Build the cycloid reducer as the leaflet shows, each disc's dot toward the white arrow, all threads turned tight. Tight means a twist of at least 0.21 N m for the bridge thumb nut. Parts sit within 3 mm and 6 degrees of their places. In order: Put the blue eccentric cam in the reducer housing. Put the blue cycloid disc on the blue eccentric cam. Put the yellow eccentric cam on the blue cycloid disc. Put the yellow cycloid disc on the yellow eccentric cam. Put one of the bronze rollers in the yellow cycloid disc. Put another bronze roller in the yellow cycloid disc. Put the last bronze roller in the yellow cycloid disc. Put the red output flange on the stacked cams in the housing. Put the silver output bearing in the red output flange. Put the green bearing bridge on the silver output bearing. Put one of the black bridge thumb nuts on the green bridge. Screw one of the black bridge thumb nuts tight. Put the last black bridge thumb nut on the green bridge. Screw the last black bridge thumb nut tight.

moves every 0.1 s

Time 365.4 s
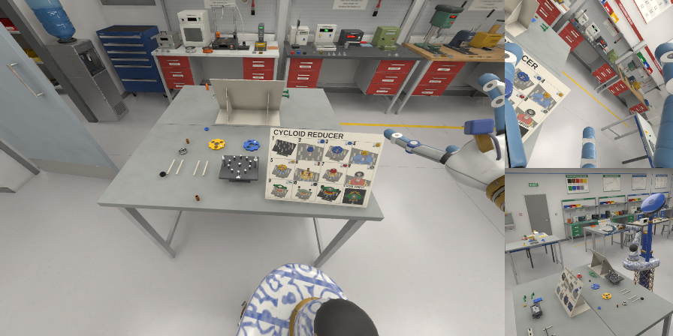C547 R591550324510507599595469492142t500418647i571541647m429541647e578574186 E513547

hold
R500498500
R500492500e500492500
R500484500e500483500
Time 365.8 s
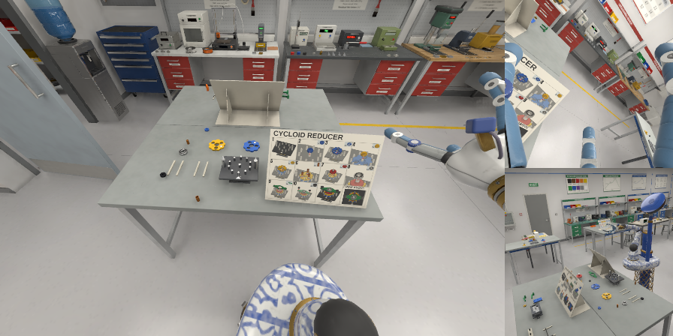C547 R591550324510507599595469492142t500418647i571541647m429541647e578575186 E513547

R500478500e500478500
R500473500e501477501
R500474500e501477501
R500478500e500478500
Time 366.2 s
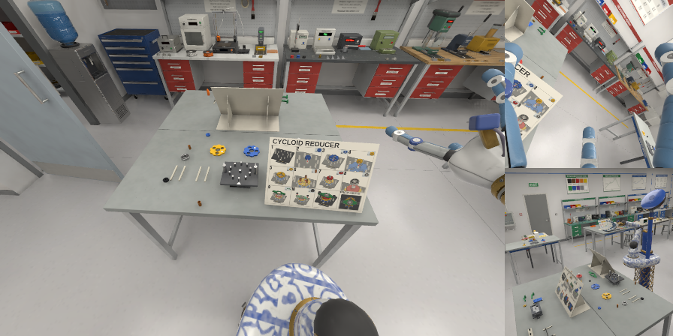C547 R591549324510507599595469492142t500418647i571541647m429541647e578575186 E513547

R500479500e499478500
R500478500e500478500
R500479501e500479500
R500485501e499481499
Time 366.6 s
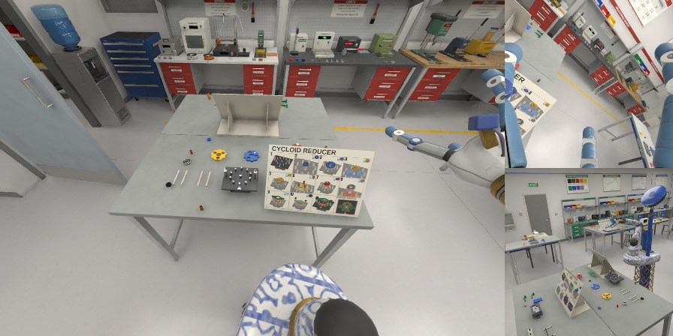C547 R591549324510507599595469492142t500418647i571541647m429541647e578575186 E513547

R500492500e499488498
hold
hold
hold
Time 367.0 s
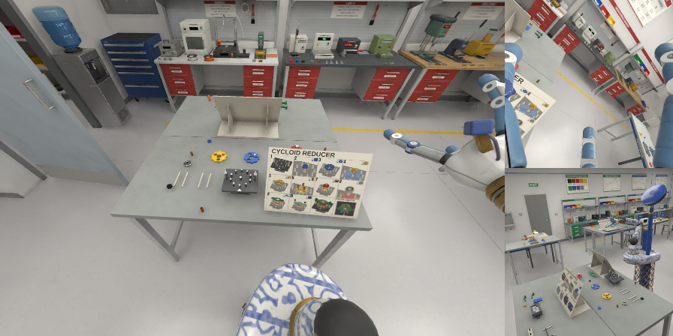C547 R591550324510507599595469492142t500418647i571541647m429541647e578574186 E513547

hold
hold
B501502500
B502507501
B503513503
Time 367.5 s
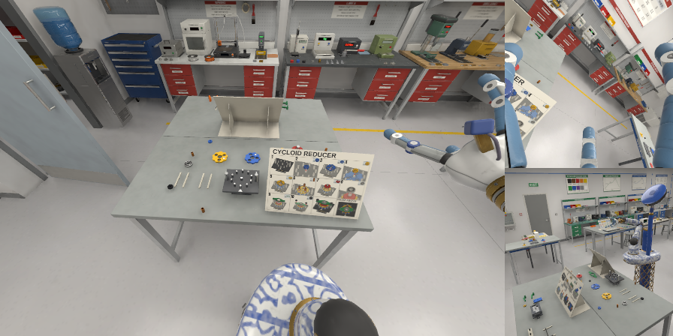C547 R591550324510507599595470492142t500418647i571541647m429541647e578574186 E513547

B505519504
B508525504
B509531505
B510537506
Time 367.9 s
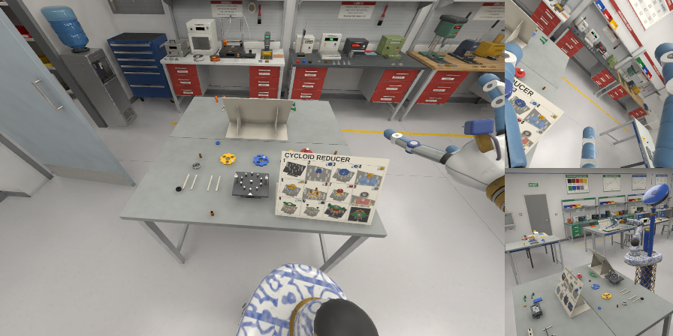C547 R591550324510507599595470492142t500418647i571541647m429541647e579574185 E513547

B512542507
B513546508
B514550509
B515555510
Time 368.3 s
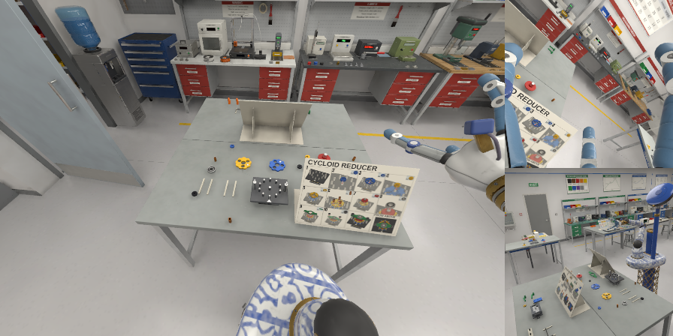C547 R591550324510507599595470492142t500418647i571541647m429541647e580574184 E513547

B516558510
R499500501 B517560510
B517562511
B518563511
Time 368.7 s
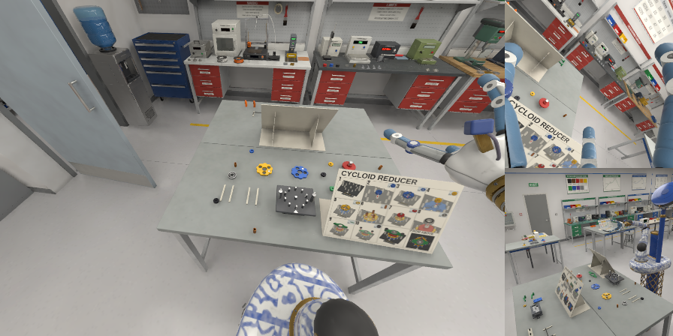C547 R591550324510507599595469492142t500418647i571541647m429541647e581574184 E513547

B518564511
B518565511
B517564511
B517562511
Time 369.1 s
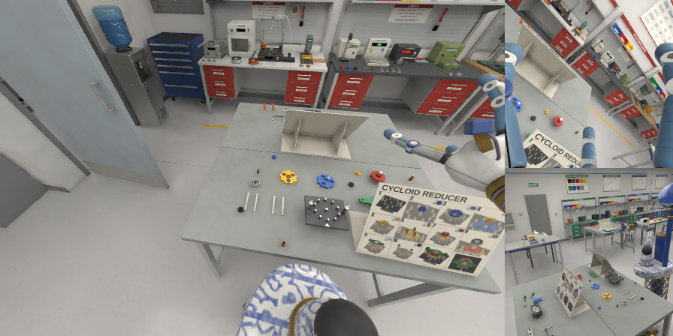C547 R591550324510507599595469492142t500418647i571541647m429541647e581574184 E513547

B517561511
B517558510
B516555510
B514552509
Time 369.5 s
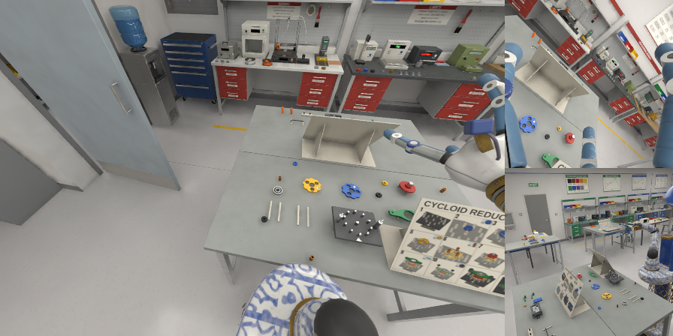C547 R591550324510507599595469492142t500418647i571541647m429541647e580574184 E513547

B513548508
B512543508
B511538507
B509533506
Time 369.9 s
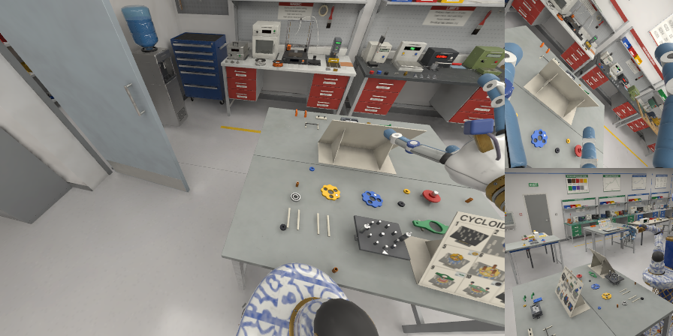C547 R591550324510507599595469492142t500418647i571541647m429541647e579574185 E513547

B508528505
B506521503
B504515502
B503509502
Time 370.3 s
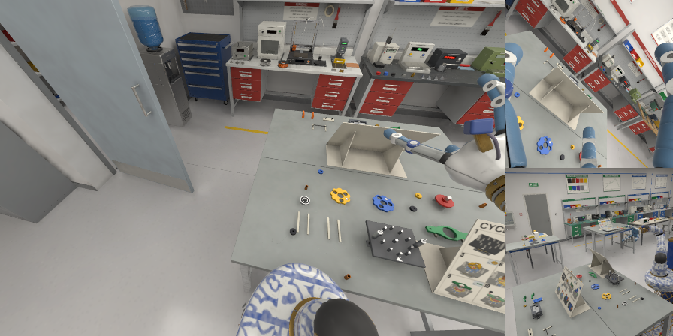C547 R591550324510507599595469492142t500418647i571541647m429541647e578574186 E513547

hold
hold
B501500500
B503500500
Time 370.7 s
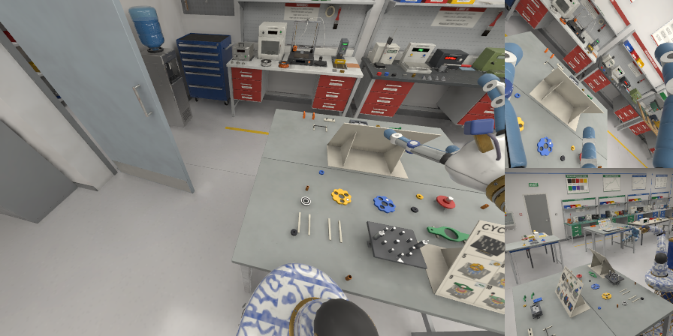C547 R591550324510507599595469492142t500418647i571541647m429541647e578574186 E513547

B505500500
B505499500
B506499500
B507500500
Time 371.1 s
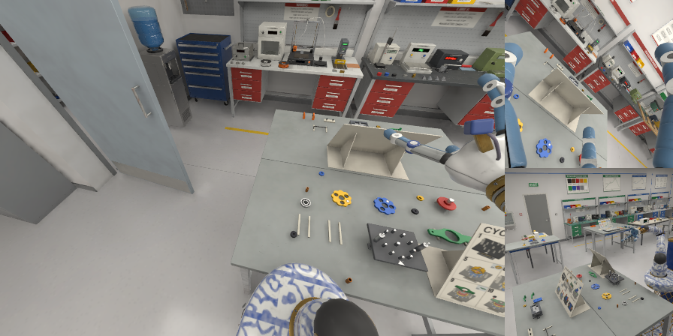C547 R591550324510506599595469492142t500418647i571541647m429541647e578574186 E513547

B508500500
B509500500
B509500500
B509500500
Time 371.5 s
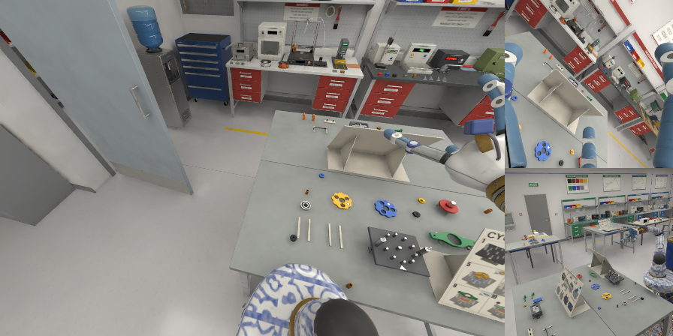C547 R591550324510507599595469492142t500418647i571541647m429541647e578574185 E513547

B510500500
B511500500
B511500500
B510500500
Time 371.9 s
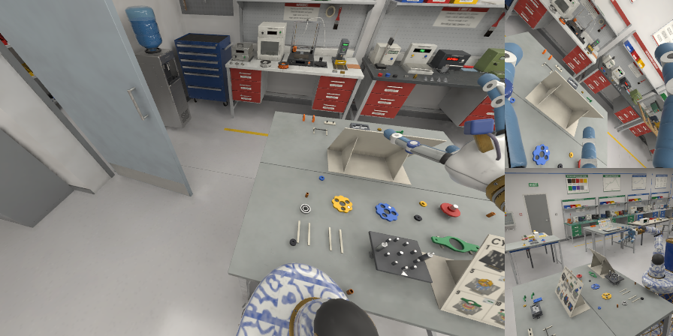C547 R591550324510507599595469492142t500418647i571541647m429541647e578574185 E513547

B510500500
B510500500
B510500500
B509500500
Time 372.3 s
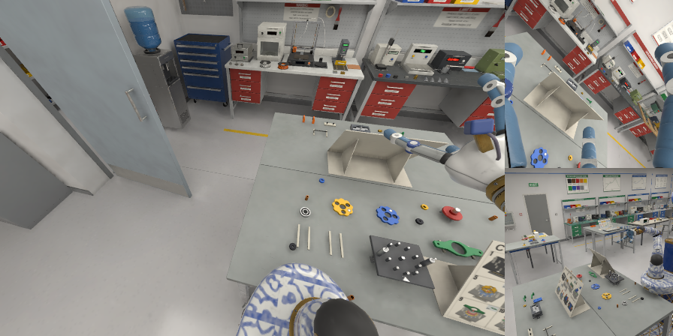C547 R591550324510507599595469492142t500418647i571541647m429541647e578574185 E513547

B508500500
B507500500
B506500500
B506500500
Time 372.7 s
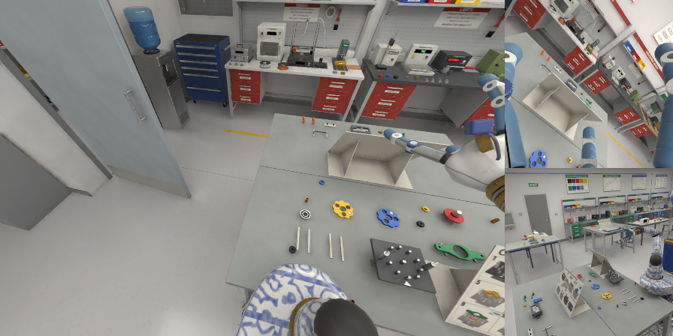C547 R591550324510507599595469492142t500418647i571541647m429541647e578574186 E513547

B505500500
B503500500
B502500500
hold
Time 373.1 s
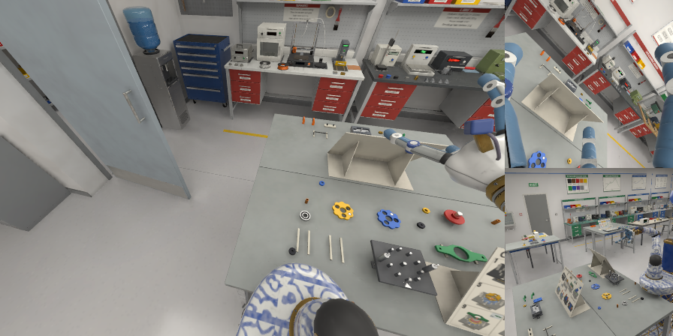C547 R591550324510507599595469492142t500418647i571541647m429541647e578574186 E513547

hold
hold
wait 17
E497500
E479500
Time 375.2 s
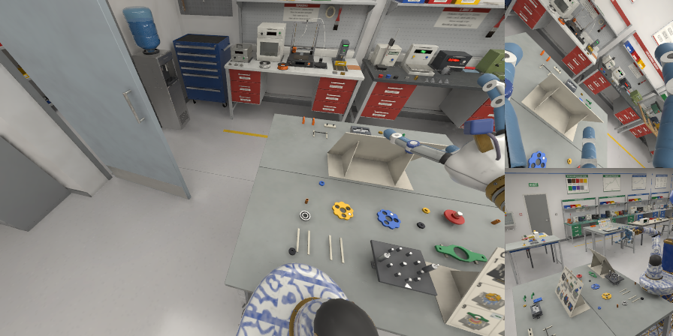C547 R591550324510507599595469493142t500418647i571541647m429541647e578574186 E513547

E449501
E416502
E394503
E388503
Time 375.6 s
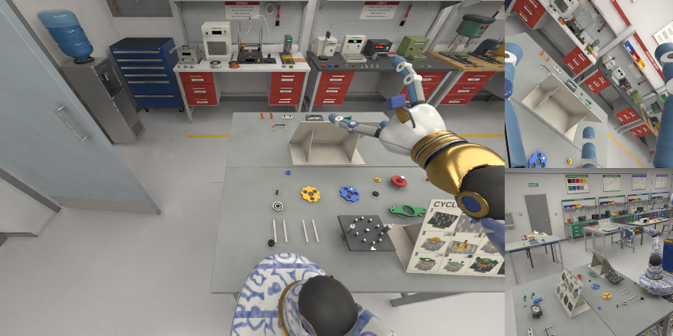C547 R559550346480507598593469521142t500418647i571541647m429541647e588574210 E496547

E401503
E431502
hold
hold
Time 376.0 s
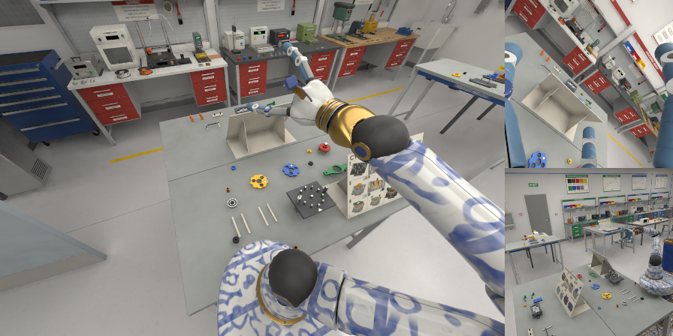C548 R516550359448507585580469552142t500418647i571541647m429541647e589574241 E476548

hold
hold
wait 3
R500499500
R498496501501500499500
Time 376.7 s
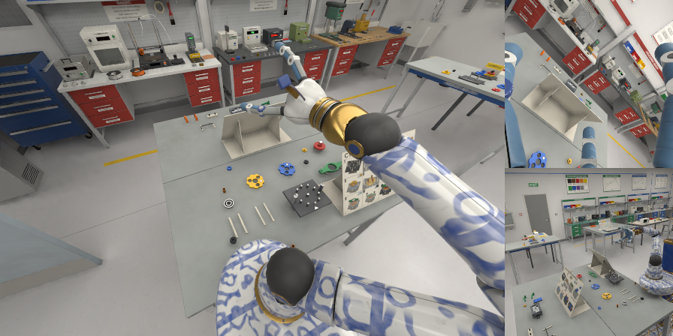C548 R514550359446507584579469553142t500418647i571541647m429541647e589574243 E475548

R495491504
R491485506502500498500e488482502
R487479508504501496500e482476502
R482476510505501495500e478472505
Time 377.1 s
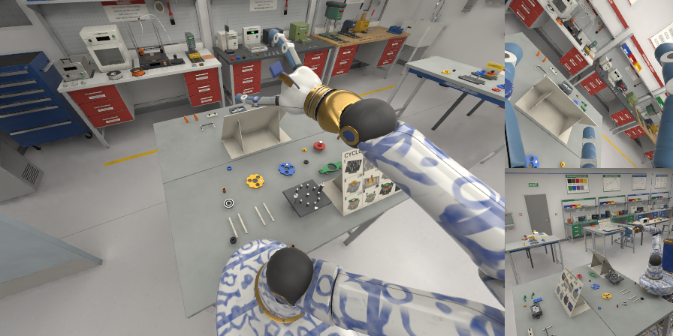C548 R510543362447506585578464551142t500418647i571541647m429541647e584566244 E475548

R477476513505500493500e473468507
R471478516505500490500e467465509
R466484519505501486500e461463511
R461494523505502482500e455464514
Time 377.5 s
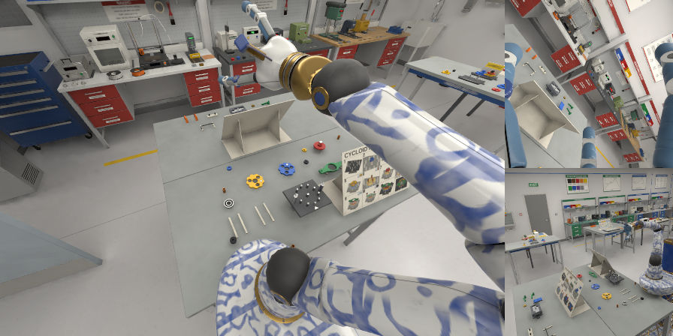C548 R498534369449508585571449548142t500418647i571541647m429541647e570551248 E475548

R458509528503501478500e449465517
R458526532500501474500e445468522
R461542537498500471500e443472528
R465555539496498470500e442478534
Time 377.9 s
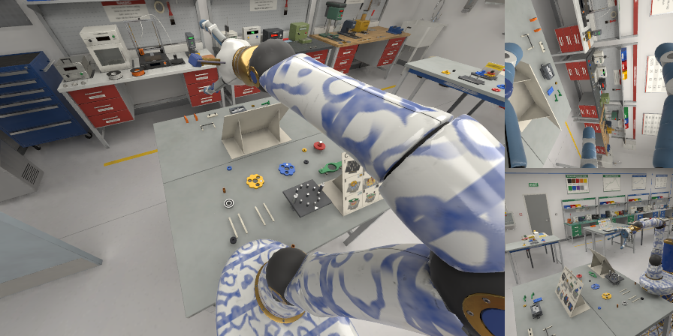C548 R479545383456526586547425547142t500418647i571541647m429541647e546537258 E475548

R470566540494497470500e444484540
R475575540491496471500e448491547
R482581537489494473500e452497551
R488584533488493476500
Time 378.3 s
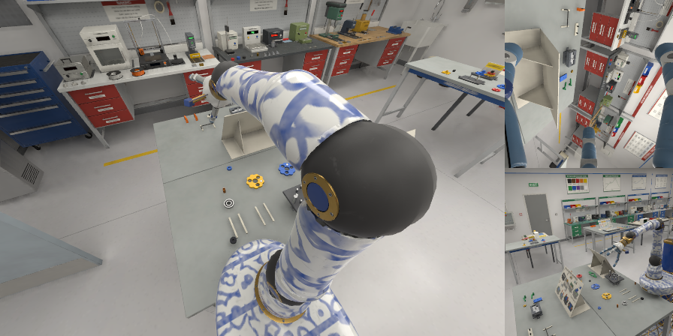C548 R468578400469554578507419558142t500418647i571541647m429541647e523532278 E475548

R494584528487493479500
R498583522487492482500
R501579516487492485500
R504573511488492488500
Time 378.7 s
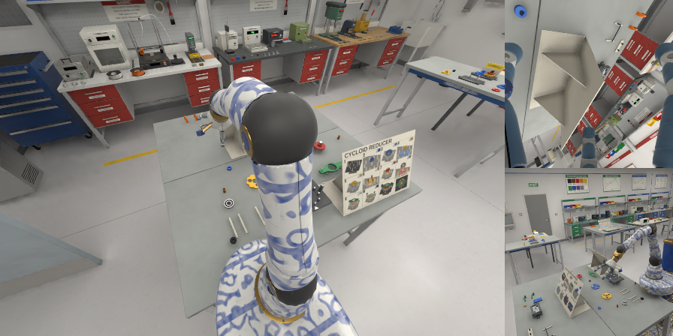C548 R466615410479575562478434572142t500418647i571541647m429541647e509538301 E475548

R505565507488493491500
R505556503489494494500
R505546500492495496500
R504534499494496497500
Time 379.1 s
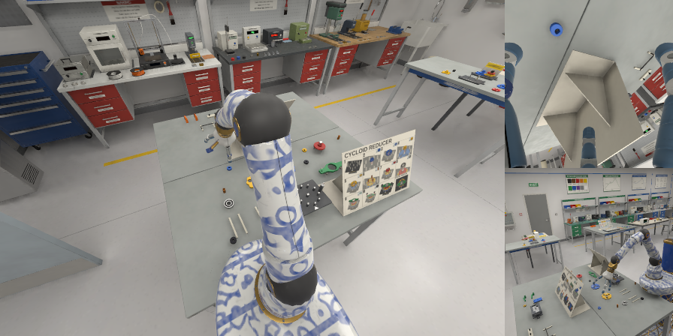C548 R469641412482586548465449578142t500418647i571541647m429541647e505546316 E475548

R503523499495497498500
R502512499
hold
R500500499
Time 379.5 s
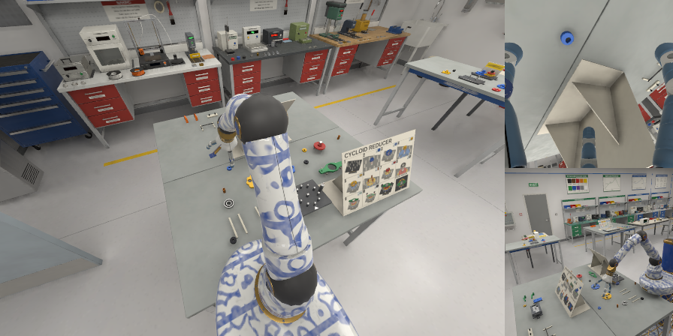C548 R470648411483588544462453580142t500418647i571541647m429541647e505548320 E475548

hold
hold
R500501500t500504500i497498500m503498500
R500502499t500509500i492495500m508495500
R500504499t500512500i490494500m510494500
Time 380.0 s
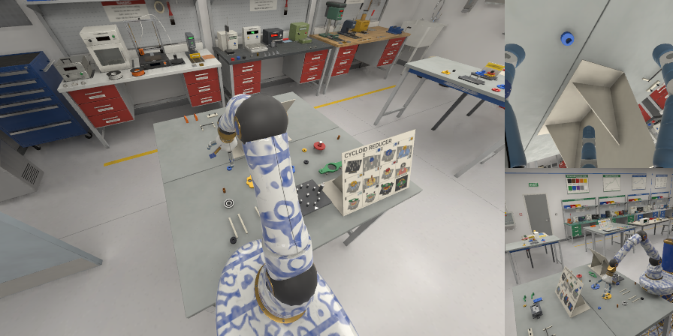C548 R470649411483588544462453580139t500422647i567539647m433539647e505549320 E475548

R501506499t500510500i491495500m509495500
R501508498499500500500t500508500i491495500m509495500
R501509498499500499500t500506500i491495500m509495500
R501510498498500499500t500505500i491495500m509495500
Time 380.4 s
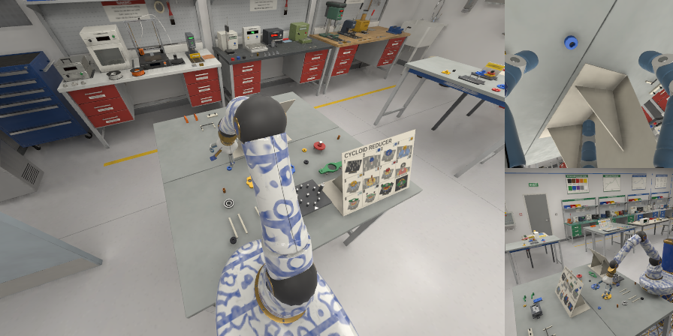C548 R470652410483589543461454580113t500434647i556532647m444532647e504550321 E475548

R500510498t500506500i491495500m509495500
R501512498498500499500t500507500i491495500m509495500
R501513498t500507500i490495500m510495500
R501514498499500500500t500508500i490494500m510494500
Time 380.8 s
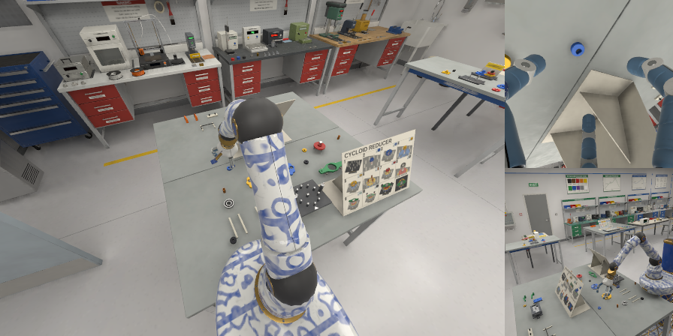C548 R470657410484590540461457581092t500442647i545526647m455526647e504552324 E475548

R501515498t500508500i490494500m510494500
R500514499t500508500i490494500m510494500
R500513499501500500500t500508500i489494500m511494500
R500512500502500500500t500510500i489494500m511494500
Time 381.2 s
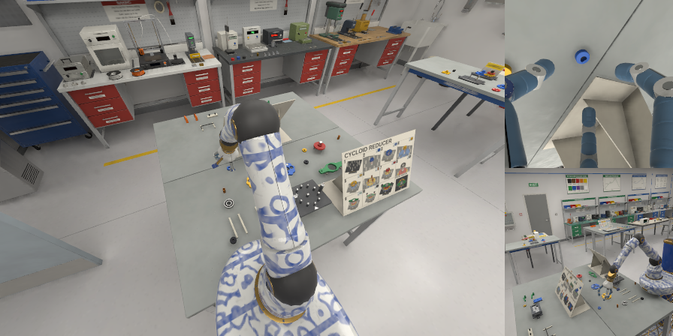C548 R470664409484590540461457581067t500452647i533519647m467519647e503554326 E475548

R500511501502500501500t500512500i490494500m510494500
R500510502502500501500t500512500i495497500m505497500
R499509502502500501500t500513499i496497499m504497499
R499508501t500503499i496497499m504497499
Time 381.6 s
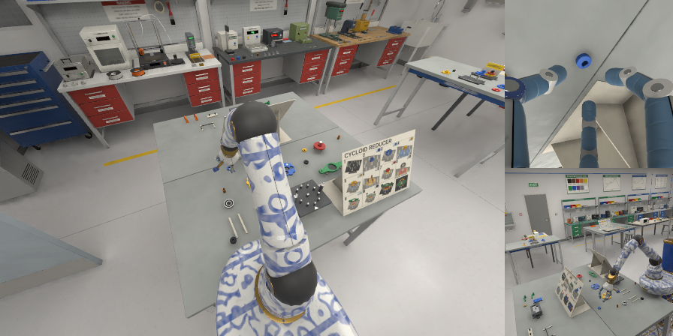C548 R470668410483589543461454580044t500466647i525514647m475514647e502556328 E475548

R499507501501500500500t500510497i485491494m515491494
R499507502t500504500i499500500m501500500
R499507503501500501500t500503501
R500505503t500499501i504502502m496502502
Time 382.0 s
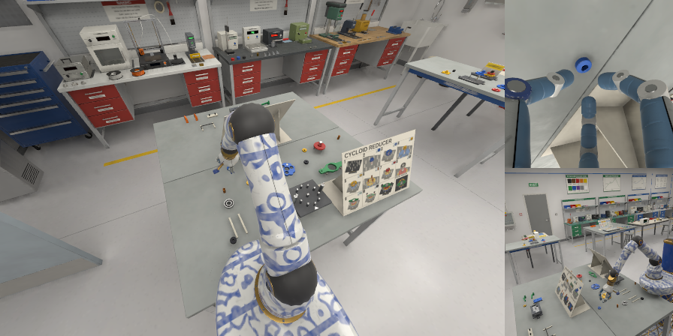C548 R470672411483588544462453579032t500473646i519511645m481511645e501558330 E475548

R500503501501500500500t500501500i504502501m496502501
R499502501
Rt500501500
hold
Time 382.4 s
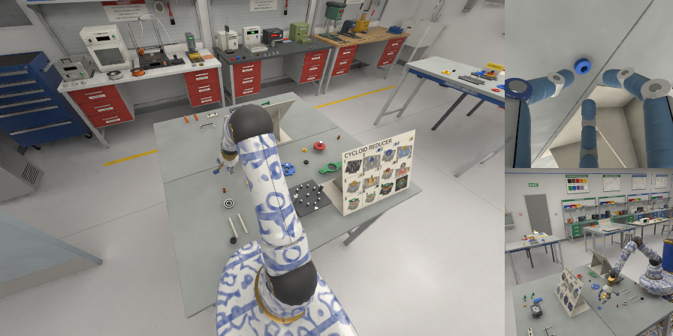C548 R469673411483588545462452579037t500473646i523513646m477513646e500559331 E475548

hold
hold
R500505502497497497500t500499500i501501500m499501500
R499509506494493494500
R498511511489487491500
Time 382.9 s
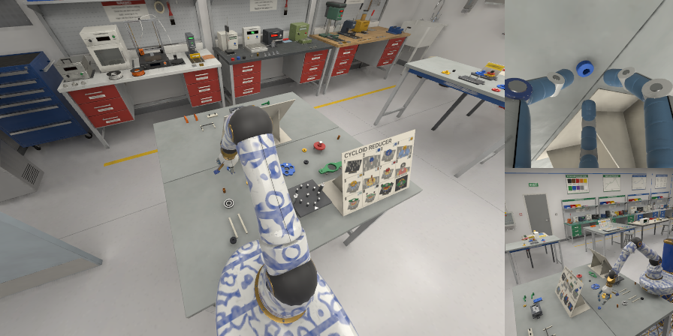C548 R469675413485590540456458579038t500472646i524514646m476514646e500561333 E475548

R498511513485482488500
R498510515483480487500
R498510515483481489500
R499512513484483491500
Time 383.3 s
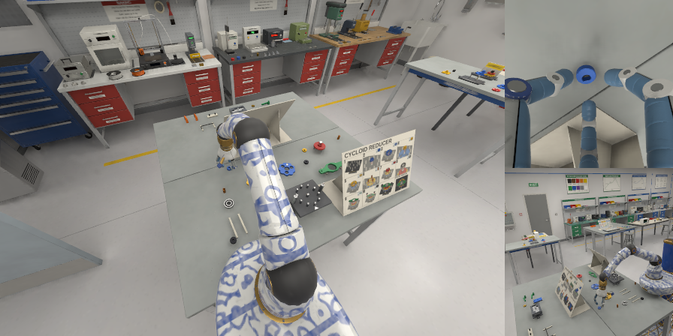C548 R468680418495599513429487569039t500472646i524514646m476514646e500577345 E475548

R499512511487486494500
R499509506493492497500
R500506502498497499500
R500503500
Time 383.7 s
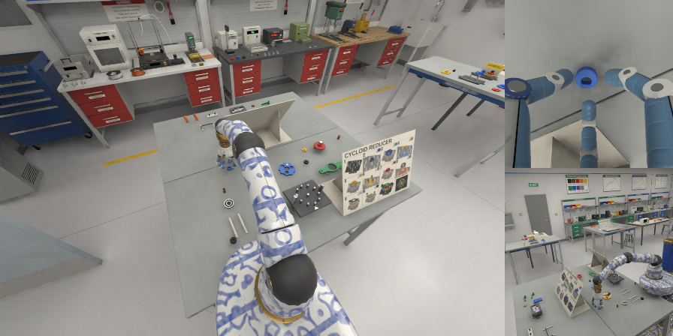C548 R468684420500600500419500559039t500472646i524514646m476514646e498592351 E475548

hold
hold
hold
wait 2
R500502500
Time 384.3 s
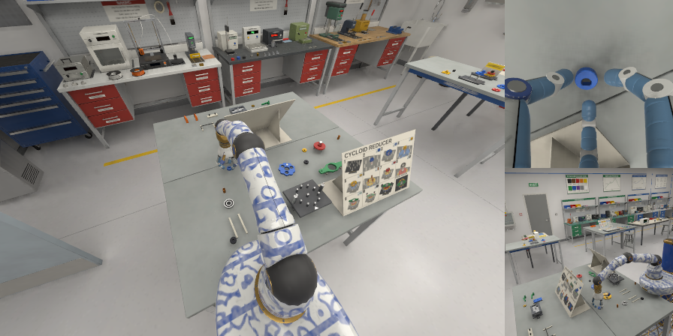C548 R468685420500600500419500559039t500472646i524514646m476514646e498592351 E475548

R500504500
R500505500
R500506500
R500506500
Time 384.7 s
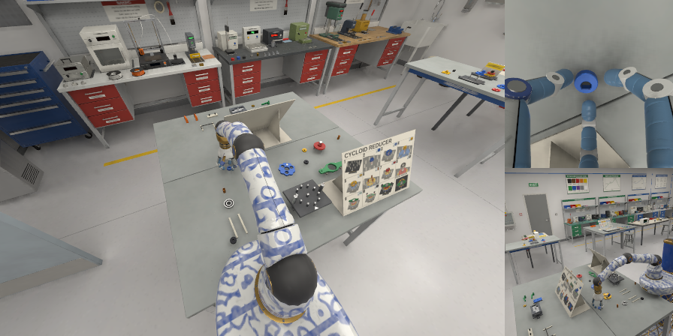C548 R468687420500600500419500559039t500472646i524514646m476514646e498593351 E475548

R500506500
R500505499
R500500500
hold
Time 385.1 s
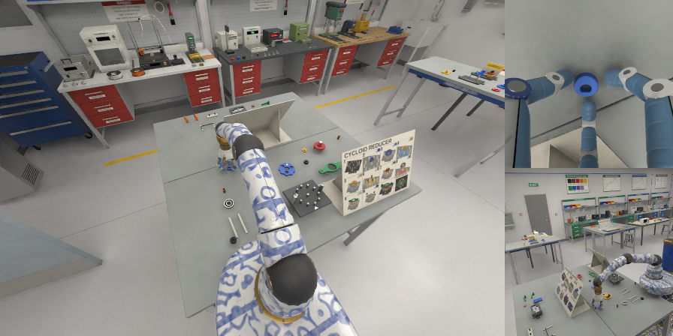C548 R468688420500600500419500559039t500472646i524514646m476514646e498594351 E475548

hold
hold
R500500499
Rm499500501
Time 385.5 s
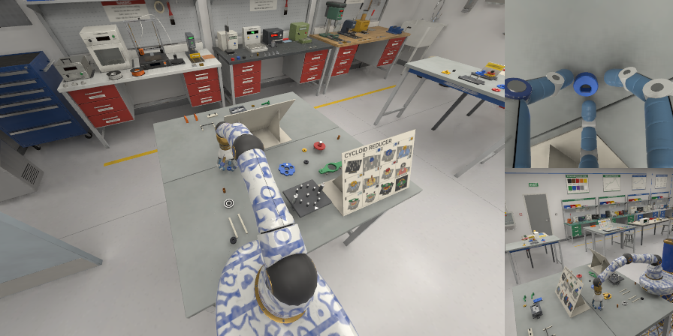C548 R468688420500600500419500559039t500472646i524514646m476514646e498594351 E475548

Rt500501500i499499500m500500501
Rt500504500i496498500m504498500
R501501500m504497500
Rt500504500i496498500m505497500
Rt500504500i496498500m504497500
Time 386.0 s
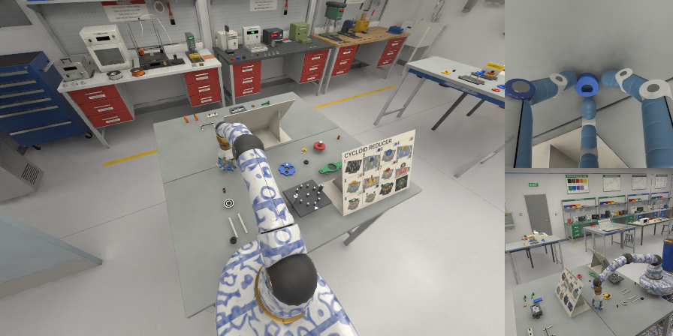C548 R468688420500600500419500559031t500476646i520512646m479512646e498594351 E475548

Rt500504500i496498500m504498500
Rt500504500i496498500m504497500
Rt500504500i496497500m504498500
Rt500501500i498498499m502499499
Rt500504498i494496497m506496497
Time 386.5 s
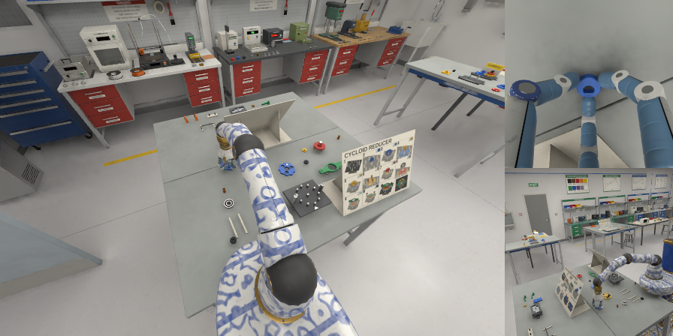C548 R468688420500600501419499559025t500480647i517511647m482510647e498594351 E475548

R500497499
R501491499m506497497
R505479497
R509468495501499501500
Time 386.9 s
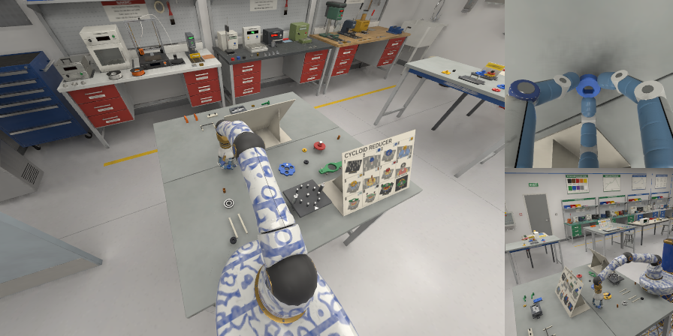C548 R469684420500600500419500559024t500480646i517510646m483510646e499590350 E475548

R517467489508498502500
R526473483515497504500
R531479479520497505500
R531485478521496505500
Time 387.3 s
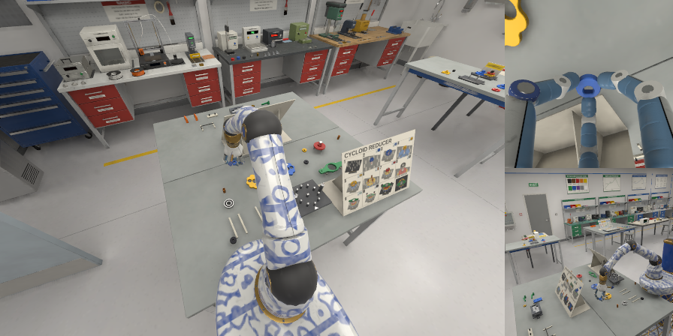C548 R479671414494597521418483554024t500480646i517510646m483510646e508564338 E475548

R534488476519495502500
R540488473515494499500
R545489471508493496500
R549490469502491492500
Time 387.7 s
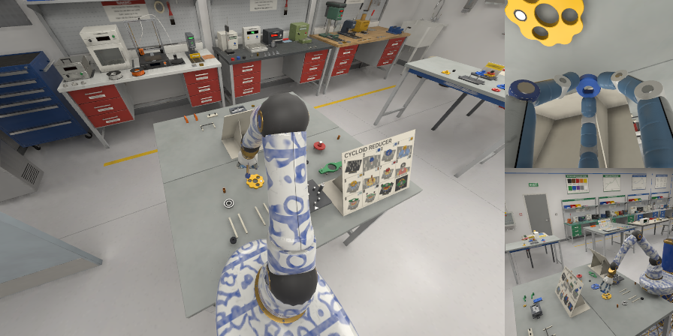C548 R497666404491590542413472541024t500480646i517510646m483510646e517549324 E475548

R551490469499491490500
R551489469498491490500
R551490469498490490500i494498497m504497498
R551490470498490489500
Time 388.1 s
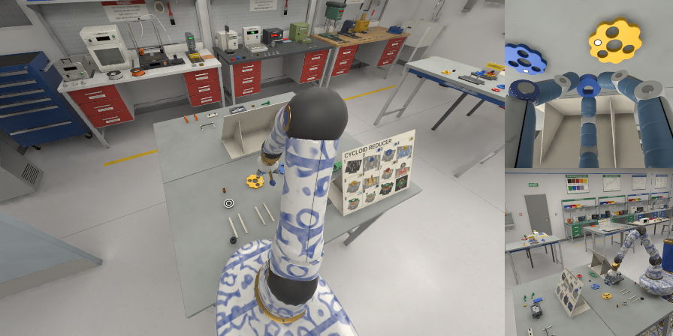C548 R519661390498591541405485527024t500480646i517510646m483510646e527541312 E475548

R550490470496491490500
R549490470494492491500
R546492474489493493500
R540494478482494497500i496497498m506498498
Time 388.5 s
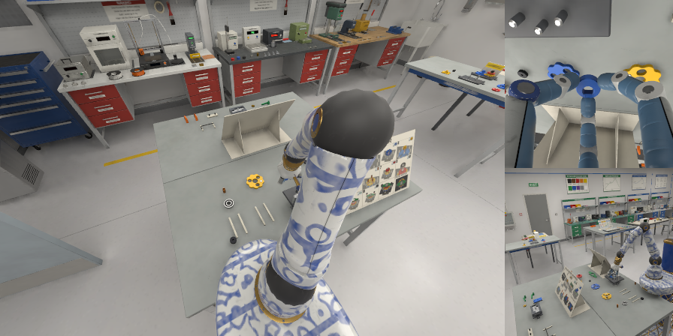C548 R541657377505594534401500516024t500480646i516510646m482509646e535538301 E475548

R537496481478496500500
R535499482478496503500
R532505483482497504500
R530512484488498503500
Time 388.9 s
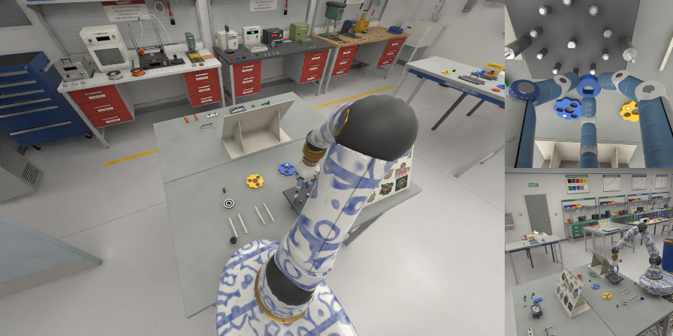C548 R556657367501600506400501509024t500480646i517510646m483510646e545541303 E475548

R520516489493499501500
R509516495
R502512499
R500507499500500500500
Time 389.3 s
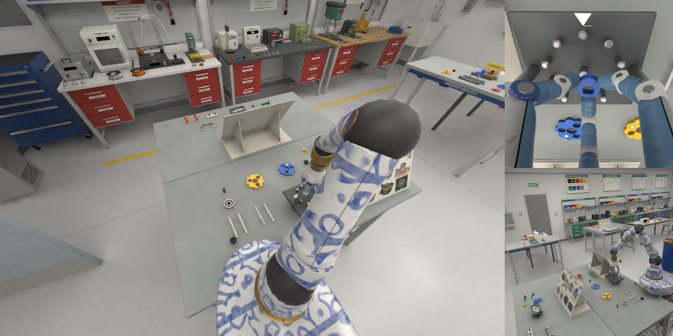C548 R562663364500600499400500508024t500480646i517510646m483510646e550544307 E475548

R500503500
hold
hold
hold
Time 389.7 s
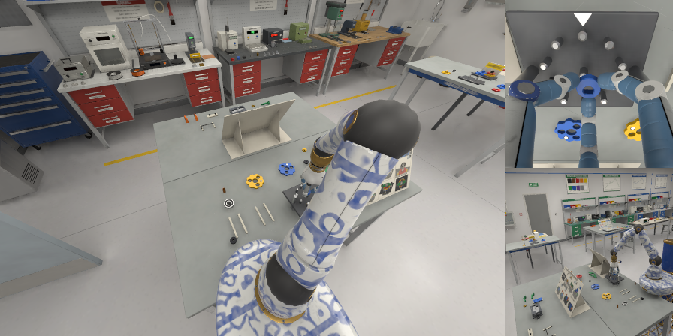C548 R562664364500600499400500508024t500480646i517510646m483510646e550544308 E475548

R501500499
R503501499
R504501499
R505501499500501500500
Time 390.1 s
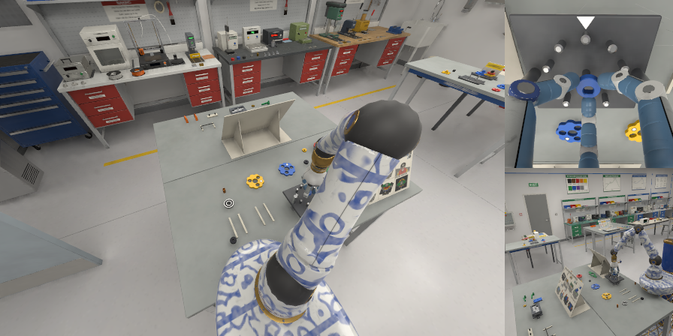C548 R563665364500600499400500508024t500480646i517510646m483510646e551544308 E475548

R504502499
R502504500
R500505500
R500505500t500505498m504497498
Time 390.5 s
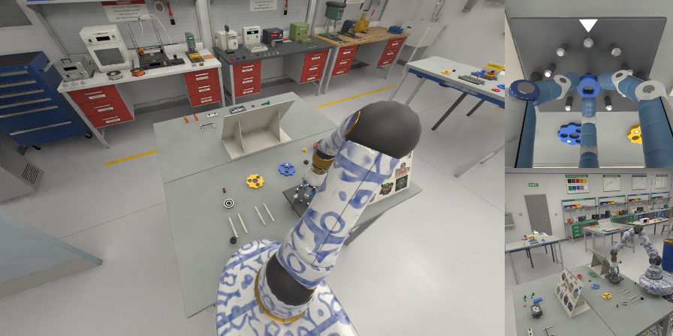C548 R564666364500600499400500509024t500480646i517510646m483510646e551545309 E475548

R500506500
R500506500
R500505500
R500505499
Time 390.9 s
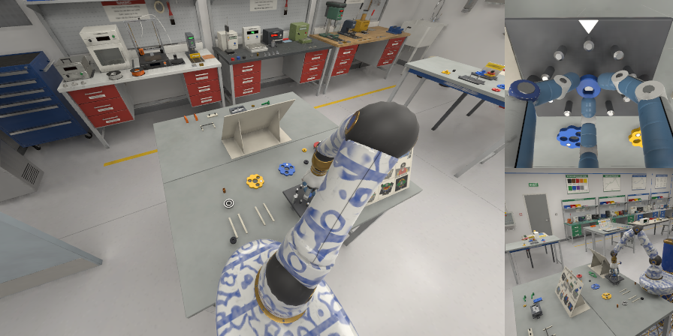C548 R564669364500600499400500509024t500480646i517510646m482510646e552546310 E475548

R500505499
R500505500
R500506500
R500506500
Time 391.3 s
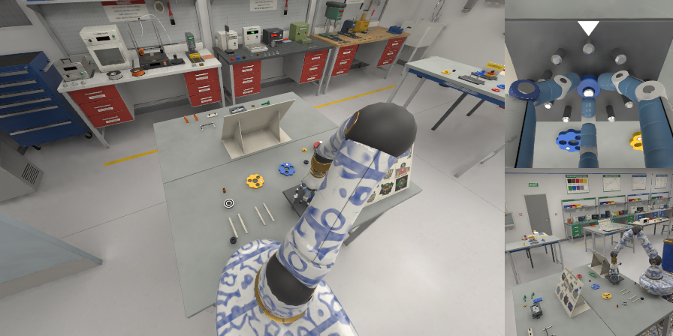C548 R564672364500600499400500509024t500480646i517510646m482510646e553547311 E475548

R500505500
hold
Ri496497499m506497498
hold
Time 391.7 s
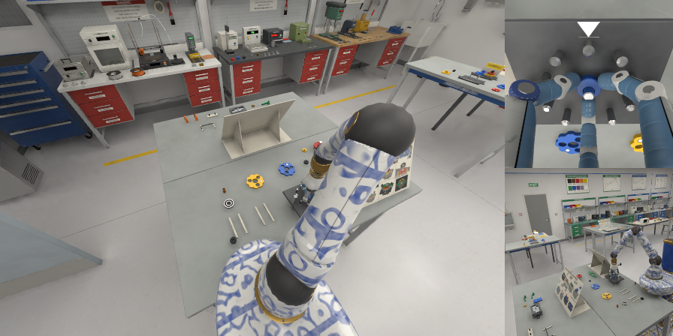C548 R564673364500600499400500509024t500480646i517510646m482510646e554548312 E475548

hold
Rt500502499i498498499m503498499
Rt500501500i500500499m500499500
Rt500499500m499500500
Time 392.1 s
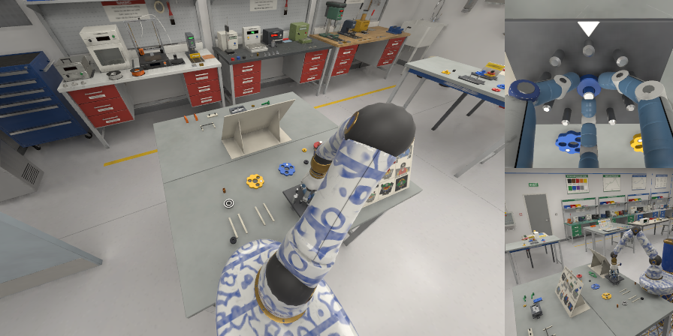C548 R564673364500600499400500509025t500480646i518511646m482510646e553548312 E475548

Rt500498500i501501500m498501500
Ri501501500
hold
Rm499501500
hold
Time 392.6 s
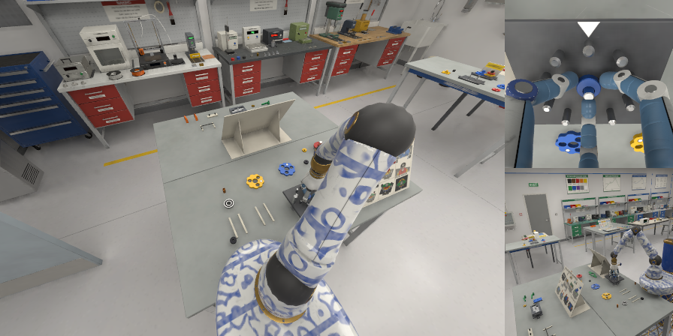C548 R564673364500600499400500509028t500478646i519512646m480511646e553548312 E475548

hold
R500496500
R500489500
R500476500t500499500i501500500
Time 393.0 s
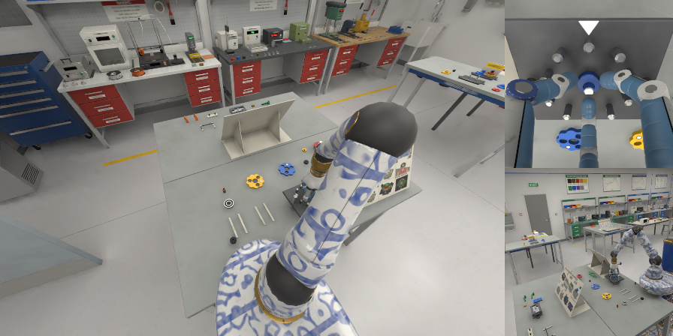C548 R564669364500600499400500509029t500478646i519512646m480512646e553547311 E475548

R498466504502499500500i502500500
R492469516508496498500t500498500
R488478528513493495500
R486490533517491493500
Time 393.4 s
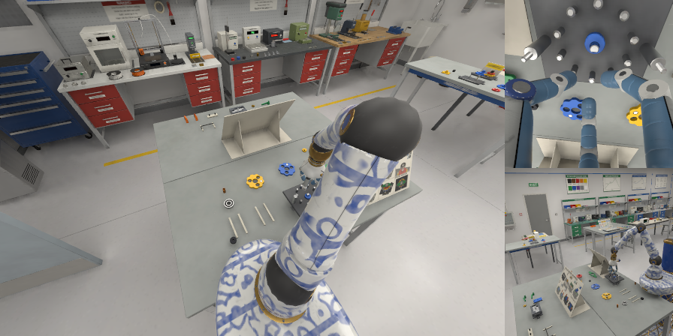C548 R561658371504599511400503504031t500476646i520512646m480512646e547541304 E475548

R485500534520490492500
R484506537519488492500
R482511541515486493500
R480516546509484495500
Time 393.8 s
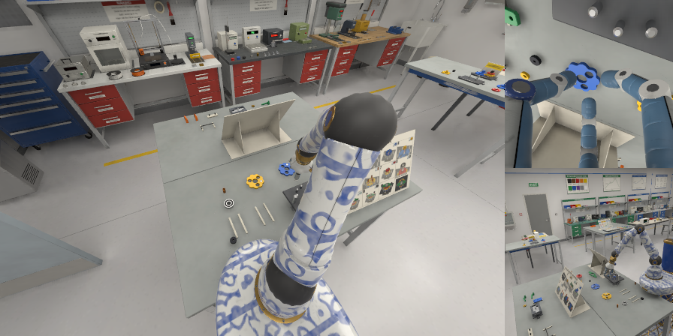C548 R553660391509592538403517485031t500476646i521512646m480512646e542542309 E475548

R480519549504484496500
R484521544503488496500
R489521536505492497500
R493517525505495498500
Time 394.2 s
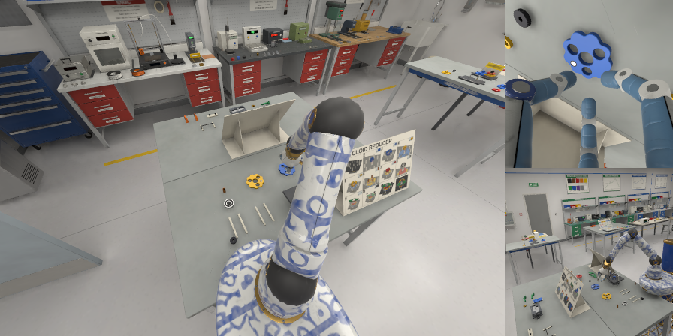C548 R547669408507589544407522470031t500476646i521512646m480512646e541552325 E475548

R497514515
R500510508
R501506504501500499500
R500503501
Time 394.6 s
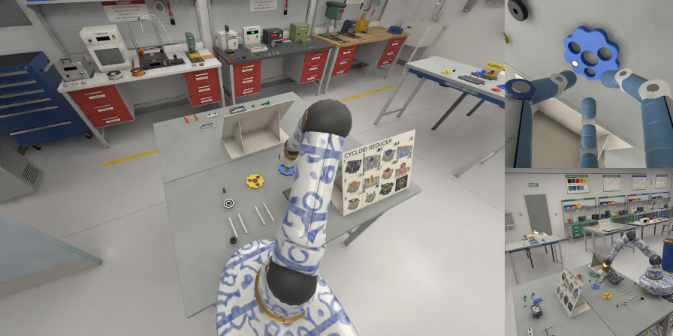C548 R546673412508589546408524469031t500476646i521512646m480512646e539555330 E475548

hold
hold
hold
R501505502496500501500t500499500i501501500m498501500
R502510505491500502500
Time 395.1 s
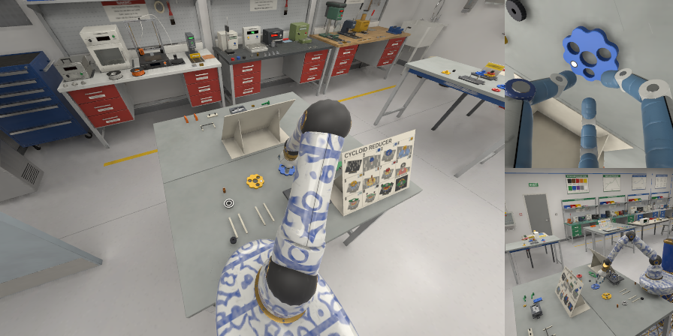C548 R547674412507590544408523469032t500476646i521512646m480512646e540557331 E475548

R505513510484501503500
R506513513479501504500
R506513515477501505500
R505514514478500505500
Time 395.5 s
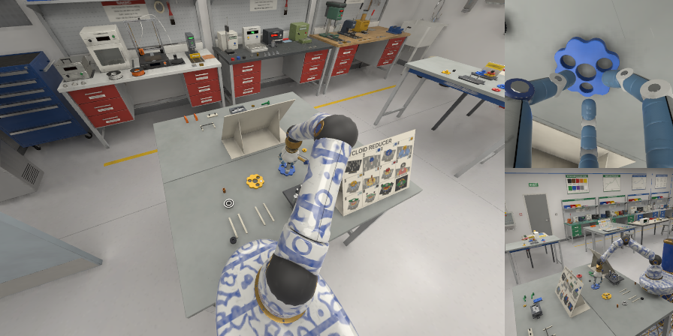C548 R548680417503599516407508465034t500475646i522513646m478513646e551572340 E475548

R503518508484500503500
R502520503491500501500
R501515501
R501509501
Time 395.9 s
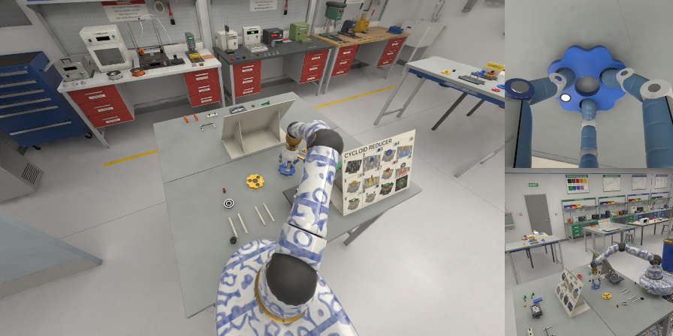C548 R549688418499600499407499464034t500475646i522513646m478513646e552586347 E475548

hold
Rt500499501
hold
Ri501500501m500500501
R500502500t500501501i499499501m501499501
Rt500504500i496498500m503498500
R500503500t500505500i496497500m504497500
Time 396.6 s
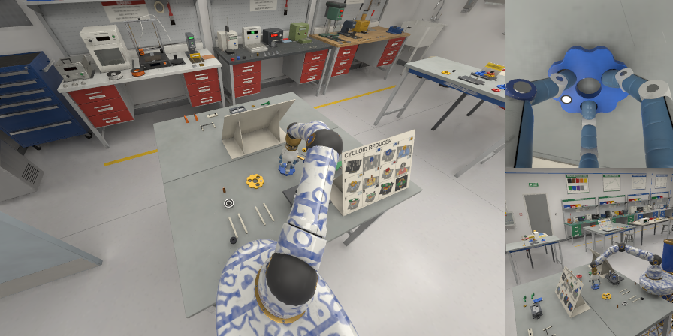C548 R550688419500600500407500465032t500477647i521512647m479512647e552586348 E475548

Rt500501500i499499500m501499500
Rt500504499i495497498m505497498
Rt500507497i491494496m509495496
Rt500508496i489494495m510494495
Rt500508497
Ri490494496
hold
R500497500
R500490499
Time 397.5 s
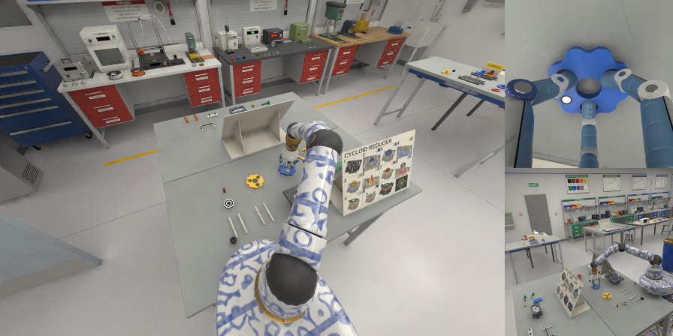C548 R550688418500600500407500464030t500477646i520512646m480512646e552586347 E475548

R501476496501504500500
R503466491502509500500
R505467483507518500500
R505472477512527499500
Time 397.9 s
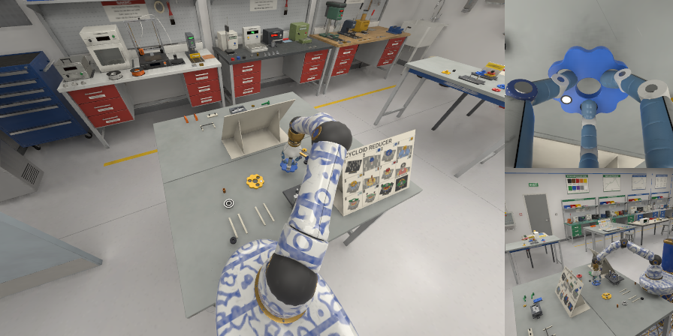C548 R551676415501600505402502479030t500477647i520512646m480512646e552573340 E475548

R505477474515531500500
R505483474517533502500
R506487475517535505500
R505488475516536507500
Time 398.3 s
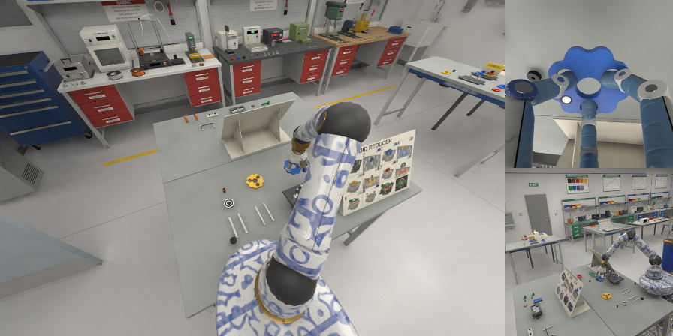C548 R553668404506595529405497530030t500477647i520511646m480512646e545554325 E475548

R506488475513538510500
R506489475510539513500
R507490474506540514500
R507490474502541516500
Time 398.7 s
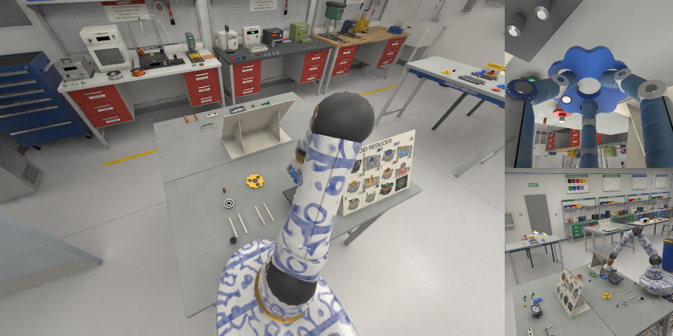C548 R556663393511591540440474576030t500477647i520511646m480512646e538545315 E475548

R506490476497540516500
R507491476492538516500
R506492477488537515500
R507492477486535513500
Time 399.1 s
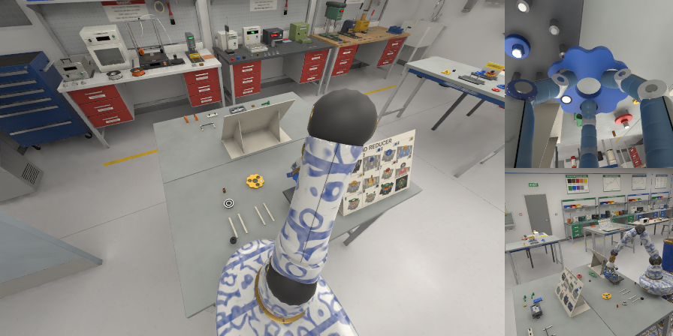C548 R559659382508596525501474597030t500477647i520511646m480512646e535542311 E475548

R507493475485533511500
R508495473485531509500
R509501471488526506500
R508507472491520504500
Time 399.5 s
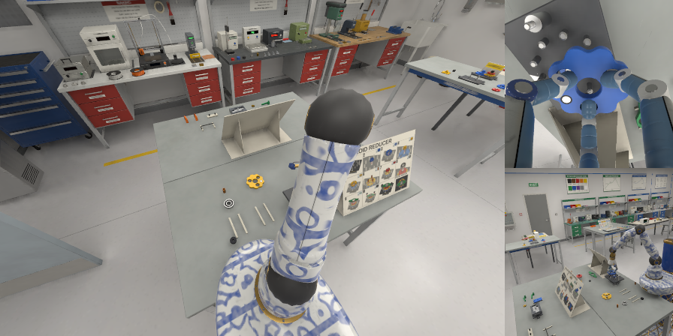C548 R563658369501600504548496588030t500477647i520511646m480512646e534542311 E475548

R505511480495512502500
R503514491498505500500
R501512497
R500506500
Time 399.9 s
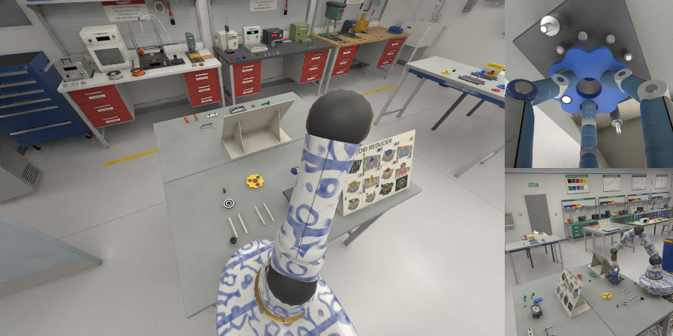C548 R564663364500600500558500582030t500477647i520511646m480512646e536543313 E475548

R500502500
hold
hold
hold
R500500500
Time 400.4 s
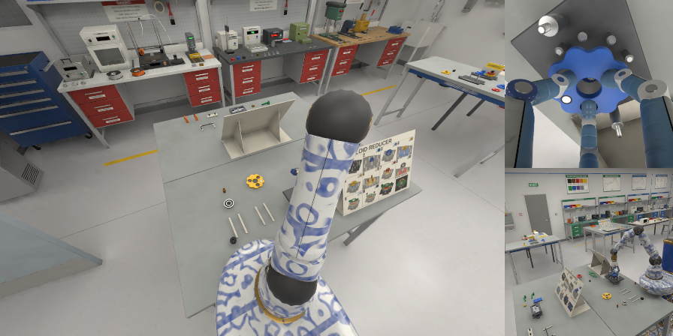C548 R564664364500600500557500582030t500477647i520511646m480512646e536543314 E475548

R500503500500500501500
R500505501
R500505501
R500505500m508495497
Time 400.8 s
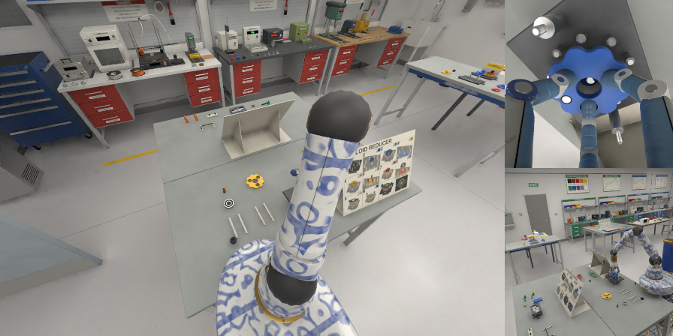C548 R564666364499600499557501582030t500477647i520511646m480512646e537544315 E475548

R500505500
R500505500
R500505500
R500505500
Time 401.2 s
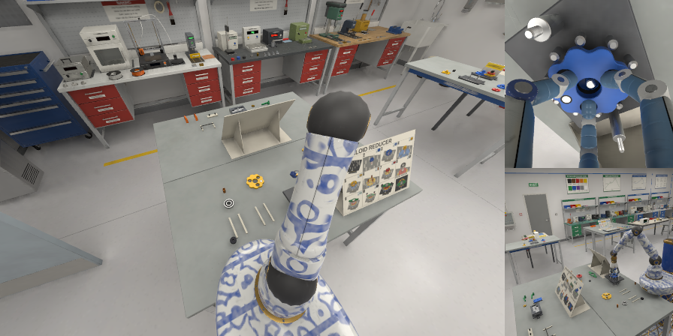C548 R564669364499600499557501582030t500477647i520512646m480512646e537545317 E475548

R500505500
R500505500
R500504499
R500504499
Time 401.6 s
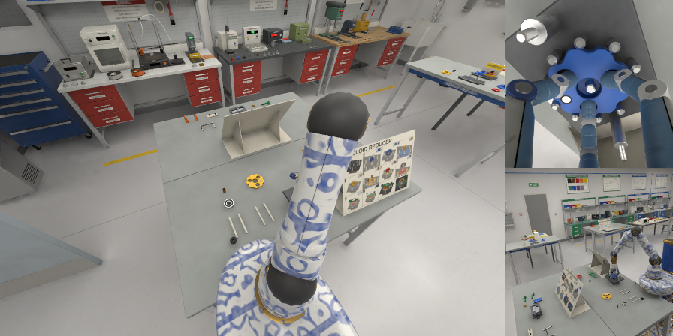C548 R564671364499600500557501582030t500477647i520512646m480512646e538546318 E475548

R500505500
R500505500
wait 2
Rt500506497i493495496m507496497
Rt500502499i497498499m503499499
Rt500499500i501500500m499500500
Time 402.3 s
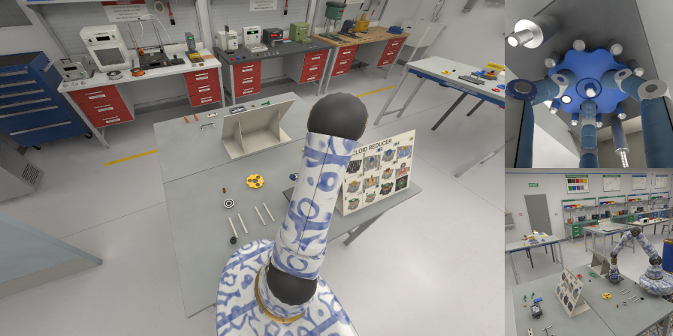C548 R564672364499600500557501582030t500477646i520512646m480512646e538547319 E475548

Rt500499500i501501500m499501500
Rt500498500i502501500m498501500
Ri502501500m498501500
hold
Ri502501500
Ri502502500
Rm498501500
Ri503502500
hold
R500496500i503502501
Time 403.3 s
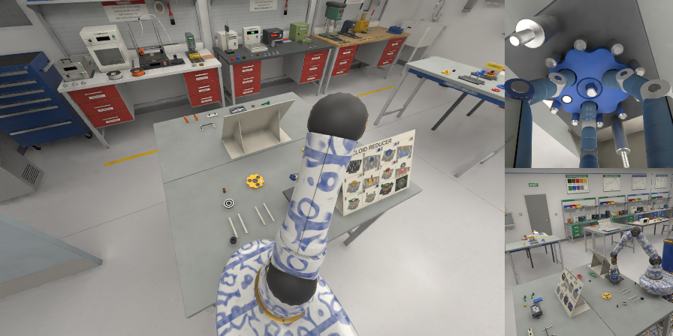C548 R564672364499600500557501582036t500474647i521513646m477514646e538547319 E475548

R500490500m499500501
R500478499m501499501
R502466498501501499500i500499500m501499500
R506459493507505496500
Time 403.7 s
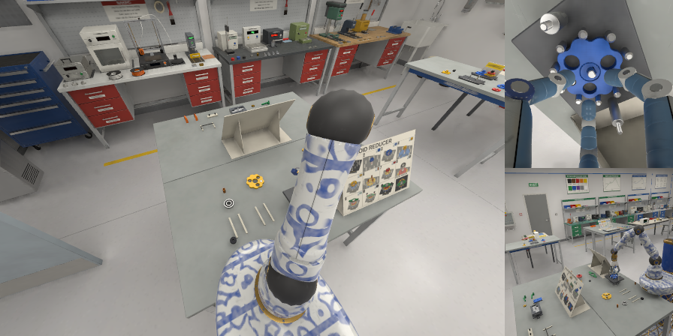C548 R565661363501600502559498581037t500474647i524514647m477513647e536543313 E475548

R511458486512508492500t500499500
R517462479513511491500i499500500
R523468474513513491500
R525475473512511492500
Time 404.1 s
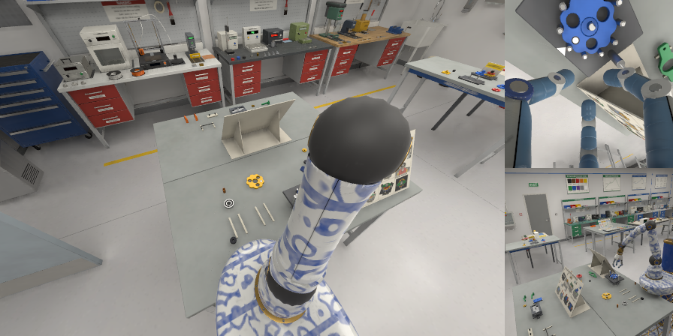C548 R574645354515596522569474567037t500473647i523513647m477513646e530534290 E475548

R523481475510509493500
R519486480507506495500
R514490486504503497500
R509494492501501498500
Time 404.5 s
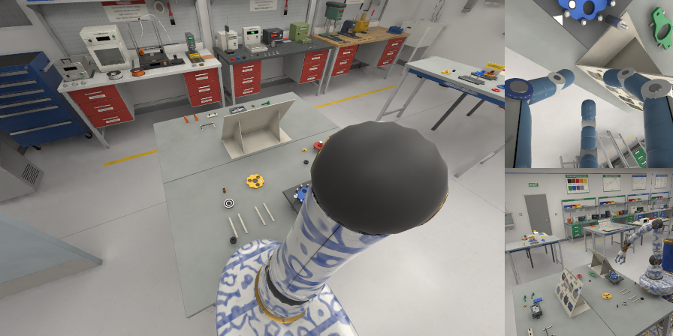C548 R582639346523593530572463559037t500473647i523513647m477513646e527532276 E475548

R505497496
hold
R501500500
hold
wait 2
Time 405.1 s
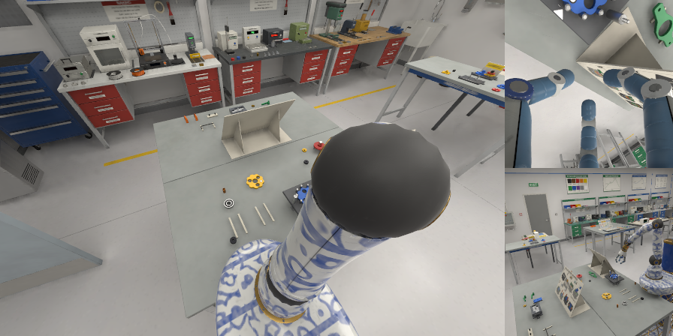C548 R583639345524593529572463559037t500473647i523513647m477513646e527532275 E475548

B491500500
B477500501
R502499496501500500500 B465500502
R501499497 B460500502
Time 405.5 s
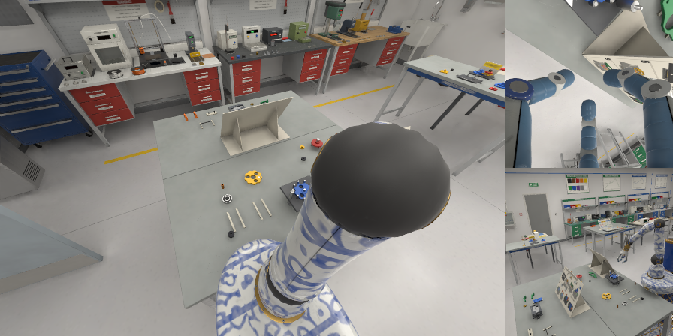C548 R583639345524593529572463559037t500473647i523513647m477513646e528532273 E475548

B465500502
B479500501
B493498500
B499494500
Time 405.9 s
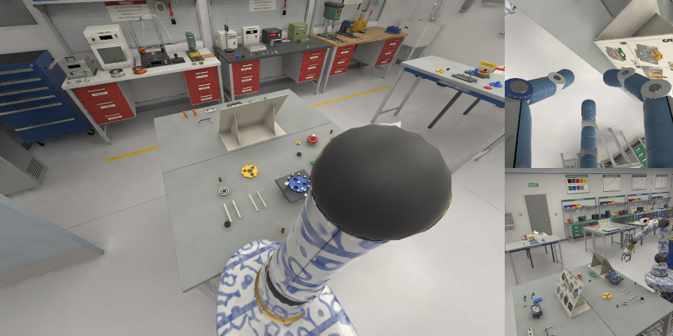C548 R583638345524592530572463559037t500473647i523513647m477513646e527532275 E475548

B500489500
B500483500
B500477500
B500471500
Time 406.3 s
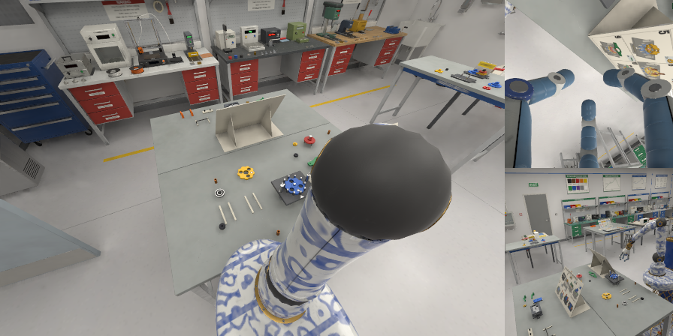C548 R583638345524593529572463559037t500473647i523513647m477513646e528532275 E475548

B500466500
B500462500
B501457500
B501454500
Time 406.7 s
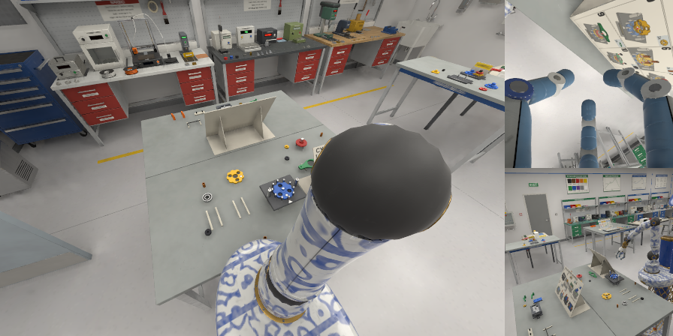C548 R583638345524593529572463559037t500473647i523513647m477513646e528532275 E475548

R501500501 B500451500
B500448500
B500447500
B500446499
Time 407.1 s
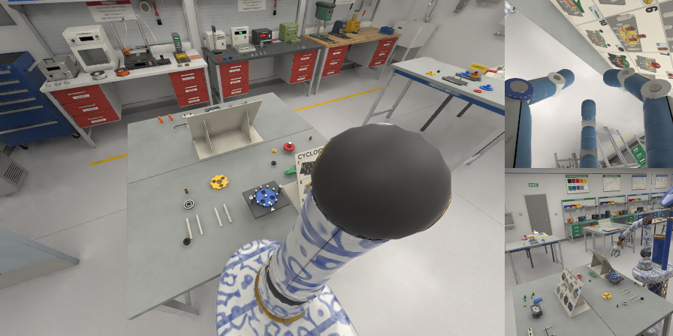C548 R582639345524593529572463559037t500473647i523513647m477513646e527532275 E475548

B500446499
B500446500
B500447500
B500450500
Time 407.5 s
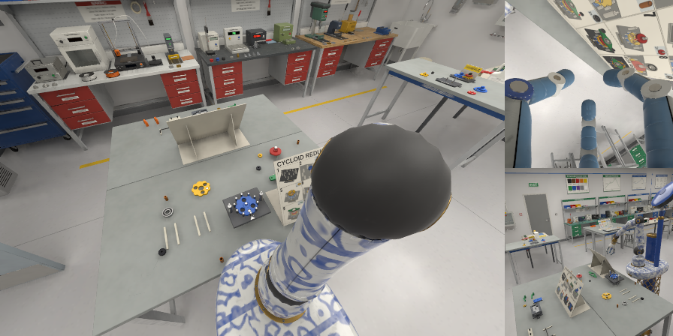C548 R582639345524593529572463559037t500473647i523513647m477513646e527532275 E475548

B500452500
B500455500
B500459500
B500463500
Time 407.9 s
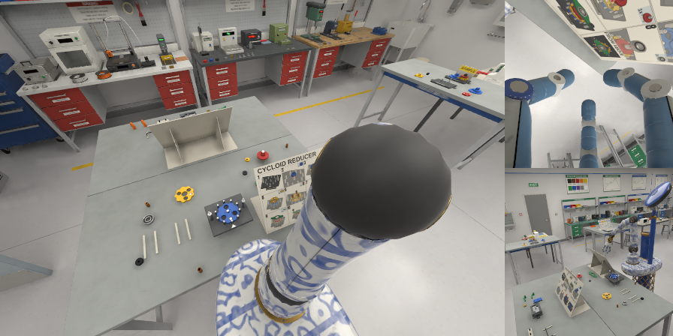C548 R582639345524593529572463559037t500473647i523513647m477513646e527532275 E475548

B500468500
B500474500
B500479500
B500484500
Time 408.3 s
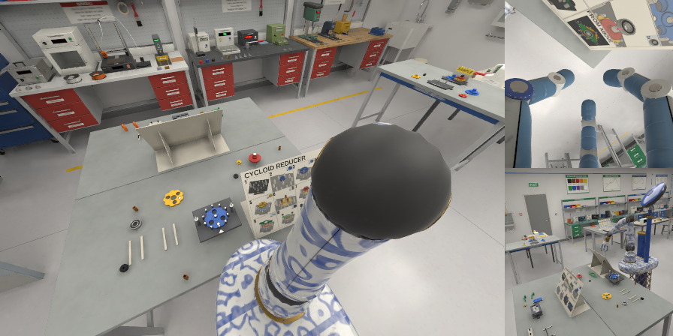C548 R583639345524593529572463559037t500473647i523513647m477513646e527532275 E475548

B500491499
B501497499
B508499500
B518500500
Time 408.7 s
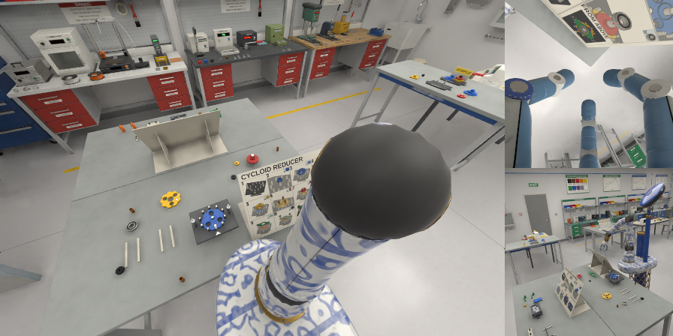C548 R583638346524592530572463559037t500473647i523513647m477513646e527532276 E475548

B525500500
B526500500
B519501500
B508501500
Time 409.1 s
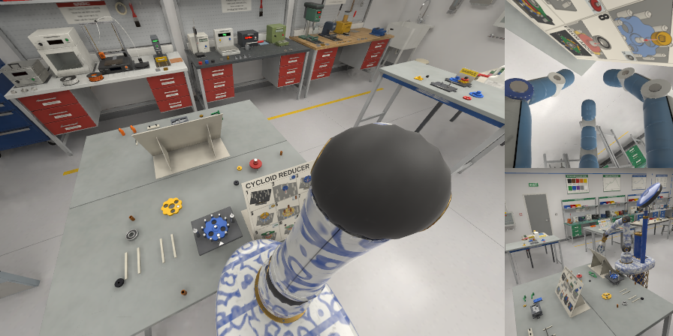C548 R583639345524593529572463559037t500473647i523513647m477513646e527532274 E475548

hold
hold
hold
hold
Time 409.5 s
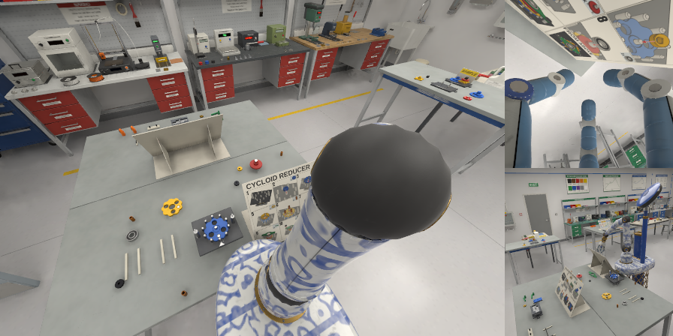C548 R583639345524593529572463559037t500473647i523513647m477513646e527532275 E475548

hold
hold
hold
R500495500
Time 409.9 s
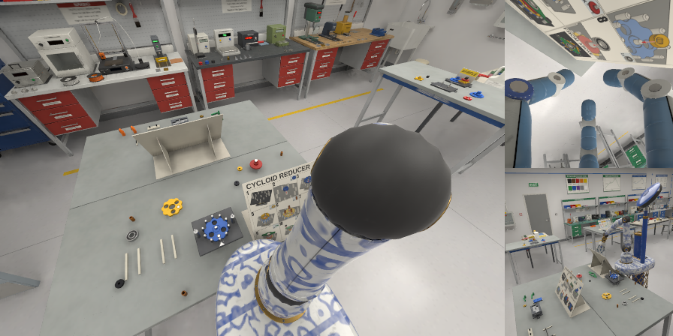C548 R583638345524593529572463559037t500473647i523513647m477513646e527532275 E475548

R500488499
R500474500499499500500
R499460502499498500500
R491452507500496500500
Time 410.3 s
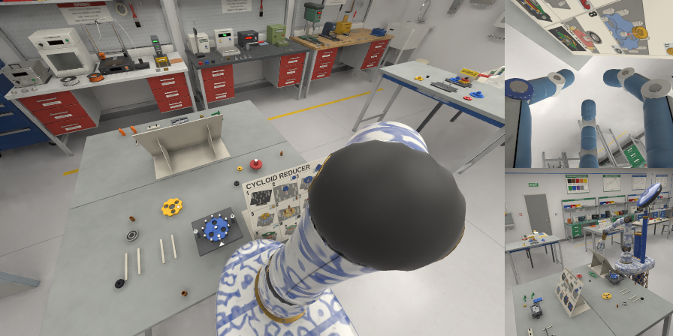C548 R582627346523593529571463560037t500473647i523513647m477513646e525533268 E475548

R480450513500494500500
R466461522500493502500
R455476530501491503500
R450488533502489503500
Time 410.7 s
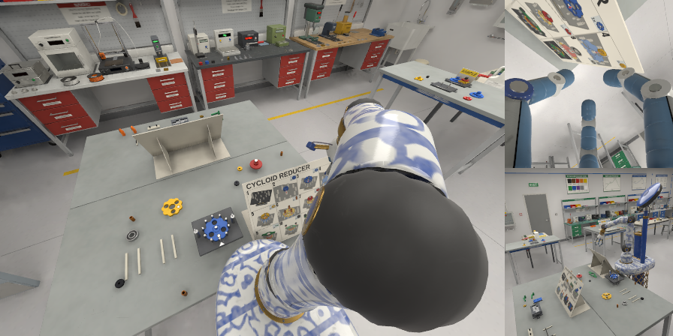C548 R568611355519593532565464567037t500473647i523514647m477513646e523533262 E475548

R448494533502488503500
R448498534501487503500
R448500534501486503500
R447501534502485502500
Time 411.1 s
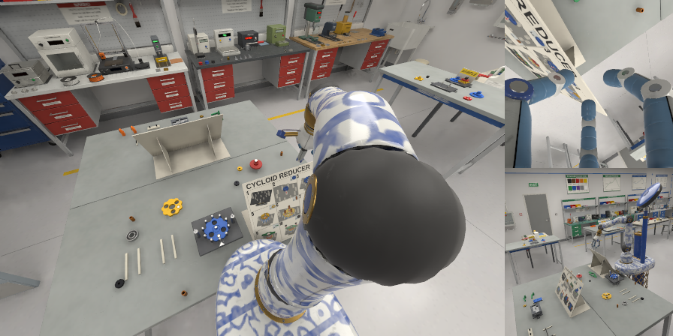C548 R545609369509593536552465578037t500473647i523514647m477513646e524532268 E475548

R447501533502484501500
R447500533502484501500
R448500534502484501500
R448501534502484500500
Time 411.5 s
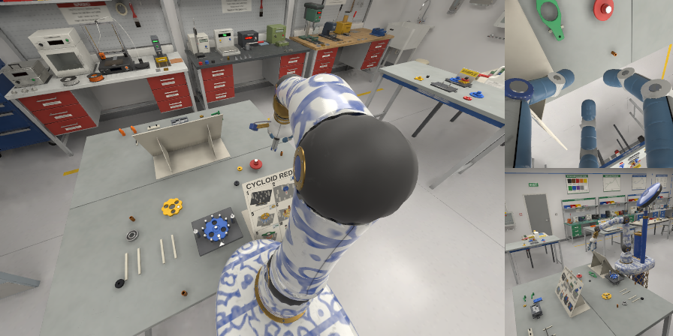C548 R522609384500592539533463587037t500473647i523514647m477513646e523533280 E475548

R447503534502484500500
R447506534503484500500
R448510534503485499500
R452520533503485499500
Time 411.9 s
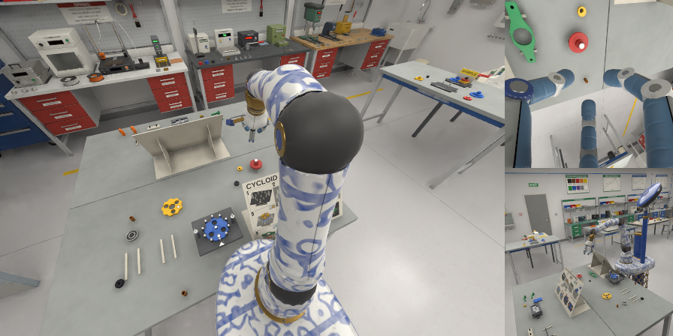C548 R499611398492591540512461591037t500473647i523514647m477513646e520535295 E475548

R458532530504486499500
R472547521504487498500
R487558512504488497500
R495564508503489496500
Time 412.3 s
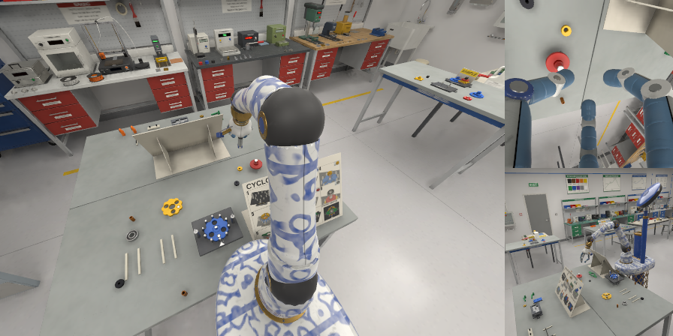C548 R487630408488590542492457590037t500473647i523514647m477513646e516541310 E475548

R497565507503491496500
R497566506503492497500
R498564505503493498500
R499556505502496499500
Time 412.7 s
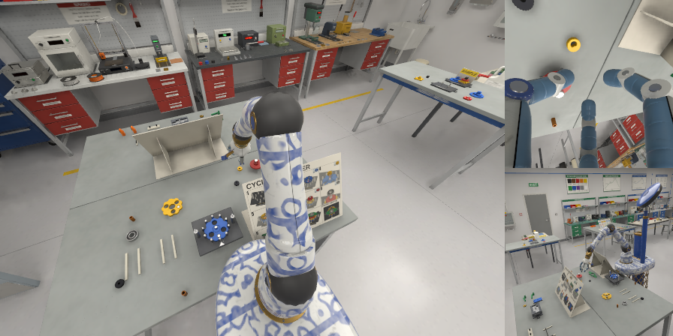C548 R485658411488589544479454586037t500473647i523514647m477513646e512550324 E475548

R499546503502498500500
R499533502
R499522501501499500500
R500513501
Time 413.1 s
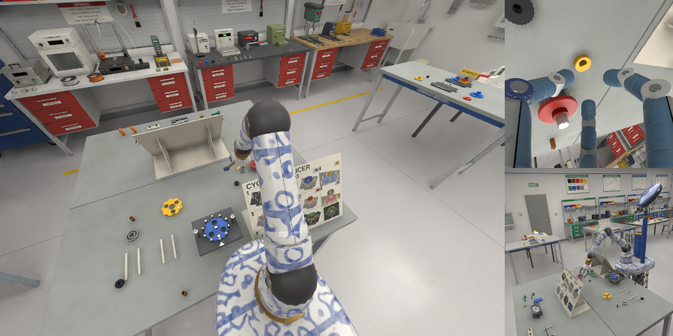C548 R485673413487588545477453585037t500473647i523514647m477513646e509558332 E475548

R501507500
R501503500
R500501500
hold
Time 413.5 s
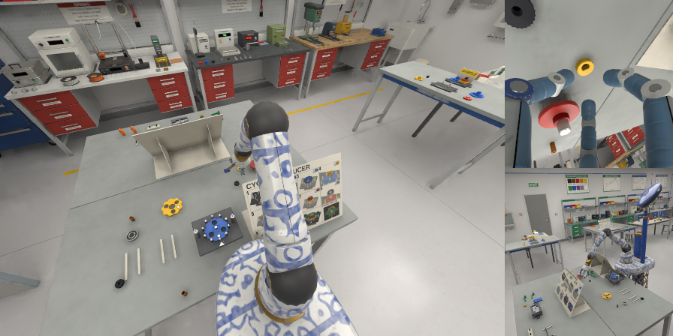C548 R485676413487588545477453585037t500473647i523514647m477513646e509559333 E475548

hold
R500504501496498498500
R499508504491496496500
R498510509485494494500
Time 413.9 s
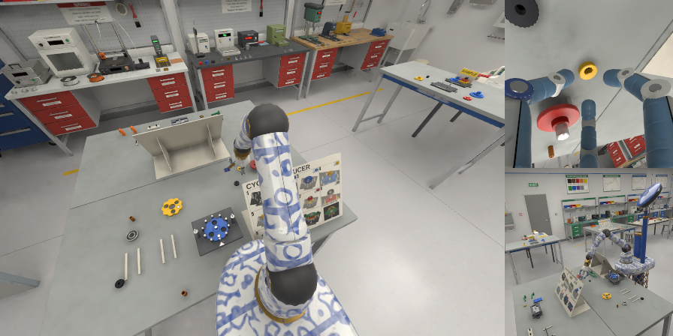C548 R484678414489593536471462588037t500473647i523514647m477513646e509561336 E475548

R497509512480492492500
R498509514478490491500
R499511513479490492500
R500515508485493495500
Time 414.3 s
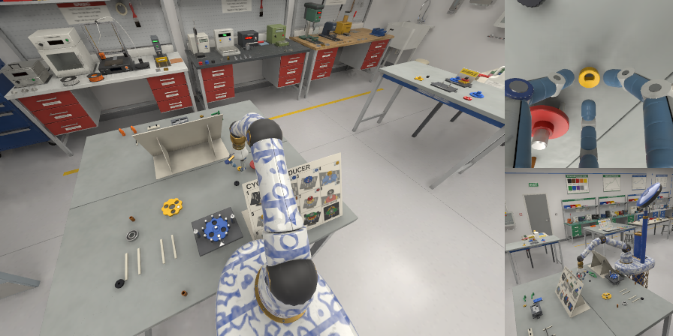C548 R484683418498600505456495590037t500473647i523514647m477513646e509578347 E475548

R499517504492497498500
R500513502497499499500
R500507501
R500503500
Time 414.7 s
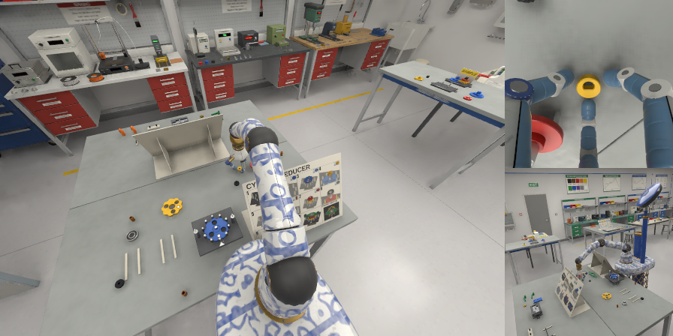C548 R484688419499600500454500589037t500473647i523513647m477513646e508587351 E475548

hold
Rm500501501
hold
Rt500503500i498498500m502500501
Rt500505500i496497500m504498500
Rt500505500m504498500
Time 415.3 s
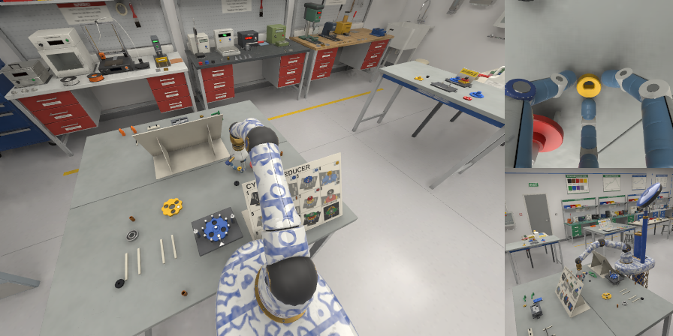C548 R484688419500600500454500589031t500477647i520512647m479512646e508587351 E475548

Rt500505500i495498500m504498500
Rt500505500i496498500m504498500
Rt500505500i496498500m504498500
Rt500501500i499499500m501500500
Rt500503498i495497497m505497498
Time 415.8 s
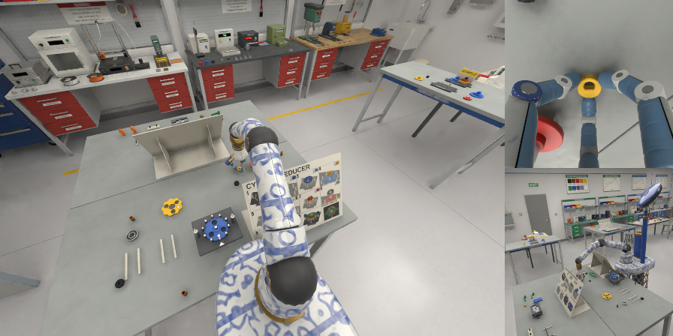C548 R484688419500600500454500589025t500480647i518511647m482511647e508587351 E475548

Rt500505497i493496496m506496496
Rt500506498i492495497m507496497
Ri493496497
hold
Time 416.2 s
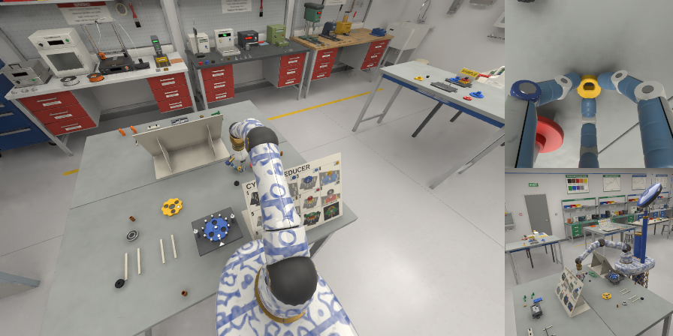C548 R484688419500600500454500589023t500481647i517510646m482510646e508587351 E475548

hold
R499496499
R499489498
R499476493501499500500
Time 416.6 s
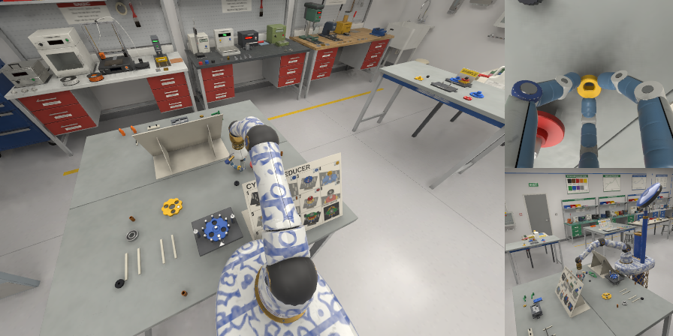C548 R484685418500600500454500589023t500481647i517510646m482510646e508585350 E475548

R498467487502498501500e508467485
R496467477509496503500
R495473468517493504500
R494479462521492505500
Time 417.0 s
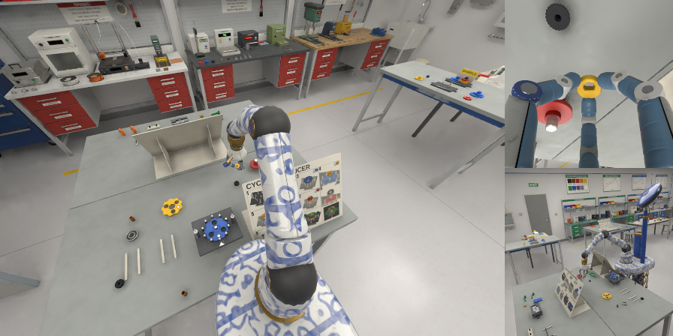C548 R481672408494598519448481583023t500481647i517510646m482510646e511564339 E475548

R494484461520490505500
R494487456516487503500
R492487452510484500500
R491488453499483496500
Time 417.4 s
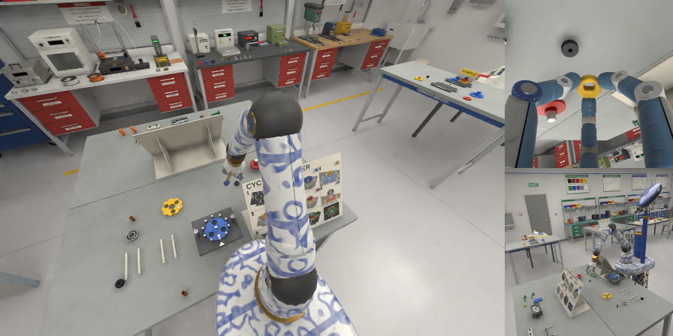C548 R478665389485592537433463564023t500481647i517510646m482510646e511547320 E475548

R491491458488483491500
R492492463482484489500
R492491463481484489500
R491491460482482490500
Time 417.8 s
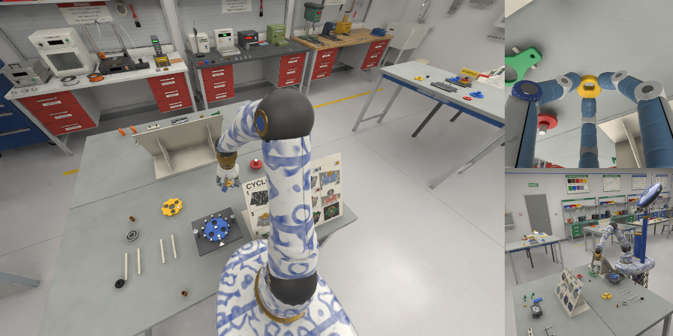C548 R475661371494599512415489551023t500481647i517510646m482510646e514544315 E475548

R491490456485481491500
R490489449490480495500
R489489444495479498500
R489491441498481499500
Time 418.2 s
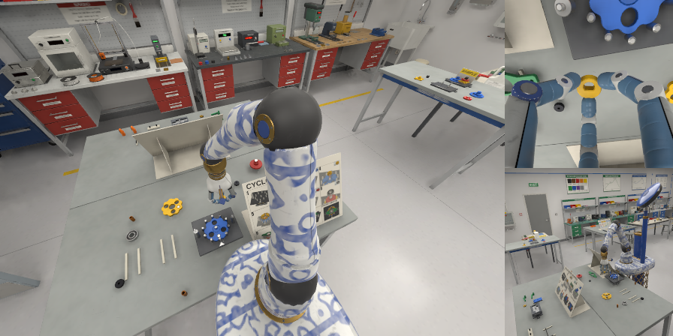C548 R471657347499600501403499523023t500481647i517510646m482510646e514540307 E475548

R489495441498485500500
R490503448498489500500
R492510459498493499500
R495515476
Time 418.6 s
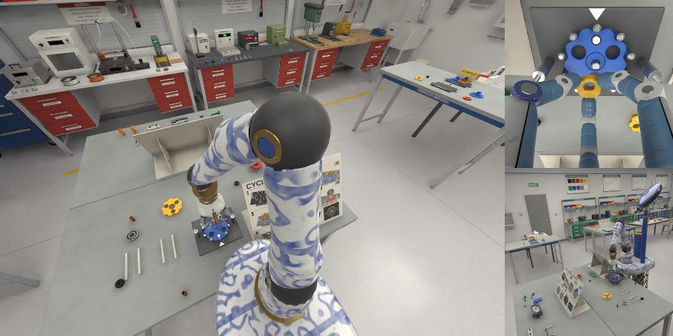C548 R467659327500600501400500509023t500481647i517510646m482510646e513536296 E475548

R497516489499499500500
R499512496
R499506499
R500502501
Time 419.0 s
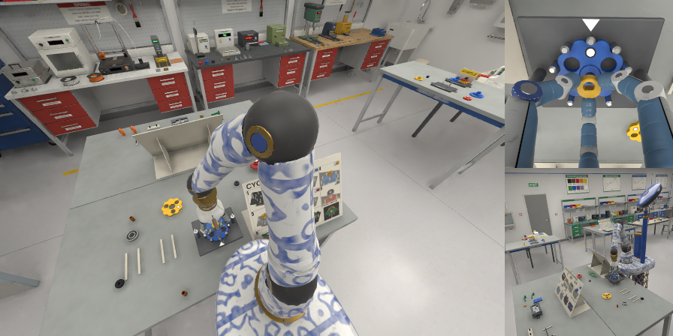C548 R466664325500600500400500508023t500481647i517510646m482510646e511537300 E475548

hold
R500500500
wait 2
R498500502
R496501503i494496498
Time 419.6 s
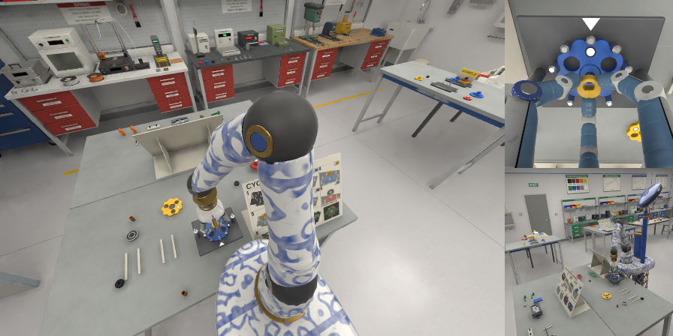C548 R466664326500600500400500508023t500481647i517510646m482510646e510538300 E475548

R497503502
R499504500
R500505500
R500505500
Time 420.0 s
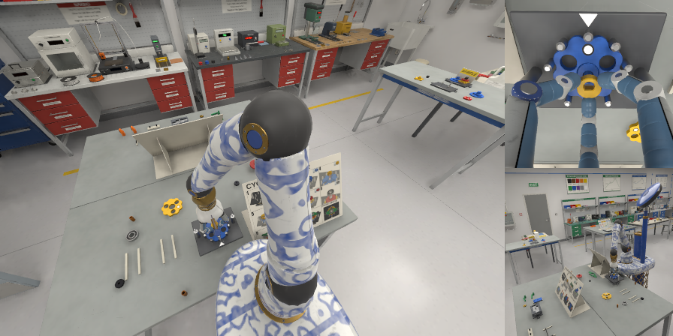C548 R465666326500600500400500508023t500481647i517510647m482510646e509539303 E475548

R501505500
R501505500
R500505500
R499505500
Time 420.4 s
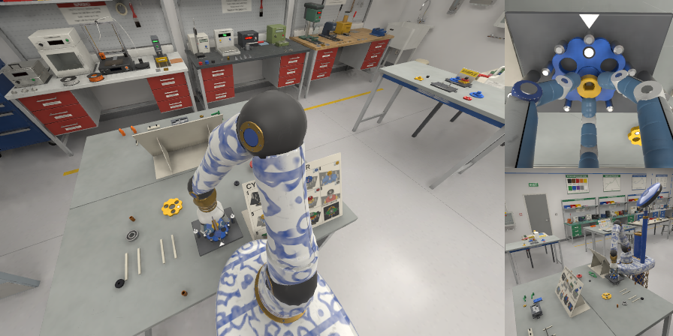C548 R465668326500600500400500508023t500481647i517510647m482510646e508539304 E475548

R500506500
R500506499
R500503499
hold
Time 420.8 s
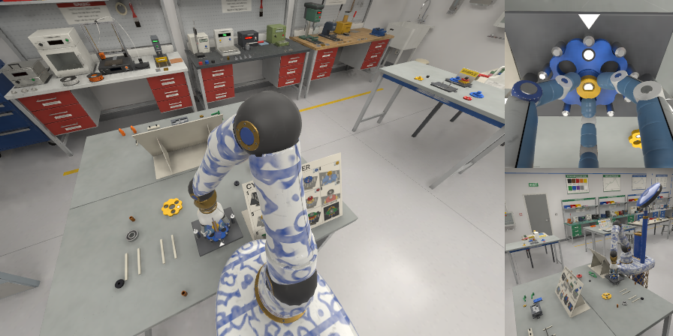C548 R465670326500600500400500508023t500481647i516510647m482510646e507540306 E475548

hold
R500500500
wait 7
Ri495498498m506497498
Rt500502499i498499499m503499499
Rt500499500i501500500m499500500
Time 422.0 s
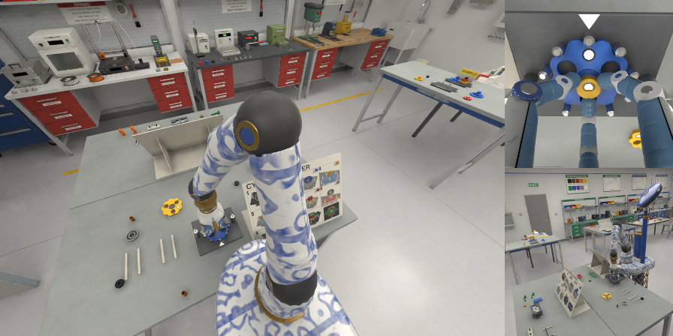C548 R465670326500600500400500508024t500481647i516510647m481510647e507540306 E475548

Ri501500500
Rt500498500i502501500m499501500
Rt500498500i502501500m498501500
Rt500496500i504502500m497502500
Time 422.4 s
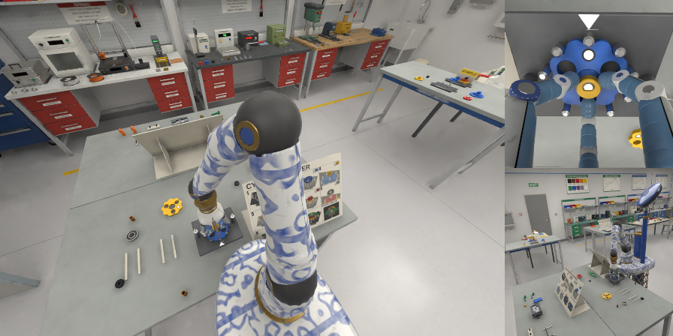C548 R465670326500600500400500508027t500479647i518511647m480511647e507540306 E475548

Rt500494500i505502500m497502500
Rt500496500i505502500m499501500
Ri504502500
Ri501501500
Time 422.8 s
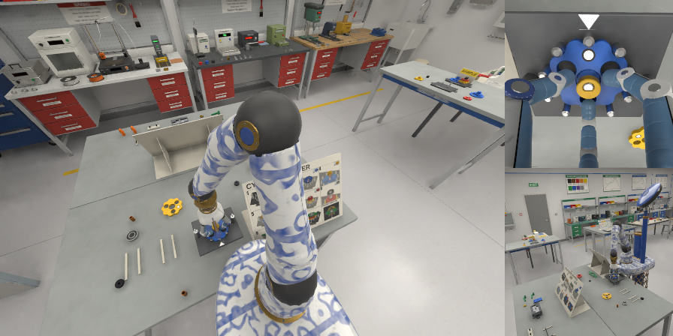C548 R465670326500600500400500508036t500474647i523513647m477513647e507540306 E475548

Rt500501500i499500500
hold
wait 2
R500495500
R499489499
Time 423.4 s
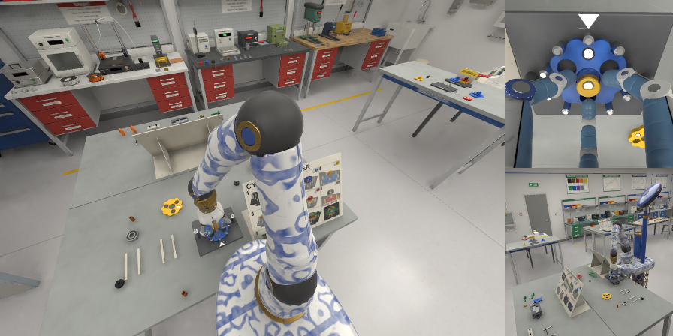C548 R465668326500600500400500508035t500475647i522513647m478513647e507540305 E475548

R497478501500499501500
R493470504501496502500
R481474510504491505500
R469483515508486508500
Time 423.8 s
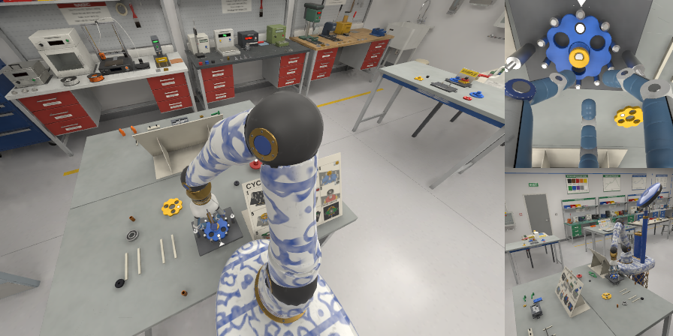C548 R459658330494600504400494498035t500475647i522513647m478513647e511537298 E475548

R468493516512482511500
R470500515515481513500
R470505515516478512500
R467507516516475508500
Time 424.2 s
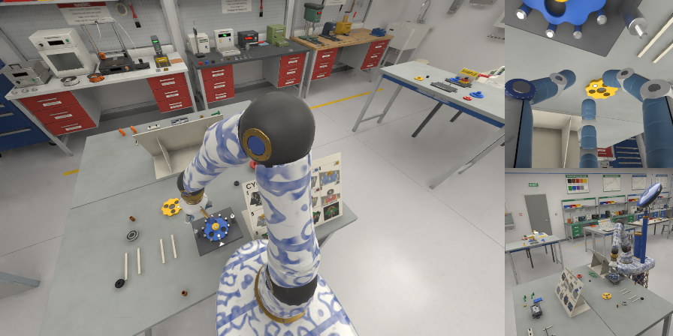C548 R444658337474594520408482465035t500475647i522513647m478513647e509537299 E475548

R464510518514473503500
R461512519512472498500
R460514521511472496500
R460515521510474497500
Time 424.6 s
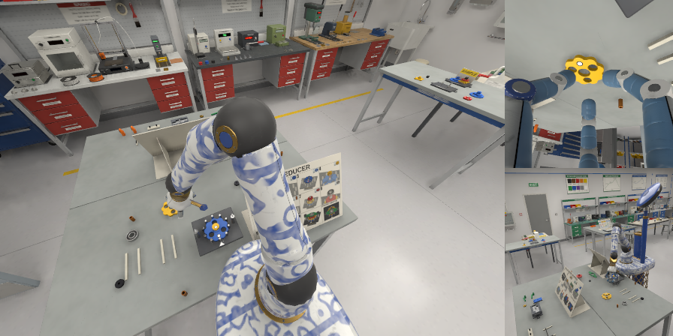C548 R427663345467591524431494428035t500475647i522513647m478513647e499544309 E475548

R464516519509480499500
R470517516508487500500
R480516512506493501500
R487513508503497501500
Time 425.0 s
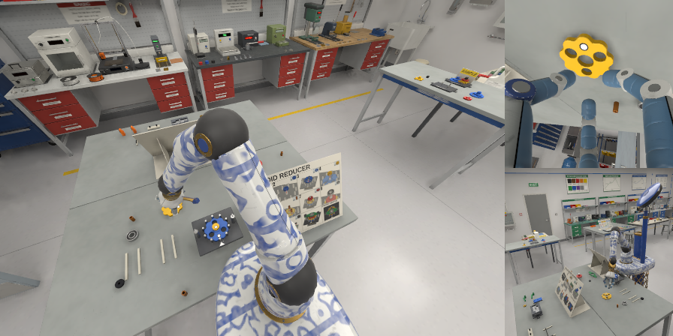C548 R415671352463589526445502417035t500475647i522513647m478513647e488552315 E475548

R494509505
R498505502501499501500
R499502501
R500500500
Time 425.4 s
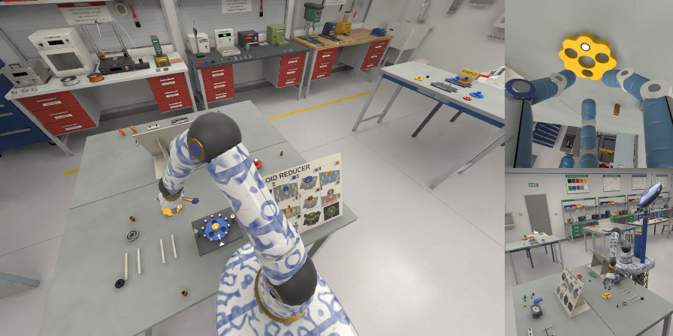C548 R414673353462589526446502416035t500475647i522513647m478513647e485554315 E475548

hold
hold
R498506502498500496500
R494511504495500493500
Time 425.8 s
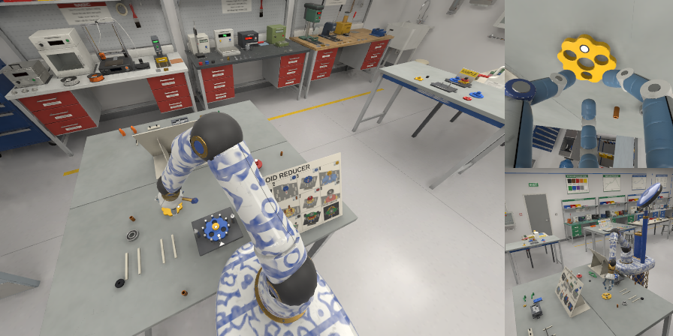C548 R413674353466591525446502416035t500475647i522513647m478513647e485555318 E475548

R491512509491501488500
R488512510487501483500
R487514511485501481500
R487516510486500482500
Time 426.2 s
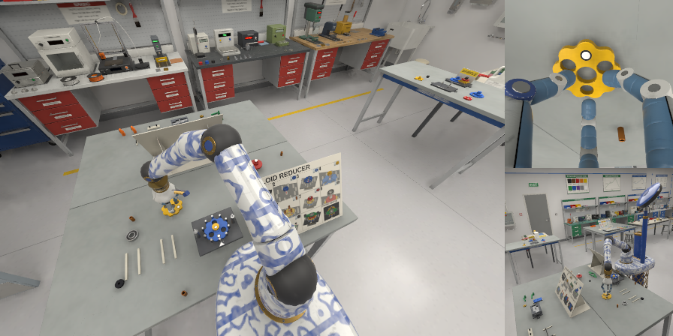C548 R409681357491599506445500416035t500475647i522513647m478513647e483573333 E475548

R492519506491500488500
R496520503496500494500
R499515501499500497500
R500509500500500499500
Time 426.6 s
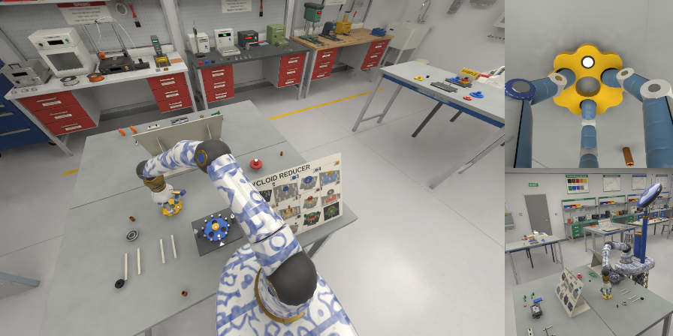C548 R407688358500600499445500416035t500475647i522513647m478513647e475586336 E475548

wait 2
R500502500t500501500i496497500m505497500
R500503500
Ri496497500
Rt500503499i497499499m503499499
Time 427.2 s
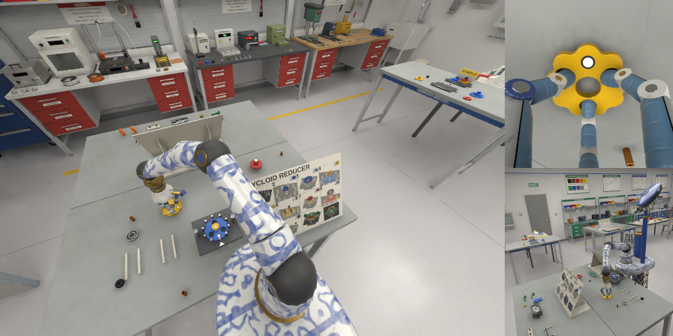C548 R407688358500600500445500416032t500475647i521511647m480511647e475587337 E475548

Rt500507498i493497497m507497497
Rt500510496i490495495m510495495
hold
Rt500508497
R501501500
R500496500
R500489499
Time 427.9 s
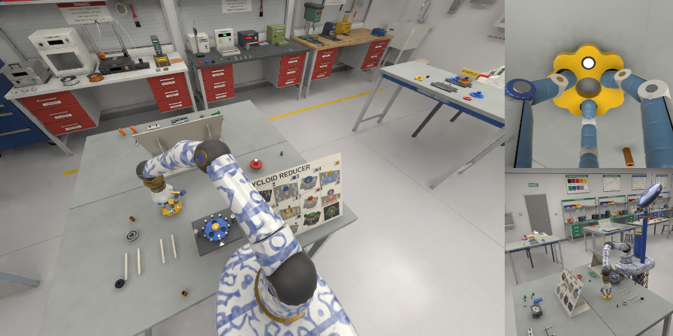C548 R407687358500600500445500416030t500477646i520512646m480511646e475586336 E475548

R505475497500502501500
R511464494502504503500e520469497
R520464489506508508500e532452490
R528470485509512514500e538440478
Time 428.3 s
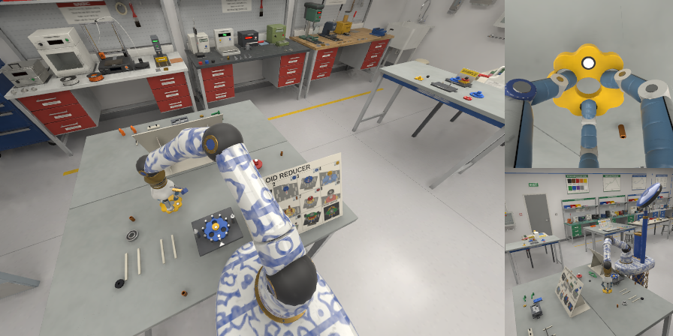C548 R413674354491599507438500422030t500477646i520512646m480511646e484572334 E475548

R532476483510515518500
R533481482509518519500
R537484480504521516500
R540484477499524513500
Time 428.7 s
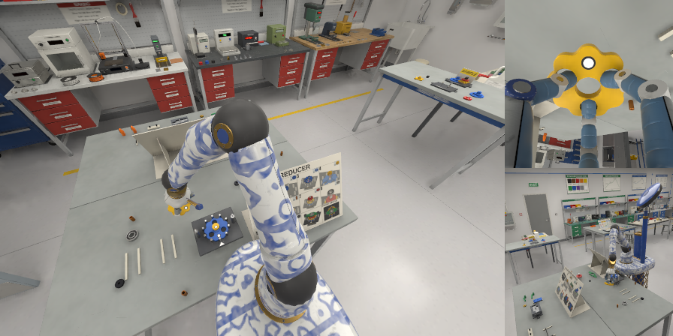C548 R428665347469592523419487443030t500477646i520511646m480512646e497548315 E475548

R542484476494527509500
R542485477489528503500
R539488481486525495500
R534491483483521488500
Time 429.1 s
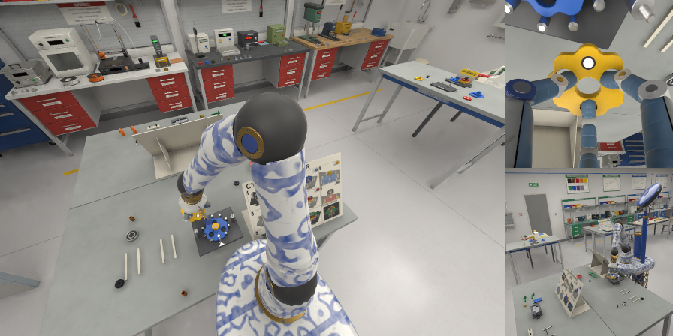C548 R446659338477595520404481481030t500477646i520511646m480511646e507538300 E475548

R531492482482518485500
R530493481483515485500
R532499481487512488500
R531505482491509492500
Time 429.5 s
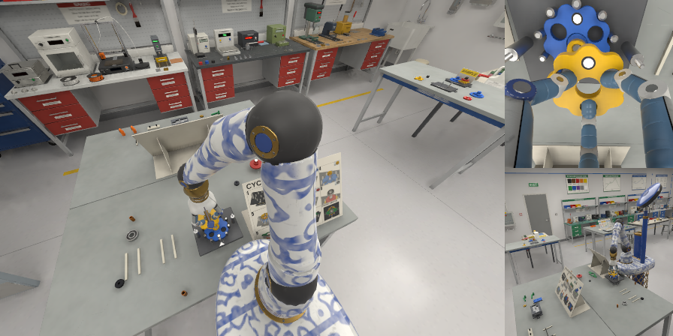C548 R461658329497600502400497506030t500477646i520511646m480512646e512537299 E475548

R521511487495505496500
R510514494
R503512498
R500506499
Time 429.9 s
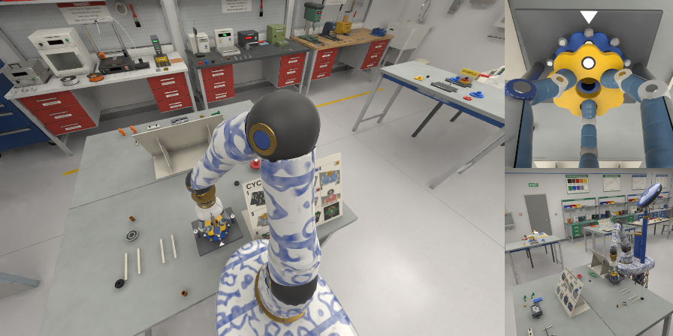C548 R465663326500600500400500509030t500477646i520511646m480512646e512538301 E475548

R500502499
R500500500500500500500
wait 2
R500500500
R500502500
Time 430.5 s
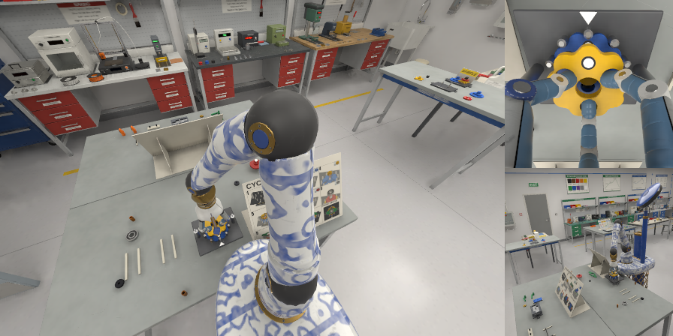C548 R465663326500600500400500509030t500477646i520511646m480512646e511538302 E475548

R500504500500501500500
R500505500
R500505500
R500505500
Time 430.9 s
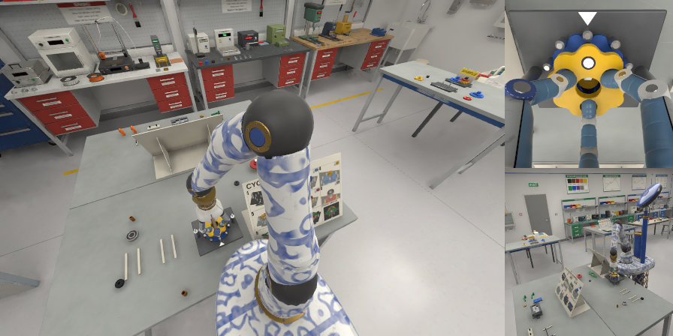C548 R465665326500600499400500510030t500477646i520511646m480512646e510539304 E475548

R500505500
R500505499
R500505500
R500505500
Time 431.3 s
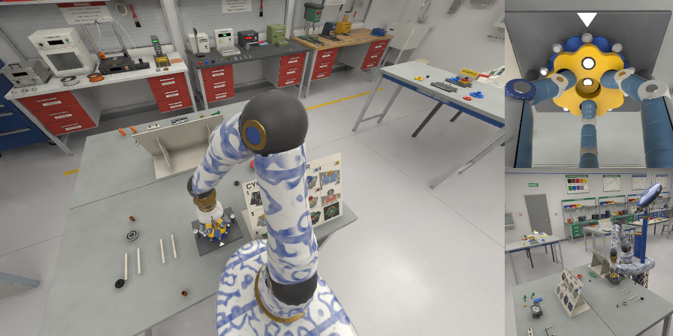C548 R465668326500600499400500509030t500476646i519511646m480511646e509540305 E475548

R500505500
R500504500
R500503500
hold
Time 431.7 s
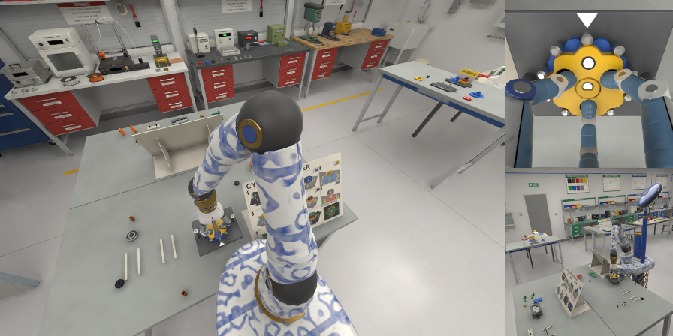C548 R465670326500600499400500509030t500476646i520511646m480511646e508541307 E475548

hold
Rt500505499i494496498m506496498
Rt500501500i499499500m501499500
Rt500499500i501500500m499500500
Rt500499500i501501500m499501500
Rt500499500i501501500
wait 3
R500496500
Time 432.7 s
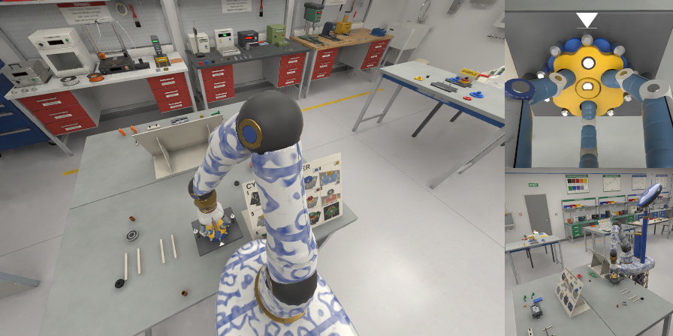C548 R465670326500600499400500510034t500474647i521512646m478512647e508541307 E475548

R499490499i501501500
R497478500
R493468501500500501500m499500500
R480469504503499505500t500499500i501500500m499501500
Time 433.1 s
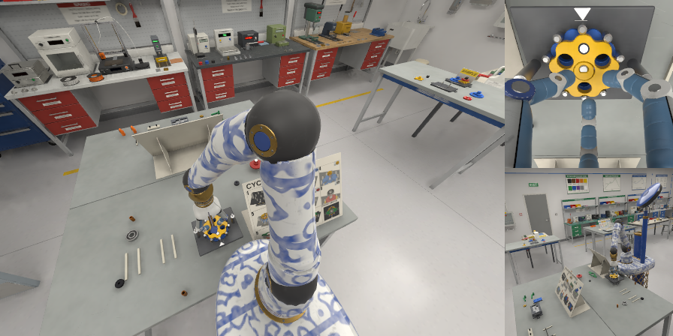C548 R462659327498600501400498509035t500474647i522513646m478512647e511537300 E475548

R465476507507498509500
R461487507510498513500
R464497507512498516500
R463502507511498516500
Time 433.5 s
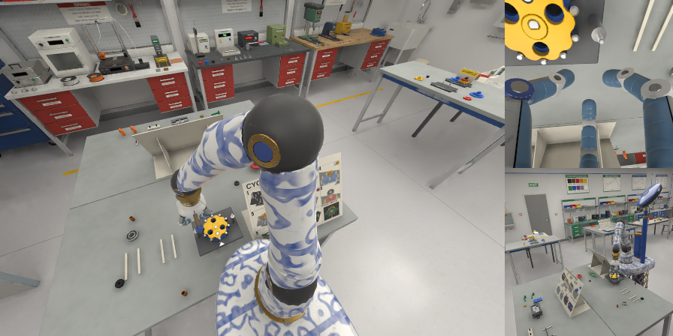C548 R445654331478596516403477504036t500473647i522513646m477513647e511536295 E475548

R457504508510497515500
R449506509506496511500
R444507508503496506500
R442507509502496504500
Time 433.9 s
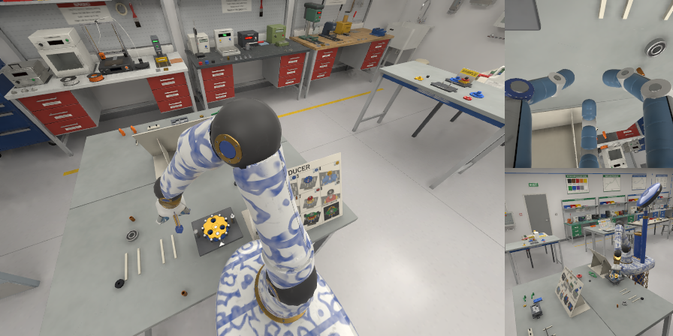C548 R422657334465591521406465497036t500473647i522513646m477513647e500540301 E475548

R441508508501495503500
R441508507501495503500
R441509506501496504500
R442510504501496504500
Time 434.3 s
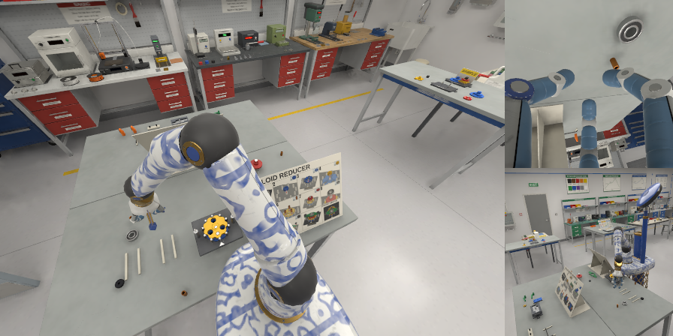C548 R396661337460590519408462490036t500473647i522513646m477513647e484551309 E475548

R444512503501497504500
R453516503501498504500
R464518503502499503500
R477516503502499502500
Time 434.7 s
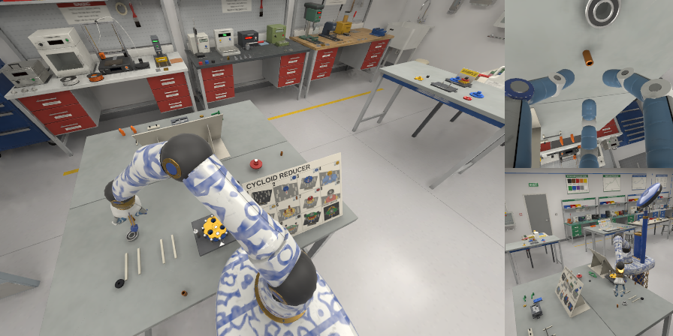C548 R377668338457588519410459487036t500473647i522513646m477513647e470564313 E475548

R487514503
R494510503
R497506501
R499502500500500501500
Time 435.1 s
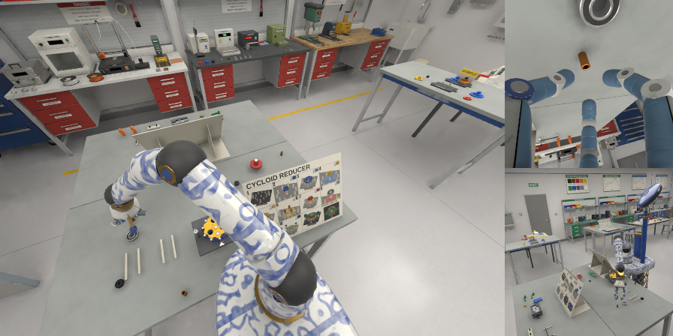C548 R374671339456588519410458486036t500473647i522513646m477513647e466568313 E475548

hold
hold
hold
R497504502498500496500t500504500i498499500m502498500
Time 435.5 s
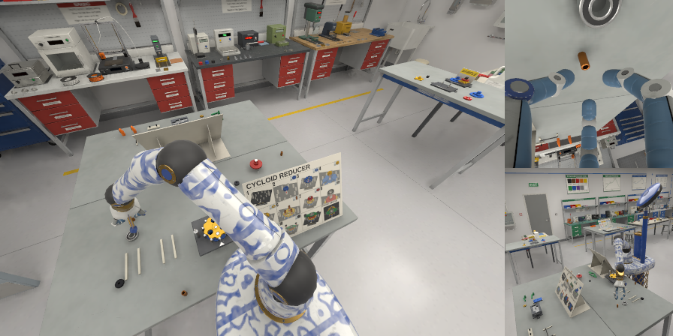C548 R374671339456588519410458487036t500473647i522513646m477513647e466568313 E475548

R493509504496500490500t500506500i496498500m504497500
R487512507493500484500
R485513508491500480500t500504500i496498500m504498500
R489517507492500483500t500504498i496498498m505498498
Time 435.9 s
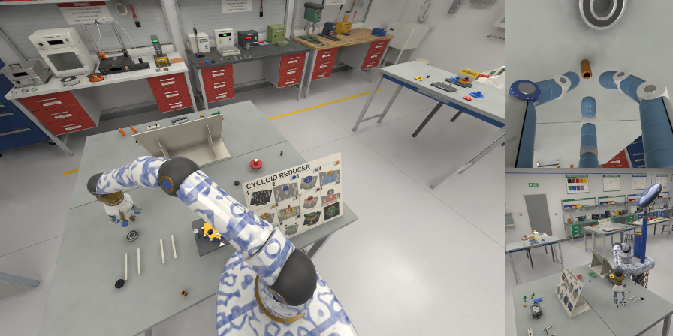C548 R369677341480598508402481490026t500480647i518511646m482510647e459586318 E475548

R493520504495500489500t500501500i499499500m502499500
R497516502498500495500
R499509501
R500504500
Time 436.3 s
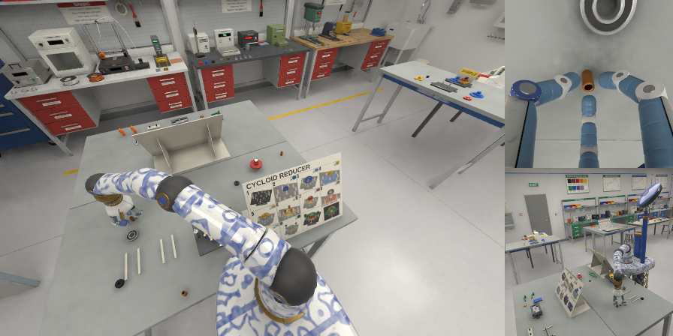C548 R368684342487599505401487490024t500480647i518510646m483510647e452601316 E475548

hold
hold
hold
Rt500503500i499499500m502499500
Rt500505500i496498500m504497500
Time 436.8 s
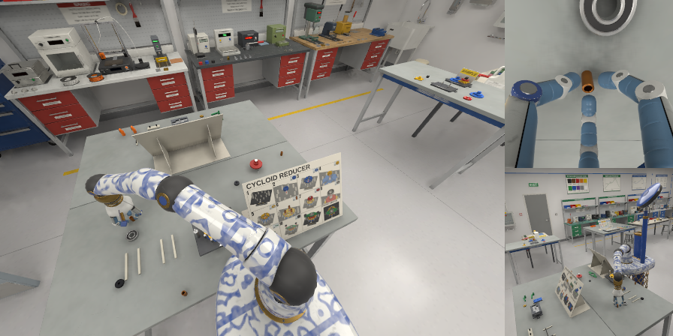C548 R368684342487599505401487490022t500482647i517510646m484509647e452600316 E475548

Rt500506500m504497500
Rt500506500i496498500m505497500
Rt500506500i496498500m505498500
Rt500506500i496498500m505498500
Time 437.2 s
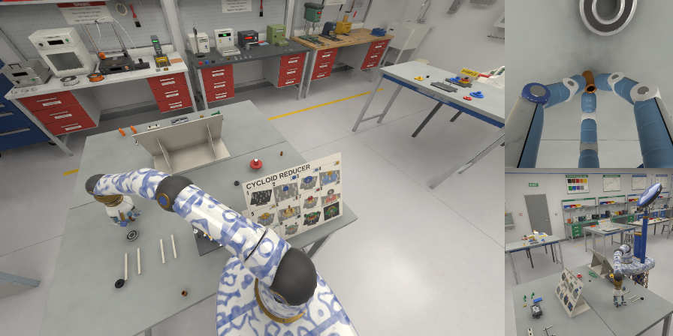C548 R368684342487599505401487490011t500488647i514508647m488507647e452600316 E475548

Rt500501499i499499499m502499499
Rt500504497i495497497m506496496
Rt500504497i494496496m507496496
Rm506497497
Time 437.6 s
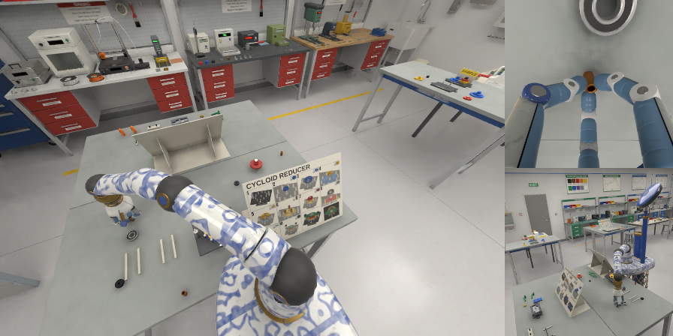C548 R368684342487599505401487490010t500489646i513507646m489506647e452600316 E475548

Ri494497497
hold
hold
R500495500
R501489500
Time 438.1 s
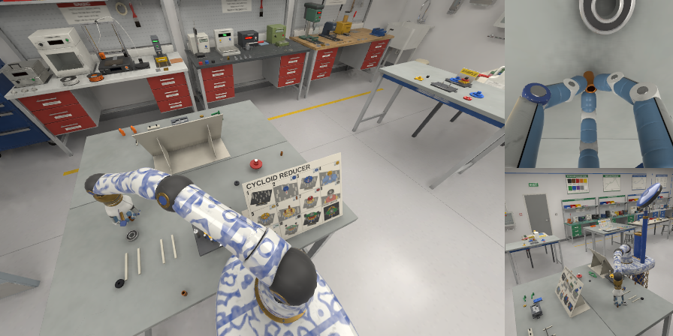C548 R368682342487599505401487490009t500489646i513507646m489506647e452600316 E475548

R506477498
R512467497501500502500e518462508
R521468495503501507500
R530475493505501511500
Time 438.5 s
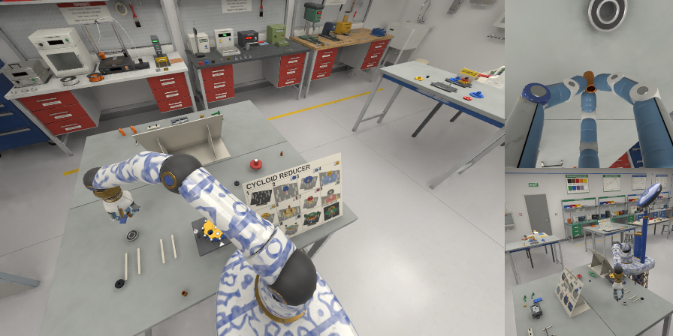C548 R375670340479597509402480491009t500489646i513507646m489506647e460584319 E475548

R537479491506501513500
R543483489507502515500
R550486487505503513500
R557487485502503506500
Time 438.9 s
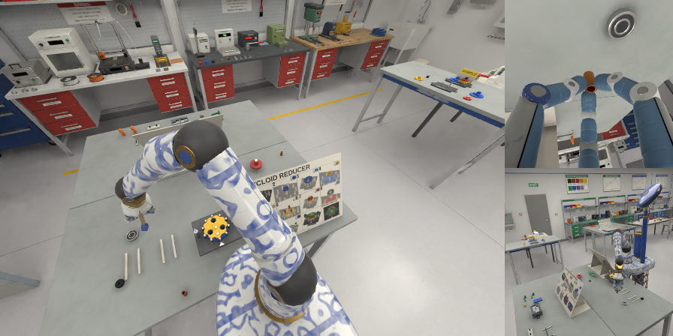C548 R394662336460590519408461492009t500489646i513507646m489506647e479556312 E475548

R561488485499504500500
R562488485498504497500
R561489485498504496500
R561489485497505496500
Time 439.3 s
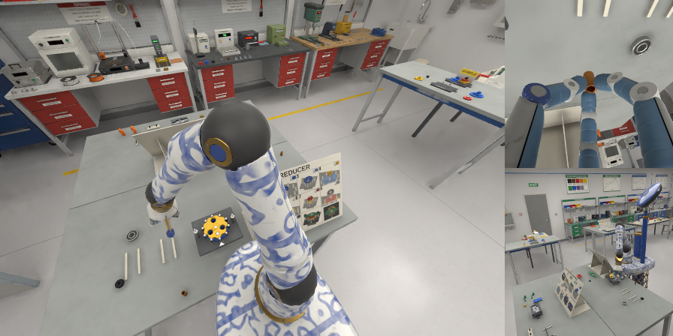C548 R421656330462590520408462498009t500489646i513507646m489506647e496542301 E475548

R559490486496504493500
R555491487494503490500
R551492488491503487500
R548494488488502485500
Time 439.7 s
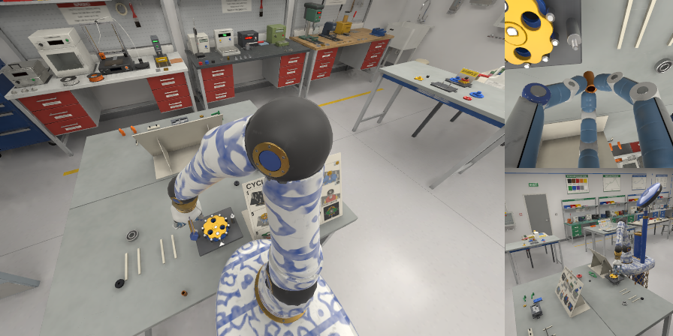C548 R446652325477596514403476507009t500489646i513507646m489506647e512535291 E475548

R545499488489500488500
R542504489493500493500
R531509491496500497500
R515514495
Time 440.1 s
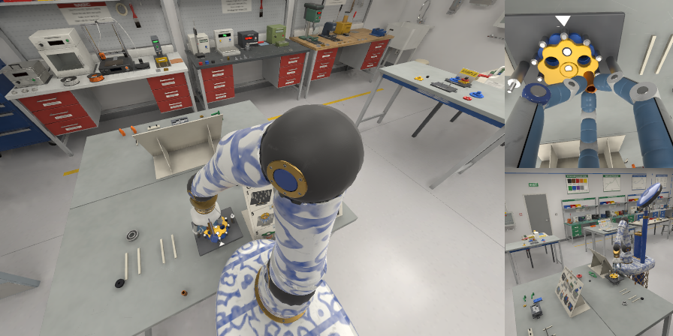C548 R462655321485599506402484509009t500489646i513507646m489506647e516533284 E475548

R504514499
R500509500
R500503499
hold
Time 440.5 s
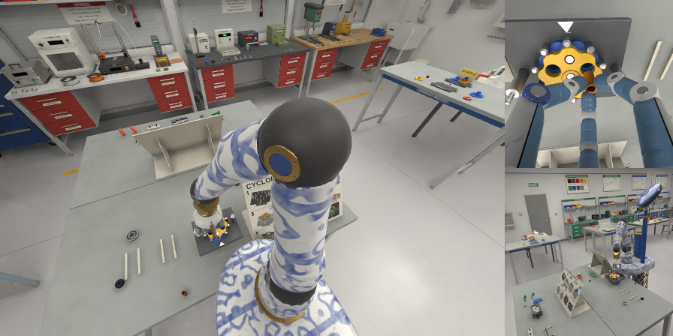C548 R462659320485599505402485509009t500489646i513507646m489506647e515534289 E475548

R500500500
hold
hold
R500501500
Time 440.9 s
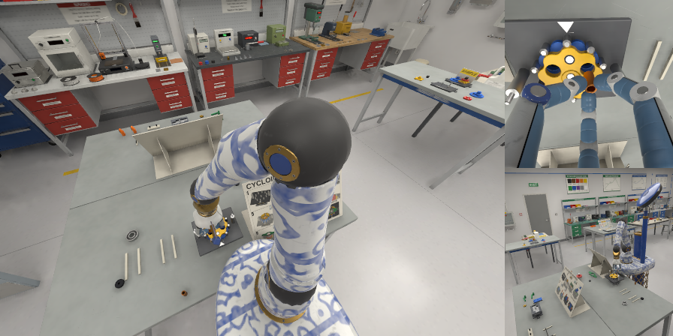C548 R462659320485599505402485509009t500489646i513507646m489506647e515534289 E475548

R500503500
R500505500
R499505500
R500505501
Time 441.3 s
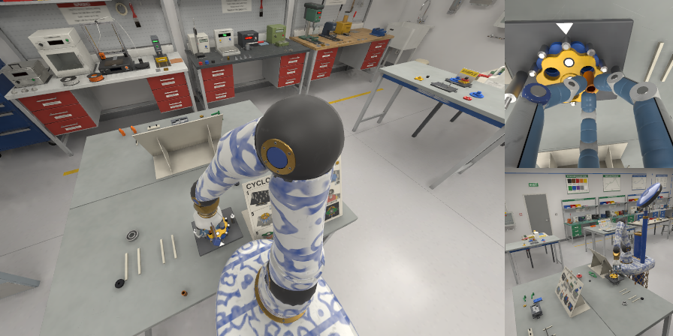C548 R462661320485599505402485509009t500489646i513507646m489506647e515535291 E475548

R500505500
R500505500
R500505500
R500506500
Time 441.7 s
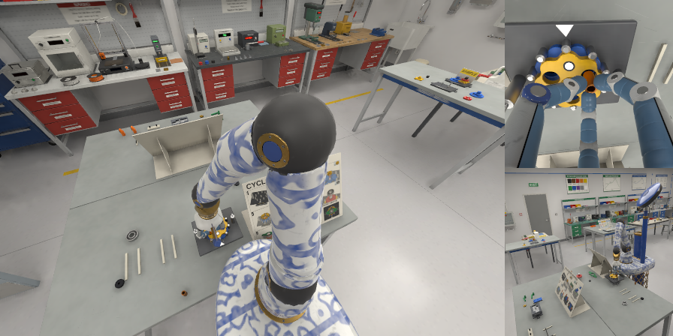C548 R462663320485599505402485509009t500489646i513507646m489506647e514535294 E475548

R500505500
R500505500
R500505500
R500505500
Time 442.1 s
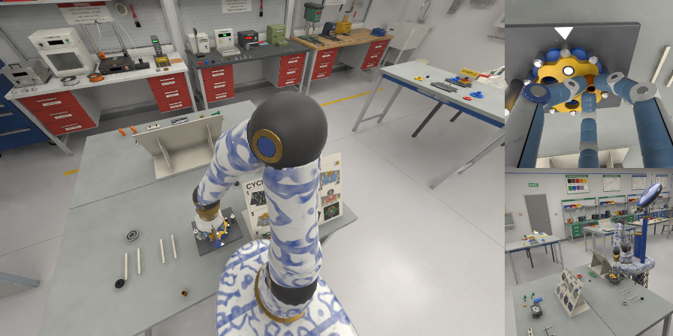C548 R462666320485599505402485509009t500489646i513507646m489506647e512536297 E475548

R500505500
R500505500
R500503500
R500499500
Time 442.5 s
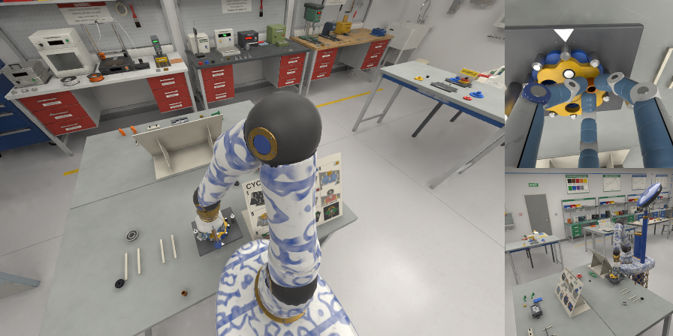C548 R462667320485599505402485509009t500490646i513508646m489506647e511537298 E475548

Rt501502499i494497497m506498497
R500500500
hold
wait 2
Rt500502499i496498498m504499498
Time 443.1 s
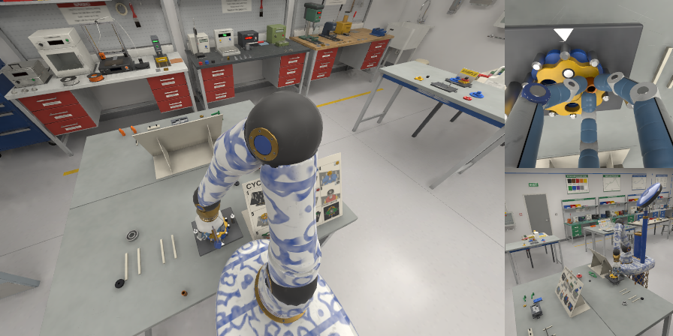C548 R462667320485599505402485509009t500489646i513508646m489506646e511537298 E475548

Rt500501500i499500500m501500500
Rt500499500i501500500m499500500
Rt500498500i501501500m499501500
Rt500497500i502501500m498501500
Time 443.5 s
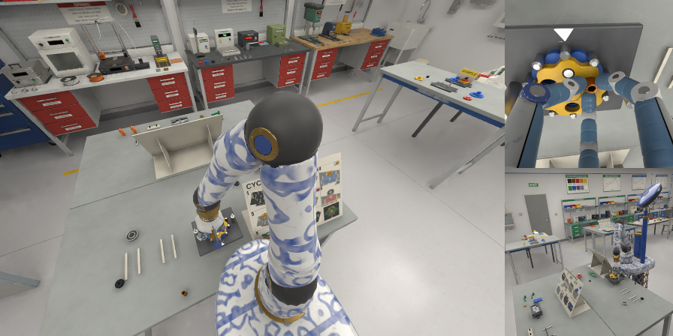C548 R462667320485599505402485509012t500488646i515509647m488507647e511537298 E475548

Rt500497500m498501500
Rt500495500i503502500m497502500
Rt500495501i501501500
Rt500495501i500500499
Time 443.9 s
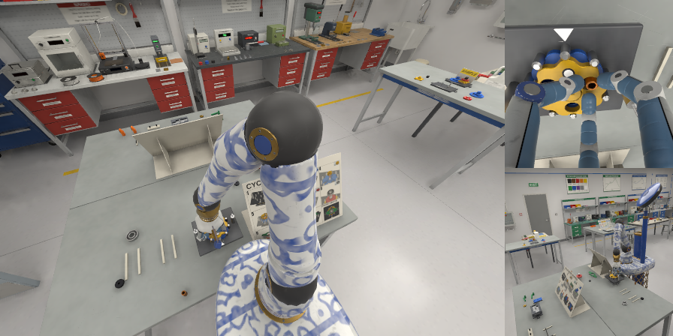C548 R462667320485599505402485509017t500485646i517510647m486508647e511537298 E475548

Ri499499500
Rt500496501
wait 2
R500496500
R500489500
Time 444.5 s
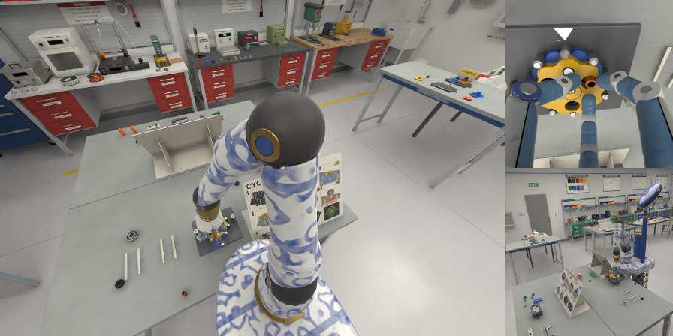C548 R462666320485599505402485509021t500481647i516509647m485509647e512537297 E475548

R498475498501498501500m499500500
R494464495502495503500t500501500
R483459487504490504500
R472459479506486506500
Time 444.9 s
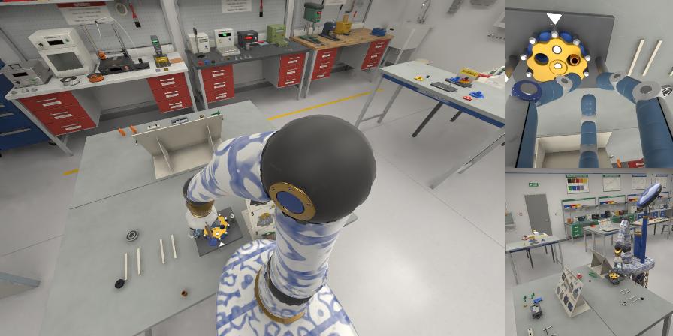C548 R457650316480598509402480498021t500481647i516509647m484509647e516533278 E475548

R469467477507486508500
R471476479507489510500t500499500
R478484484504493508500
R484489489502496505500i501501500
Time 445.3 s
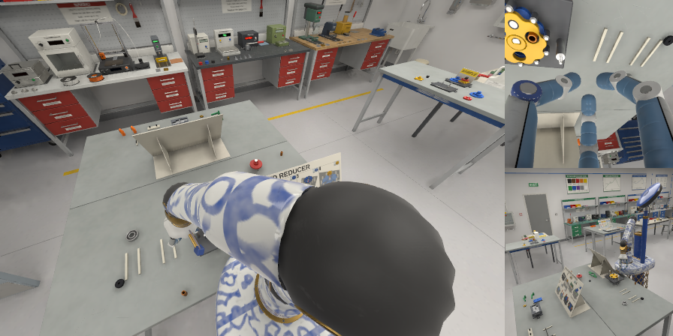C548 R445640308468594514406470482021t500481647i516509647m484509647e518534260 E475548

R489494493501498503500
R494497496
R497498499500500501500
R499499500
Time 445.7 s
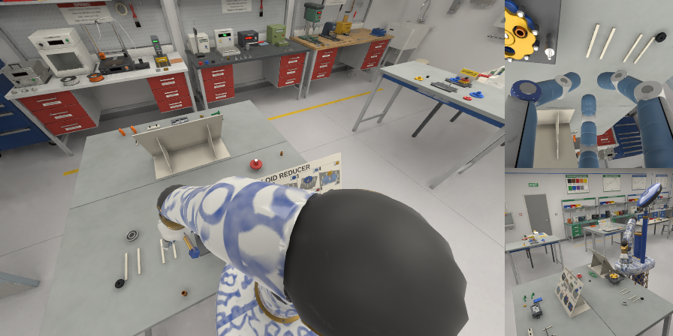C548 R443638307466593514407468481022t500481647i517510647m484509647e519534259 E475548

hold
hold
B500497500
B500487500
B500474501
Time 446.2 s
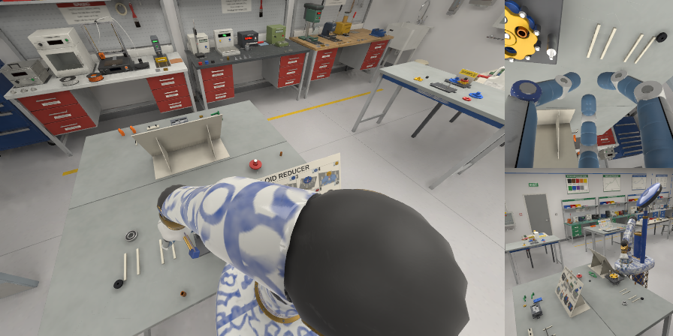C548 R443639307466593514407469481022t500481647i517510647m484509647e520534259 E475548

B500463501
B500457501
B501457501
B501461500
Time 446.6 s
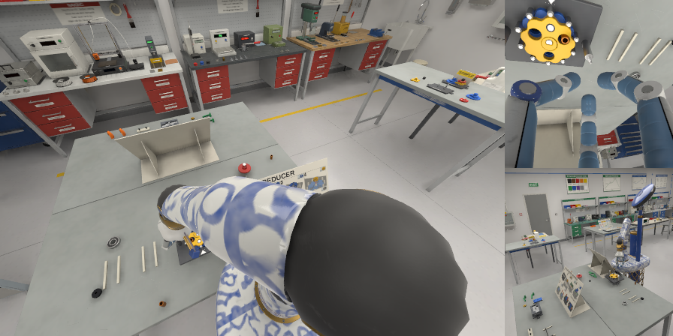C548 R443638307465593514407468481022t500481647i517510647m484509647e519534259 E475548

B500469500
B500482501
hold
hold
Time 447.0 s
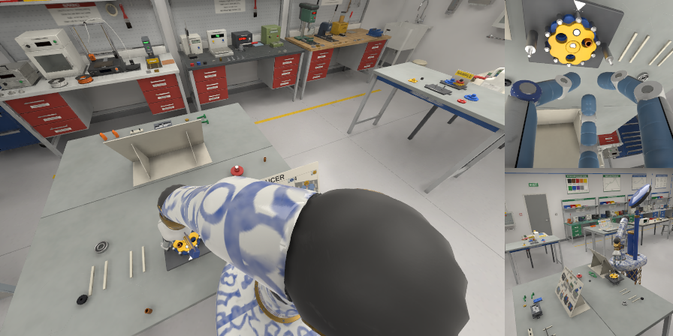C548 R443638307465593514407468481022t500481647i517510647m484509647e519534259 E475548

hold
hold
R500500500
hold
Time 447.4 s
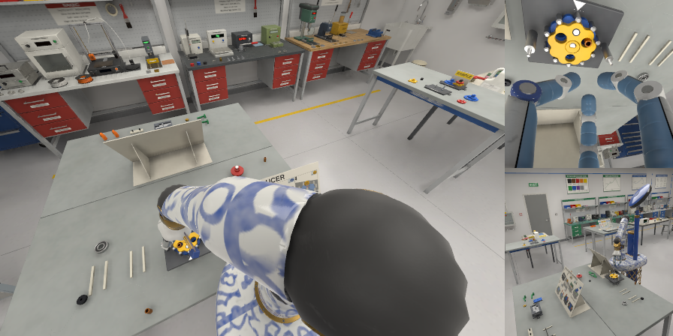C548 R443638307465593514407468481022t500481647i517510647m484509647e519534259 E475548

hold
hold
R499501497t500499500m499501500
R497504492
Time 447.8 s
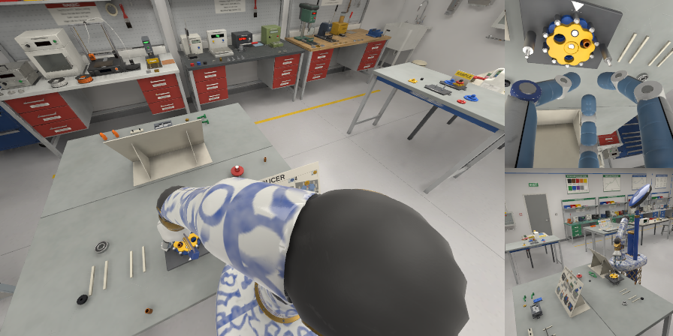C548 R442639306465593514407468481023t500480647i517510647m484509647e519534259 E475548

R494509483500498500500
R491514474499496499500
R489517470498493499500
R488518470497491498500
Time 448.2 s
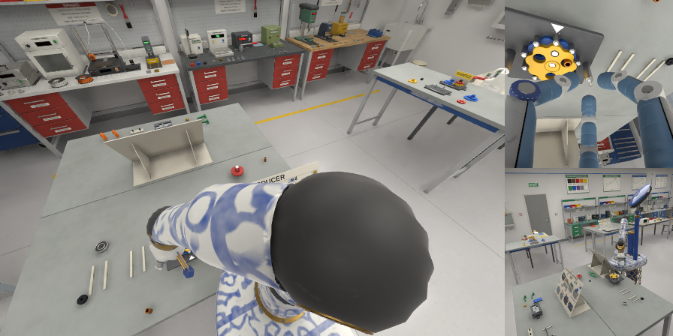C548 R438646294466594510408470474023t500480647i517510647m483510647e517533262 E475548

R489516472498491498500
R490511478499492500500
R493508483499494501500
R495508485499494500500
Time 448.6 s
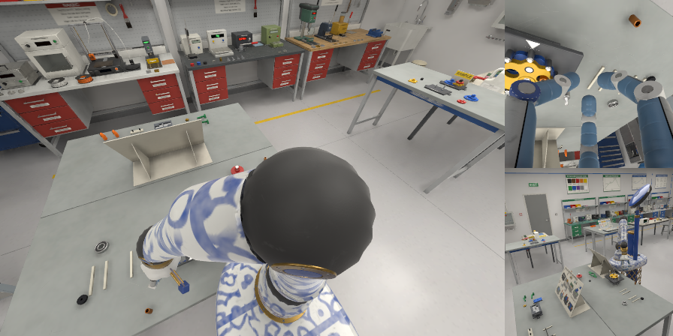C548 R435651285466594505411470465023t500480647i517510647m483510647e512533268 E475548

R495508485499494500500
R495508486499494500500
R496508486499494500500
R492513478499492502500
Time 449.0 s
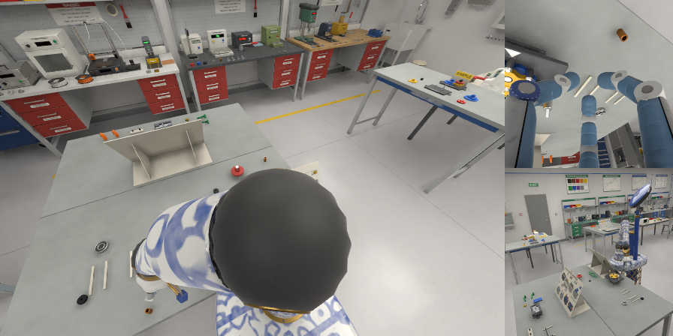C548 R432655278466594501415470457023t500480647i517510647m483510647e507535264 E475548

R487522467500488504500e476507489
R485526465500488505500e471510491
R487525472499491504500e472511490
R490521481499495502500e476512485
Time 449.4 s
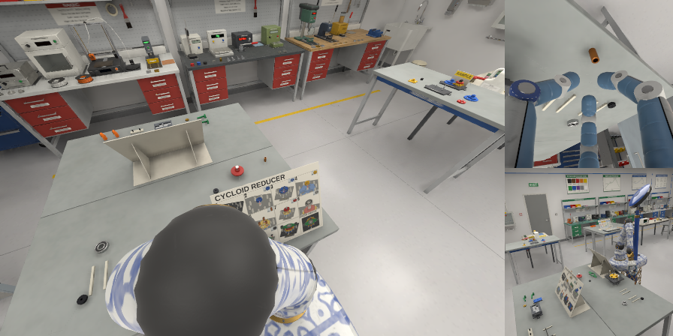C548 R426666264461592497424466445023t500480647i517510647m483510647e495539258 E475548

R491516487499497502500e481512481
R493511493e487510481
R496506498e493508485
R498503499
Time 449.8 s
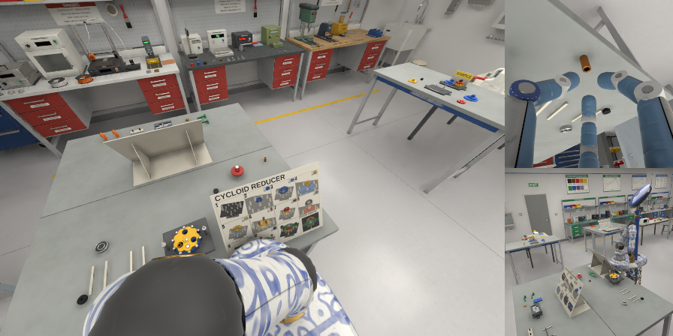C548 R424671262460592495425465444023t500480647i517510647m483510647e488543250 E475548

hold
hold
hold
hold
R498504500500500496500e494503499
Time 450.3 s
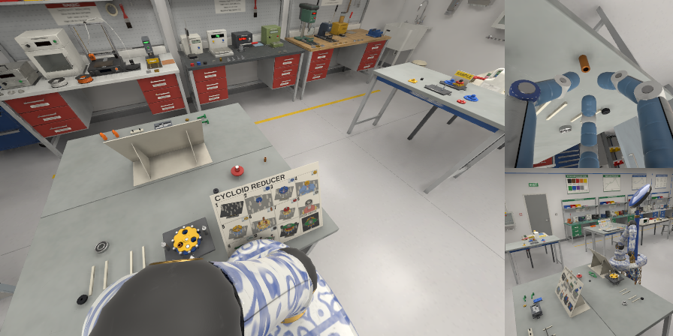C548 R423671261461592495425465444023t500480647i517510647m483510647e488544250 E475548

R495508500501500492500e487508497
R491510500501499488500e483515484
R489510501502500483500
R489511502503500480500
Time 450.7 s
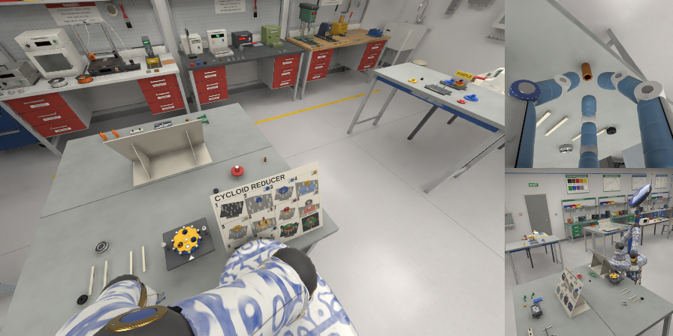C548 R420676261481598497420483443024t500480647i517510647m483510647e481551242 E475548

R488512503503500480500e473540468
R491514503502500485500e476536478
R496517501501500492500e483526486
R499514500e490516492
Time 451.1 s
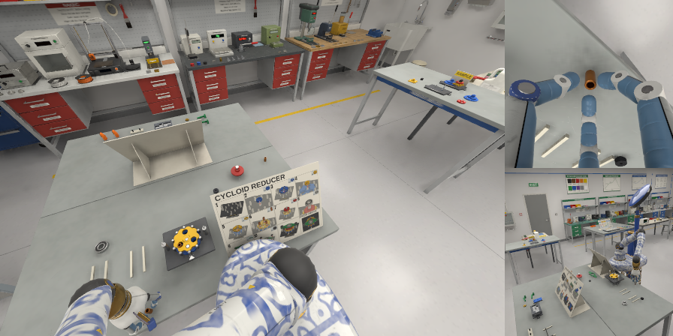C548 R417682262500600500418500442024t500480647i517510647m483510647e471566231 E475548

R499508500500500500500e495507497
R500503500
hold
R500500500
R500500500
Rt500501500i499499500m502499500
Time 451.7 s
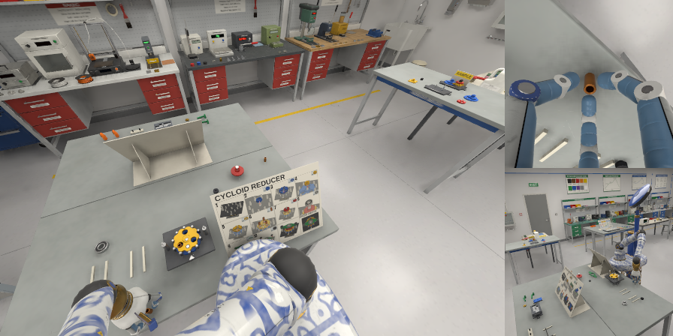C548 R417684262500600500418500442024t500480647i517510647m483510647e470568230 E475548

Rt500505500i496497500m505497500
hold
Rt500505500i496497500m505497500
Rt500505500i495498500m505497500
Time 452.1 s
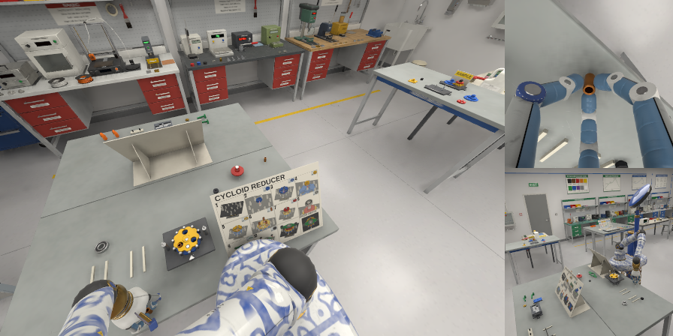C548 R417684262500600500418500442013t500485647i513507647m488507647e470568230 E475548

Rt500505500i495498500m505497500
Rt500503500i499500500m501499499
Rt500503498i495497497m506497496
Rt500504497i493496495m507496495
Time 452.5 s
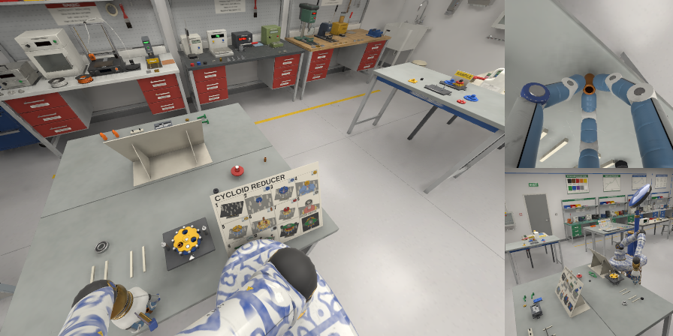C548 R417684262500600500418500442010t500487647i512507647m489506647e470568230 E475548

Ri493496496
Ri494497497m506496497
Rm506497497
hold
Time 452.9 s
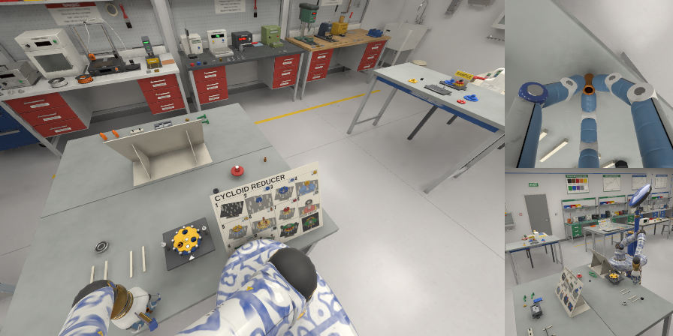C548 R417684262500600500418500442009t500487646i512506647m490506647e470568230 E475548

hold
Re499495507
Re498489517
Re497487522
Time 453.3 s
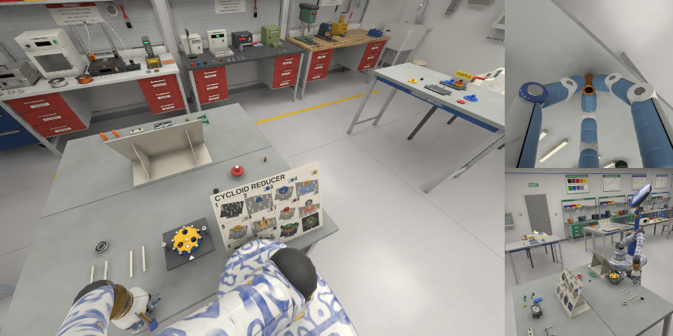C548 R417684262500600500418500443009t500487646i512506647m490506647e469565234 E475548

R500498500e498488520
R500495500
R501488501
R503476504500501500500
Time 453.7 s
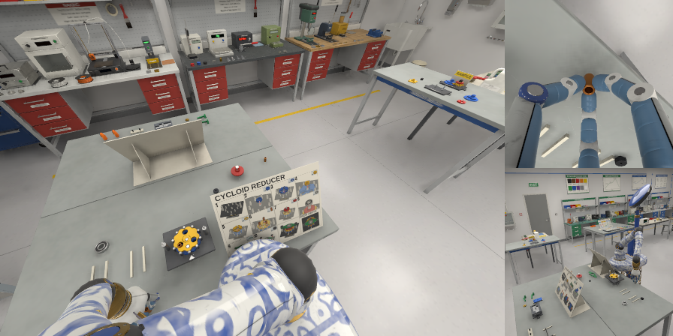C548 R417680263500600500418500443009t500487646i512506647m490506647e470561239 E475548

R506466510500503503500
R512465519499507510500
R518470526499511516500
R520476530499513519500
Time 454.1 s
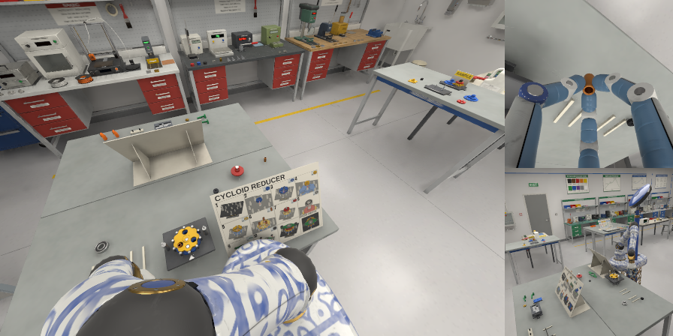C548 R423666272481598499413483454009t500487646i512506647m490506647e483548246 E475548

R521480531499515519500
R524481536499518512500
R525482540498521503500e527488513
R523485539497521493500
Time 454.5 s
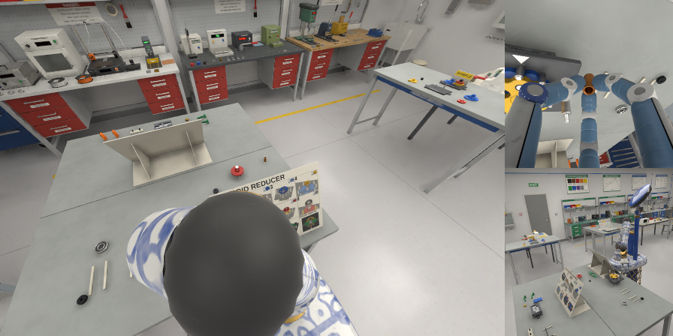C548 R433657288469595503407470481009t500487646i512506647m490506647e499537260 E475548

R521486538497519485500
R520487539496517481500
R520491539496514481500
R520497537497511486500
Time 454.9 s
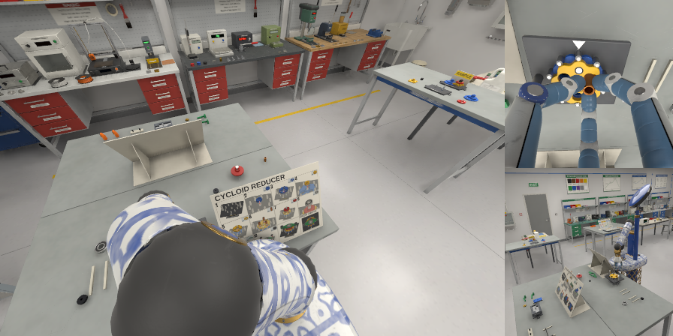C548 R443653305493600502400493504009t500487646i512506647m490506647e492541255 E475548

R518503533497508490500
R512509521m505496498
R505513510500501498500
R502510503
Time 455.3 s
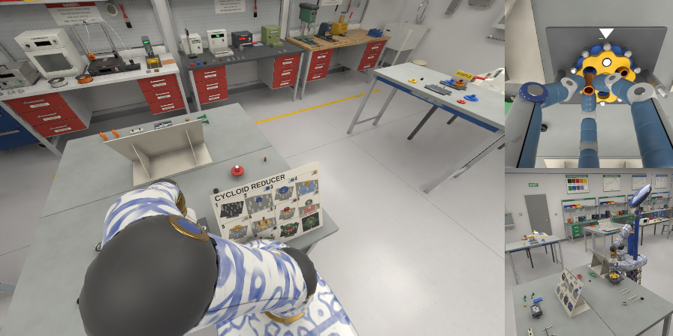C548 R447657313500600499400500510010t500487646i512506647m489506647e482544259 E475548

R501506501
hold
hold
hold
R499500501
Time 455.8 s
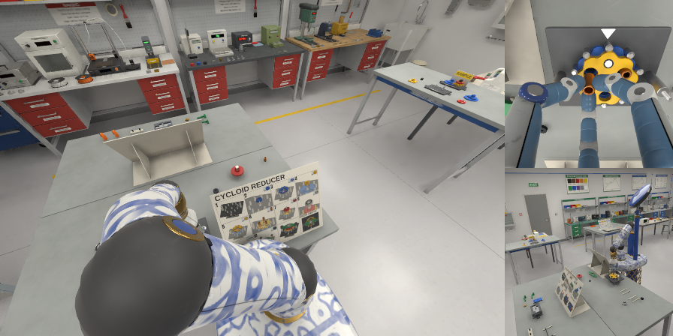C548 R447658313500600500400500510009t500487646i512506647m489506647e481545259 E475548

R498501502
R498503502
R499505501
R500505500
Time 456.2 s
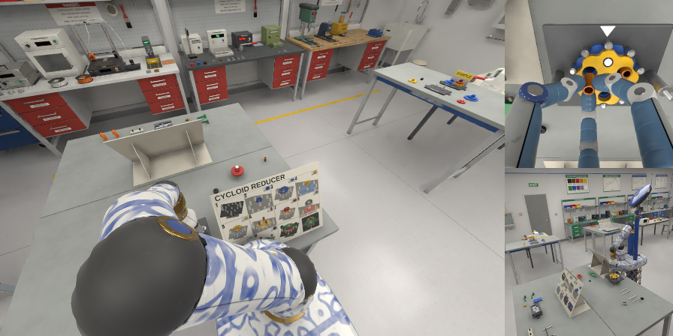C548 R447660314500600500400500510009t500487646i512506647m489506647e479546259 E475548

R500505500
R500505500
R501505500
R501505500
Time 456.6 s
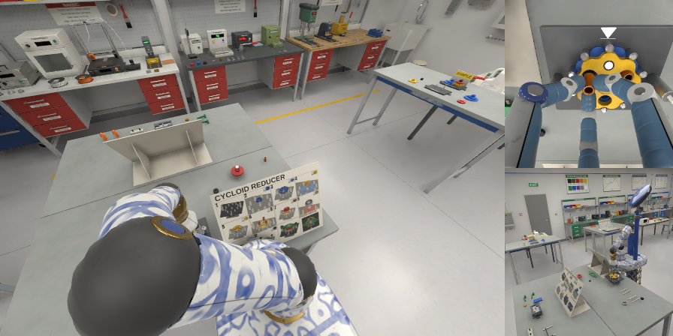C548 R447662314500600500400500510009t500487646i512506647m489506647e478547260 E475548

R500505500
R499505500
R500505500
R500505500m506497496
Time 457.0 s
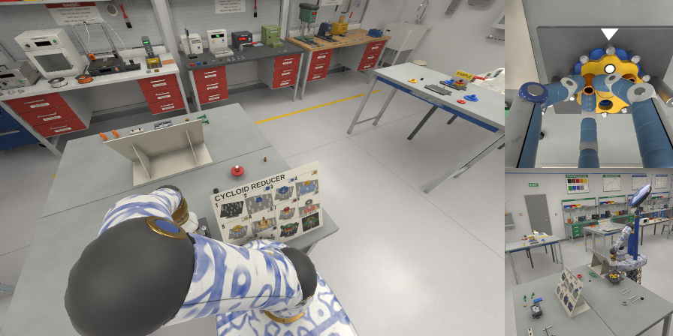C548 R447664314500600500400500510009t500487646i512506647m489506647e476548260 E475548

R500506500
R500506500
R500504500
R500502500
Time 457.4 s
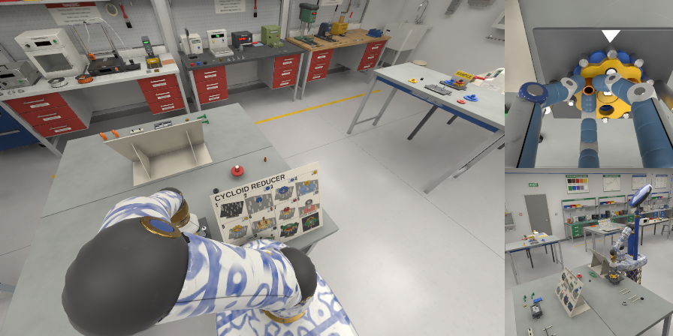C548 R447667313500600500400500510009t500487646i511506646m490506646e475549261 E475548

hold
hold
R500500500
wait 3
Rt500503499i496497498m505497498
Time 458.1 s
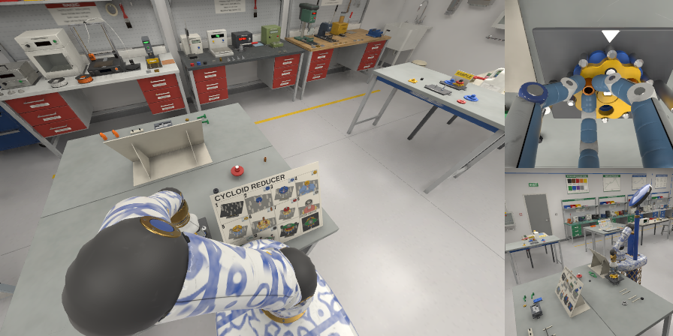C548 R446667313500600500400500510009t500487646i511506646m489506646e475549261 E475548

Rt500501499i498499499m502499499
Rt500499500i501500500m499500500
Rt500499500i501501500m499501500
Rt500498500i502501500m498501500
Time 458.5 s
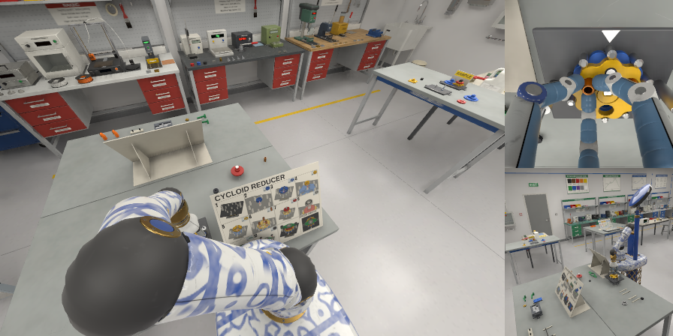C548 R446667313500600500400500510011t500485647i512506646m489506647e475549261 E475548

Rt500498500i502502500m498502500
Rt500496500i504502500m496503500
Rt500497500i504503500m495503500
Rt500499500
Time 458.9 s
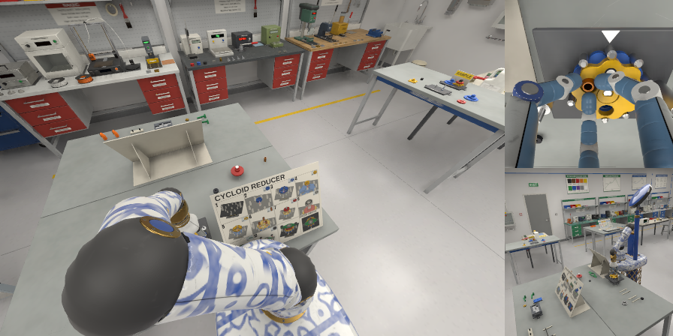C548 R446667313500600500400500510018t500482647i515508646m486508646e475549261 E475548

Rm496502501
Ri500500501
Ri500499500
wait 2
R500496500t500498500i501501500m497502501
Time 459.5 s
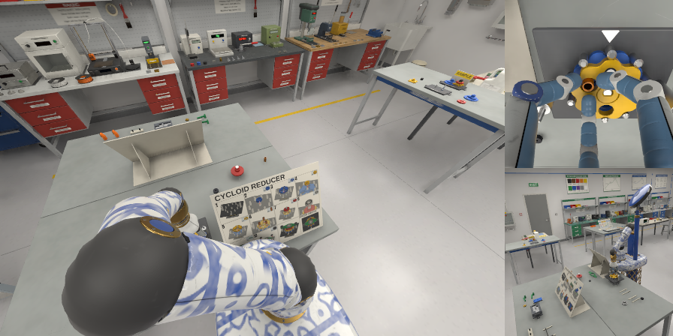C548 R446667313500600500400500510020t500482647i516508646m484509646e475549261 E475548

R500489501
R500477505500501500500m499501500
R498469513501502500500m501500500
R495472531501504500500m501499500
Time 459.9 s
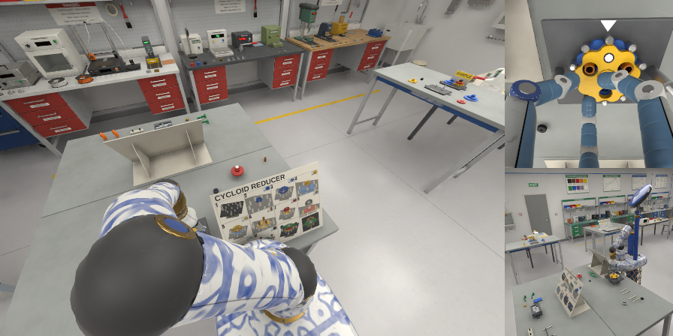C548 R446658316500600500401500511024t500480647i517510646m482511647e479546260 E475548

R493481549501507500500
R495493559500511500500
R500502559500513501500
R508505556502514503500
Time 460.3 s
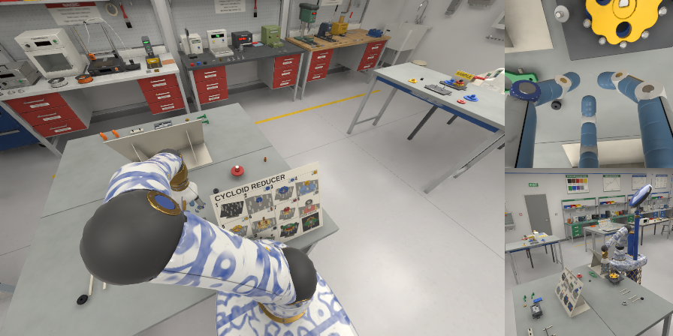C548 R444653339500600500403500526024t500480647i517510646m482510647e469552272 E475548

R516505553505516505500
R522505547508517508500
R525505542511517510500
R527504538513517511500
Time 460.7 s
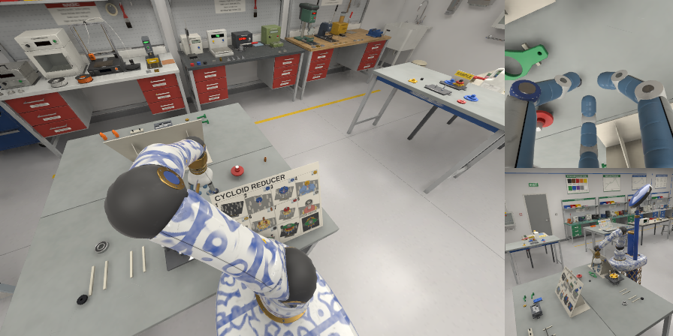C548 R453656361490599511413486548024t500480647i517510646m482510647e468554284 E475548

R528504535514517511500
R530504534513518510500
R533504535511518509500
R536505536508519507500
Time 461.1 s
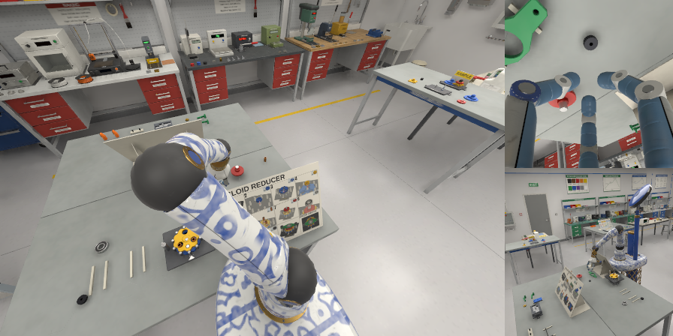C548 R465657378481593532432464564024t500480647i517510646m482510647e474551292 E475548

R538505537504520505500e506505528
R539505537502520504500
R541505537501520504500
R543505536501520503500e493521530
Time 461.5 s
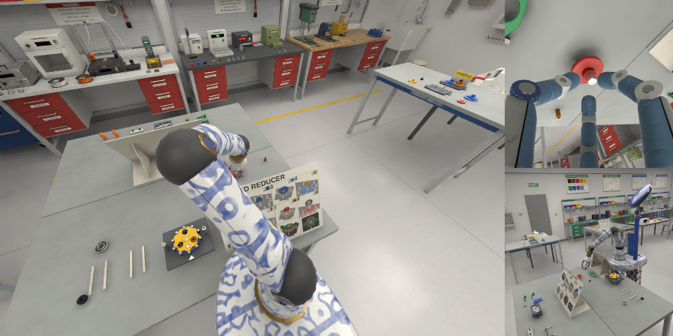C548 R483660395486590540457458580024t500480647i517510646m482510647e475556305 E475548

R543505536501518503500e493525531
R542505537501516503500e501523533
R544506537502515502500e503526534
R543508537503513500500e502531534
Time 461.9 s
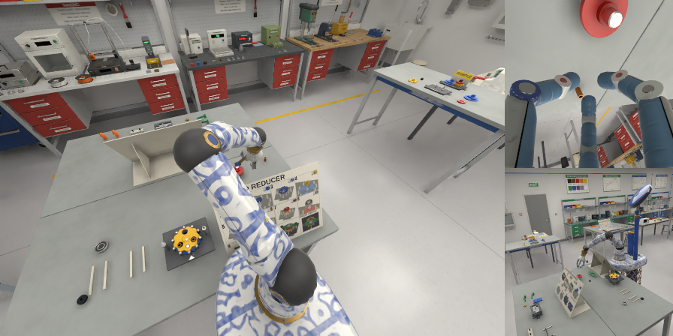C548 R502662411493590544481456588024t500480647i517510646m482510647e473567320 E475548

R540510537503511499500e506530533
R534512533503507500500e507531530
R527514527503504500500e507528525
R516513519503502500500e507520518
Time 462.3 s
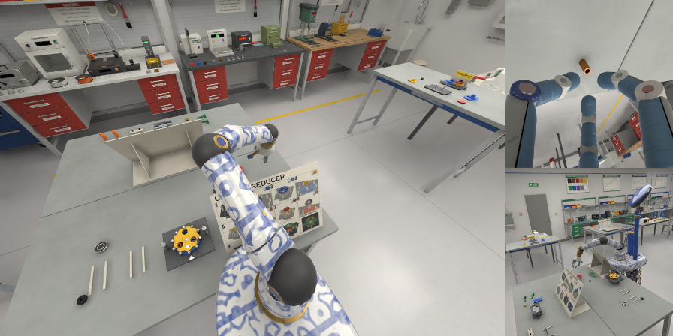C548 R517667426498588547491453588024t500480647i517510646m482510647e476580334 E475548

R508511512
R503508507
R501505503
R499502501
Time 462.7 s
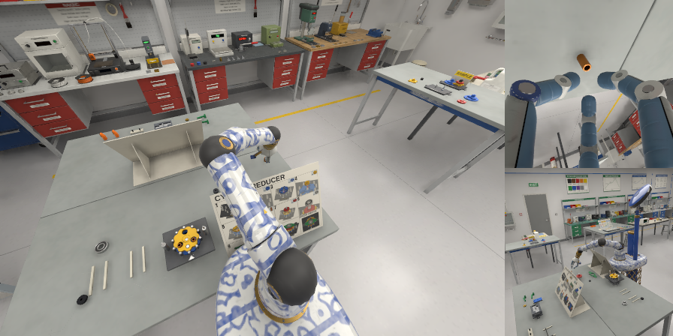C548 R520671430499588548491452587024t500480647i517510646m482510647e478585337 E475548

R499500500
hold
hold
R501503503496502501500e494520505
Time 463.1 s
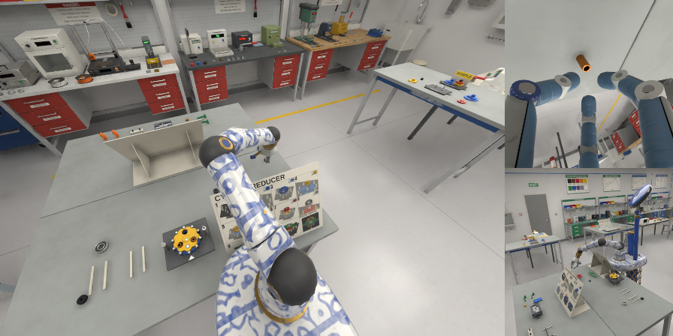C548 R519671430499588548492452588024t500480647i517510646m482510647e478585338 E475548

R503507506492504502500e491544512
R503508508489504502500e491567514
R500505505492503501500e495556510
Re498526503
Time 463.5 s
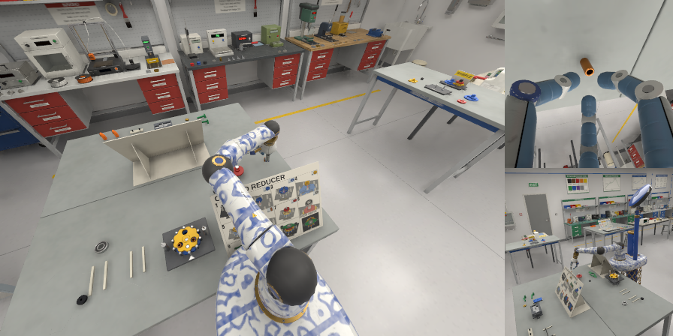C548 R520674432499593536497464593024t500480647i517510646m482510647e475607342 E475548

R500500500500500500500
hold
hold
hold
R500498500
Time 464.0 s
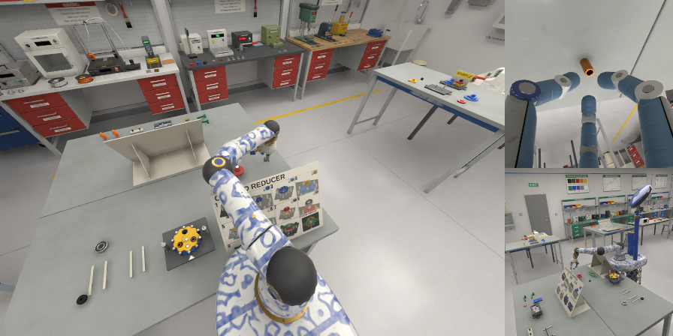C548 R520674432499593536497464593024t500480647i517510646m482510647e474608342 E475548

R499494500
R499486499501501499500e496491496
R499476499503501497500e494481493
R499467498504502496500e493472489
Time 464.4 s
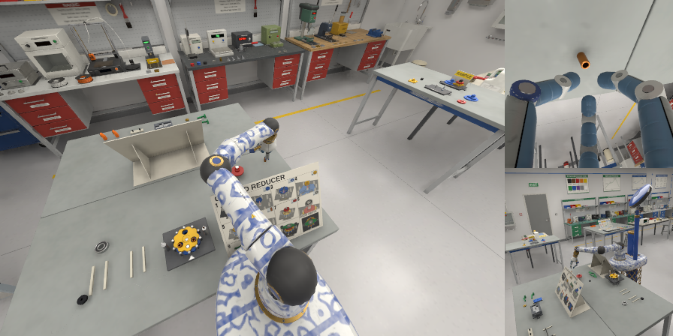C548 R520668432501592538497462592024t500480647i517510646m482510647e473604340 E475548

R499460495504502496500e492467485
R500453492504502495500e493461481
R501449488505503495500e494455476
R503447484505503496500e497451471
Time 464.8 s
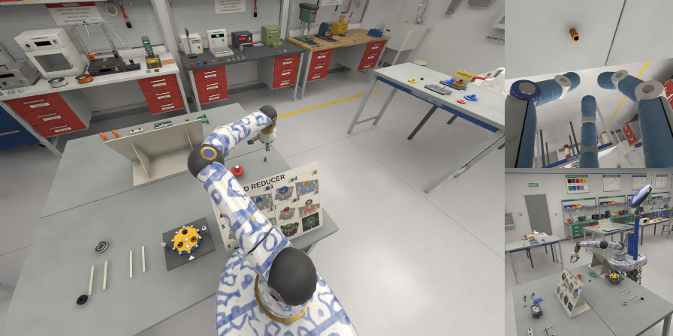C548 R520648428509589545498455589024t500480647i517510646m482510647e470587332 E475548

R505446480505502496500e502448467
R507449476504502496500e507447463
R508453472503501496500e514446459
R510459470503499496500e521448457
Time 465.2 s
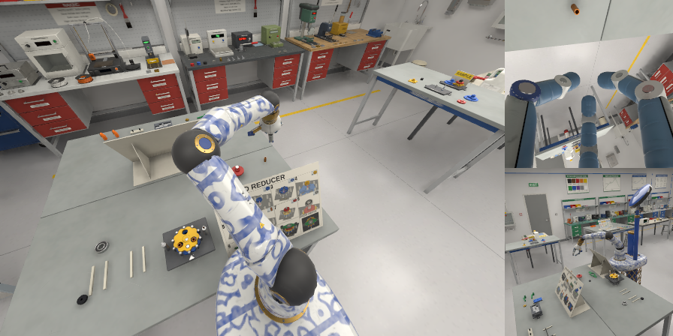C548 R523626418514585551497449586024t500480647i517510646m482510647e474563316 E475548

R511467470503497497500e528452457
R510475471502496498500e535457459
R509482473501494499500e541462462
R506489476501492500500e546468465
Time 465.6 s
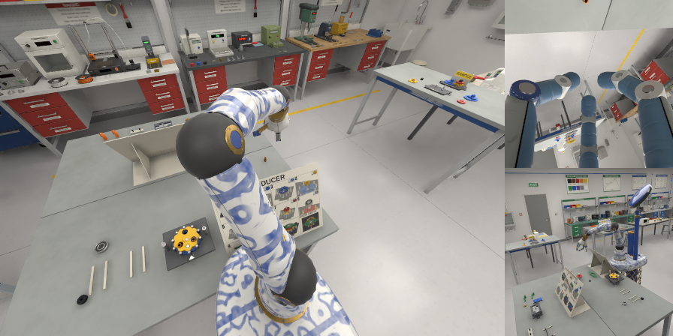C548 R528614406513582556490445583024t500480647i517510646m482510647e489543298 E475548

R503496479502491500500e549475469
R499501483502490500500e550481474
R495505486502489501500e550486480
R492507489502488502500e548491485
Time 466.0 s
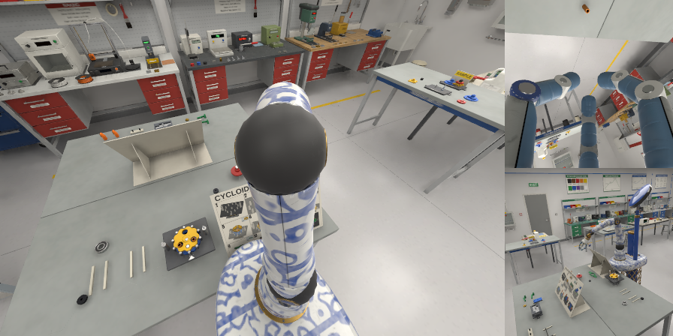C548 R527614398503580560478442578024t500480647i517510646m482510647e512534286 E475548

R489507491503488502500
R488507492503489502500
R488507493502490503500e535501495
R489505495502492503500e530502497
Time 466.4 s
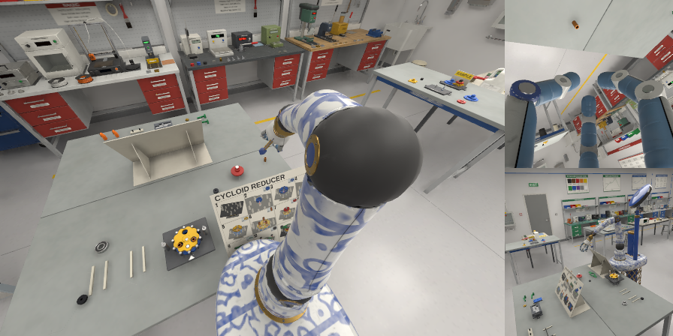C548 R522618394490577563467438571024t500480647i517510646m482510647e529533282 E475548

R491503497502494502500e522502498
R494502497501496501500e513501499
R497501499e506501500
hold
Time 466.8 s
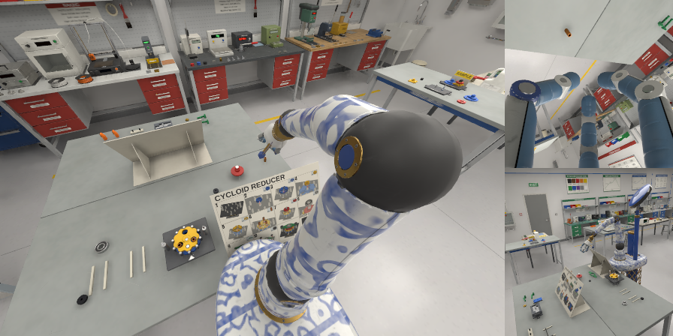C548 R519619393485576564464436568024t500480647i517510646m482510647e536534282 E475548

hold
hold
hold
R501498502501501501500
R501496505501501503500
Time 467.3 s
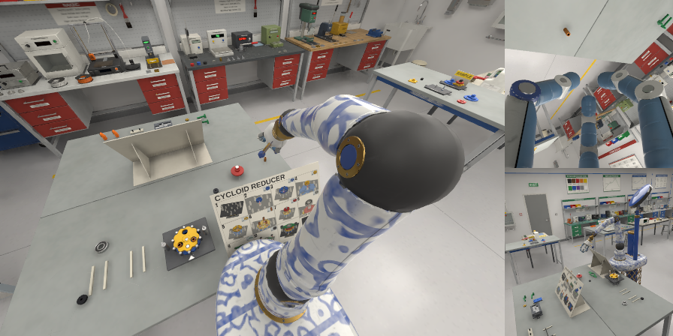C548 R519618394485575564465435568024t500480647i517510646m482510647e536534282 E475548

R501495508501502504500
R502494511501502505500
R503494513501503507500
R504496516501504508500
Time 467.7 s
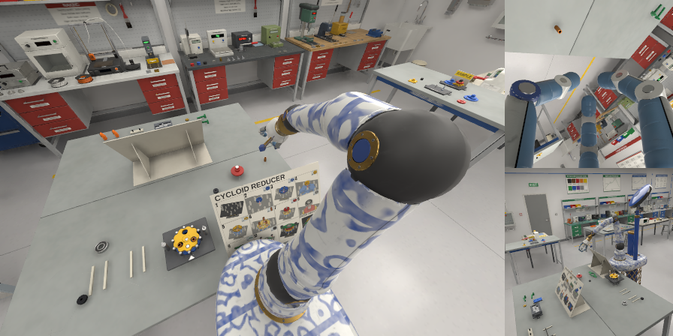C548 R520616399480573566474432568024t500480647i517510646m482510647e540535285 E475548

R505500519501505509500
R505506521499505509500
R505513522498505509500
R504521524496505508500
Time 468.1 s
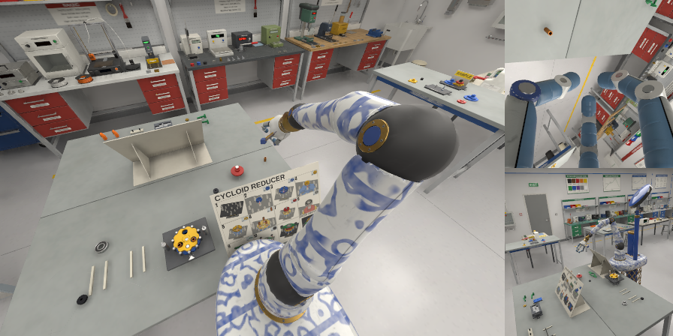C548 R522620409475571565489431571024t500480647i517510646m482510647e548538294 E475548

R503528524495506507500
R501535523494506505500
R500541521493506502500
R499546519492505500500e486516541
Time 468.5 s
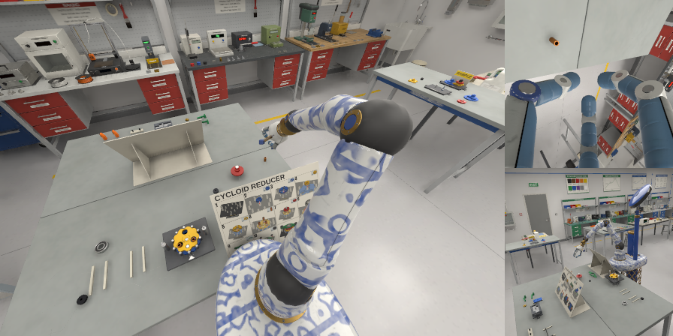C548 R522637419476577559499439579024t500480647i517510646m482510647e550546311 E475548

R497548517492505498500
R497546514493504495500
R497543512494503493500
R498539510495503492500
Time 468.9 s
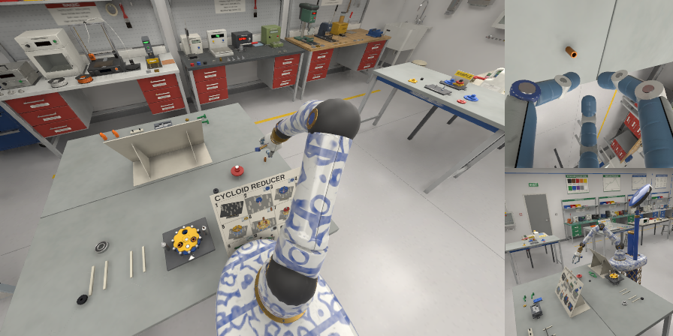C548 R521658425484584552499447585024t500480647i517510646m482510647e541554327 E475548

R498533509496502492500
R498526508497501492500e467513519
R498521506498501492500
R498515506500500492500
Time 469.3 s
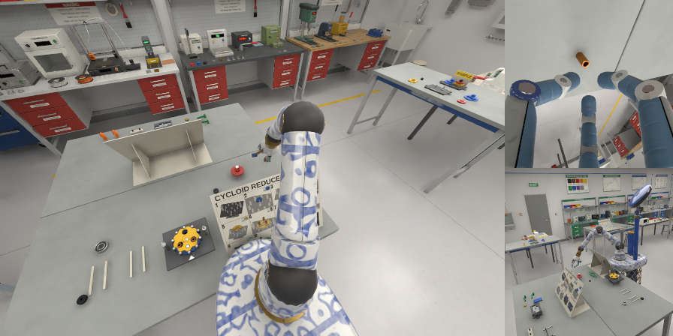C548 R521669428495587548494451587024t500480647i517510646m482510647e529560336 E475548

R499510505500500494500
R499506503500500496500
hold
hold
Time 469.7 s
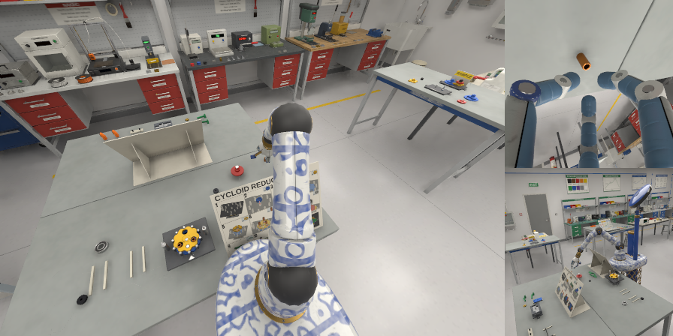C548 R520671429499587549492452587024t500480647i517510646m482510647e523562338 E475548

hold
R500500500
hold
R500501501498501500500
R500505503495502501500
R500508506490503502500
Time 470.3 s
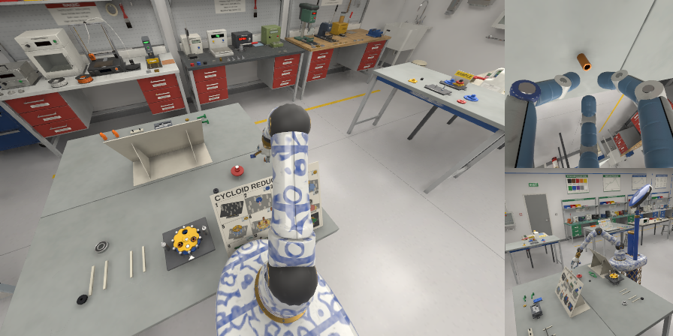C548 R520672430499589545493455589024t500480647i517510646m482510647e522563339 E475548

R500509510484506502500
R500510513480508502500
R499510514478508502500
R500512511481507501500
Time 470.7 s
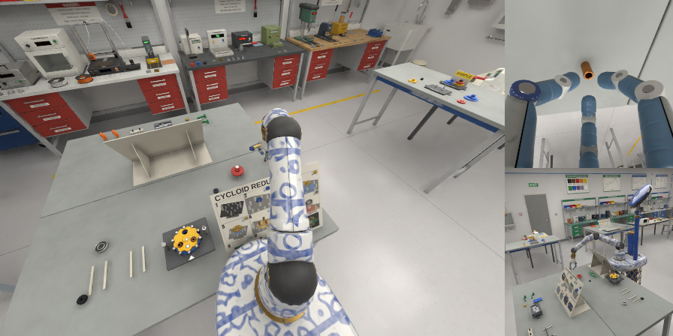C548 R520676434499597523503477597024t500480647i517510646m482510647e521579350 E475548

R500515506488505500500
R499516502495502500500
R500511501
R500506500500500500500
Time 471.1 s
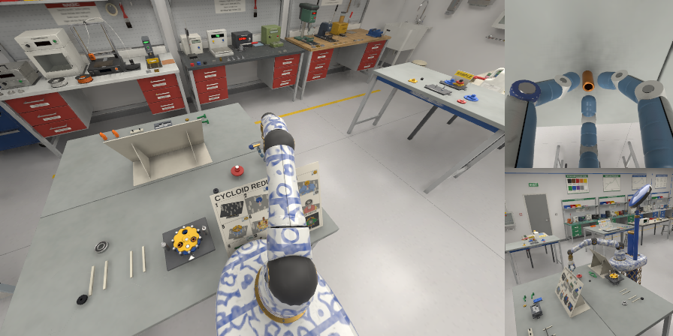C548 R520683435500600507508493599024t500480647i517510646m482510647e521592355 E475548

hold
hold
hold
Rt500504500i497498500m505498500
Rt500505500i496498500m505497500
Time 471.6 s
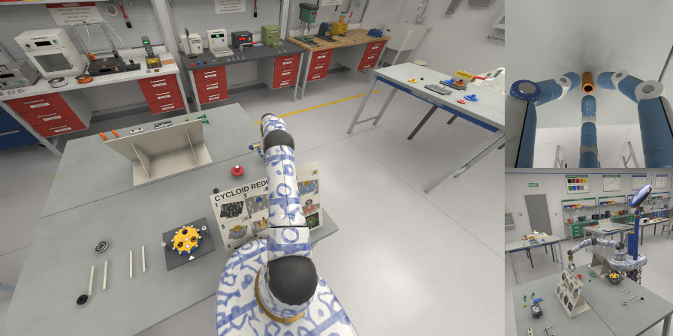C548 R520684435500600507509493599023t500481647i517510646m483510647e521592355 E475548

Rt500505500m505497499
Rt500505500i496498500m505497499
Rt500505500i496498500m505497500
Rt500505500i496498500
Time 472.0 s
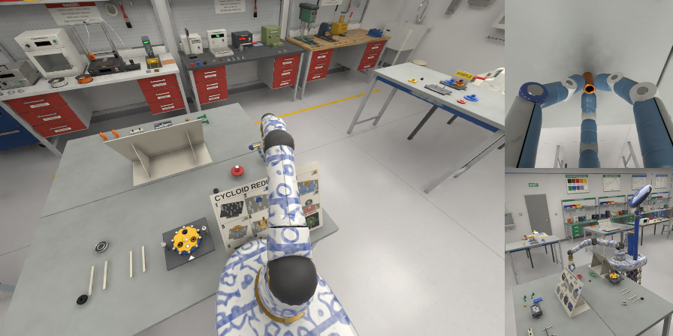C548 R520684435500600507509493599012t500487647i513507647m489507647e521592355 E475548

Rt500502499i498499499m502499499
Rt500504497i494497497m506497496
hold
Ri495497497
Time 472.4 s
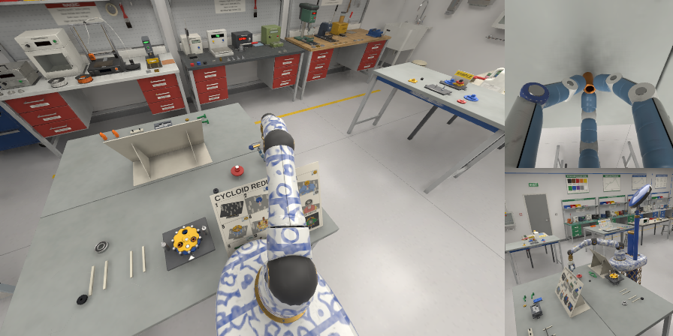C548 R520684435500600507509493599010t500487646i512507647m489506647e521592355 E475548

Rm505497497
hold
hold
R500495500
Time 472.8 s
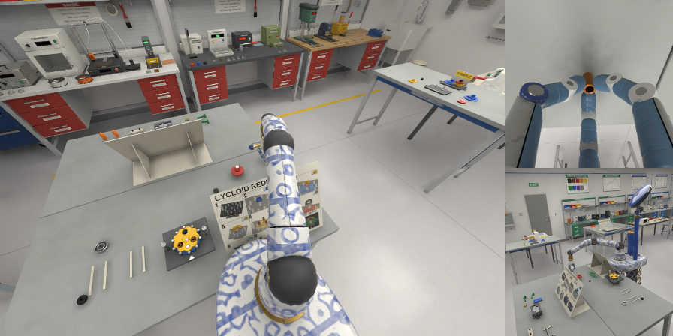C548 R520684435500600507509493599010t500487646i512507646m489506646e521592355 E475548

R500489499
R497477496
R492467491502499500500
R484467483509499500500
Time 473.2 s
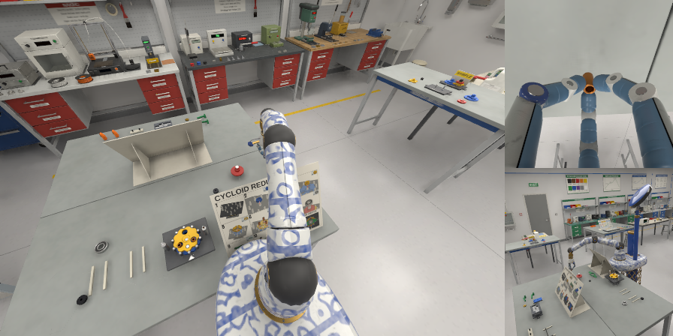C548 R518674434500600509508491599010t500487646i512507646m489506646e520584351 E475548

R477474474516498501500
R474481469520497502500
R473486467520497503500
R469489463515496503500
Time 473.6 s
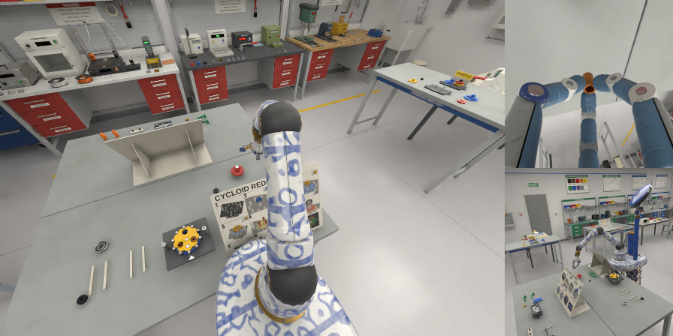C548 R507665422496593536505464593010t500487646i512507646m489506646e516558334 E475548

R464491459509495503500
R462492456503494502500
R462492454499492501500
R462491453497491501500
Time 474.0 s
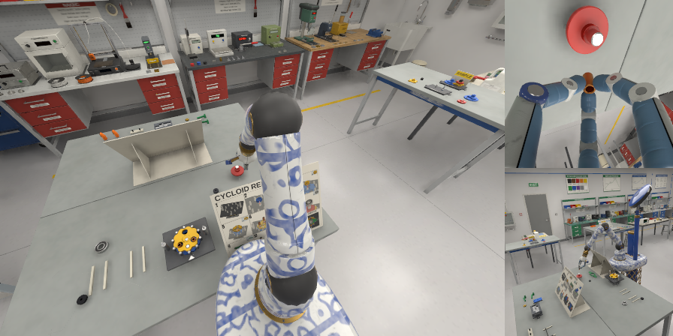C548 R491661403489589544498456590010t500487646i512507646m489506646e511547320 E475548

R462491453496491500500
R464492453494491499500
R466492454491491498500
R470492458487492496500i496496497m506499497
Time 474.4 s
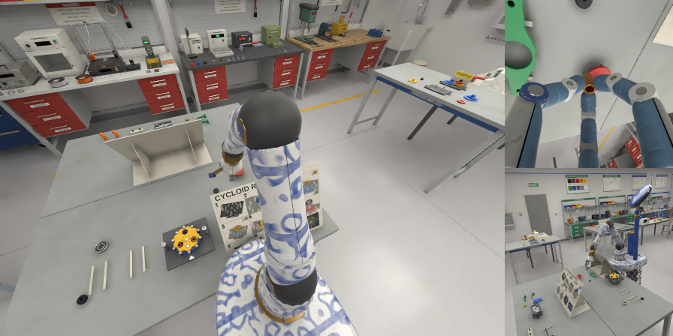C548 R475657382485592535485463592010t500487646i512507646m489506646e507541308 E475548

R472493461484493493500
R472493463482493492500
R473493462482493491500
R472493458485493491500
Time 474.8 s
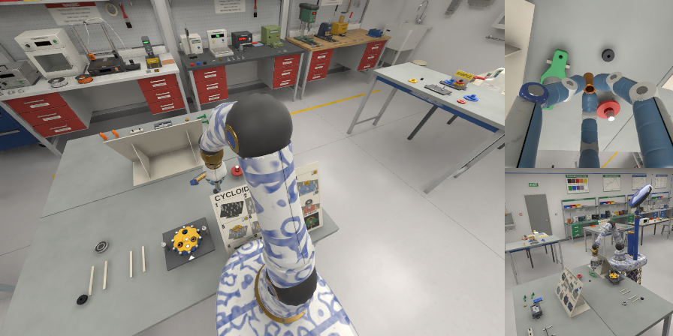C548 R463654364493599511473488595010t500487646i513506646m490507646e503541305 E475548

R471493454489493493500t500503499i495497498m504497498
R470492450494494496500
R470493448499494499500
R470495447503495501500
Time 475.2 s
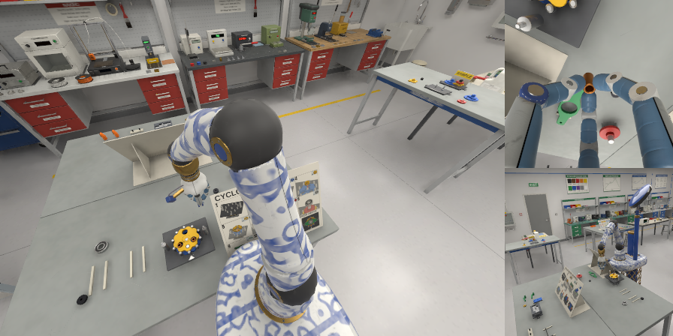C548 R449651342499600502463497593010t500487647i513506646m490506646e500539298 E475548

R472498449505496503500
R475505456504497503500
R480511466
R487514481500499501500
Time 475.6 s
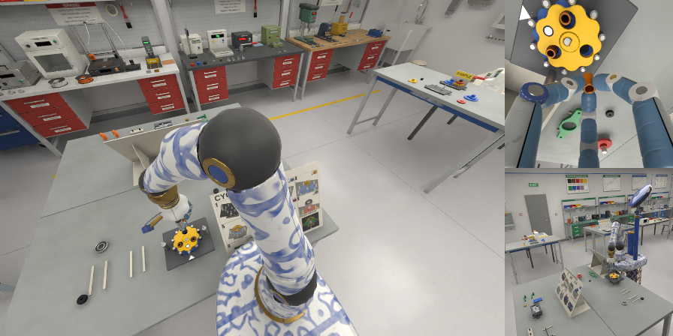C548 R439652324496600508459491591010t500487647i513506646m490506646e497538290 E475548

R494514493
R498510498
R500506500t500504498i495498498
hold
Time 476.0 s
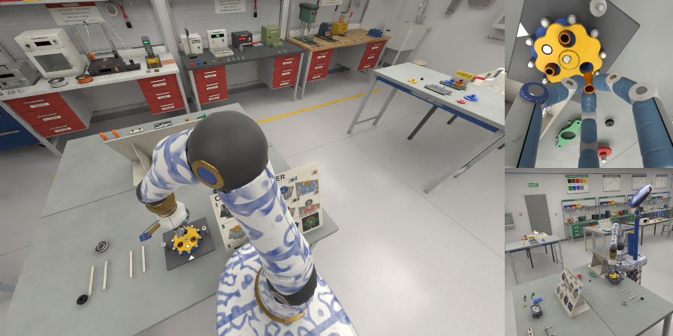C548 R437658320495600508459490590010t500487647i513506646m490506646e494539291 E475548

hold
hold
R501501500
R501503499
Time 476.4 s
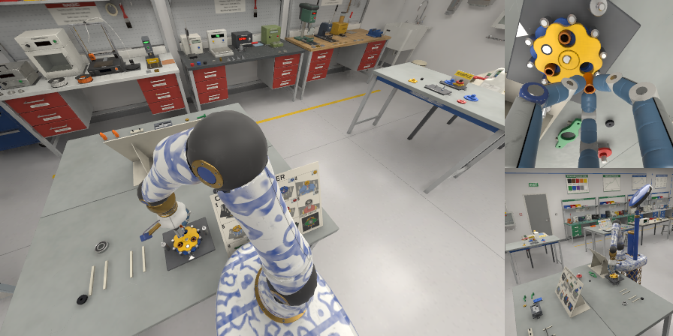C548 R437658321495600508459490590010t500487646i512507646m489506646e494539292 E475548

R501505498
R501505498
R500505499
R500505500
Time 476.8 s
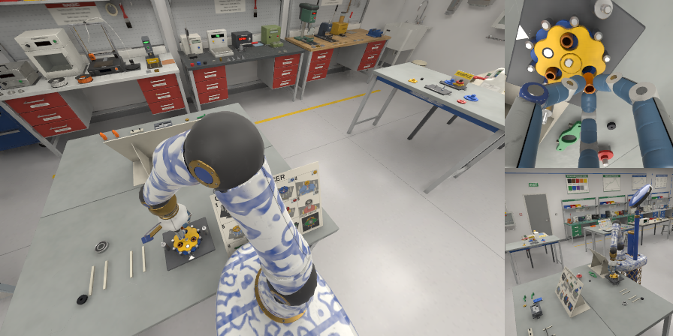C548 R437660320495600508459490591010t500487646i512507646m489506646e493540292 E475548

R500505500
R500505500
R500505500
R500505500
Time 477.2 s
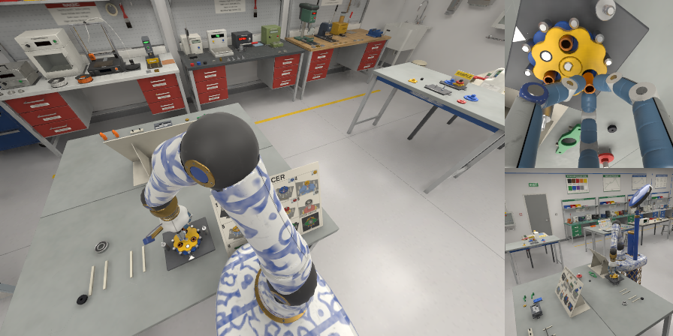C548 R437663320495600508459491591010t500487646i512507646m489506646e492541293 E475548

R500505500
R500506500
R500506500
R500505500
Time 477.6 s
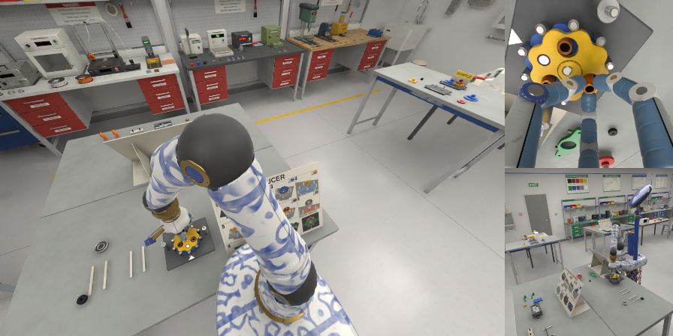C548 R437666320495600508458491590010t500487646i512507646m489506646e490542294 E475548

R500505500
R501505500
R501504500
R500500500
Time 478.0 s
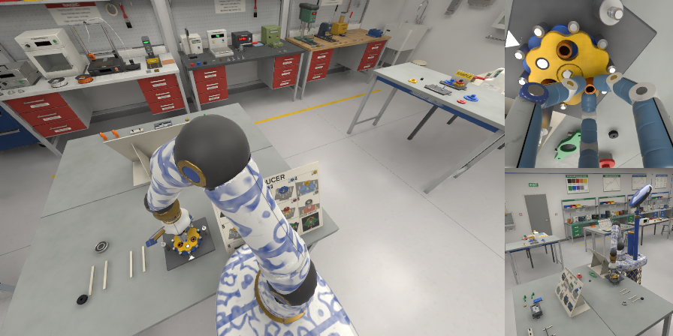C548 R437667320495600508459490591010t500488646i512507646m489506646e489542294 E475548

hold
hold
hold
hold
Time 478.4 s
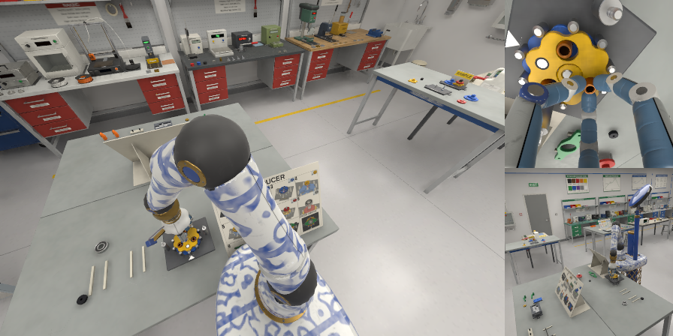C548 R437667320495600508459491591010t500488646i512507646m489506646e489542294 E475548

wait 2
Rt500501500i498499499m502499499
Rt500499500i501500500m499500500
hold
Rt500498500i501501500m499501500
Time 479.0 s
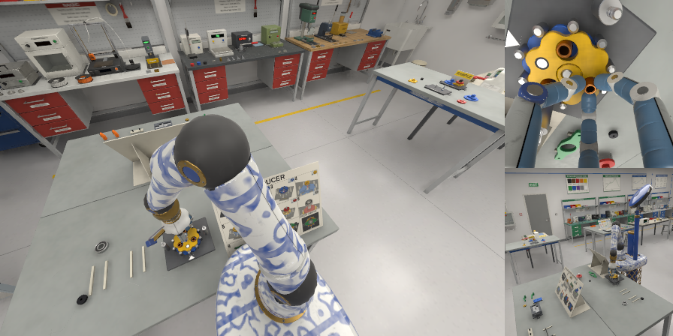C548 R437667320495600508459491591012t500487646i514508647m488507647e489542294 E475548

Rt500497500i502501500m498501500
Rt500496500i503502500m497502500
Rt500495501
Ri501500500
Rt500496501
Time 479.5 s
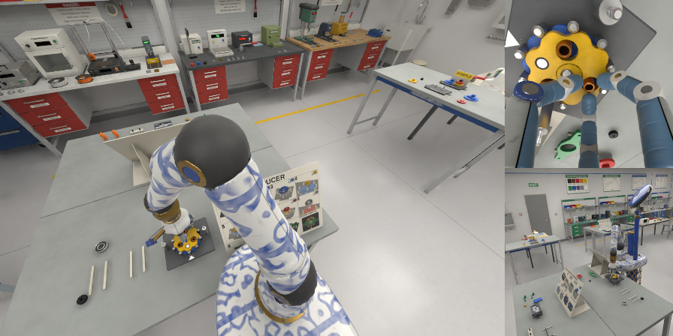C548 R437667320495600508459490591019t500483646i516509646m485509647e489542294 E475548

hold
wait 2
R501496500
R501490501
R502478505501499500500m499500500
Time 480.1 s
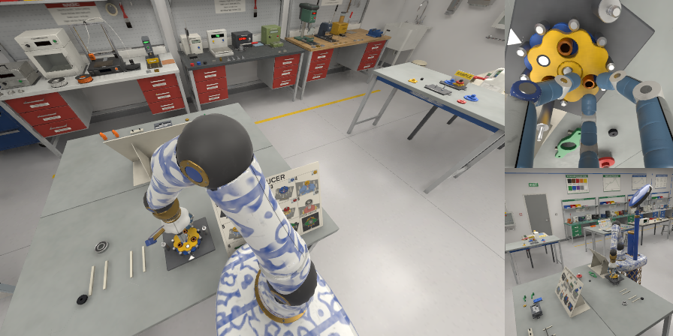C548 R437665320495600508459490591020t500481646i516509646m485509647e490542293 E475548

R504469512500498500500t500501500i500501500
R511472527498494498500
R517480543497490496500m499501500
R520491552495487496500
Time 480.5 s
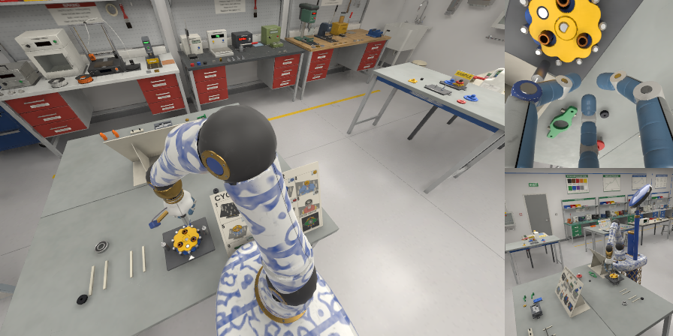C548 R442654332497600506450493586021t500482646i516510646m484509647e498539295 E475548

R521499552495485496500t500499500i501500500
R522502550499482499500
R524502547505481503500
R525502542511481506500
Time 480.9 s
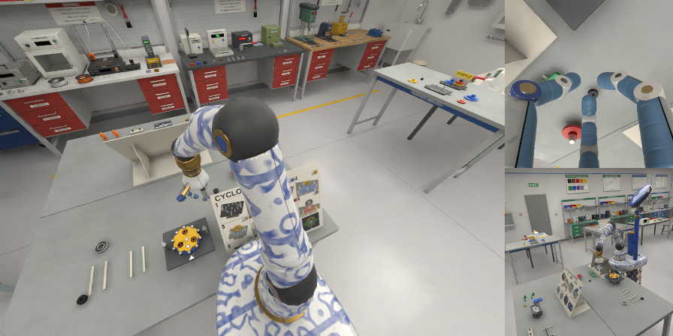C548 R452654354497600504430495571022t500481646i517510646m484510647e500542305 E475548

R524503537515482507500
R524503534517483506500
R526502533518484504500
R529502534518485501500
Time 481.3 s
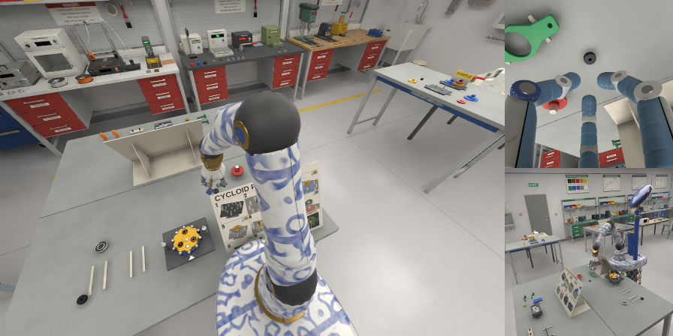C548 R462655371485596524415475546022t500481646i517510646m484510647e508540306 E475548

R532503535517486498500
R535504537512487494500
R536506538508488491500
R531510535505491493500
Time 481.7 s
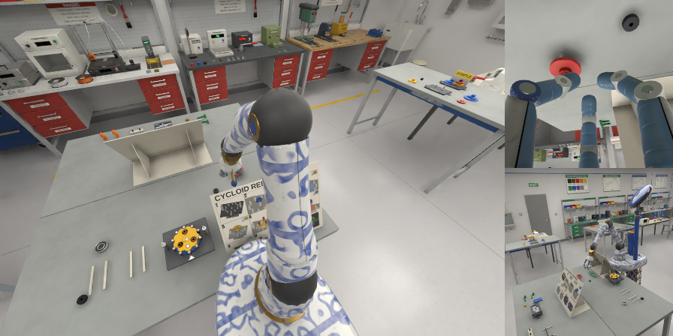C548 R478657387485591538406475523022t500481646i517510646m484510647e512542312 E475548

R523513528503495496500
R514514520502498498500
R506513512502499499500
R501509506
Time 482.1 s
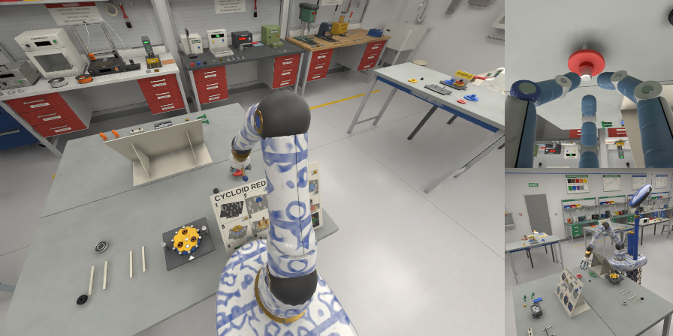C548 R485663397487591540404479517022t500481646i517510646m484510647e514547320 E475548

R499505503
hold
hold
hold
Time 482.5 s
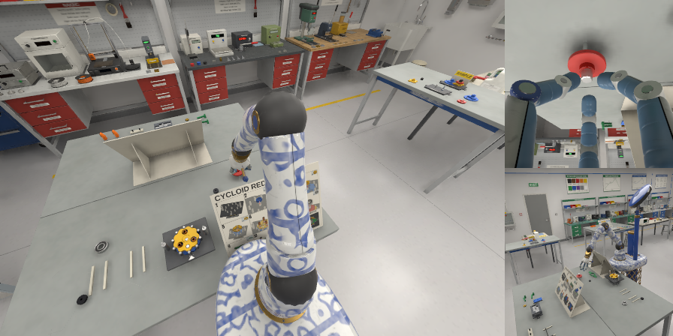C548 R484664398487590541404479517022t500481646i517510646m484510647e513548321 E475548

R499503504496499498500t500496500i503502500m497502500
R498507510491498496500
R496509518486496494500t500497500
R494508523482495493500
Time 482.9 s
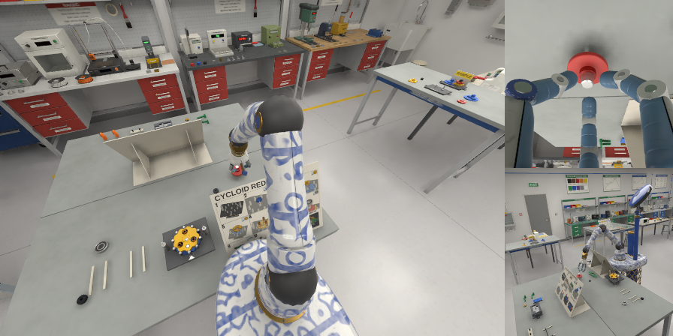C548 R483667403493597525402489515029t500477646i519511647m481511647e514553329 E475548

R494509524480495493500m499500500
R495511523481495494500
R496516515487497496500
R498520507494499498500
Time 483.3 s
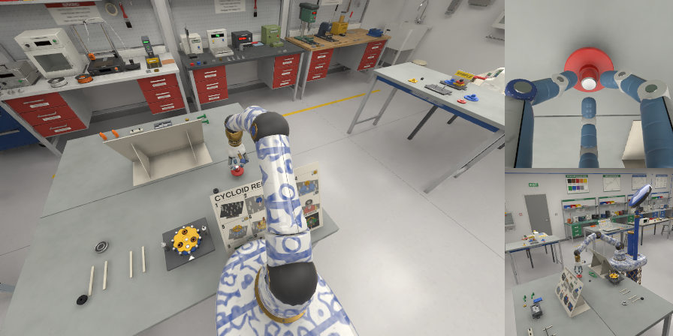C548 R481674410500600501401500511030t500477646i520512647m480511647e512571344 E475548

R500515502
R500508500500500500500
hold
hold
R500500500
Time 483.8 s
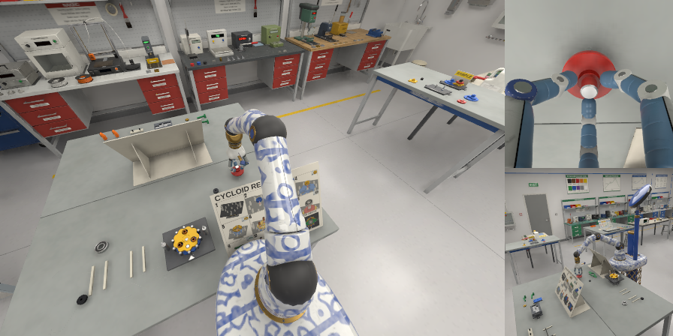C548 R481677410500600500401500511030t500477646i520512647m480511647e511575346 E475548

hold
Rt500503500i498499500m502499500
Rt500505500i496497500m504498500
hold
Rt500505500i496497500m504497500
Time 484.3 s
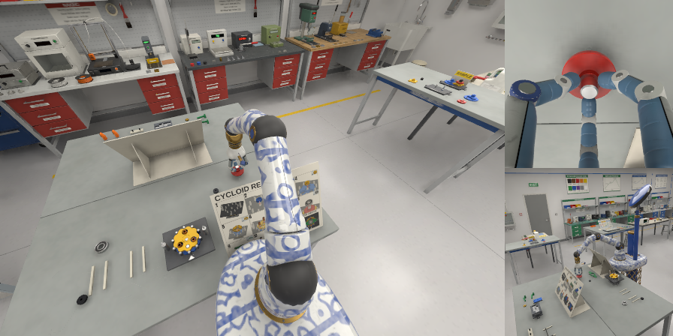C548 R481677410500600500401500511023t500481646i517510647m483510647e511575346 E475548

Rt500505500i496498500m504497500
Rt500505500i496498500m504497500
Rt500501500i495498500m505497500
Rt500503498i495497497m505497497
Rt500507496i490494494m510494494
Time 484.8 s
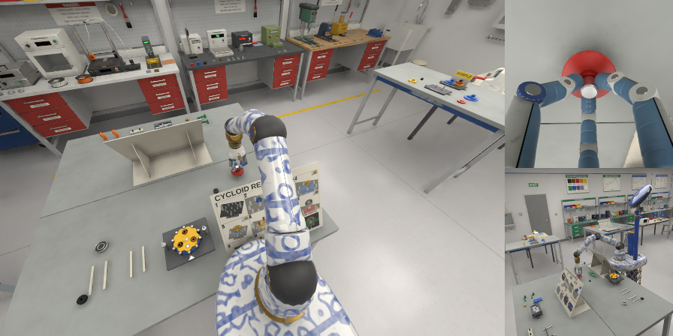C548 R481677410500600500401500511016t500484647i514508648m486508648e511574346 E475548

Rt500511494i486492491m514492491
Rm514493492
hold
Ri487493493
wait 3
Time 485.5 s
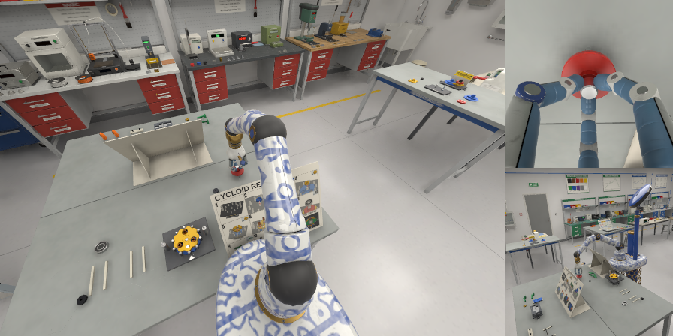C548 R481677410500600500401500511014t500485646i513507646m487507646e511575346 E475548

hold
R500498500
hold
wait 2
R501495500
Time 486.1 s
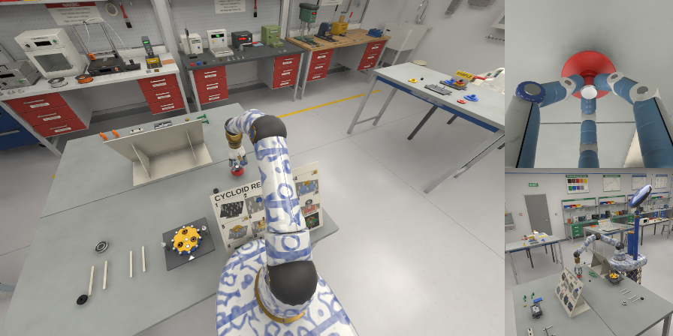C548 R481677410500600500401500511014t500485646i513507646m487507646e511574346 E475548

R500488499
R496477496
R490468492502499501500
R482468486509497503500
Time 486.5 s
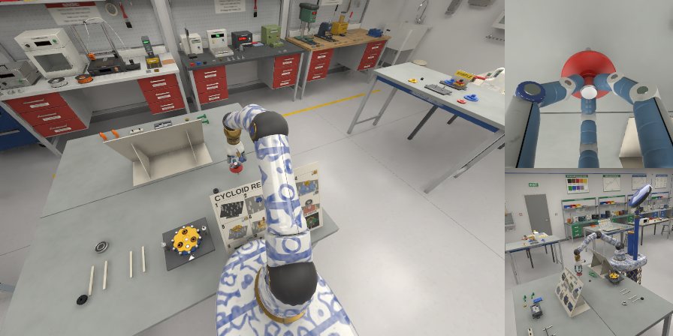C548 R479668409499600502401499510014t500485646i513507646m487507646e511569342 E475548

R475474480516496505500
R473481478519495507500
R473486477520494509500
R470488475518492509500
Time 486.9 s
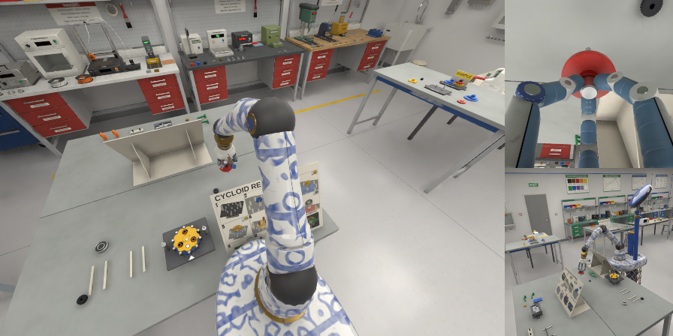C548 R467659401488595528401487501014t500485646i513507646m487507646e510552326 E475548

R465489472514490507500
R459490470508488504500
R455490468502486500500
R456490466500484498500
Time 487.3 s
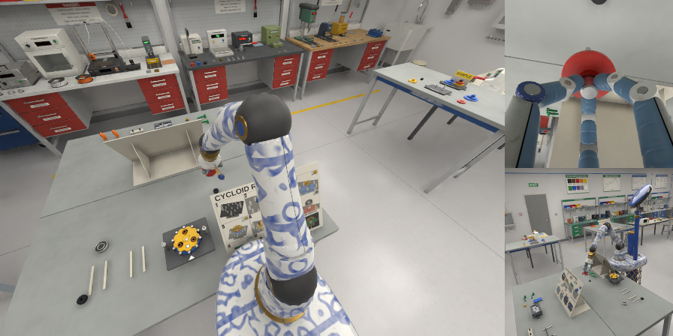C548 R449654387476590538403482481014t500485646i513507646m487507646e505546316 E475548

R457490464501483498500
R459490462501483498500
R461490460501482498500
R465489457501482498500
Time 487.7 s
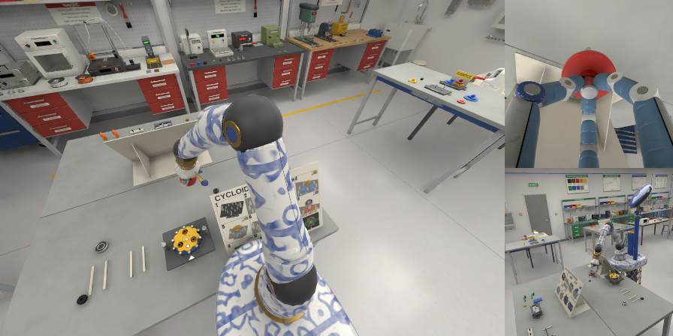C548 R431650370470590532411486456014t500485646i513507646m487507646e502544311 E475548

R470489453501482498500
R479489449501483498500
R489489447500484497500
R501490446499485496500
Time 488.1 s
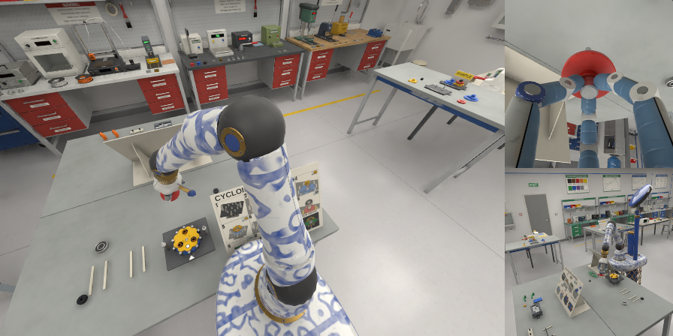C548 R421645348466591525425490434014t500485646i513507646m487507646e502541303 E475548

R512492449498486494500
R520494457494489489500
R522496465491492484500
R522498469489493481500
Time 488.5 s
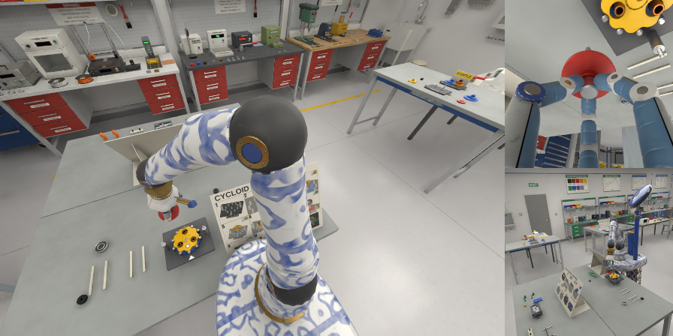C548 R428643328477596514437496423014t500485646i513507646m487507646e506537296 E475548

R522500470489494481500
R521507473491496485500
R518513477494498490500
R512516485
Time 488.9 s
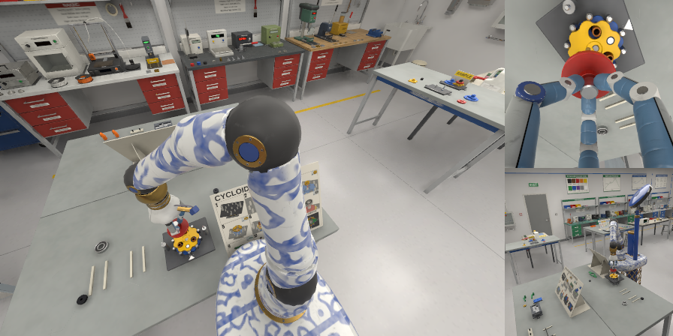C548 R438646315498600501441500419014t500485646i513507646m487507646e505538297 E475548

R506515493499500498500
R502510498499500499500
R501506500
Rt500509496m513492492
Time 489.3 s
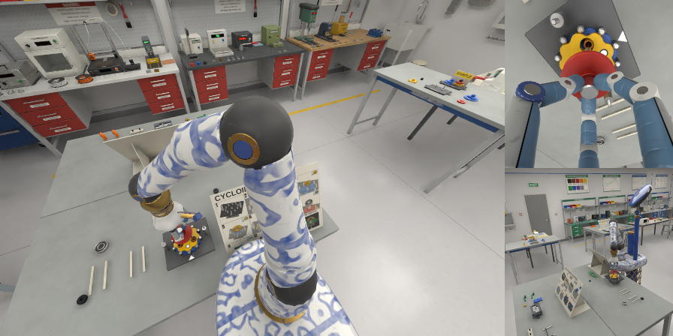C548 R440651314500600500441500419014t500485646i513507646m487507646e503539299 E475548

hold
hold
R500501500
R501503500500502501500
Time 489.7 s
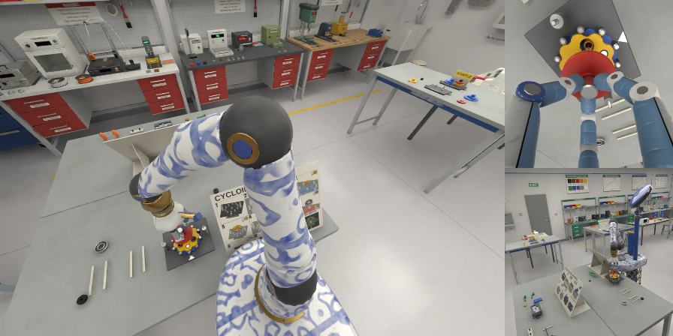C548 R440651314500600500441500419014t500485646i513507646m487507646e503539299 E475548

R501504501
R500504501500501501500
R500505500
R501505500
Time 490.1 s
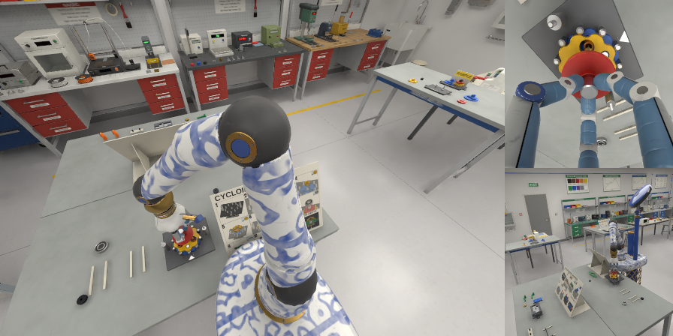C548 R440654314499600500440499420014t500485646i513507646m487507646e502539300 E475548

R501505500
R500505500
R500505500
R500505500
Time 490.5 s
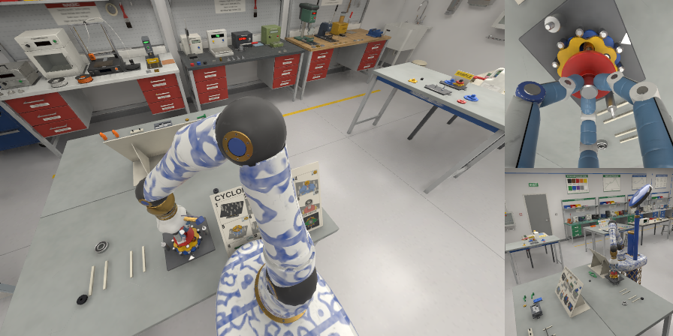C548 R440656314499600500440499420014t500485646i513507646m487507646e501540302 E475548

R500505500
R500505500
R500505500
R500504500
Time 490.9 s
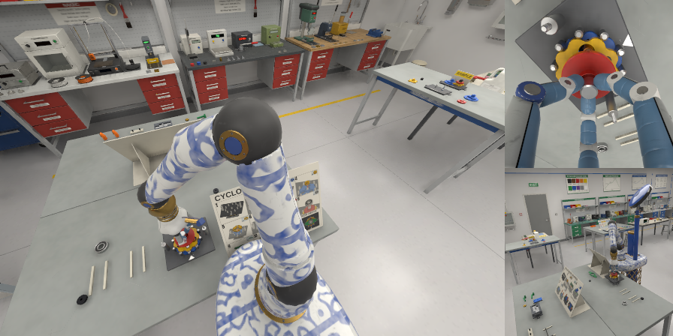C548 R440659314499600500440499420014t500485646i513507646m487507646e500541303 E475548

R500504500
R500505500
R500504500
hold
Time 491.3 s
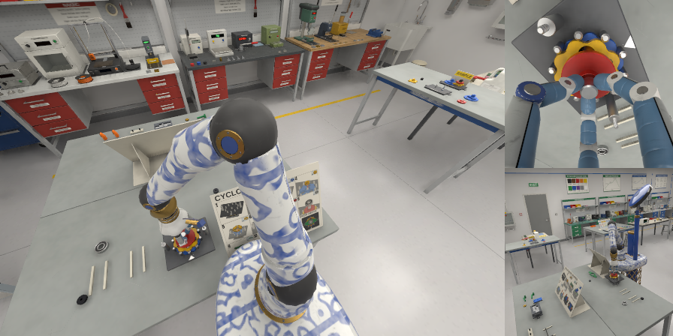C548 R440661314499600500440499420014t500485646i513507646m487507646e499542304 E475548

hold
Rt500507497i490495495m509495495
Rt500502499i497499499m503498499
Rt500499500i501500500m499500500
Rt500498500i501501500m499501500
Rt500498500i502501500m499501500
Rt500498500i502501500m498501500
Rt500495500i505503500m495503500
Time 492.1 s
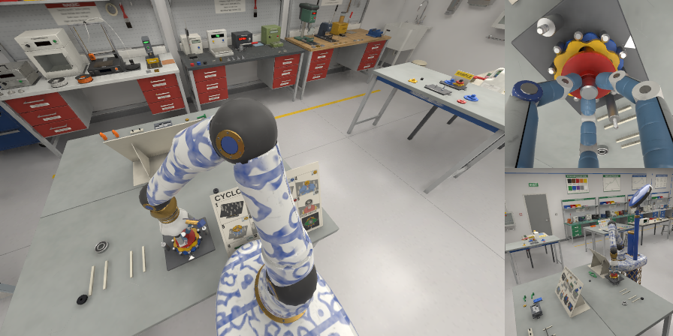C548 R440661314499600500440499420020t500482646i516508647m484508647e499542304 E475548

Rm496503500
Rt500496500
hold
hold
Ri500501500
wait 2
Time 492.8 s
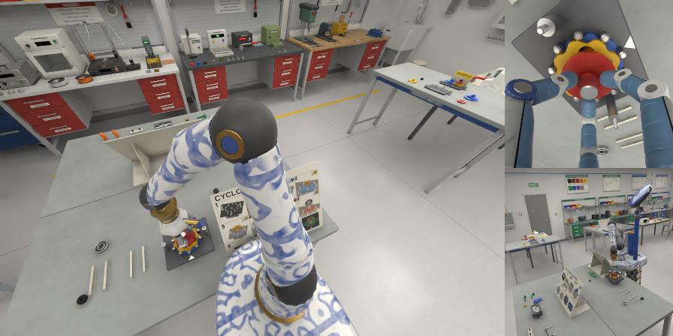C548 R440661314499600500440499420029t500477646i520511647m480511647e499542304 E475548

R500496500
R500491500
R501483500501500502500
R501476500503500506500
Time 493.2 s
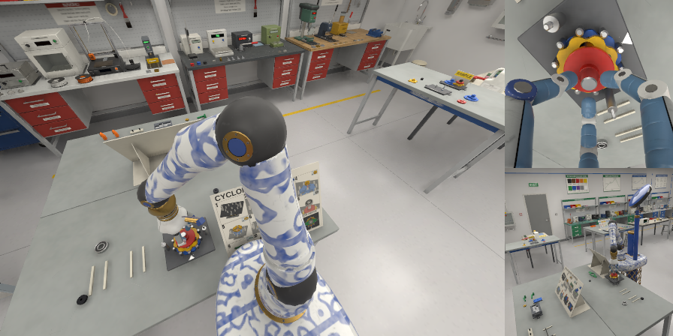C548 R440655314496600501440498420029t500477646i520512647m480511647e501540301 E475548

R502474499506500511500
R502475498507500515500
R502476498507500515500
R502479499507500514500
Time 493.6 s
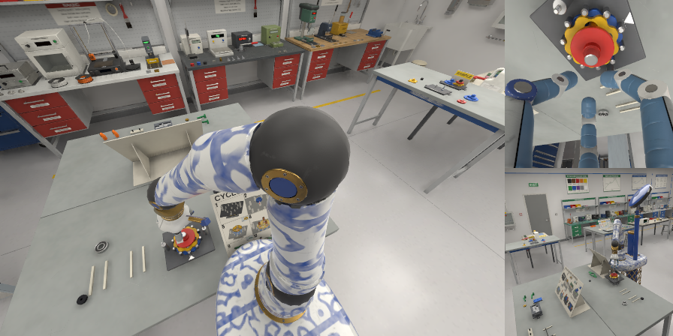C548 R440644313475596512441494420029t500477646i520512647m480511647e513534283 E475548

R502483500505500511500
R501486501504500507500
R500490501
R500494500500500501500
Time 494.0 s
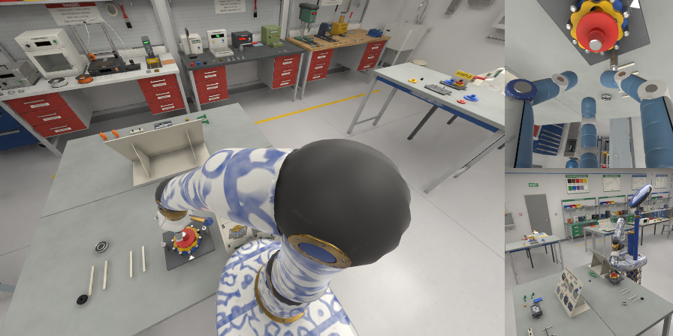C548 R440639314466593516441493420029t500477646i520512647m480511647e518533270 E475548

hold
hold
hold
hold
hold
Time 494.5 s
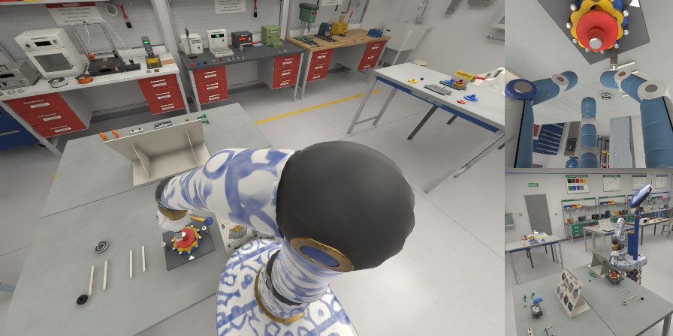C548 R440638314466593516441492420029t500477646i520512647m480511647e518533270 E475548

B499504500
B496511500
B494518500
R499500498 B492524500
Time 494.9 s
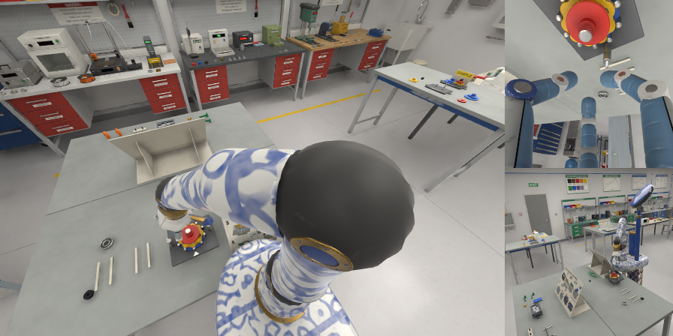C548 R440638314466593516441492420029t500477646i520512647m480511647e519533271 E475548

B490530500
B488534500
B488536500
B488536500
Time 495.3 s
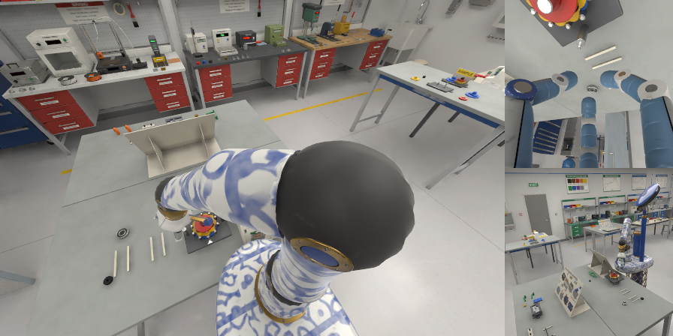C548 R440638314466593516441492420029t500477646i520512647m480511647e520533271 E475548

B488535500
B489533501
B490528501
B492522500
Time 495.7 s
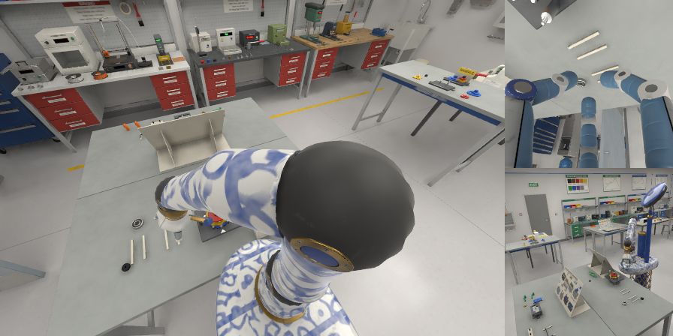C548 R440638314466593516441492420029t500477646i520512647m480511647e519533271 E475548

B495516500
B497509500
hold
hold
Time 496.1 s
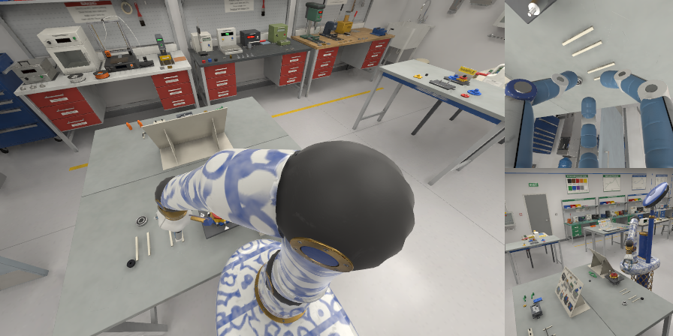C548 R440638314466593516441492420029t500477646i520512647m480511647e518533270 E475548

hold
hold
hold
R500500500t500499500i501500500m499501500
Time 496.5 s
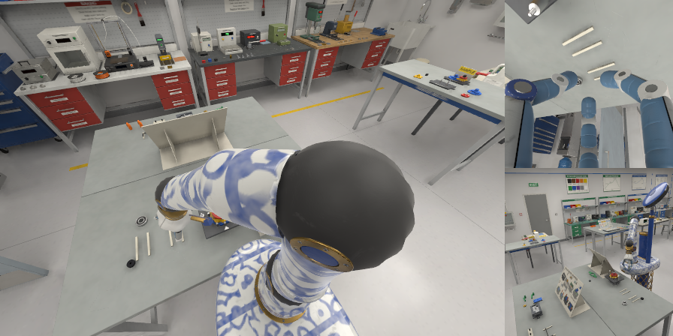C548 R440638314466593516441492420029t500477646i520512647m480511647e518533270 E475548

R497502502t500494500i506503500m494503500
R491504504t500488500i510506500m490506500
R480510509500501501500t500487500i511506500m489507500
R469517514499503502500i508505500m492505500
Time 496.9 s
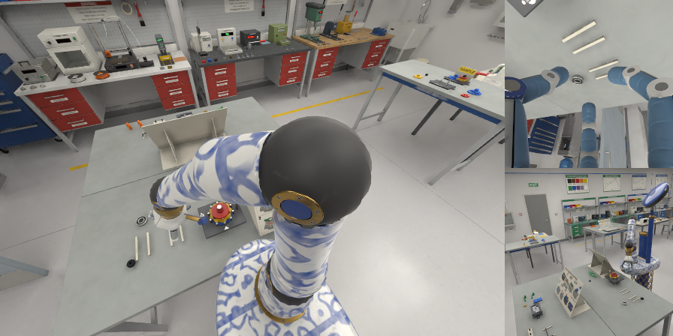C548 R434642317466592516440492420052t500465646i529517647m471517647e515533278 E475548

R457523519499506504500
R449528521498508505500
R447530520498509505500
R448531521498511505500
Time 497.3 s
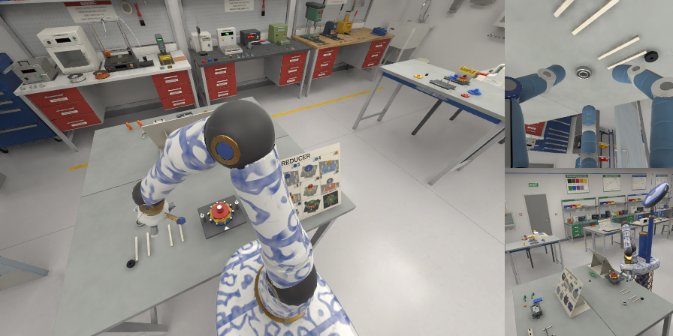C548 R412655325462591517432485429058t500463646i532519647m468519647e497541301 E475548

R449532521498511506500
R451532521498510507500
R457530518499507506500
R465527515500505505500
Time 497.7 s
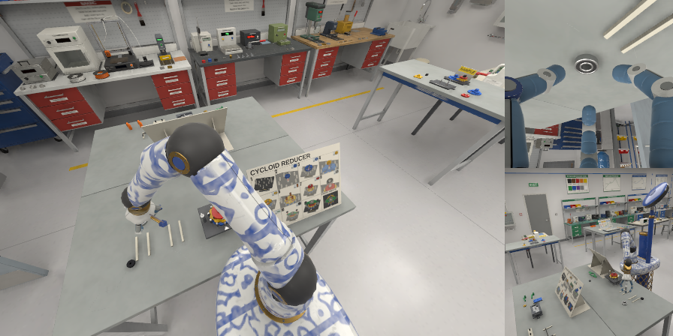C548 R391669333458589518424477439058t500463646i532519647m468519647e477555309 E475548

R477521511
R486515507501502502500
R493510504501501502500
R496505502
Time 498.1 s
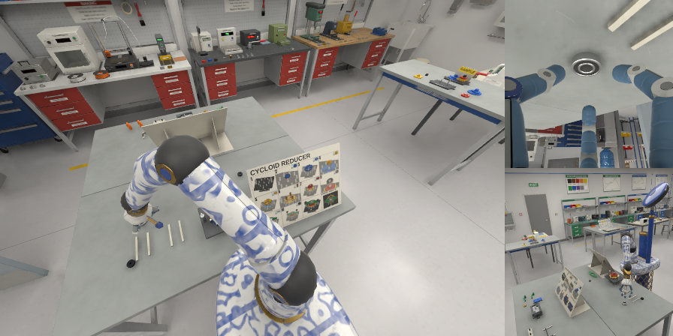C548 R386675336456588520424475440058t500463646i532519647m468519647e469562309 E475548

R499502501
hold
hold
hold
R498503501498500496500e499507509
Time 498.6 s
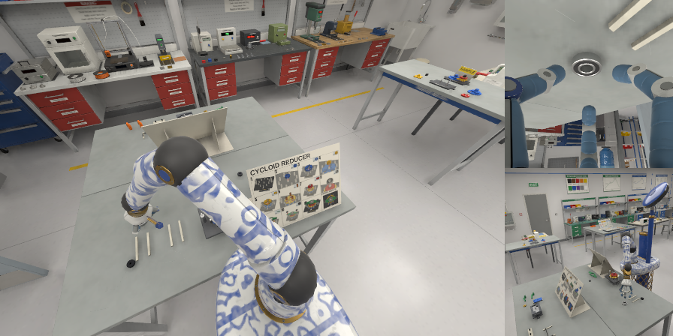C548 R385675336456588520424475440058t500463646i532519647m468519647e469563309 E475548

R495507503496500491500
R490509507493500485500
R487508508491500480500
R487508508489500478500
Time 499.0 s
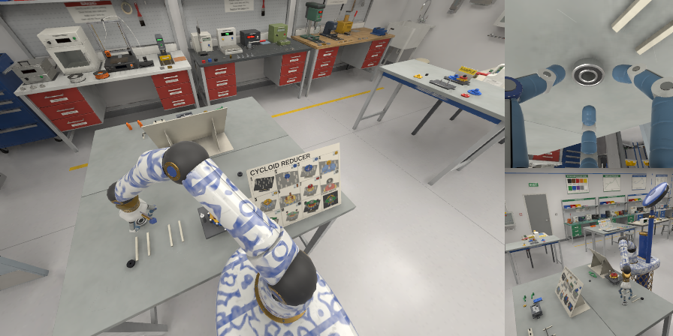C548 R382679338476597511419487442058t500463646i532519647m468519647e465576319 E475548

R488510507490500479500
R492515505493500485500
R496518502496500492500
R499514501499500497500
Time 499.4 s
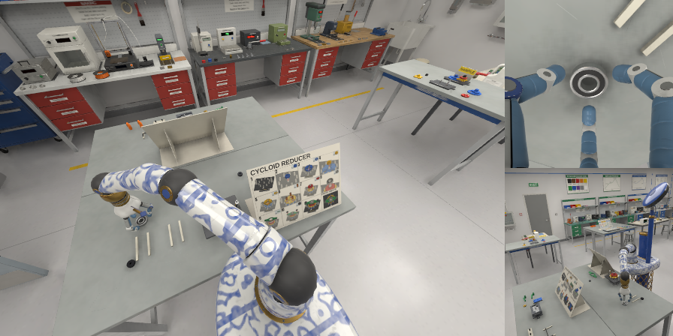C548 R379685340500600499418499443058t500463646i532519647m468519647e454598319 E475548

R500508500
R500504500
R500501500
hold
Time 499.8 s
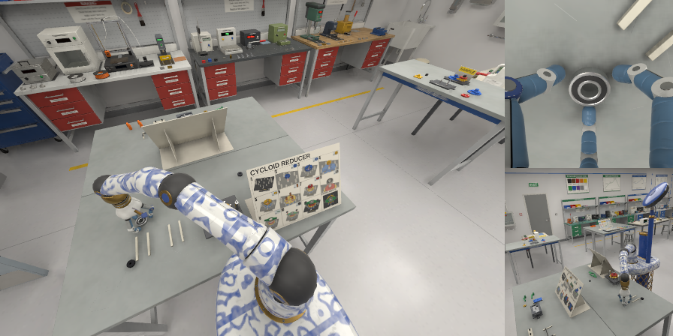C548 R379688340500600499418500443058t500463646i532519647m468519647e453600318 E475548

hold
Rt500502500i498498500m503498500
Rt500504500i496497500m505497500
Rt500504500i496497500
Rt500504500i495498500m505497500
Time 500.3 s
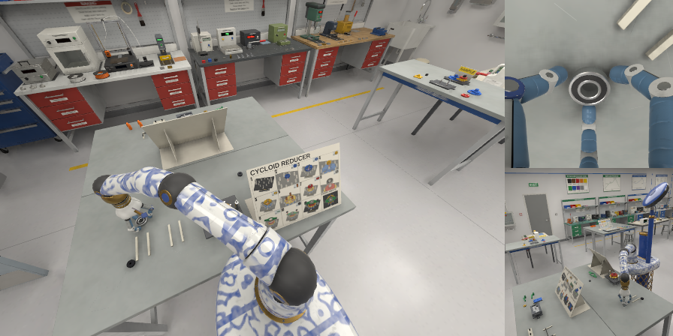C548 R379688340500600500418500443051t500466646i529517647m472516647e453600318 E475548

Rt500504500i495498500m505497500
Rt500504500i495498500m505497500
Rt500504500i496497500m502499500
Rt500504501i500499500m500500499
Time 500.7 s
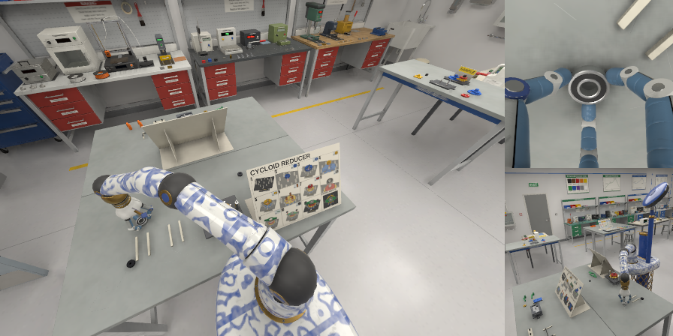C548 R379688340500600500418500443043t500470647i526515647m475515647e453600318 E475548

Rt500501499i496498498m505497498
Rt500504498i492495497m509495497
Rt500507497i488493496m512493496
Ri489494496
Ri489495496
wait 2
R500495500
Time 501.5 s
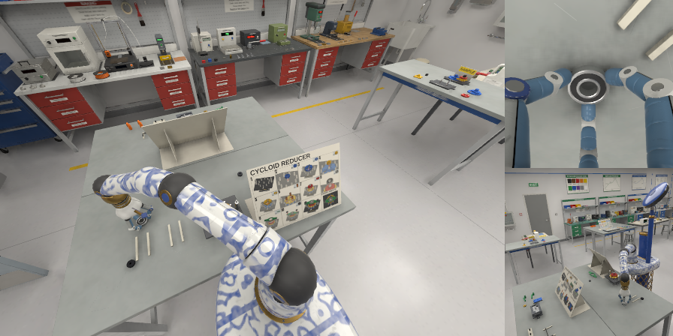C548 R379688340500600500418500443041t500471646i525514647m476513646e453600318 E475548

R501489500
R505478500
R510468500501501502500
R519468500503503507500
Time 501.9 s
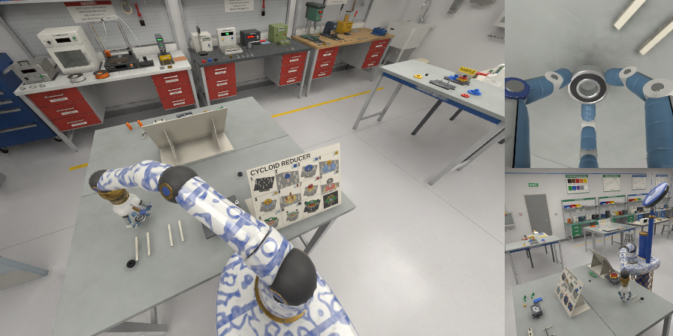C548 R381679340498600500418499443041t500471646i525514647m476513646e457591319 E475548

R528472500506505512500
R532477500508506516500
R534482499509506519500
R538485498508507518500
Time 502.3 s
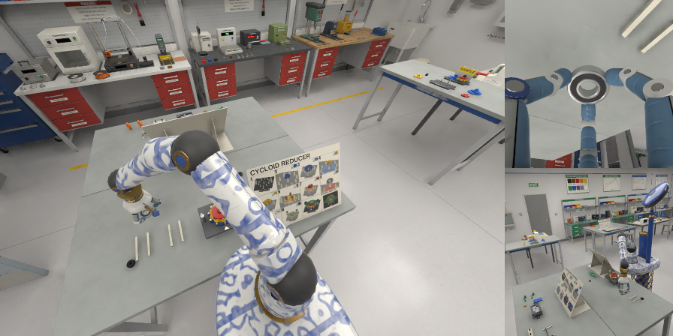C548 R393669341475596514415485450041t500471646i525514646m476513646e475563317 E475548

R543485498505509515500
R548485499501512510500
R552485499497515504500
R554485500495516500500
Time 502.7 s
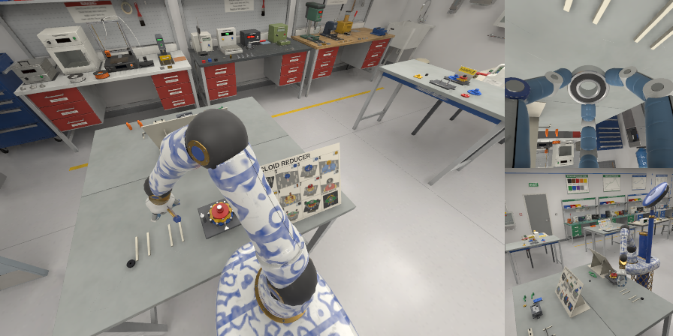C548 R414661341462590523411471465041t500471646i525514646m476513646e490546306 E475548

R555485500495516499500
R554485500495516498500
R553485500494515497500
R548487501492513492500
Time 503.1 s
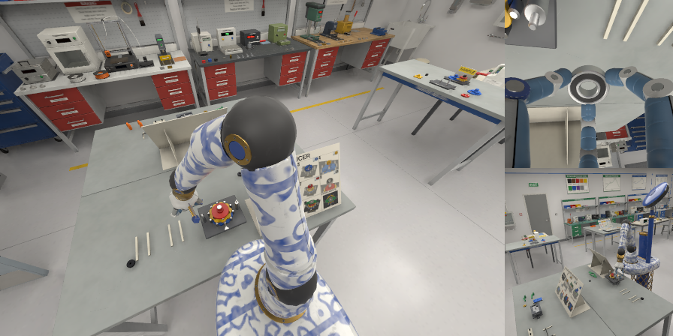C548 R438654341469592524405470490041t500471646i525514646m476513646e506538297 E475548

R542489501488510487500
R537491501485507484500
R535492501484506484500
R534494501487505487500
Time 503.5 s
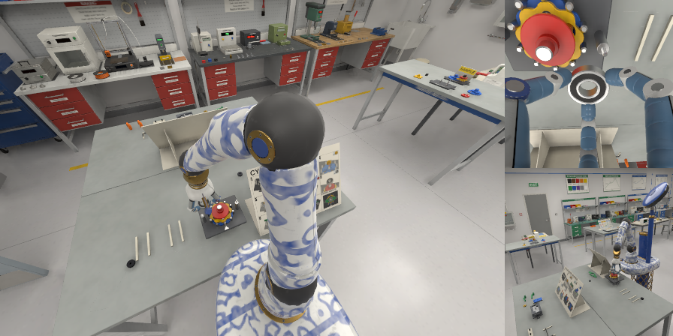C548 R456650342491599509401490507041t500471646i525514646m476513647e512536297 E475548

R533497501490503490500
R525502500494501494500m511496497
R514508500
R506508500
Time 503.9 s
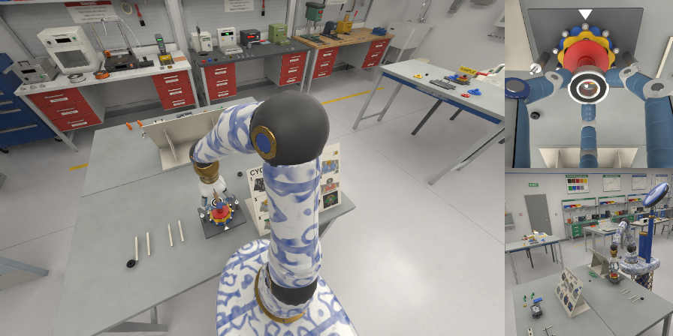C548 R468652342500600500401500510041t500471646i525514646m476514647e513537298 E475548

R501505500
R500503499
hold
hold
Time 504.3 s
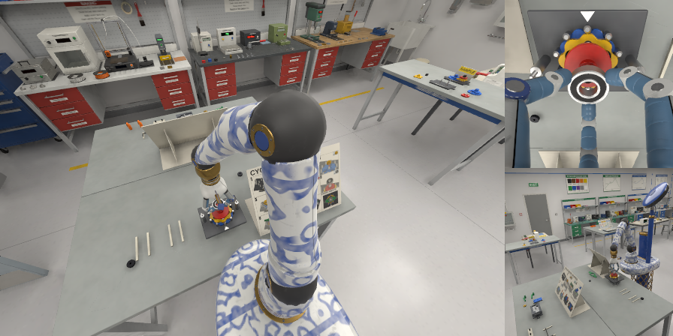C548 R468653342500600500401500510041t500471646i525514646m476514647e513537299 E475548

hold
R501501500
R501503500
R501505500
R501505500
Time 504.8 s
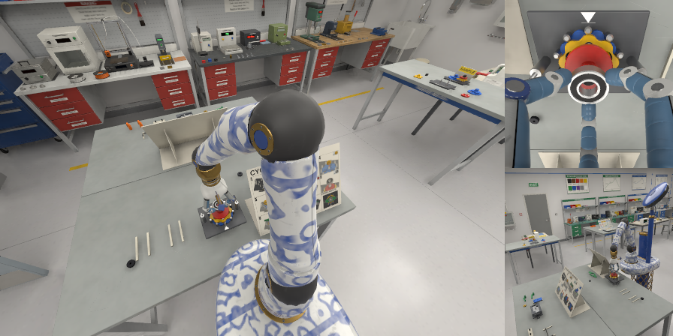C548 R468655342500600500401500510041t500471646i525514646m476514647e512537300 E475548

R500505500
R500505500
R500505500
R500505500i490496497m510494496
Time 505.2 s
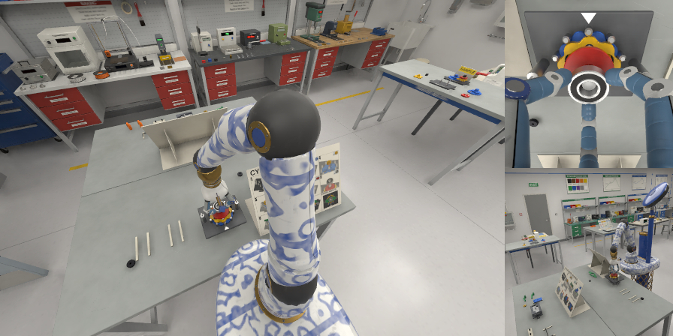C548 R469657342500600500401500510041t500471646i525514646m476514647e512538302 E475548

R500505500
R500505500
R500505500
R500504500
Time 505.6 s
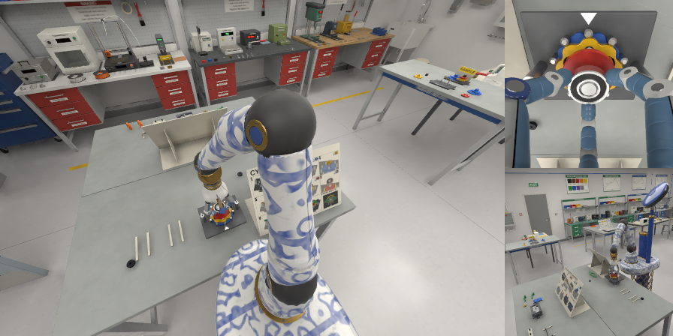C548 R468660342500600500400500510041t500471646i525514647m476513647e511539304 E475548

R500502500
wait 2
Rt500505498i493497497m508497497
Rt500501499i498499499m502499499
Rt500499500i501500500m499500500
Rt500499500i501501500m499500500
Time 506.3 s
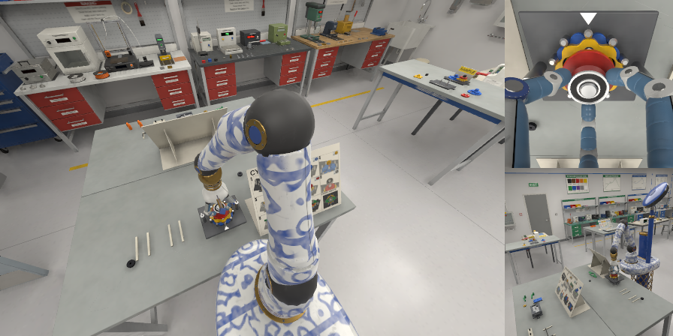C548 R468660342500600500401500510043t500470646i526515647m475514647e511539304 E475548

Rt500498500i502501500m498501500
Rt500498500i502501500m498501500
Rt500494500i505503500m493504500
Ri505503500
Rm496503500
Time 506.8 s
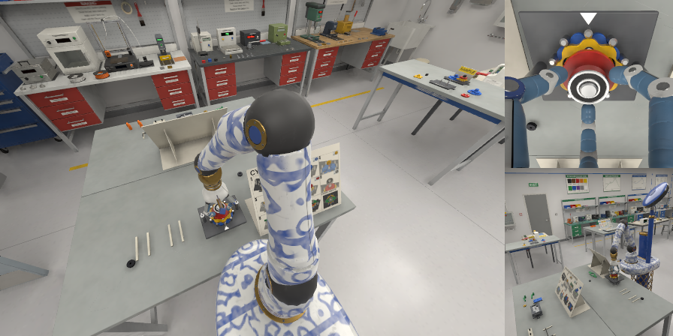C548 R468660342500600500401500510054t500464646i530517647m469517647e511539304 E475548

hold
hold
hold
R500496500t500497501i503502500m497502500
R501490502t500491501i508504500m492505500
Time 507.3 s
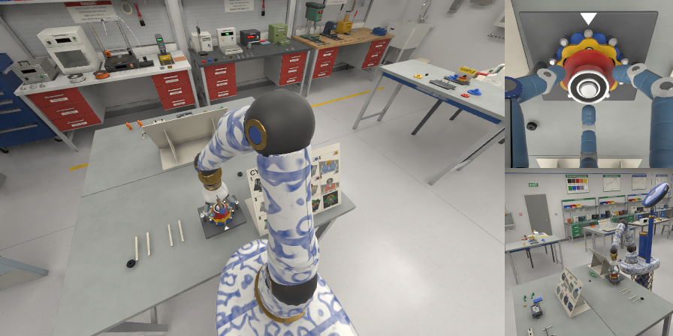C548 R468660342500600500401500510058t500463646i532519647m468518647e511539304 E475548

R504485513500501500500t500491500i508504500
R507483526500503500500
R510489542500509500500
R513498554500514500500i501501500
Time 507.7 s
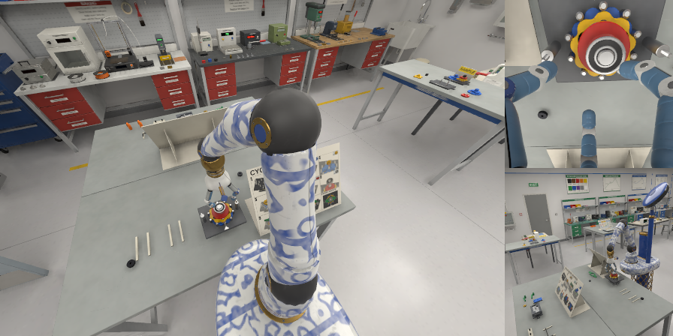C548 R471654353500600500401500517075t500454646i540522647m461523647e513539306 E475548

R515503557500519500500
R516505555501522500500
R518506551504524502500
R520507547507525503500
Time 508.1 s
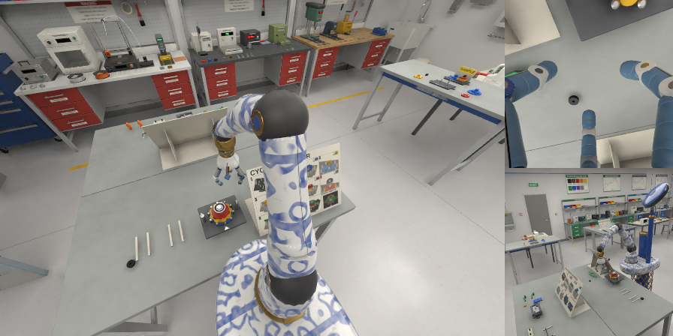C548 R478656377499600501412498547076t500454646i540523647m460523647e513546319 E475548

R523507541512524505500
R527507535515522506500
R535507529511522505500
R541508524505522503500
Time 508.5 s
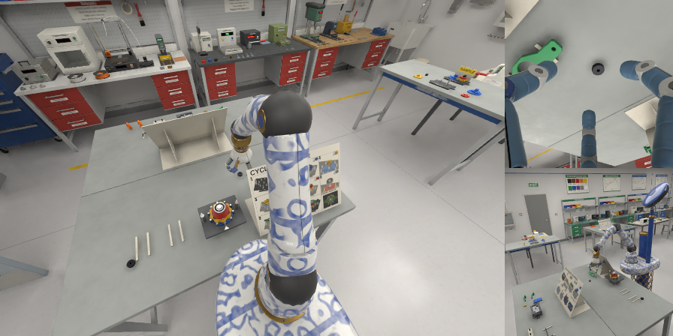C548 R491659394495598518434483573076t500454646i540523647m460523647e516548322 E475548

R544508515496520500500
R545509505489516499500
R542513499491512499500
R536517497496509499500
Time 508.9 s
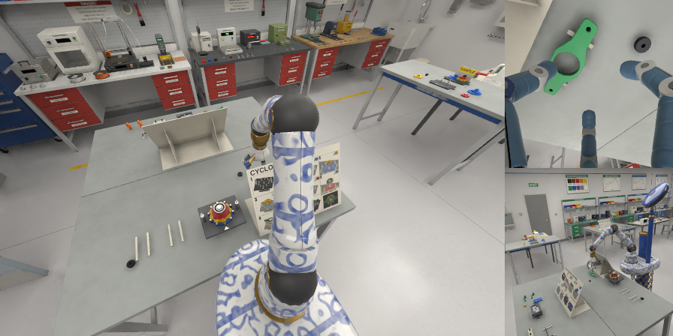C548 R510664397499600509454492589076t500454646i540523647m460523647e521552327 E475548

R524518498498505499500
R512516500499502500500
R505511500
R501506500
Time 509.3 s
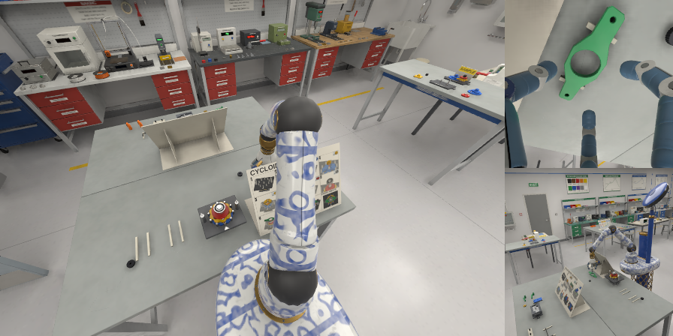C548 R517670397499600507459493591076t500454646i540523647m460523647e524554331 E475548

hold
hold
hold
hold
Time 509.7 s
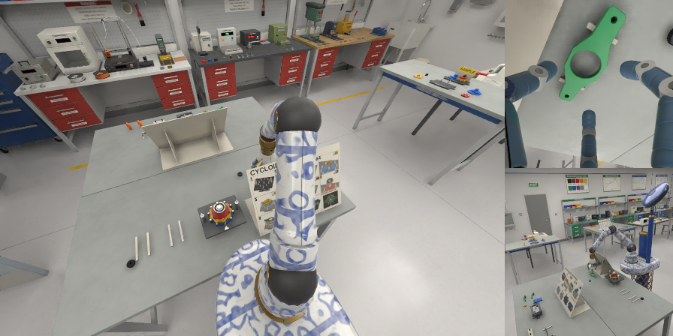C548 R517671397499600507459493591076t500454646i540523647m460523647e524555331 E475548

R500507501499500500500
R501514502498500500500
R501521504496500500500
R501526505495500499500
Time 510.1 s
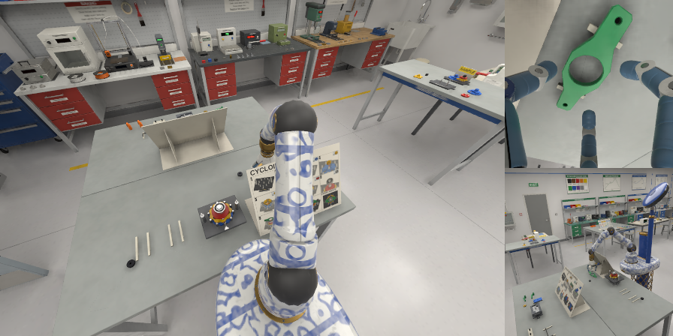C548 R518678398500600502459498591076t500454646i540523647m460523647e524559336 E475548

R500525503496499499500
R500520501
R500513499
R500507500
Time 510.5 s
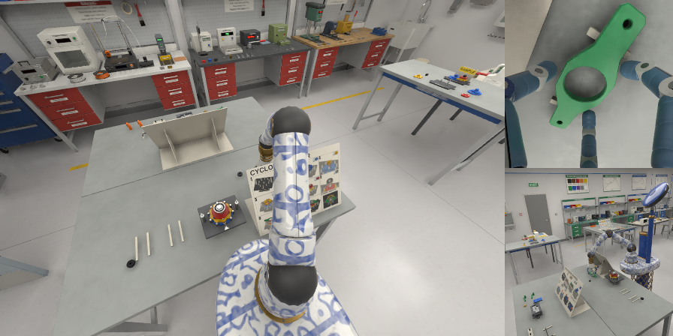C548 R517686398500600500458500591076t500454646i540523647m460523647e523566341 E475548

hold
hold
hold
Rt500505500i496497500m505497499
hold
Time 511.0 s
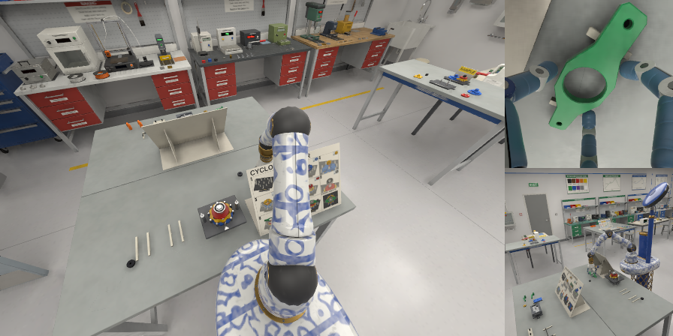C548 R518686398500600500458500591072t500456646i538522647m462522647e523566341 E475548

Rt500505500i496497500
Rt500505500i499500500m504498500
Rt500502500i497498500m503498500
Rt500506499i492495498m507495499
Rt500509498i486492497m512492497
Rt500510498m513492497
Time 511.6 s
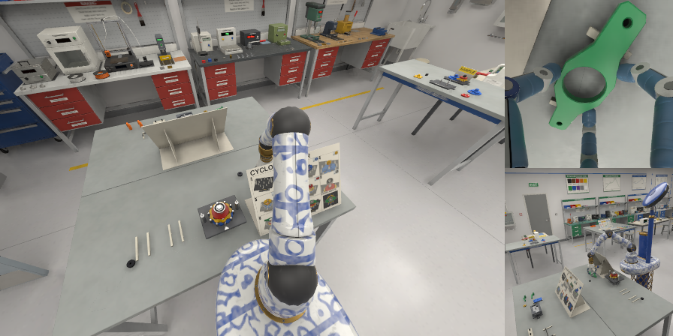C548 R518686398500600500458500591064t500459647i534521646m466520646e523566341 E475548

hold
Ri491492497m510493497
Rt500511497m509492497
Ri492491497
hold
R500497500
R501493500
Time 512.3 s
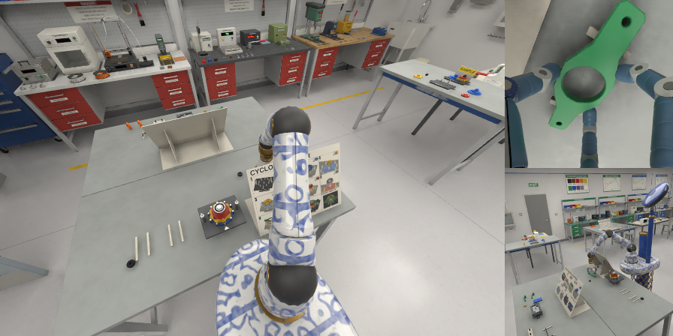C548 R518686398500600500458500591063t500458646i534520646m468520646e523566341 E475548

R499483499
R496470497t500511498m507491497
R485462492501500500500
R469460485503500501500e491473473
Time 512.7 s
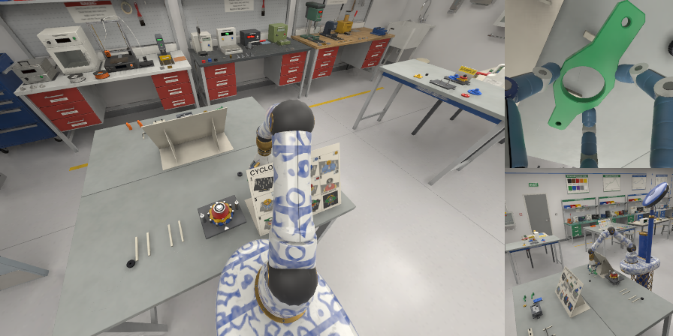C548 R513672396500600502458498591063t500458646i533520646m467519646e522558335 E475548

R457465478i493491498
R451474473498500500500
R449480469496500499500
R452481465
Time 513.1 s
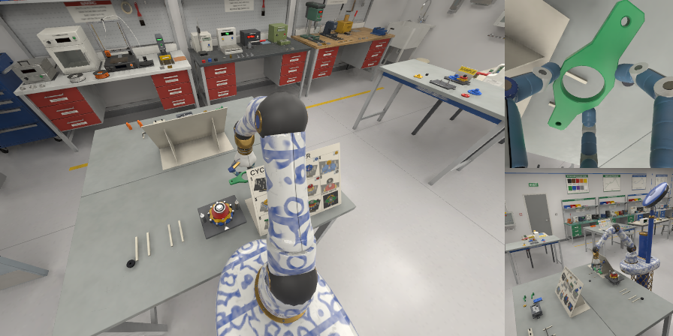C548 R492661383500600501458499591063t500457646i534519646m467519646e515549323 E475548

R457480458
R462480453
R467481449i493491498m506491498
R472482446
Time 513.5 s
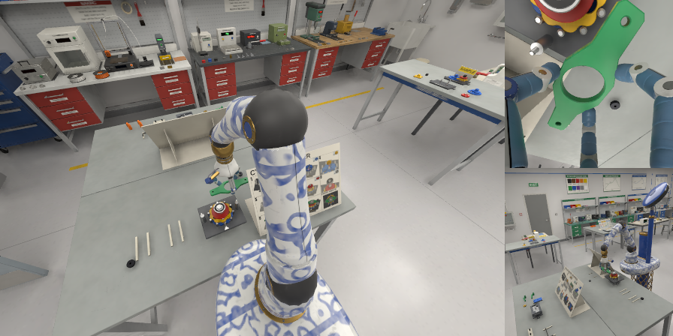C548 R475652362500600501458499591063t500457647i534519646m467519646e510541309 E475548

R478486448
R482492454
R488500466499501500500
R493508481
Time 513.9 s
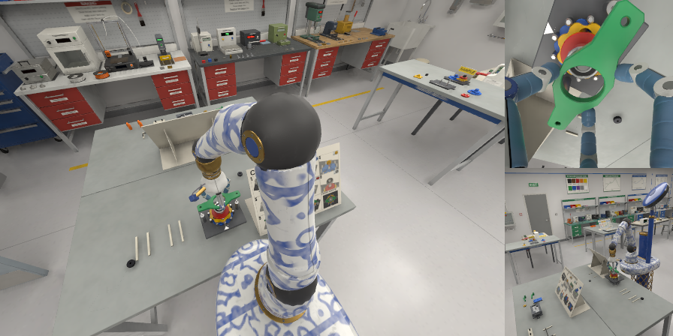C548 R469650345500600501459499591063t500457647i534519646m467518646e510536296 E475548

R497510493
R499508498i494491498m506492498
R500504499
hold
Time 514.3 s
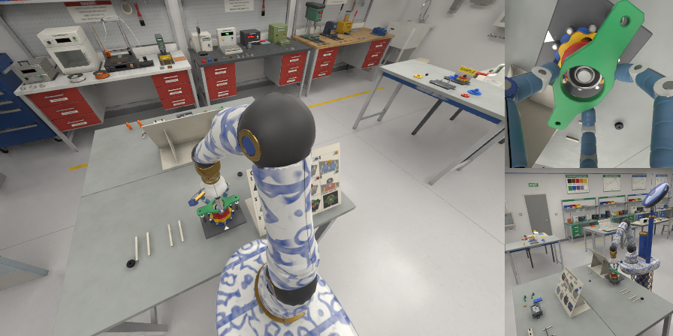C548 R468653343500600500459500591063t500457647i534519646m467519646e509537298 E475548

hold
R500500501499500500500
R500502501497500500500
R500504502496500500500i495491498m505491498
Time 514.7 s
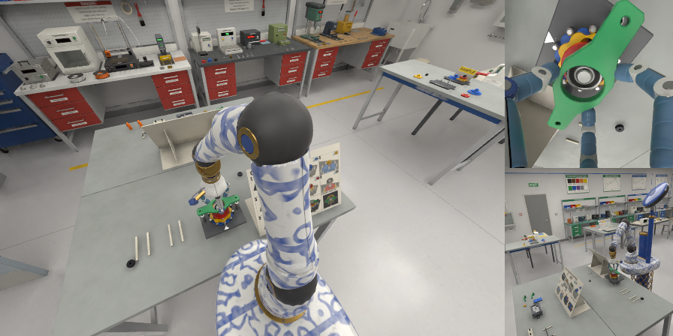C548 R468654343500600497459502591064t500457647i534519646m467519646e509537299 E475548

R500505501
R500505500
R500505499
R500505500
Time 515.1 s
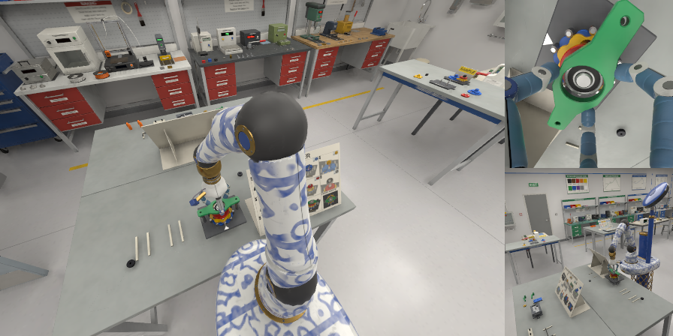C548 R468657344500600496459503591064t500457647i534518646m467518646e508538301 E475548

R500505500
R500505500
R500505500
R501505500
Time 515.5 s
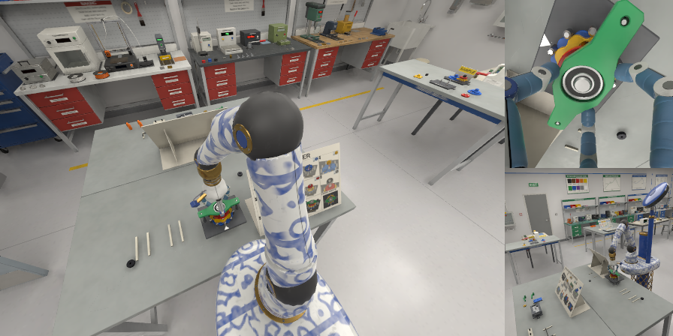C548 R468659344500600496459503591064t500457647i534518646m467518646e507539303 E475548

R501505500
R500504500
hold
R500500500
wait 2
Rt500506499i497496499m503496499
Rt500501500i499500500m501500500
Rt500499500i501500500m499500500
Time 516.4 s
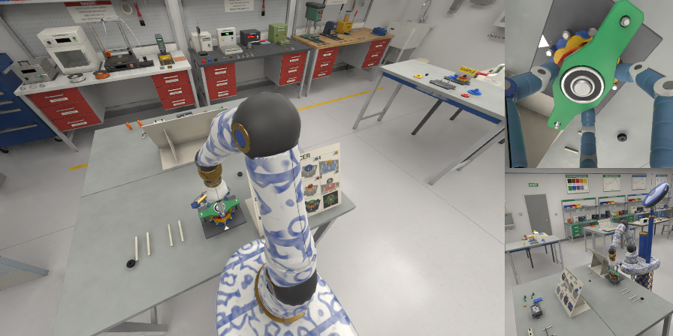C548 R468661344500600496459503591065t500456647i534519646m467519646e506540304 E475548

Rt500499500i502501500m498501500
Rt500498500i502501500m498501500
Ri502501500m498501500
hold
R500500500i503501500m497502500
Rt500501500i503502501
Rm497502501
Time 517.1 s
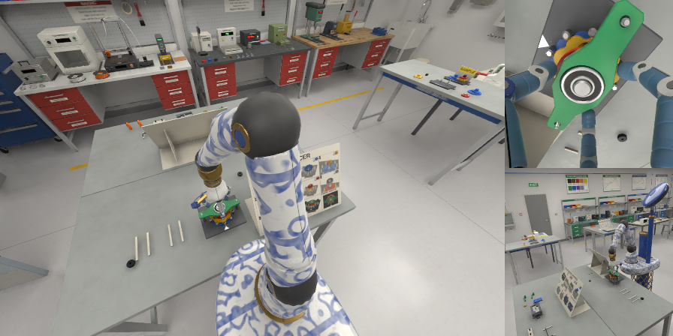C548 R468661344500600496459503591073t500454647i539521647m463521646e506540304 E475548

Ri501501500
Rt500501500
hold
R500495500
R500485500
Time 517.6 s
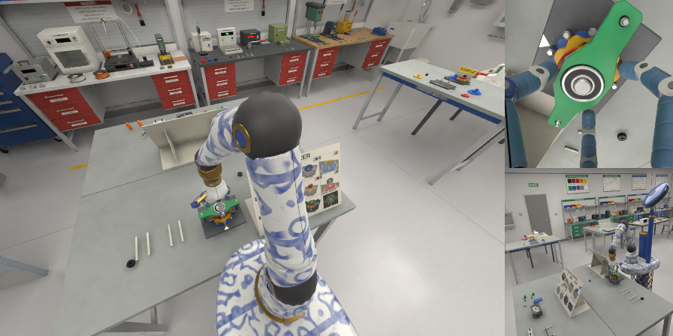C548 R468659344500600496459503591074t500455647i539522646m461522647e507539303 E475548

R500484500
R500492500
hold
R500500500
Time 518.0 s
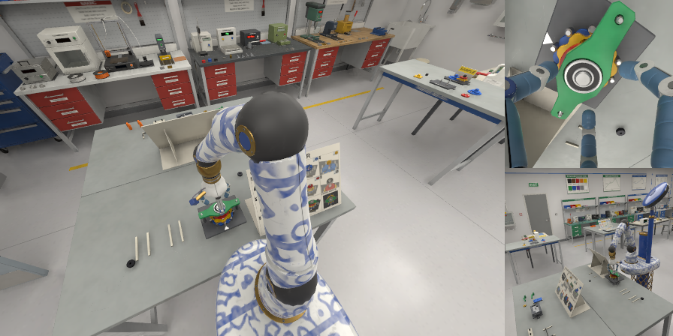C548 R468656344500600496459503591074t500455647i539522646m461522647e508538301 E475548

hold
hold
R500498500t500503500i497499500m503499500
R501495500t500509500i493496500m507496500
R502491500t500512500i490494500m511494500
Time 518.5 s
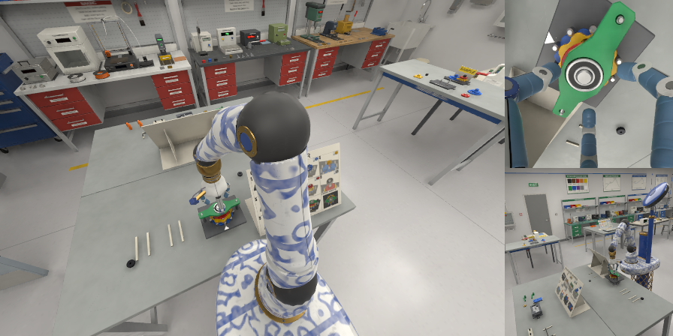C548 R468654344500600496459503591065t500460647i535520647m465520647e508538300 E475548

R504489500t500512500i490494500m511494500
R510492499502497498500t500513500i490494500m511494500
R517496497503494495500t500513500i490494500m511494500
R518497497503492493500t500513500i490494500m511494500
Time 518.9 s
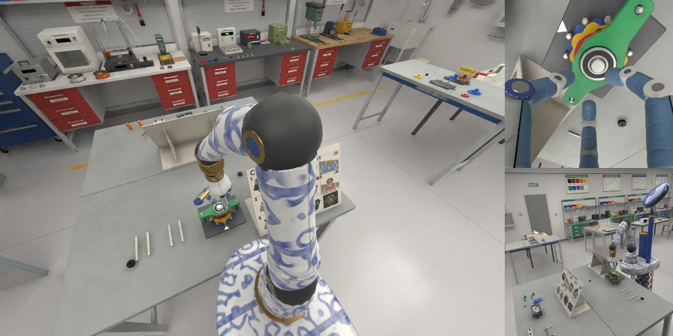C548 R474651343505600499453503588035t500476647i524513647m478513647e511536296 E475548

R517497497504489492500t500513500i489494500m511493500
R517497497504488491500t500511500i489494500m511493500
R517497497503488491500t500506500i490495500m505497500
R515498498502488490500t500504499i495497499m505497499
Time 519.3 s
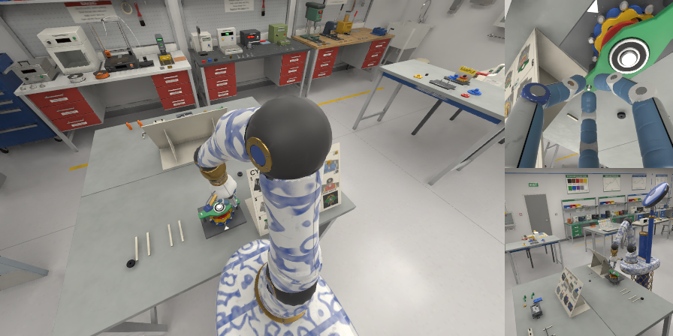C548 R481650342517598507439505579011t500488647i512507647m488507647e512535292 E475548

R514499498502488489500t500503499m504498499
R513499498502490489500t500501500i498499500m503499500
R513499498502491489500
R512500498502492489500
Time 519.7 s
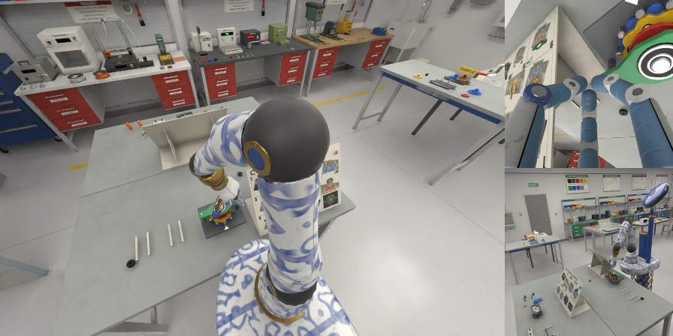C548 R488650341531594513429514569006t500489647i510506647m491506647e511535291 E475548

R511500498501493489500
R512501499501495491500
R512502499501496493500
R509503499501497494500
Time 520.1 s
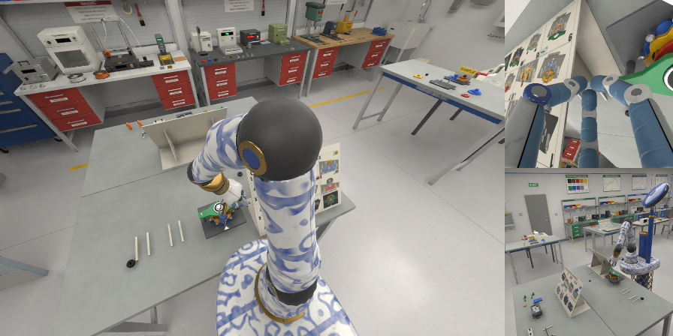C548 R493650341541589517426522563006t500489647i509505647m491506647e509535292 E475548

R506504500
R504504501
R503502501500500499500
R501501500
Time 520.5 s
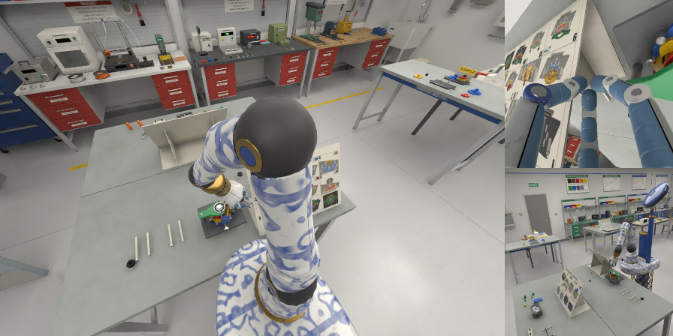C548 R495652341544588518426524563006t500489647i509505647m491506647e508536293 E475548

hold
hold
hold
R501500500
R503500501
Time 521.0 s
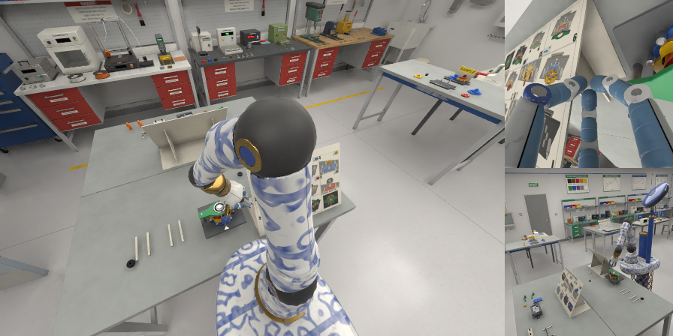C548 R495652341544588518426524563006t500489647i509505647m491506647e508536293 E475548

R505499502
R505499502
R505500502
R505500502
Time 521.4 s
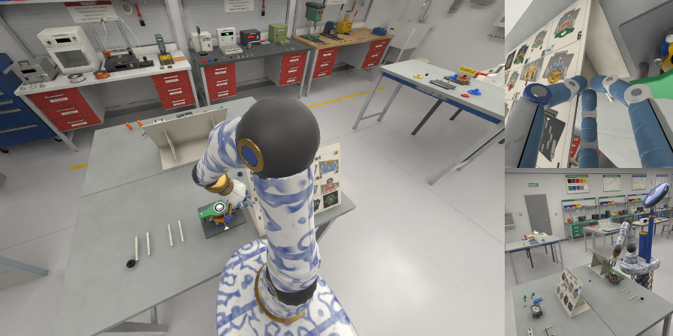C548 R497652342544588518426524563006t500489647i509505647m491506647e509536293 E475548

R505500502
R506500503
R506500503
R505500502
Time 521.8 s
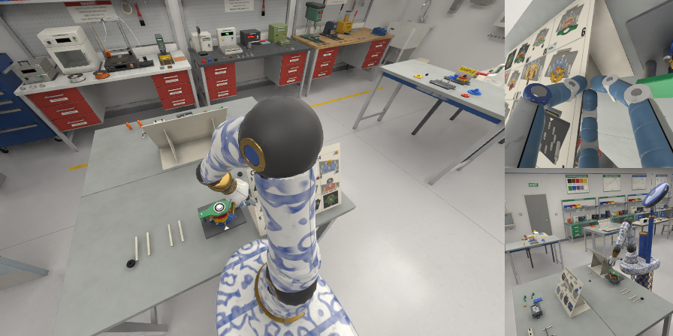C548 R500652343543588518426524563006t500489647i509505647m491507647e510536293 E475548

R505500501
R506499502m499498499
R506499502
R505500502
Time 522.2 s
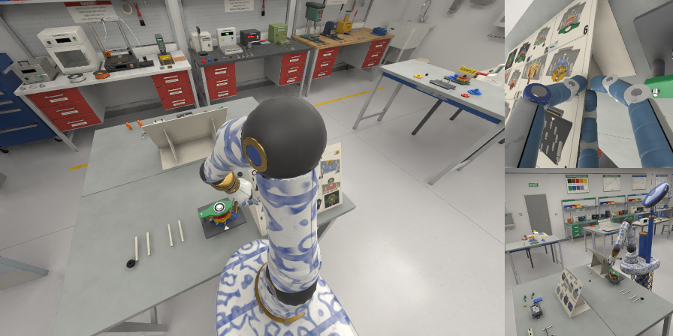C548 R502652344544588518426524563006t500489647i509505647m490506647e511535292 E475548

R505500502
R505500502
R505500503t500500499
R505499503
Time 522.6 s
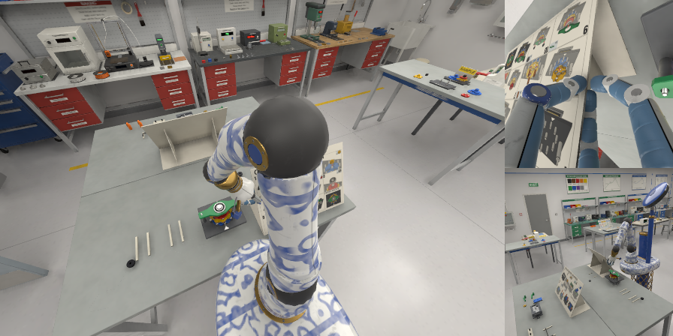C548 R504652345544588518426524563006t500488647i509505647m490506646e511535292 E475548

R506499502t500501499
R505500501m500498500
hold
hold
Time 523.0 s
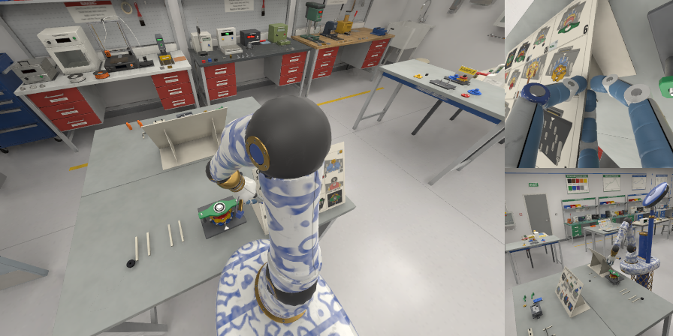C548 R506652345544588518426524563006t500489646i509505647m490506647e512535292 E475548

R493500497
R488500495t500501500
R490499496
Rm501500500
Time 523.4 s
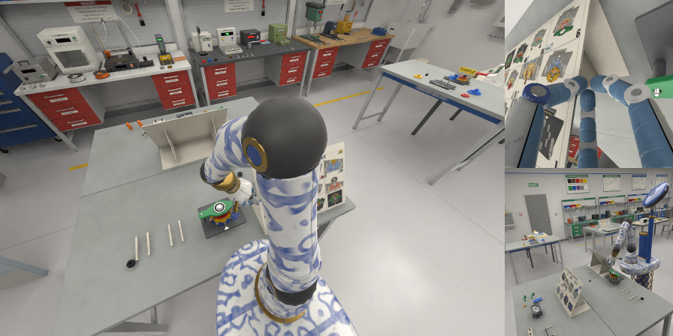C548 R502652344544588518426524563005t500489646i509505647m490504647e511535292 E475548

R500500500m500501500
Rm500501500
Rt500499500m500501500
hold
R502500501
R505500502
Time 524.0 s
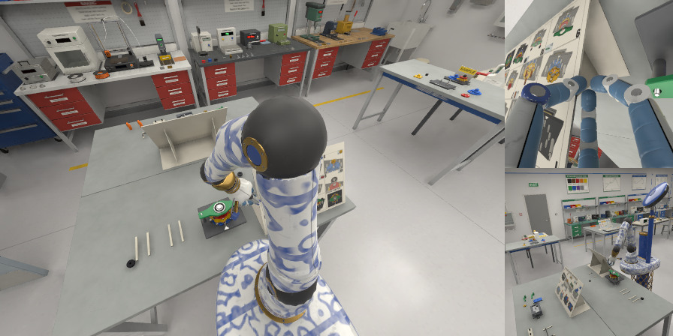C548 R502652344544588518426524563006t500489646i509505647m490505647e511535292 E475548

R507499503
R508499503
R508500503
R507500503
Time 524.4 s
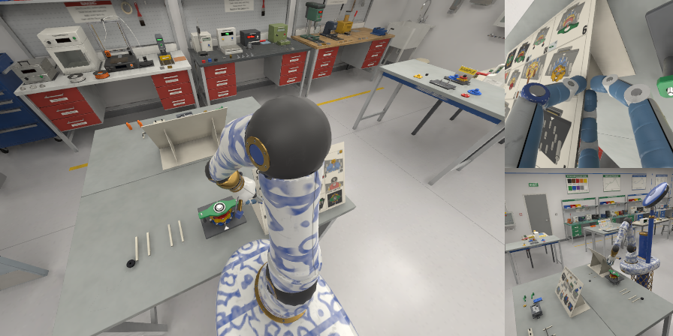C548 R505652345543588518426524563006t500488646i509505647m491506647e512535292 E475548

R506500503t500501500
R506500502
R505500502
R504500501m500499500
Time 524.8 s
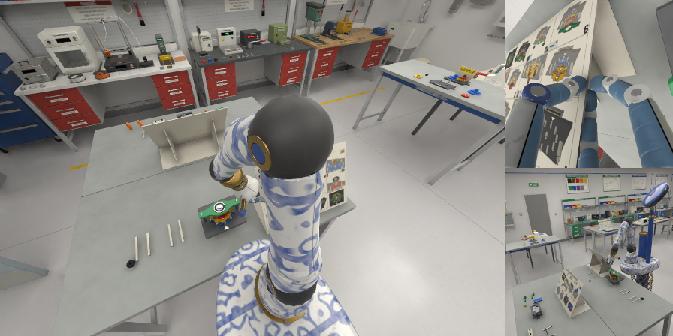C548 R508652347544588518426524563006t500489647i509505647m491506647e512535292 E475548

hold
R500500500
R498500499
R495500498
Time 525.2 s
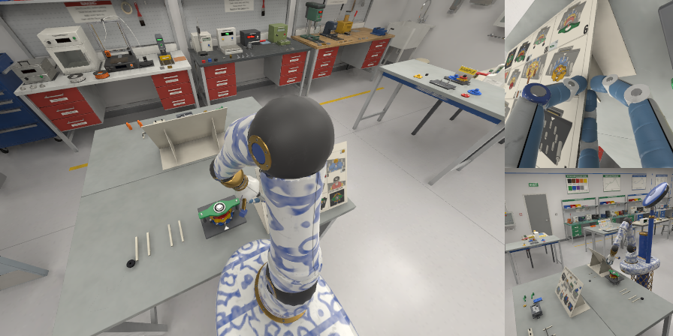C548 R508652346544588518426524563006t500489647i509505647m490506647e512535292 E475548

R492500497t500501500m500498499
R490499496
R491499496m501500500
R493500497m500501500
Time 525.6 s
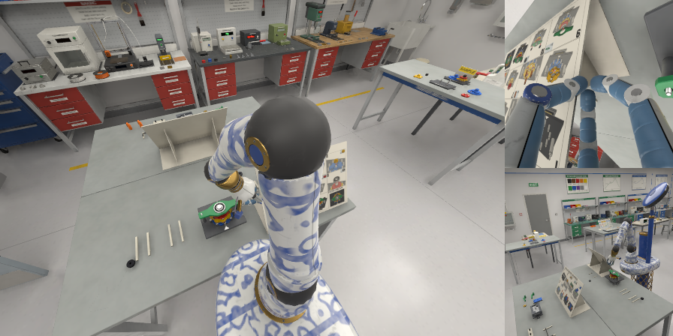C548 R504652345544588518426524563005t500490647i509505647m490504646e511535292 E475548

R495500498t500499500
hold
hold
hold
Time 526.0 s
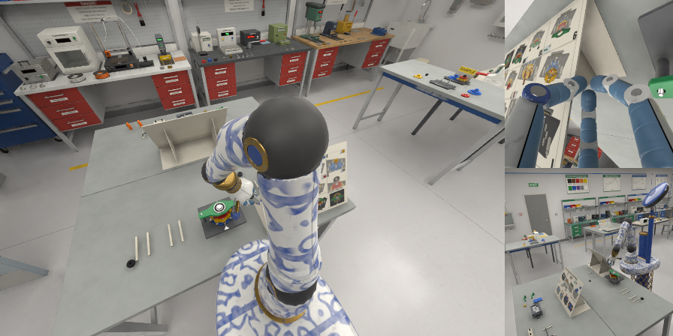C548 R503652344544588518426524563006t500489647i509505647m490505646e511535292 E475548

R499496501t500495500i505503500m495503500
R497491502500500501500t500489500i510506500m490506500
R488489506500499505500t500486500i513508500m487508500
R480490511499498509500t500489500
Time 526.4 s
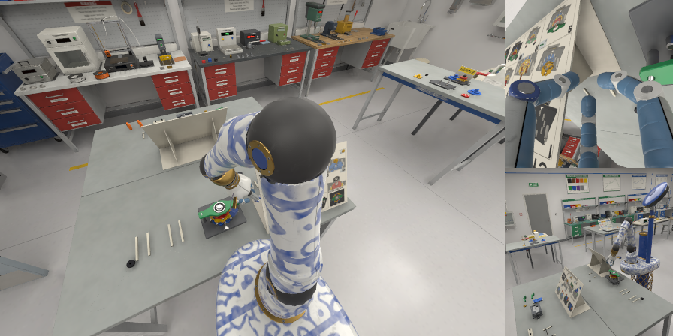C548 R499648346539590518424520562028t500477647i519511647m481511646e512535290 E475548

R475495514499496515500
R474502515498494521500
R474506516493495521500
R473508519488495518500
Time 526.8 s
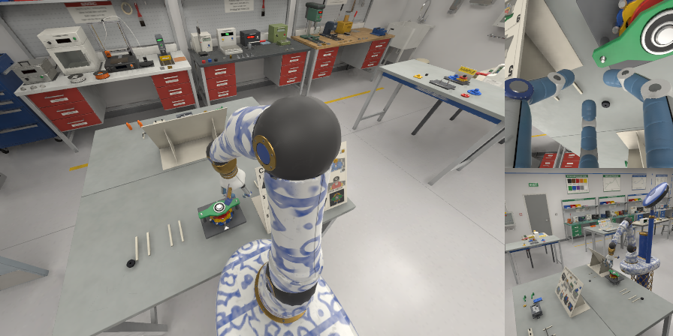C548 R486649353512599512417503556037t500473647i523513647m477513646e514535292 E475548

R470513526489493514500
R470516533495491512500
R477518537505490510500
R488519541513490508500
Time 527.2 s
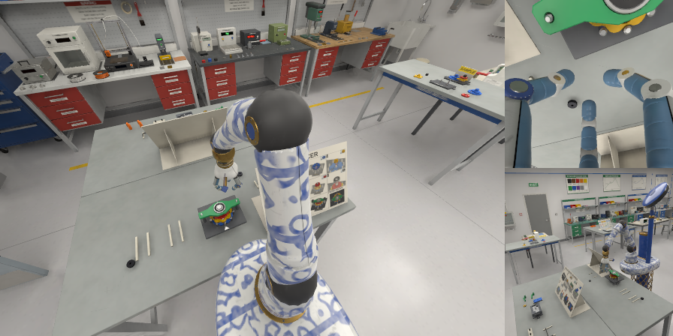C548 R475656368495599511411490544037t500473647i523514647m477514646e511540307 E475548

R501519546513490504500
R513519550512490501500
R520519548514492499500
R522518542516494499500
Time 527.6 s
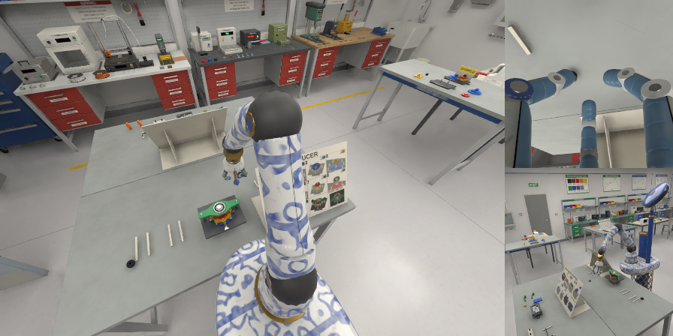C548 R481664389491595529406483529037t500473647i523514647m477514646e511546318 E475548

R519519536514495500500
R516521531510496501500
R510519522506498501500
R504516512503499501500
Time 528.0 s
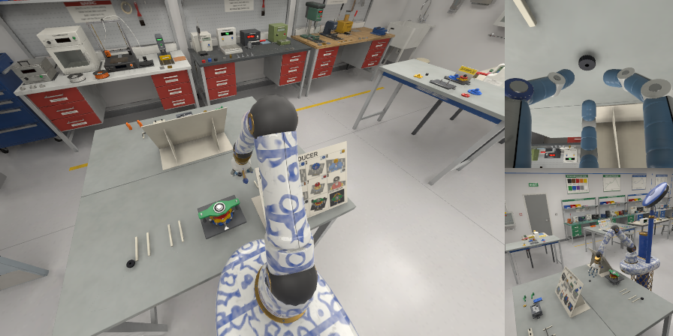C548 R486673401489591540405479522037t500473647i523514647m477514646e511552327 E475548

R501511506
R500506503
hold
R500500500
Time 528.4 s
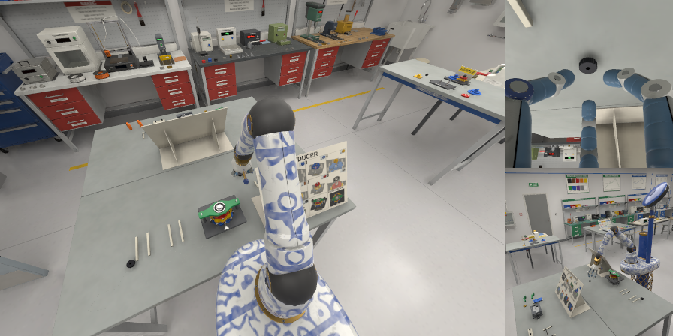C548 R486675403488591540405478521037t500473647i523514647m477514646e511554329 E475548

hold
hold
R500504502496499499500
R499507505492497497500
R498509509486494494500
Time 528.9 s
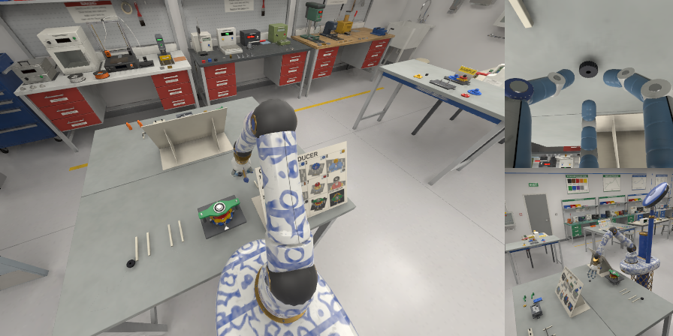C548 R486677404490594532403483520037t500473647i523514647m477514646e512557332 E475548

R497510512482492492500
R497510513480491492500
R497511512480492494500
R498515507487495496500
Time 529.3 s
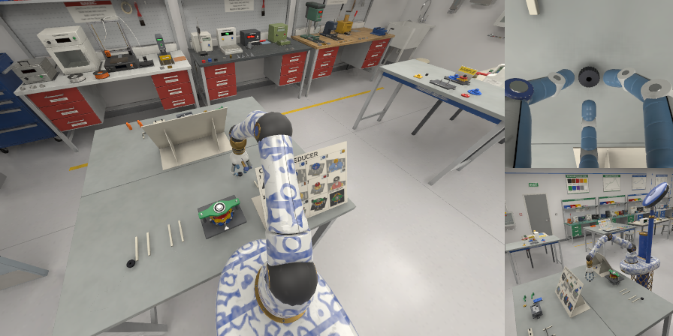C548 R485682408499600503401498511037t500473647i523514647m477514646e514571344 E475548

R499518503494497498500
R500513500
R500507500
R500503500
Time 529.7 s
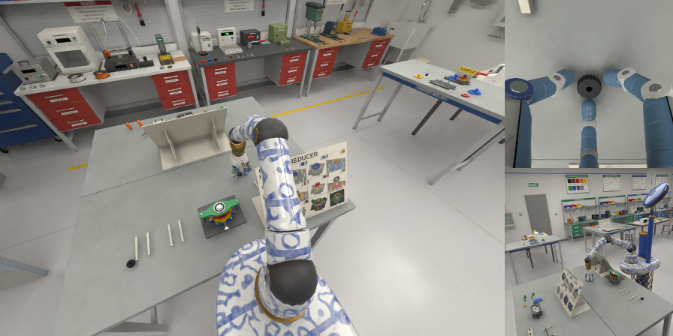C548 R484687408500600500400500509037t500473647i523514647m477514646e513578348 E475548

hold
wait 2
Rt500505500i495497500m504498500
hold
Rt500505500
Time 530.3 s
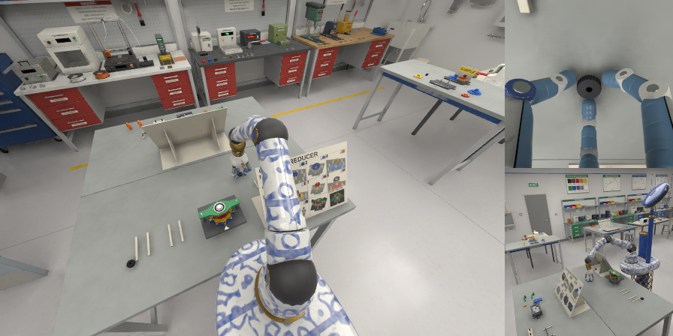C548 R484688409500600500400500509031t500477647i520512647m479512646e513578348 E475548

Rt500505500i495497500m504498500
Rt500505500i495497500m504498500
Rt500501500i499499500
Rm501499500
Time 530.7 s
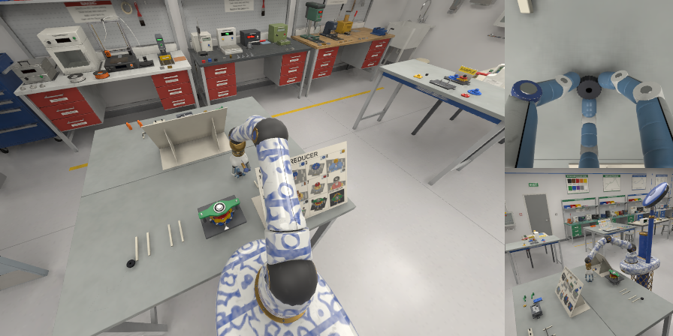C548 R484688409500600500400500509025t500480647i518511648m482511647e513578348 E475548

Rt500504498i494496497m503498498
Rt500507497i491495496m505497497
Rt500506498i493495497m504497498
hold
hold
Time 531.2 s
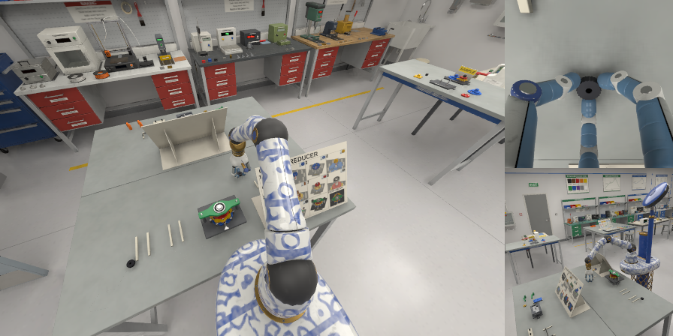C548 R485688409500600500400500509023t500481647i516510647m482510646e513578348 E475548

R501495500
R500489499
R498477496501499500500
R495465492502497501500
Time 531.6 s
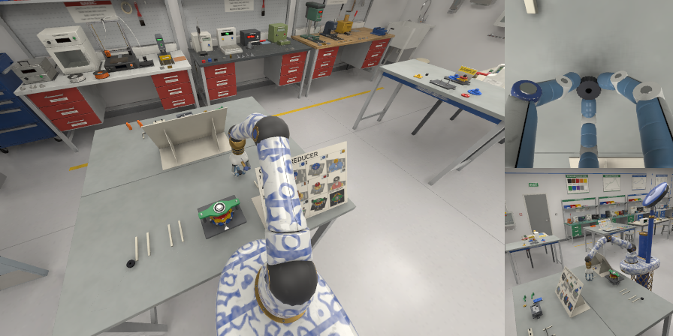C548 R484682408500600501400500508023t500481647i516510647m482510646e513574346 E475548

R491463484509495503500
R486468476516492504500
R484474472520489505500
R483480470521488506500
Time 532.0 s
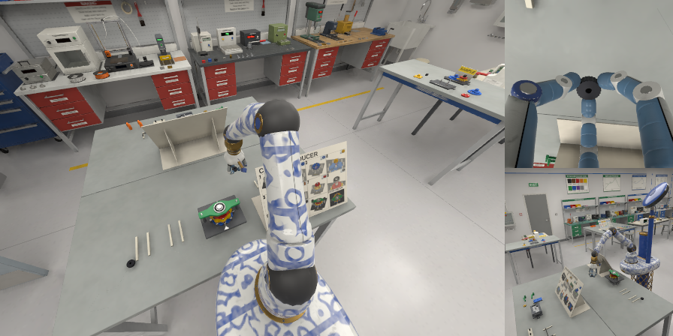C548 R479668399493597522400493495023t500481647i516510647m482510646e514555331 E475548

R480482466517485504500m506498498
R477481461513481501500i495495497m505498498
R477480458507478498500
R480480455502476495500i493495497m505497498
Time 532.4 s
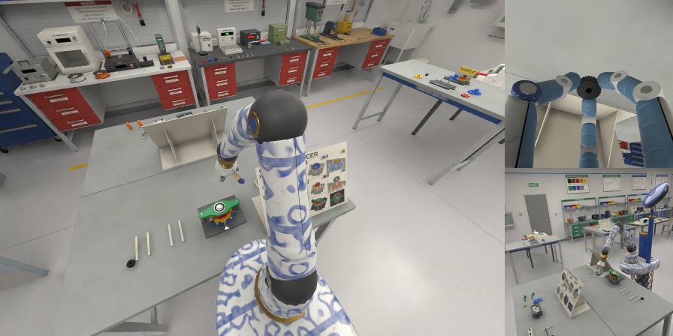C548 R469659383481591538406494467023t500481647i517510647m483510646e512543313 E475548

R486479453501476493500t500506498m506497498
R494478453500477492500i492495496
R506480458494480489500
R517483466487483487500m506496497
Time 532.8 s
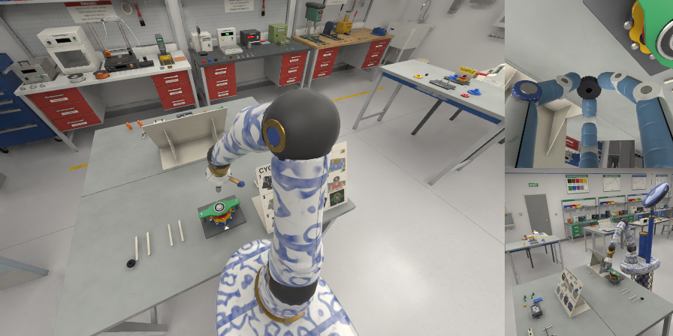C548 R466650363481593531422505437023t500481647i516510647m483511646e518536299 E475548

R524487474483486486500
R528491480482488486500
R531495483483491489500
R531500486487494493500
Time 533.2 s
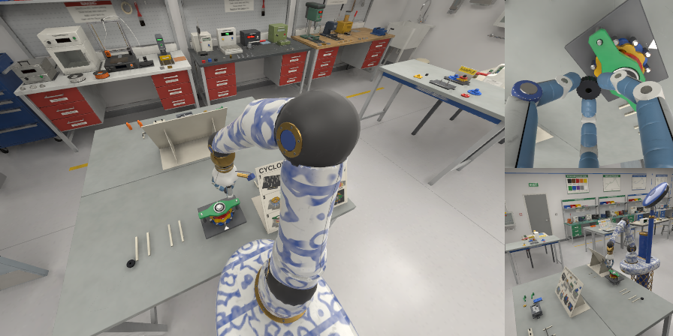C548 R479646352497600506436503423023t500481647i516510647m483510646e521535296 E475548

R522506490493497497500
R511511494497499499500
R504510498t500505498i494495498m505498498
R501506500i495496498m504498498
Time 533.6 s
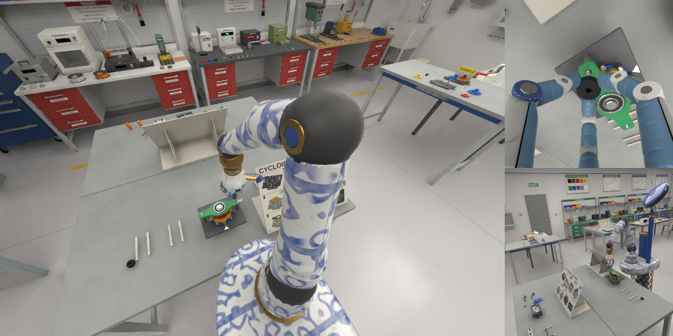C548 R485650349499600500438500421023t500481647i516510647m483510646e523536298 E475548

hold
hold
R500500500
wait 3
R500501501
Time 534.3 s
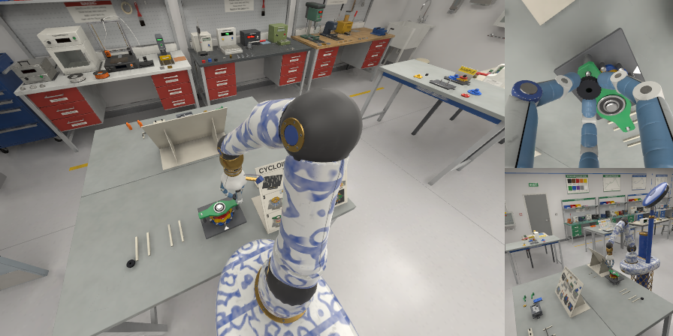C548 R485651349499600500438500421023t500481647i517510647m483510646e523536298 E475548

R500503501
R500504501
R500505501
R500505500
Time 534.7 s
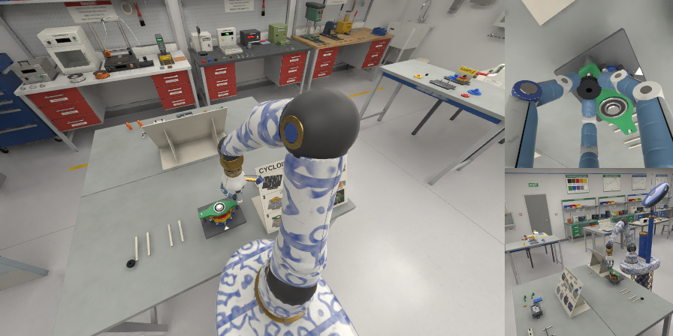C548 R485653349499600500438500421023t500481647i517510647m483510646e523537301 E475548

R500505500
R501505500e504502506
R501505500
R500505500
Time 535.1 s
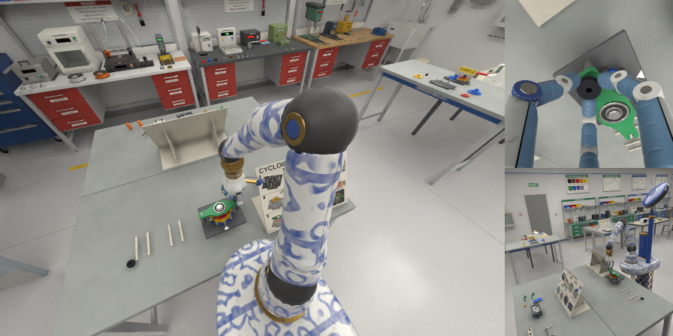C548 R485655349500600500438500421023t500481647i517510647m483510646e524537303 E475548

R499506500
R500505500
R500499500i493495497
R500499500m505496498
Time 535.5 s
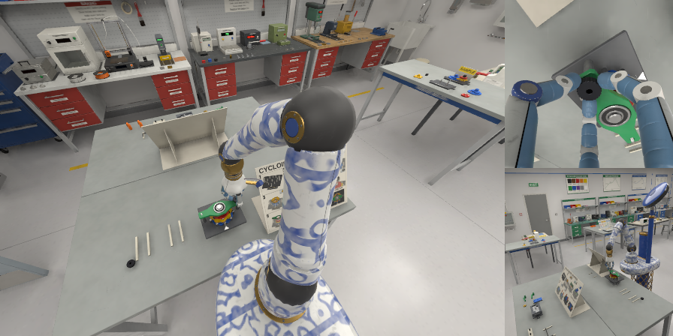C548 R485657349500600500438500421023t500481647i517510647m482511646e524538304 E475548

Rt500505498
hold
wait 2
R500500500500521500500t500504498i494496497m504497498
R500500500500543500500t500506497i492495496m506496497
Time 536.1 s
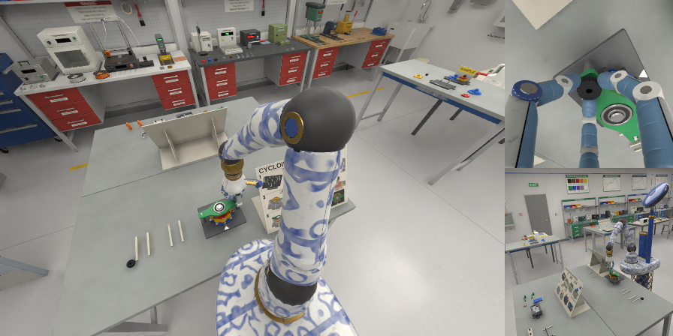C548 R485657349500600500429500430023t500481647i517510647m483511646e523538304 E475548

R500500500500550500500t500507497i490495495m507495497
R500500500500550500500t500508497i489494495m508494497
R500500501500550500500t500509496i488493494m509493496
R500500501500550500500m510493495
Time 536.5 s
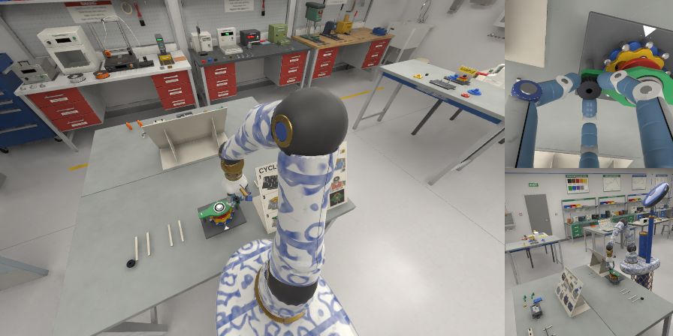C548 R485657349499600500400499499022t500482646i517510647m483511646e520537302 E475548

R500500500500550500500i487493494
R500500500500550500500i487494494m509493496
R500500501499550500500
R500500501499550500500
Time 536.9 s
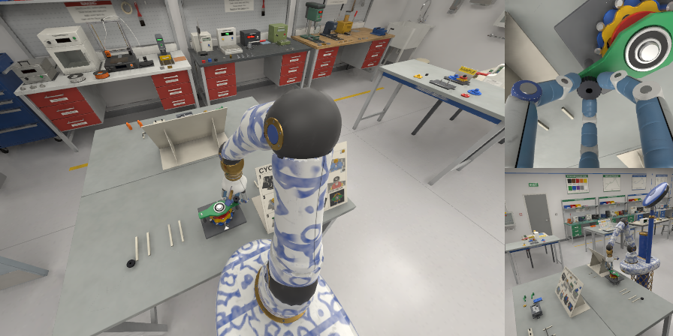C548 R485657349499600500428499569022t500481646i517509647m483510646e517537301 E475548

R501500501500550499500
R501500500500550499500
R500500500500550500500
R501500500500550500500
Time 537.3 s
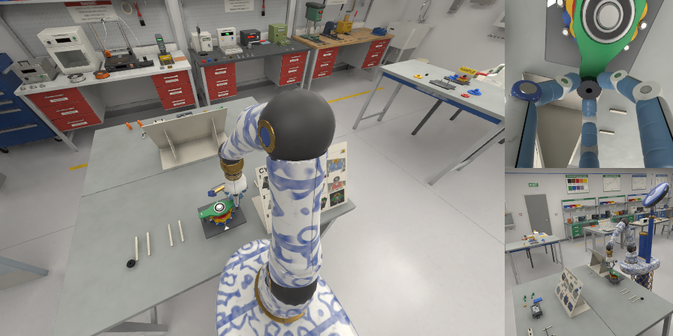C548 R485657349499600500496500600022t500481646i517509647m484510646e515537299 E475548

R501500500500550500500
R501500500500550500500
R501500500500550500500
R501500500500550499500
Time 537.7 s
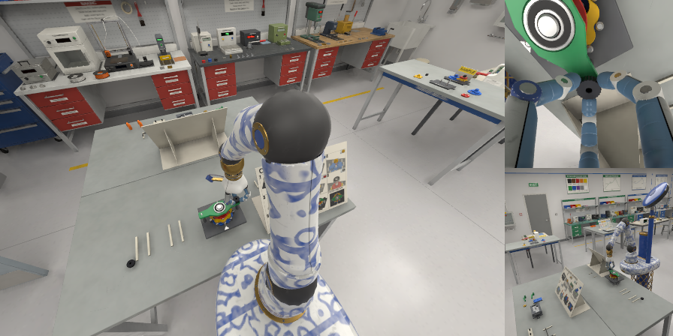C548 R485657349499600500567500575022t500481646i517509647m484510646e514537298 E475548

R500500500500550499500
R500500500500550500500
R501500500500550500500
R501500500500550500500
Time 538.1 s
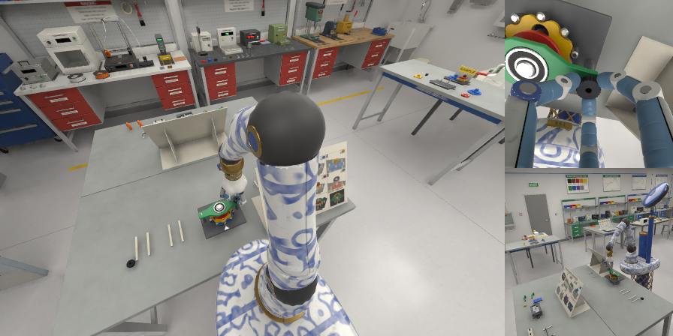C548 R485657349499600500600501507022t500481646i516509647m483510646e512537297 E475548

R500500500500550500500
R500500500500546500500
R500500500500529500500
hold
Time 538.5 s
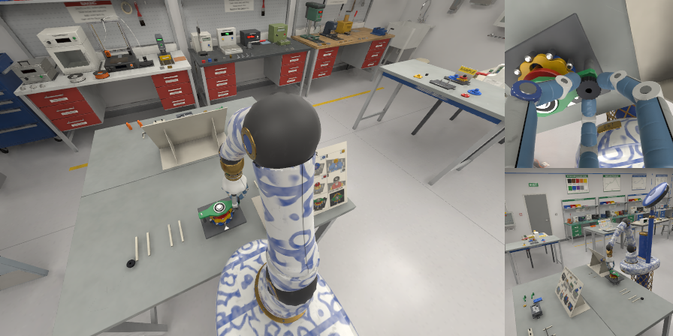C548 R485657349499600500585501447022t500481646i516509647m483510646e510537297 E475548

Rt500508497i489495495m507495496
Rt500507497i491497496m506496497
hold
Ri491496496m506495497
hold
R500501499
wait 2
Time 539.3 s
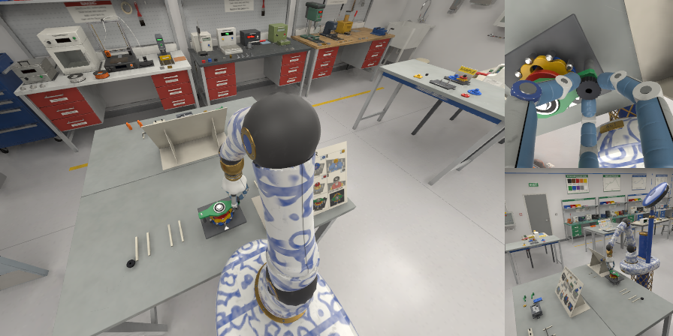C548 R485657349499600501584501446022t500481646i516510647m483510646e510537297 E475548

R500501500499499499500t500506498i492496497m506496497
R500501500499497499500t500502499i497499499m502499499
R500501500500487500500t500499500i501500500m499500500
R500500500500476500500t500498500i501501500m499501500
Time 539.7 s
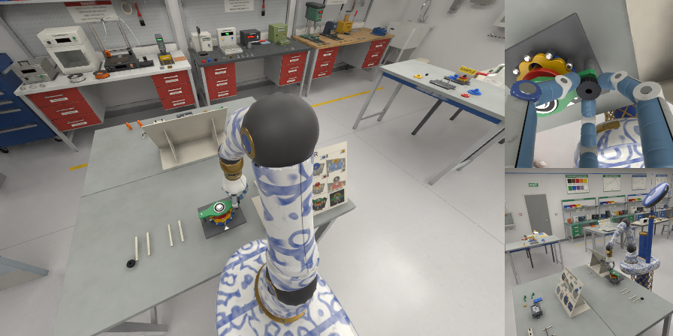C548 R485657349500600500589500454024t500480647i516511647m482510646e510537297 E475548

R500500500500463500500t500498500i502500500m499501500
R500500500500452501500t500498500i502501500m498502500
R500499500500449501500t500498500i503501500e508500503
R500499500500449500500i503501500
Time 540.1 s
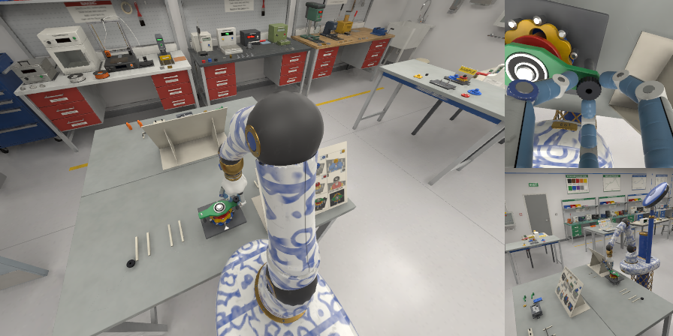C548 R485657349500600500598500519029t500477647i519512647m480511646e512537298 E475548

R501500501500448500500t500499500i502501499
R500500500500448500500i501500499
R500499500500448501500
R500499500500448501500
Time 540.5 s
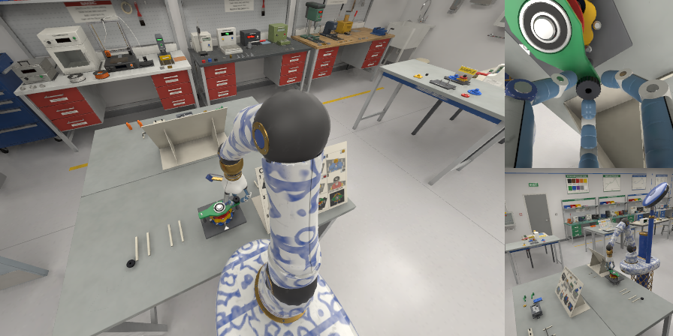C548 R485657349500600500555500584031t500476647i521512646m479512646e514537299 E475548

R500500500500448500500
R500500500500448500500
R500500500499448500500
R500500500499449500500
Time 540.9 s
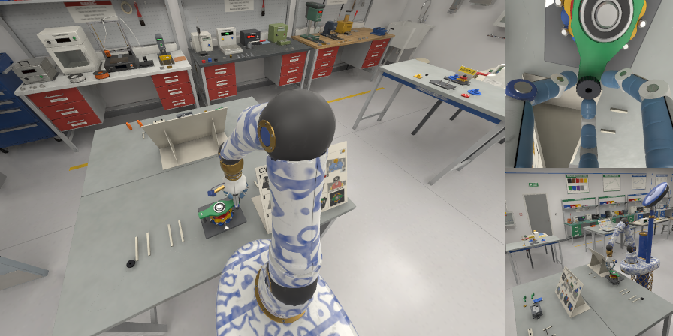C548 R485657349500600500478500598031t500476647i521512646m479512646e516537300 E475548

R500500500500449500500
R500500500500448500500
R501500500500448500500
R501500501500448500500e508501505
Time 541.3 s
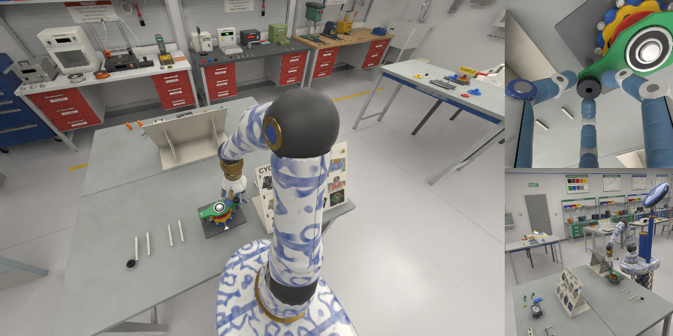C548 R485657349500600500421500561031t500476647i521512646m479512646e518537301 E475548

R500500500500448500500
R500500500500449500500
R500499500500449500500
R500499500499448500500
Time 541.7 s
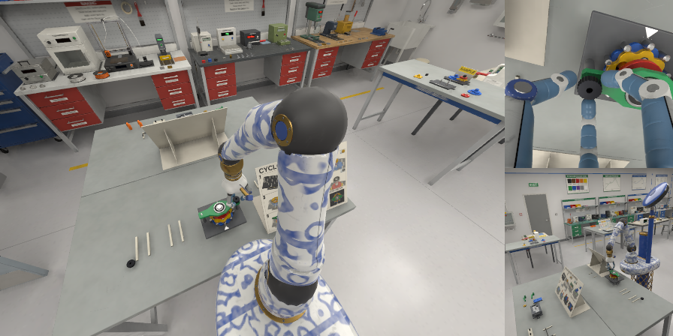C548 R485657349500600500403500476031t500476647i521512646m479512646e521537303 E475548

R500500500499448500500
R500500500500452500500
R500500500500470500500
hold
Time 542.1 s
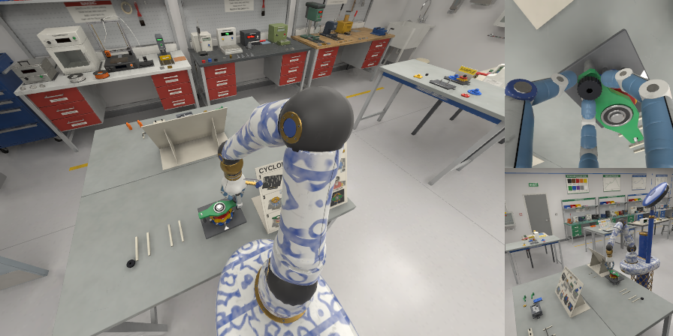C548 R485657349500600500438500422031t500476647i521512646m479512646e523538304 E475548

hold
hold
R501499500t500503500i498499500m502499500
R500499500500503500500t500505500i496498500m504498500
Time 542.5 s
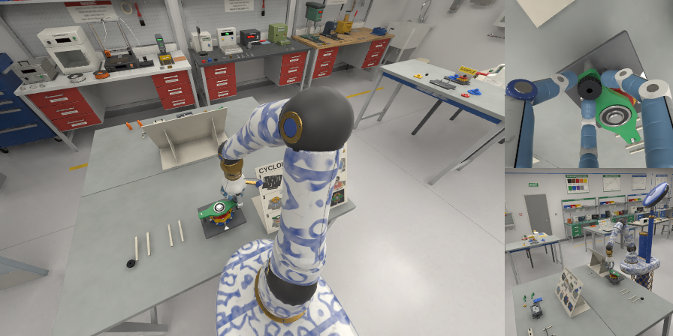C548 R485657349500600500438500422030t500478647i520512646m480511646e523538304 E475548

R500499500500513500500t500505500
R500499500500525500500t500505500i496498500m504498500
R500500500501537500500t500502499i498499499m502499499
R500500500501545500500t500505497i494497497m505496497
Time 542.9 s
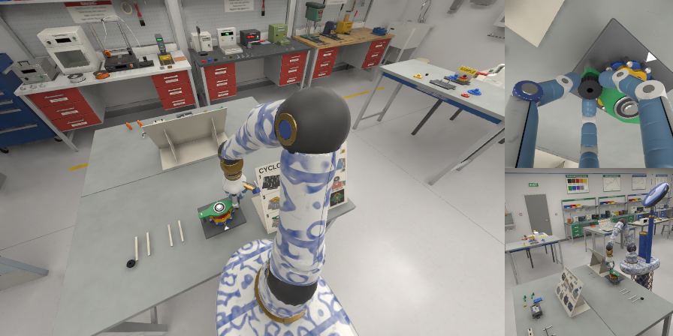C548 R485657349500600500410500456024t500481647i519510647m482511647e522538303 E475548

R500500500500549500500t500507496i489495495m509494495
R500500500500550500500t500509496i488494494m510493495
R500499500500550500500t500508497
R500499500500550500500i489495495
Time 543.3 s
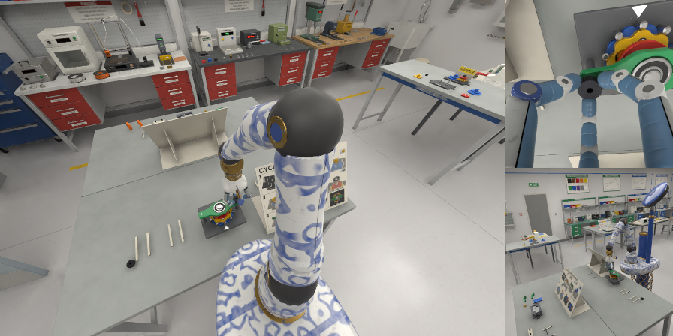C548 R485657349500600500405500531022t500482646i518509646m484510646e519537301 E475548

R499499500500550500500
R499499500500550500500m508494496
R500499500500550500500
R500499501500550500500
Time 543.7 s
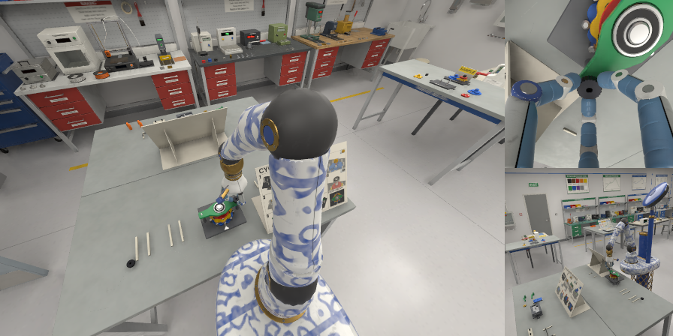C548 R485657349500600500453500588022t500481646i517509646m483509646e516537300 E475548

R500499501500550500500
R500499501500550500500
R500500501500550499500
R500499501501550499500
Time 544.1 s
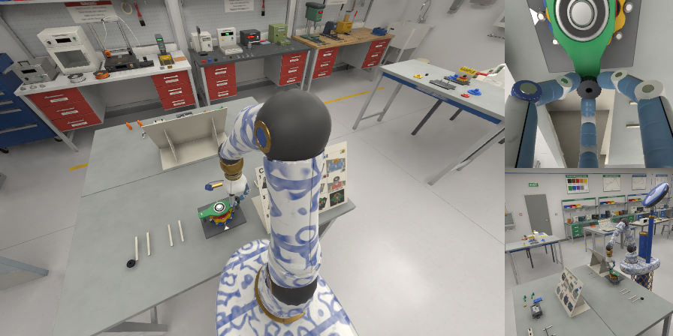C548 R485657349500600499528500596022t500481647i517509646m483509646e514537300 E475548

R500499500501550500500
R500500500500549500500
R500500501500549500500
R500499501501550500500
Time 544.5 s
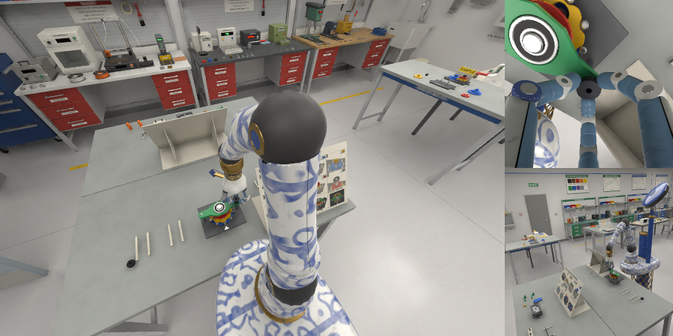C548 R485657349500600500587500550022t500481647i517509646m483509646e513537299 E475548

R500499500501550499500
R500500500500550499500
R501500500500550500500e500500500
R501499500500550500500
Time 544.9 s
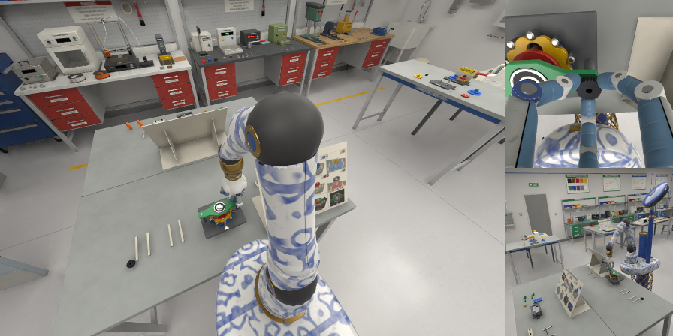C548 R485657349500600500597500476022t500481647i517509646m483509646e511537298 E475548

R501499500500550500500
R500500500500546499500
R500499500500529499500
hold
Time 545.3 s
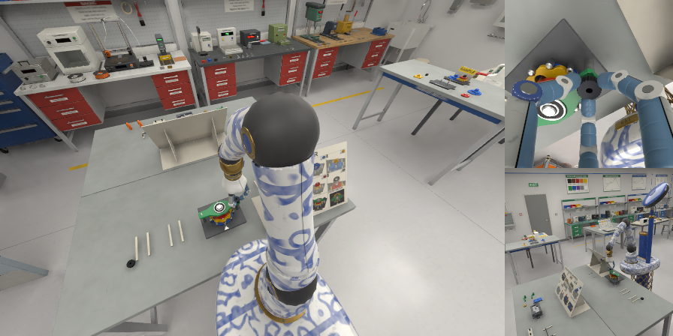C548 R485657349500600500571500430022t500481647i517510646m483509646e510537297 E475548

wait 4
R501499500
hold
hold
R501499500500499500500t500504498i495498498m505497498
R501499500500496500500t500501500i499500500m501500500
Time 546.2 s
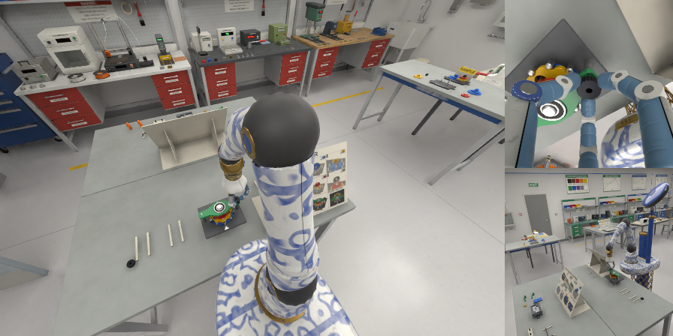C548 R485657349500600500571500430022t500481647i517510646m482509646e510537297 E475548

R500499500500487500500t500499500i501500500m499501500
R500499500500476500500t500498500i502501500m499501500
R500500500500464500500t500498500i502501500m499501500
R501500500500455501500t500498500i502501500m498501500
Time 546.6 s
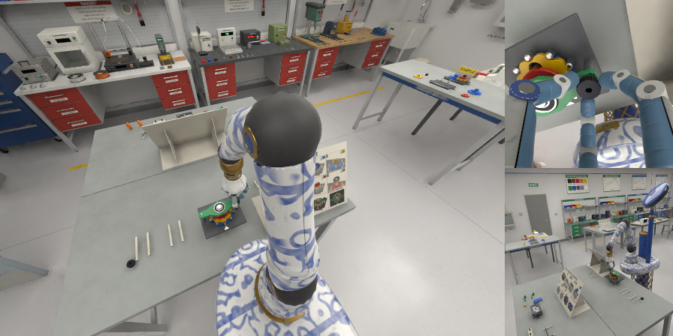C548 R485657349500600500591500459027t500479647i518511646m480510647e511537297 E475548

R500500500500451501500m499502500
R500500500500450500500t500498500m499501500
R500500500500450500500i501500500
R500499500500450500500
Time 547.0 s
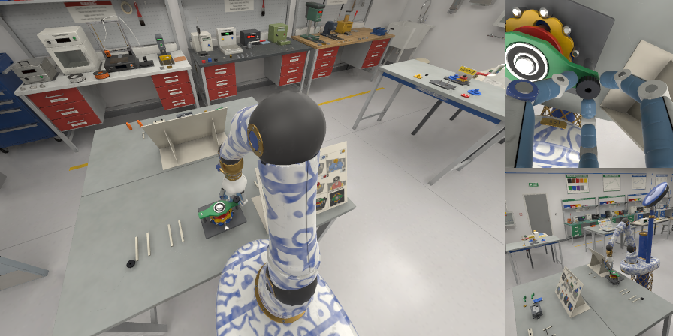C548 R485657349500600500594500533030t500477647i520512646m479511647e512537298 E475548

R500499500500450500500
R500500500500450500500m500501500
R501500500500451500500
R501500500499451500500
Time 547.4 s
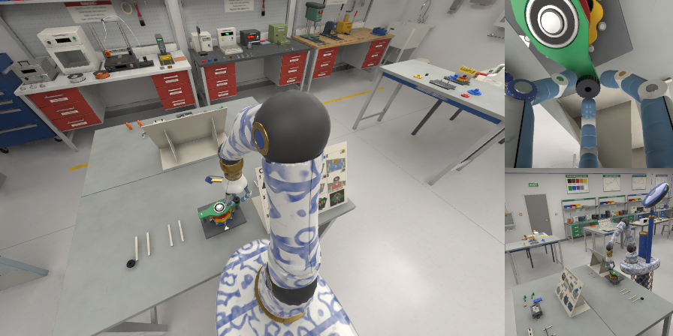C548 R485657349500600501545499589031t500476647i520511646m479512647e514537298 E475548

R500500500499450500500
R500500500500450501500
R500499500500450501500
R500499500500450500500e507501504
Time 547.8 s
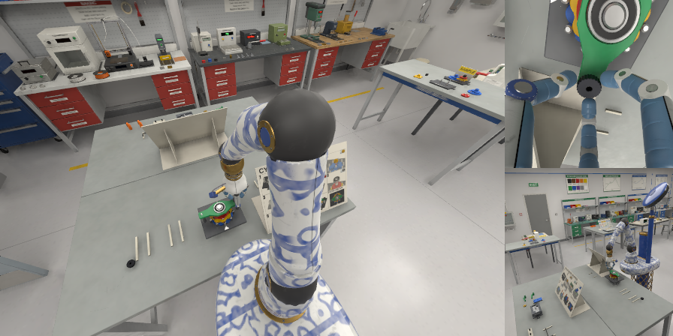C548 R485657349499600500470499595031t500476647i520511646m479512647e516537299 E475548

R500500500500450500500
R500500500500450500500
R500500500500450500500
R500500500500451500500
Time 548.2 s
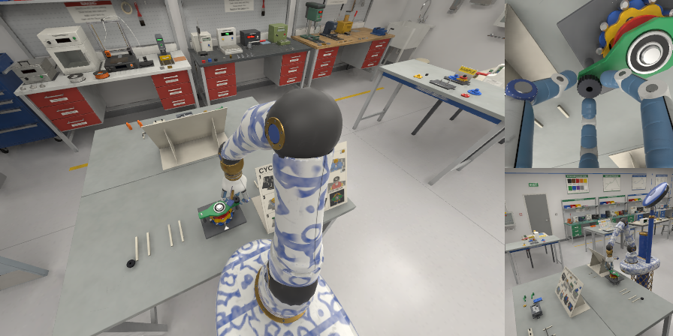C548 R485657349500600500412499548031t500476647i520511646m479512647e518537301 E475548

R500500500500450500500
R500500500500450500500
R500500500500450500500
R500500500500450500500
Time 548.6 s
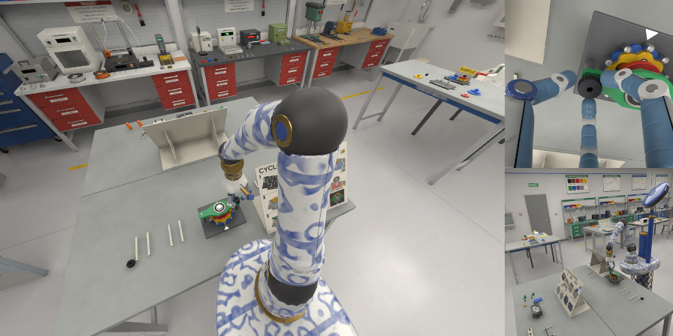C548 R485657349500600500404500473031t500476647i520511646m479512647e521537302 E475548

R500499500500451500500
R500499500500454500500
R500500500500471500500
hold
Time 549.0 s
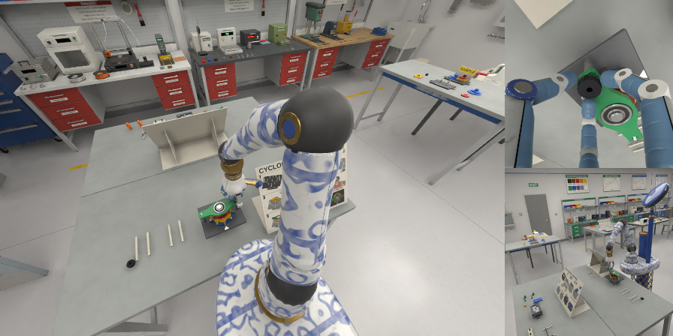C548 R485657349500600500438500422031t500476647i520511646m479512647e523538303 E475548

R500500500500499500500
hold
Rt500504500i498499500m503498500
R500500500500501500500t500506500i496498500m505497500
R500500500500504500500t500506500i496498500
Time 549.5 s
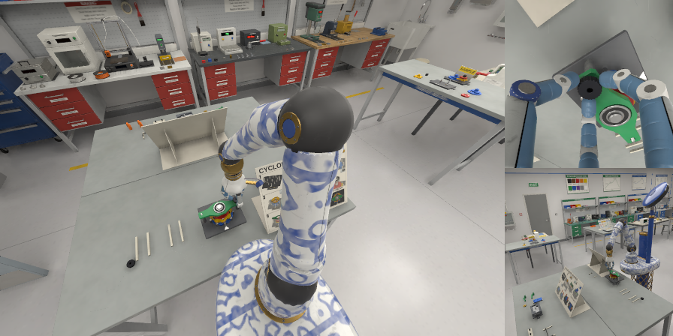C548 R485657349500600500437500422025t500480647i519510647m482511647e523538304 E475548

R500500500500513500500t500506500i496498500m505497500
R500500500500524500500t500503499i498499499m503498499
R500500500500536500500t500506497i493497497m507495496
R500500500500546500500t500508495i489494494m511493493
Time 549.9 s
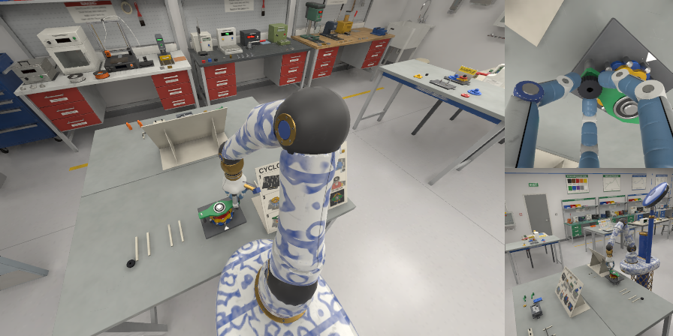C548 R485657349500600500410500456023t500482647i518510647m483511647e521537303 E475548

R500500500500550500500t500509495i487494494m511492494
R500500500500550500500
R500500500500550500500i488495495m509493495
R500499500500550500500
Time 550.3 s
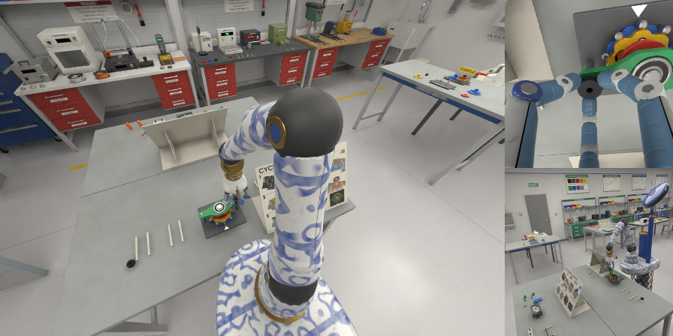C548 R485657349499600500405499531022t500482646i518509646m484510646e518537301 E475548

R500499500500550499500
R500500500500550500500
R500500501500550500500
R500499501500550500500
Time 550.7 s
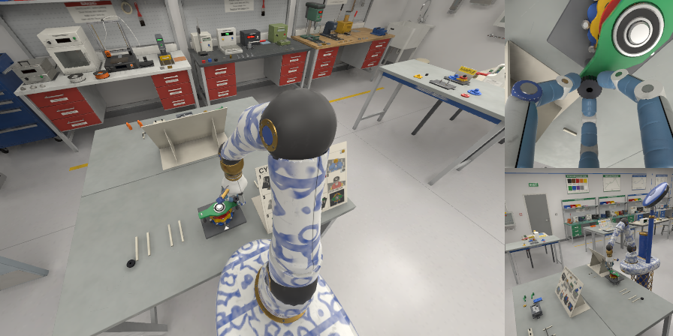C548 R485657349500600500453500588022t500481646i518509646m484510646e516537300 E475548

R500499501500550500500
R500500501500550500500i488497494m509493495
R500500501500550500500
R500499501500550500500
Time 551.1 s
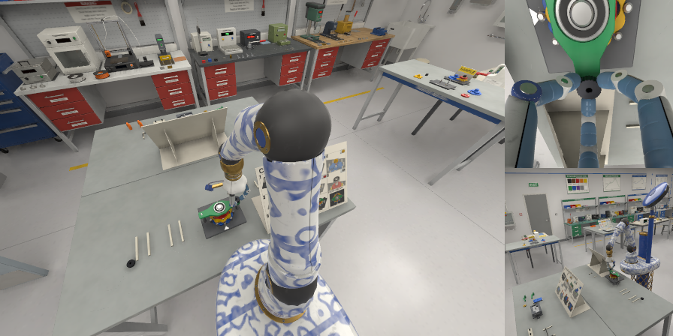C548 R485657349500600500528500596022t500481647i517509646m483509646e514537299 E475548

R501499501500550499500
R501499501500550499500
R501499501501550500500e500500499
R501499500501550500500i490496496
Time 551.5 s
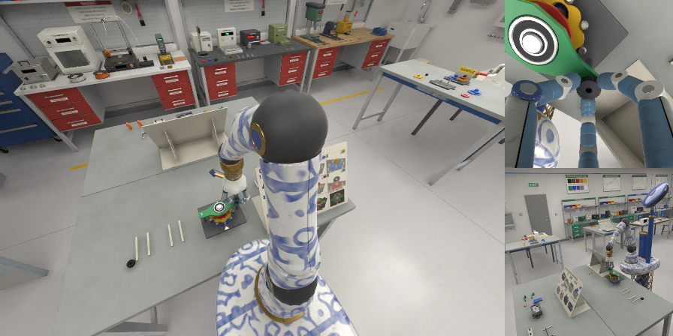C548 R485657349500600500587500550022t500481647i517509646m483509646e513537299 E475548

R501499500500550500500
R501500500500550500500
R501500500500550499500
R501499500500550499500
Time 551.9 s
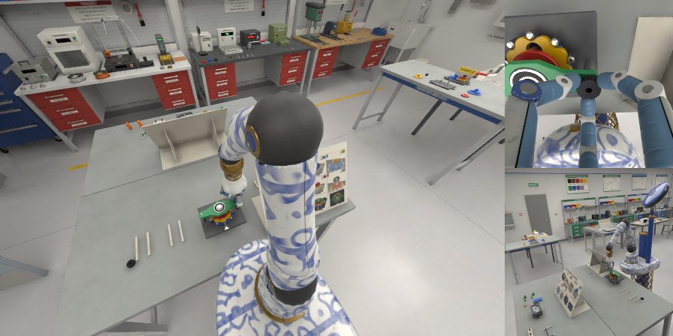C548 R485657349500600500597500475022t500481646i517509646m483509646e511537298 E475548

R501499500500550500500
R501500500500547500500
R501500500500529500500
hold
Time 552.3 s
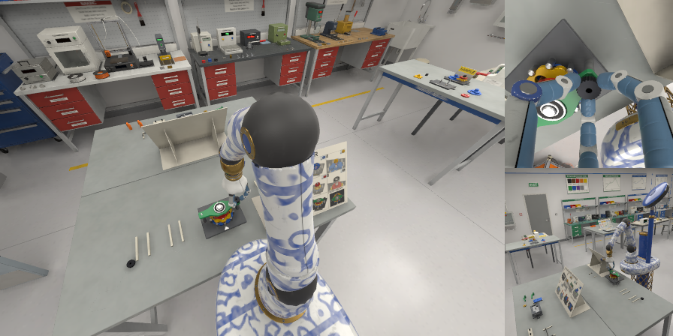C548 R485657349499600500570501429022t500481646i517509646m483509646e510537297 E475548

R500499500500501499500
hold
hold
R501499500500499500500t500507497i493496497m508496496
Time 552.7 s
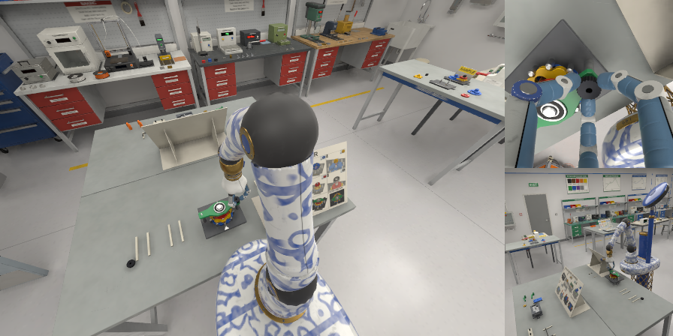C548 R485657349500600500570500429022t500481646i517509646m483509646e510537297 E475548

R501499500500497500500t500503499i498499499m503499499
R500499500500487500500t500499500i501500500m499500500
R500499500500476500500t500499500i501501500m499501500
R501500500500464500500t500498500i502501500m499501500
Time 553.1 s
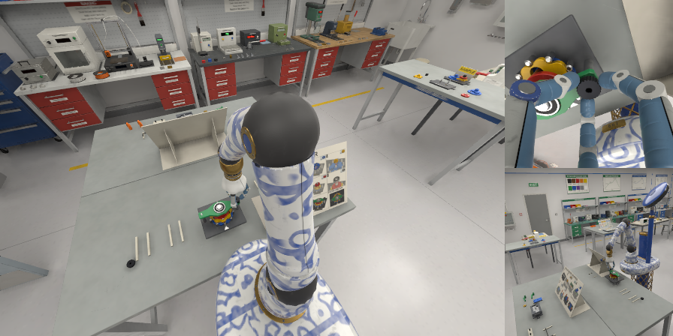C548 R485657349500600500586500450026t500479647i518511646m480509647e510537297 E475548

R501500500500454501500t500498500i502501500m499502500
R500500500500451501500t500498500m499501500
R500500500500450500500i501500500
R500500500500450500500
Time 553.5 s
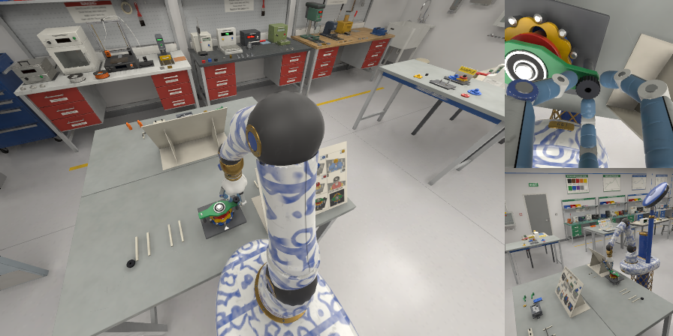C548 R485657349500600500597500523030t500477647i520511646m479511647e512537298 E475548

R500499500500450500500m500501500
R500499500500450500500t500499500i501501500
R500500500499450500500
R500500500499450500500
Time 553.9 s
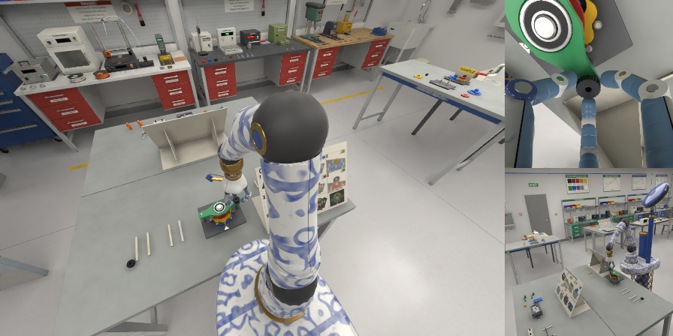C548 R485657349500600500554500584031t500476647i520512646m480512647e513537299 E475548

R500500500500450501500
R500500500500450501500
R500500500500450500500
R500500500500450500500e507501504
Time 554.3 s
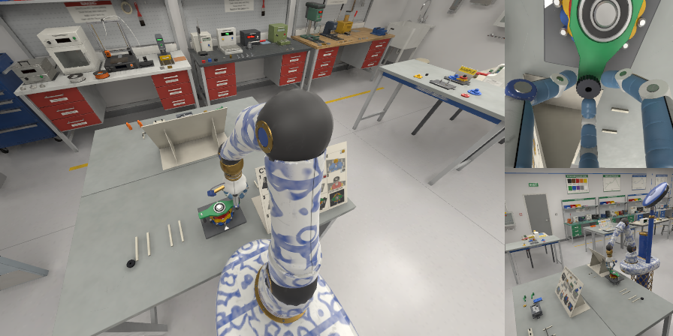C548 R485657349500600500480500598031t500476647i521512646m480512647e515537299 E475548

R500499500500450500500
R501499500500450500500
R500500500499450500500
R500500500499450500500
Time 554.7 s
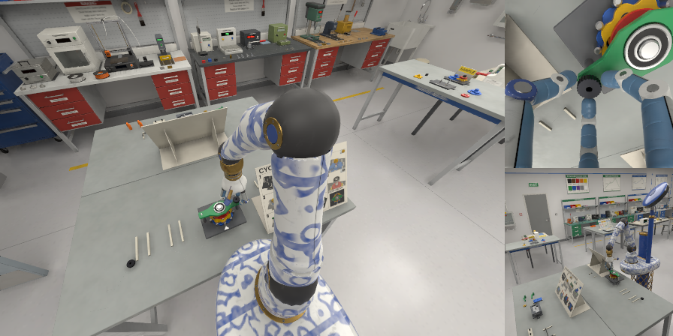C548 R485657349500600500417500556031t500476647i521512646m480512647e518537301 E475548

R501500500500450500500
R501500500500450500500
R500500500500450500500
R500500500500450500500
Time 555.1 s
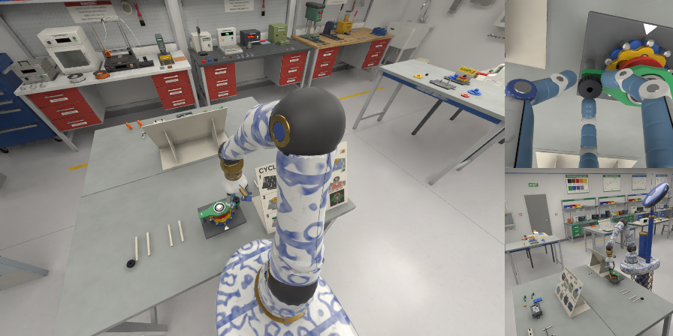C548 R485657349500600500401500483031t500476647i521512646m480512647e520537302 E475548

R500500500500450500500
R500500500500451500500
R500500500500454500500e510502505
R500500500500471500500
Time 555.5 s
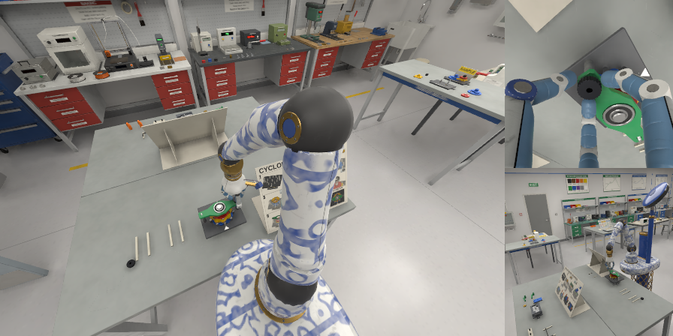C548 R485657349500600500436500423031t500476647i521512646m480512647e523538304 E475548

hold
hold
hold
Rt500504500i498499501m503498500
R500499500500504500500t500506500i496498501m505497500
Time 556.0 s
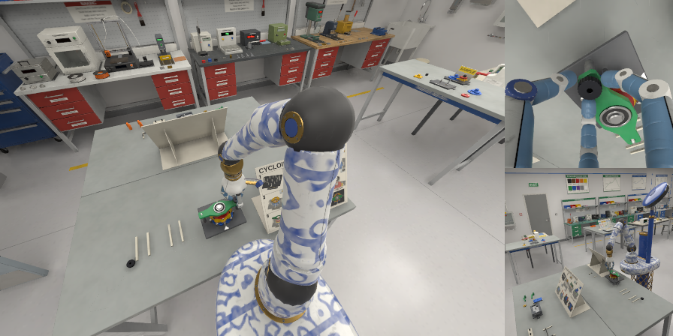C548 R485657349500600500438500421031t500477647i520512646m480511647e523538304 E475548

R500499500500513500500t500506500i496497500
R500500500500524500500t500506500i495497500m501499500
R500500500500538500500t500502499i497498499m503498499
R500500500500549500500t500505497i493497496m507495496
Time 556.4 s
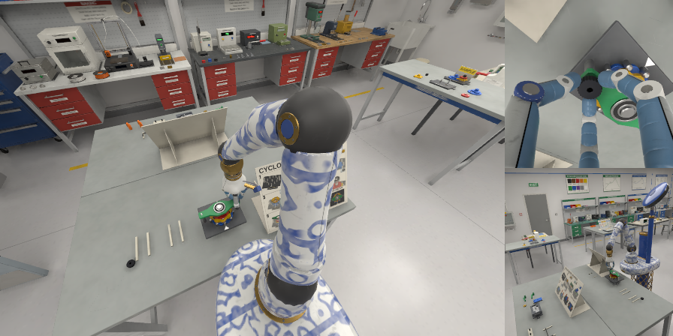C548 R485657349500600500414500449024t500481648i518510648m482511648e522538303 E475548

R500500500500553500500t500508496i488495494m512492494
R500500500500554500500t500510495i487494493m513491493
R500500500500554500500i487495494m512492494
R500499500500554500500t500509496
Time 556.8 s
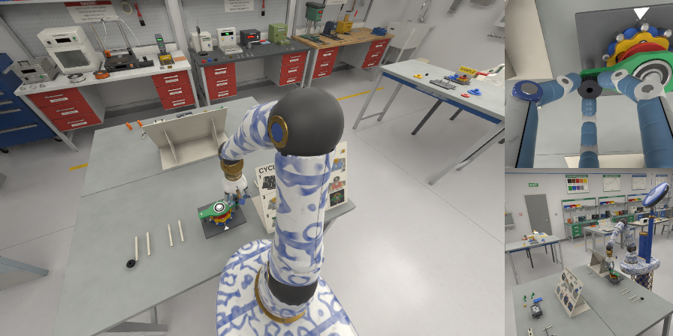C548 R485657349500600500404500528022t500482646i518509646m484510647e519537302 E475548

R500499500500554500500
R500500500500554500500
R500499501500554500500
R500499501500554500500
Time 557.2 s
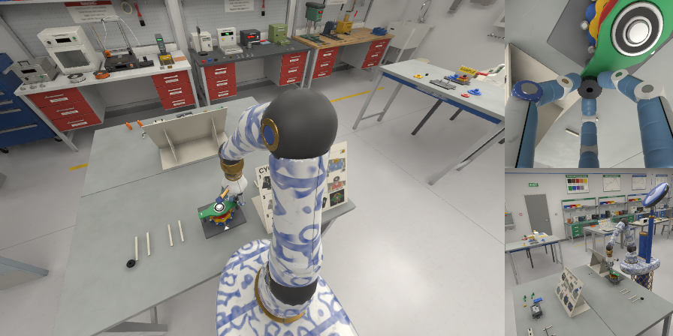C548 R485657349500600500456500590022t500482647i518509646m484510647e516537300 E475548

R500499501500554499500
R500499501500554499500
R500500501501554500500
R500499501501554500500
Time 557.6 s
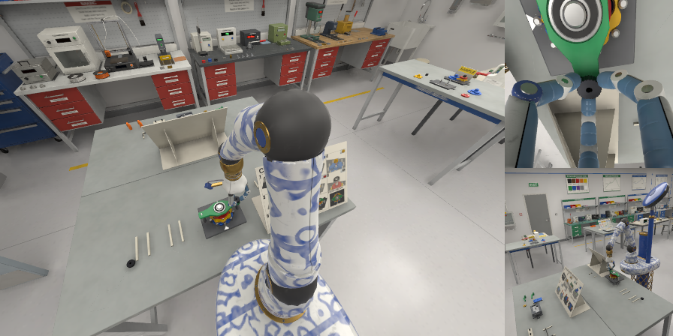C548 R485657349500600500537500593022t500481647i517509646m483509647e514537299 E475548

R500499501500554500500i487497495m511493494
R501500501500554500500
R501499500500554499500
R501499500500554499500
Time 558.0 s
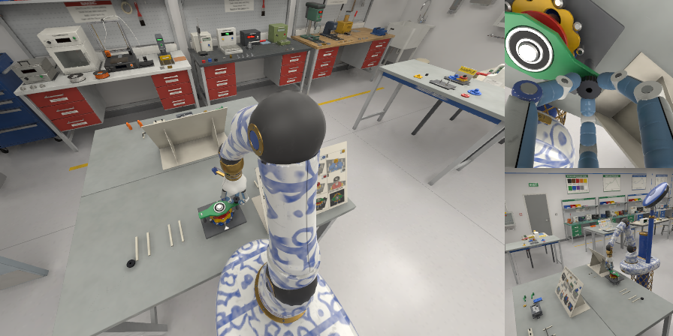C548 R485657349500600500593500535022t500481647i517510646m483509647e512537298 E475548

R501500500501554500500
R501499500501554500500i489496495m513494494
R501499500500554499500
R501500500500550499500
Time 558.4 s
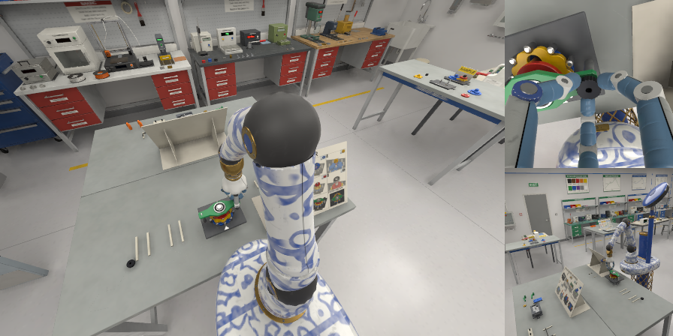C548 R485657349500600500589500455022t500481647i516510646m483509647e510537297 E475548

R501500500500531500500
hold
hold
hold
Rt500505498i495497498m507497497
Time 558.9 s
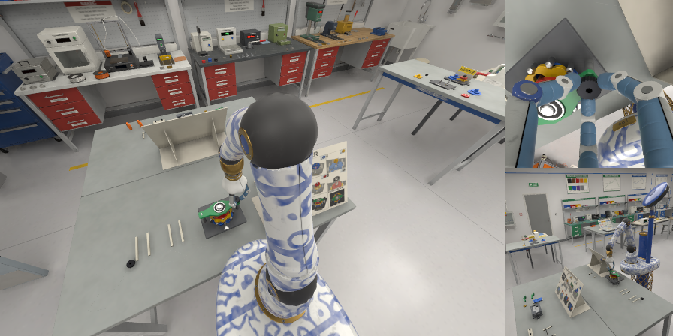C548 R485657349500600500574500432022t500481647i516510646m483509647e510537297 E475548

R500499500500497500500t500500501i499500500m501500500
R500499500500487500500t500499500i501501500m499500500
R501500500500475500500t500498500i501501500m499501500
R500500500500462500500t500498499i502501499m499501499
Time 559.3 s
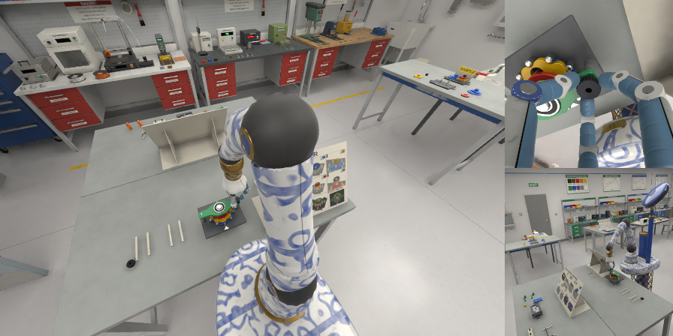C548 R485657349500600500582500443025t500480647i517511647m481509647e510537297 E475548

R500500500500451500500t500498499i503501499m498502499
R500500500500447500500t500497500i503501500m498502500
R500500500500446500500t500498500i502501500m498502500e507500504
R500500500500446501500m499501500
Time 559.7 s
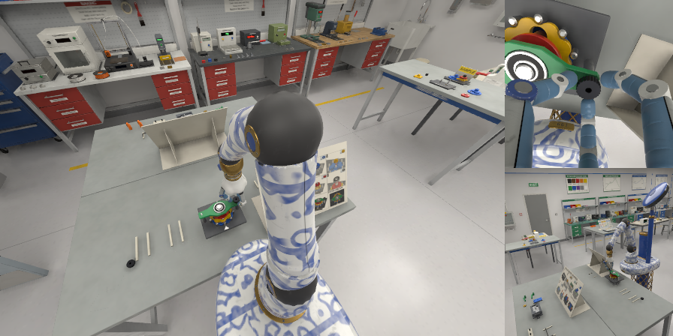C548 R485657349500600500597500524031t500476647i520512646m479511647e512537298 E475548

R501499500499446501500m500501500
R500499500500446500500
R500500500500446500500
R500500500500446500500
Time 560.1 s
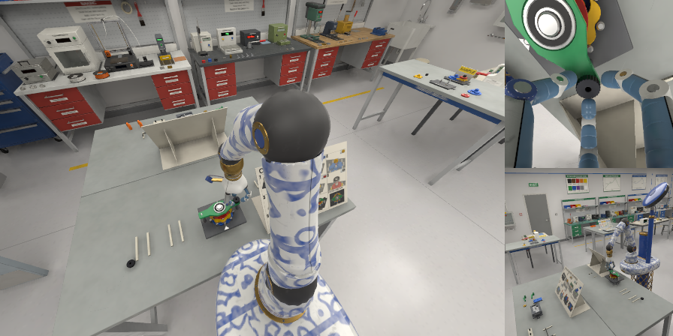C548 R485657349500600500548500588032t500476647i520512646m479512647e514537299 E475548

R500500500500446500500
R500500500499446500500
R500500500499446500500
R500500500500446501500
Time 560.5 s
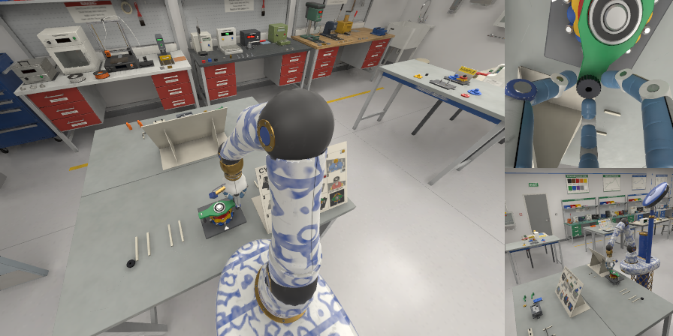C548 R485657349500600500467500595032t500476647i520512646m479512647e516537300 E475548

R500500500500446501500
R500499500500446500500
R500500500500446500500
R500500500500446500500e509501505
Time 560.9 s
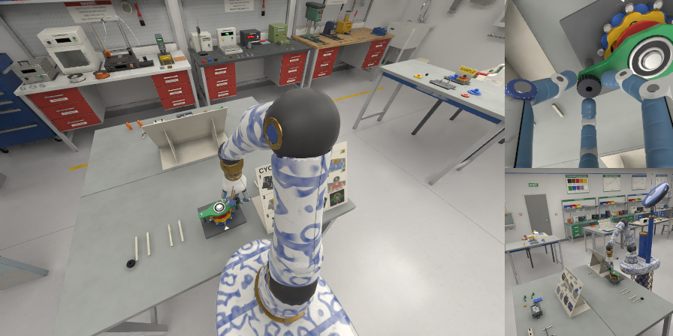C548 R485657349500600500408500540032t500476647i520512646m479512647e518537301 E475548

R500500500500446500500
R501500500500446500500
R500500500500446500500
R500499500500446500500
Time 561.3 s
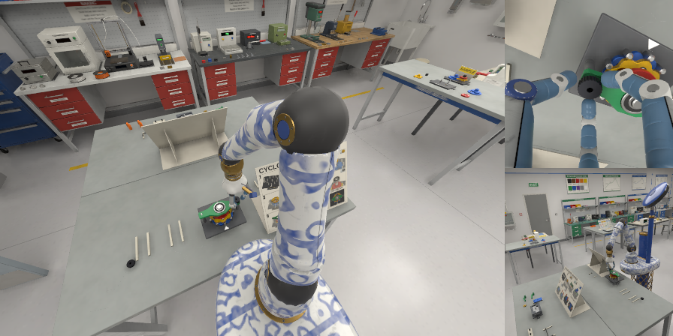C548 R485657349500600500409500459032t500476647i520512646m479512647e521538303 E475548

R500499500499450500500
R500500500500469500500
hold
R500500500500499500500
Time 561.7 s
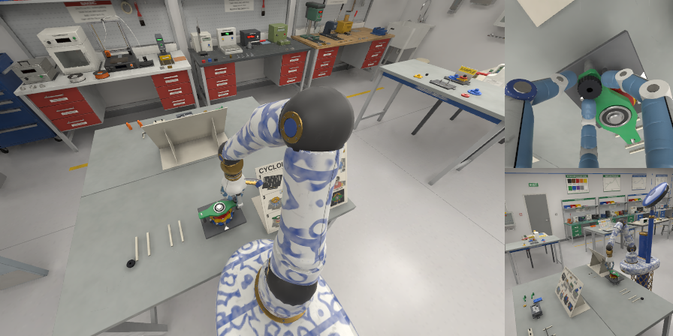C548 R485657349500600500439500421032t500476647i520512646m479512647e523538304 E475548

hold
Rt500503500i499499501m503499500
R500500500500501500500t500505500i497498501m505497500
R500500500500504500500t500505500i496497500
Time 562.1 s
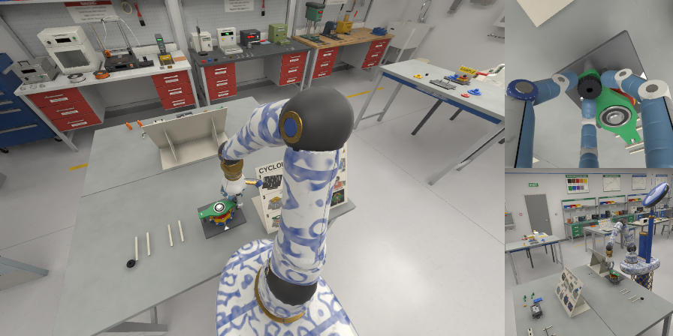C548 R485657349500600500438500421028t500479647i520512647m481511647e523538305 E475548

R500499500500513500500t500505500i495497500m505497500
R500499500500524500500t500501500i497498500m501499500
R500500500500536500500t500503498i495497497m505496497
R500500500500546500500t500507497i490496495m509494495
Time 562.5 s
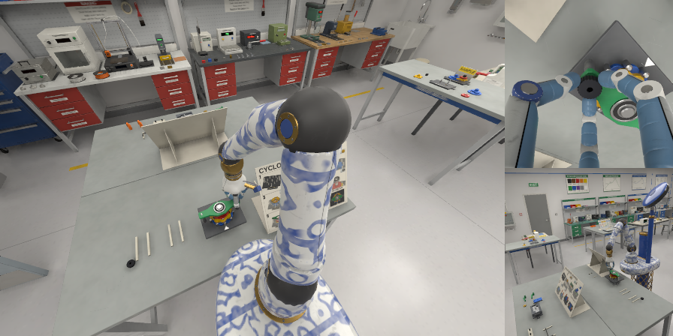C548 R485657349500600500415500448024t500481647i518510648m483511647e522538303 E475548

R500500500500550500500t500509495i487494493m512492493
R500500500500550500500t500509496i487495494m511493494
R500499500500550499500
R500499500500550499500m510493495
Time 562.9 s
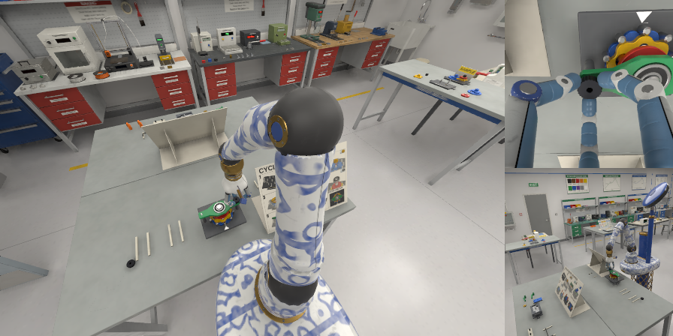C548 R485657349500600500402500522022t500482646i518509647m484510646e519537302 E475548

R500499500500550500500
R500499500500550500500
R500499500500551500500
R500499501500551500500
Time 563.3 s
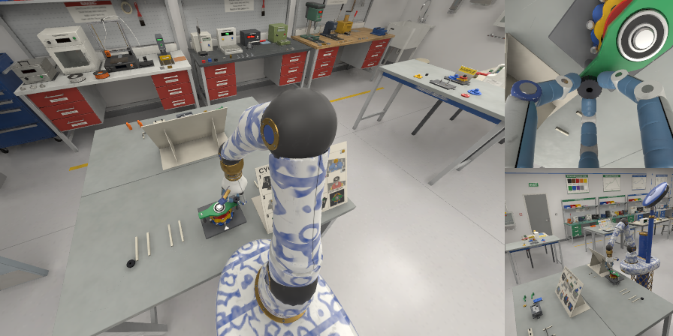C548 R485657349500600500446500584022t500481646i517509646m484510646e516537300 E475548

R500499501500550500500
R500499501500550499500
R500499501500550499500
R500499501501550500500i488496495
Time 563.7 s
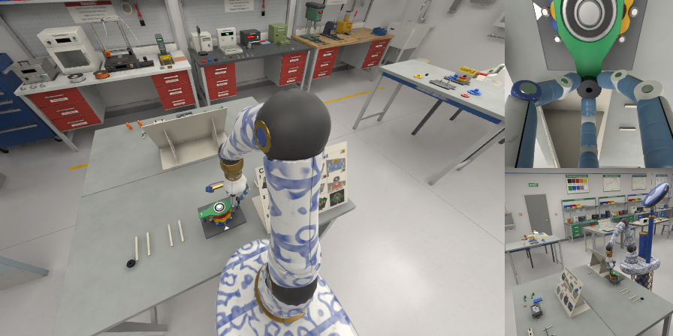C548 R485657349500600499519501598022t500481646i517509646m483509646e514537300 E475548

R500499500501550500500
R500499500500550500500
R501499501500550500500
R501499501500551499500
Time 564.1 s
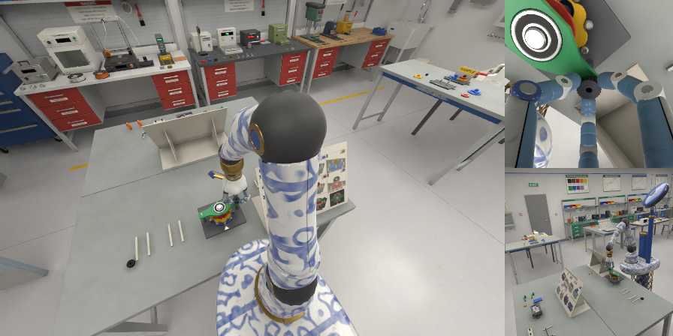C548 R485657349499600500582501557022t500481646i517509646m483509647e512537298 E475548

R501499500500551499500
R501499500500550500500
R501499500500550500500
R500499500500550499500
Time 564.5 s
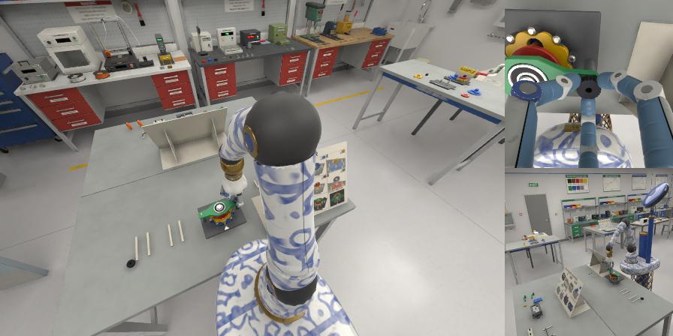C548 R485657349499600500599501483022t500481646i517509646m483509647e511537298 E475548

R500499500500550499500
R501499500500547499500
R501499500500529500500
hold
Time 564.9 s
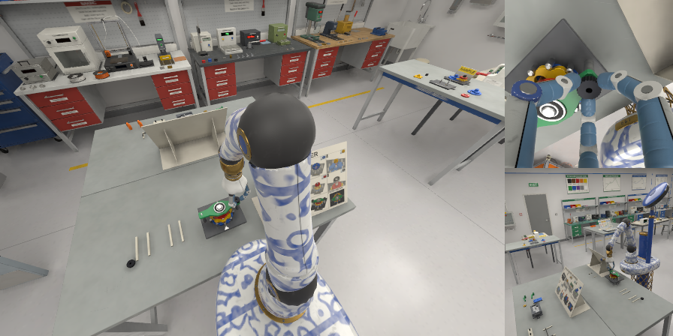C548 R485657349499600500569500428022t500481646i516510646m483509647e509537297 E475548

R500499500500501500500
hold
hold
Rt500507497i492497496m509495496
R500500500500497500500t500502499i497499499m503498499e504500502
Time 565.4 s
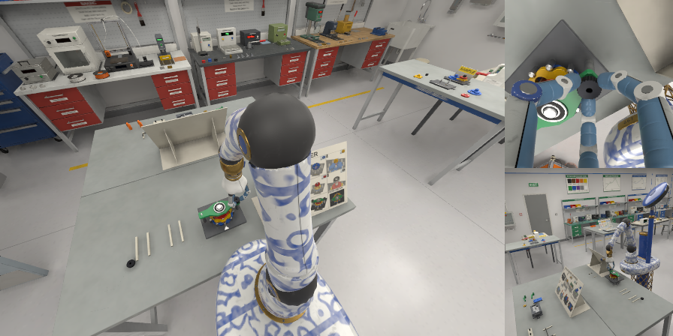C548 R485657349500600500569500428022t500481646i517510647m483509647e509537297 E475548

R500500500500487500500t500499500i501500500m499500500
R501500500500476500500t500498500i501500500m499501500
R500500500500463500500t500498500i502500500m499502500
R500500500500454500500t500498500i502501500m499502500
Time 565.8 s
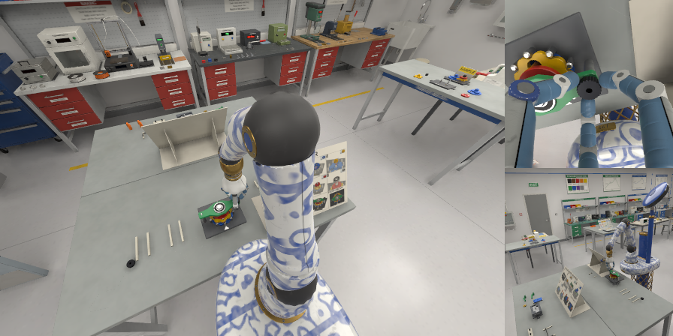C548 R485657349500600500594500465027t500479647i518511647m480510647e510537298 E475548

R501499500500451500500t500498500i503501500m498502500
R501499500500450501500i502501500
R500500500500450501500
R500500500500450500500t500499500
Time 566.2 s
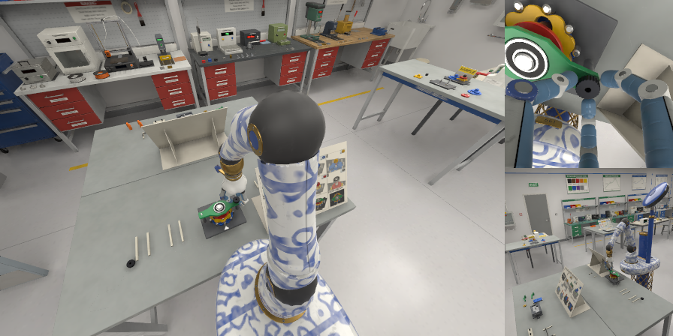C548 R485657349500600500592500539031t500477647i520512647m479512647e512537298 E475548

R500500500500449500500
R500500500500449501500
R500500500500450501500
R500499500500450500500
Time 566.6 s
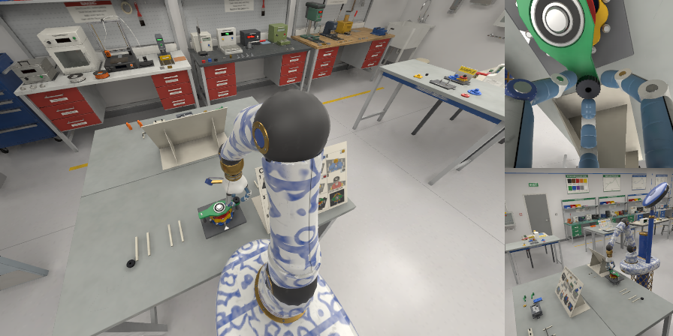C548 R485657349500600500538500593032t500476647i520512647m479512647e514537299 E475548

R500499500500450500500
R500500500500450500500
R501500500500450500500
R500500500499450500500
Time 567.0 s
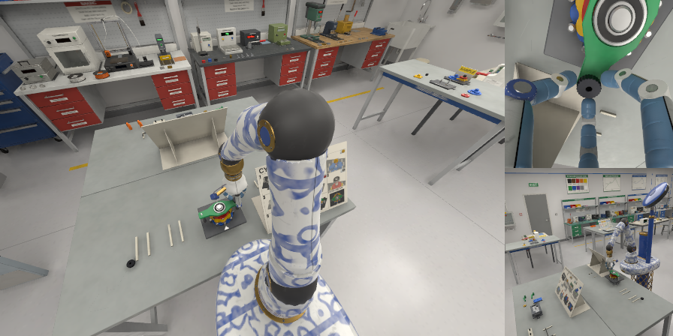C548 R485657349500600500463500593032t500476647i520512647m479512647e515537300 E475548

R500500500499450500500
R500500500500450500500e508501504
R500500500500450500500
R500500500500450500500
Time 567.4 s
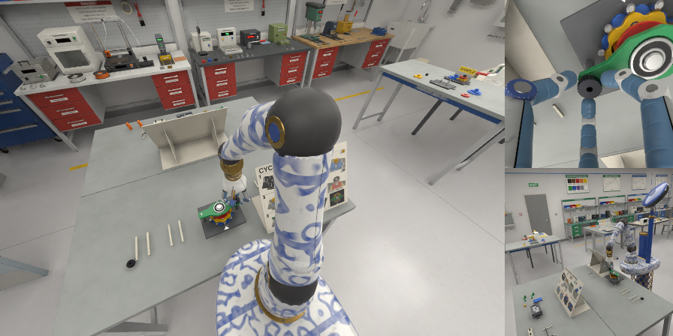C548 R485657349500600500408500540032t500476647i521512647m479512647e518537302 E475548

R500500500500450501500
R500499500500450501500
R501499500500450500500
R500500500500450500500
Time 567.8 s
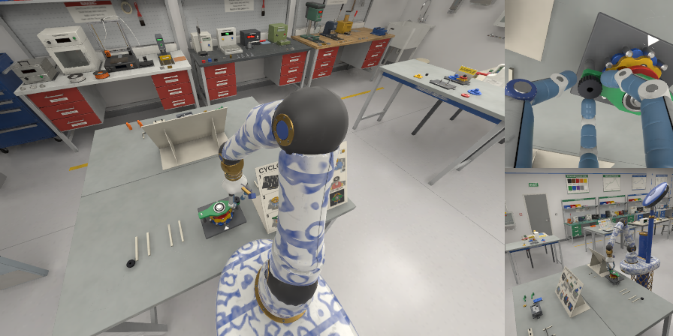C548 R485657349500600500406500465032t500476647i521512647m479512647e521537303 E475548

R500500500500450500500
R500500500500453500500
R500500500500471500500
R500500500500490500500
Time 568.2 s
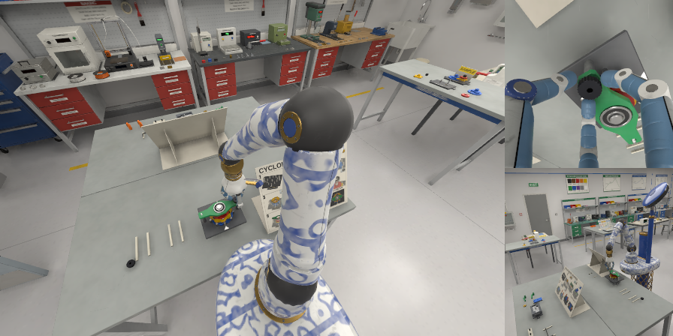C548 R485657349500600500438500421032t500476647i521512647m479512647e523538304 E475548

hold
hold
R500500500500502500500t500503500i497498500m504498500
R500500500500504500500t500505500i495497500m506497500
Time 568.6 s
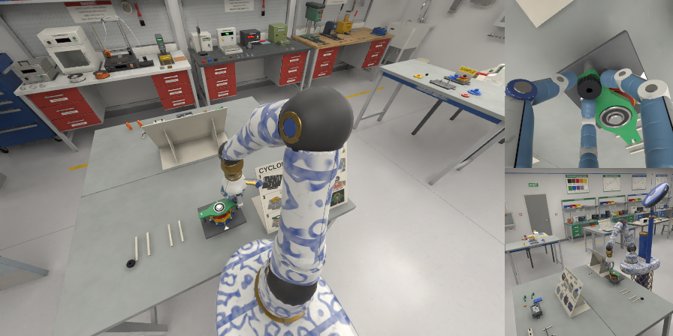C548 R485657349500600500437500422029t500478647i519511647m480511647e523538304 E475548

R500499500500513500500t500505500
R500499500500524500500t500505500i495497500m506497499
R500500500500536500500t500501499i497499498m503498498
R500500500500544500500t500509496i487494493m513491493
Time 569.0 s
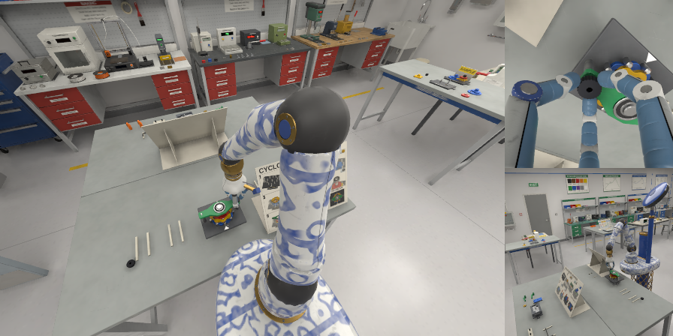C548 R485657349500600500410500456024t500480647i518509647m483511648e521538303 E475548

R500500500500547500500t500516491i478489486m522486486
R500500500500548499500t500522488i472486481m527483481
R500499500500548499500t500521489i473486482
R500499501500548500500i473486483
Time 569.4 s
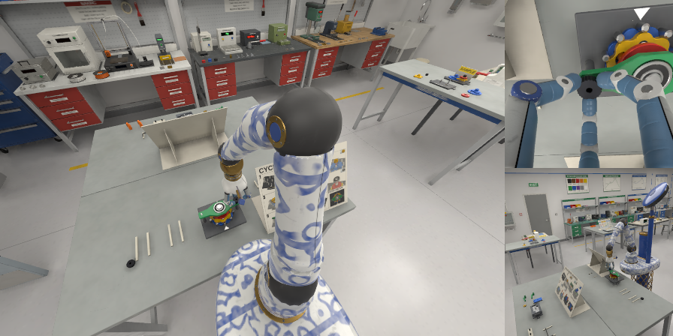C548 R485657349500600500404500527021t500482646i517508646m485510646e519537302 E475548

R500499500500548500500m525483482
R500499500500546500500i473487483m525483483
R500499501500538500500
R500499501500530500500
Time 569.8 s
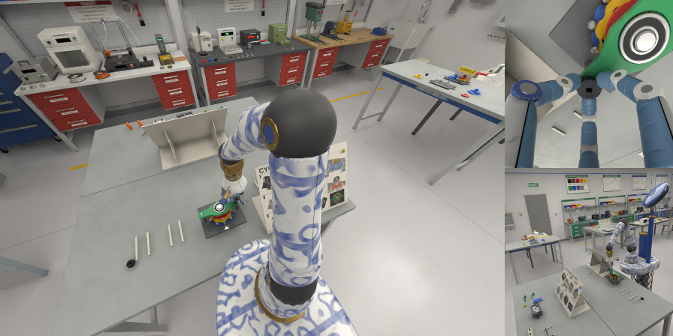C548 R485657349500600500439500579021t500482646i517508646m484509646e517537301 E475548

R500499500500527500500
R500499500500526500500
R500499501500525500500
R500499501500525500500
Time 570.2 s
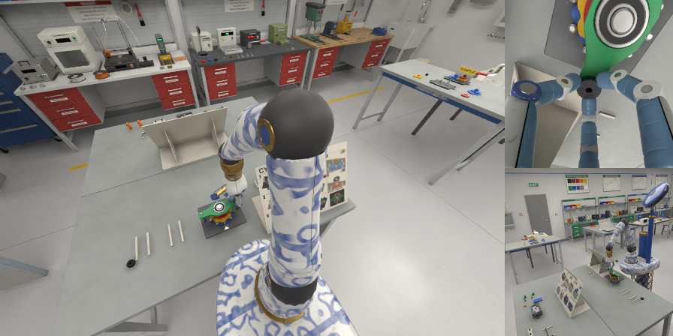C548 R485657349500600500474500597021t500482646i517508646m484509646e515537300 E475548

R500499501500526500500
R500499501500526500500
R500499500501525500500
R500499500501525499500
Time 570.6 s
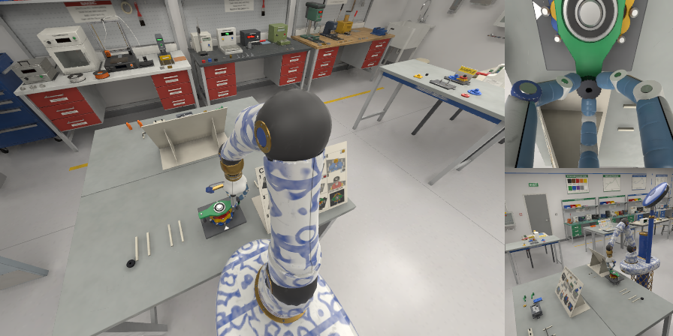C548 R485657349500600500513500599021t500482646i517508646m484509646e514537300 E475548

R500499501500525499500
R501499501500525500500
R501499501500526500500
R500499501500526500500
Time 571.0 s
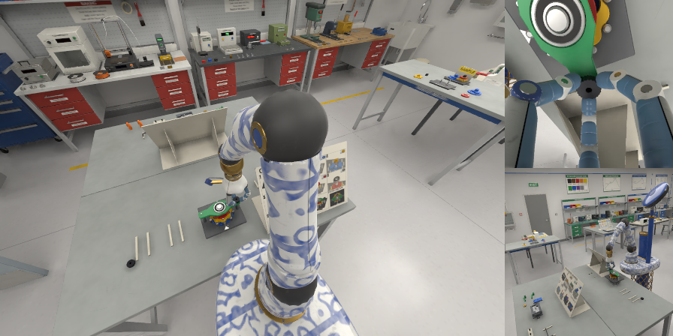C548 R485657349500600500550500586021t500482646i517508646m484509647e513537299 E475548

R500499500500525500500
R500499500500525500500
R500499501500526500500
R500499501501526500500i472489484m524482483
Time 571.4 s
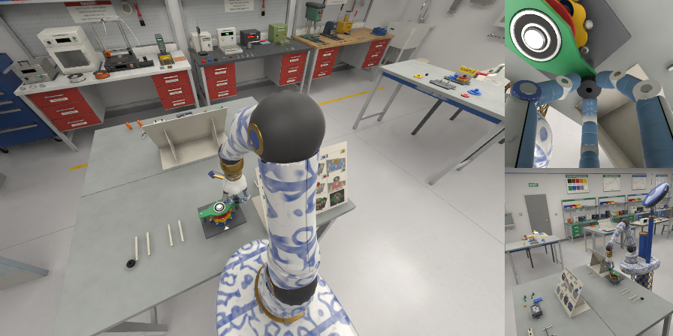C548 R485657349500600500580500560021t500482646i517507646m485510646e512537299 E475548

R500499501501526500500
R500499501500526500500
R501499501500526500500
R500499501500525500500i471491483m523480483
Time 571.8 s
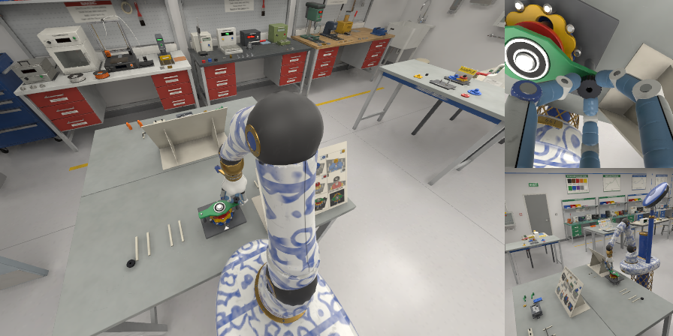C548 R485657349500600500597500526021t500482646i518506646m486511646e512537298 E475548

R500499501500519500500
R501499501500512500500i470493483m521477483
R501499500500509499500i471495484m521475482
R501499500500509499500
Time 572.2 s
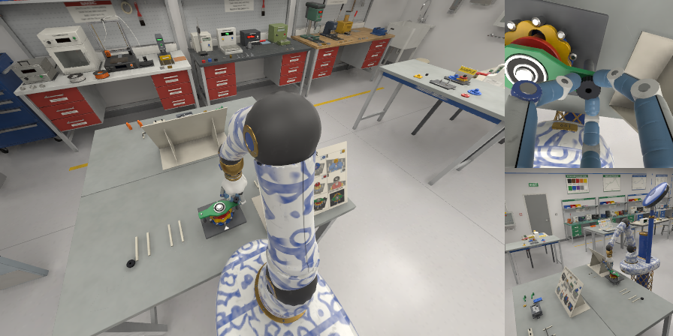C548 R485657349500600500600500507021t500482646i517504646m486513647e511537298 E475548

R501499500500509500500i470497484m520474482
R500500500500497500500
Rt501521488i470499484m519472481
hold
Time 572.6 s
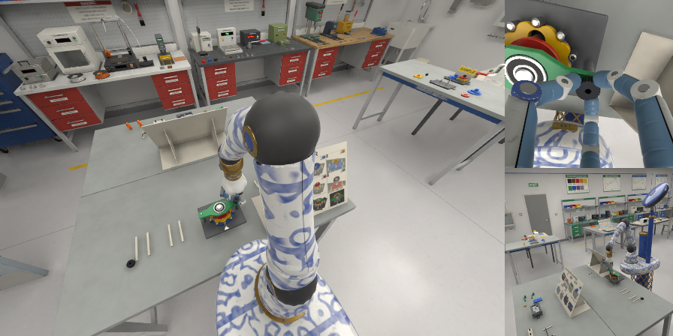C548 R485657350500600500600500509020t500482646i516505646m485513647e511537298 E475548

hold
Rt501521489i470499484m520471481
R501499499500502500500
R501499499500505500500
R501500499500506500500t501521489i470500484m520470480
hold
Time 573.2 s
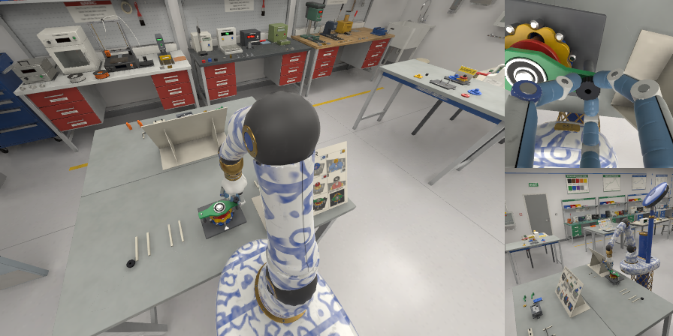C548 R485657350500600500600500504020t500482646i516505646m485512647e511537298 E475548

R500499499500502500500t501521488i470501484m519469480
hold
Rt501521489i470502485
Rt501519490i469500483m526487483
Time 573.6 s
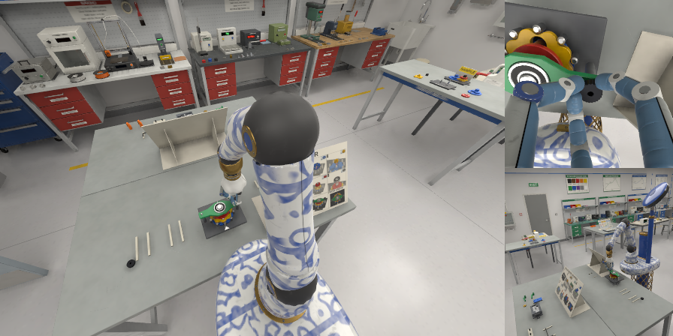C548 R485657350500600500600500503015t500487644i513510646m489487637e511537298 E475548

Rt500515492i477485483m519508494
hold
hold
R501499499500500500500t500516491i476486483m520507493
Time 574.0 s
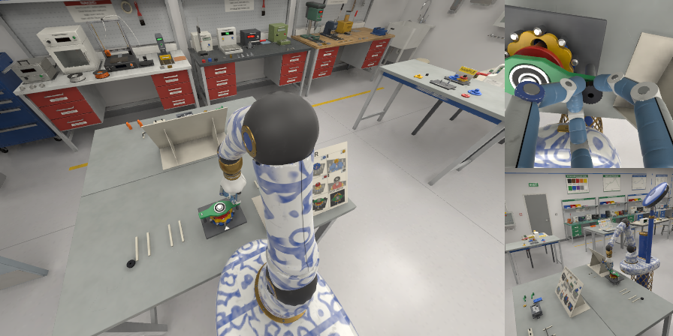C548 R484657350500600500600500503013t500487644i513507645m490487638e511537298 E475548

hold
Rt500515492i476488484
R503501497
Rt500513493i481493488m521504492
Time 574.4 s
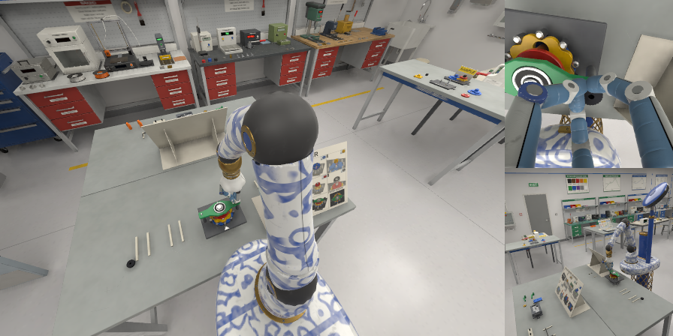C548 R483657351499600501600501503005t500491643i509500642m490490639e511537298 E475548

Ri481494488
Ri482493488m520502492
Rt500507495i487497492m514505494
Rt500494500i502505500m500513502
Rt500482503i515512504m486522507
Rt500480504i518514505m482524508
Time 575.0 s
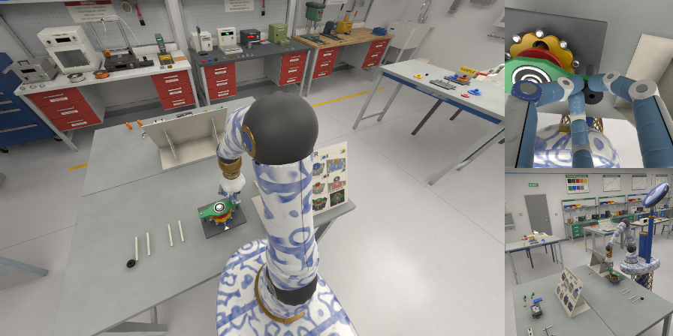C548 R484657351499600501600501503018t500480645i515505644m487492639e510537298 E475548

Ri519515505m482524509
Rt500494501i509509502m482526509
Ri502504500m486524507
Ri498500500m496512502
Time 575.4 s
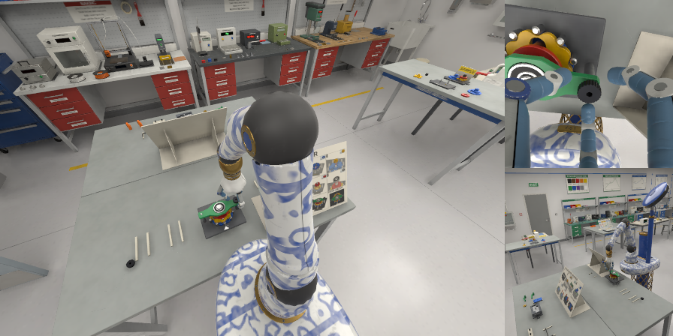C548 R484657350500600500600500503049t500470647i527516647m469518648e510537298 E475548

Rm503500500
Rm506496499
Rm505495499
Rt500501500m504496499
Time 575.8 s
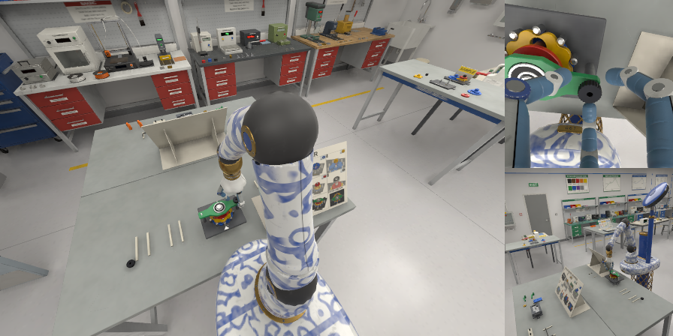C548 R484657350500600500600500503044t500470647i525515647m473516647e510537298 E475548

Rm502498499
hold
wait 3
R502496498t500504500i496498500m503498500
R504491497t500506498i493496497m506496498
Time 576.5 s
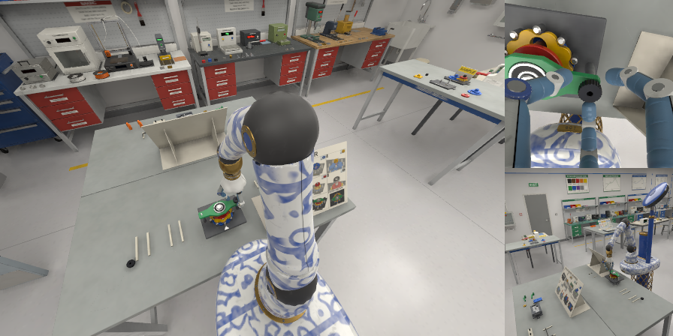C548 R484657350500600500600500503041t500472647i525514647m475514646e511537298 E475548

R503479499499497500500t500502500i498499500m501499500
R499470503499491500500t500503499i496497499m504498499
R496476508500475500500t500509497i489494496m511494496
R494487512501459500500t500501500i498499500m501499500
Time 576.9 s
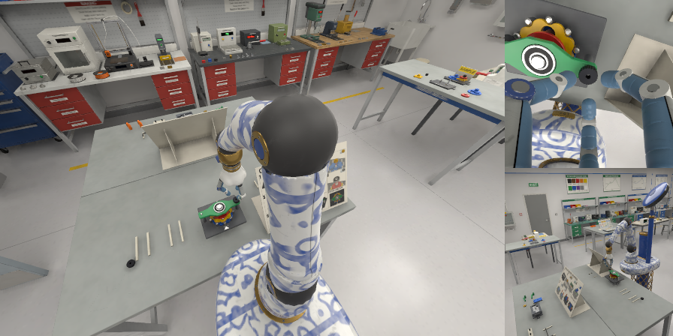C548 R484647351500600500598500522028t500478645i518511645m481511645e514535293 E475548

R493495514501452500500t500497501i503502501m497501501
R494498512501450500500i507504503
R496499510501450500500t500497501
R496499509501449500500m499501501
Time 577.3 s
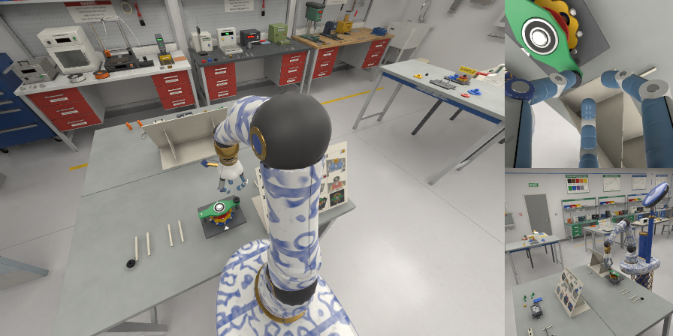C548 R482645357500600501556499583033t500475646i521512646m479512646e513536296 E475548

R496499509501449500500
R496499509501449500500
R496499508501449500500
R497498506501449499500
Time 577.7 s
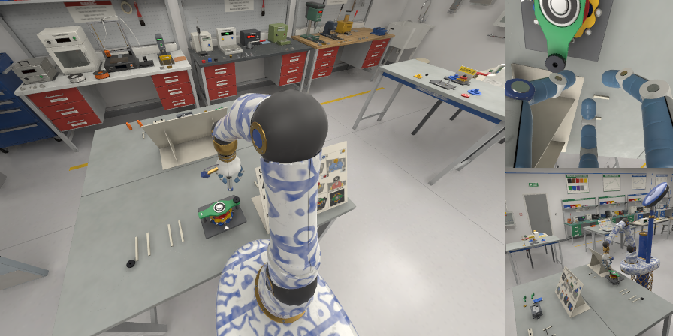C548 R480645360499600502481497598034t500475646i521513647m478512647e513537299 E475548

R500498501501449499500
R503498495500449499500
R504498492500450499500
R504498492500450499500
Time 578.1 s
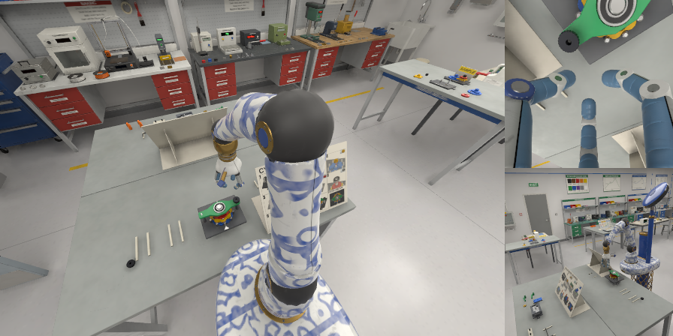C548 R480644359499600502417498556034t500475646i521513647m478512647e515536298 E475548

R504499492500449499500
R505499491499449499500
R505499490499450499500
R506500490499451499500
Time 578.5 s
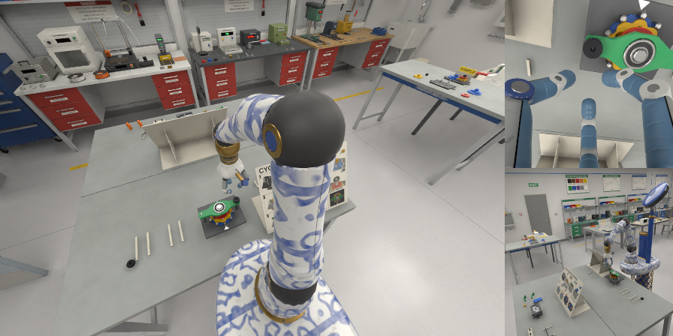C548 R483644355499600501402499482034t500475646i521513647m478512647e517535296 E475548

R506500489499452499500
R506501488499456499500
R506504488499467499500
R505507490499479500500
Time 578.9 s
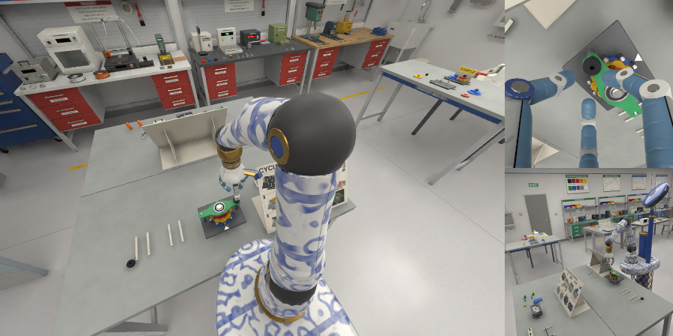C548 R485644350500600500432500427034t500475646i521513647m478512647e518535293 E475548

R503507495500490500500
R501505498
hold
hold
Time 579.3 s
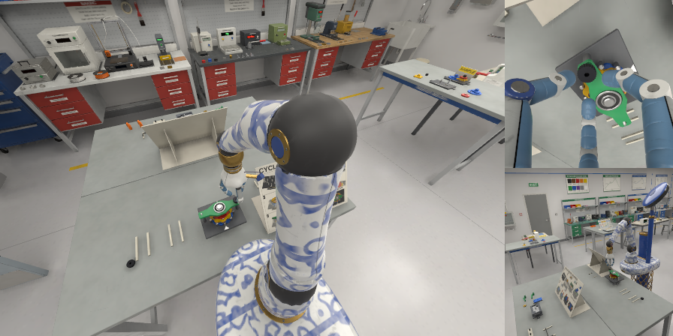C548 R486647348500600500438500421034t500475646i521513647m478512647e518535292 E475548

hold
R500508501
R499516502
R498520502499500501500
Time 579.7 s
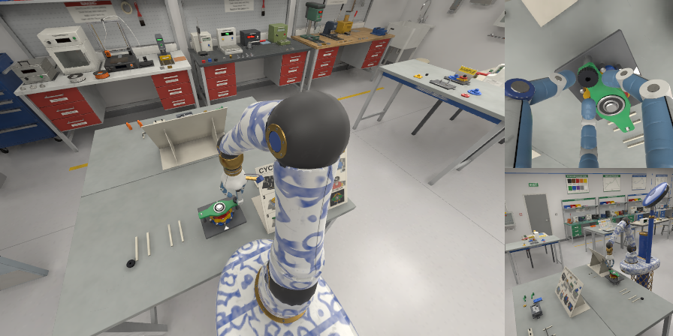C548 R486651349500600500438500421034t500475646i521513647m478512647e518535295 E475548

R498520501
R499515501
R500508500
hold
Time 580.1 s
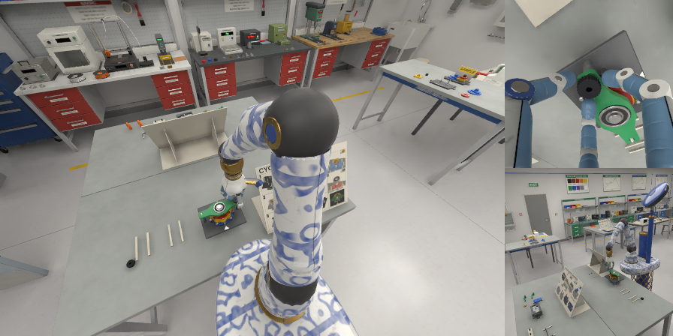C548 R485657349500600499438499421034t500475646i521513647m478512647e517537301 E475548

R500500500
hold
R500500500
Rt500502500i497498500m502499500
Rt500504500i496497500m504498500
Rt500504500i495497500m504498500
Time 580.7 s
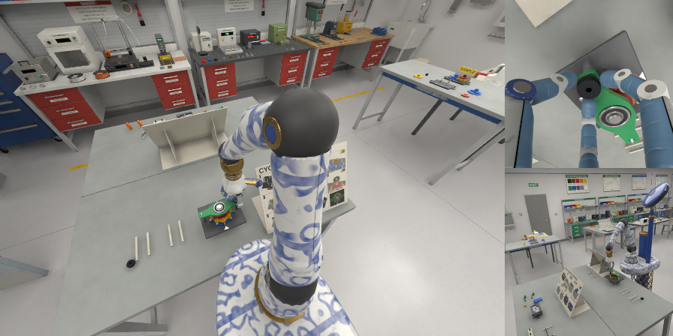C548 R485657349500600499438499421028t500477646i519511647m481511647e517537301 E475548

Rt500504500i495497500m504498500
Rt500504500i495497500m505497500
Rt500505501i499500500m501500500
Rt500504498i493496496m506496497
Rt500511494i483490490m516491491
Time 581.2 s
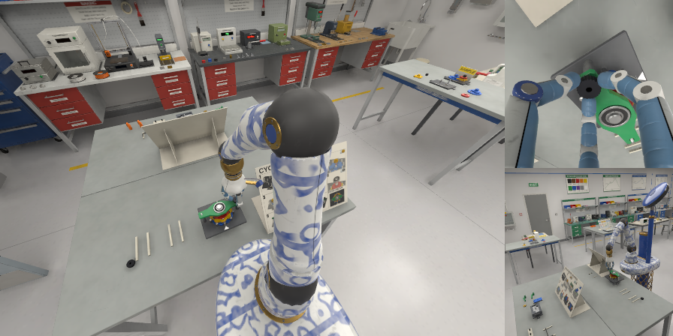C548 R485657349500600499438499421023t500481647i517510647m482510647e517537301 E475548

Rt500518489i474485483m525485483
Rt500520489i473485482m527485482
R500499500500502500500m526485483
R500499500500511500500
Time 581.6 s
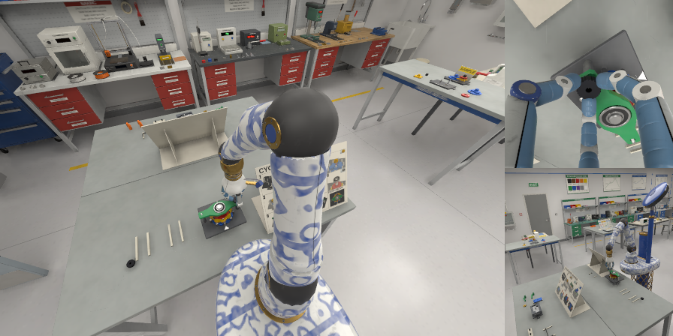C548 R485657349500600499438499422021t500482646i516509646m484510646e517537301 E475548

R500499500501521500500
R500499500501526499500m524484484
R500499500500527500500i471489483m522482484
R500499500500527500500
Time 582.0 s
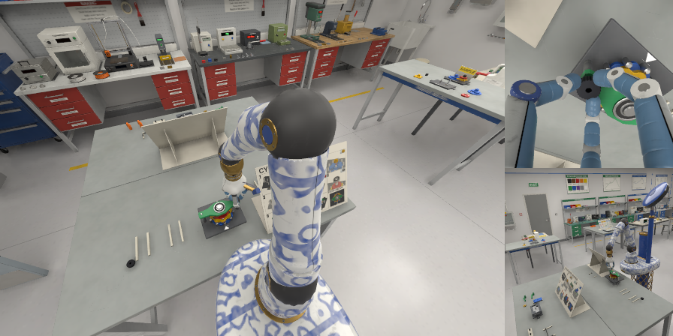C548 R485657349500600500412500453021t500482646i517503646m487514646e516537301 E475548

R500499500500527500500i470494483m520478484
R500499501500526500500i470496483m519475483
R500499501500525500500i470499484m518473483
R499499501500520500500i469501484m517471483
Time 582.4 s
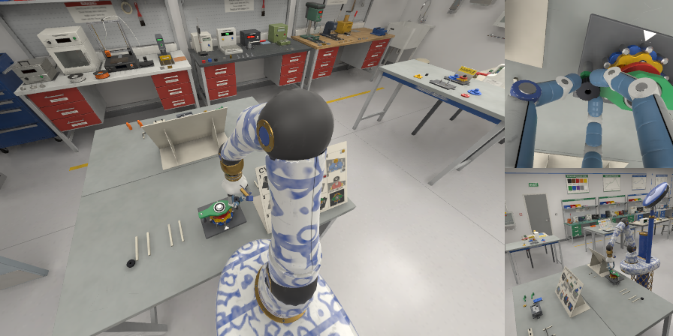C548 R485657349500600499401500489020t500482645i516501645m488516646e515537300 E475548

R500499502500513500500i470503485m516470483
R500499503500509500500
R500499503500509500500i472502486m515468483
R500499503500509500500i472503485m514467482
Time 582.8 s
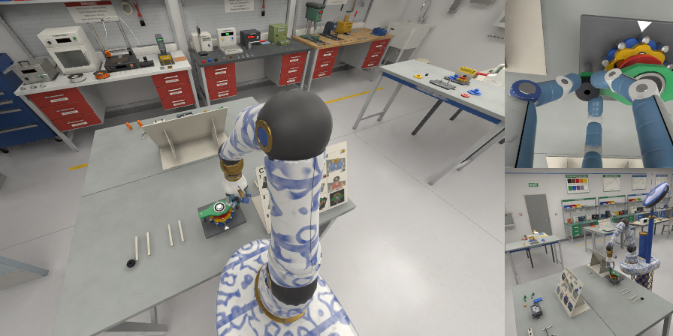C548 R485657349500600499400500504019t500482645i515502645m488516646e515537300 E475548

R500499503501509500500
R500500501500497500500t501520489i472505486m514466482
hold
Rt501519490i472505487
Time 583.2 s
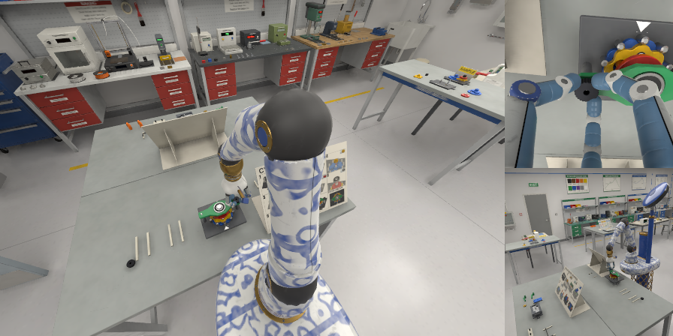C548 R485657348500600499400500503019t500482646i514505645m487515646e515537300 E475548

hold
R501500502
R502500501500502500500t501521489i481492488
R502500500500504500500i500487499
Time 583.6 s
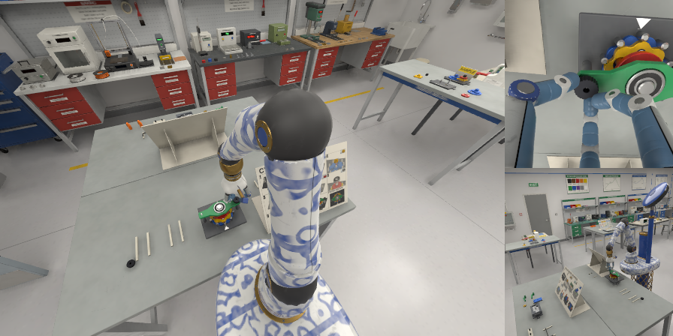C548 R485657349500600499400500505021t500480646i495516638m485511646e515537300 E475548

R502501499500505500500i506487502
Rt500522488i507487502
R503501499t500523488i507486502
Rt500524486i506481499m523490485
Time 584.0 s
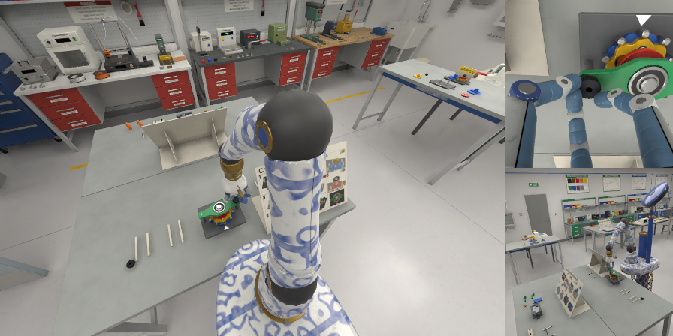C548 R485657349499600499400499508019t500482645i496518640m492486635e515537299 E475548

Rt500520490i493476490m517509496
hold
hold
R500500500500500500500
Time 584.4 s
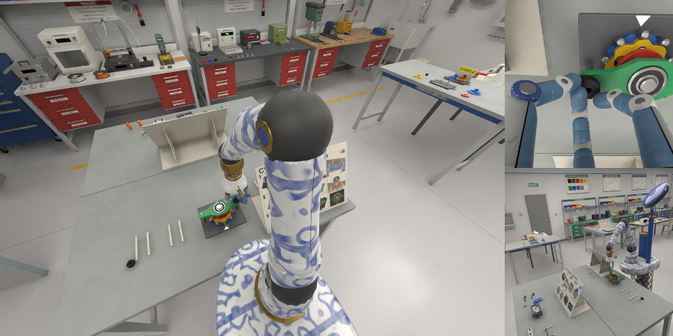C548 R485657349499600499400499508015t500482646i495517639m495491636e515537299 E475548

hold
hold
hold
R500500500
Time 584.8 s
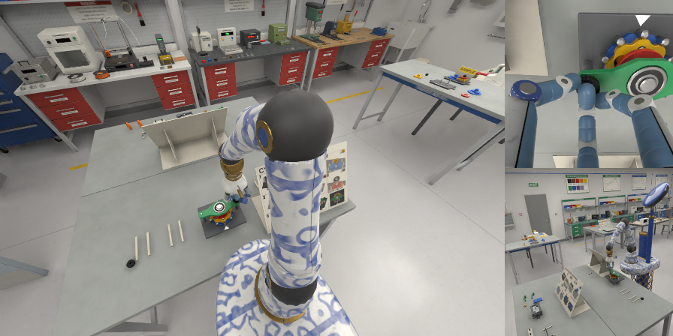C548 R485657349499600500400499508012t500481646i495516639m505496633e515537299 E475548

Rt500521489m504501499
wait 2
Rt500520489i494482491m498501501
Rt500513493i500486496m491505505
Rt500499498i514495504m477513511
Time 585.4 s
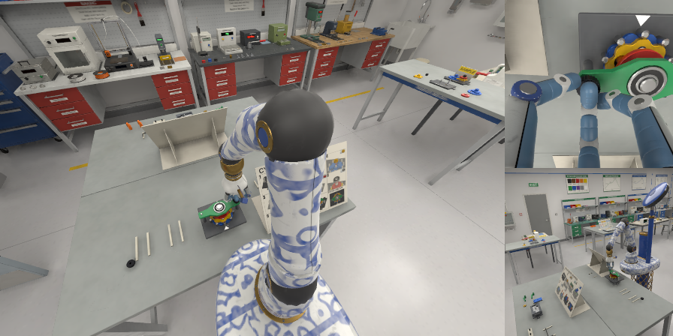C548 R485657349499600500400499508013t500482646i494516639m506497634e515537299 E475548

Rt500490500i526501508m473516512
Rt500489501i530503509m475515510
Rt500490501i531503507m477515509
Rt500496501i519498503m476516509
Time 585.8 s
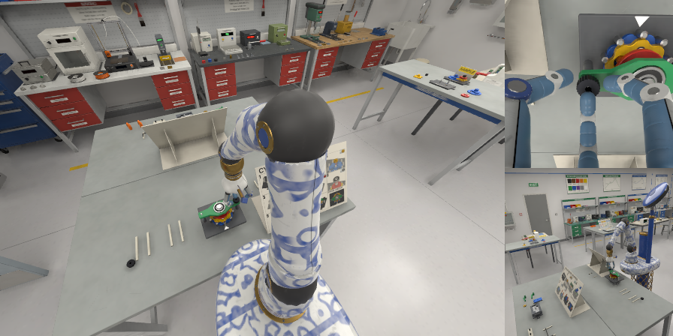C548 R485656349499600500400499509029t500471647i521518647m490505640e515536299 E475548

Rt500500499i506497500m475517509
Rt500501500i499496500m473517509
Rt500501500i496498499m471518509
Rm470519508
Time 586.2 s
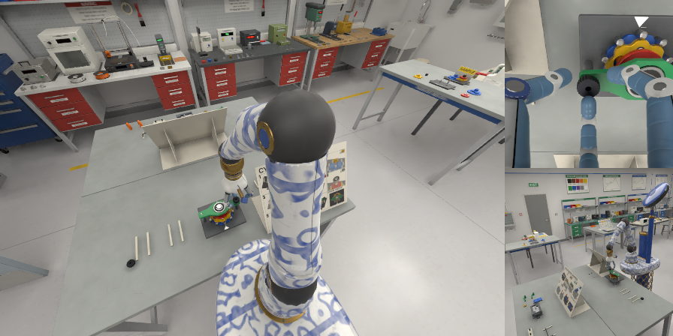C548 R485656349499600500400499509036t500471647i527515647m485509641e515536299 E475548

Rm469520508
Ri499500500m468520508
Rm502498500
Rm516490498
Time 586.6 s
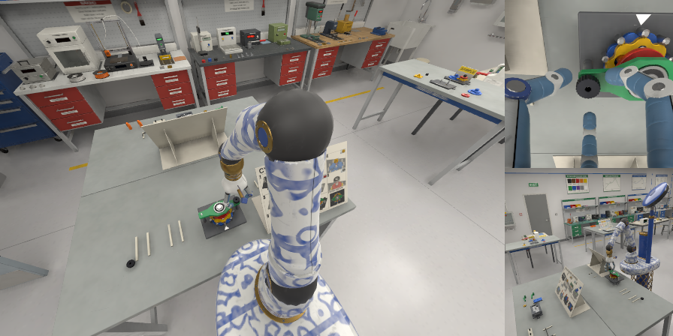C548 R485657349499600499400499509057t500471647i525514647m456527650e515537299 E475548

R501499499m519488497
R501499500499500499500
hold
hold
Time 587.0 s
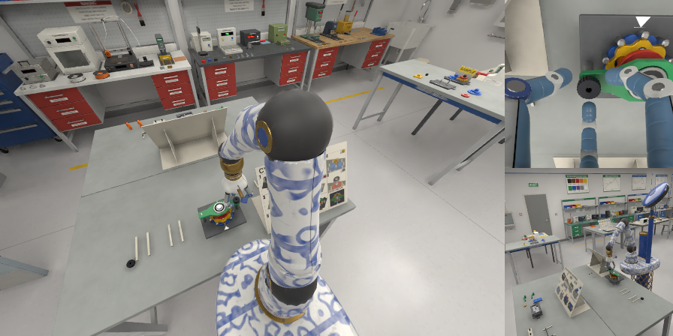C548 R485657349500600499400500509043t500471647i525514647m474515647e515537299 E475548

R501495500t500503500i498499500m503498500
R500490500t500505498i494497498m505497498
R488488498502499501500t500502500i498499500m502499500
R475489496504497503500t500504499i494497498m505497498
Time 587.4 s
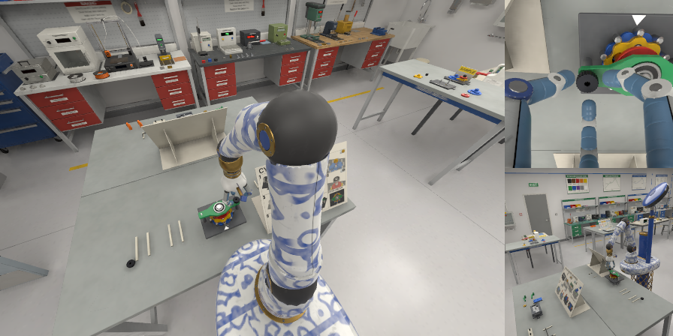C548 R483653349499600500400499508035t500474646i522512646m478513646e515536297 E475548

R466494494508493506500t500508497i490494496m510494496
R462500493513489509500t500499501i501501501m499500501
R462503493516486511500
R464504493517483511500
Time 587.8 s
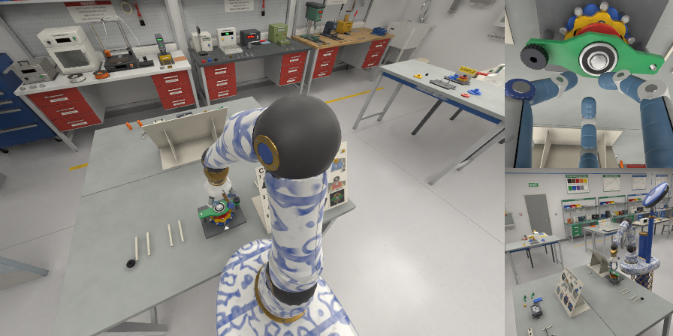C548 R467652346487598516401488492031t500475646i520511646m480511646e514535291 E475548

R462504493515479508500
R458504493512475504500
R455506492510471500500
R456507490508469497500
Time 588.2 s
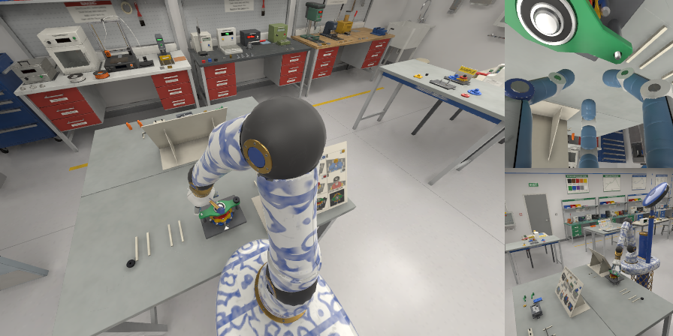C548 R449654343472592526412487454036t500473647i522513647m477513647e509536293 E475548

R457506488508468496500
R459506487509467496500
R461507485509467496500
R462507483509467496500
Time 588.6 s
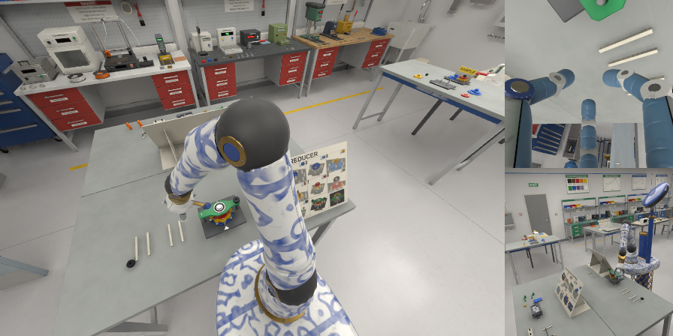C548 R430657337467591523445501417036t500473647i522513647m477513647e501539299 E475548

R463507480510467496500
R464507477510467496500
R467507473509468497500
R470508470509469497500
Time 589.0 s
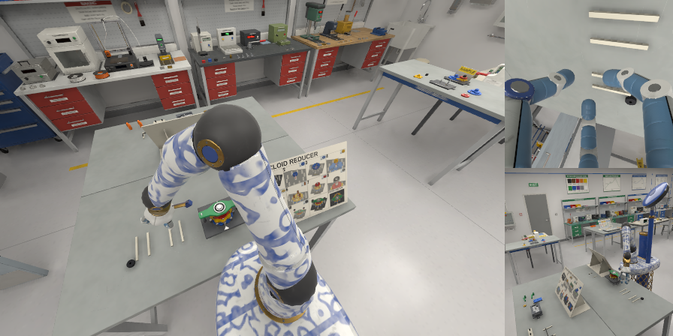C548 R414660327462591518493517402036t500473647i522513647m477513647e492544302 E475548

R473508465508471498500
R475508461507472499500
R479510458506475499500
R481512457504478500500
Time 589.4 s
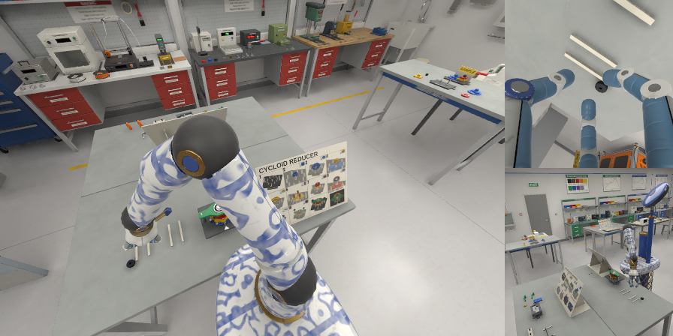C548 R403665309459590512534527410036t500473647i522513647m477513647e483547300 E475548

R482515462503484501500
R484518470502490502500
R488516481501495501500
R491513492501498501500
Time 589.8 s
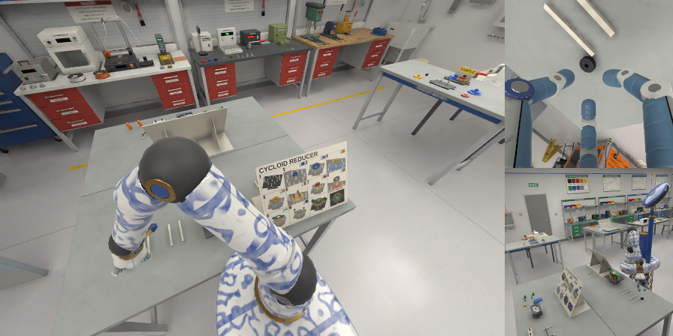C548 R396672296456590507550531419036t500473647i522513647m477513647e474551294 E475548

R495509499
R497505500
hold
hold
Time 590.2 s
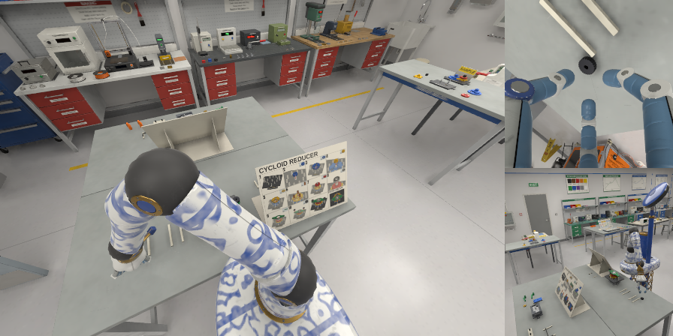C548 R394675295455589507550532419036t500473647i522513647m477513647e470553290 E475548

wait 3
R500500500
R500501501
hold
hold
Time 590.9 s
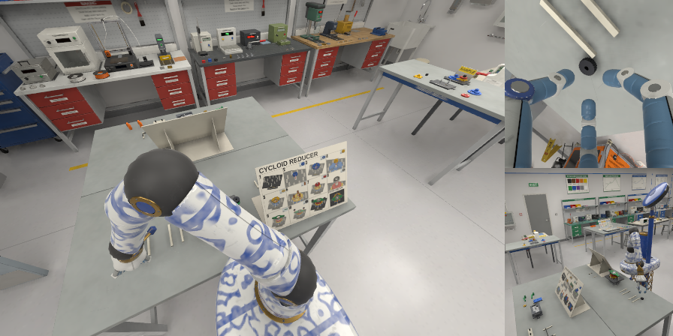C548 R394675296455589508550532419036t500473647i522513647m477513647e470553290 E475548

R500499500
hold
R498502500500501498500
R496506501498502494500
R492508503496504488500
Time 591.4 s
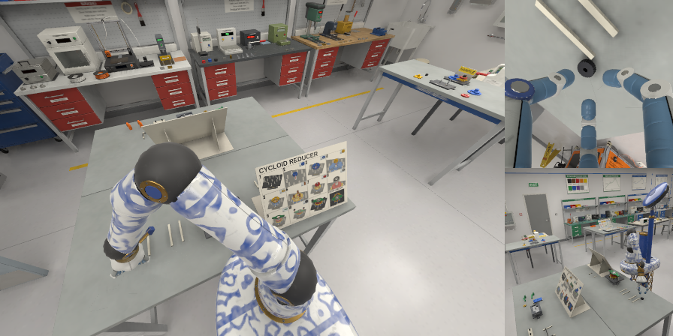C548 R393677296462592507549527417036t500473647i522513647m477513647e470556296 E475548

R488508503495506482500
R485509501493508478500
R485510501493508477500
R489513502495506482500
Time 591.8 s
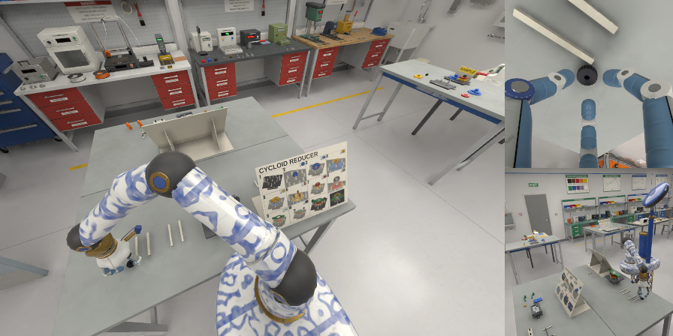C548 R388681297493600501545504411036t500473647i522513647m477513647e461573310 E475548

R494517501498504489500
R498516500500502495500
R499511500500501499500
R500505501
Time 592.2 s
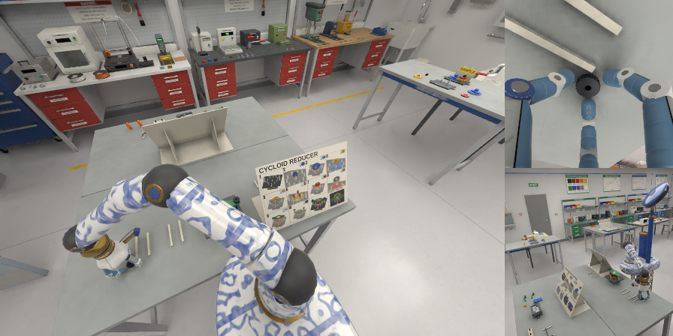C548 R387687297501600499542499409036t500473647i522513647m477513647e455582309 E475548

hold
hold
hold
Rt500504500i497498500m503499500
Rt500506500i495497500m505498500
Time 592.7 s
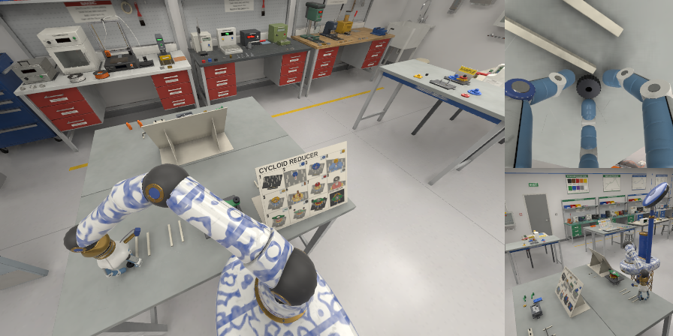C548 R387687297500600500542500409034t500475647i521513647m478513647e455582310 E475548

Rt500506500m505497500
Rt500506500i495497500m505497500
Rt500506500i495497500m505497500
Rt500501499i499499499m503499499
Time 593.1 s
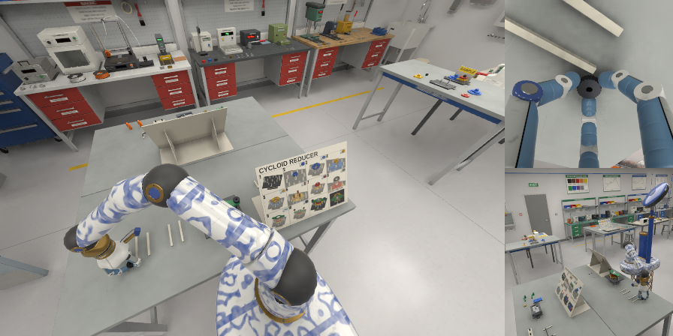C548 R387687297500600500542500409024t500480648i518510648m482510648e455582310 E475548

Rt500504497i495497497m505497497
Rt500507496i492495495m508495495
Rt500506498i493496497m506496497
Rt500505499i494497498m504497498
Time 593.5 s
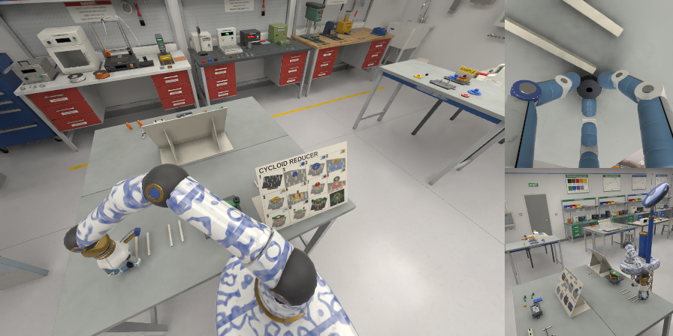C548 R387687297500600500542500409023t500481647i517510647m483510646e455582310 E475548

hold
hold
hold
R500496500
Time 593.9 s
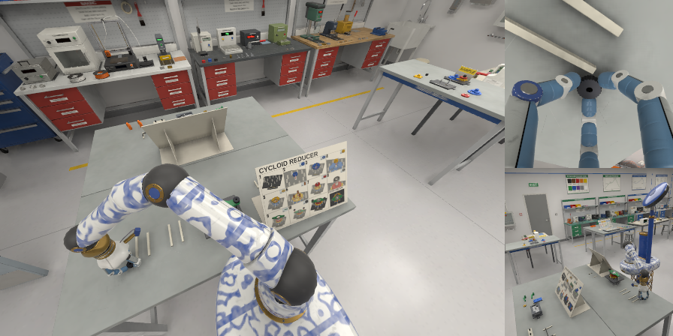C548 R387687297500600500542500409023t500481647i517510647m483510646e455582310 E475548

R501490500
R504478501
R508468504500500501500
R516466509502500508500
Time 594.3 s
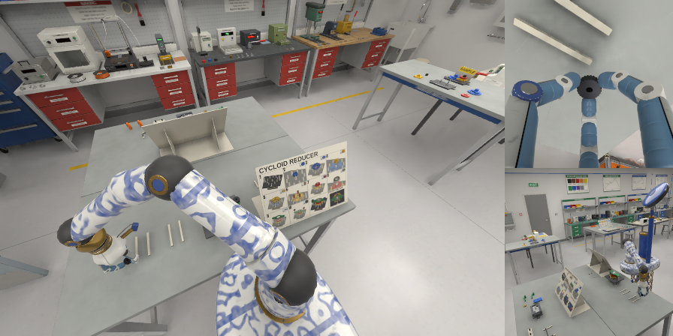C548 R389677298497600500542501409023t500481647i517510647m483510646e459576310 E475548

R525470513504500515500t500505498i494496497m505496498
R529475515505500518500
R530479515505501519500t500506497i493496496m506496497
R533481517506501517500i493496497
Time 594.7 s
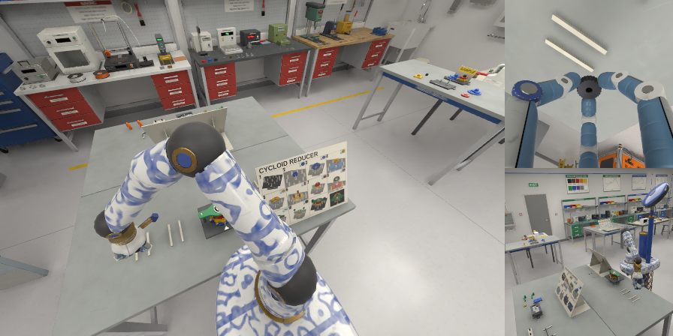C548 R401666305469595508538520410023t500481647i517510646m483510647e478554308 E475548

R539481520506501513500
R544481522504501506500
R546480525503502499500
R547480527502502495500m507496497
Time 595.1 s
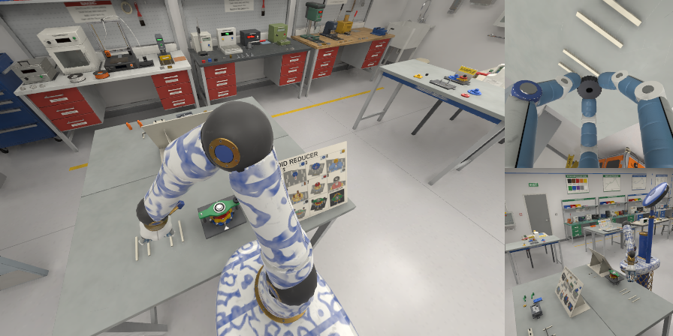C548 R420657316463591515534529411023t500481647i517510647m483510646e497541300 E475548

R546481527501502493500
R540484525498501488500
R534486521494501483500
R529487519491500481500
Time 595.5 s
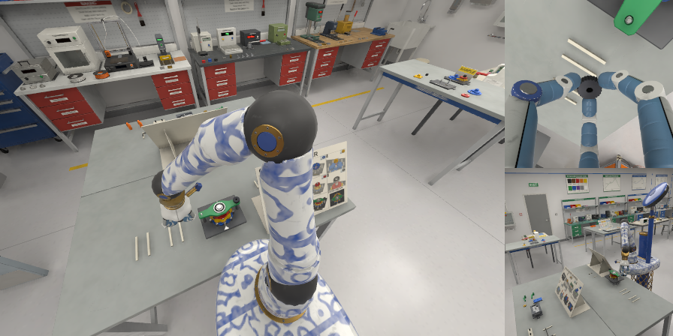C548 R438650326481597512537519409023t500481647i517510647m483510646e511538301 E475548

R528488518490500481500
R529491517490500485500
R527495516492500490500
R519502511496500494500
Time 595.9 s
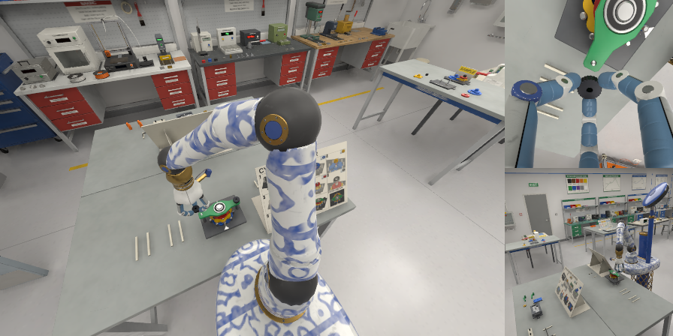C548 R451647334499600501538501408023t500481647i517510647m483510646e514540307 E475548

R510507506
R504507502
R501505501
hold
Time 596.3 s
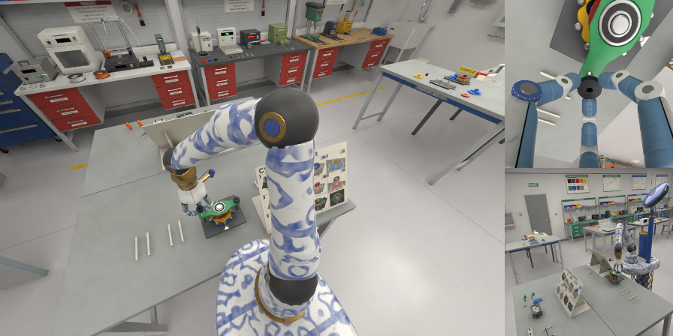C548 R452650335500600500538500408023t500481647i517510647m483510646e514541310 E475548

hold
hold
R500500499i492495496m506495497
R499502499
R499504498
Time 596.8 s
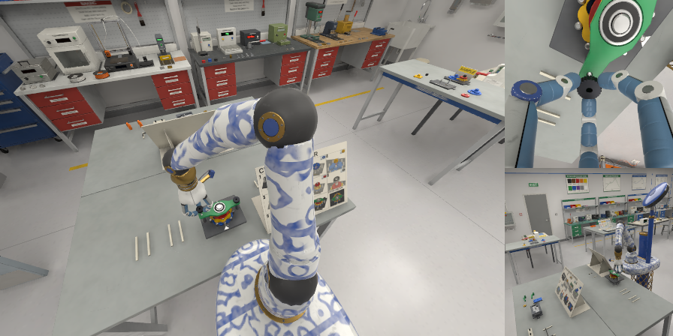C548 R452651334501600500538500408023t500481647i517510646m483510646e514541310 E475548

R499504498
R500505499
R500505500
R500505500
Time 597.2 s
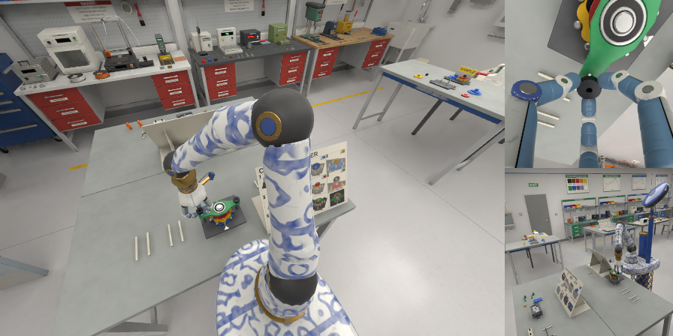C548 R452653334501600500538500408023t500481647i517510646m483510646e513542311 E475548

R500505500
R500505500
R500505500
R500505500
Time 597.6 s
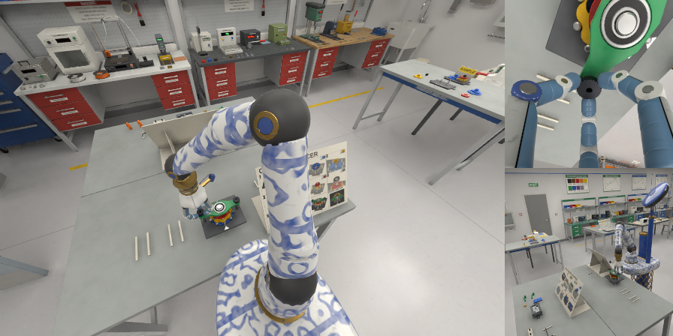C548 R452656334501600500538500408023t500481647i517510646m483510646e512543313 E475548

R500505500
hold
R500499500
hold
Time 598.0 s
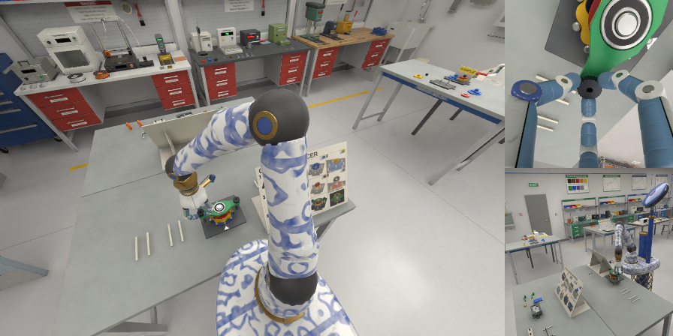C548 R452656334501600500538500408023t500481646i517510646m483509646e512543313 E475548

hold
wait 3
R500500500500522500500t500507498i490495496m508496497
R500500500500543500500t500509497i488494495m510495496
R499500500501550500500m511494495
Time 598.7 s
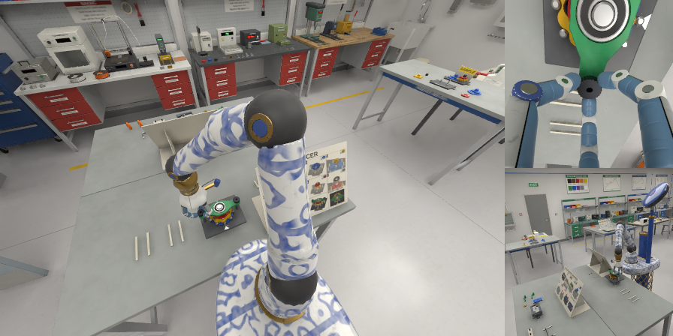C548 R452656334500600500497500400022t500482647i518510646m484510646e510542311 E475548

R500500500501551500500t500509496i487494494
R500500499500551500500
R500500499500551500500
R499500499500551500500i487495494
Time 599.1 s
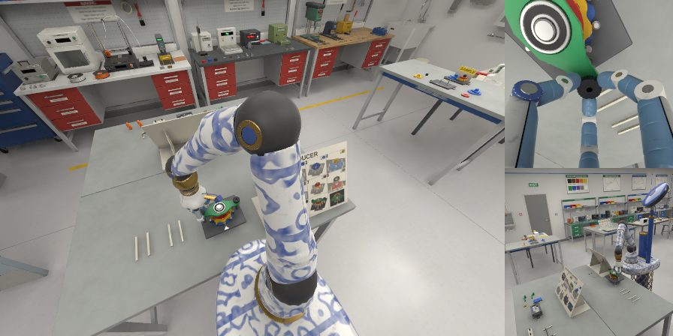C548 R452657334500600500427500431022t500481647i517509646m484510646e507541306 E475548

R499500499501551500500
R499500500501551500500
R499500500500551500500
R499500500500551500500
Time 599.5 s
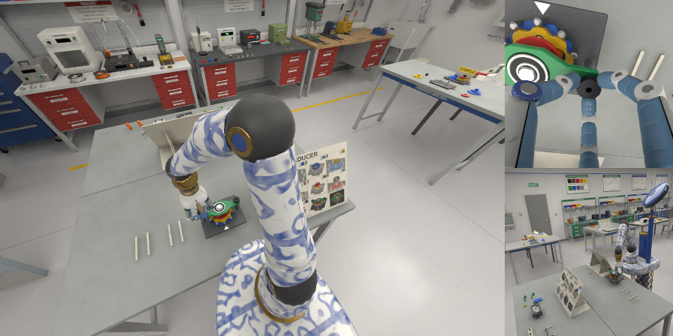C548 R452657334501600500400501503022t500481647i517509646m484509646e504540303 E475548

R499500500500551500500
R499500500501551500500
R499500500501551500500
R499500500501551500500
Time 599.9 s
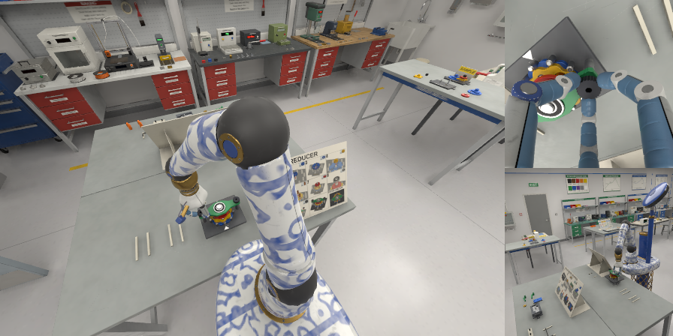C548 R452657334501600500431500573022t500481647i517509646m483509646e502539300 E475548

R499500500500551500500
R499500500500551501500
R499500500501551500500
R499500500501551500500
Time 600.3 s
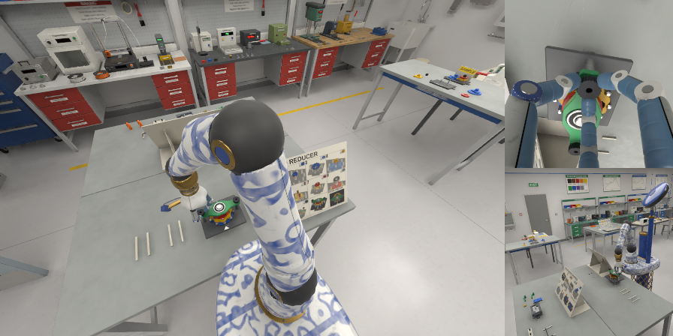C548 R452657334501600500503500600022t500481647i516510646m483510646e500539297 E475548

R499500500501551500500
R499500500500551500500
R499500500500551500500
R500500500501551500500
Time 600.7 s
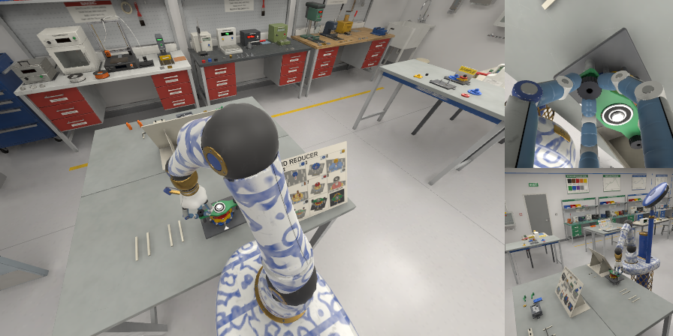C548 R452657334500600500573500569022t500482646i516510646m483510646e498539295 E475548

R500500500501551500500
R500500500500551500500
R500500500500547500500
R500500500501529500500
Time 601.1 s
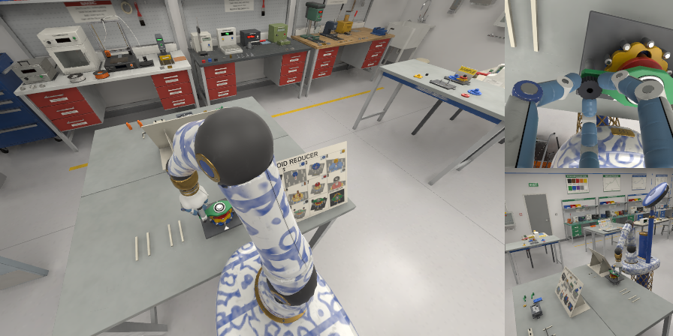C548 R452657334500600500600500504022t500482646i517510646m483510646e496539293 E475548

R500500500500510500500
hold
hold
Rt500506497i491496496m508494496
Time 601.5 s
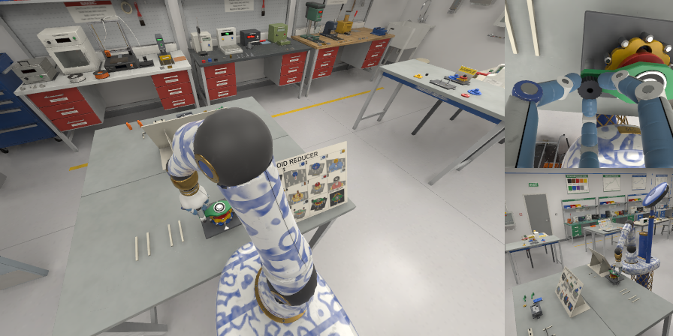C548 R452657334500600500600500501022t500482646i517510646m483510646e496539293 E475548

R500500500500496500500t500502499i497499499m503498499
R500500500500487500500t500499500i501500500m499500500
R500500500500476500500t500499500i501500500m499501500
R500500500500462500500t500498500i502500500m499502500
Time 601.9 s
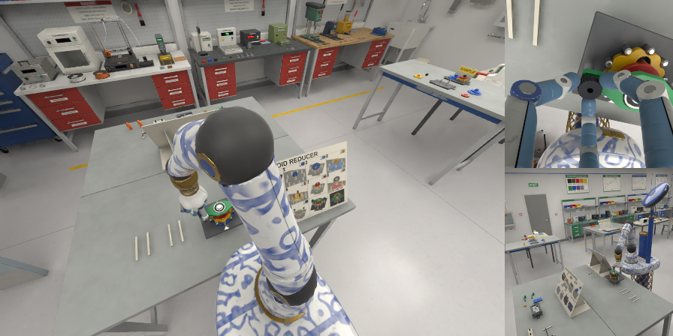C548 R452657334500600500596500528026t500480647i518512647m481511647e496539293 E475548

R500500500500451501500t500498500i502500500m499502500
R500500500500446501500t500498500i502501500m498502500
R501500500500445500500i501501500
R501500500500446500500
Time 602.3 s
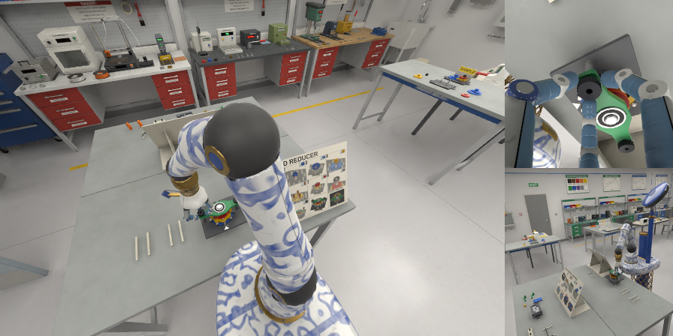C548 R452657334500600500545500589030t500478647i520512647m479513647e498539295 E475548

R500500500500446500500t500498500m500499500
R500499501500446500500m500499500
R501499501499446500500
R501500500499445500500
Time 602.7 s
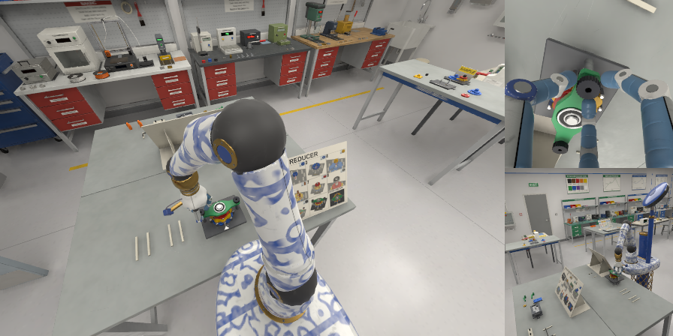C548 R452657334500600500464500593031t500476647i520512647m479512647e500539298 E475548

R500500500500445500500i501500500
R500500500500446500500
R500500500500446500500
R500500500500446500500e507502510
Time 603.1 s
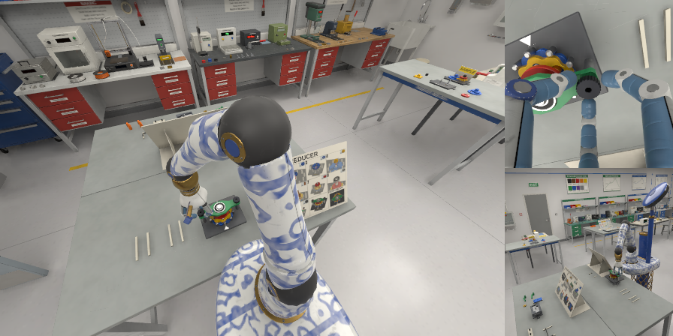C548 R452657334500600500407500536032t500476647i521512647m479512647e503539300 E475548

R500500500500445500500
R500500500500445500500
R500500500500446500500
R500500500499446500500
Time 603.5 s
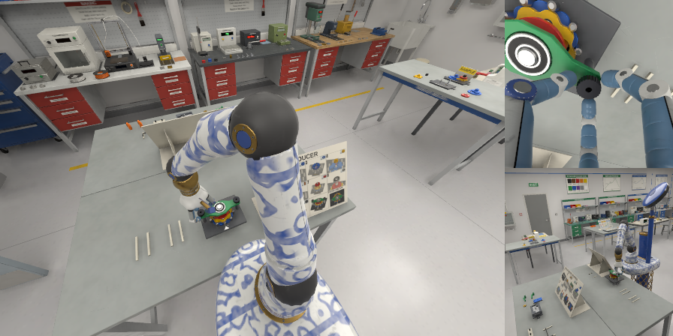C548 R452657334500600500411500454032t500476647i521512647m479512647e506540304 E475548

R500499500499446500500
R500499500500446500500
R500500500500446500500
R500500500500446500500
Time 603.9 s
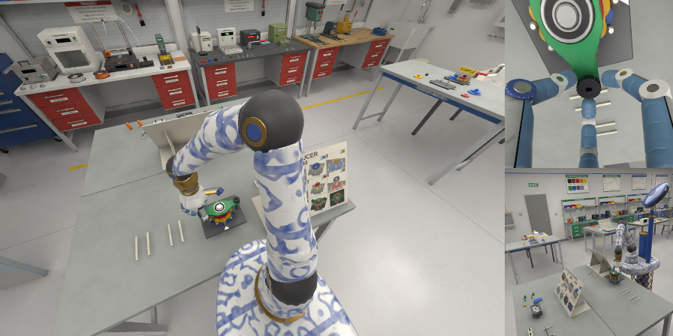C548 R452657334500600500474500403032t500476647i521512647m479512647e508541308 E475548

R500500501500446500500
R500500500500445500500
R500500500500445500500
R500500500500446500500
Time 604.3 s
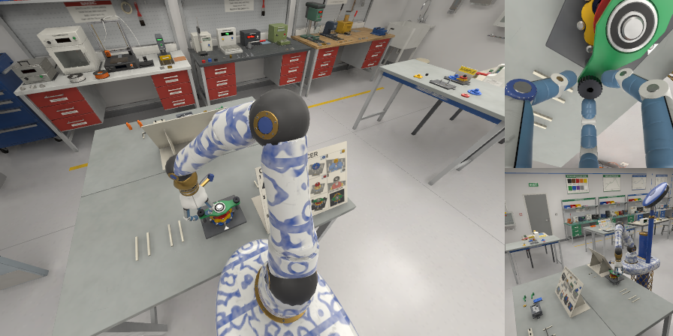C548 R452657334500600500555500416032t500476647i521512647m479512647e512543314 E475548

R501500500500450500500
R501500500500469501500
hold
R500500500500499500500
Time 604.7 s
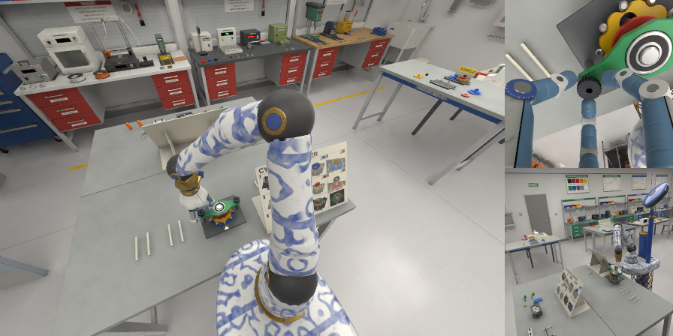C548 R452657334499600500582501443032t500476647i521512647m479512647e515545317 E475548

hold
Rt500503500i498499500m503498500
R500499500500501500500t500505500i496497500m505497500
R500499500500504500500t500505500
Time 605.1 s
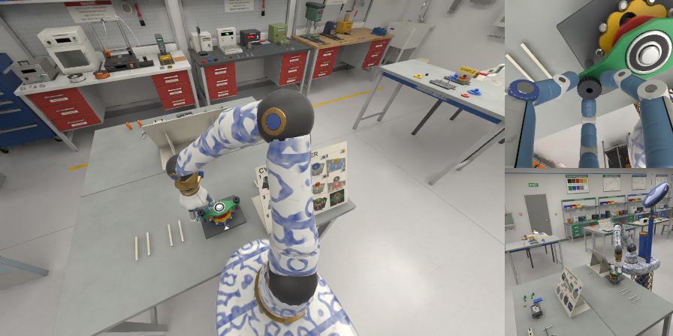C548 R452657334500600500581500442026t500480647i519511647m481511647e515545317 E475548

R500500500500513500500t500505500i496497500m501500500
R500500500500524500500t500501500i499500500m502499499
R500500500500538500500t500504498i495498498m506495497
R500500500500549500500t500507497i490496496m511492495
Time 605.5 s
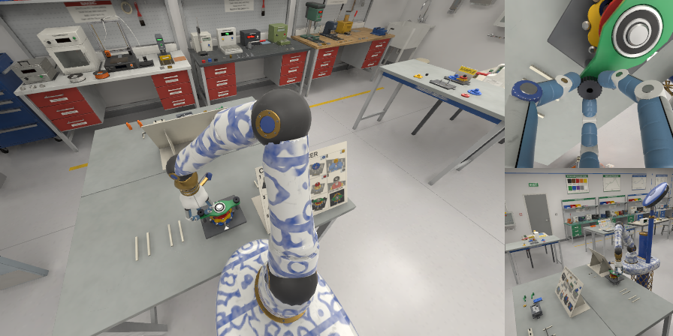C548 R452657334500600500547500412024t500481647i518509647m482511647e513543314 E475548

R500500500500553500500t500509496i488495494m513491494
R500500500500554500500m512492494
R500500500500555500500i488495494
R500500500500555500500
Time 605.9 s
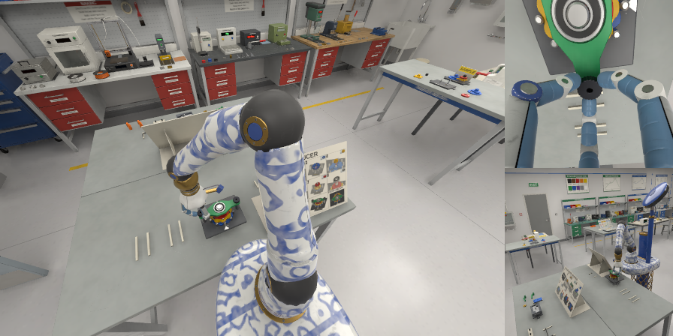C548 R452657334500600500466500406022t500481647i518509646m483510647e509541309 E475548

R500500500500554500500
R499500500500554500500
R499500500500554500500
R499500500500554500500
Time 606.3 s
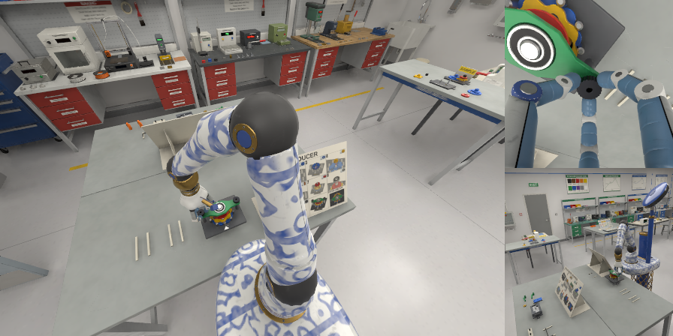C548 R452657334500600500408500462022t500481647i518509646m484510647e506540304 E475548

R499500500500555500500
R499500500500555500500
R499500500500554500500t500509496i488497495m510492495
R499500500500554500500
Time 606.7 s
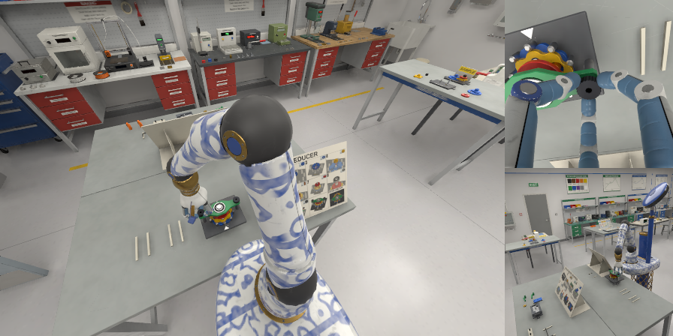C548 R452657334500600500410500543022t500481647i517509646m483509647e503539301 E475548

R499500500500554500500
R500500500500554500500
R500500500500554500500
R500500501500555500500i490495496m512494494
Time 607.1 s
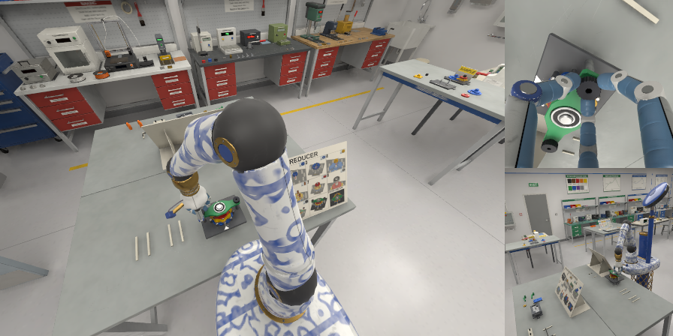C548 R452657334500600500471500596022t500481647i516510646m482509647e501539298 E475548

R500500501500555500500
R500500500500554500500
R500500500500554500500
R500500500500554499500
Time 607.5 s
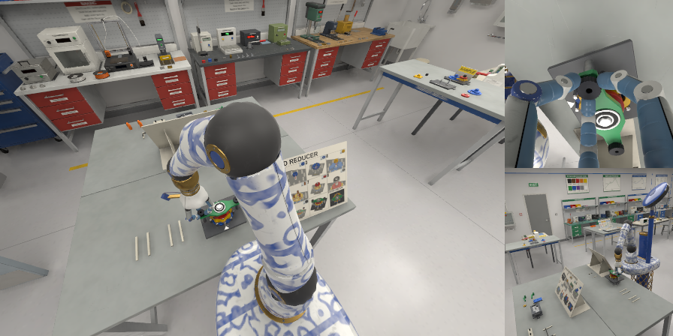C548 R452657334500600500552500585022t500481646i517509646m483509647e499539296 E475548

R500500500500554499500
R500500500501555500500
R500500500501555500500
R500500500500554500500
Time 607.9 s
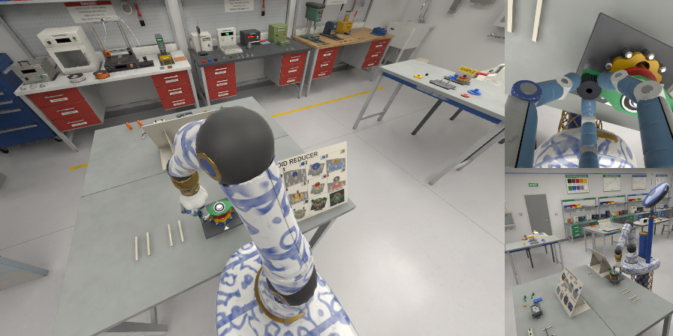C548 R452657334500600500598500519022t500481646i517509646m483510647e496539293 E475548

R500500500500554500500
R500500500500550499500
R500500500500531499500
R500500500500511500500
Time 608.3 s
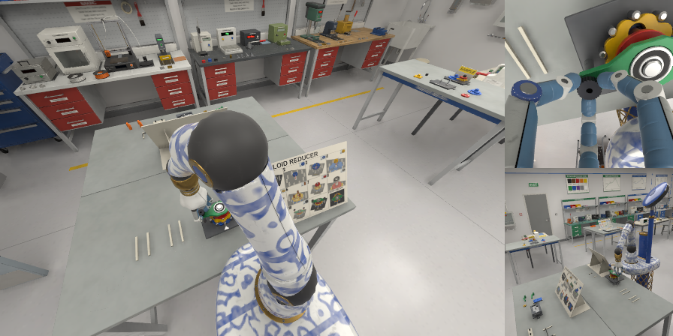C548 R452657334500600500592500461022t500481646i517509646m483510647e495539291 E475548

Rt500507497i491496496m510494496
Rt500506497i493497496m508495496
Rt500505498i495498497m506496497
R500500500500499500500t500502499i498499499m502498499
R500500500500497500500t500499500i500500501m499500500
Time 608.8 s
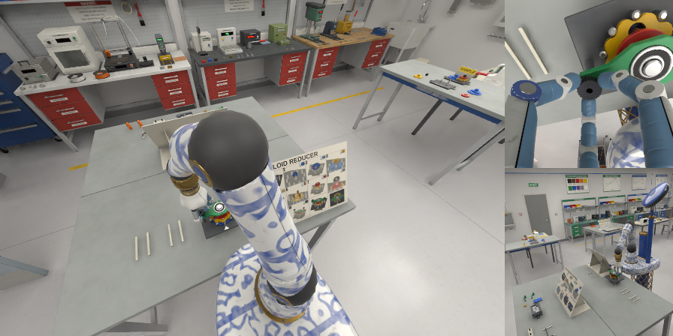C548 R452657334500600500592500462024t500481646i518510646m482510647e495539291 E475548

R500500500500487500500i501500500m499501500
R500500500500476500500t500498500i501501500m499501500
R500500500500462500500t500497500i502501500m498501500
R500499500500451500500i502501500m498501500
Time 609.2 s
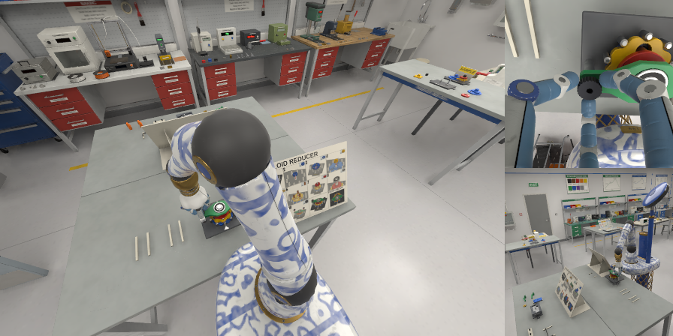C548 R452657334500600500600500506028t500478646i519511647m480511647e495539292 E475548

R500499500500447500500
R500500500499446500500t500499500
R501500500499445500500t500499500
R501500500499445501500
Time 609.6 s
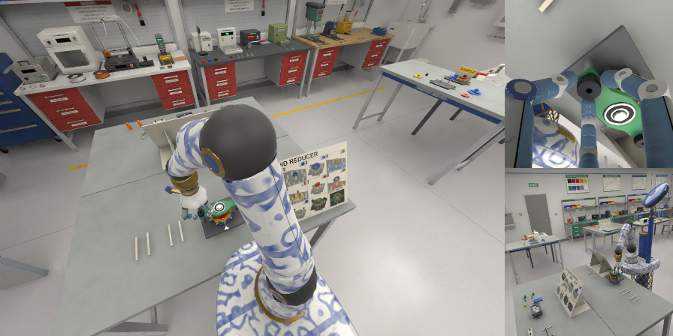C548 R452657334501600500570500571031t500477647i520512647m479511647e497539295 E475548

R500500500500445501500
R500500500500446500500
R500500500499446500500
R500500500499446500500
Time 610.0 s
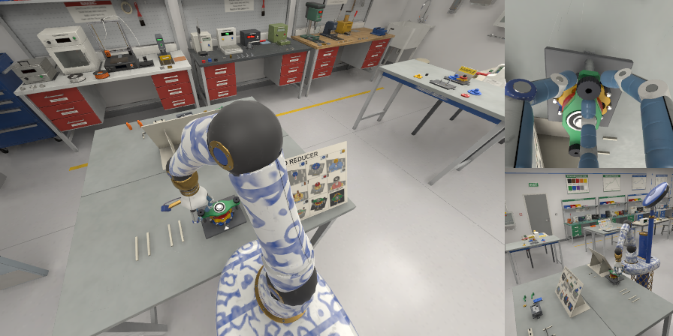C548 R452657334500600500484500599031t500476647i520512647m479512647e499539297 E475548

R500499501500446501500
R500499500500445501500e508501509
R500500500499445500500
R501500501499446500500
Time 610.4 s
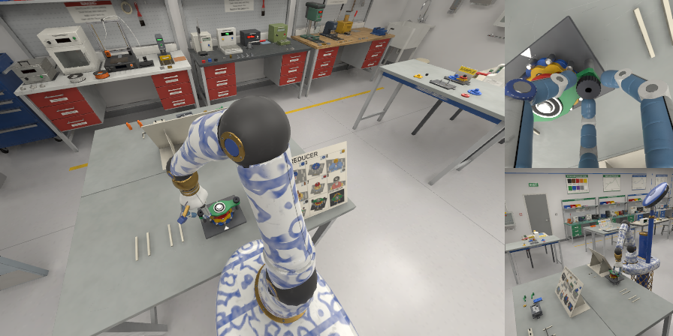C548 R452657334500600500416500554031t500476647i520512647m479512647e502539300 E475548

R500500500500446500500
R500500500500446500500
R500500500500446500500
R500500500500445500500
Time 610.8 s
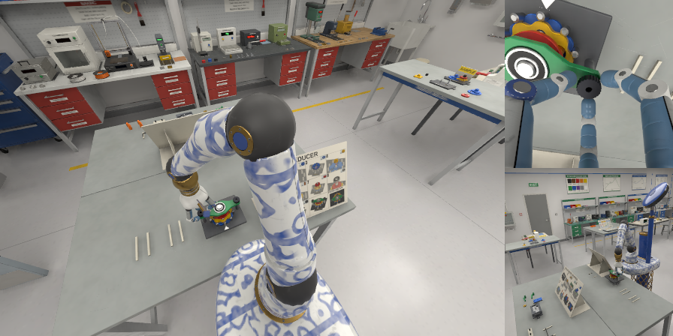C548 R452657334500600500404500473031t500476647i520512647m479512647e505540303 E475548

R500500500499445500500
R500500500499446500500
R500499500500446500500
R501499500500446501500
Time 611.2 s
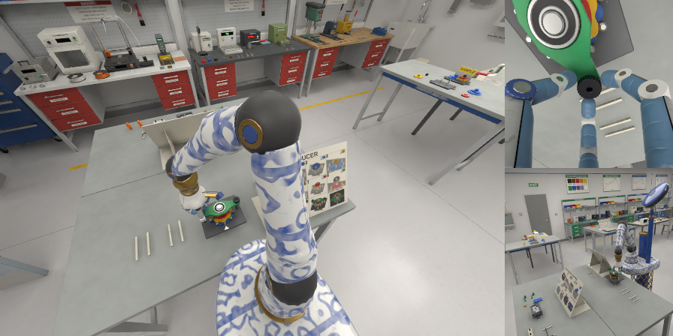C548 R452657334500600500456500410031t500476647i520512647m479512647e507541307 E475548

R500500500499446501500
R500500500500445500500
R500500500500445500500
R500500500500446500500
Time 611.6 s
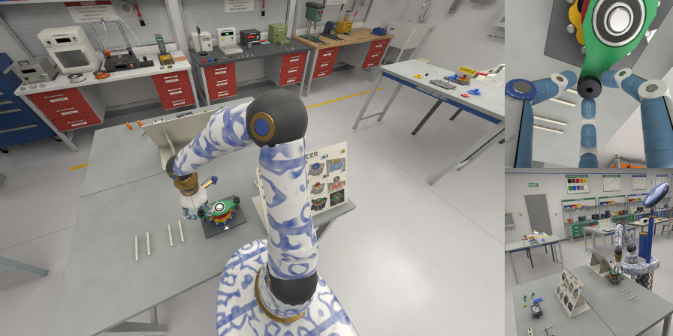C548 R452657334500600500537500407031t500476647i520512647m479512647e511543312 E475548

R500500501500446500500
R500500500500450500500
R501500500500469500500
hold
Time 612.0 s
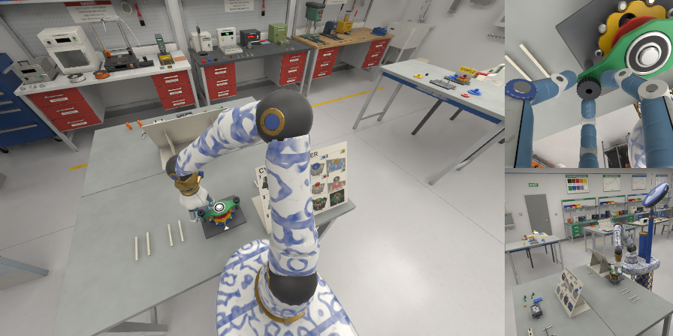C548 R452657334500600500582500443031t500476647i520512647m479512647e514545317 E475548

hold
R500500500499500500500
hold
hold
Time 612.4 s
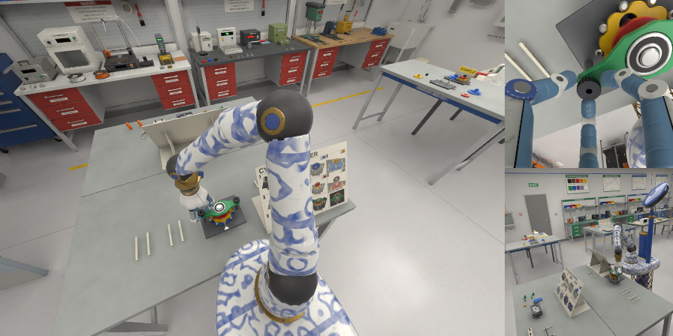C548 R452657334500600499583499444031t500476647i520512647m479512647e515545318 E475548

R500499500500501500500t500503500i497499500m504498500
R500499500500504500500t500505500i495498500m506497500
R500500500501513500500
R500500500501525500500t500505500i495497500m501500499
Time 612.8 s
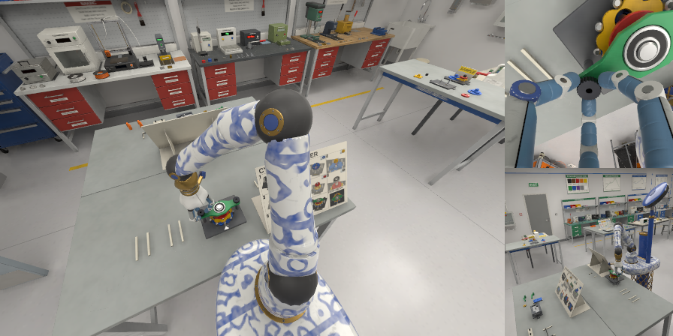C548 R452657334500600500573500432025t500480647i517510647m482511648e514545317 E475548

R500500500500538500500t500501499i499499499m504498498
R500500500500549500500t500504498i494497497m507495496
R500500500500554500500t500507497i490495495m512492495
R500500500500554500500t500509497i487495494m513490494
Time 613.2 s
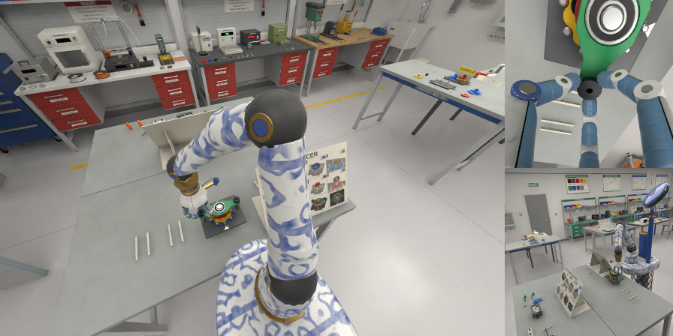C548 R452657334500600500508500400022t500481646i517509647m483511647e511542312 E475548

R500500500500554500500
R499499500501555500500
R499499500501555499500t500508496m511491494
R500500500500554499500
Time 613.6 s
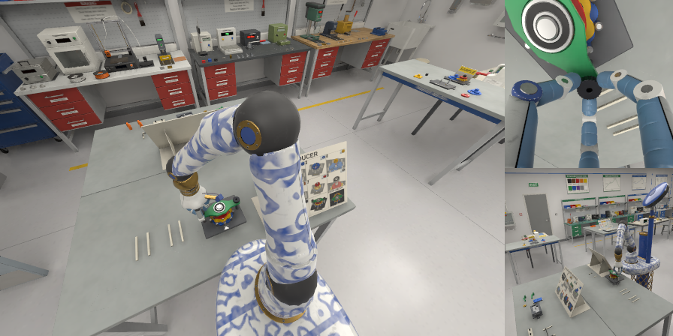C548 R452657334500600500431500428022t500481647i517509647m484510647e507541306 E475548

R500500500500554500500i487496494
R500499500500554500500
R499500500500554500500
R499500501500555500500
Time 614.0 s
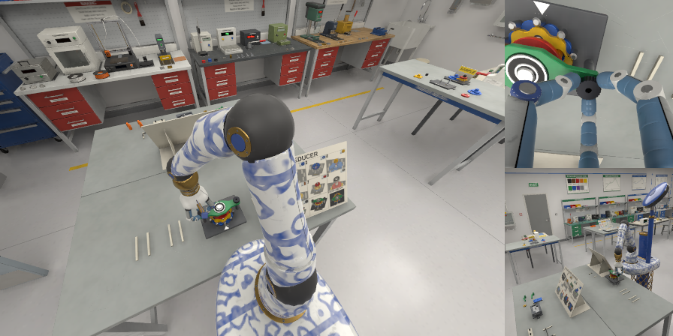C548 R452657334500600500400500502022t500481646i517509646m483509647e504540303 E475548

R500499501501555500500
R500500500501554499500
R500500500500554499500
R500499501500555500500
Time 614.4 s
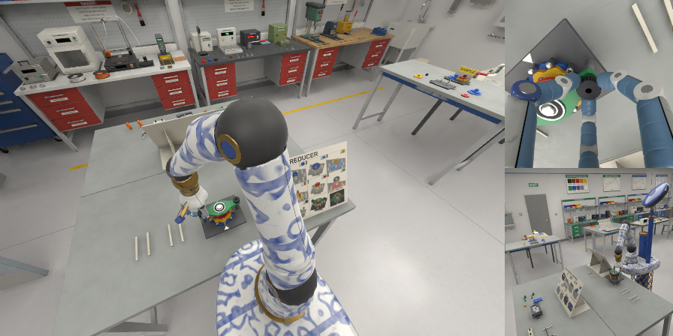C548 R452657334501600500435501576022t500481646i517509646m483509647e501539300 E475548

R500499501500555500500
R500500500500554500500
R500500500501554500500
R500499500501555500500
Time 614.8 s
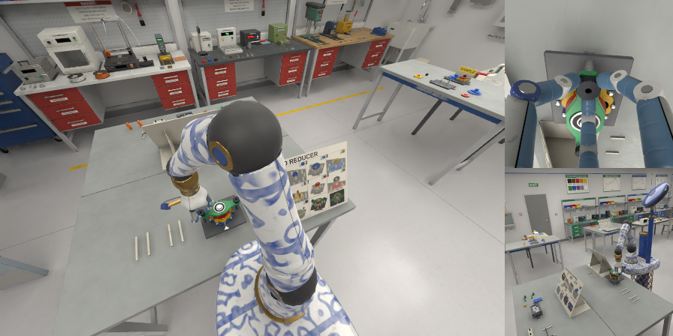C548 R452657334500600500513500599022t500481646i516509646m483509647e499539297 E475548

R500500500500555500500
R500500500500554499500
R500500500500554499500
R500500500501555500500
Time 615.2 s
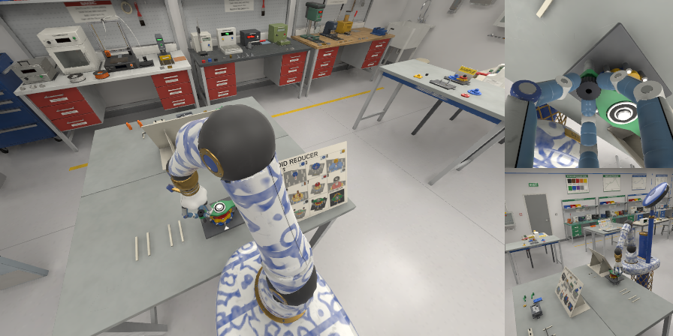C548 R452657334500600500582500557022t500481646i516509646m483509647e497539295 E475548

R500499500501554500500
R500500500500554500500
R500500500500555499500
R500499499500551499500
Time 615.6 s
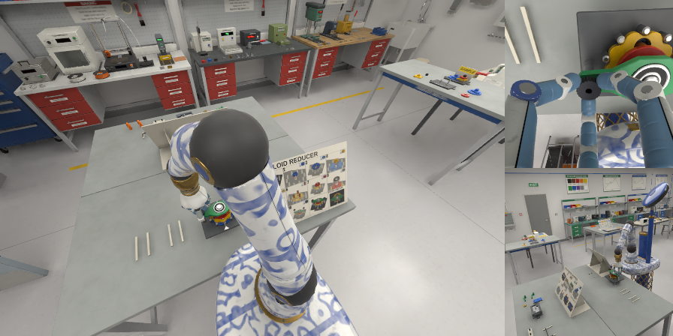C548 R452657334500600499597500477022t500481646i516509646m483510647e495539292 E475548

R500500499501531500500
R500500499501510500500
hold
hold
Rt500504499i494498498m506496498
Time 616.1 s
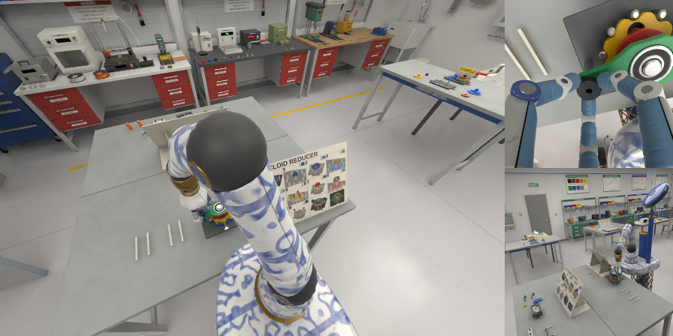C548 R452657334500600500592500460022t500481646i516509646m483510647e494539291 E475548

R500500500500496500500t500499500i499500500m501500500
R500500500500487500500i501500500m499500500
R500500500500476500500t500498500i501501500m499501500
R500500500500462500500t500498500i502501500m498501500
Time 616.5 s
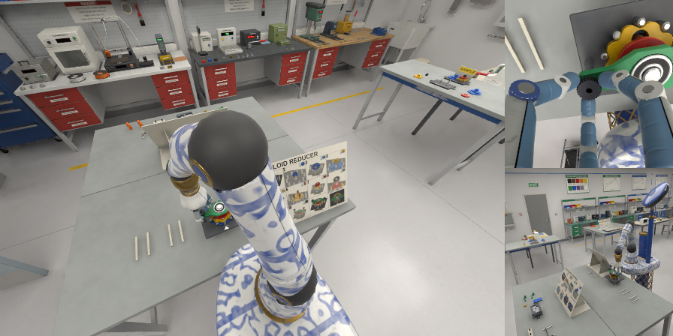C548 R452657334500600500598500479026t500479646i518511647m481510648e495539292 E475548

R500500500500451500500t500497500m498502500
R500499500499446500500i502500499m498502499
R500499500499445500500t500499500
R500500500500445501500i501501500
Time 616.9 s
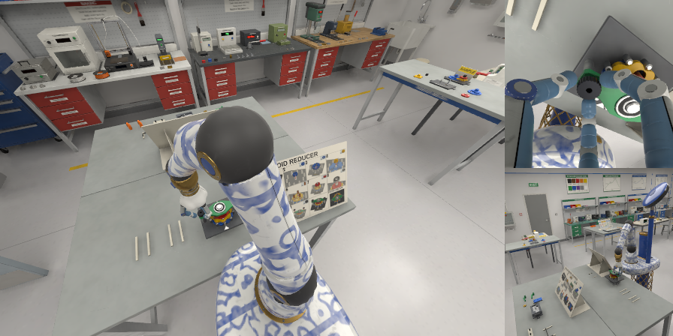C548 R452657334501600500583499555030t500477646i520511646m479512647e497539294 E475548

R500500500500446501500
R501500500499446500500t500499500
R500500500499446500500
R500500500500445500500
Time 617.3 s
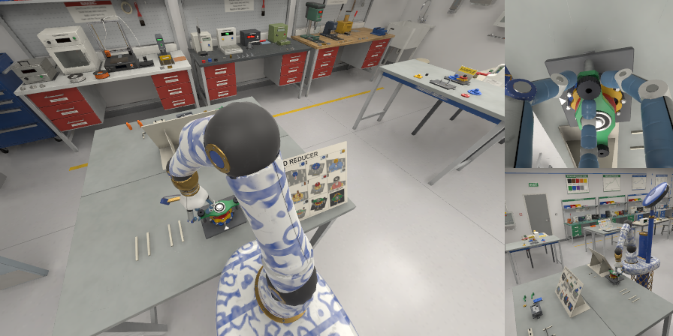C548 R452657334500600500515500599032t500476646i520512647m479512647e499539296 E475548

R500499500500445500500
R500499500499446500500e507501509
R500500500499446500500
R500500501500446500500
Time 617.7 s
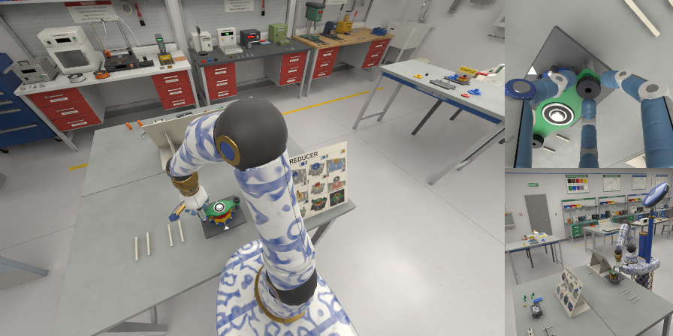C548 R452657334500600500437500577032t500476646i520512647m479512647e501539299 E475548

R500500500500446500500
R500500500499445500500
R500500500499445500500
R500500500500446500500
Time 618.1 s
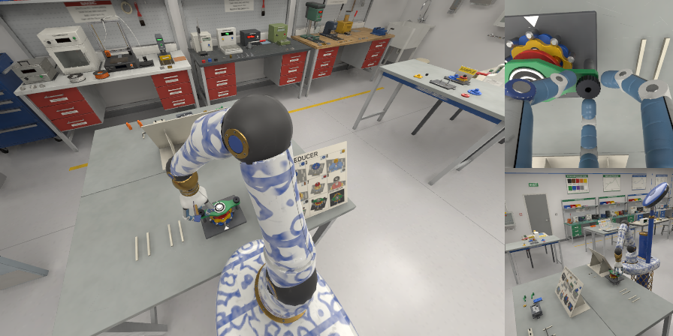C548 R452657334500600500401500515032t500476646i520512647m479512647e504540302 E475548

R501500500500446500500
R500500500499446500500
R500500500499446500500
R500499501500446500500
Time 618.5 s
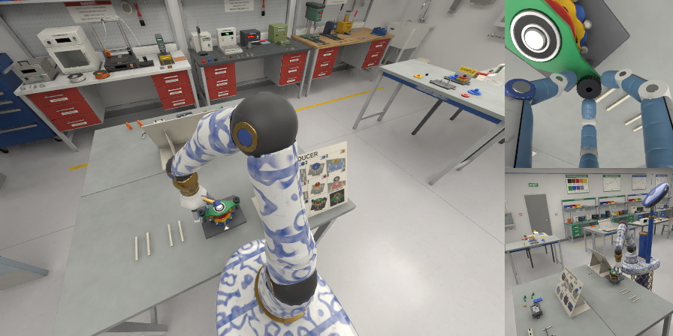C548 R452657334500600500430500429032t500476646i520512647m479512647e506541306 E475548

R501499500500445501500
R500500500500445501500
R500500500500446500500
R500500500500446500500e510506515
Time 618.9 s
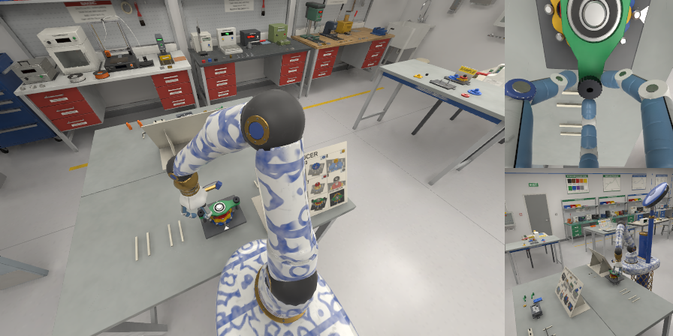C548 R452657334500600500506500400032t500476646i520512647m479512647e510542310 E475548

R500500500500446500500
R501500500500446500500
R500500500500449500500
R500500500500469500500
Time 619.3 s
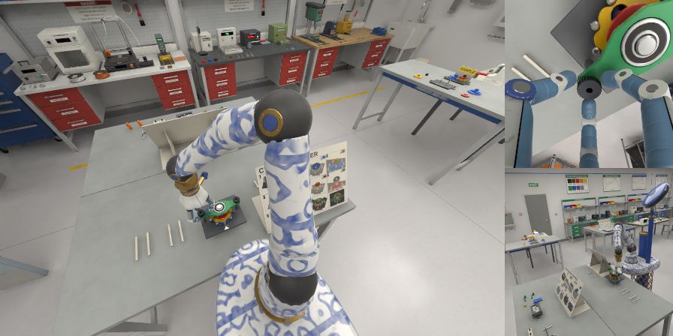C548 R452657334500600500577500436032t500476646i520512647m479512647e514545317 E475548

R500500501500490500500
R500500500
hold
Rt500502500i498498500m503498500
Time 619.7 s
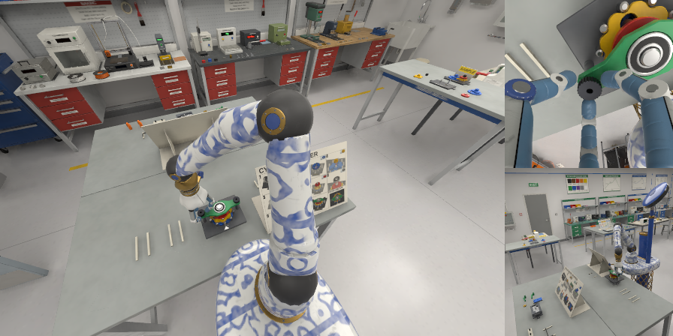C548 R452657334500600500582500443032t500476646i520512647m479512647e515545318 E475548

R500499500500501500500t500505500i496497500m505497500
R500499500500504500500
R500500500500513500500t500505500i496498500m502499500
R500500500500524500500t500505500i500500499m500500499
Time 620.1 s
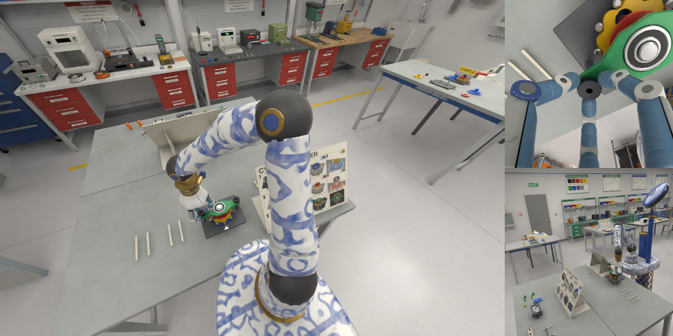C548 R452657334500600500573500432025t500481647i518510647m481511647e514545317 E475548

R500500500500538500500t500502499i496499498m505497498
R500500500500549500500t500504498i491496496m509494496
R500500499500554500500t500507496i487494494m513492494
R500500500500555500500
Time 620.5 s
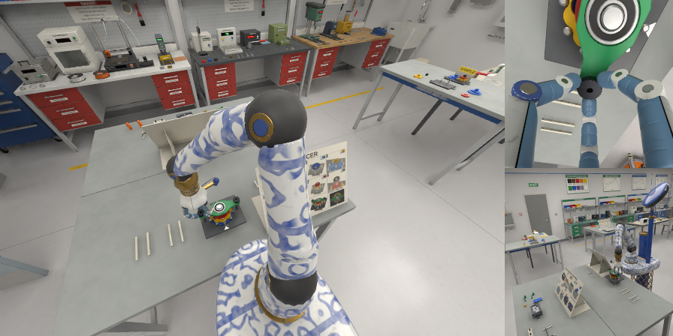C548 R452657334500600500507500400022t500482646i518509646m483510646e511542312 E475548

R500500500500554500500
R500499500500554500500m510493495
R500499500500555500500
R500500500500554499500
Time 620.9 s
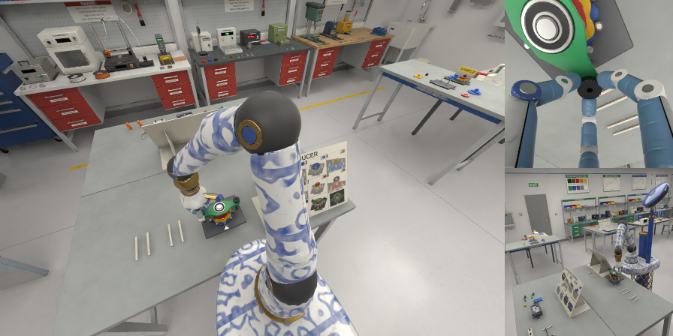C548 R452657334500600500431500428022t500481646i518509646m483510646e507541307 E475548

R499500500500554499500
R499499500501555500500
R500499500501555500500
R500500500500554500500t500508496i487497495
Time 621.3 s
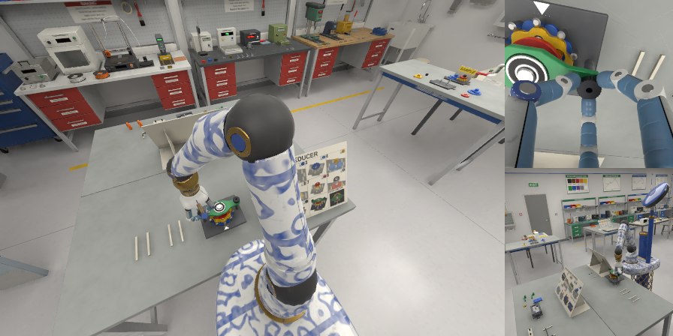C548 R452657334500600500400500503022t500481646i518508646m483509646e504540303 E475548

R499500500500554500500
R499499500500554500500
R500499500500554500500
R500500500501555500500
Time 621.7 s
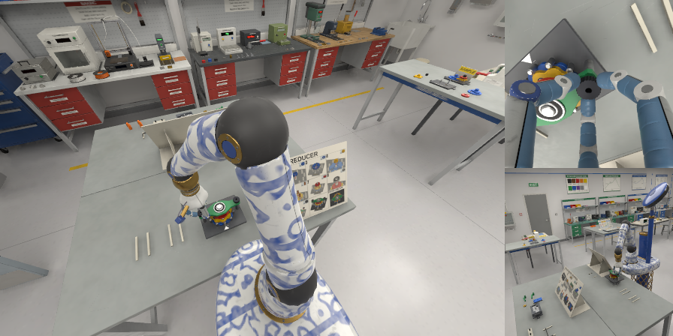C548 R452657334500600500435500576022t500481646i517509646m483509646e502539300 E475548

R500500500501555500500
R500499500500554500500
R500500500500554500500
R500500500500555500500
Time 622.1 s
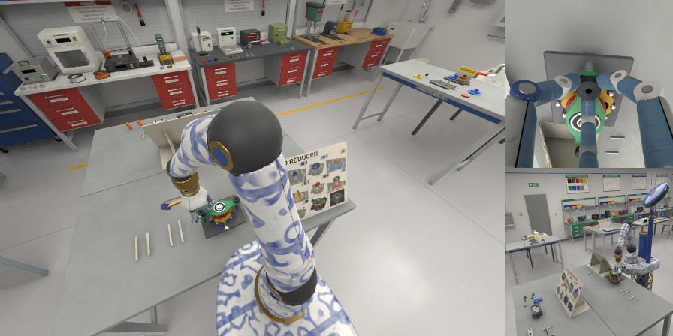C548 R452657334500600500513500599022t500481646i516509646m482509646e499539297 E475548

R500499500500555500500i489496495m511495495
R500500500500554499500
R500500500500554499500
R500499500500555500500
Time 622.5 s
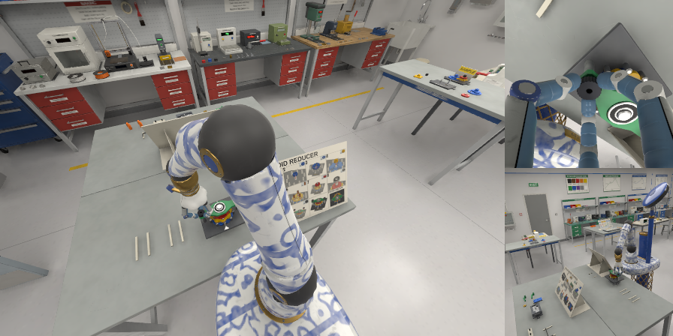C548 R452657334500600500582500557022t500481646i517509646m483510646e497539295 E475548

R500499500501555500500
R500500500501554500500
R500500500500554500500
R500500500500551500500
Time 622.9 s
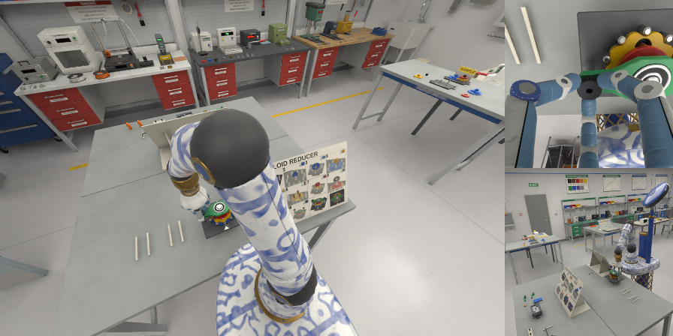C548 R452657334500600500597500477022t500482646i517509646m483510646e495539292 E475548

R500500500500532500500
hold
Rt500506498i491495496m509495496
Rt500505498i492496497m508496497
Rt500504499i494497498m506497498
Rt500502499i498499499m502499499
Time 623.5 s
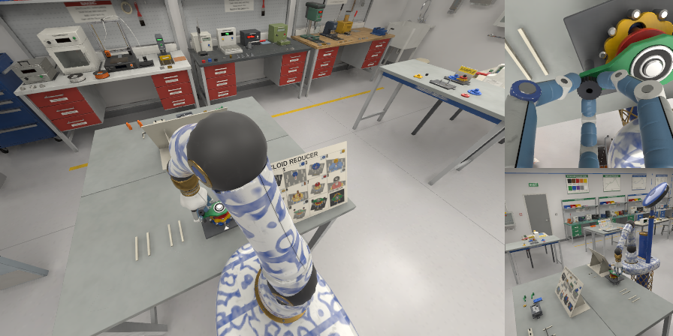C548 R452657334500600500592500460023t500481646i517509646m483510647e494539291 E475548

R500500500500497500500t500500499i500501500m499500500
R500500500500487500500t500499500i501501500m499501500
R500500500500476500500t500498500i501501500m499501500
R500500500500462500500t500498500i502501500m499501500
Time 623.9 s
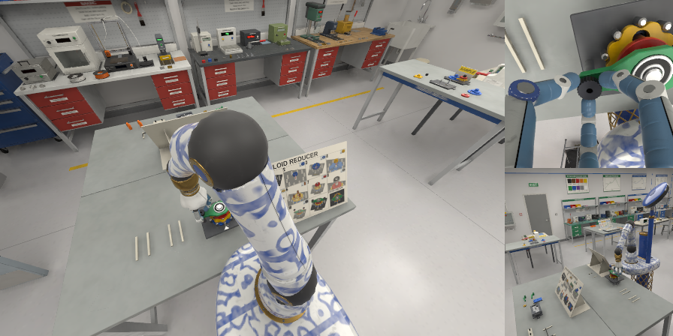C548 R452657334500600500598500479026t500480646i519511647m481511647e495539292 E475548

R500499500500451500500
R500499500500446500500
R501500500500445500500t500499500m499501500
R501500500499446500500
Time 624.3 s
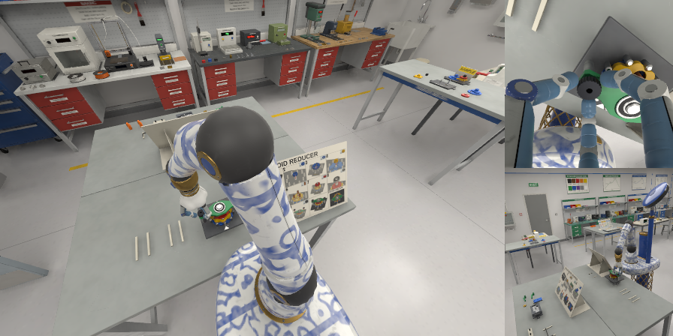C548 R452657334500600501584499555029t500478646i520511647m480511647e497539294 E475548

R500500500499446501500t500499501
R500500500499445501500t500499501
R501500500500446500500
R500500500500446500500t500499500
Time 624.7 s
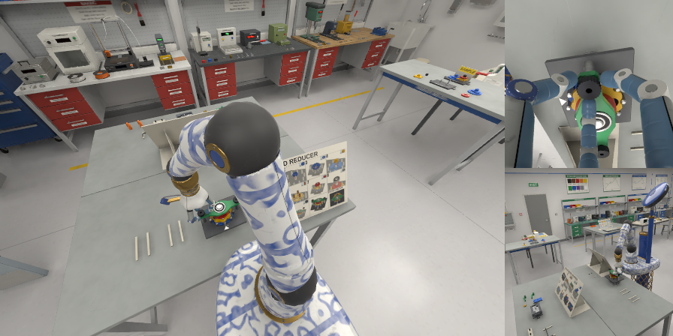C548 R452657334500600500516500599030t500477647i520511647m480512647e499539296 E475548

R500499500499445500500
R500499500499445500500
R500500500500446501500
R500500501500446501500
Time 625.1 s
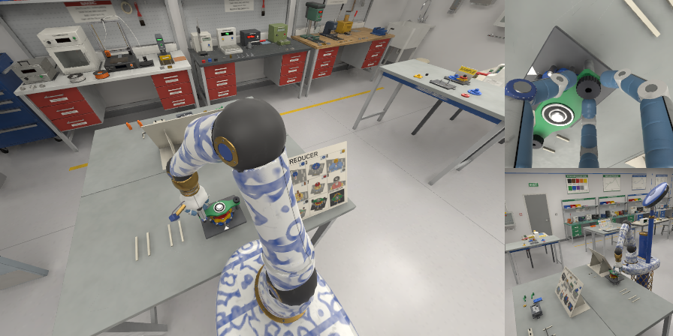C548 R452657334500600500437500578031t500476647i520511647m480512647e501539299 E475548

R500500500500446500500
R500500500500446500500e507501510
R500500500500445500500
R501500501500445500500
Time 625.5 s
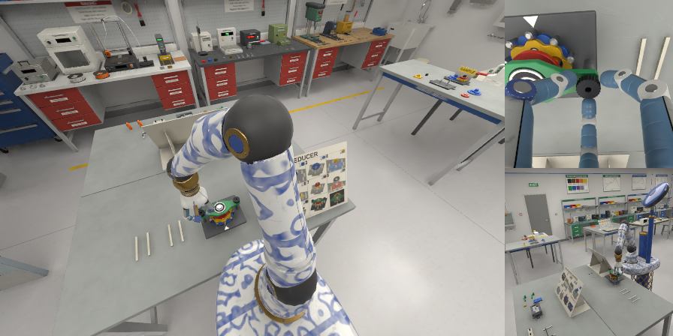C548 R452657334500600500400500505031t500476647i520511647m480512647e504540303 E475548

R500500500500446500500
R500499500499446500500
R500499500499446500500
R500500500500446500500
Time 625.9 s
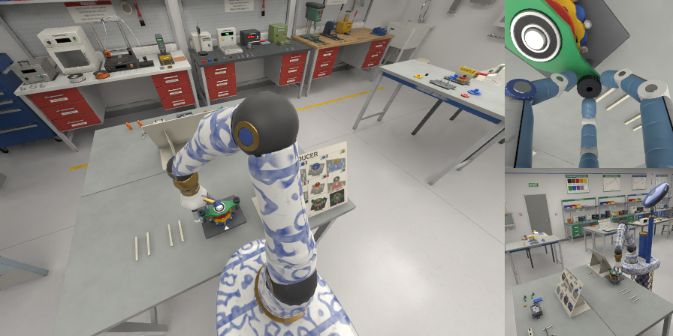C548 R452657334500600500429500429031t500476647i520511647m480512647e506541306 E475548

R500500500500446500500
R501500500500446500500
R500500500500445501500
R500500500500445500500
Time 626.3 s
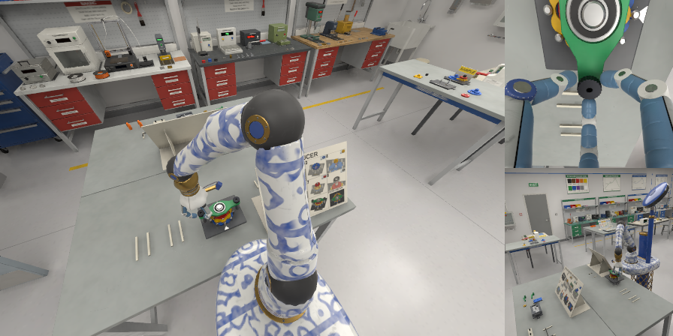C548 R452657334500600500506500400031t500476647i520511647m480512647e510542311 E475548

R500500500500446500500
R500500500500446500500
R500499501500449500500
R500500501500469500500
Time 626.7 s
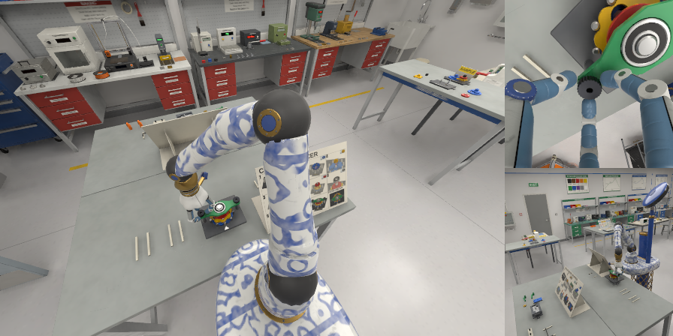C548 R452657334500600500577500436031t500476647i520511647m480512647e514545317 E475548

R500500500
R500500499500499500500
hold
Rt500503500i497499500m503498500
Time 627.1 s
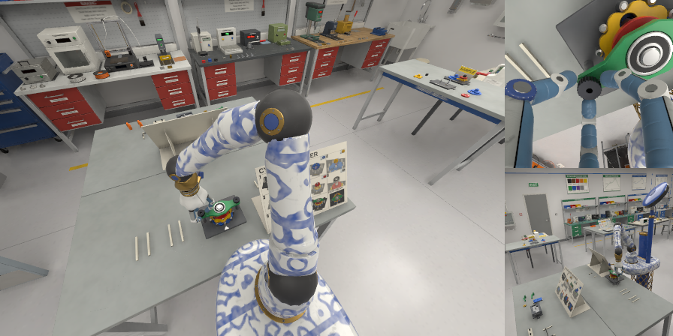C548 R452657334500600500582500443031t500476647i520511647m480512647e514545318 E475548

R500500500499501500500t500505500i495498500m505497500
R500500500500504500500t500505500
R500499500500513500500t500505500i499500500m501499499
R500500500500524500500t500503499i494497498m507496497
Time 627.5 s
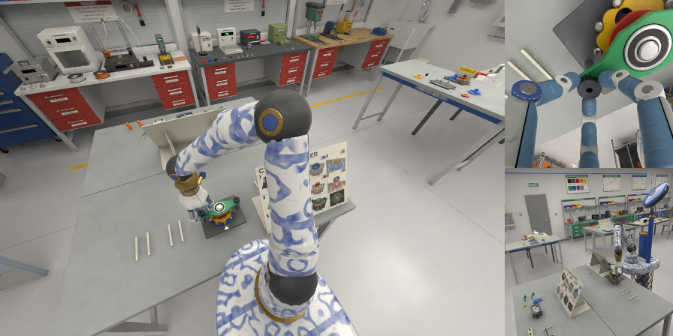C548 R452657334500600500573500432025t500481647i518511647m482511647e514545317 E475548

R500500500500538500500t500511494i484491491m516490491
R501500500500548500500t500517491i476486485m524486486
R500500500501552500500t500520488i472485481m526484482
R500499500501553500500i473487483
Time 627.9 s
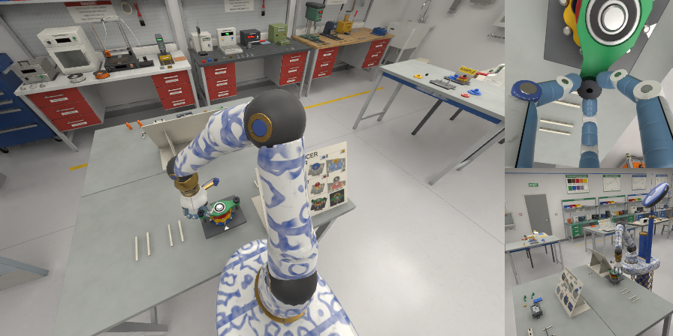C548 R452658334500600500509500400021t500482646i517508646m485510646e510542312 E475548

R500499500500553500500t500519489m525484483
R500499500500553500500t500519490i472487482
R500499500500553500500
R500499500500553500500
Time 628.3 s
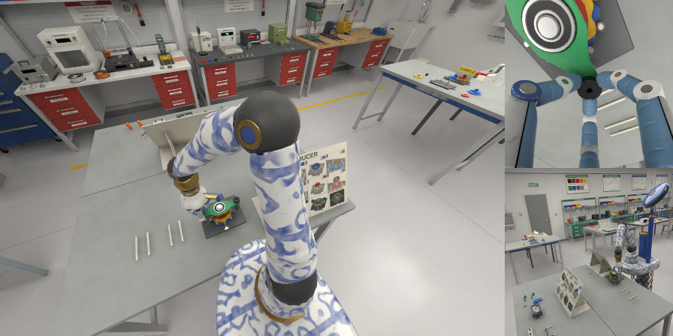C548 R452658334500600500433500425021t500482646i517508646m485510646e507541307 E475548

R500499500500554499500
R499499500500552499500
R499499500501541500500i472488483m524483484
R500499500501531500500
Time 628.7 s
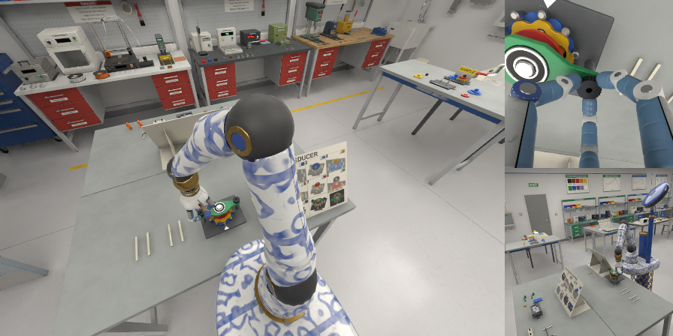C548 R452658334500600500401500486021t500482646i517508646m485510646e504540303 E475548

R500499500500527500500
R499499500500526500500
R500499500500526500500
R500499500500526500500
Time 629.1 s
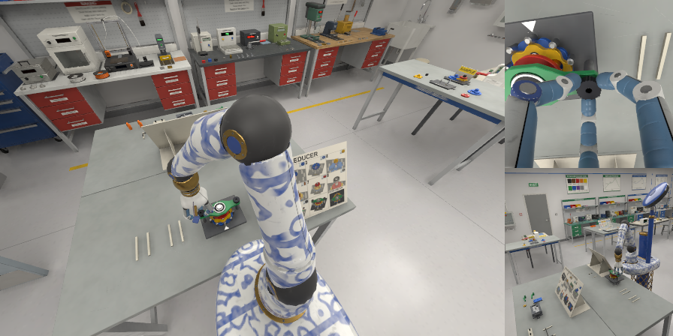C548 R452658334500600500404500526021t500482646i516509646m484509646e503540302 E475548

R500499501500525500500
R500499501500525500500t500518491i476489485m523486486
R500499500500526500500t500516492i478491487m520487488
R500499500500526500500t500518491i475489485m523486486
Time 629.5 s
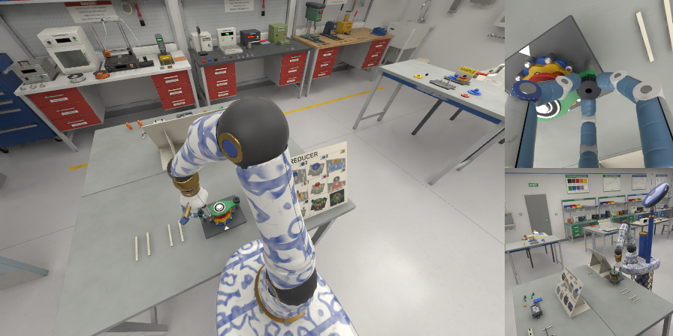C548 R452658334500600500421500562021t500482646i516509646m484509646e502540300 E475548

R500499500500526500500t500517492i477490487m521487487
R500499501500526499500t500514493i480492489m518489489
R500499501500525499500m518489490
R500499500500525500500
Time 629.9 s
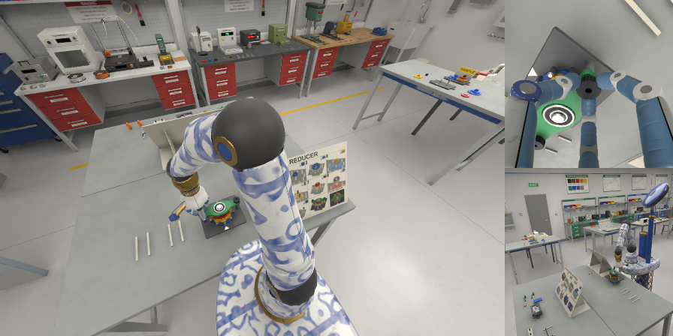C548 R452658334500600500451500587021t500481646i516509646m484509646e500540299 E475548

R500499500500526500500t500517492i478491487m520487488
R500499500500526500500t500514493i480493489m518488490
R500499500500526500500
R500499500501526500500t500515492i478492488m518487489
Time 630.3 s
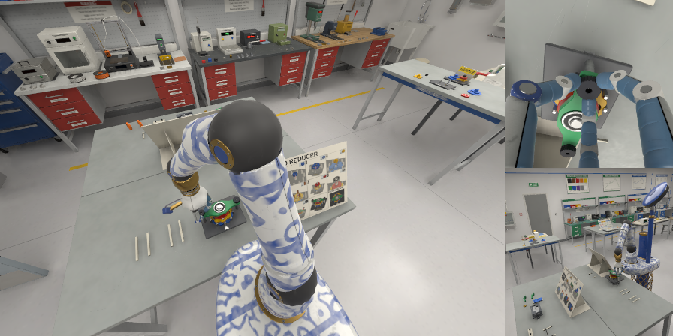C548 R452658334500600500489500599021t500481646i517508646m484510647e499539298 E475548

R500499500500526500500t500517491i476491486m521485486
R500499500500526500500t500520490i473490484m523484485
R500499500500526500500t500520489i472490482m524482483
R500499500500526500500
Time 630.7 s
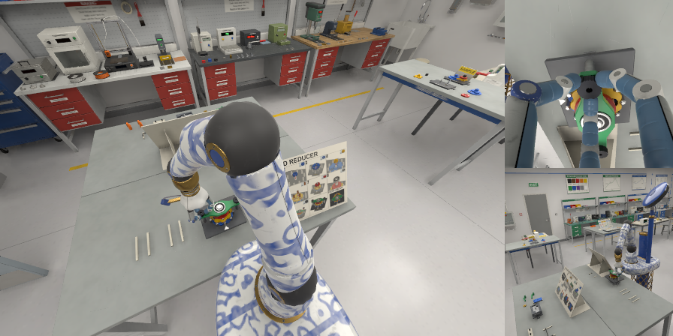C548 R452658334500600500528500596021t500482646i518507646m486511646e499539296 E475548

R499499500500527500500i470492483m522481484
R499499501500526500500
R500499500500519500500i470495483m520476483
R501499500500512500500i470498484m519474483
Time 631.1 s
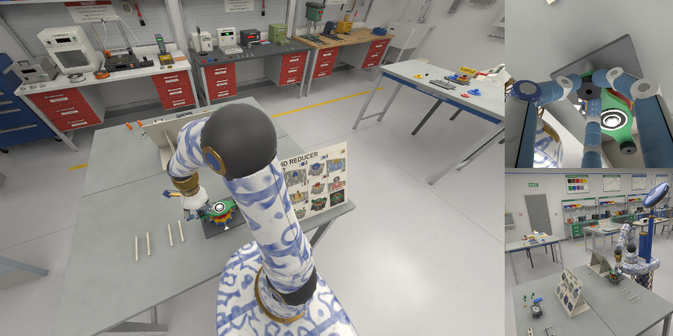C548 R452658334500600500557500582020t500482645i517503645m487515646e497539295 E475548

R501499500500509500500t501519490i470499484m518472483
R501499500500509500500t501519490i469501484m517471483
R500500500500498500500
Rt501519490i469502484m517469482
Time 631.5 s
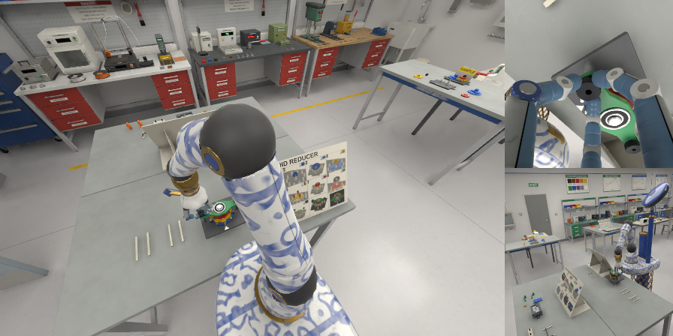C548 R452658334500600500559500580020t500482645i516504645m486515646e497539295 E475548

hold
Rt501519490i469502484m517469482
hold
Rt501512494i480499491m513480490
Rt500502499i497500499m503496499
Rt500499500i501500500m500501500
R501500499t500499500i501501500m499501500
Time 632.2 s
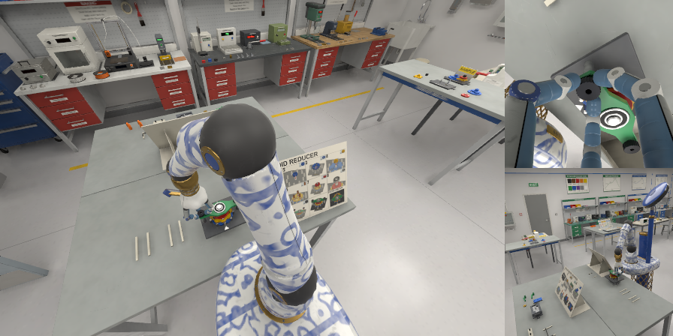C548 R452658334500600500559500581024t500481646i518504646m485516647e497539295 E475548

Rt500498500i501502500m498500500
Rt500498500m497500500
Rt500497500i501502500m497500500
Rt500499500i500502499m497500500
Rt500501500m497500500
hold
Rt500501500
hold
Ri500499500
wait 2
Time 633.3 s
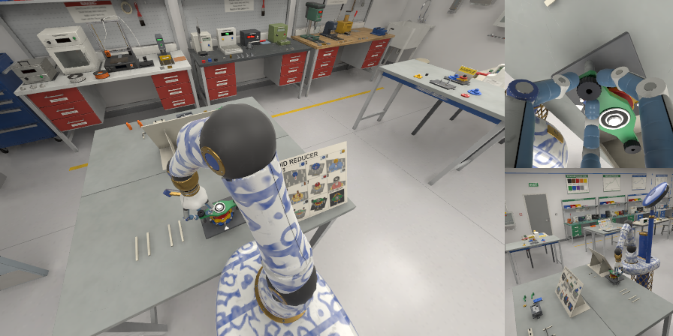C548 R452658334500600500560500580028t500479646i520507645m481516646e497539295 E475548

R501496500t500495500i504504500m496501500
R501490499t500489500i509508501m491502500
R499480499501500501500t500489501i508509501m491501500
R495471500502499503500
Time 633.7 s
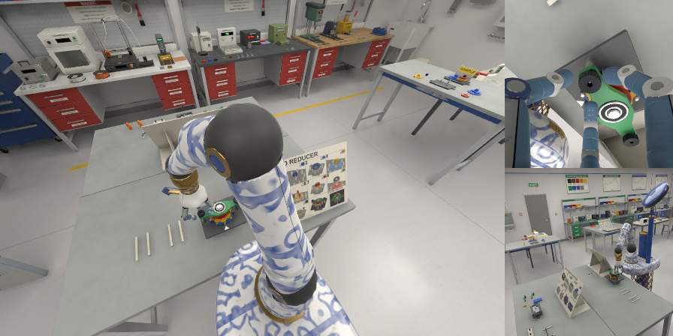C548 R452653334499600500560500580044t500470646i526513646m475517647e500538293 E475548

R488469501505497507500
R479471502508494511500i501502500m499499500
R473476502510492513500
R470480502511492514500
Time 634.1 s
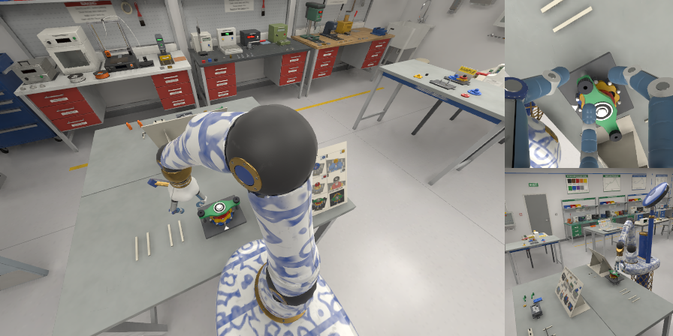C548 R443640335484598511553500585049t500468647i528516646m472517647e507535286 E475548

R472483503511494513500
R475486503509495511500
R480490502506497508500
R485493501504498505500
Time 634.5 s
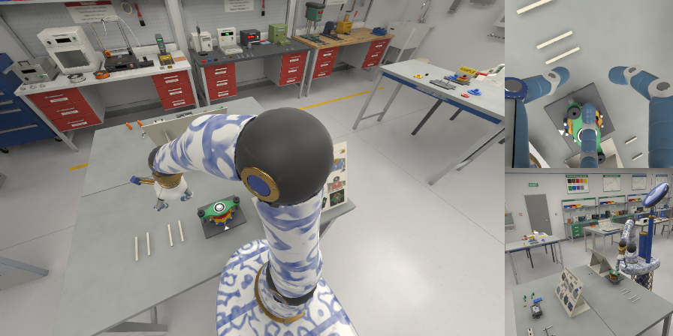C548 R431634336468592521547496588049t500467647i529516646m471516647e510534284 E475548

R490495501
R494497501501500501500
hold
hold
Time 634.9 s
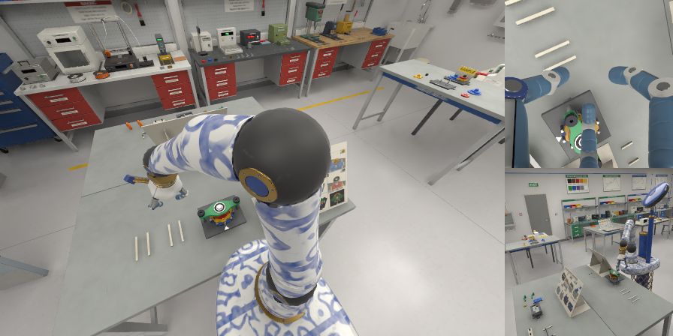C548 R428632337466591523546495589049t500467647i529516646m471516647e509534284 E475548

hold
hold
hold
hold
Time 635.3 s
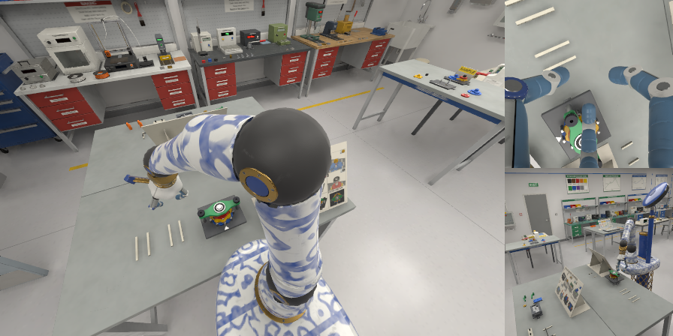C548 R428632337465591523546495589049t500467647i529516646m471516647e509534284 E475548

hold
hold
hold
hold
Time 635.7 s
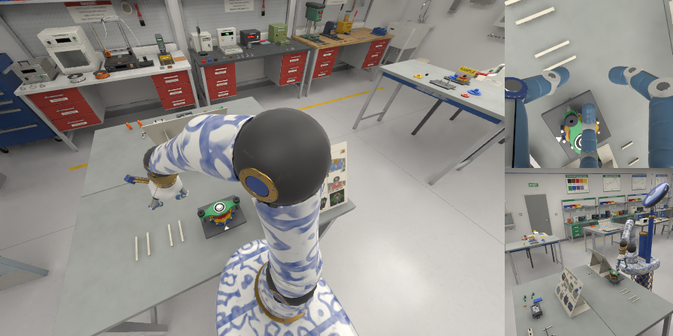C548 R428632337465591523546495589049t500467647i529516646m471516647e509534284 E475548

done
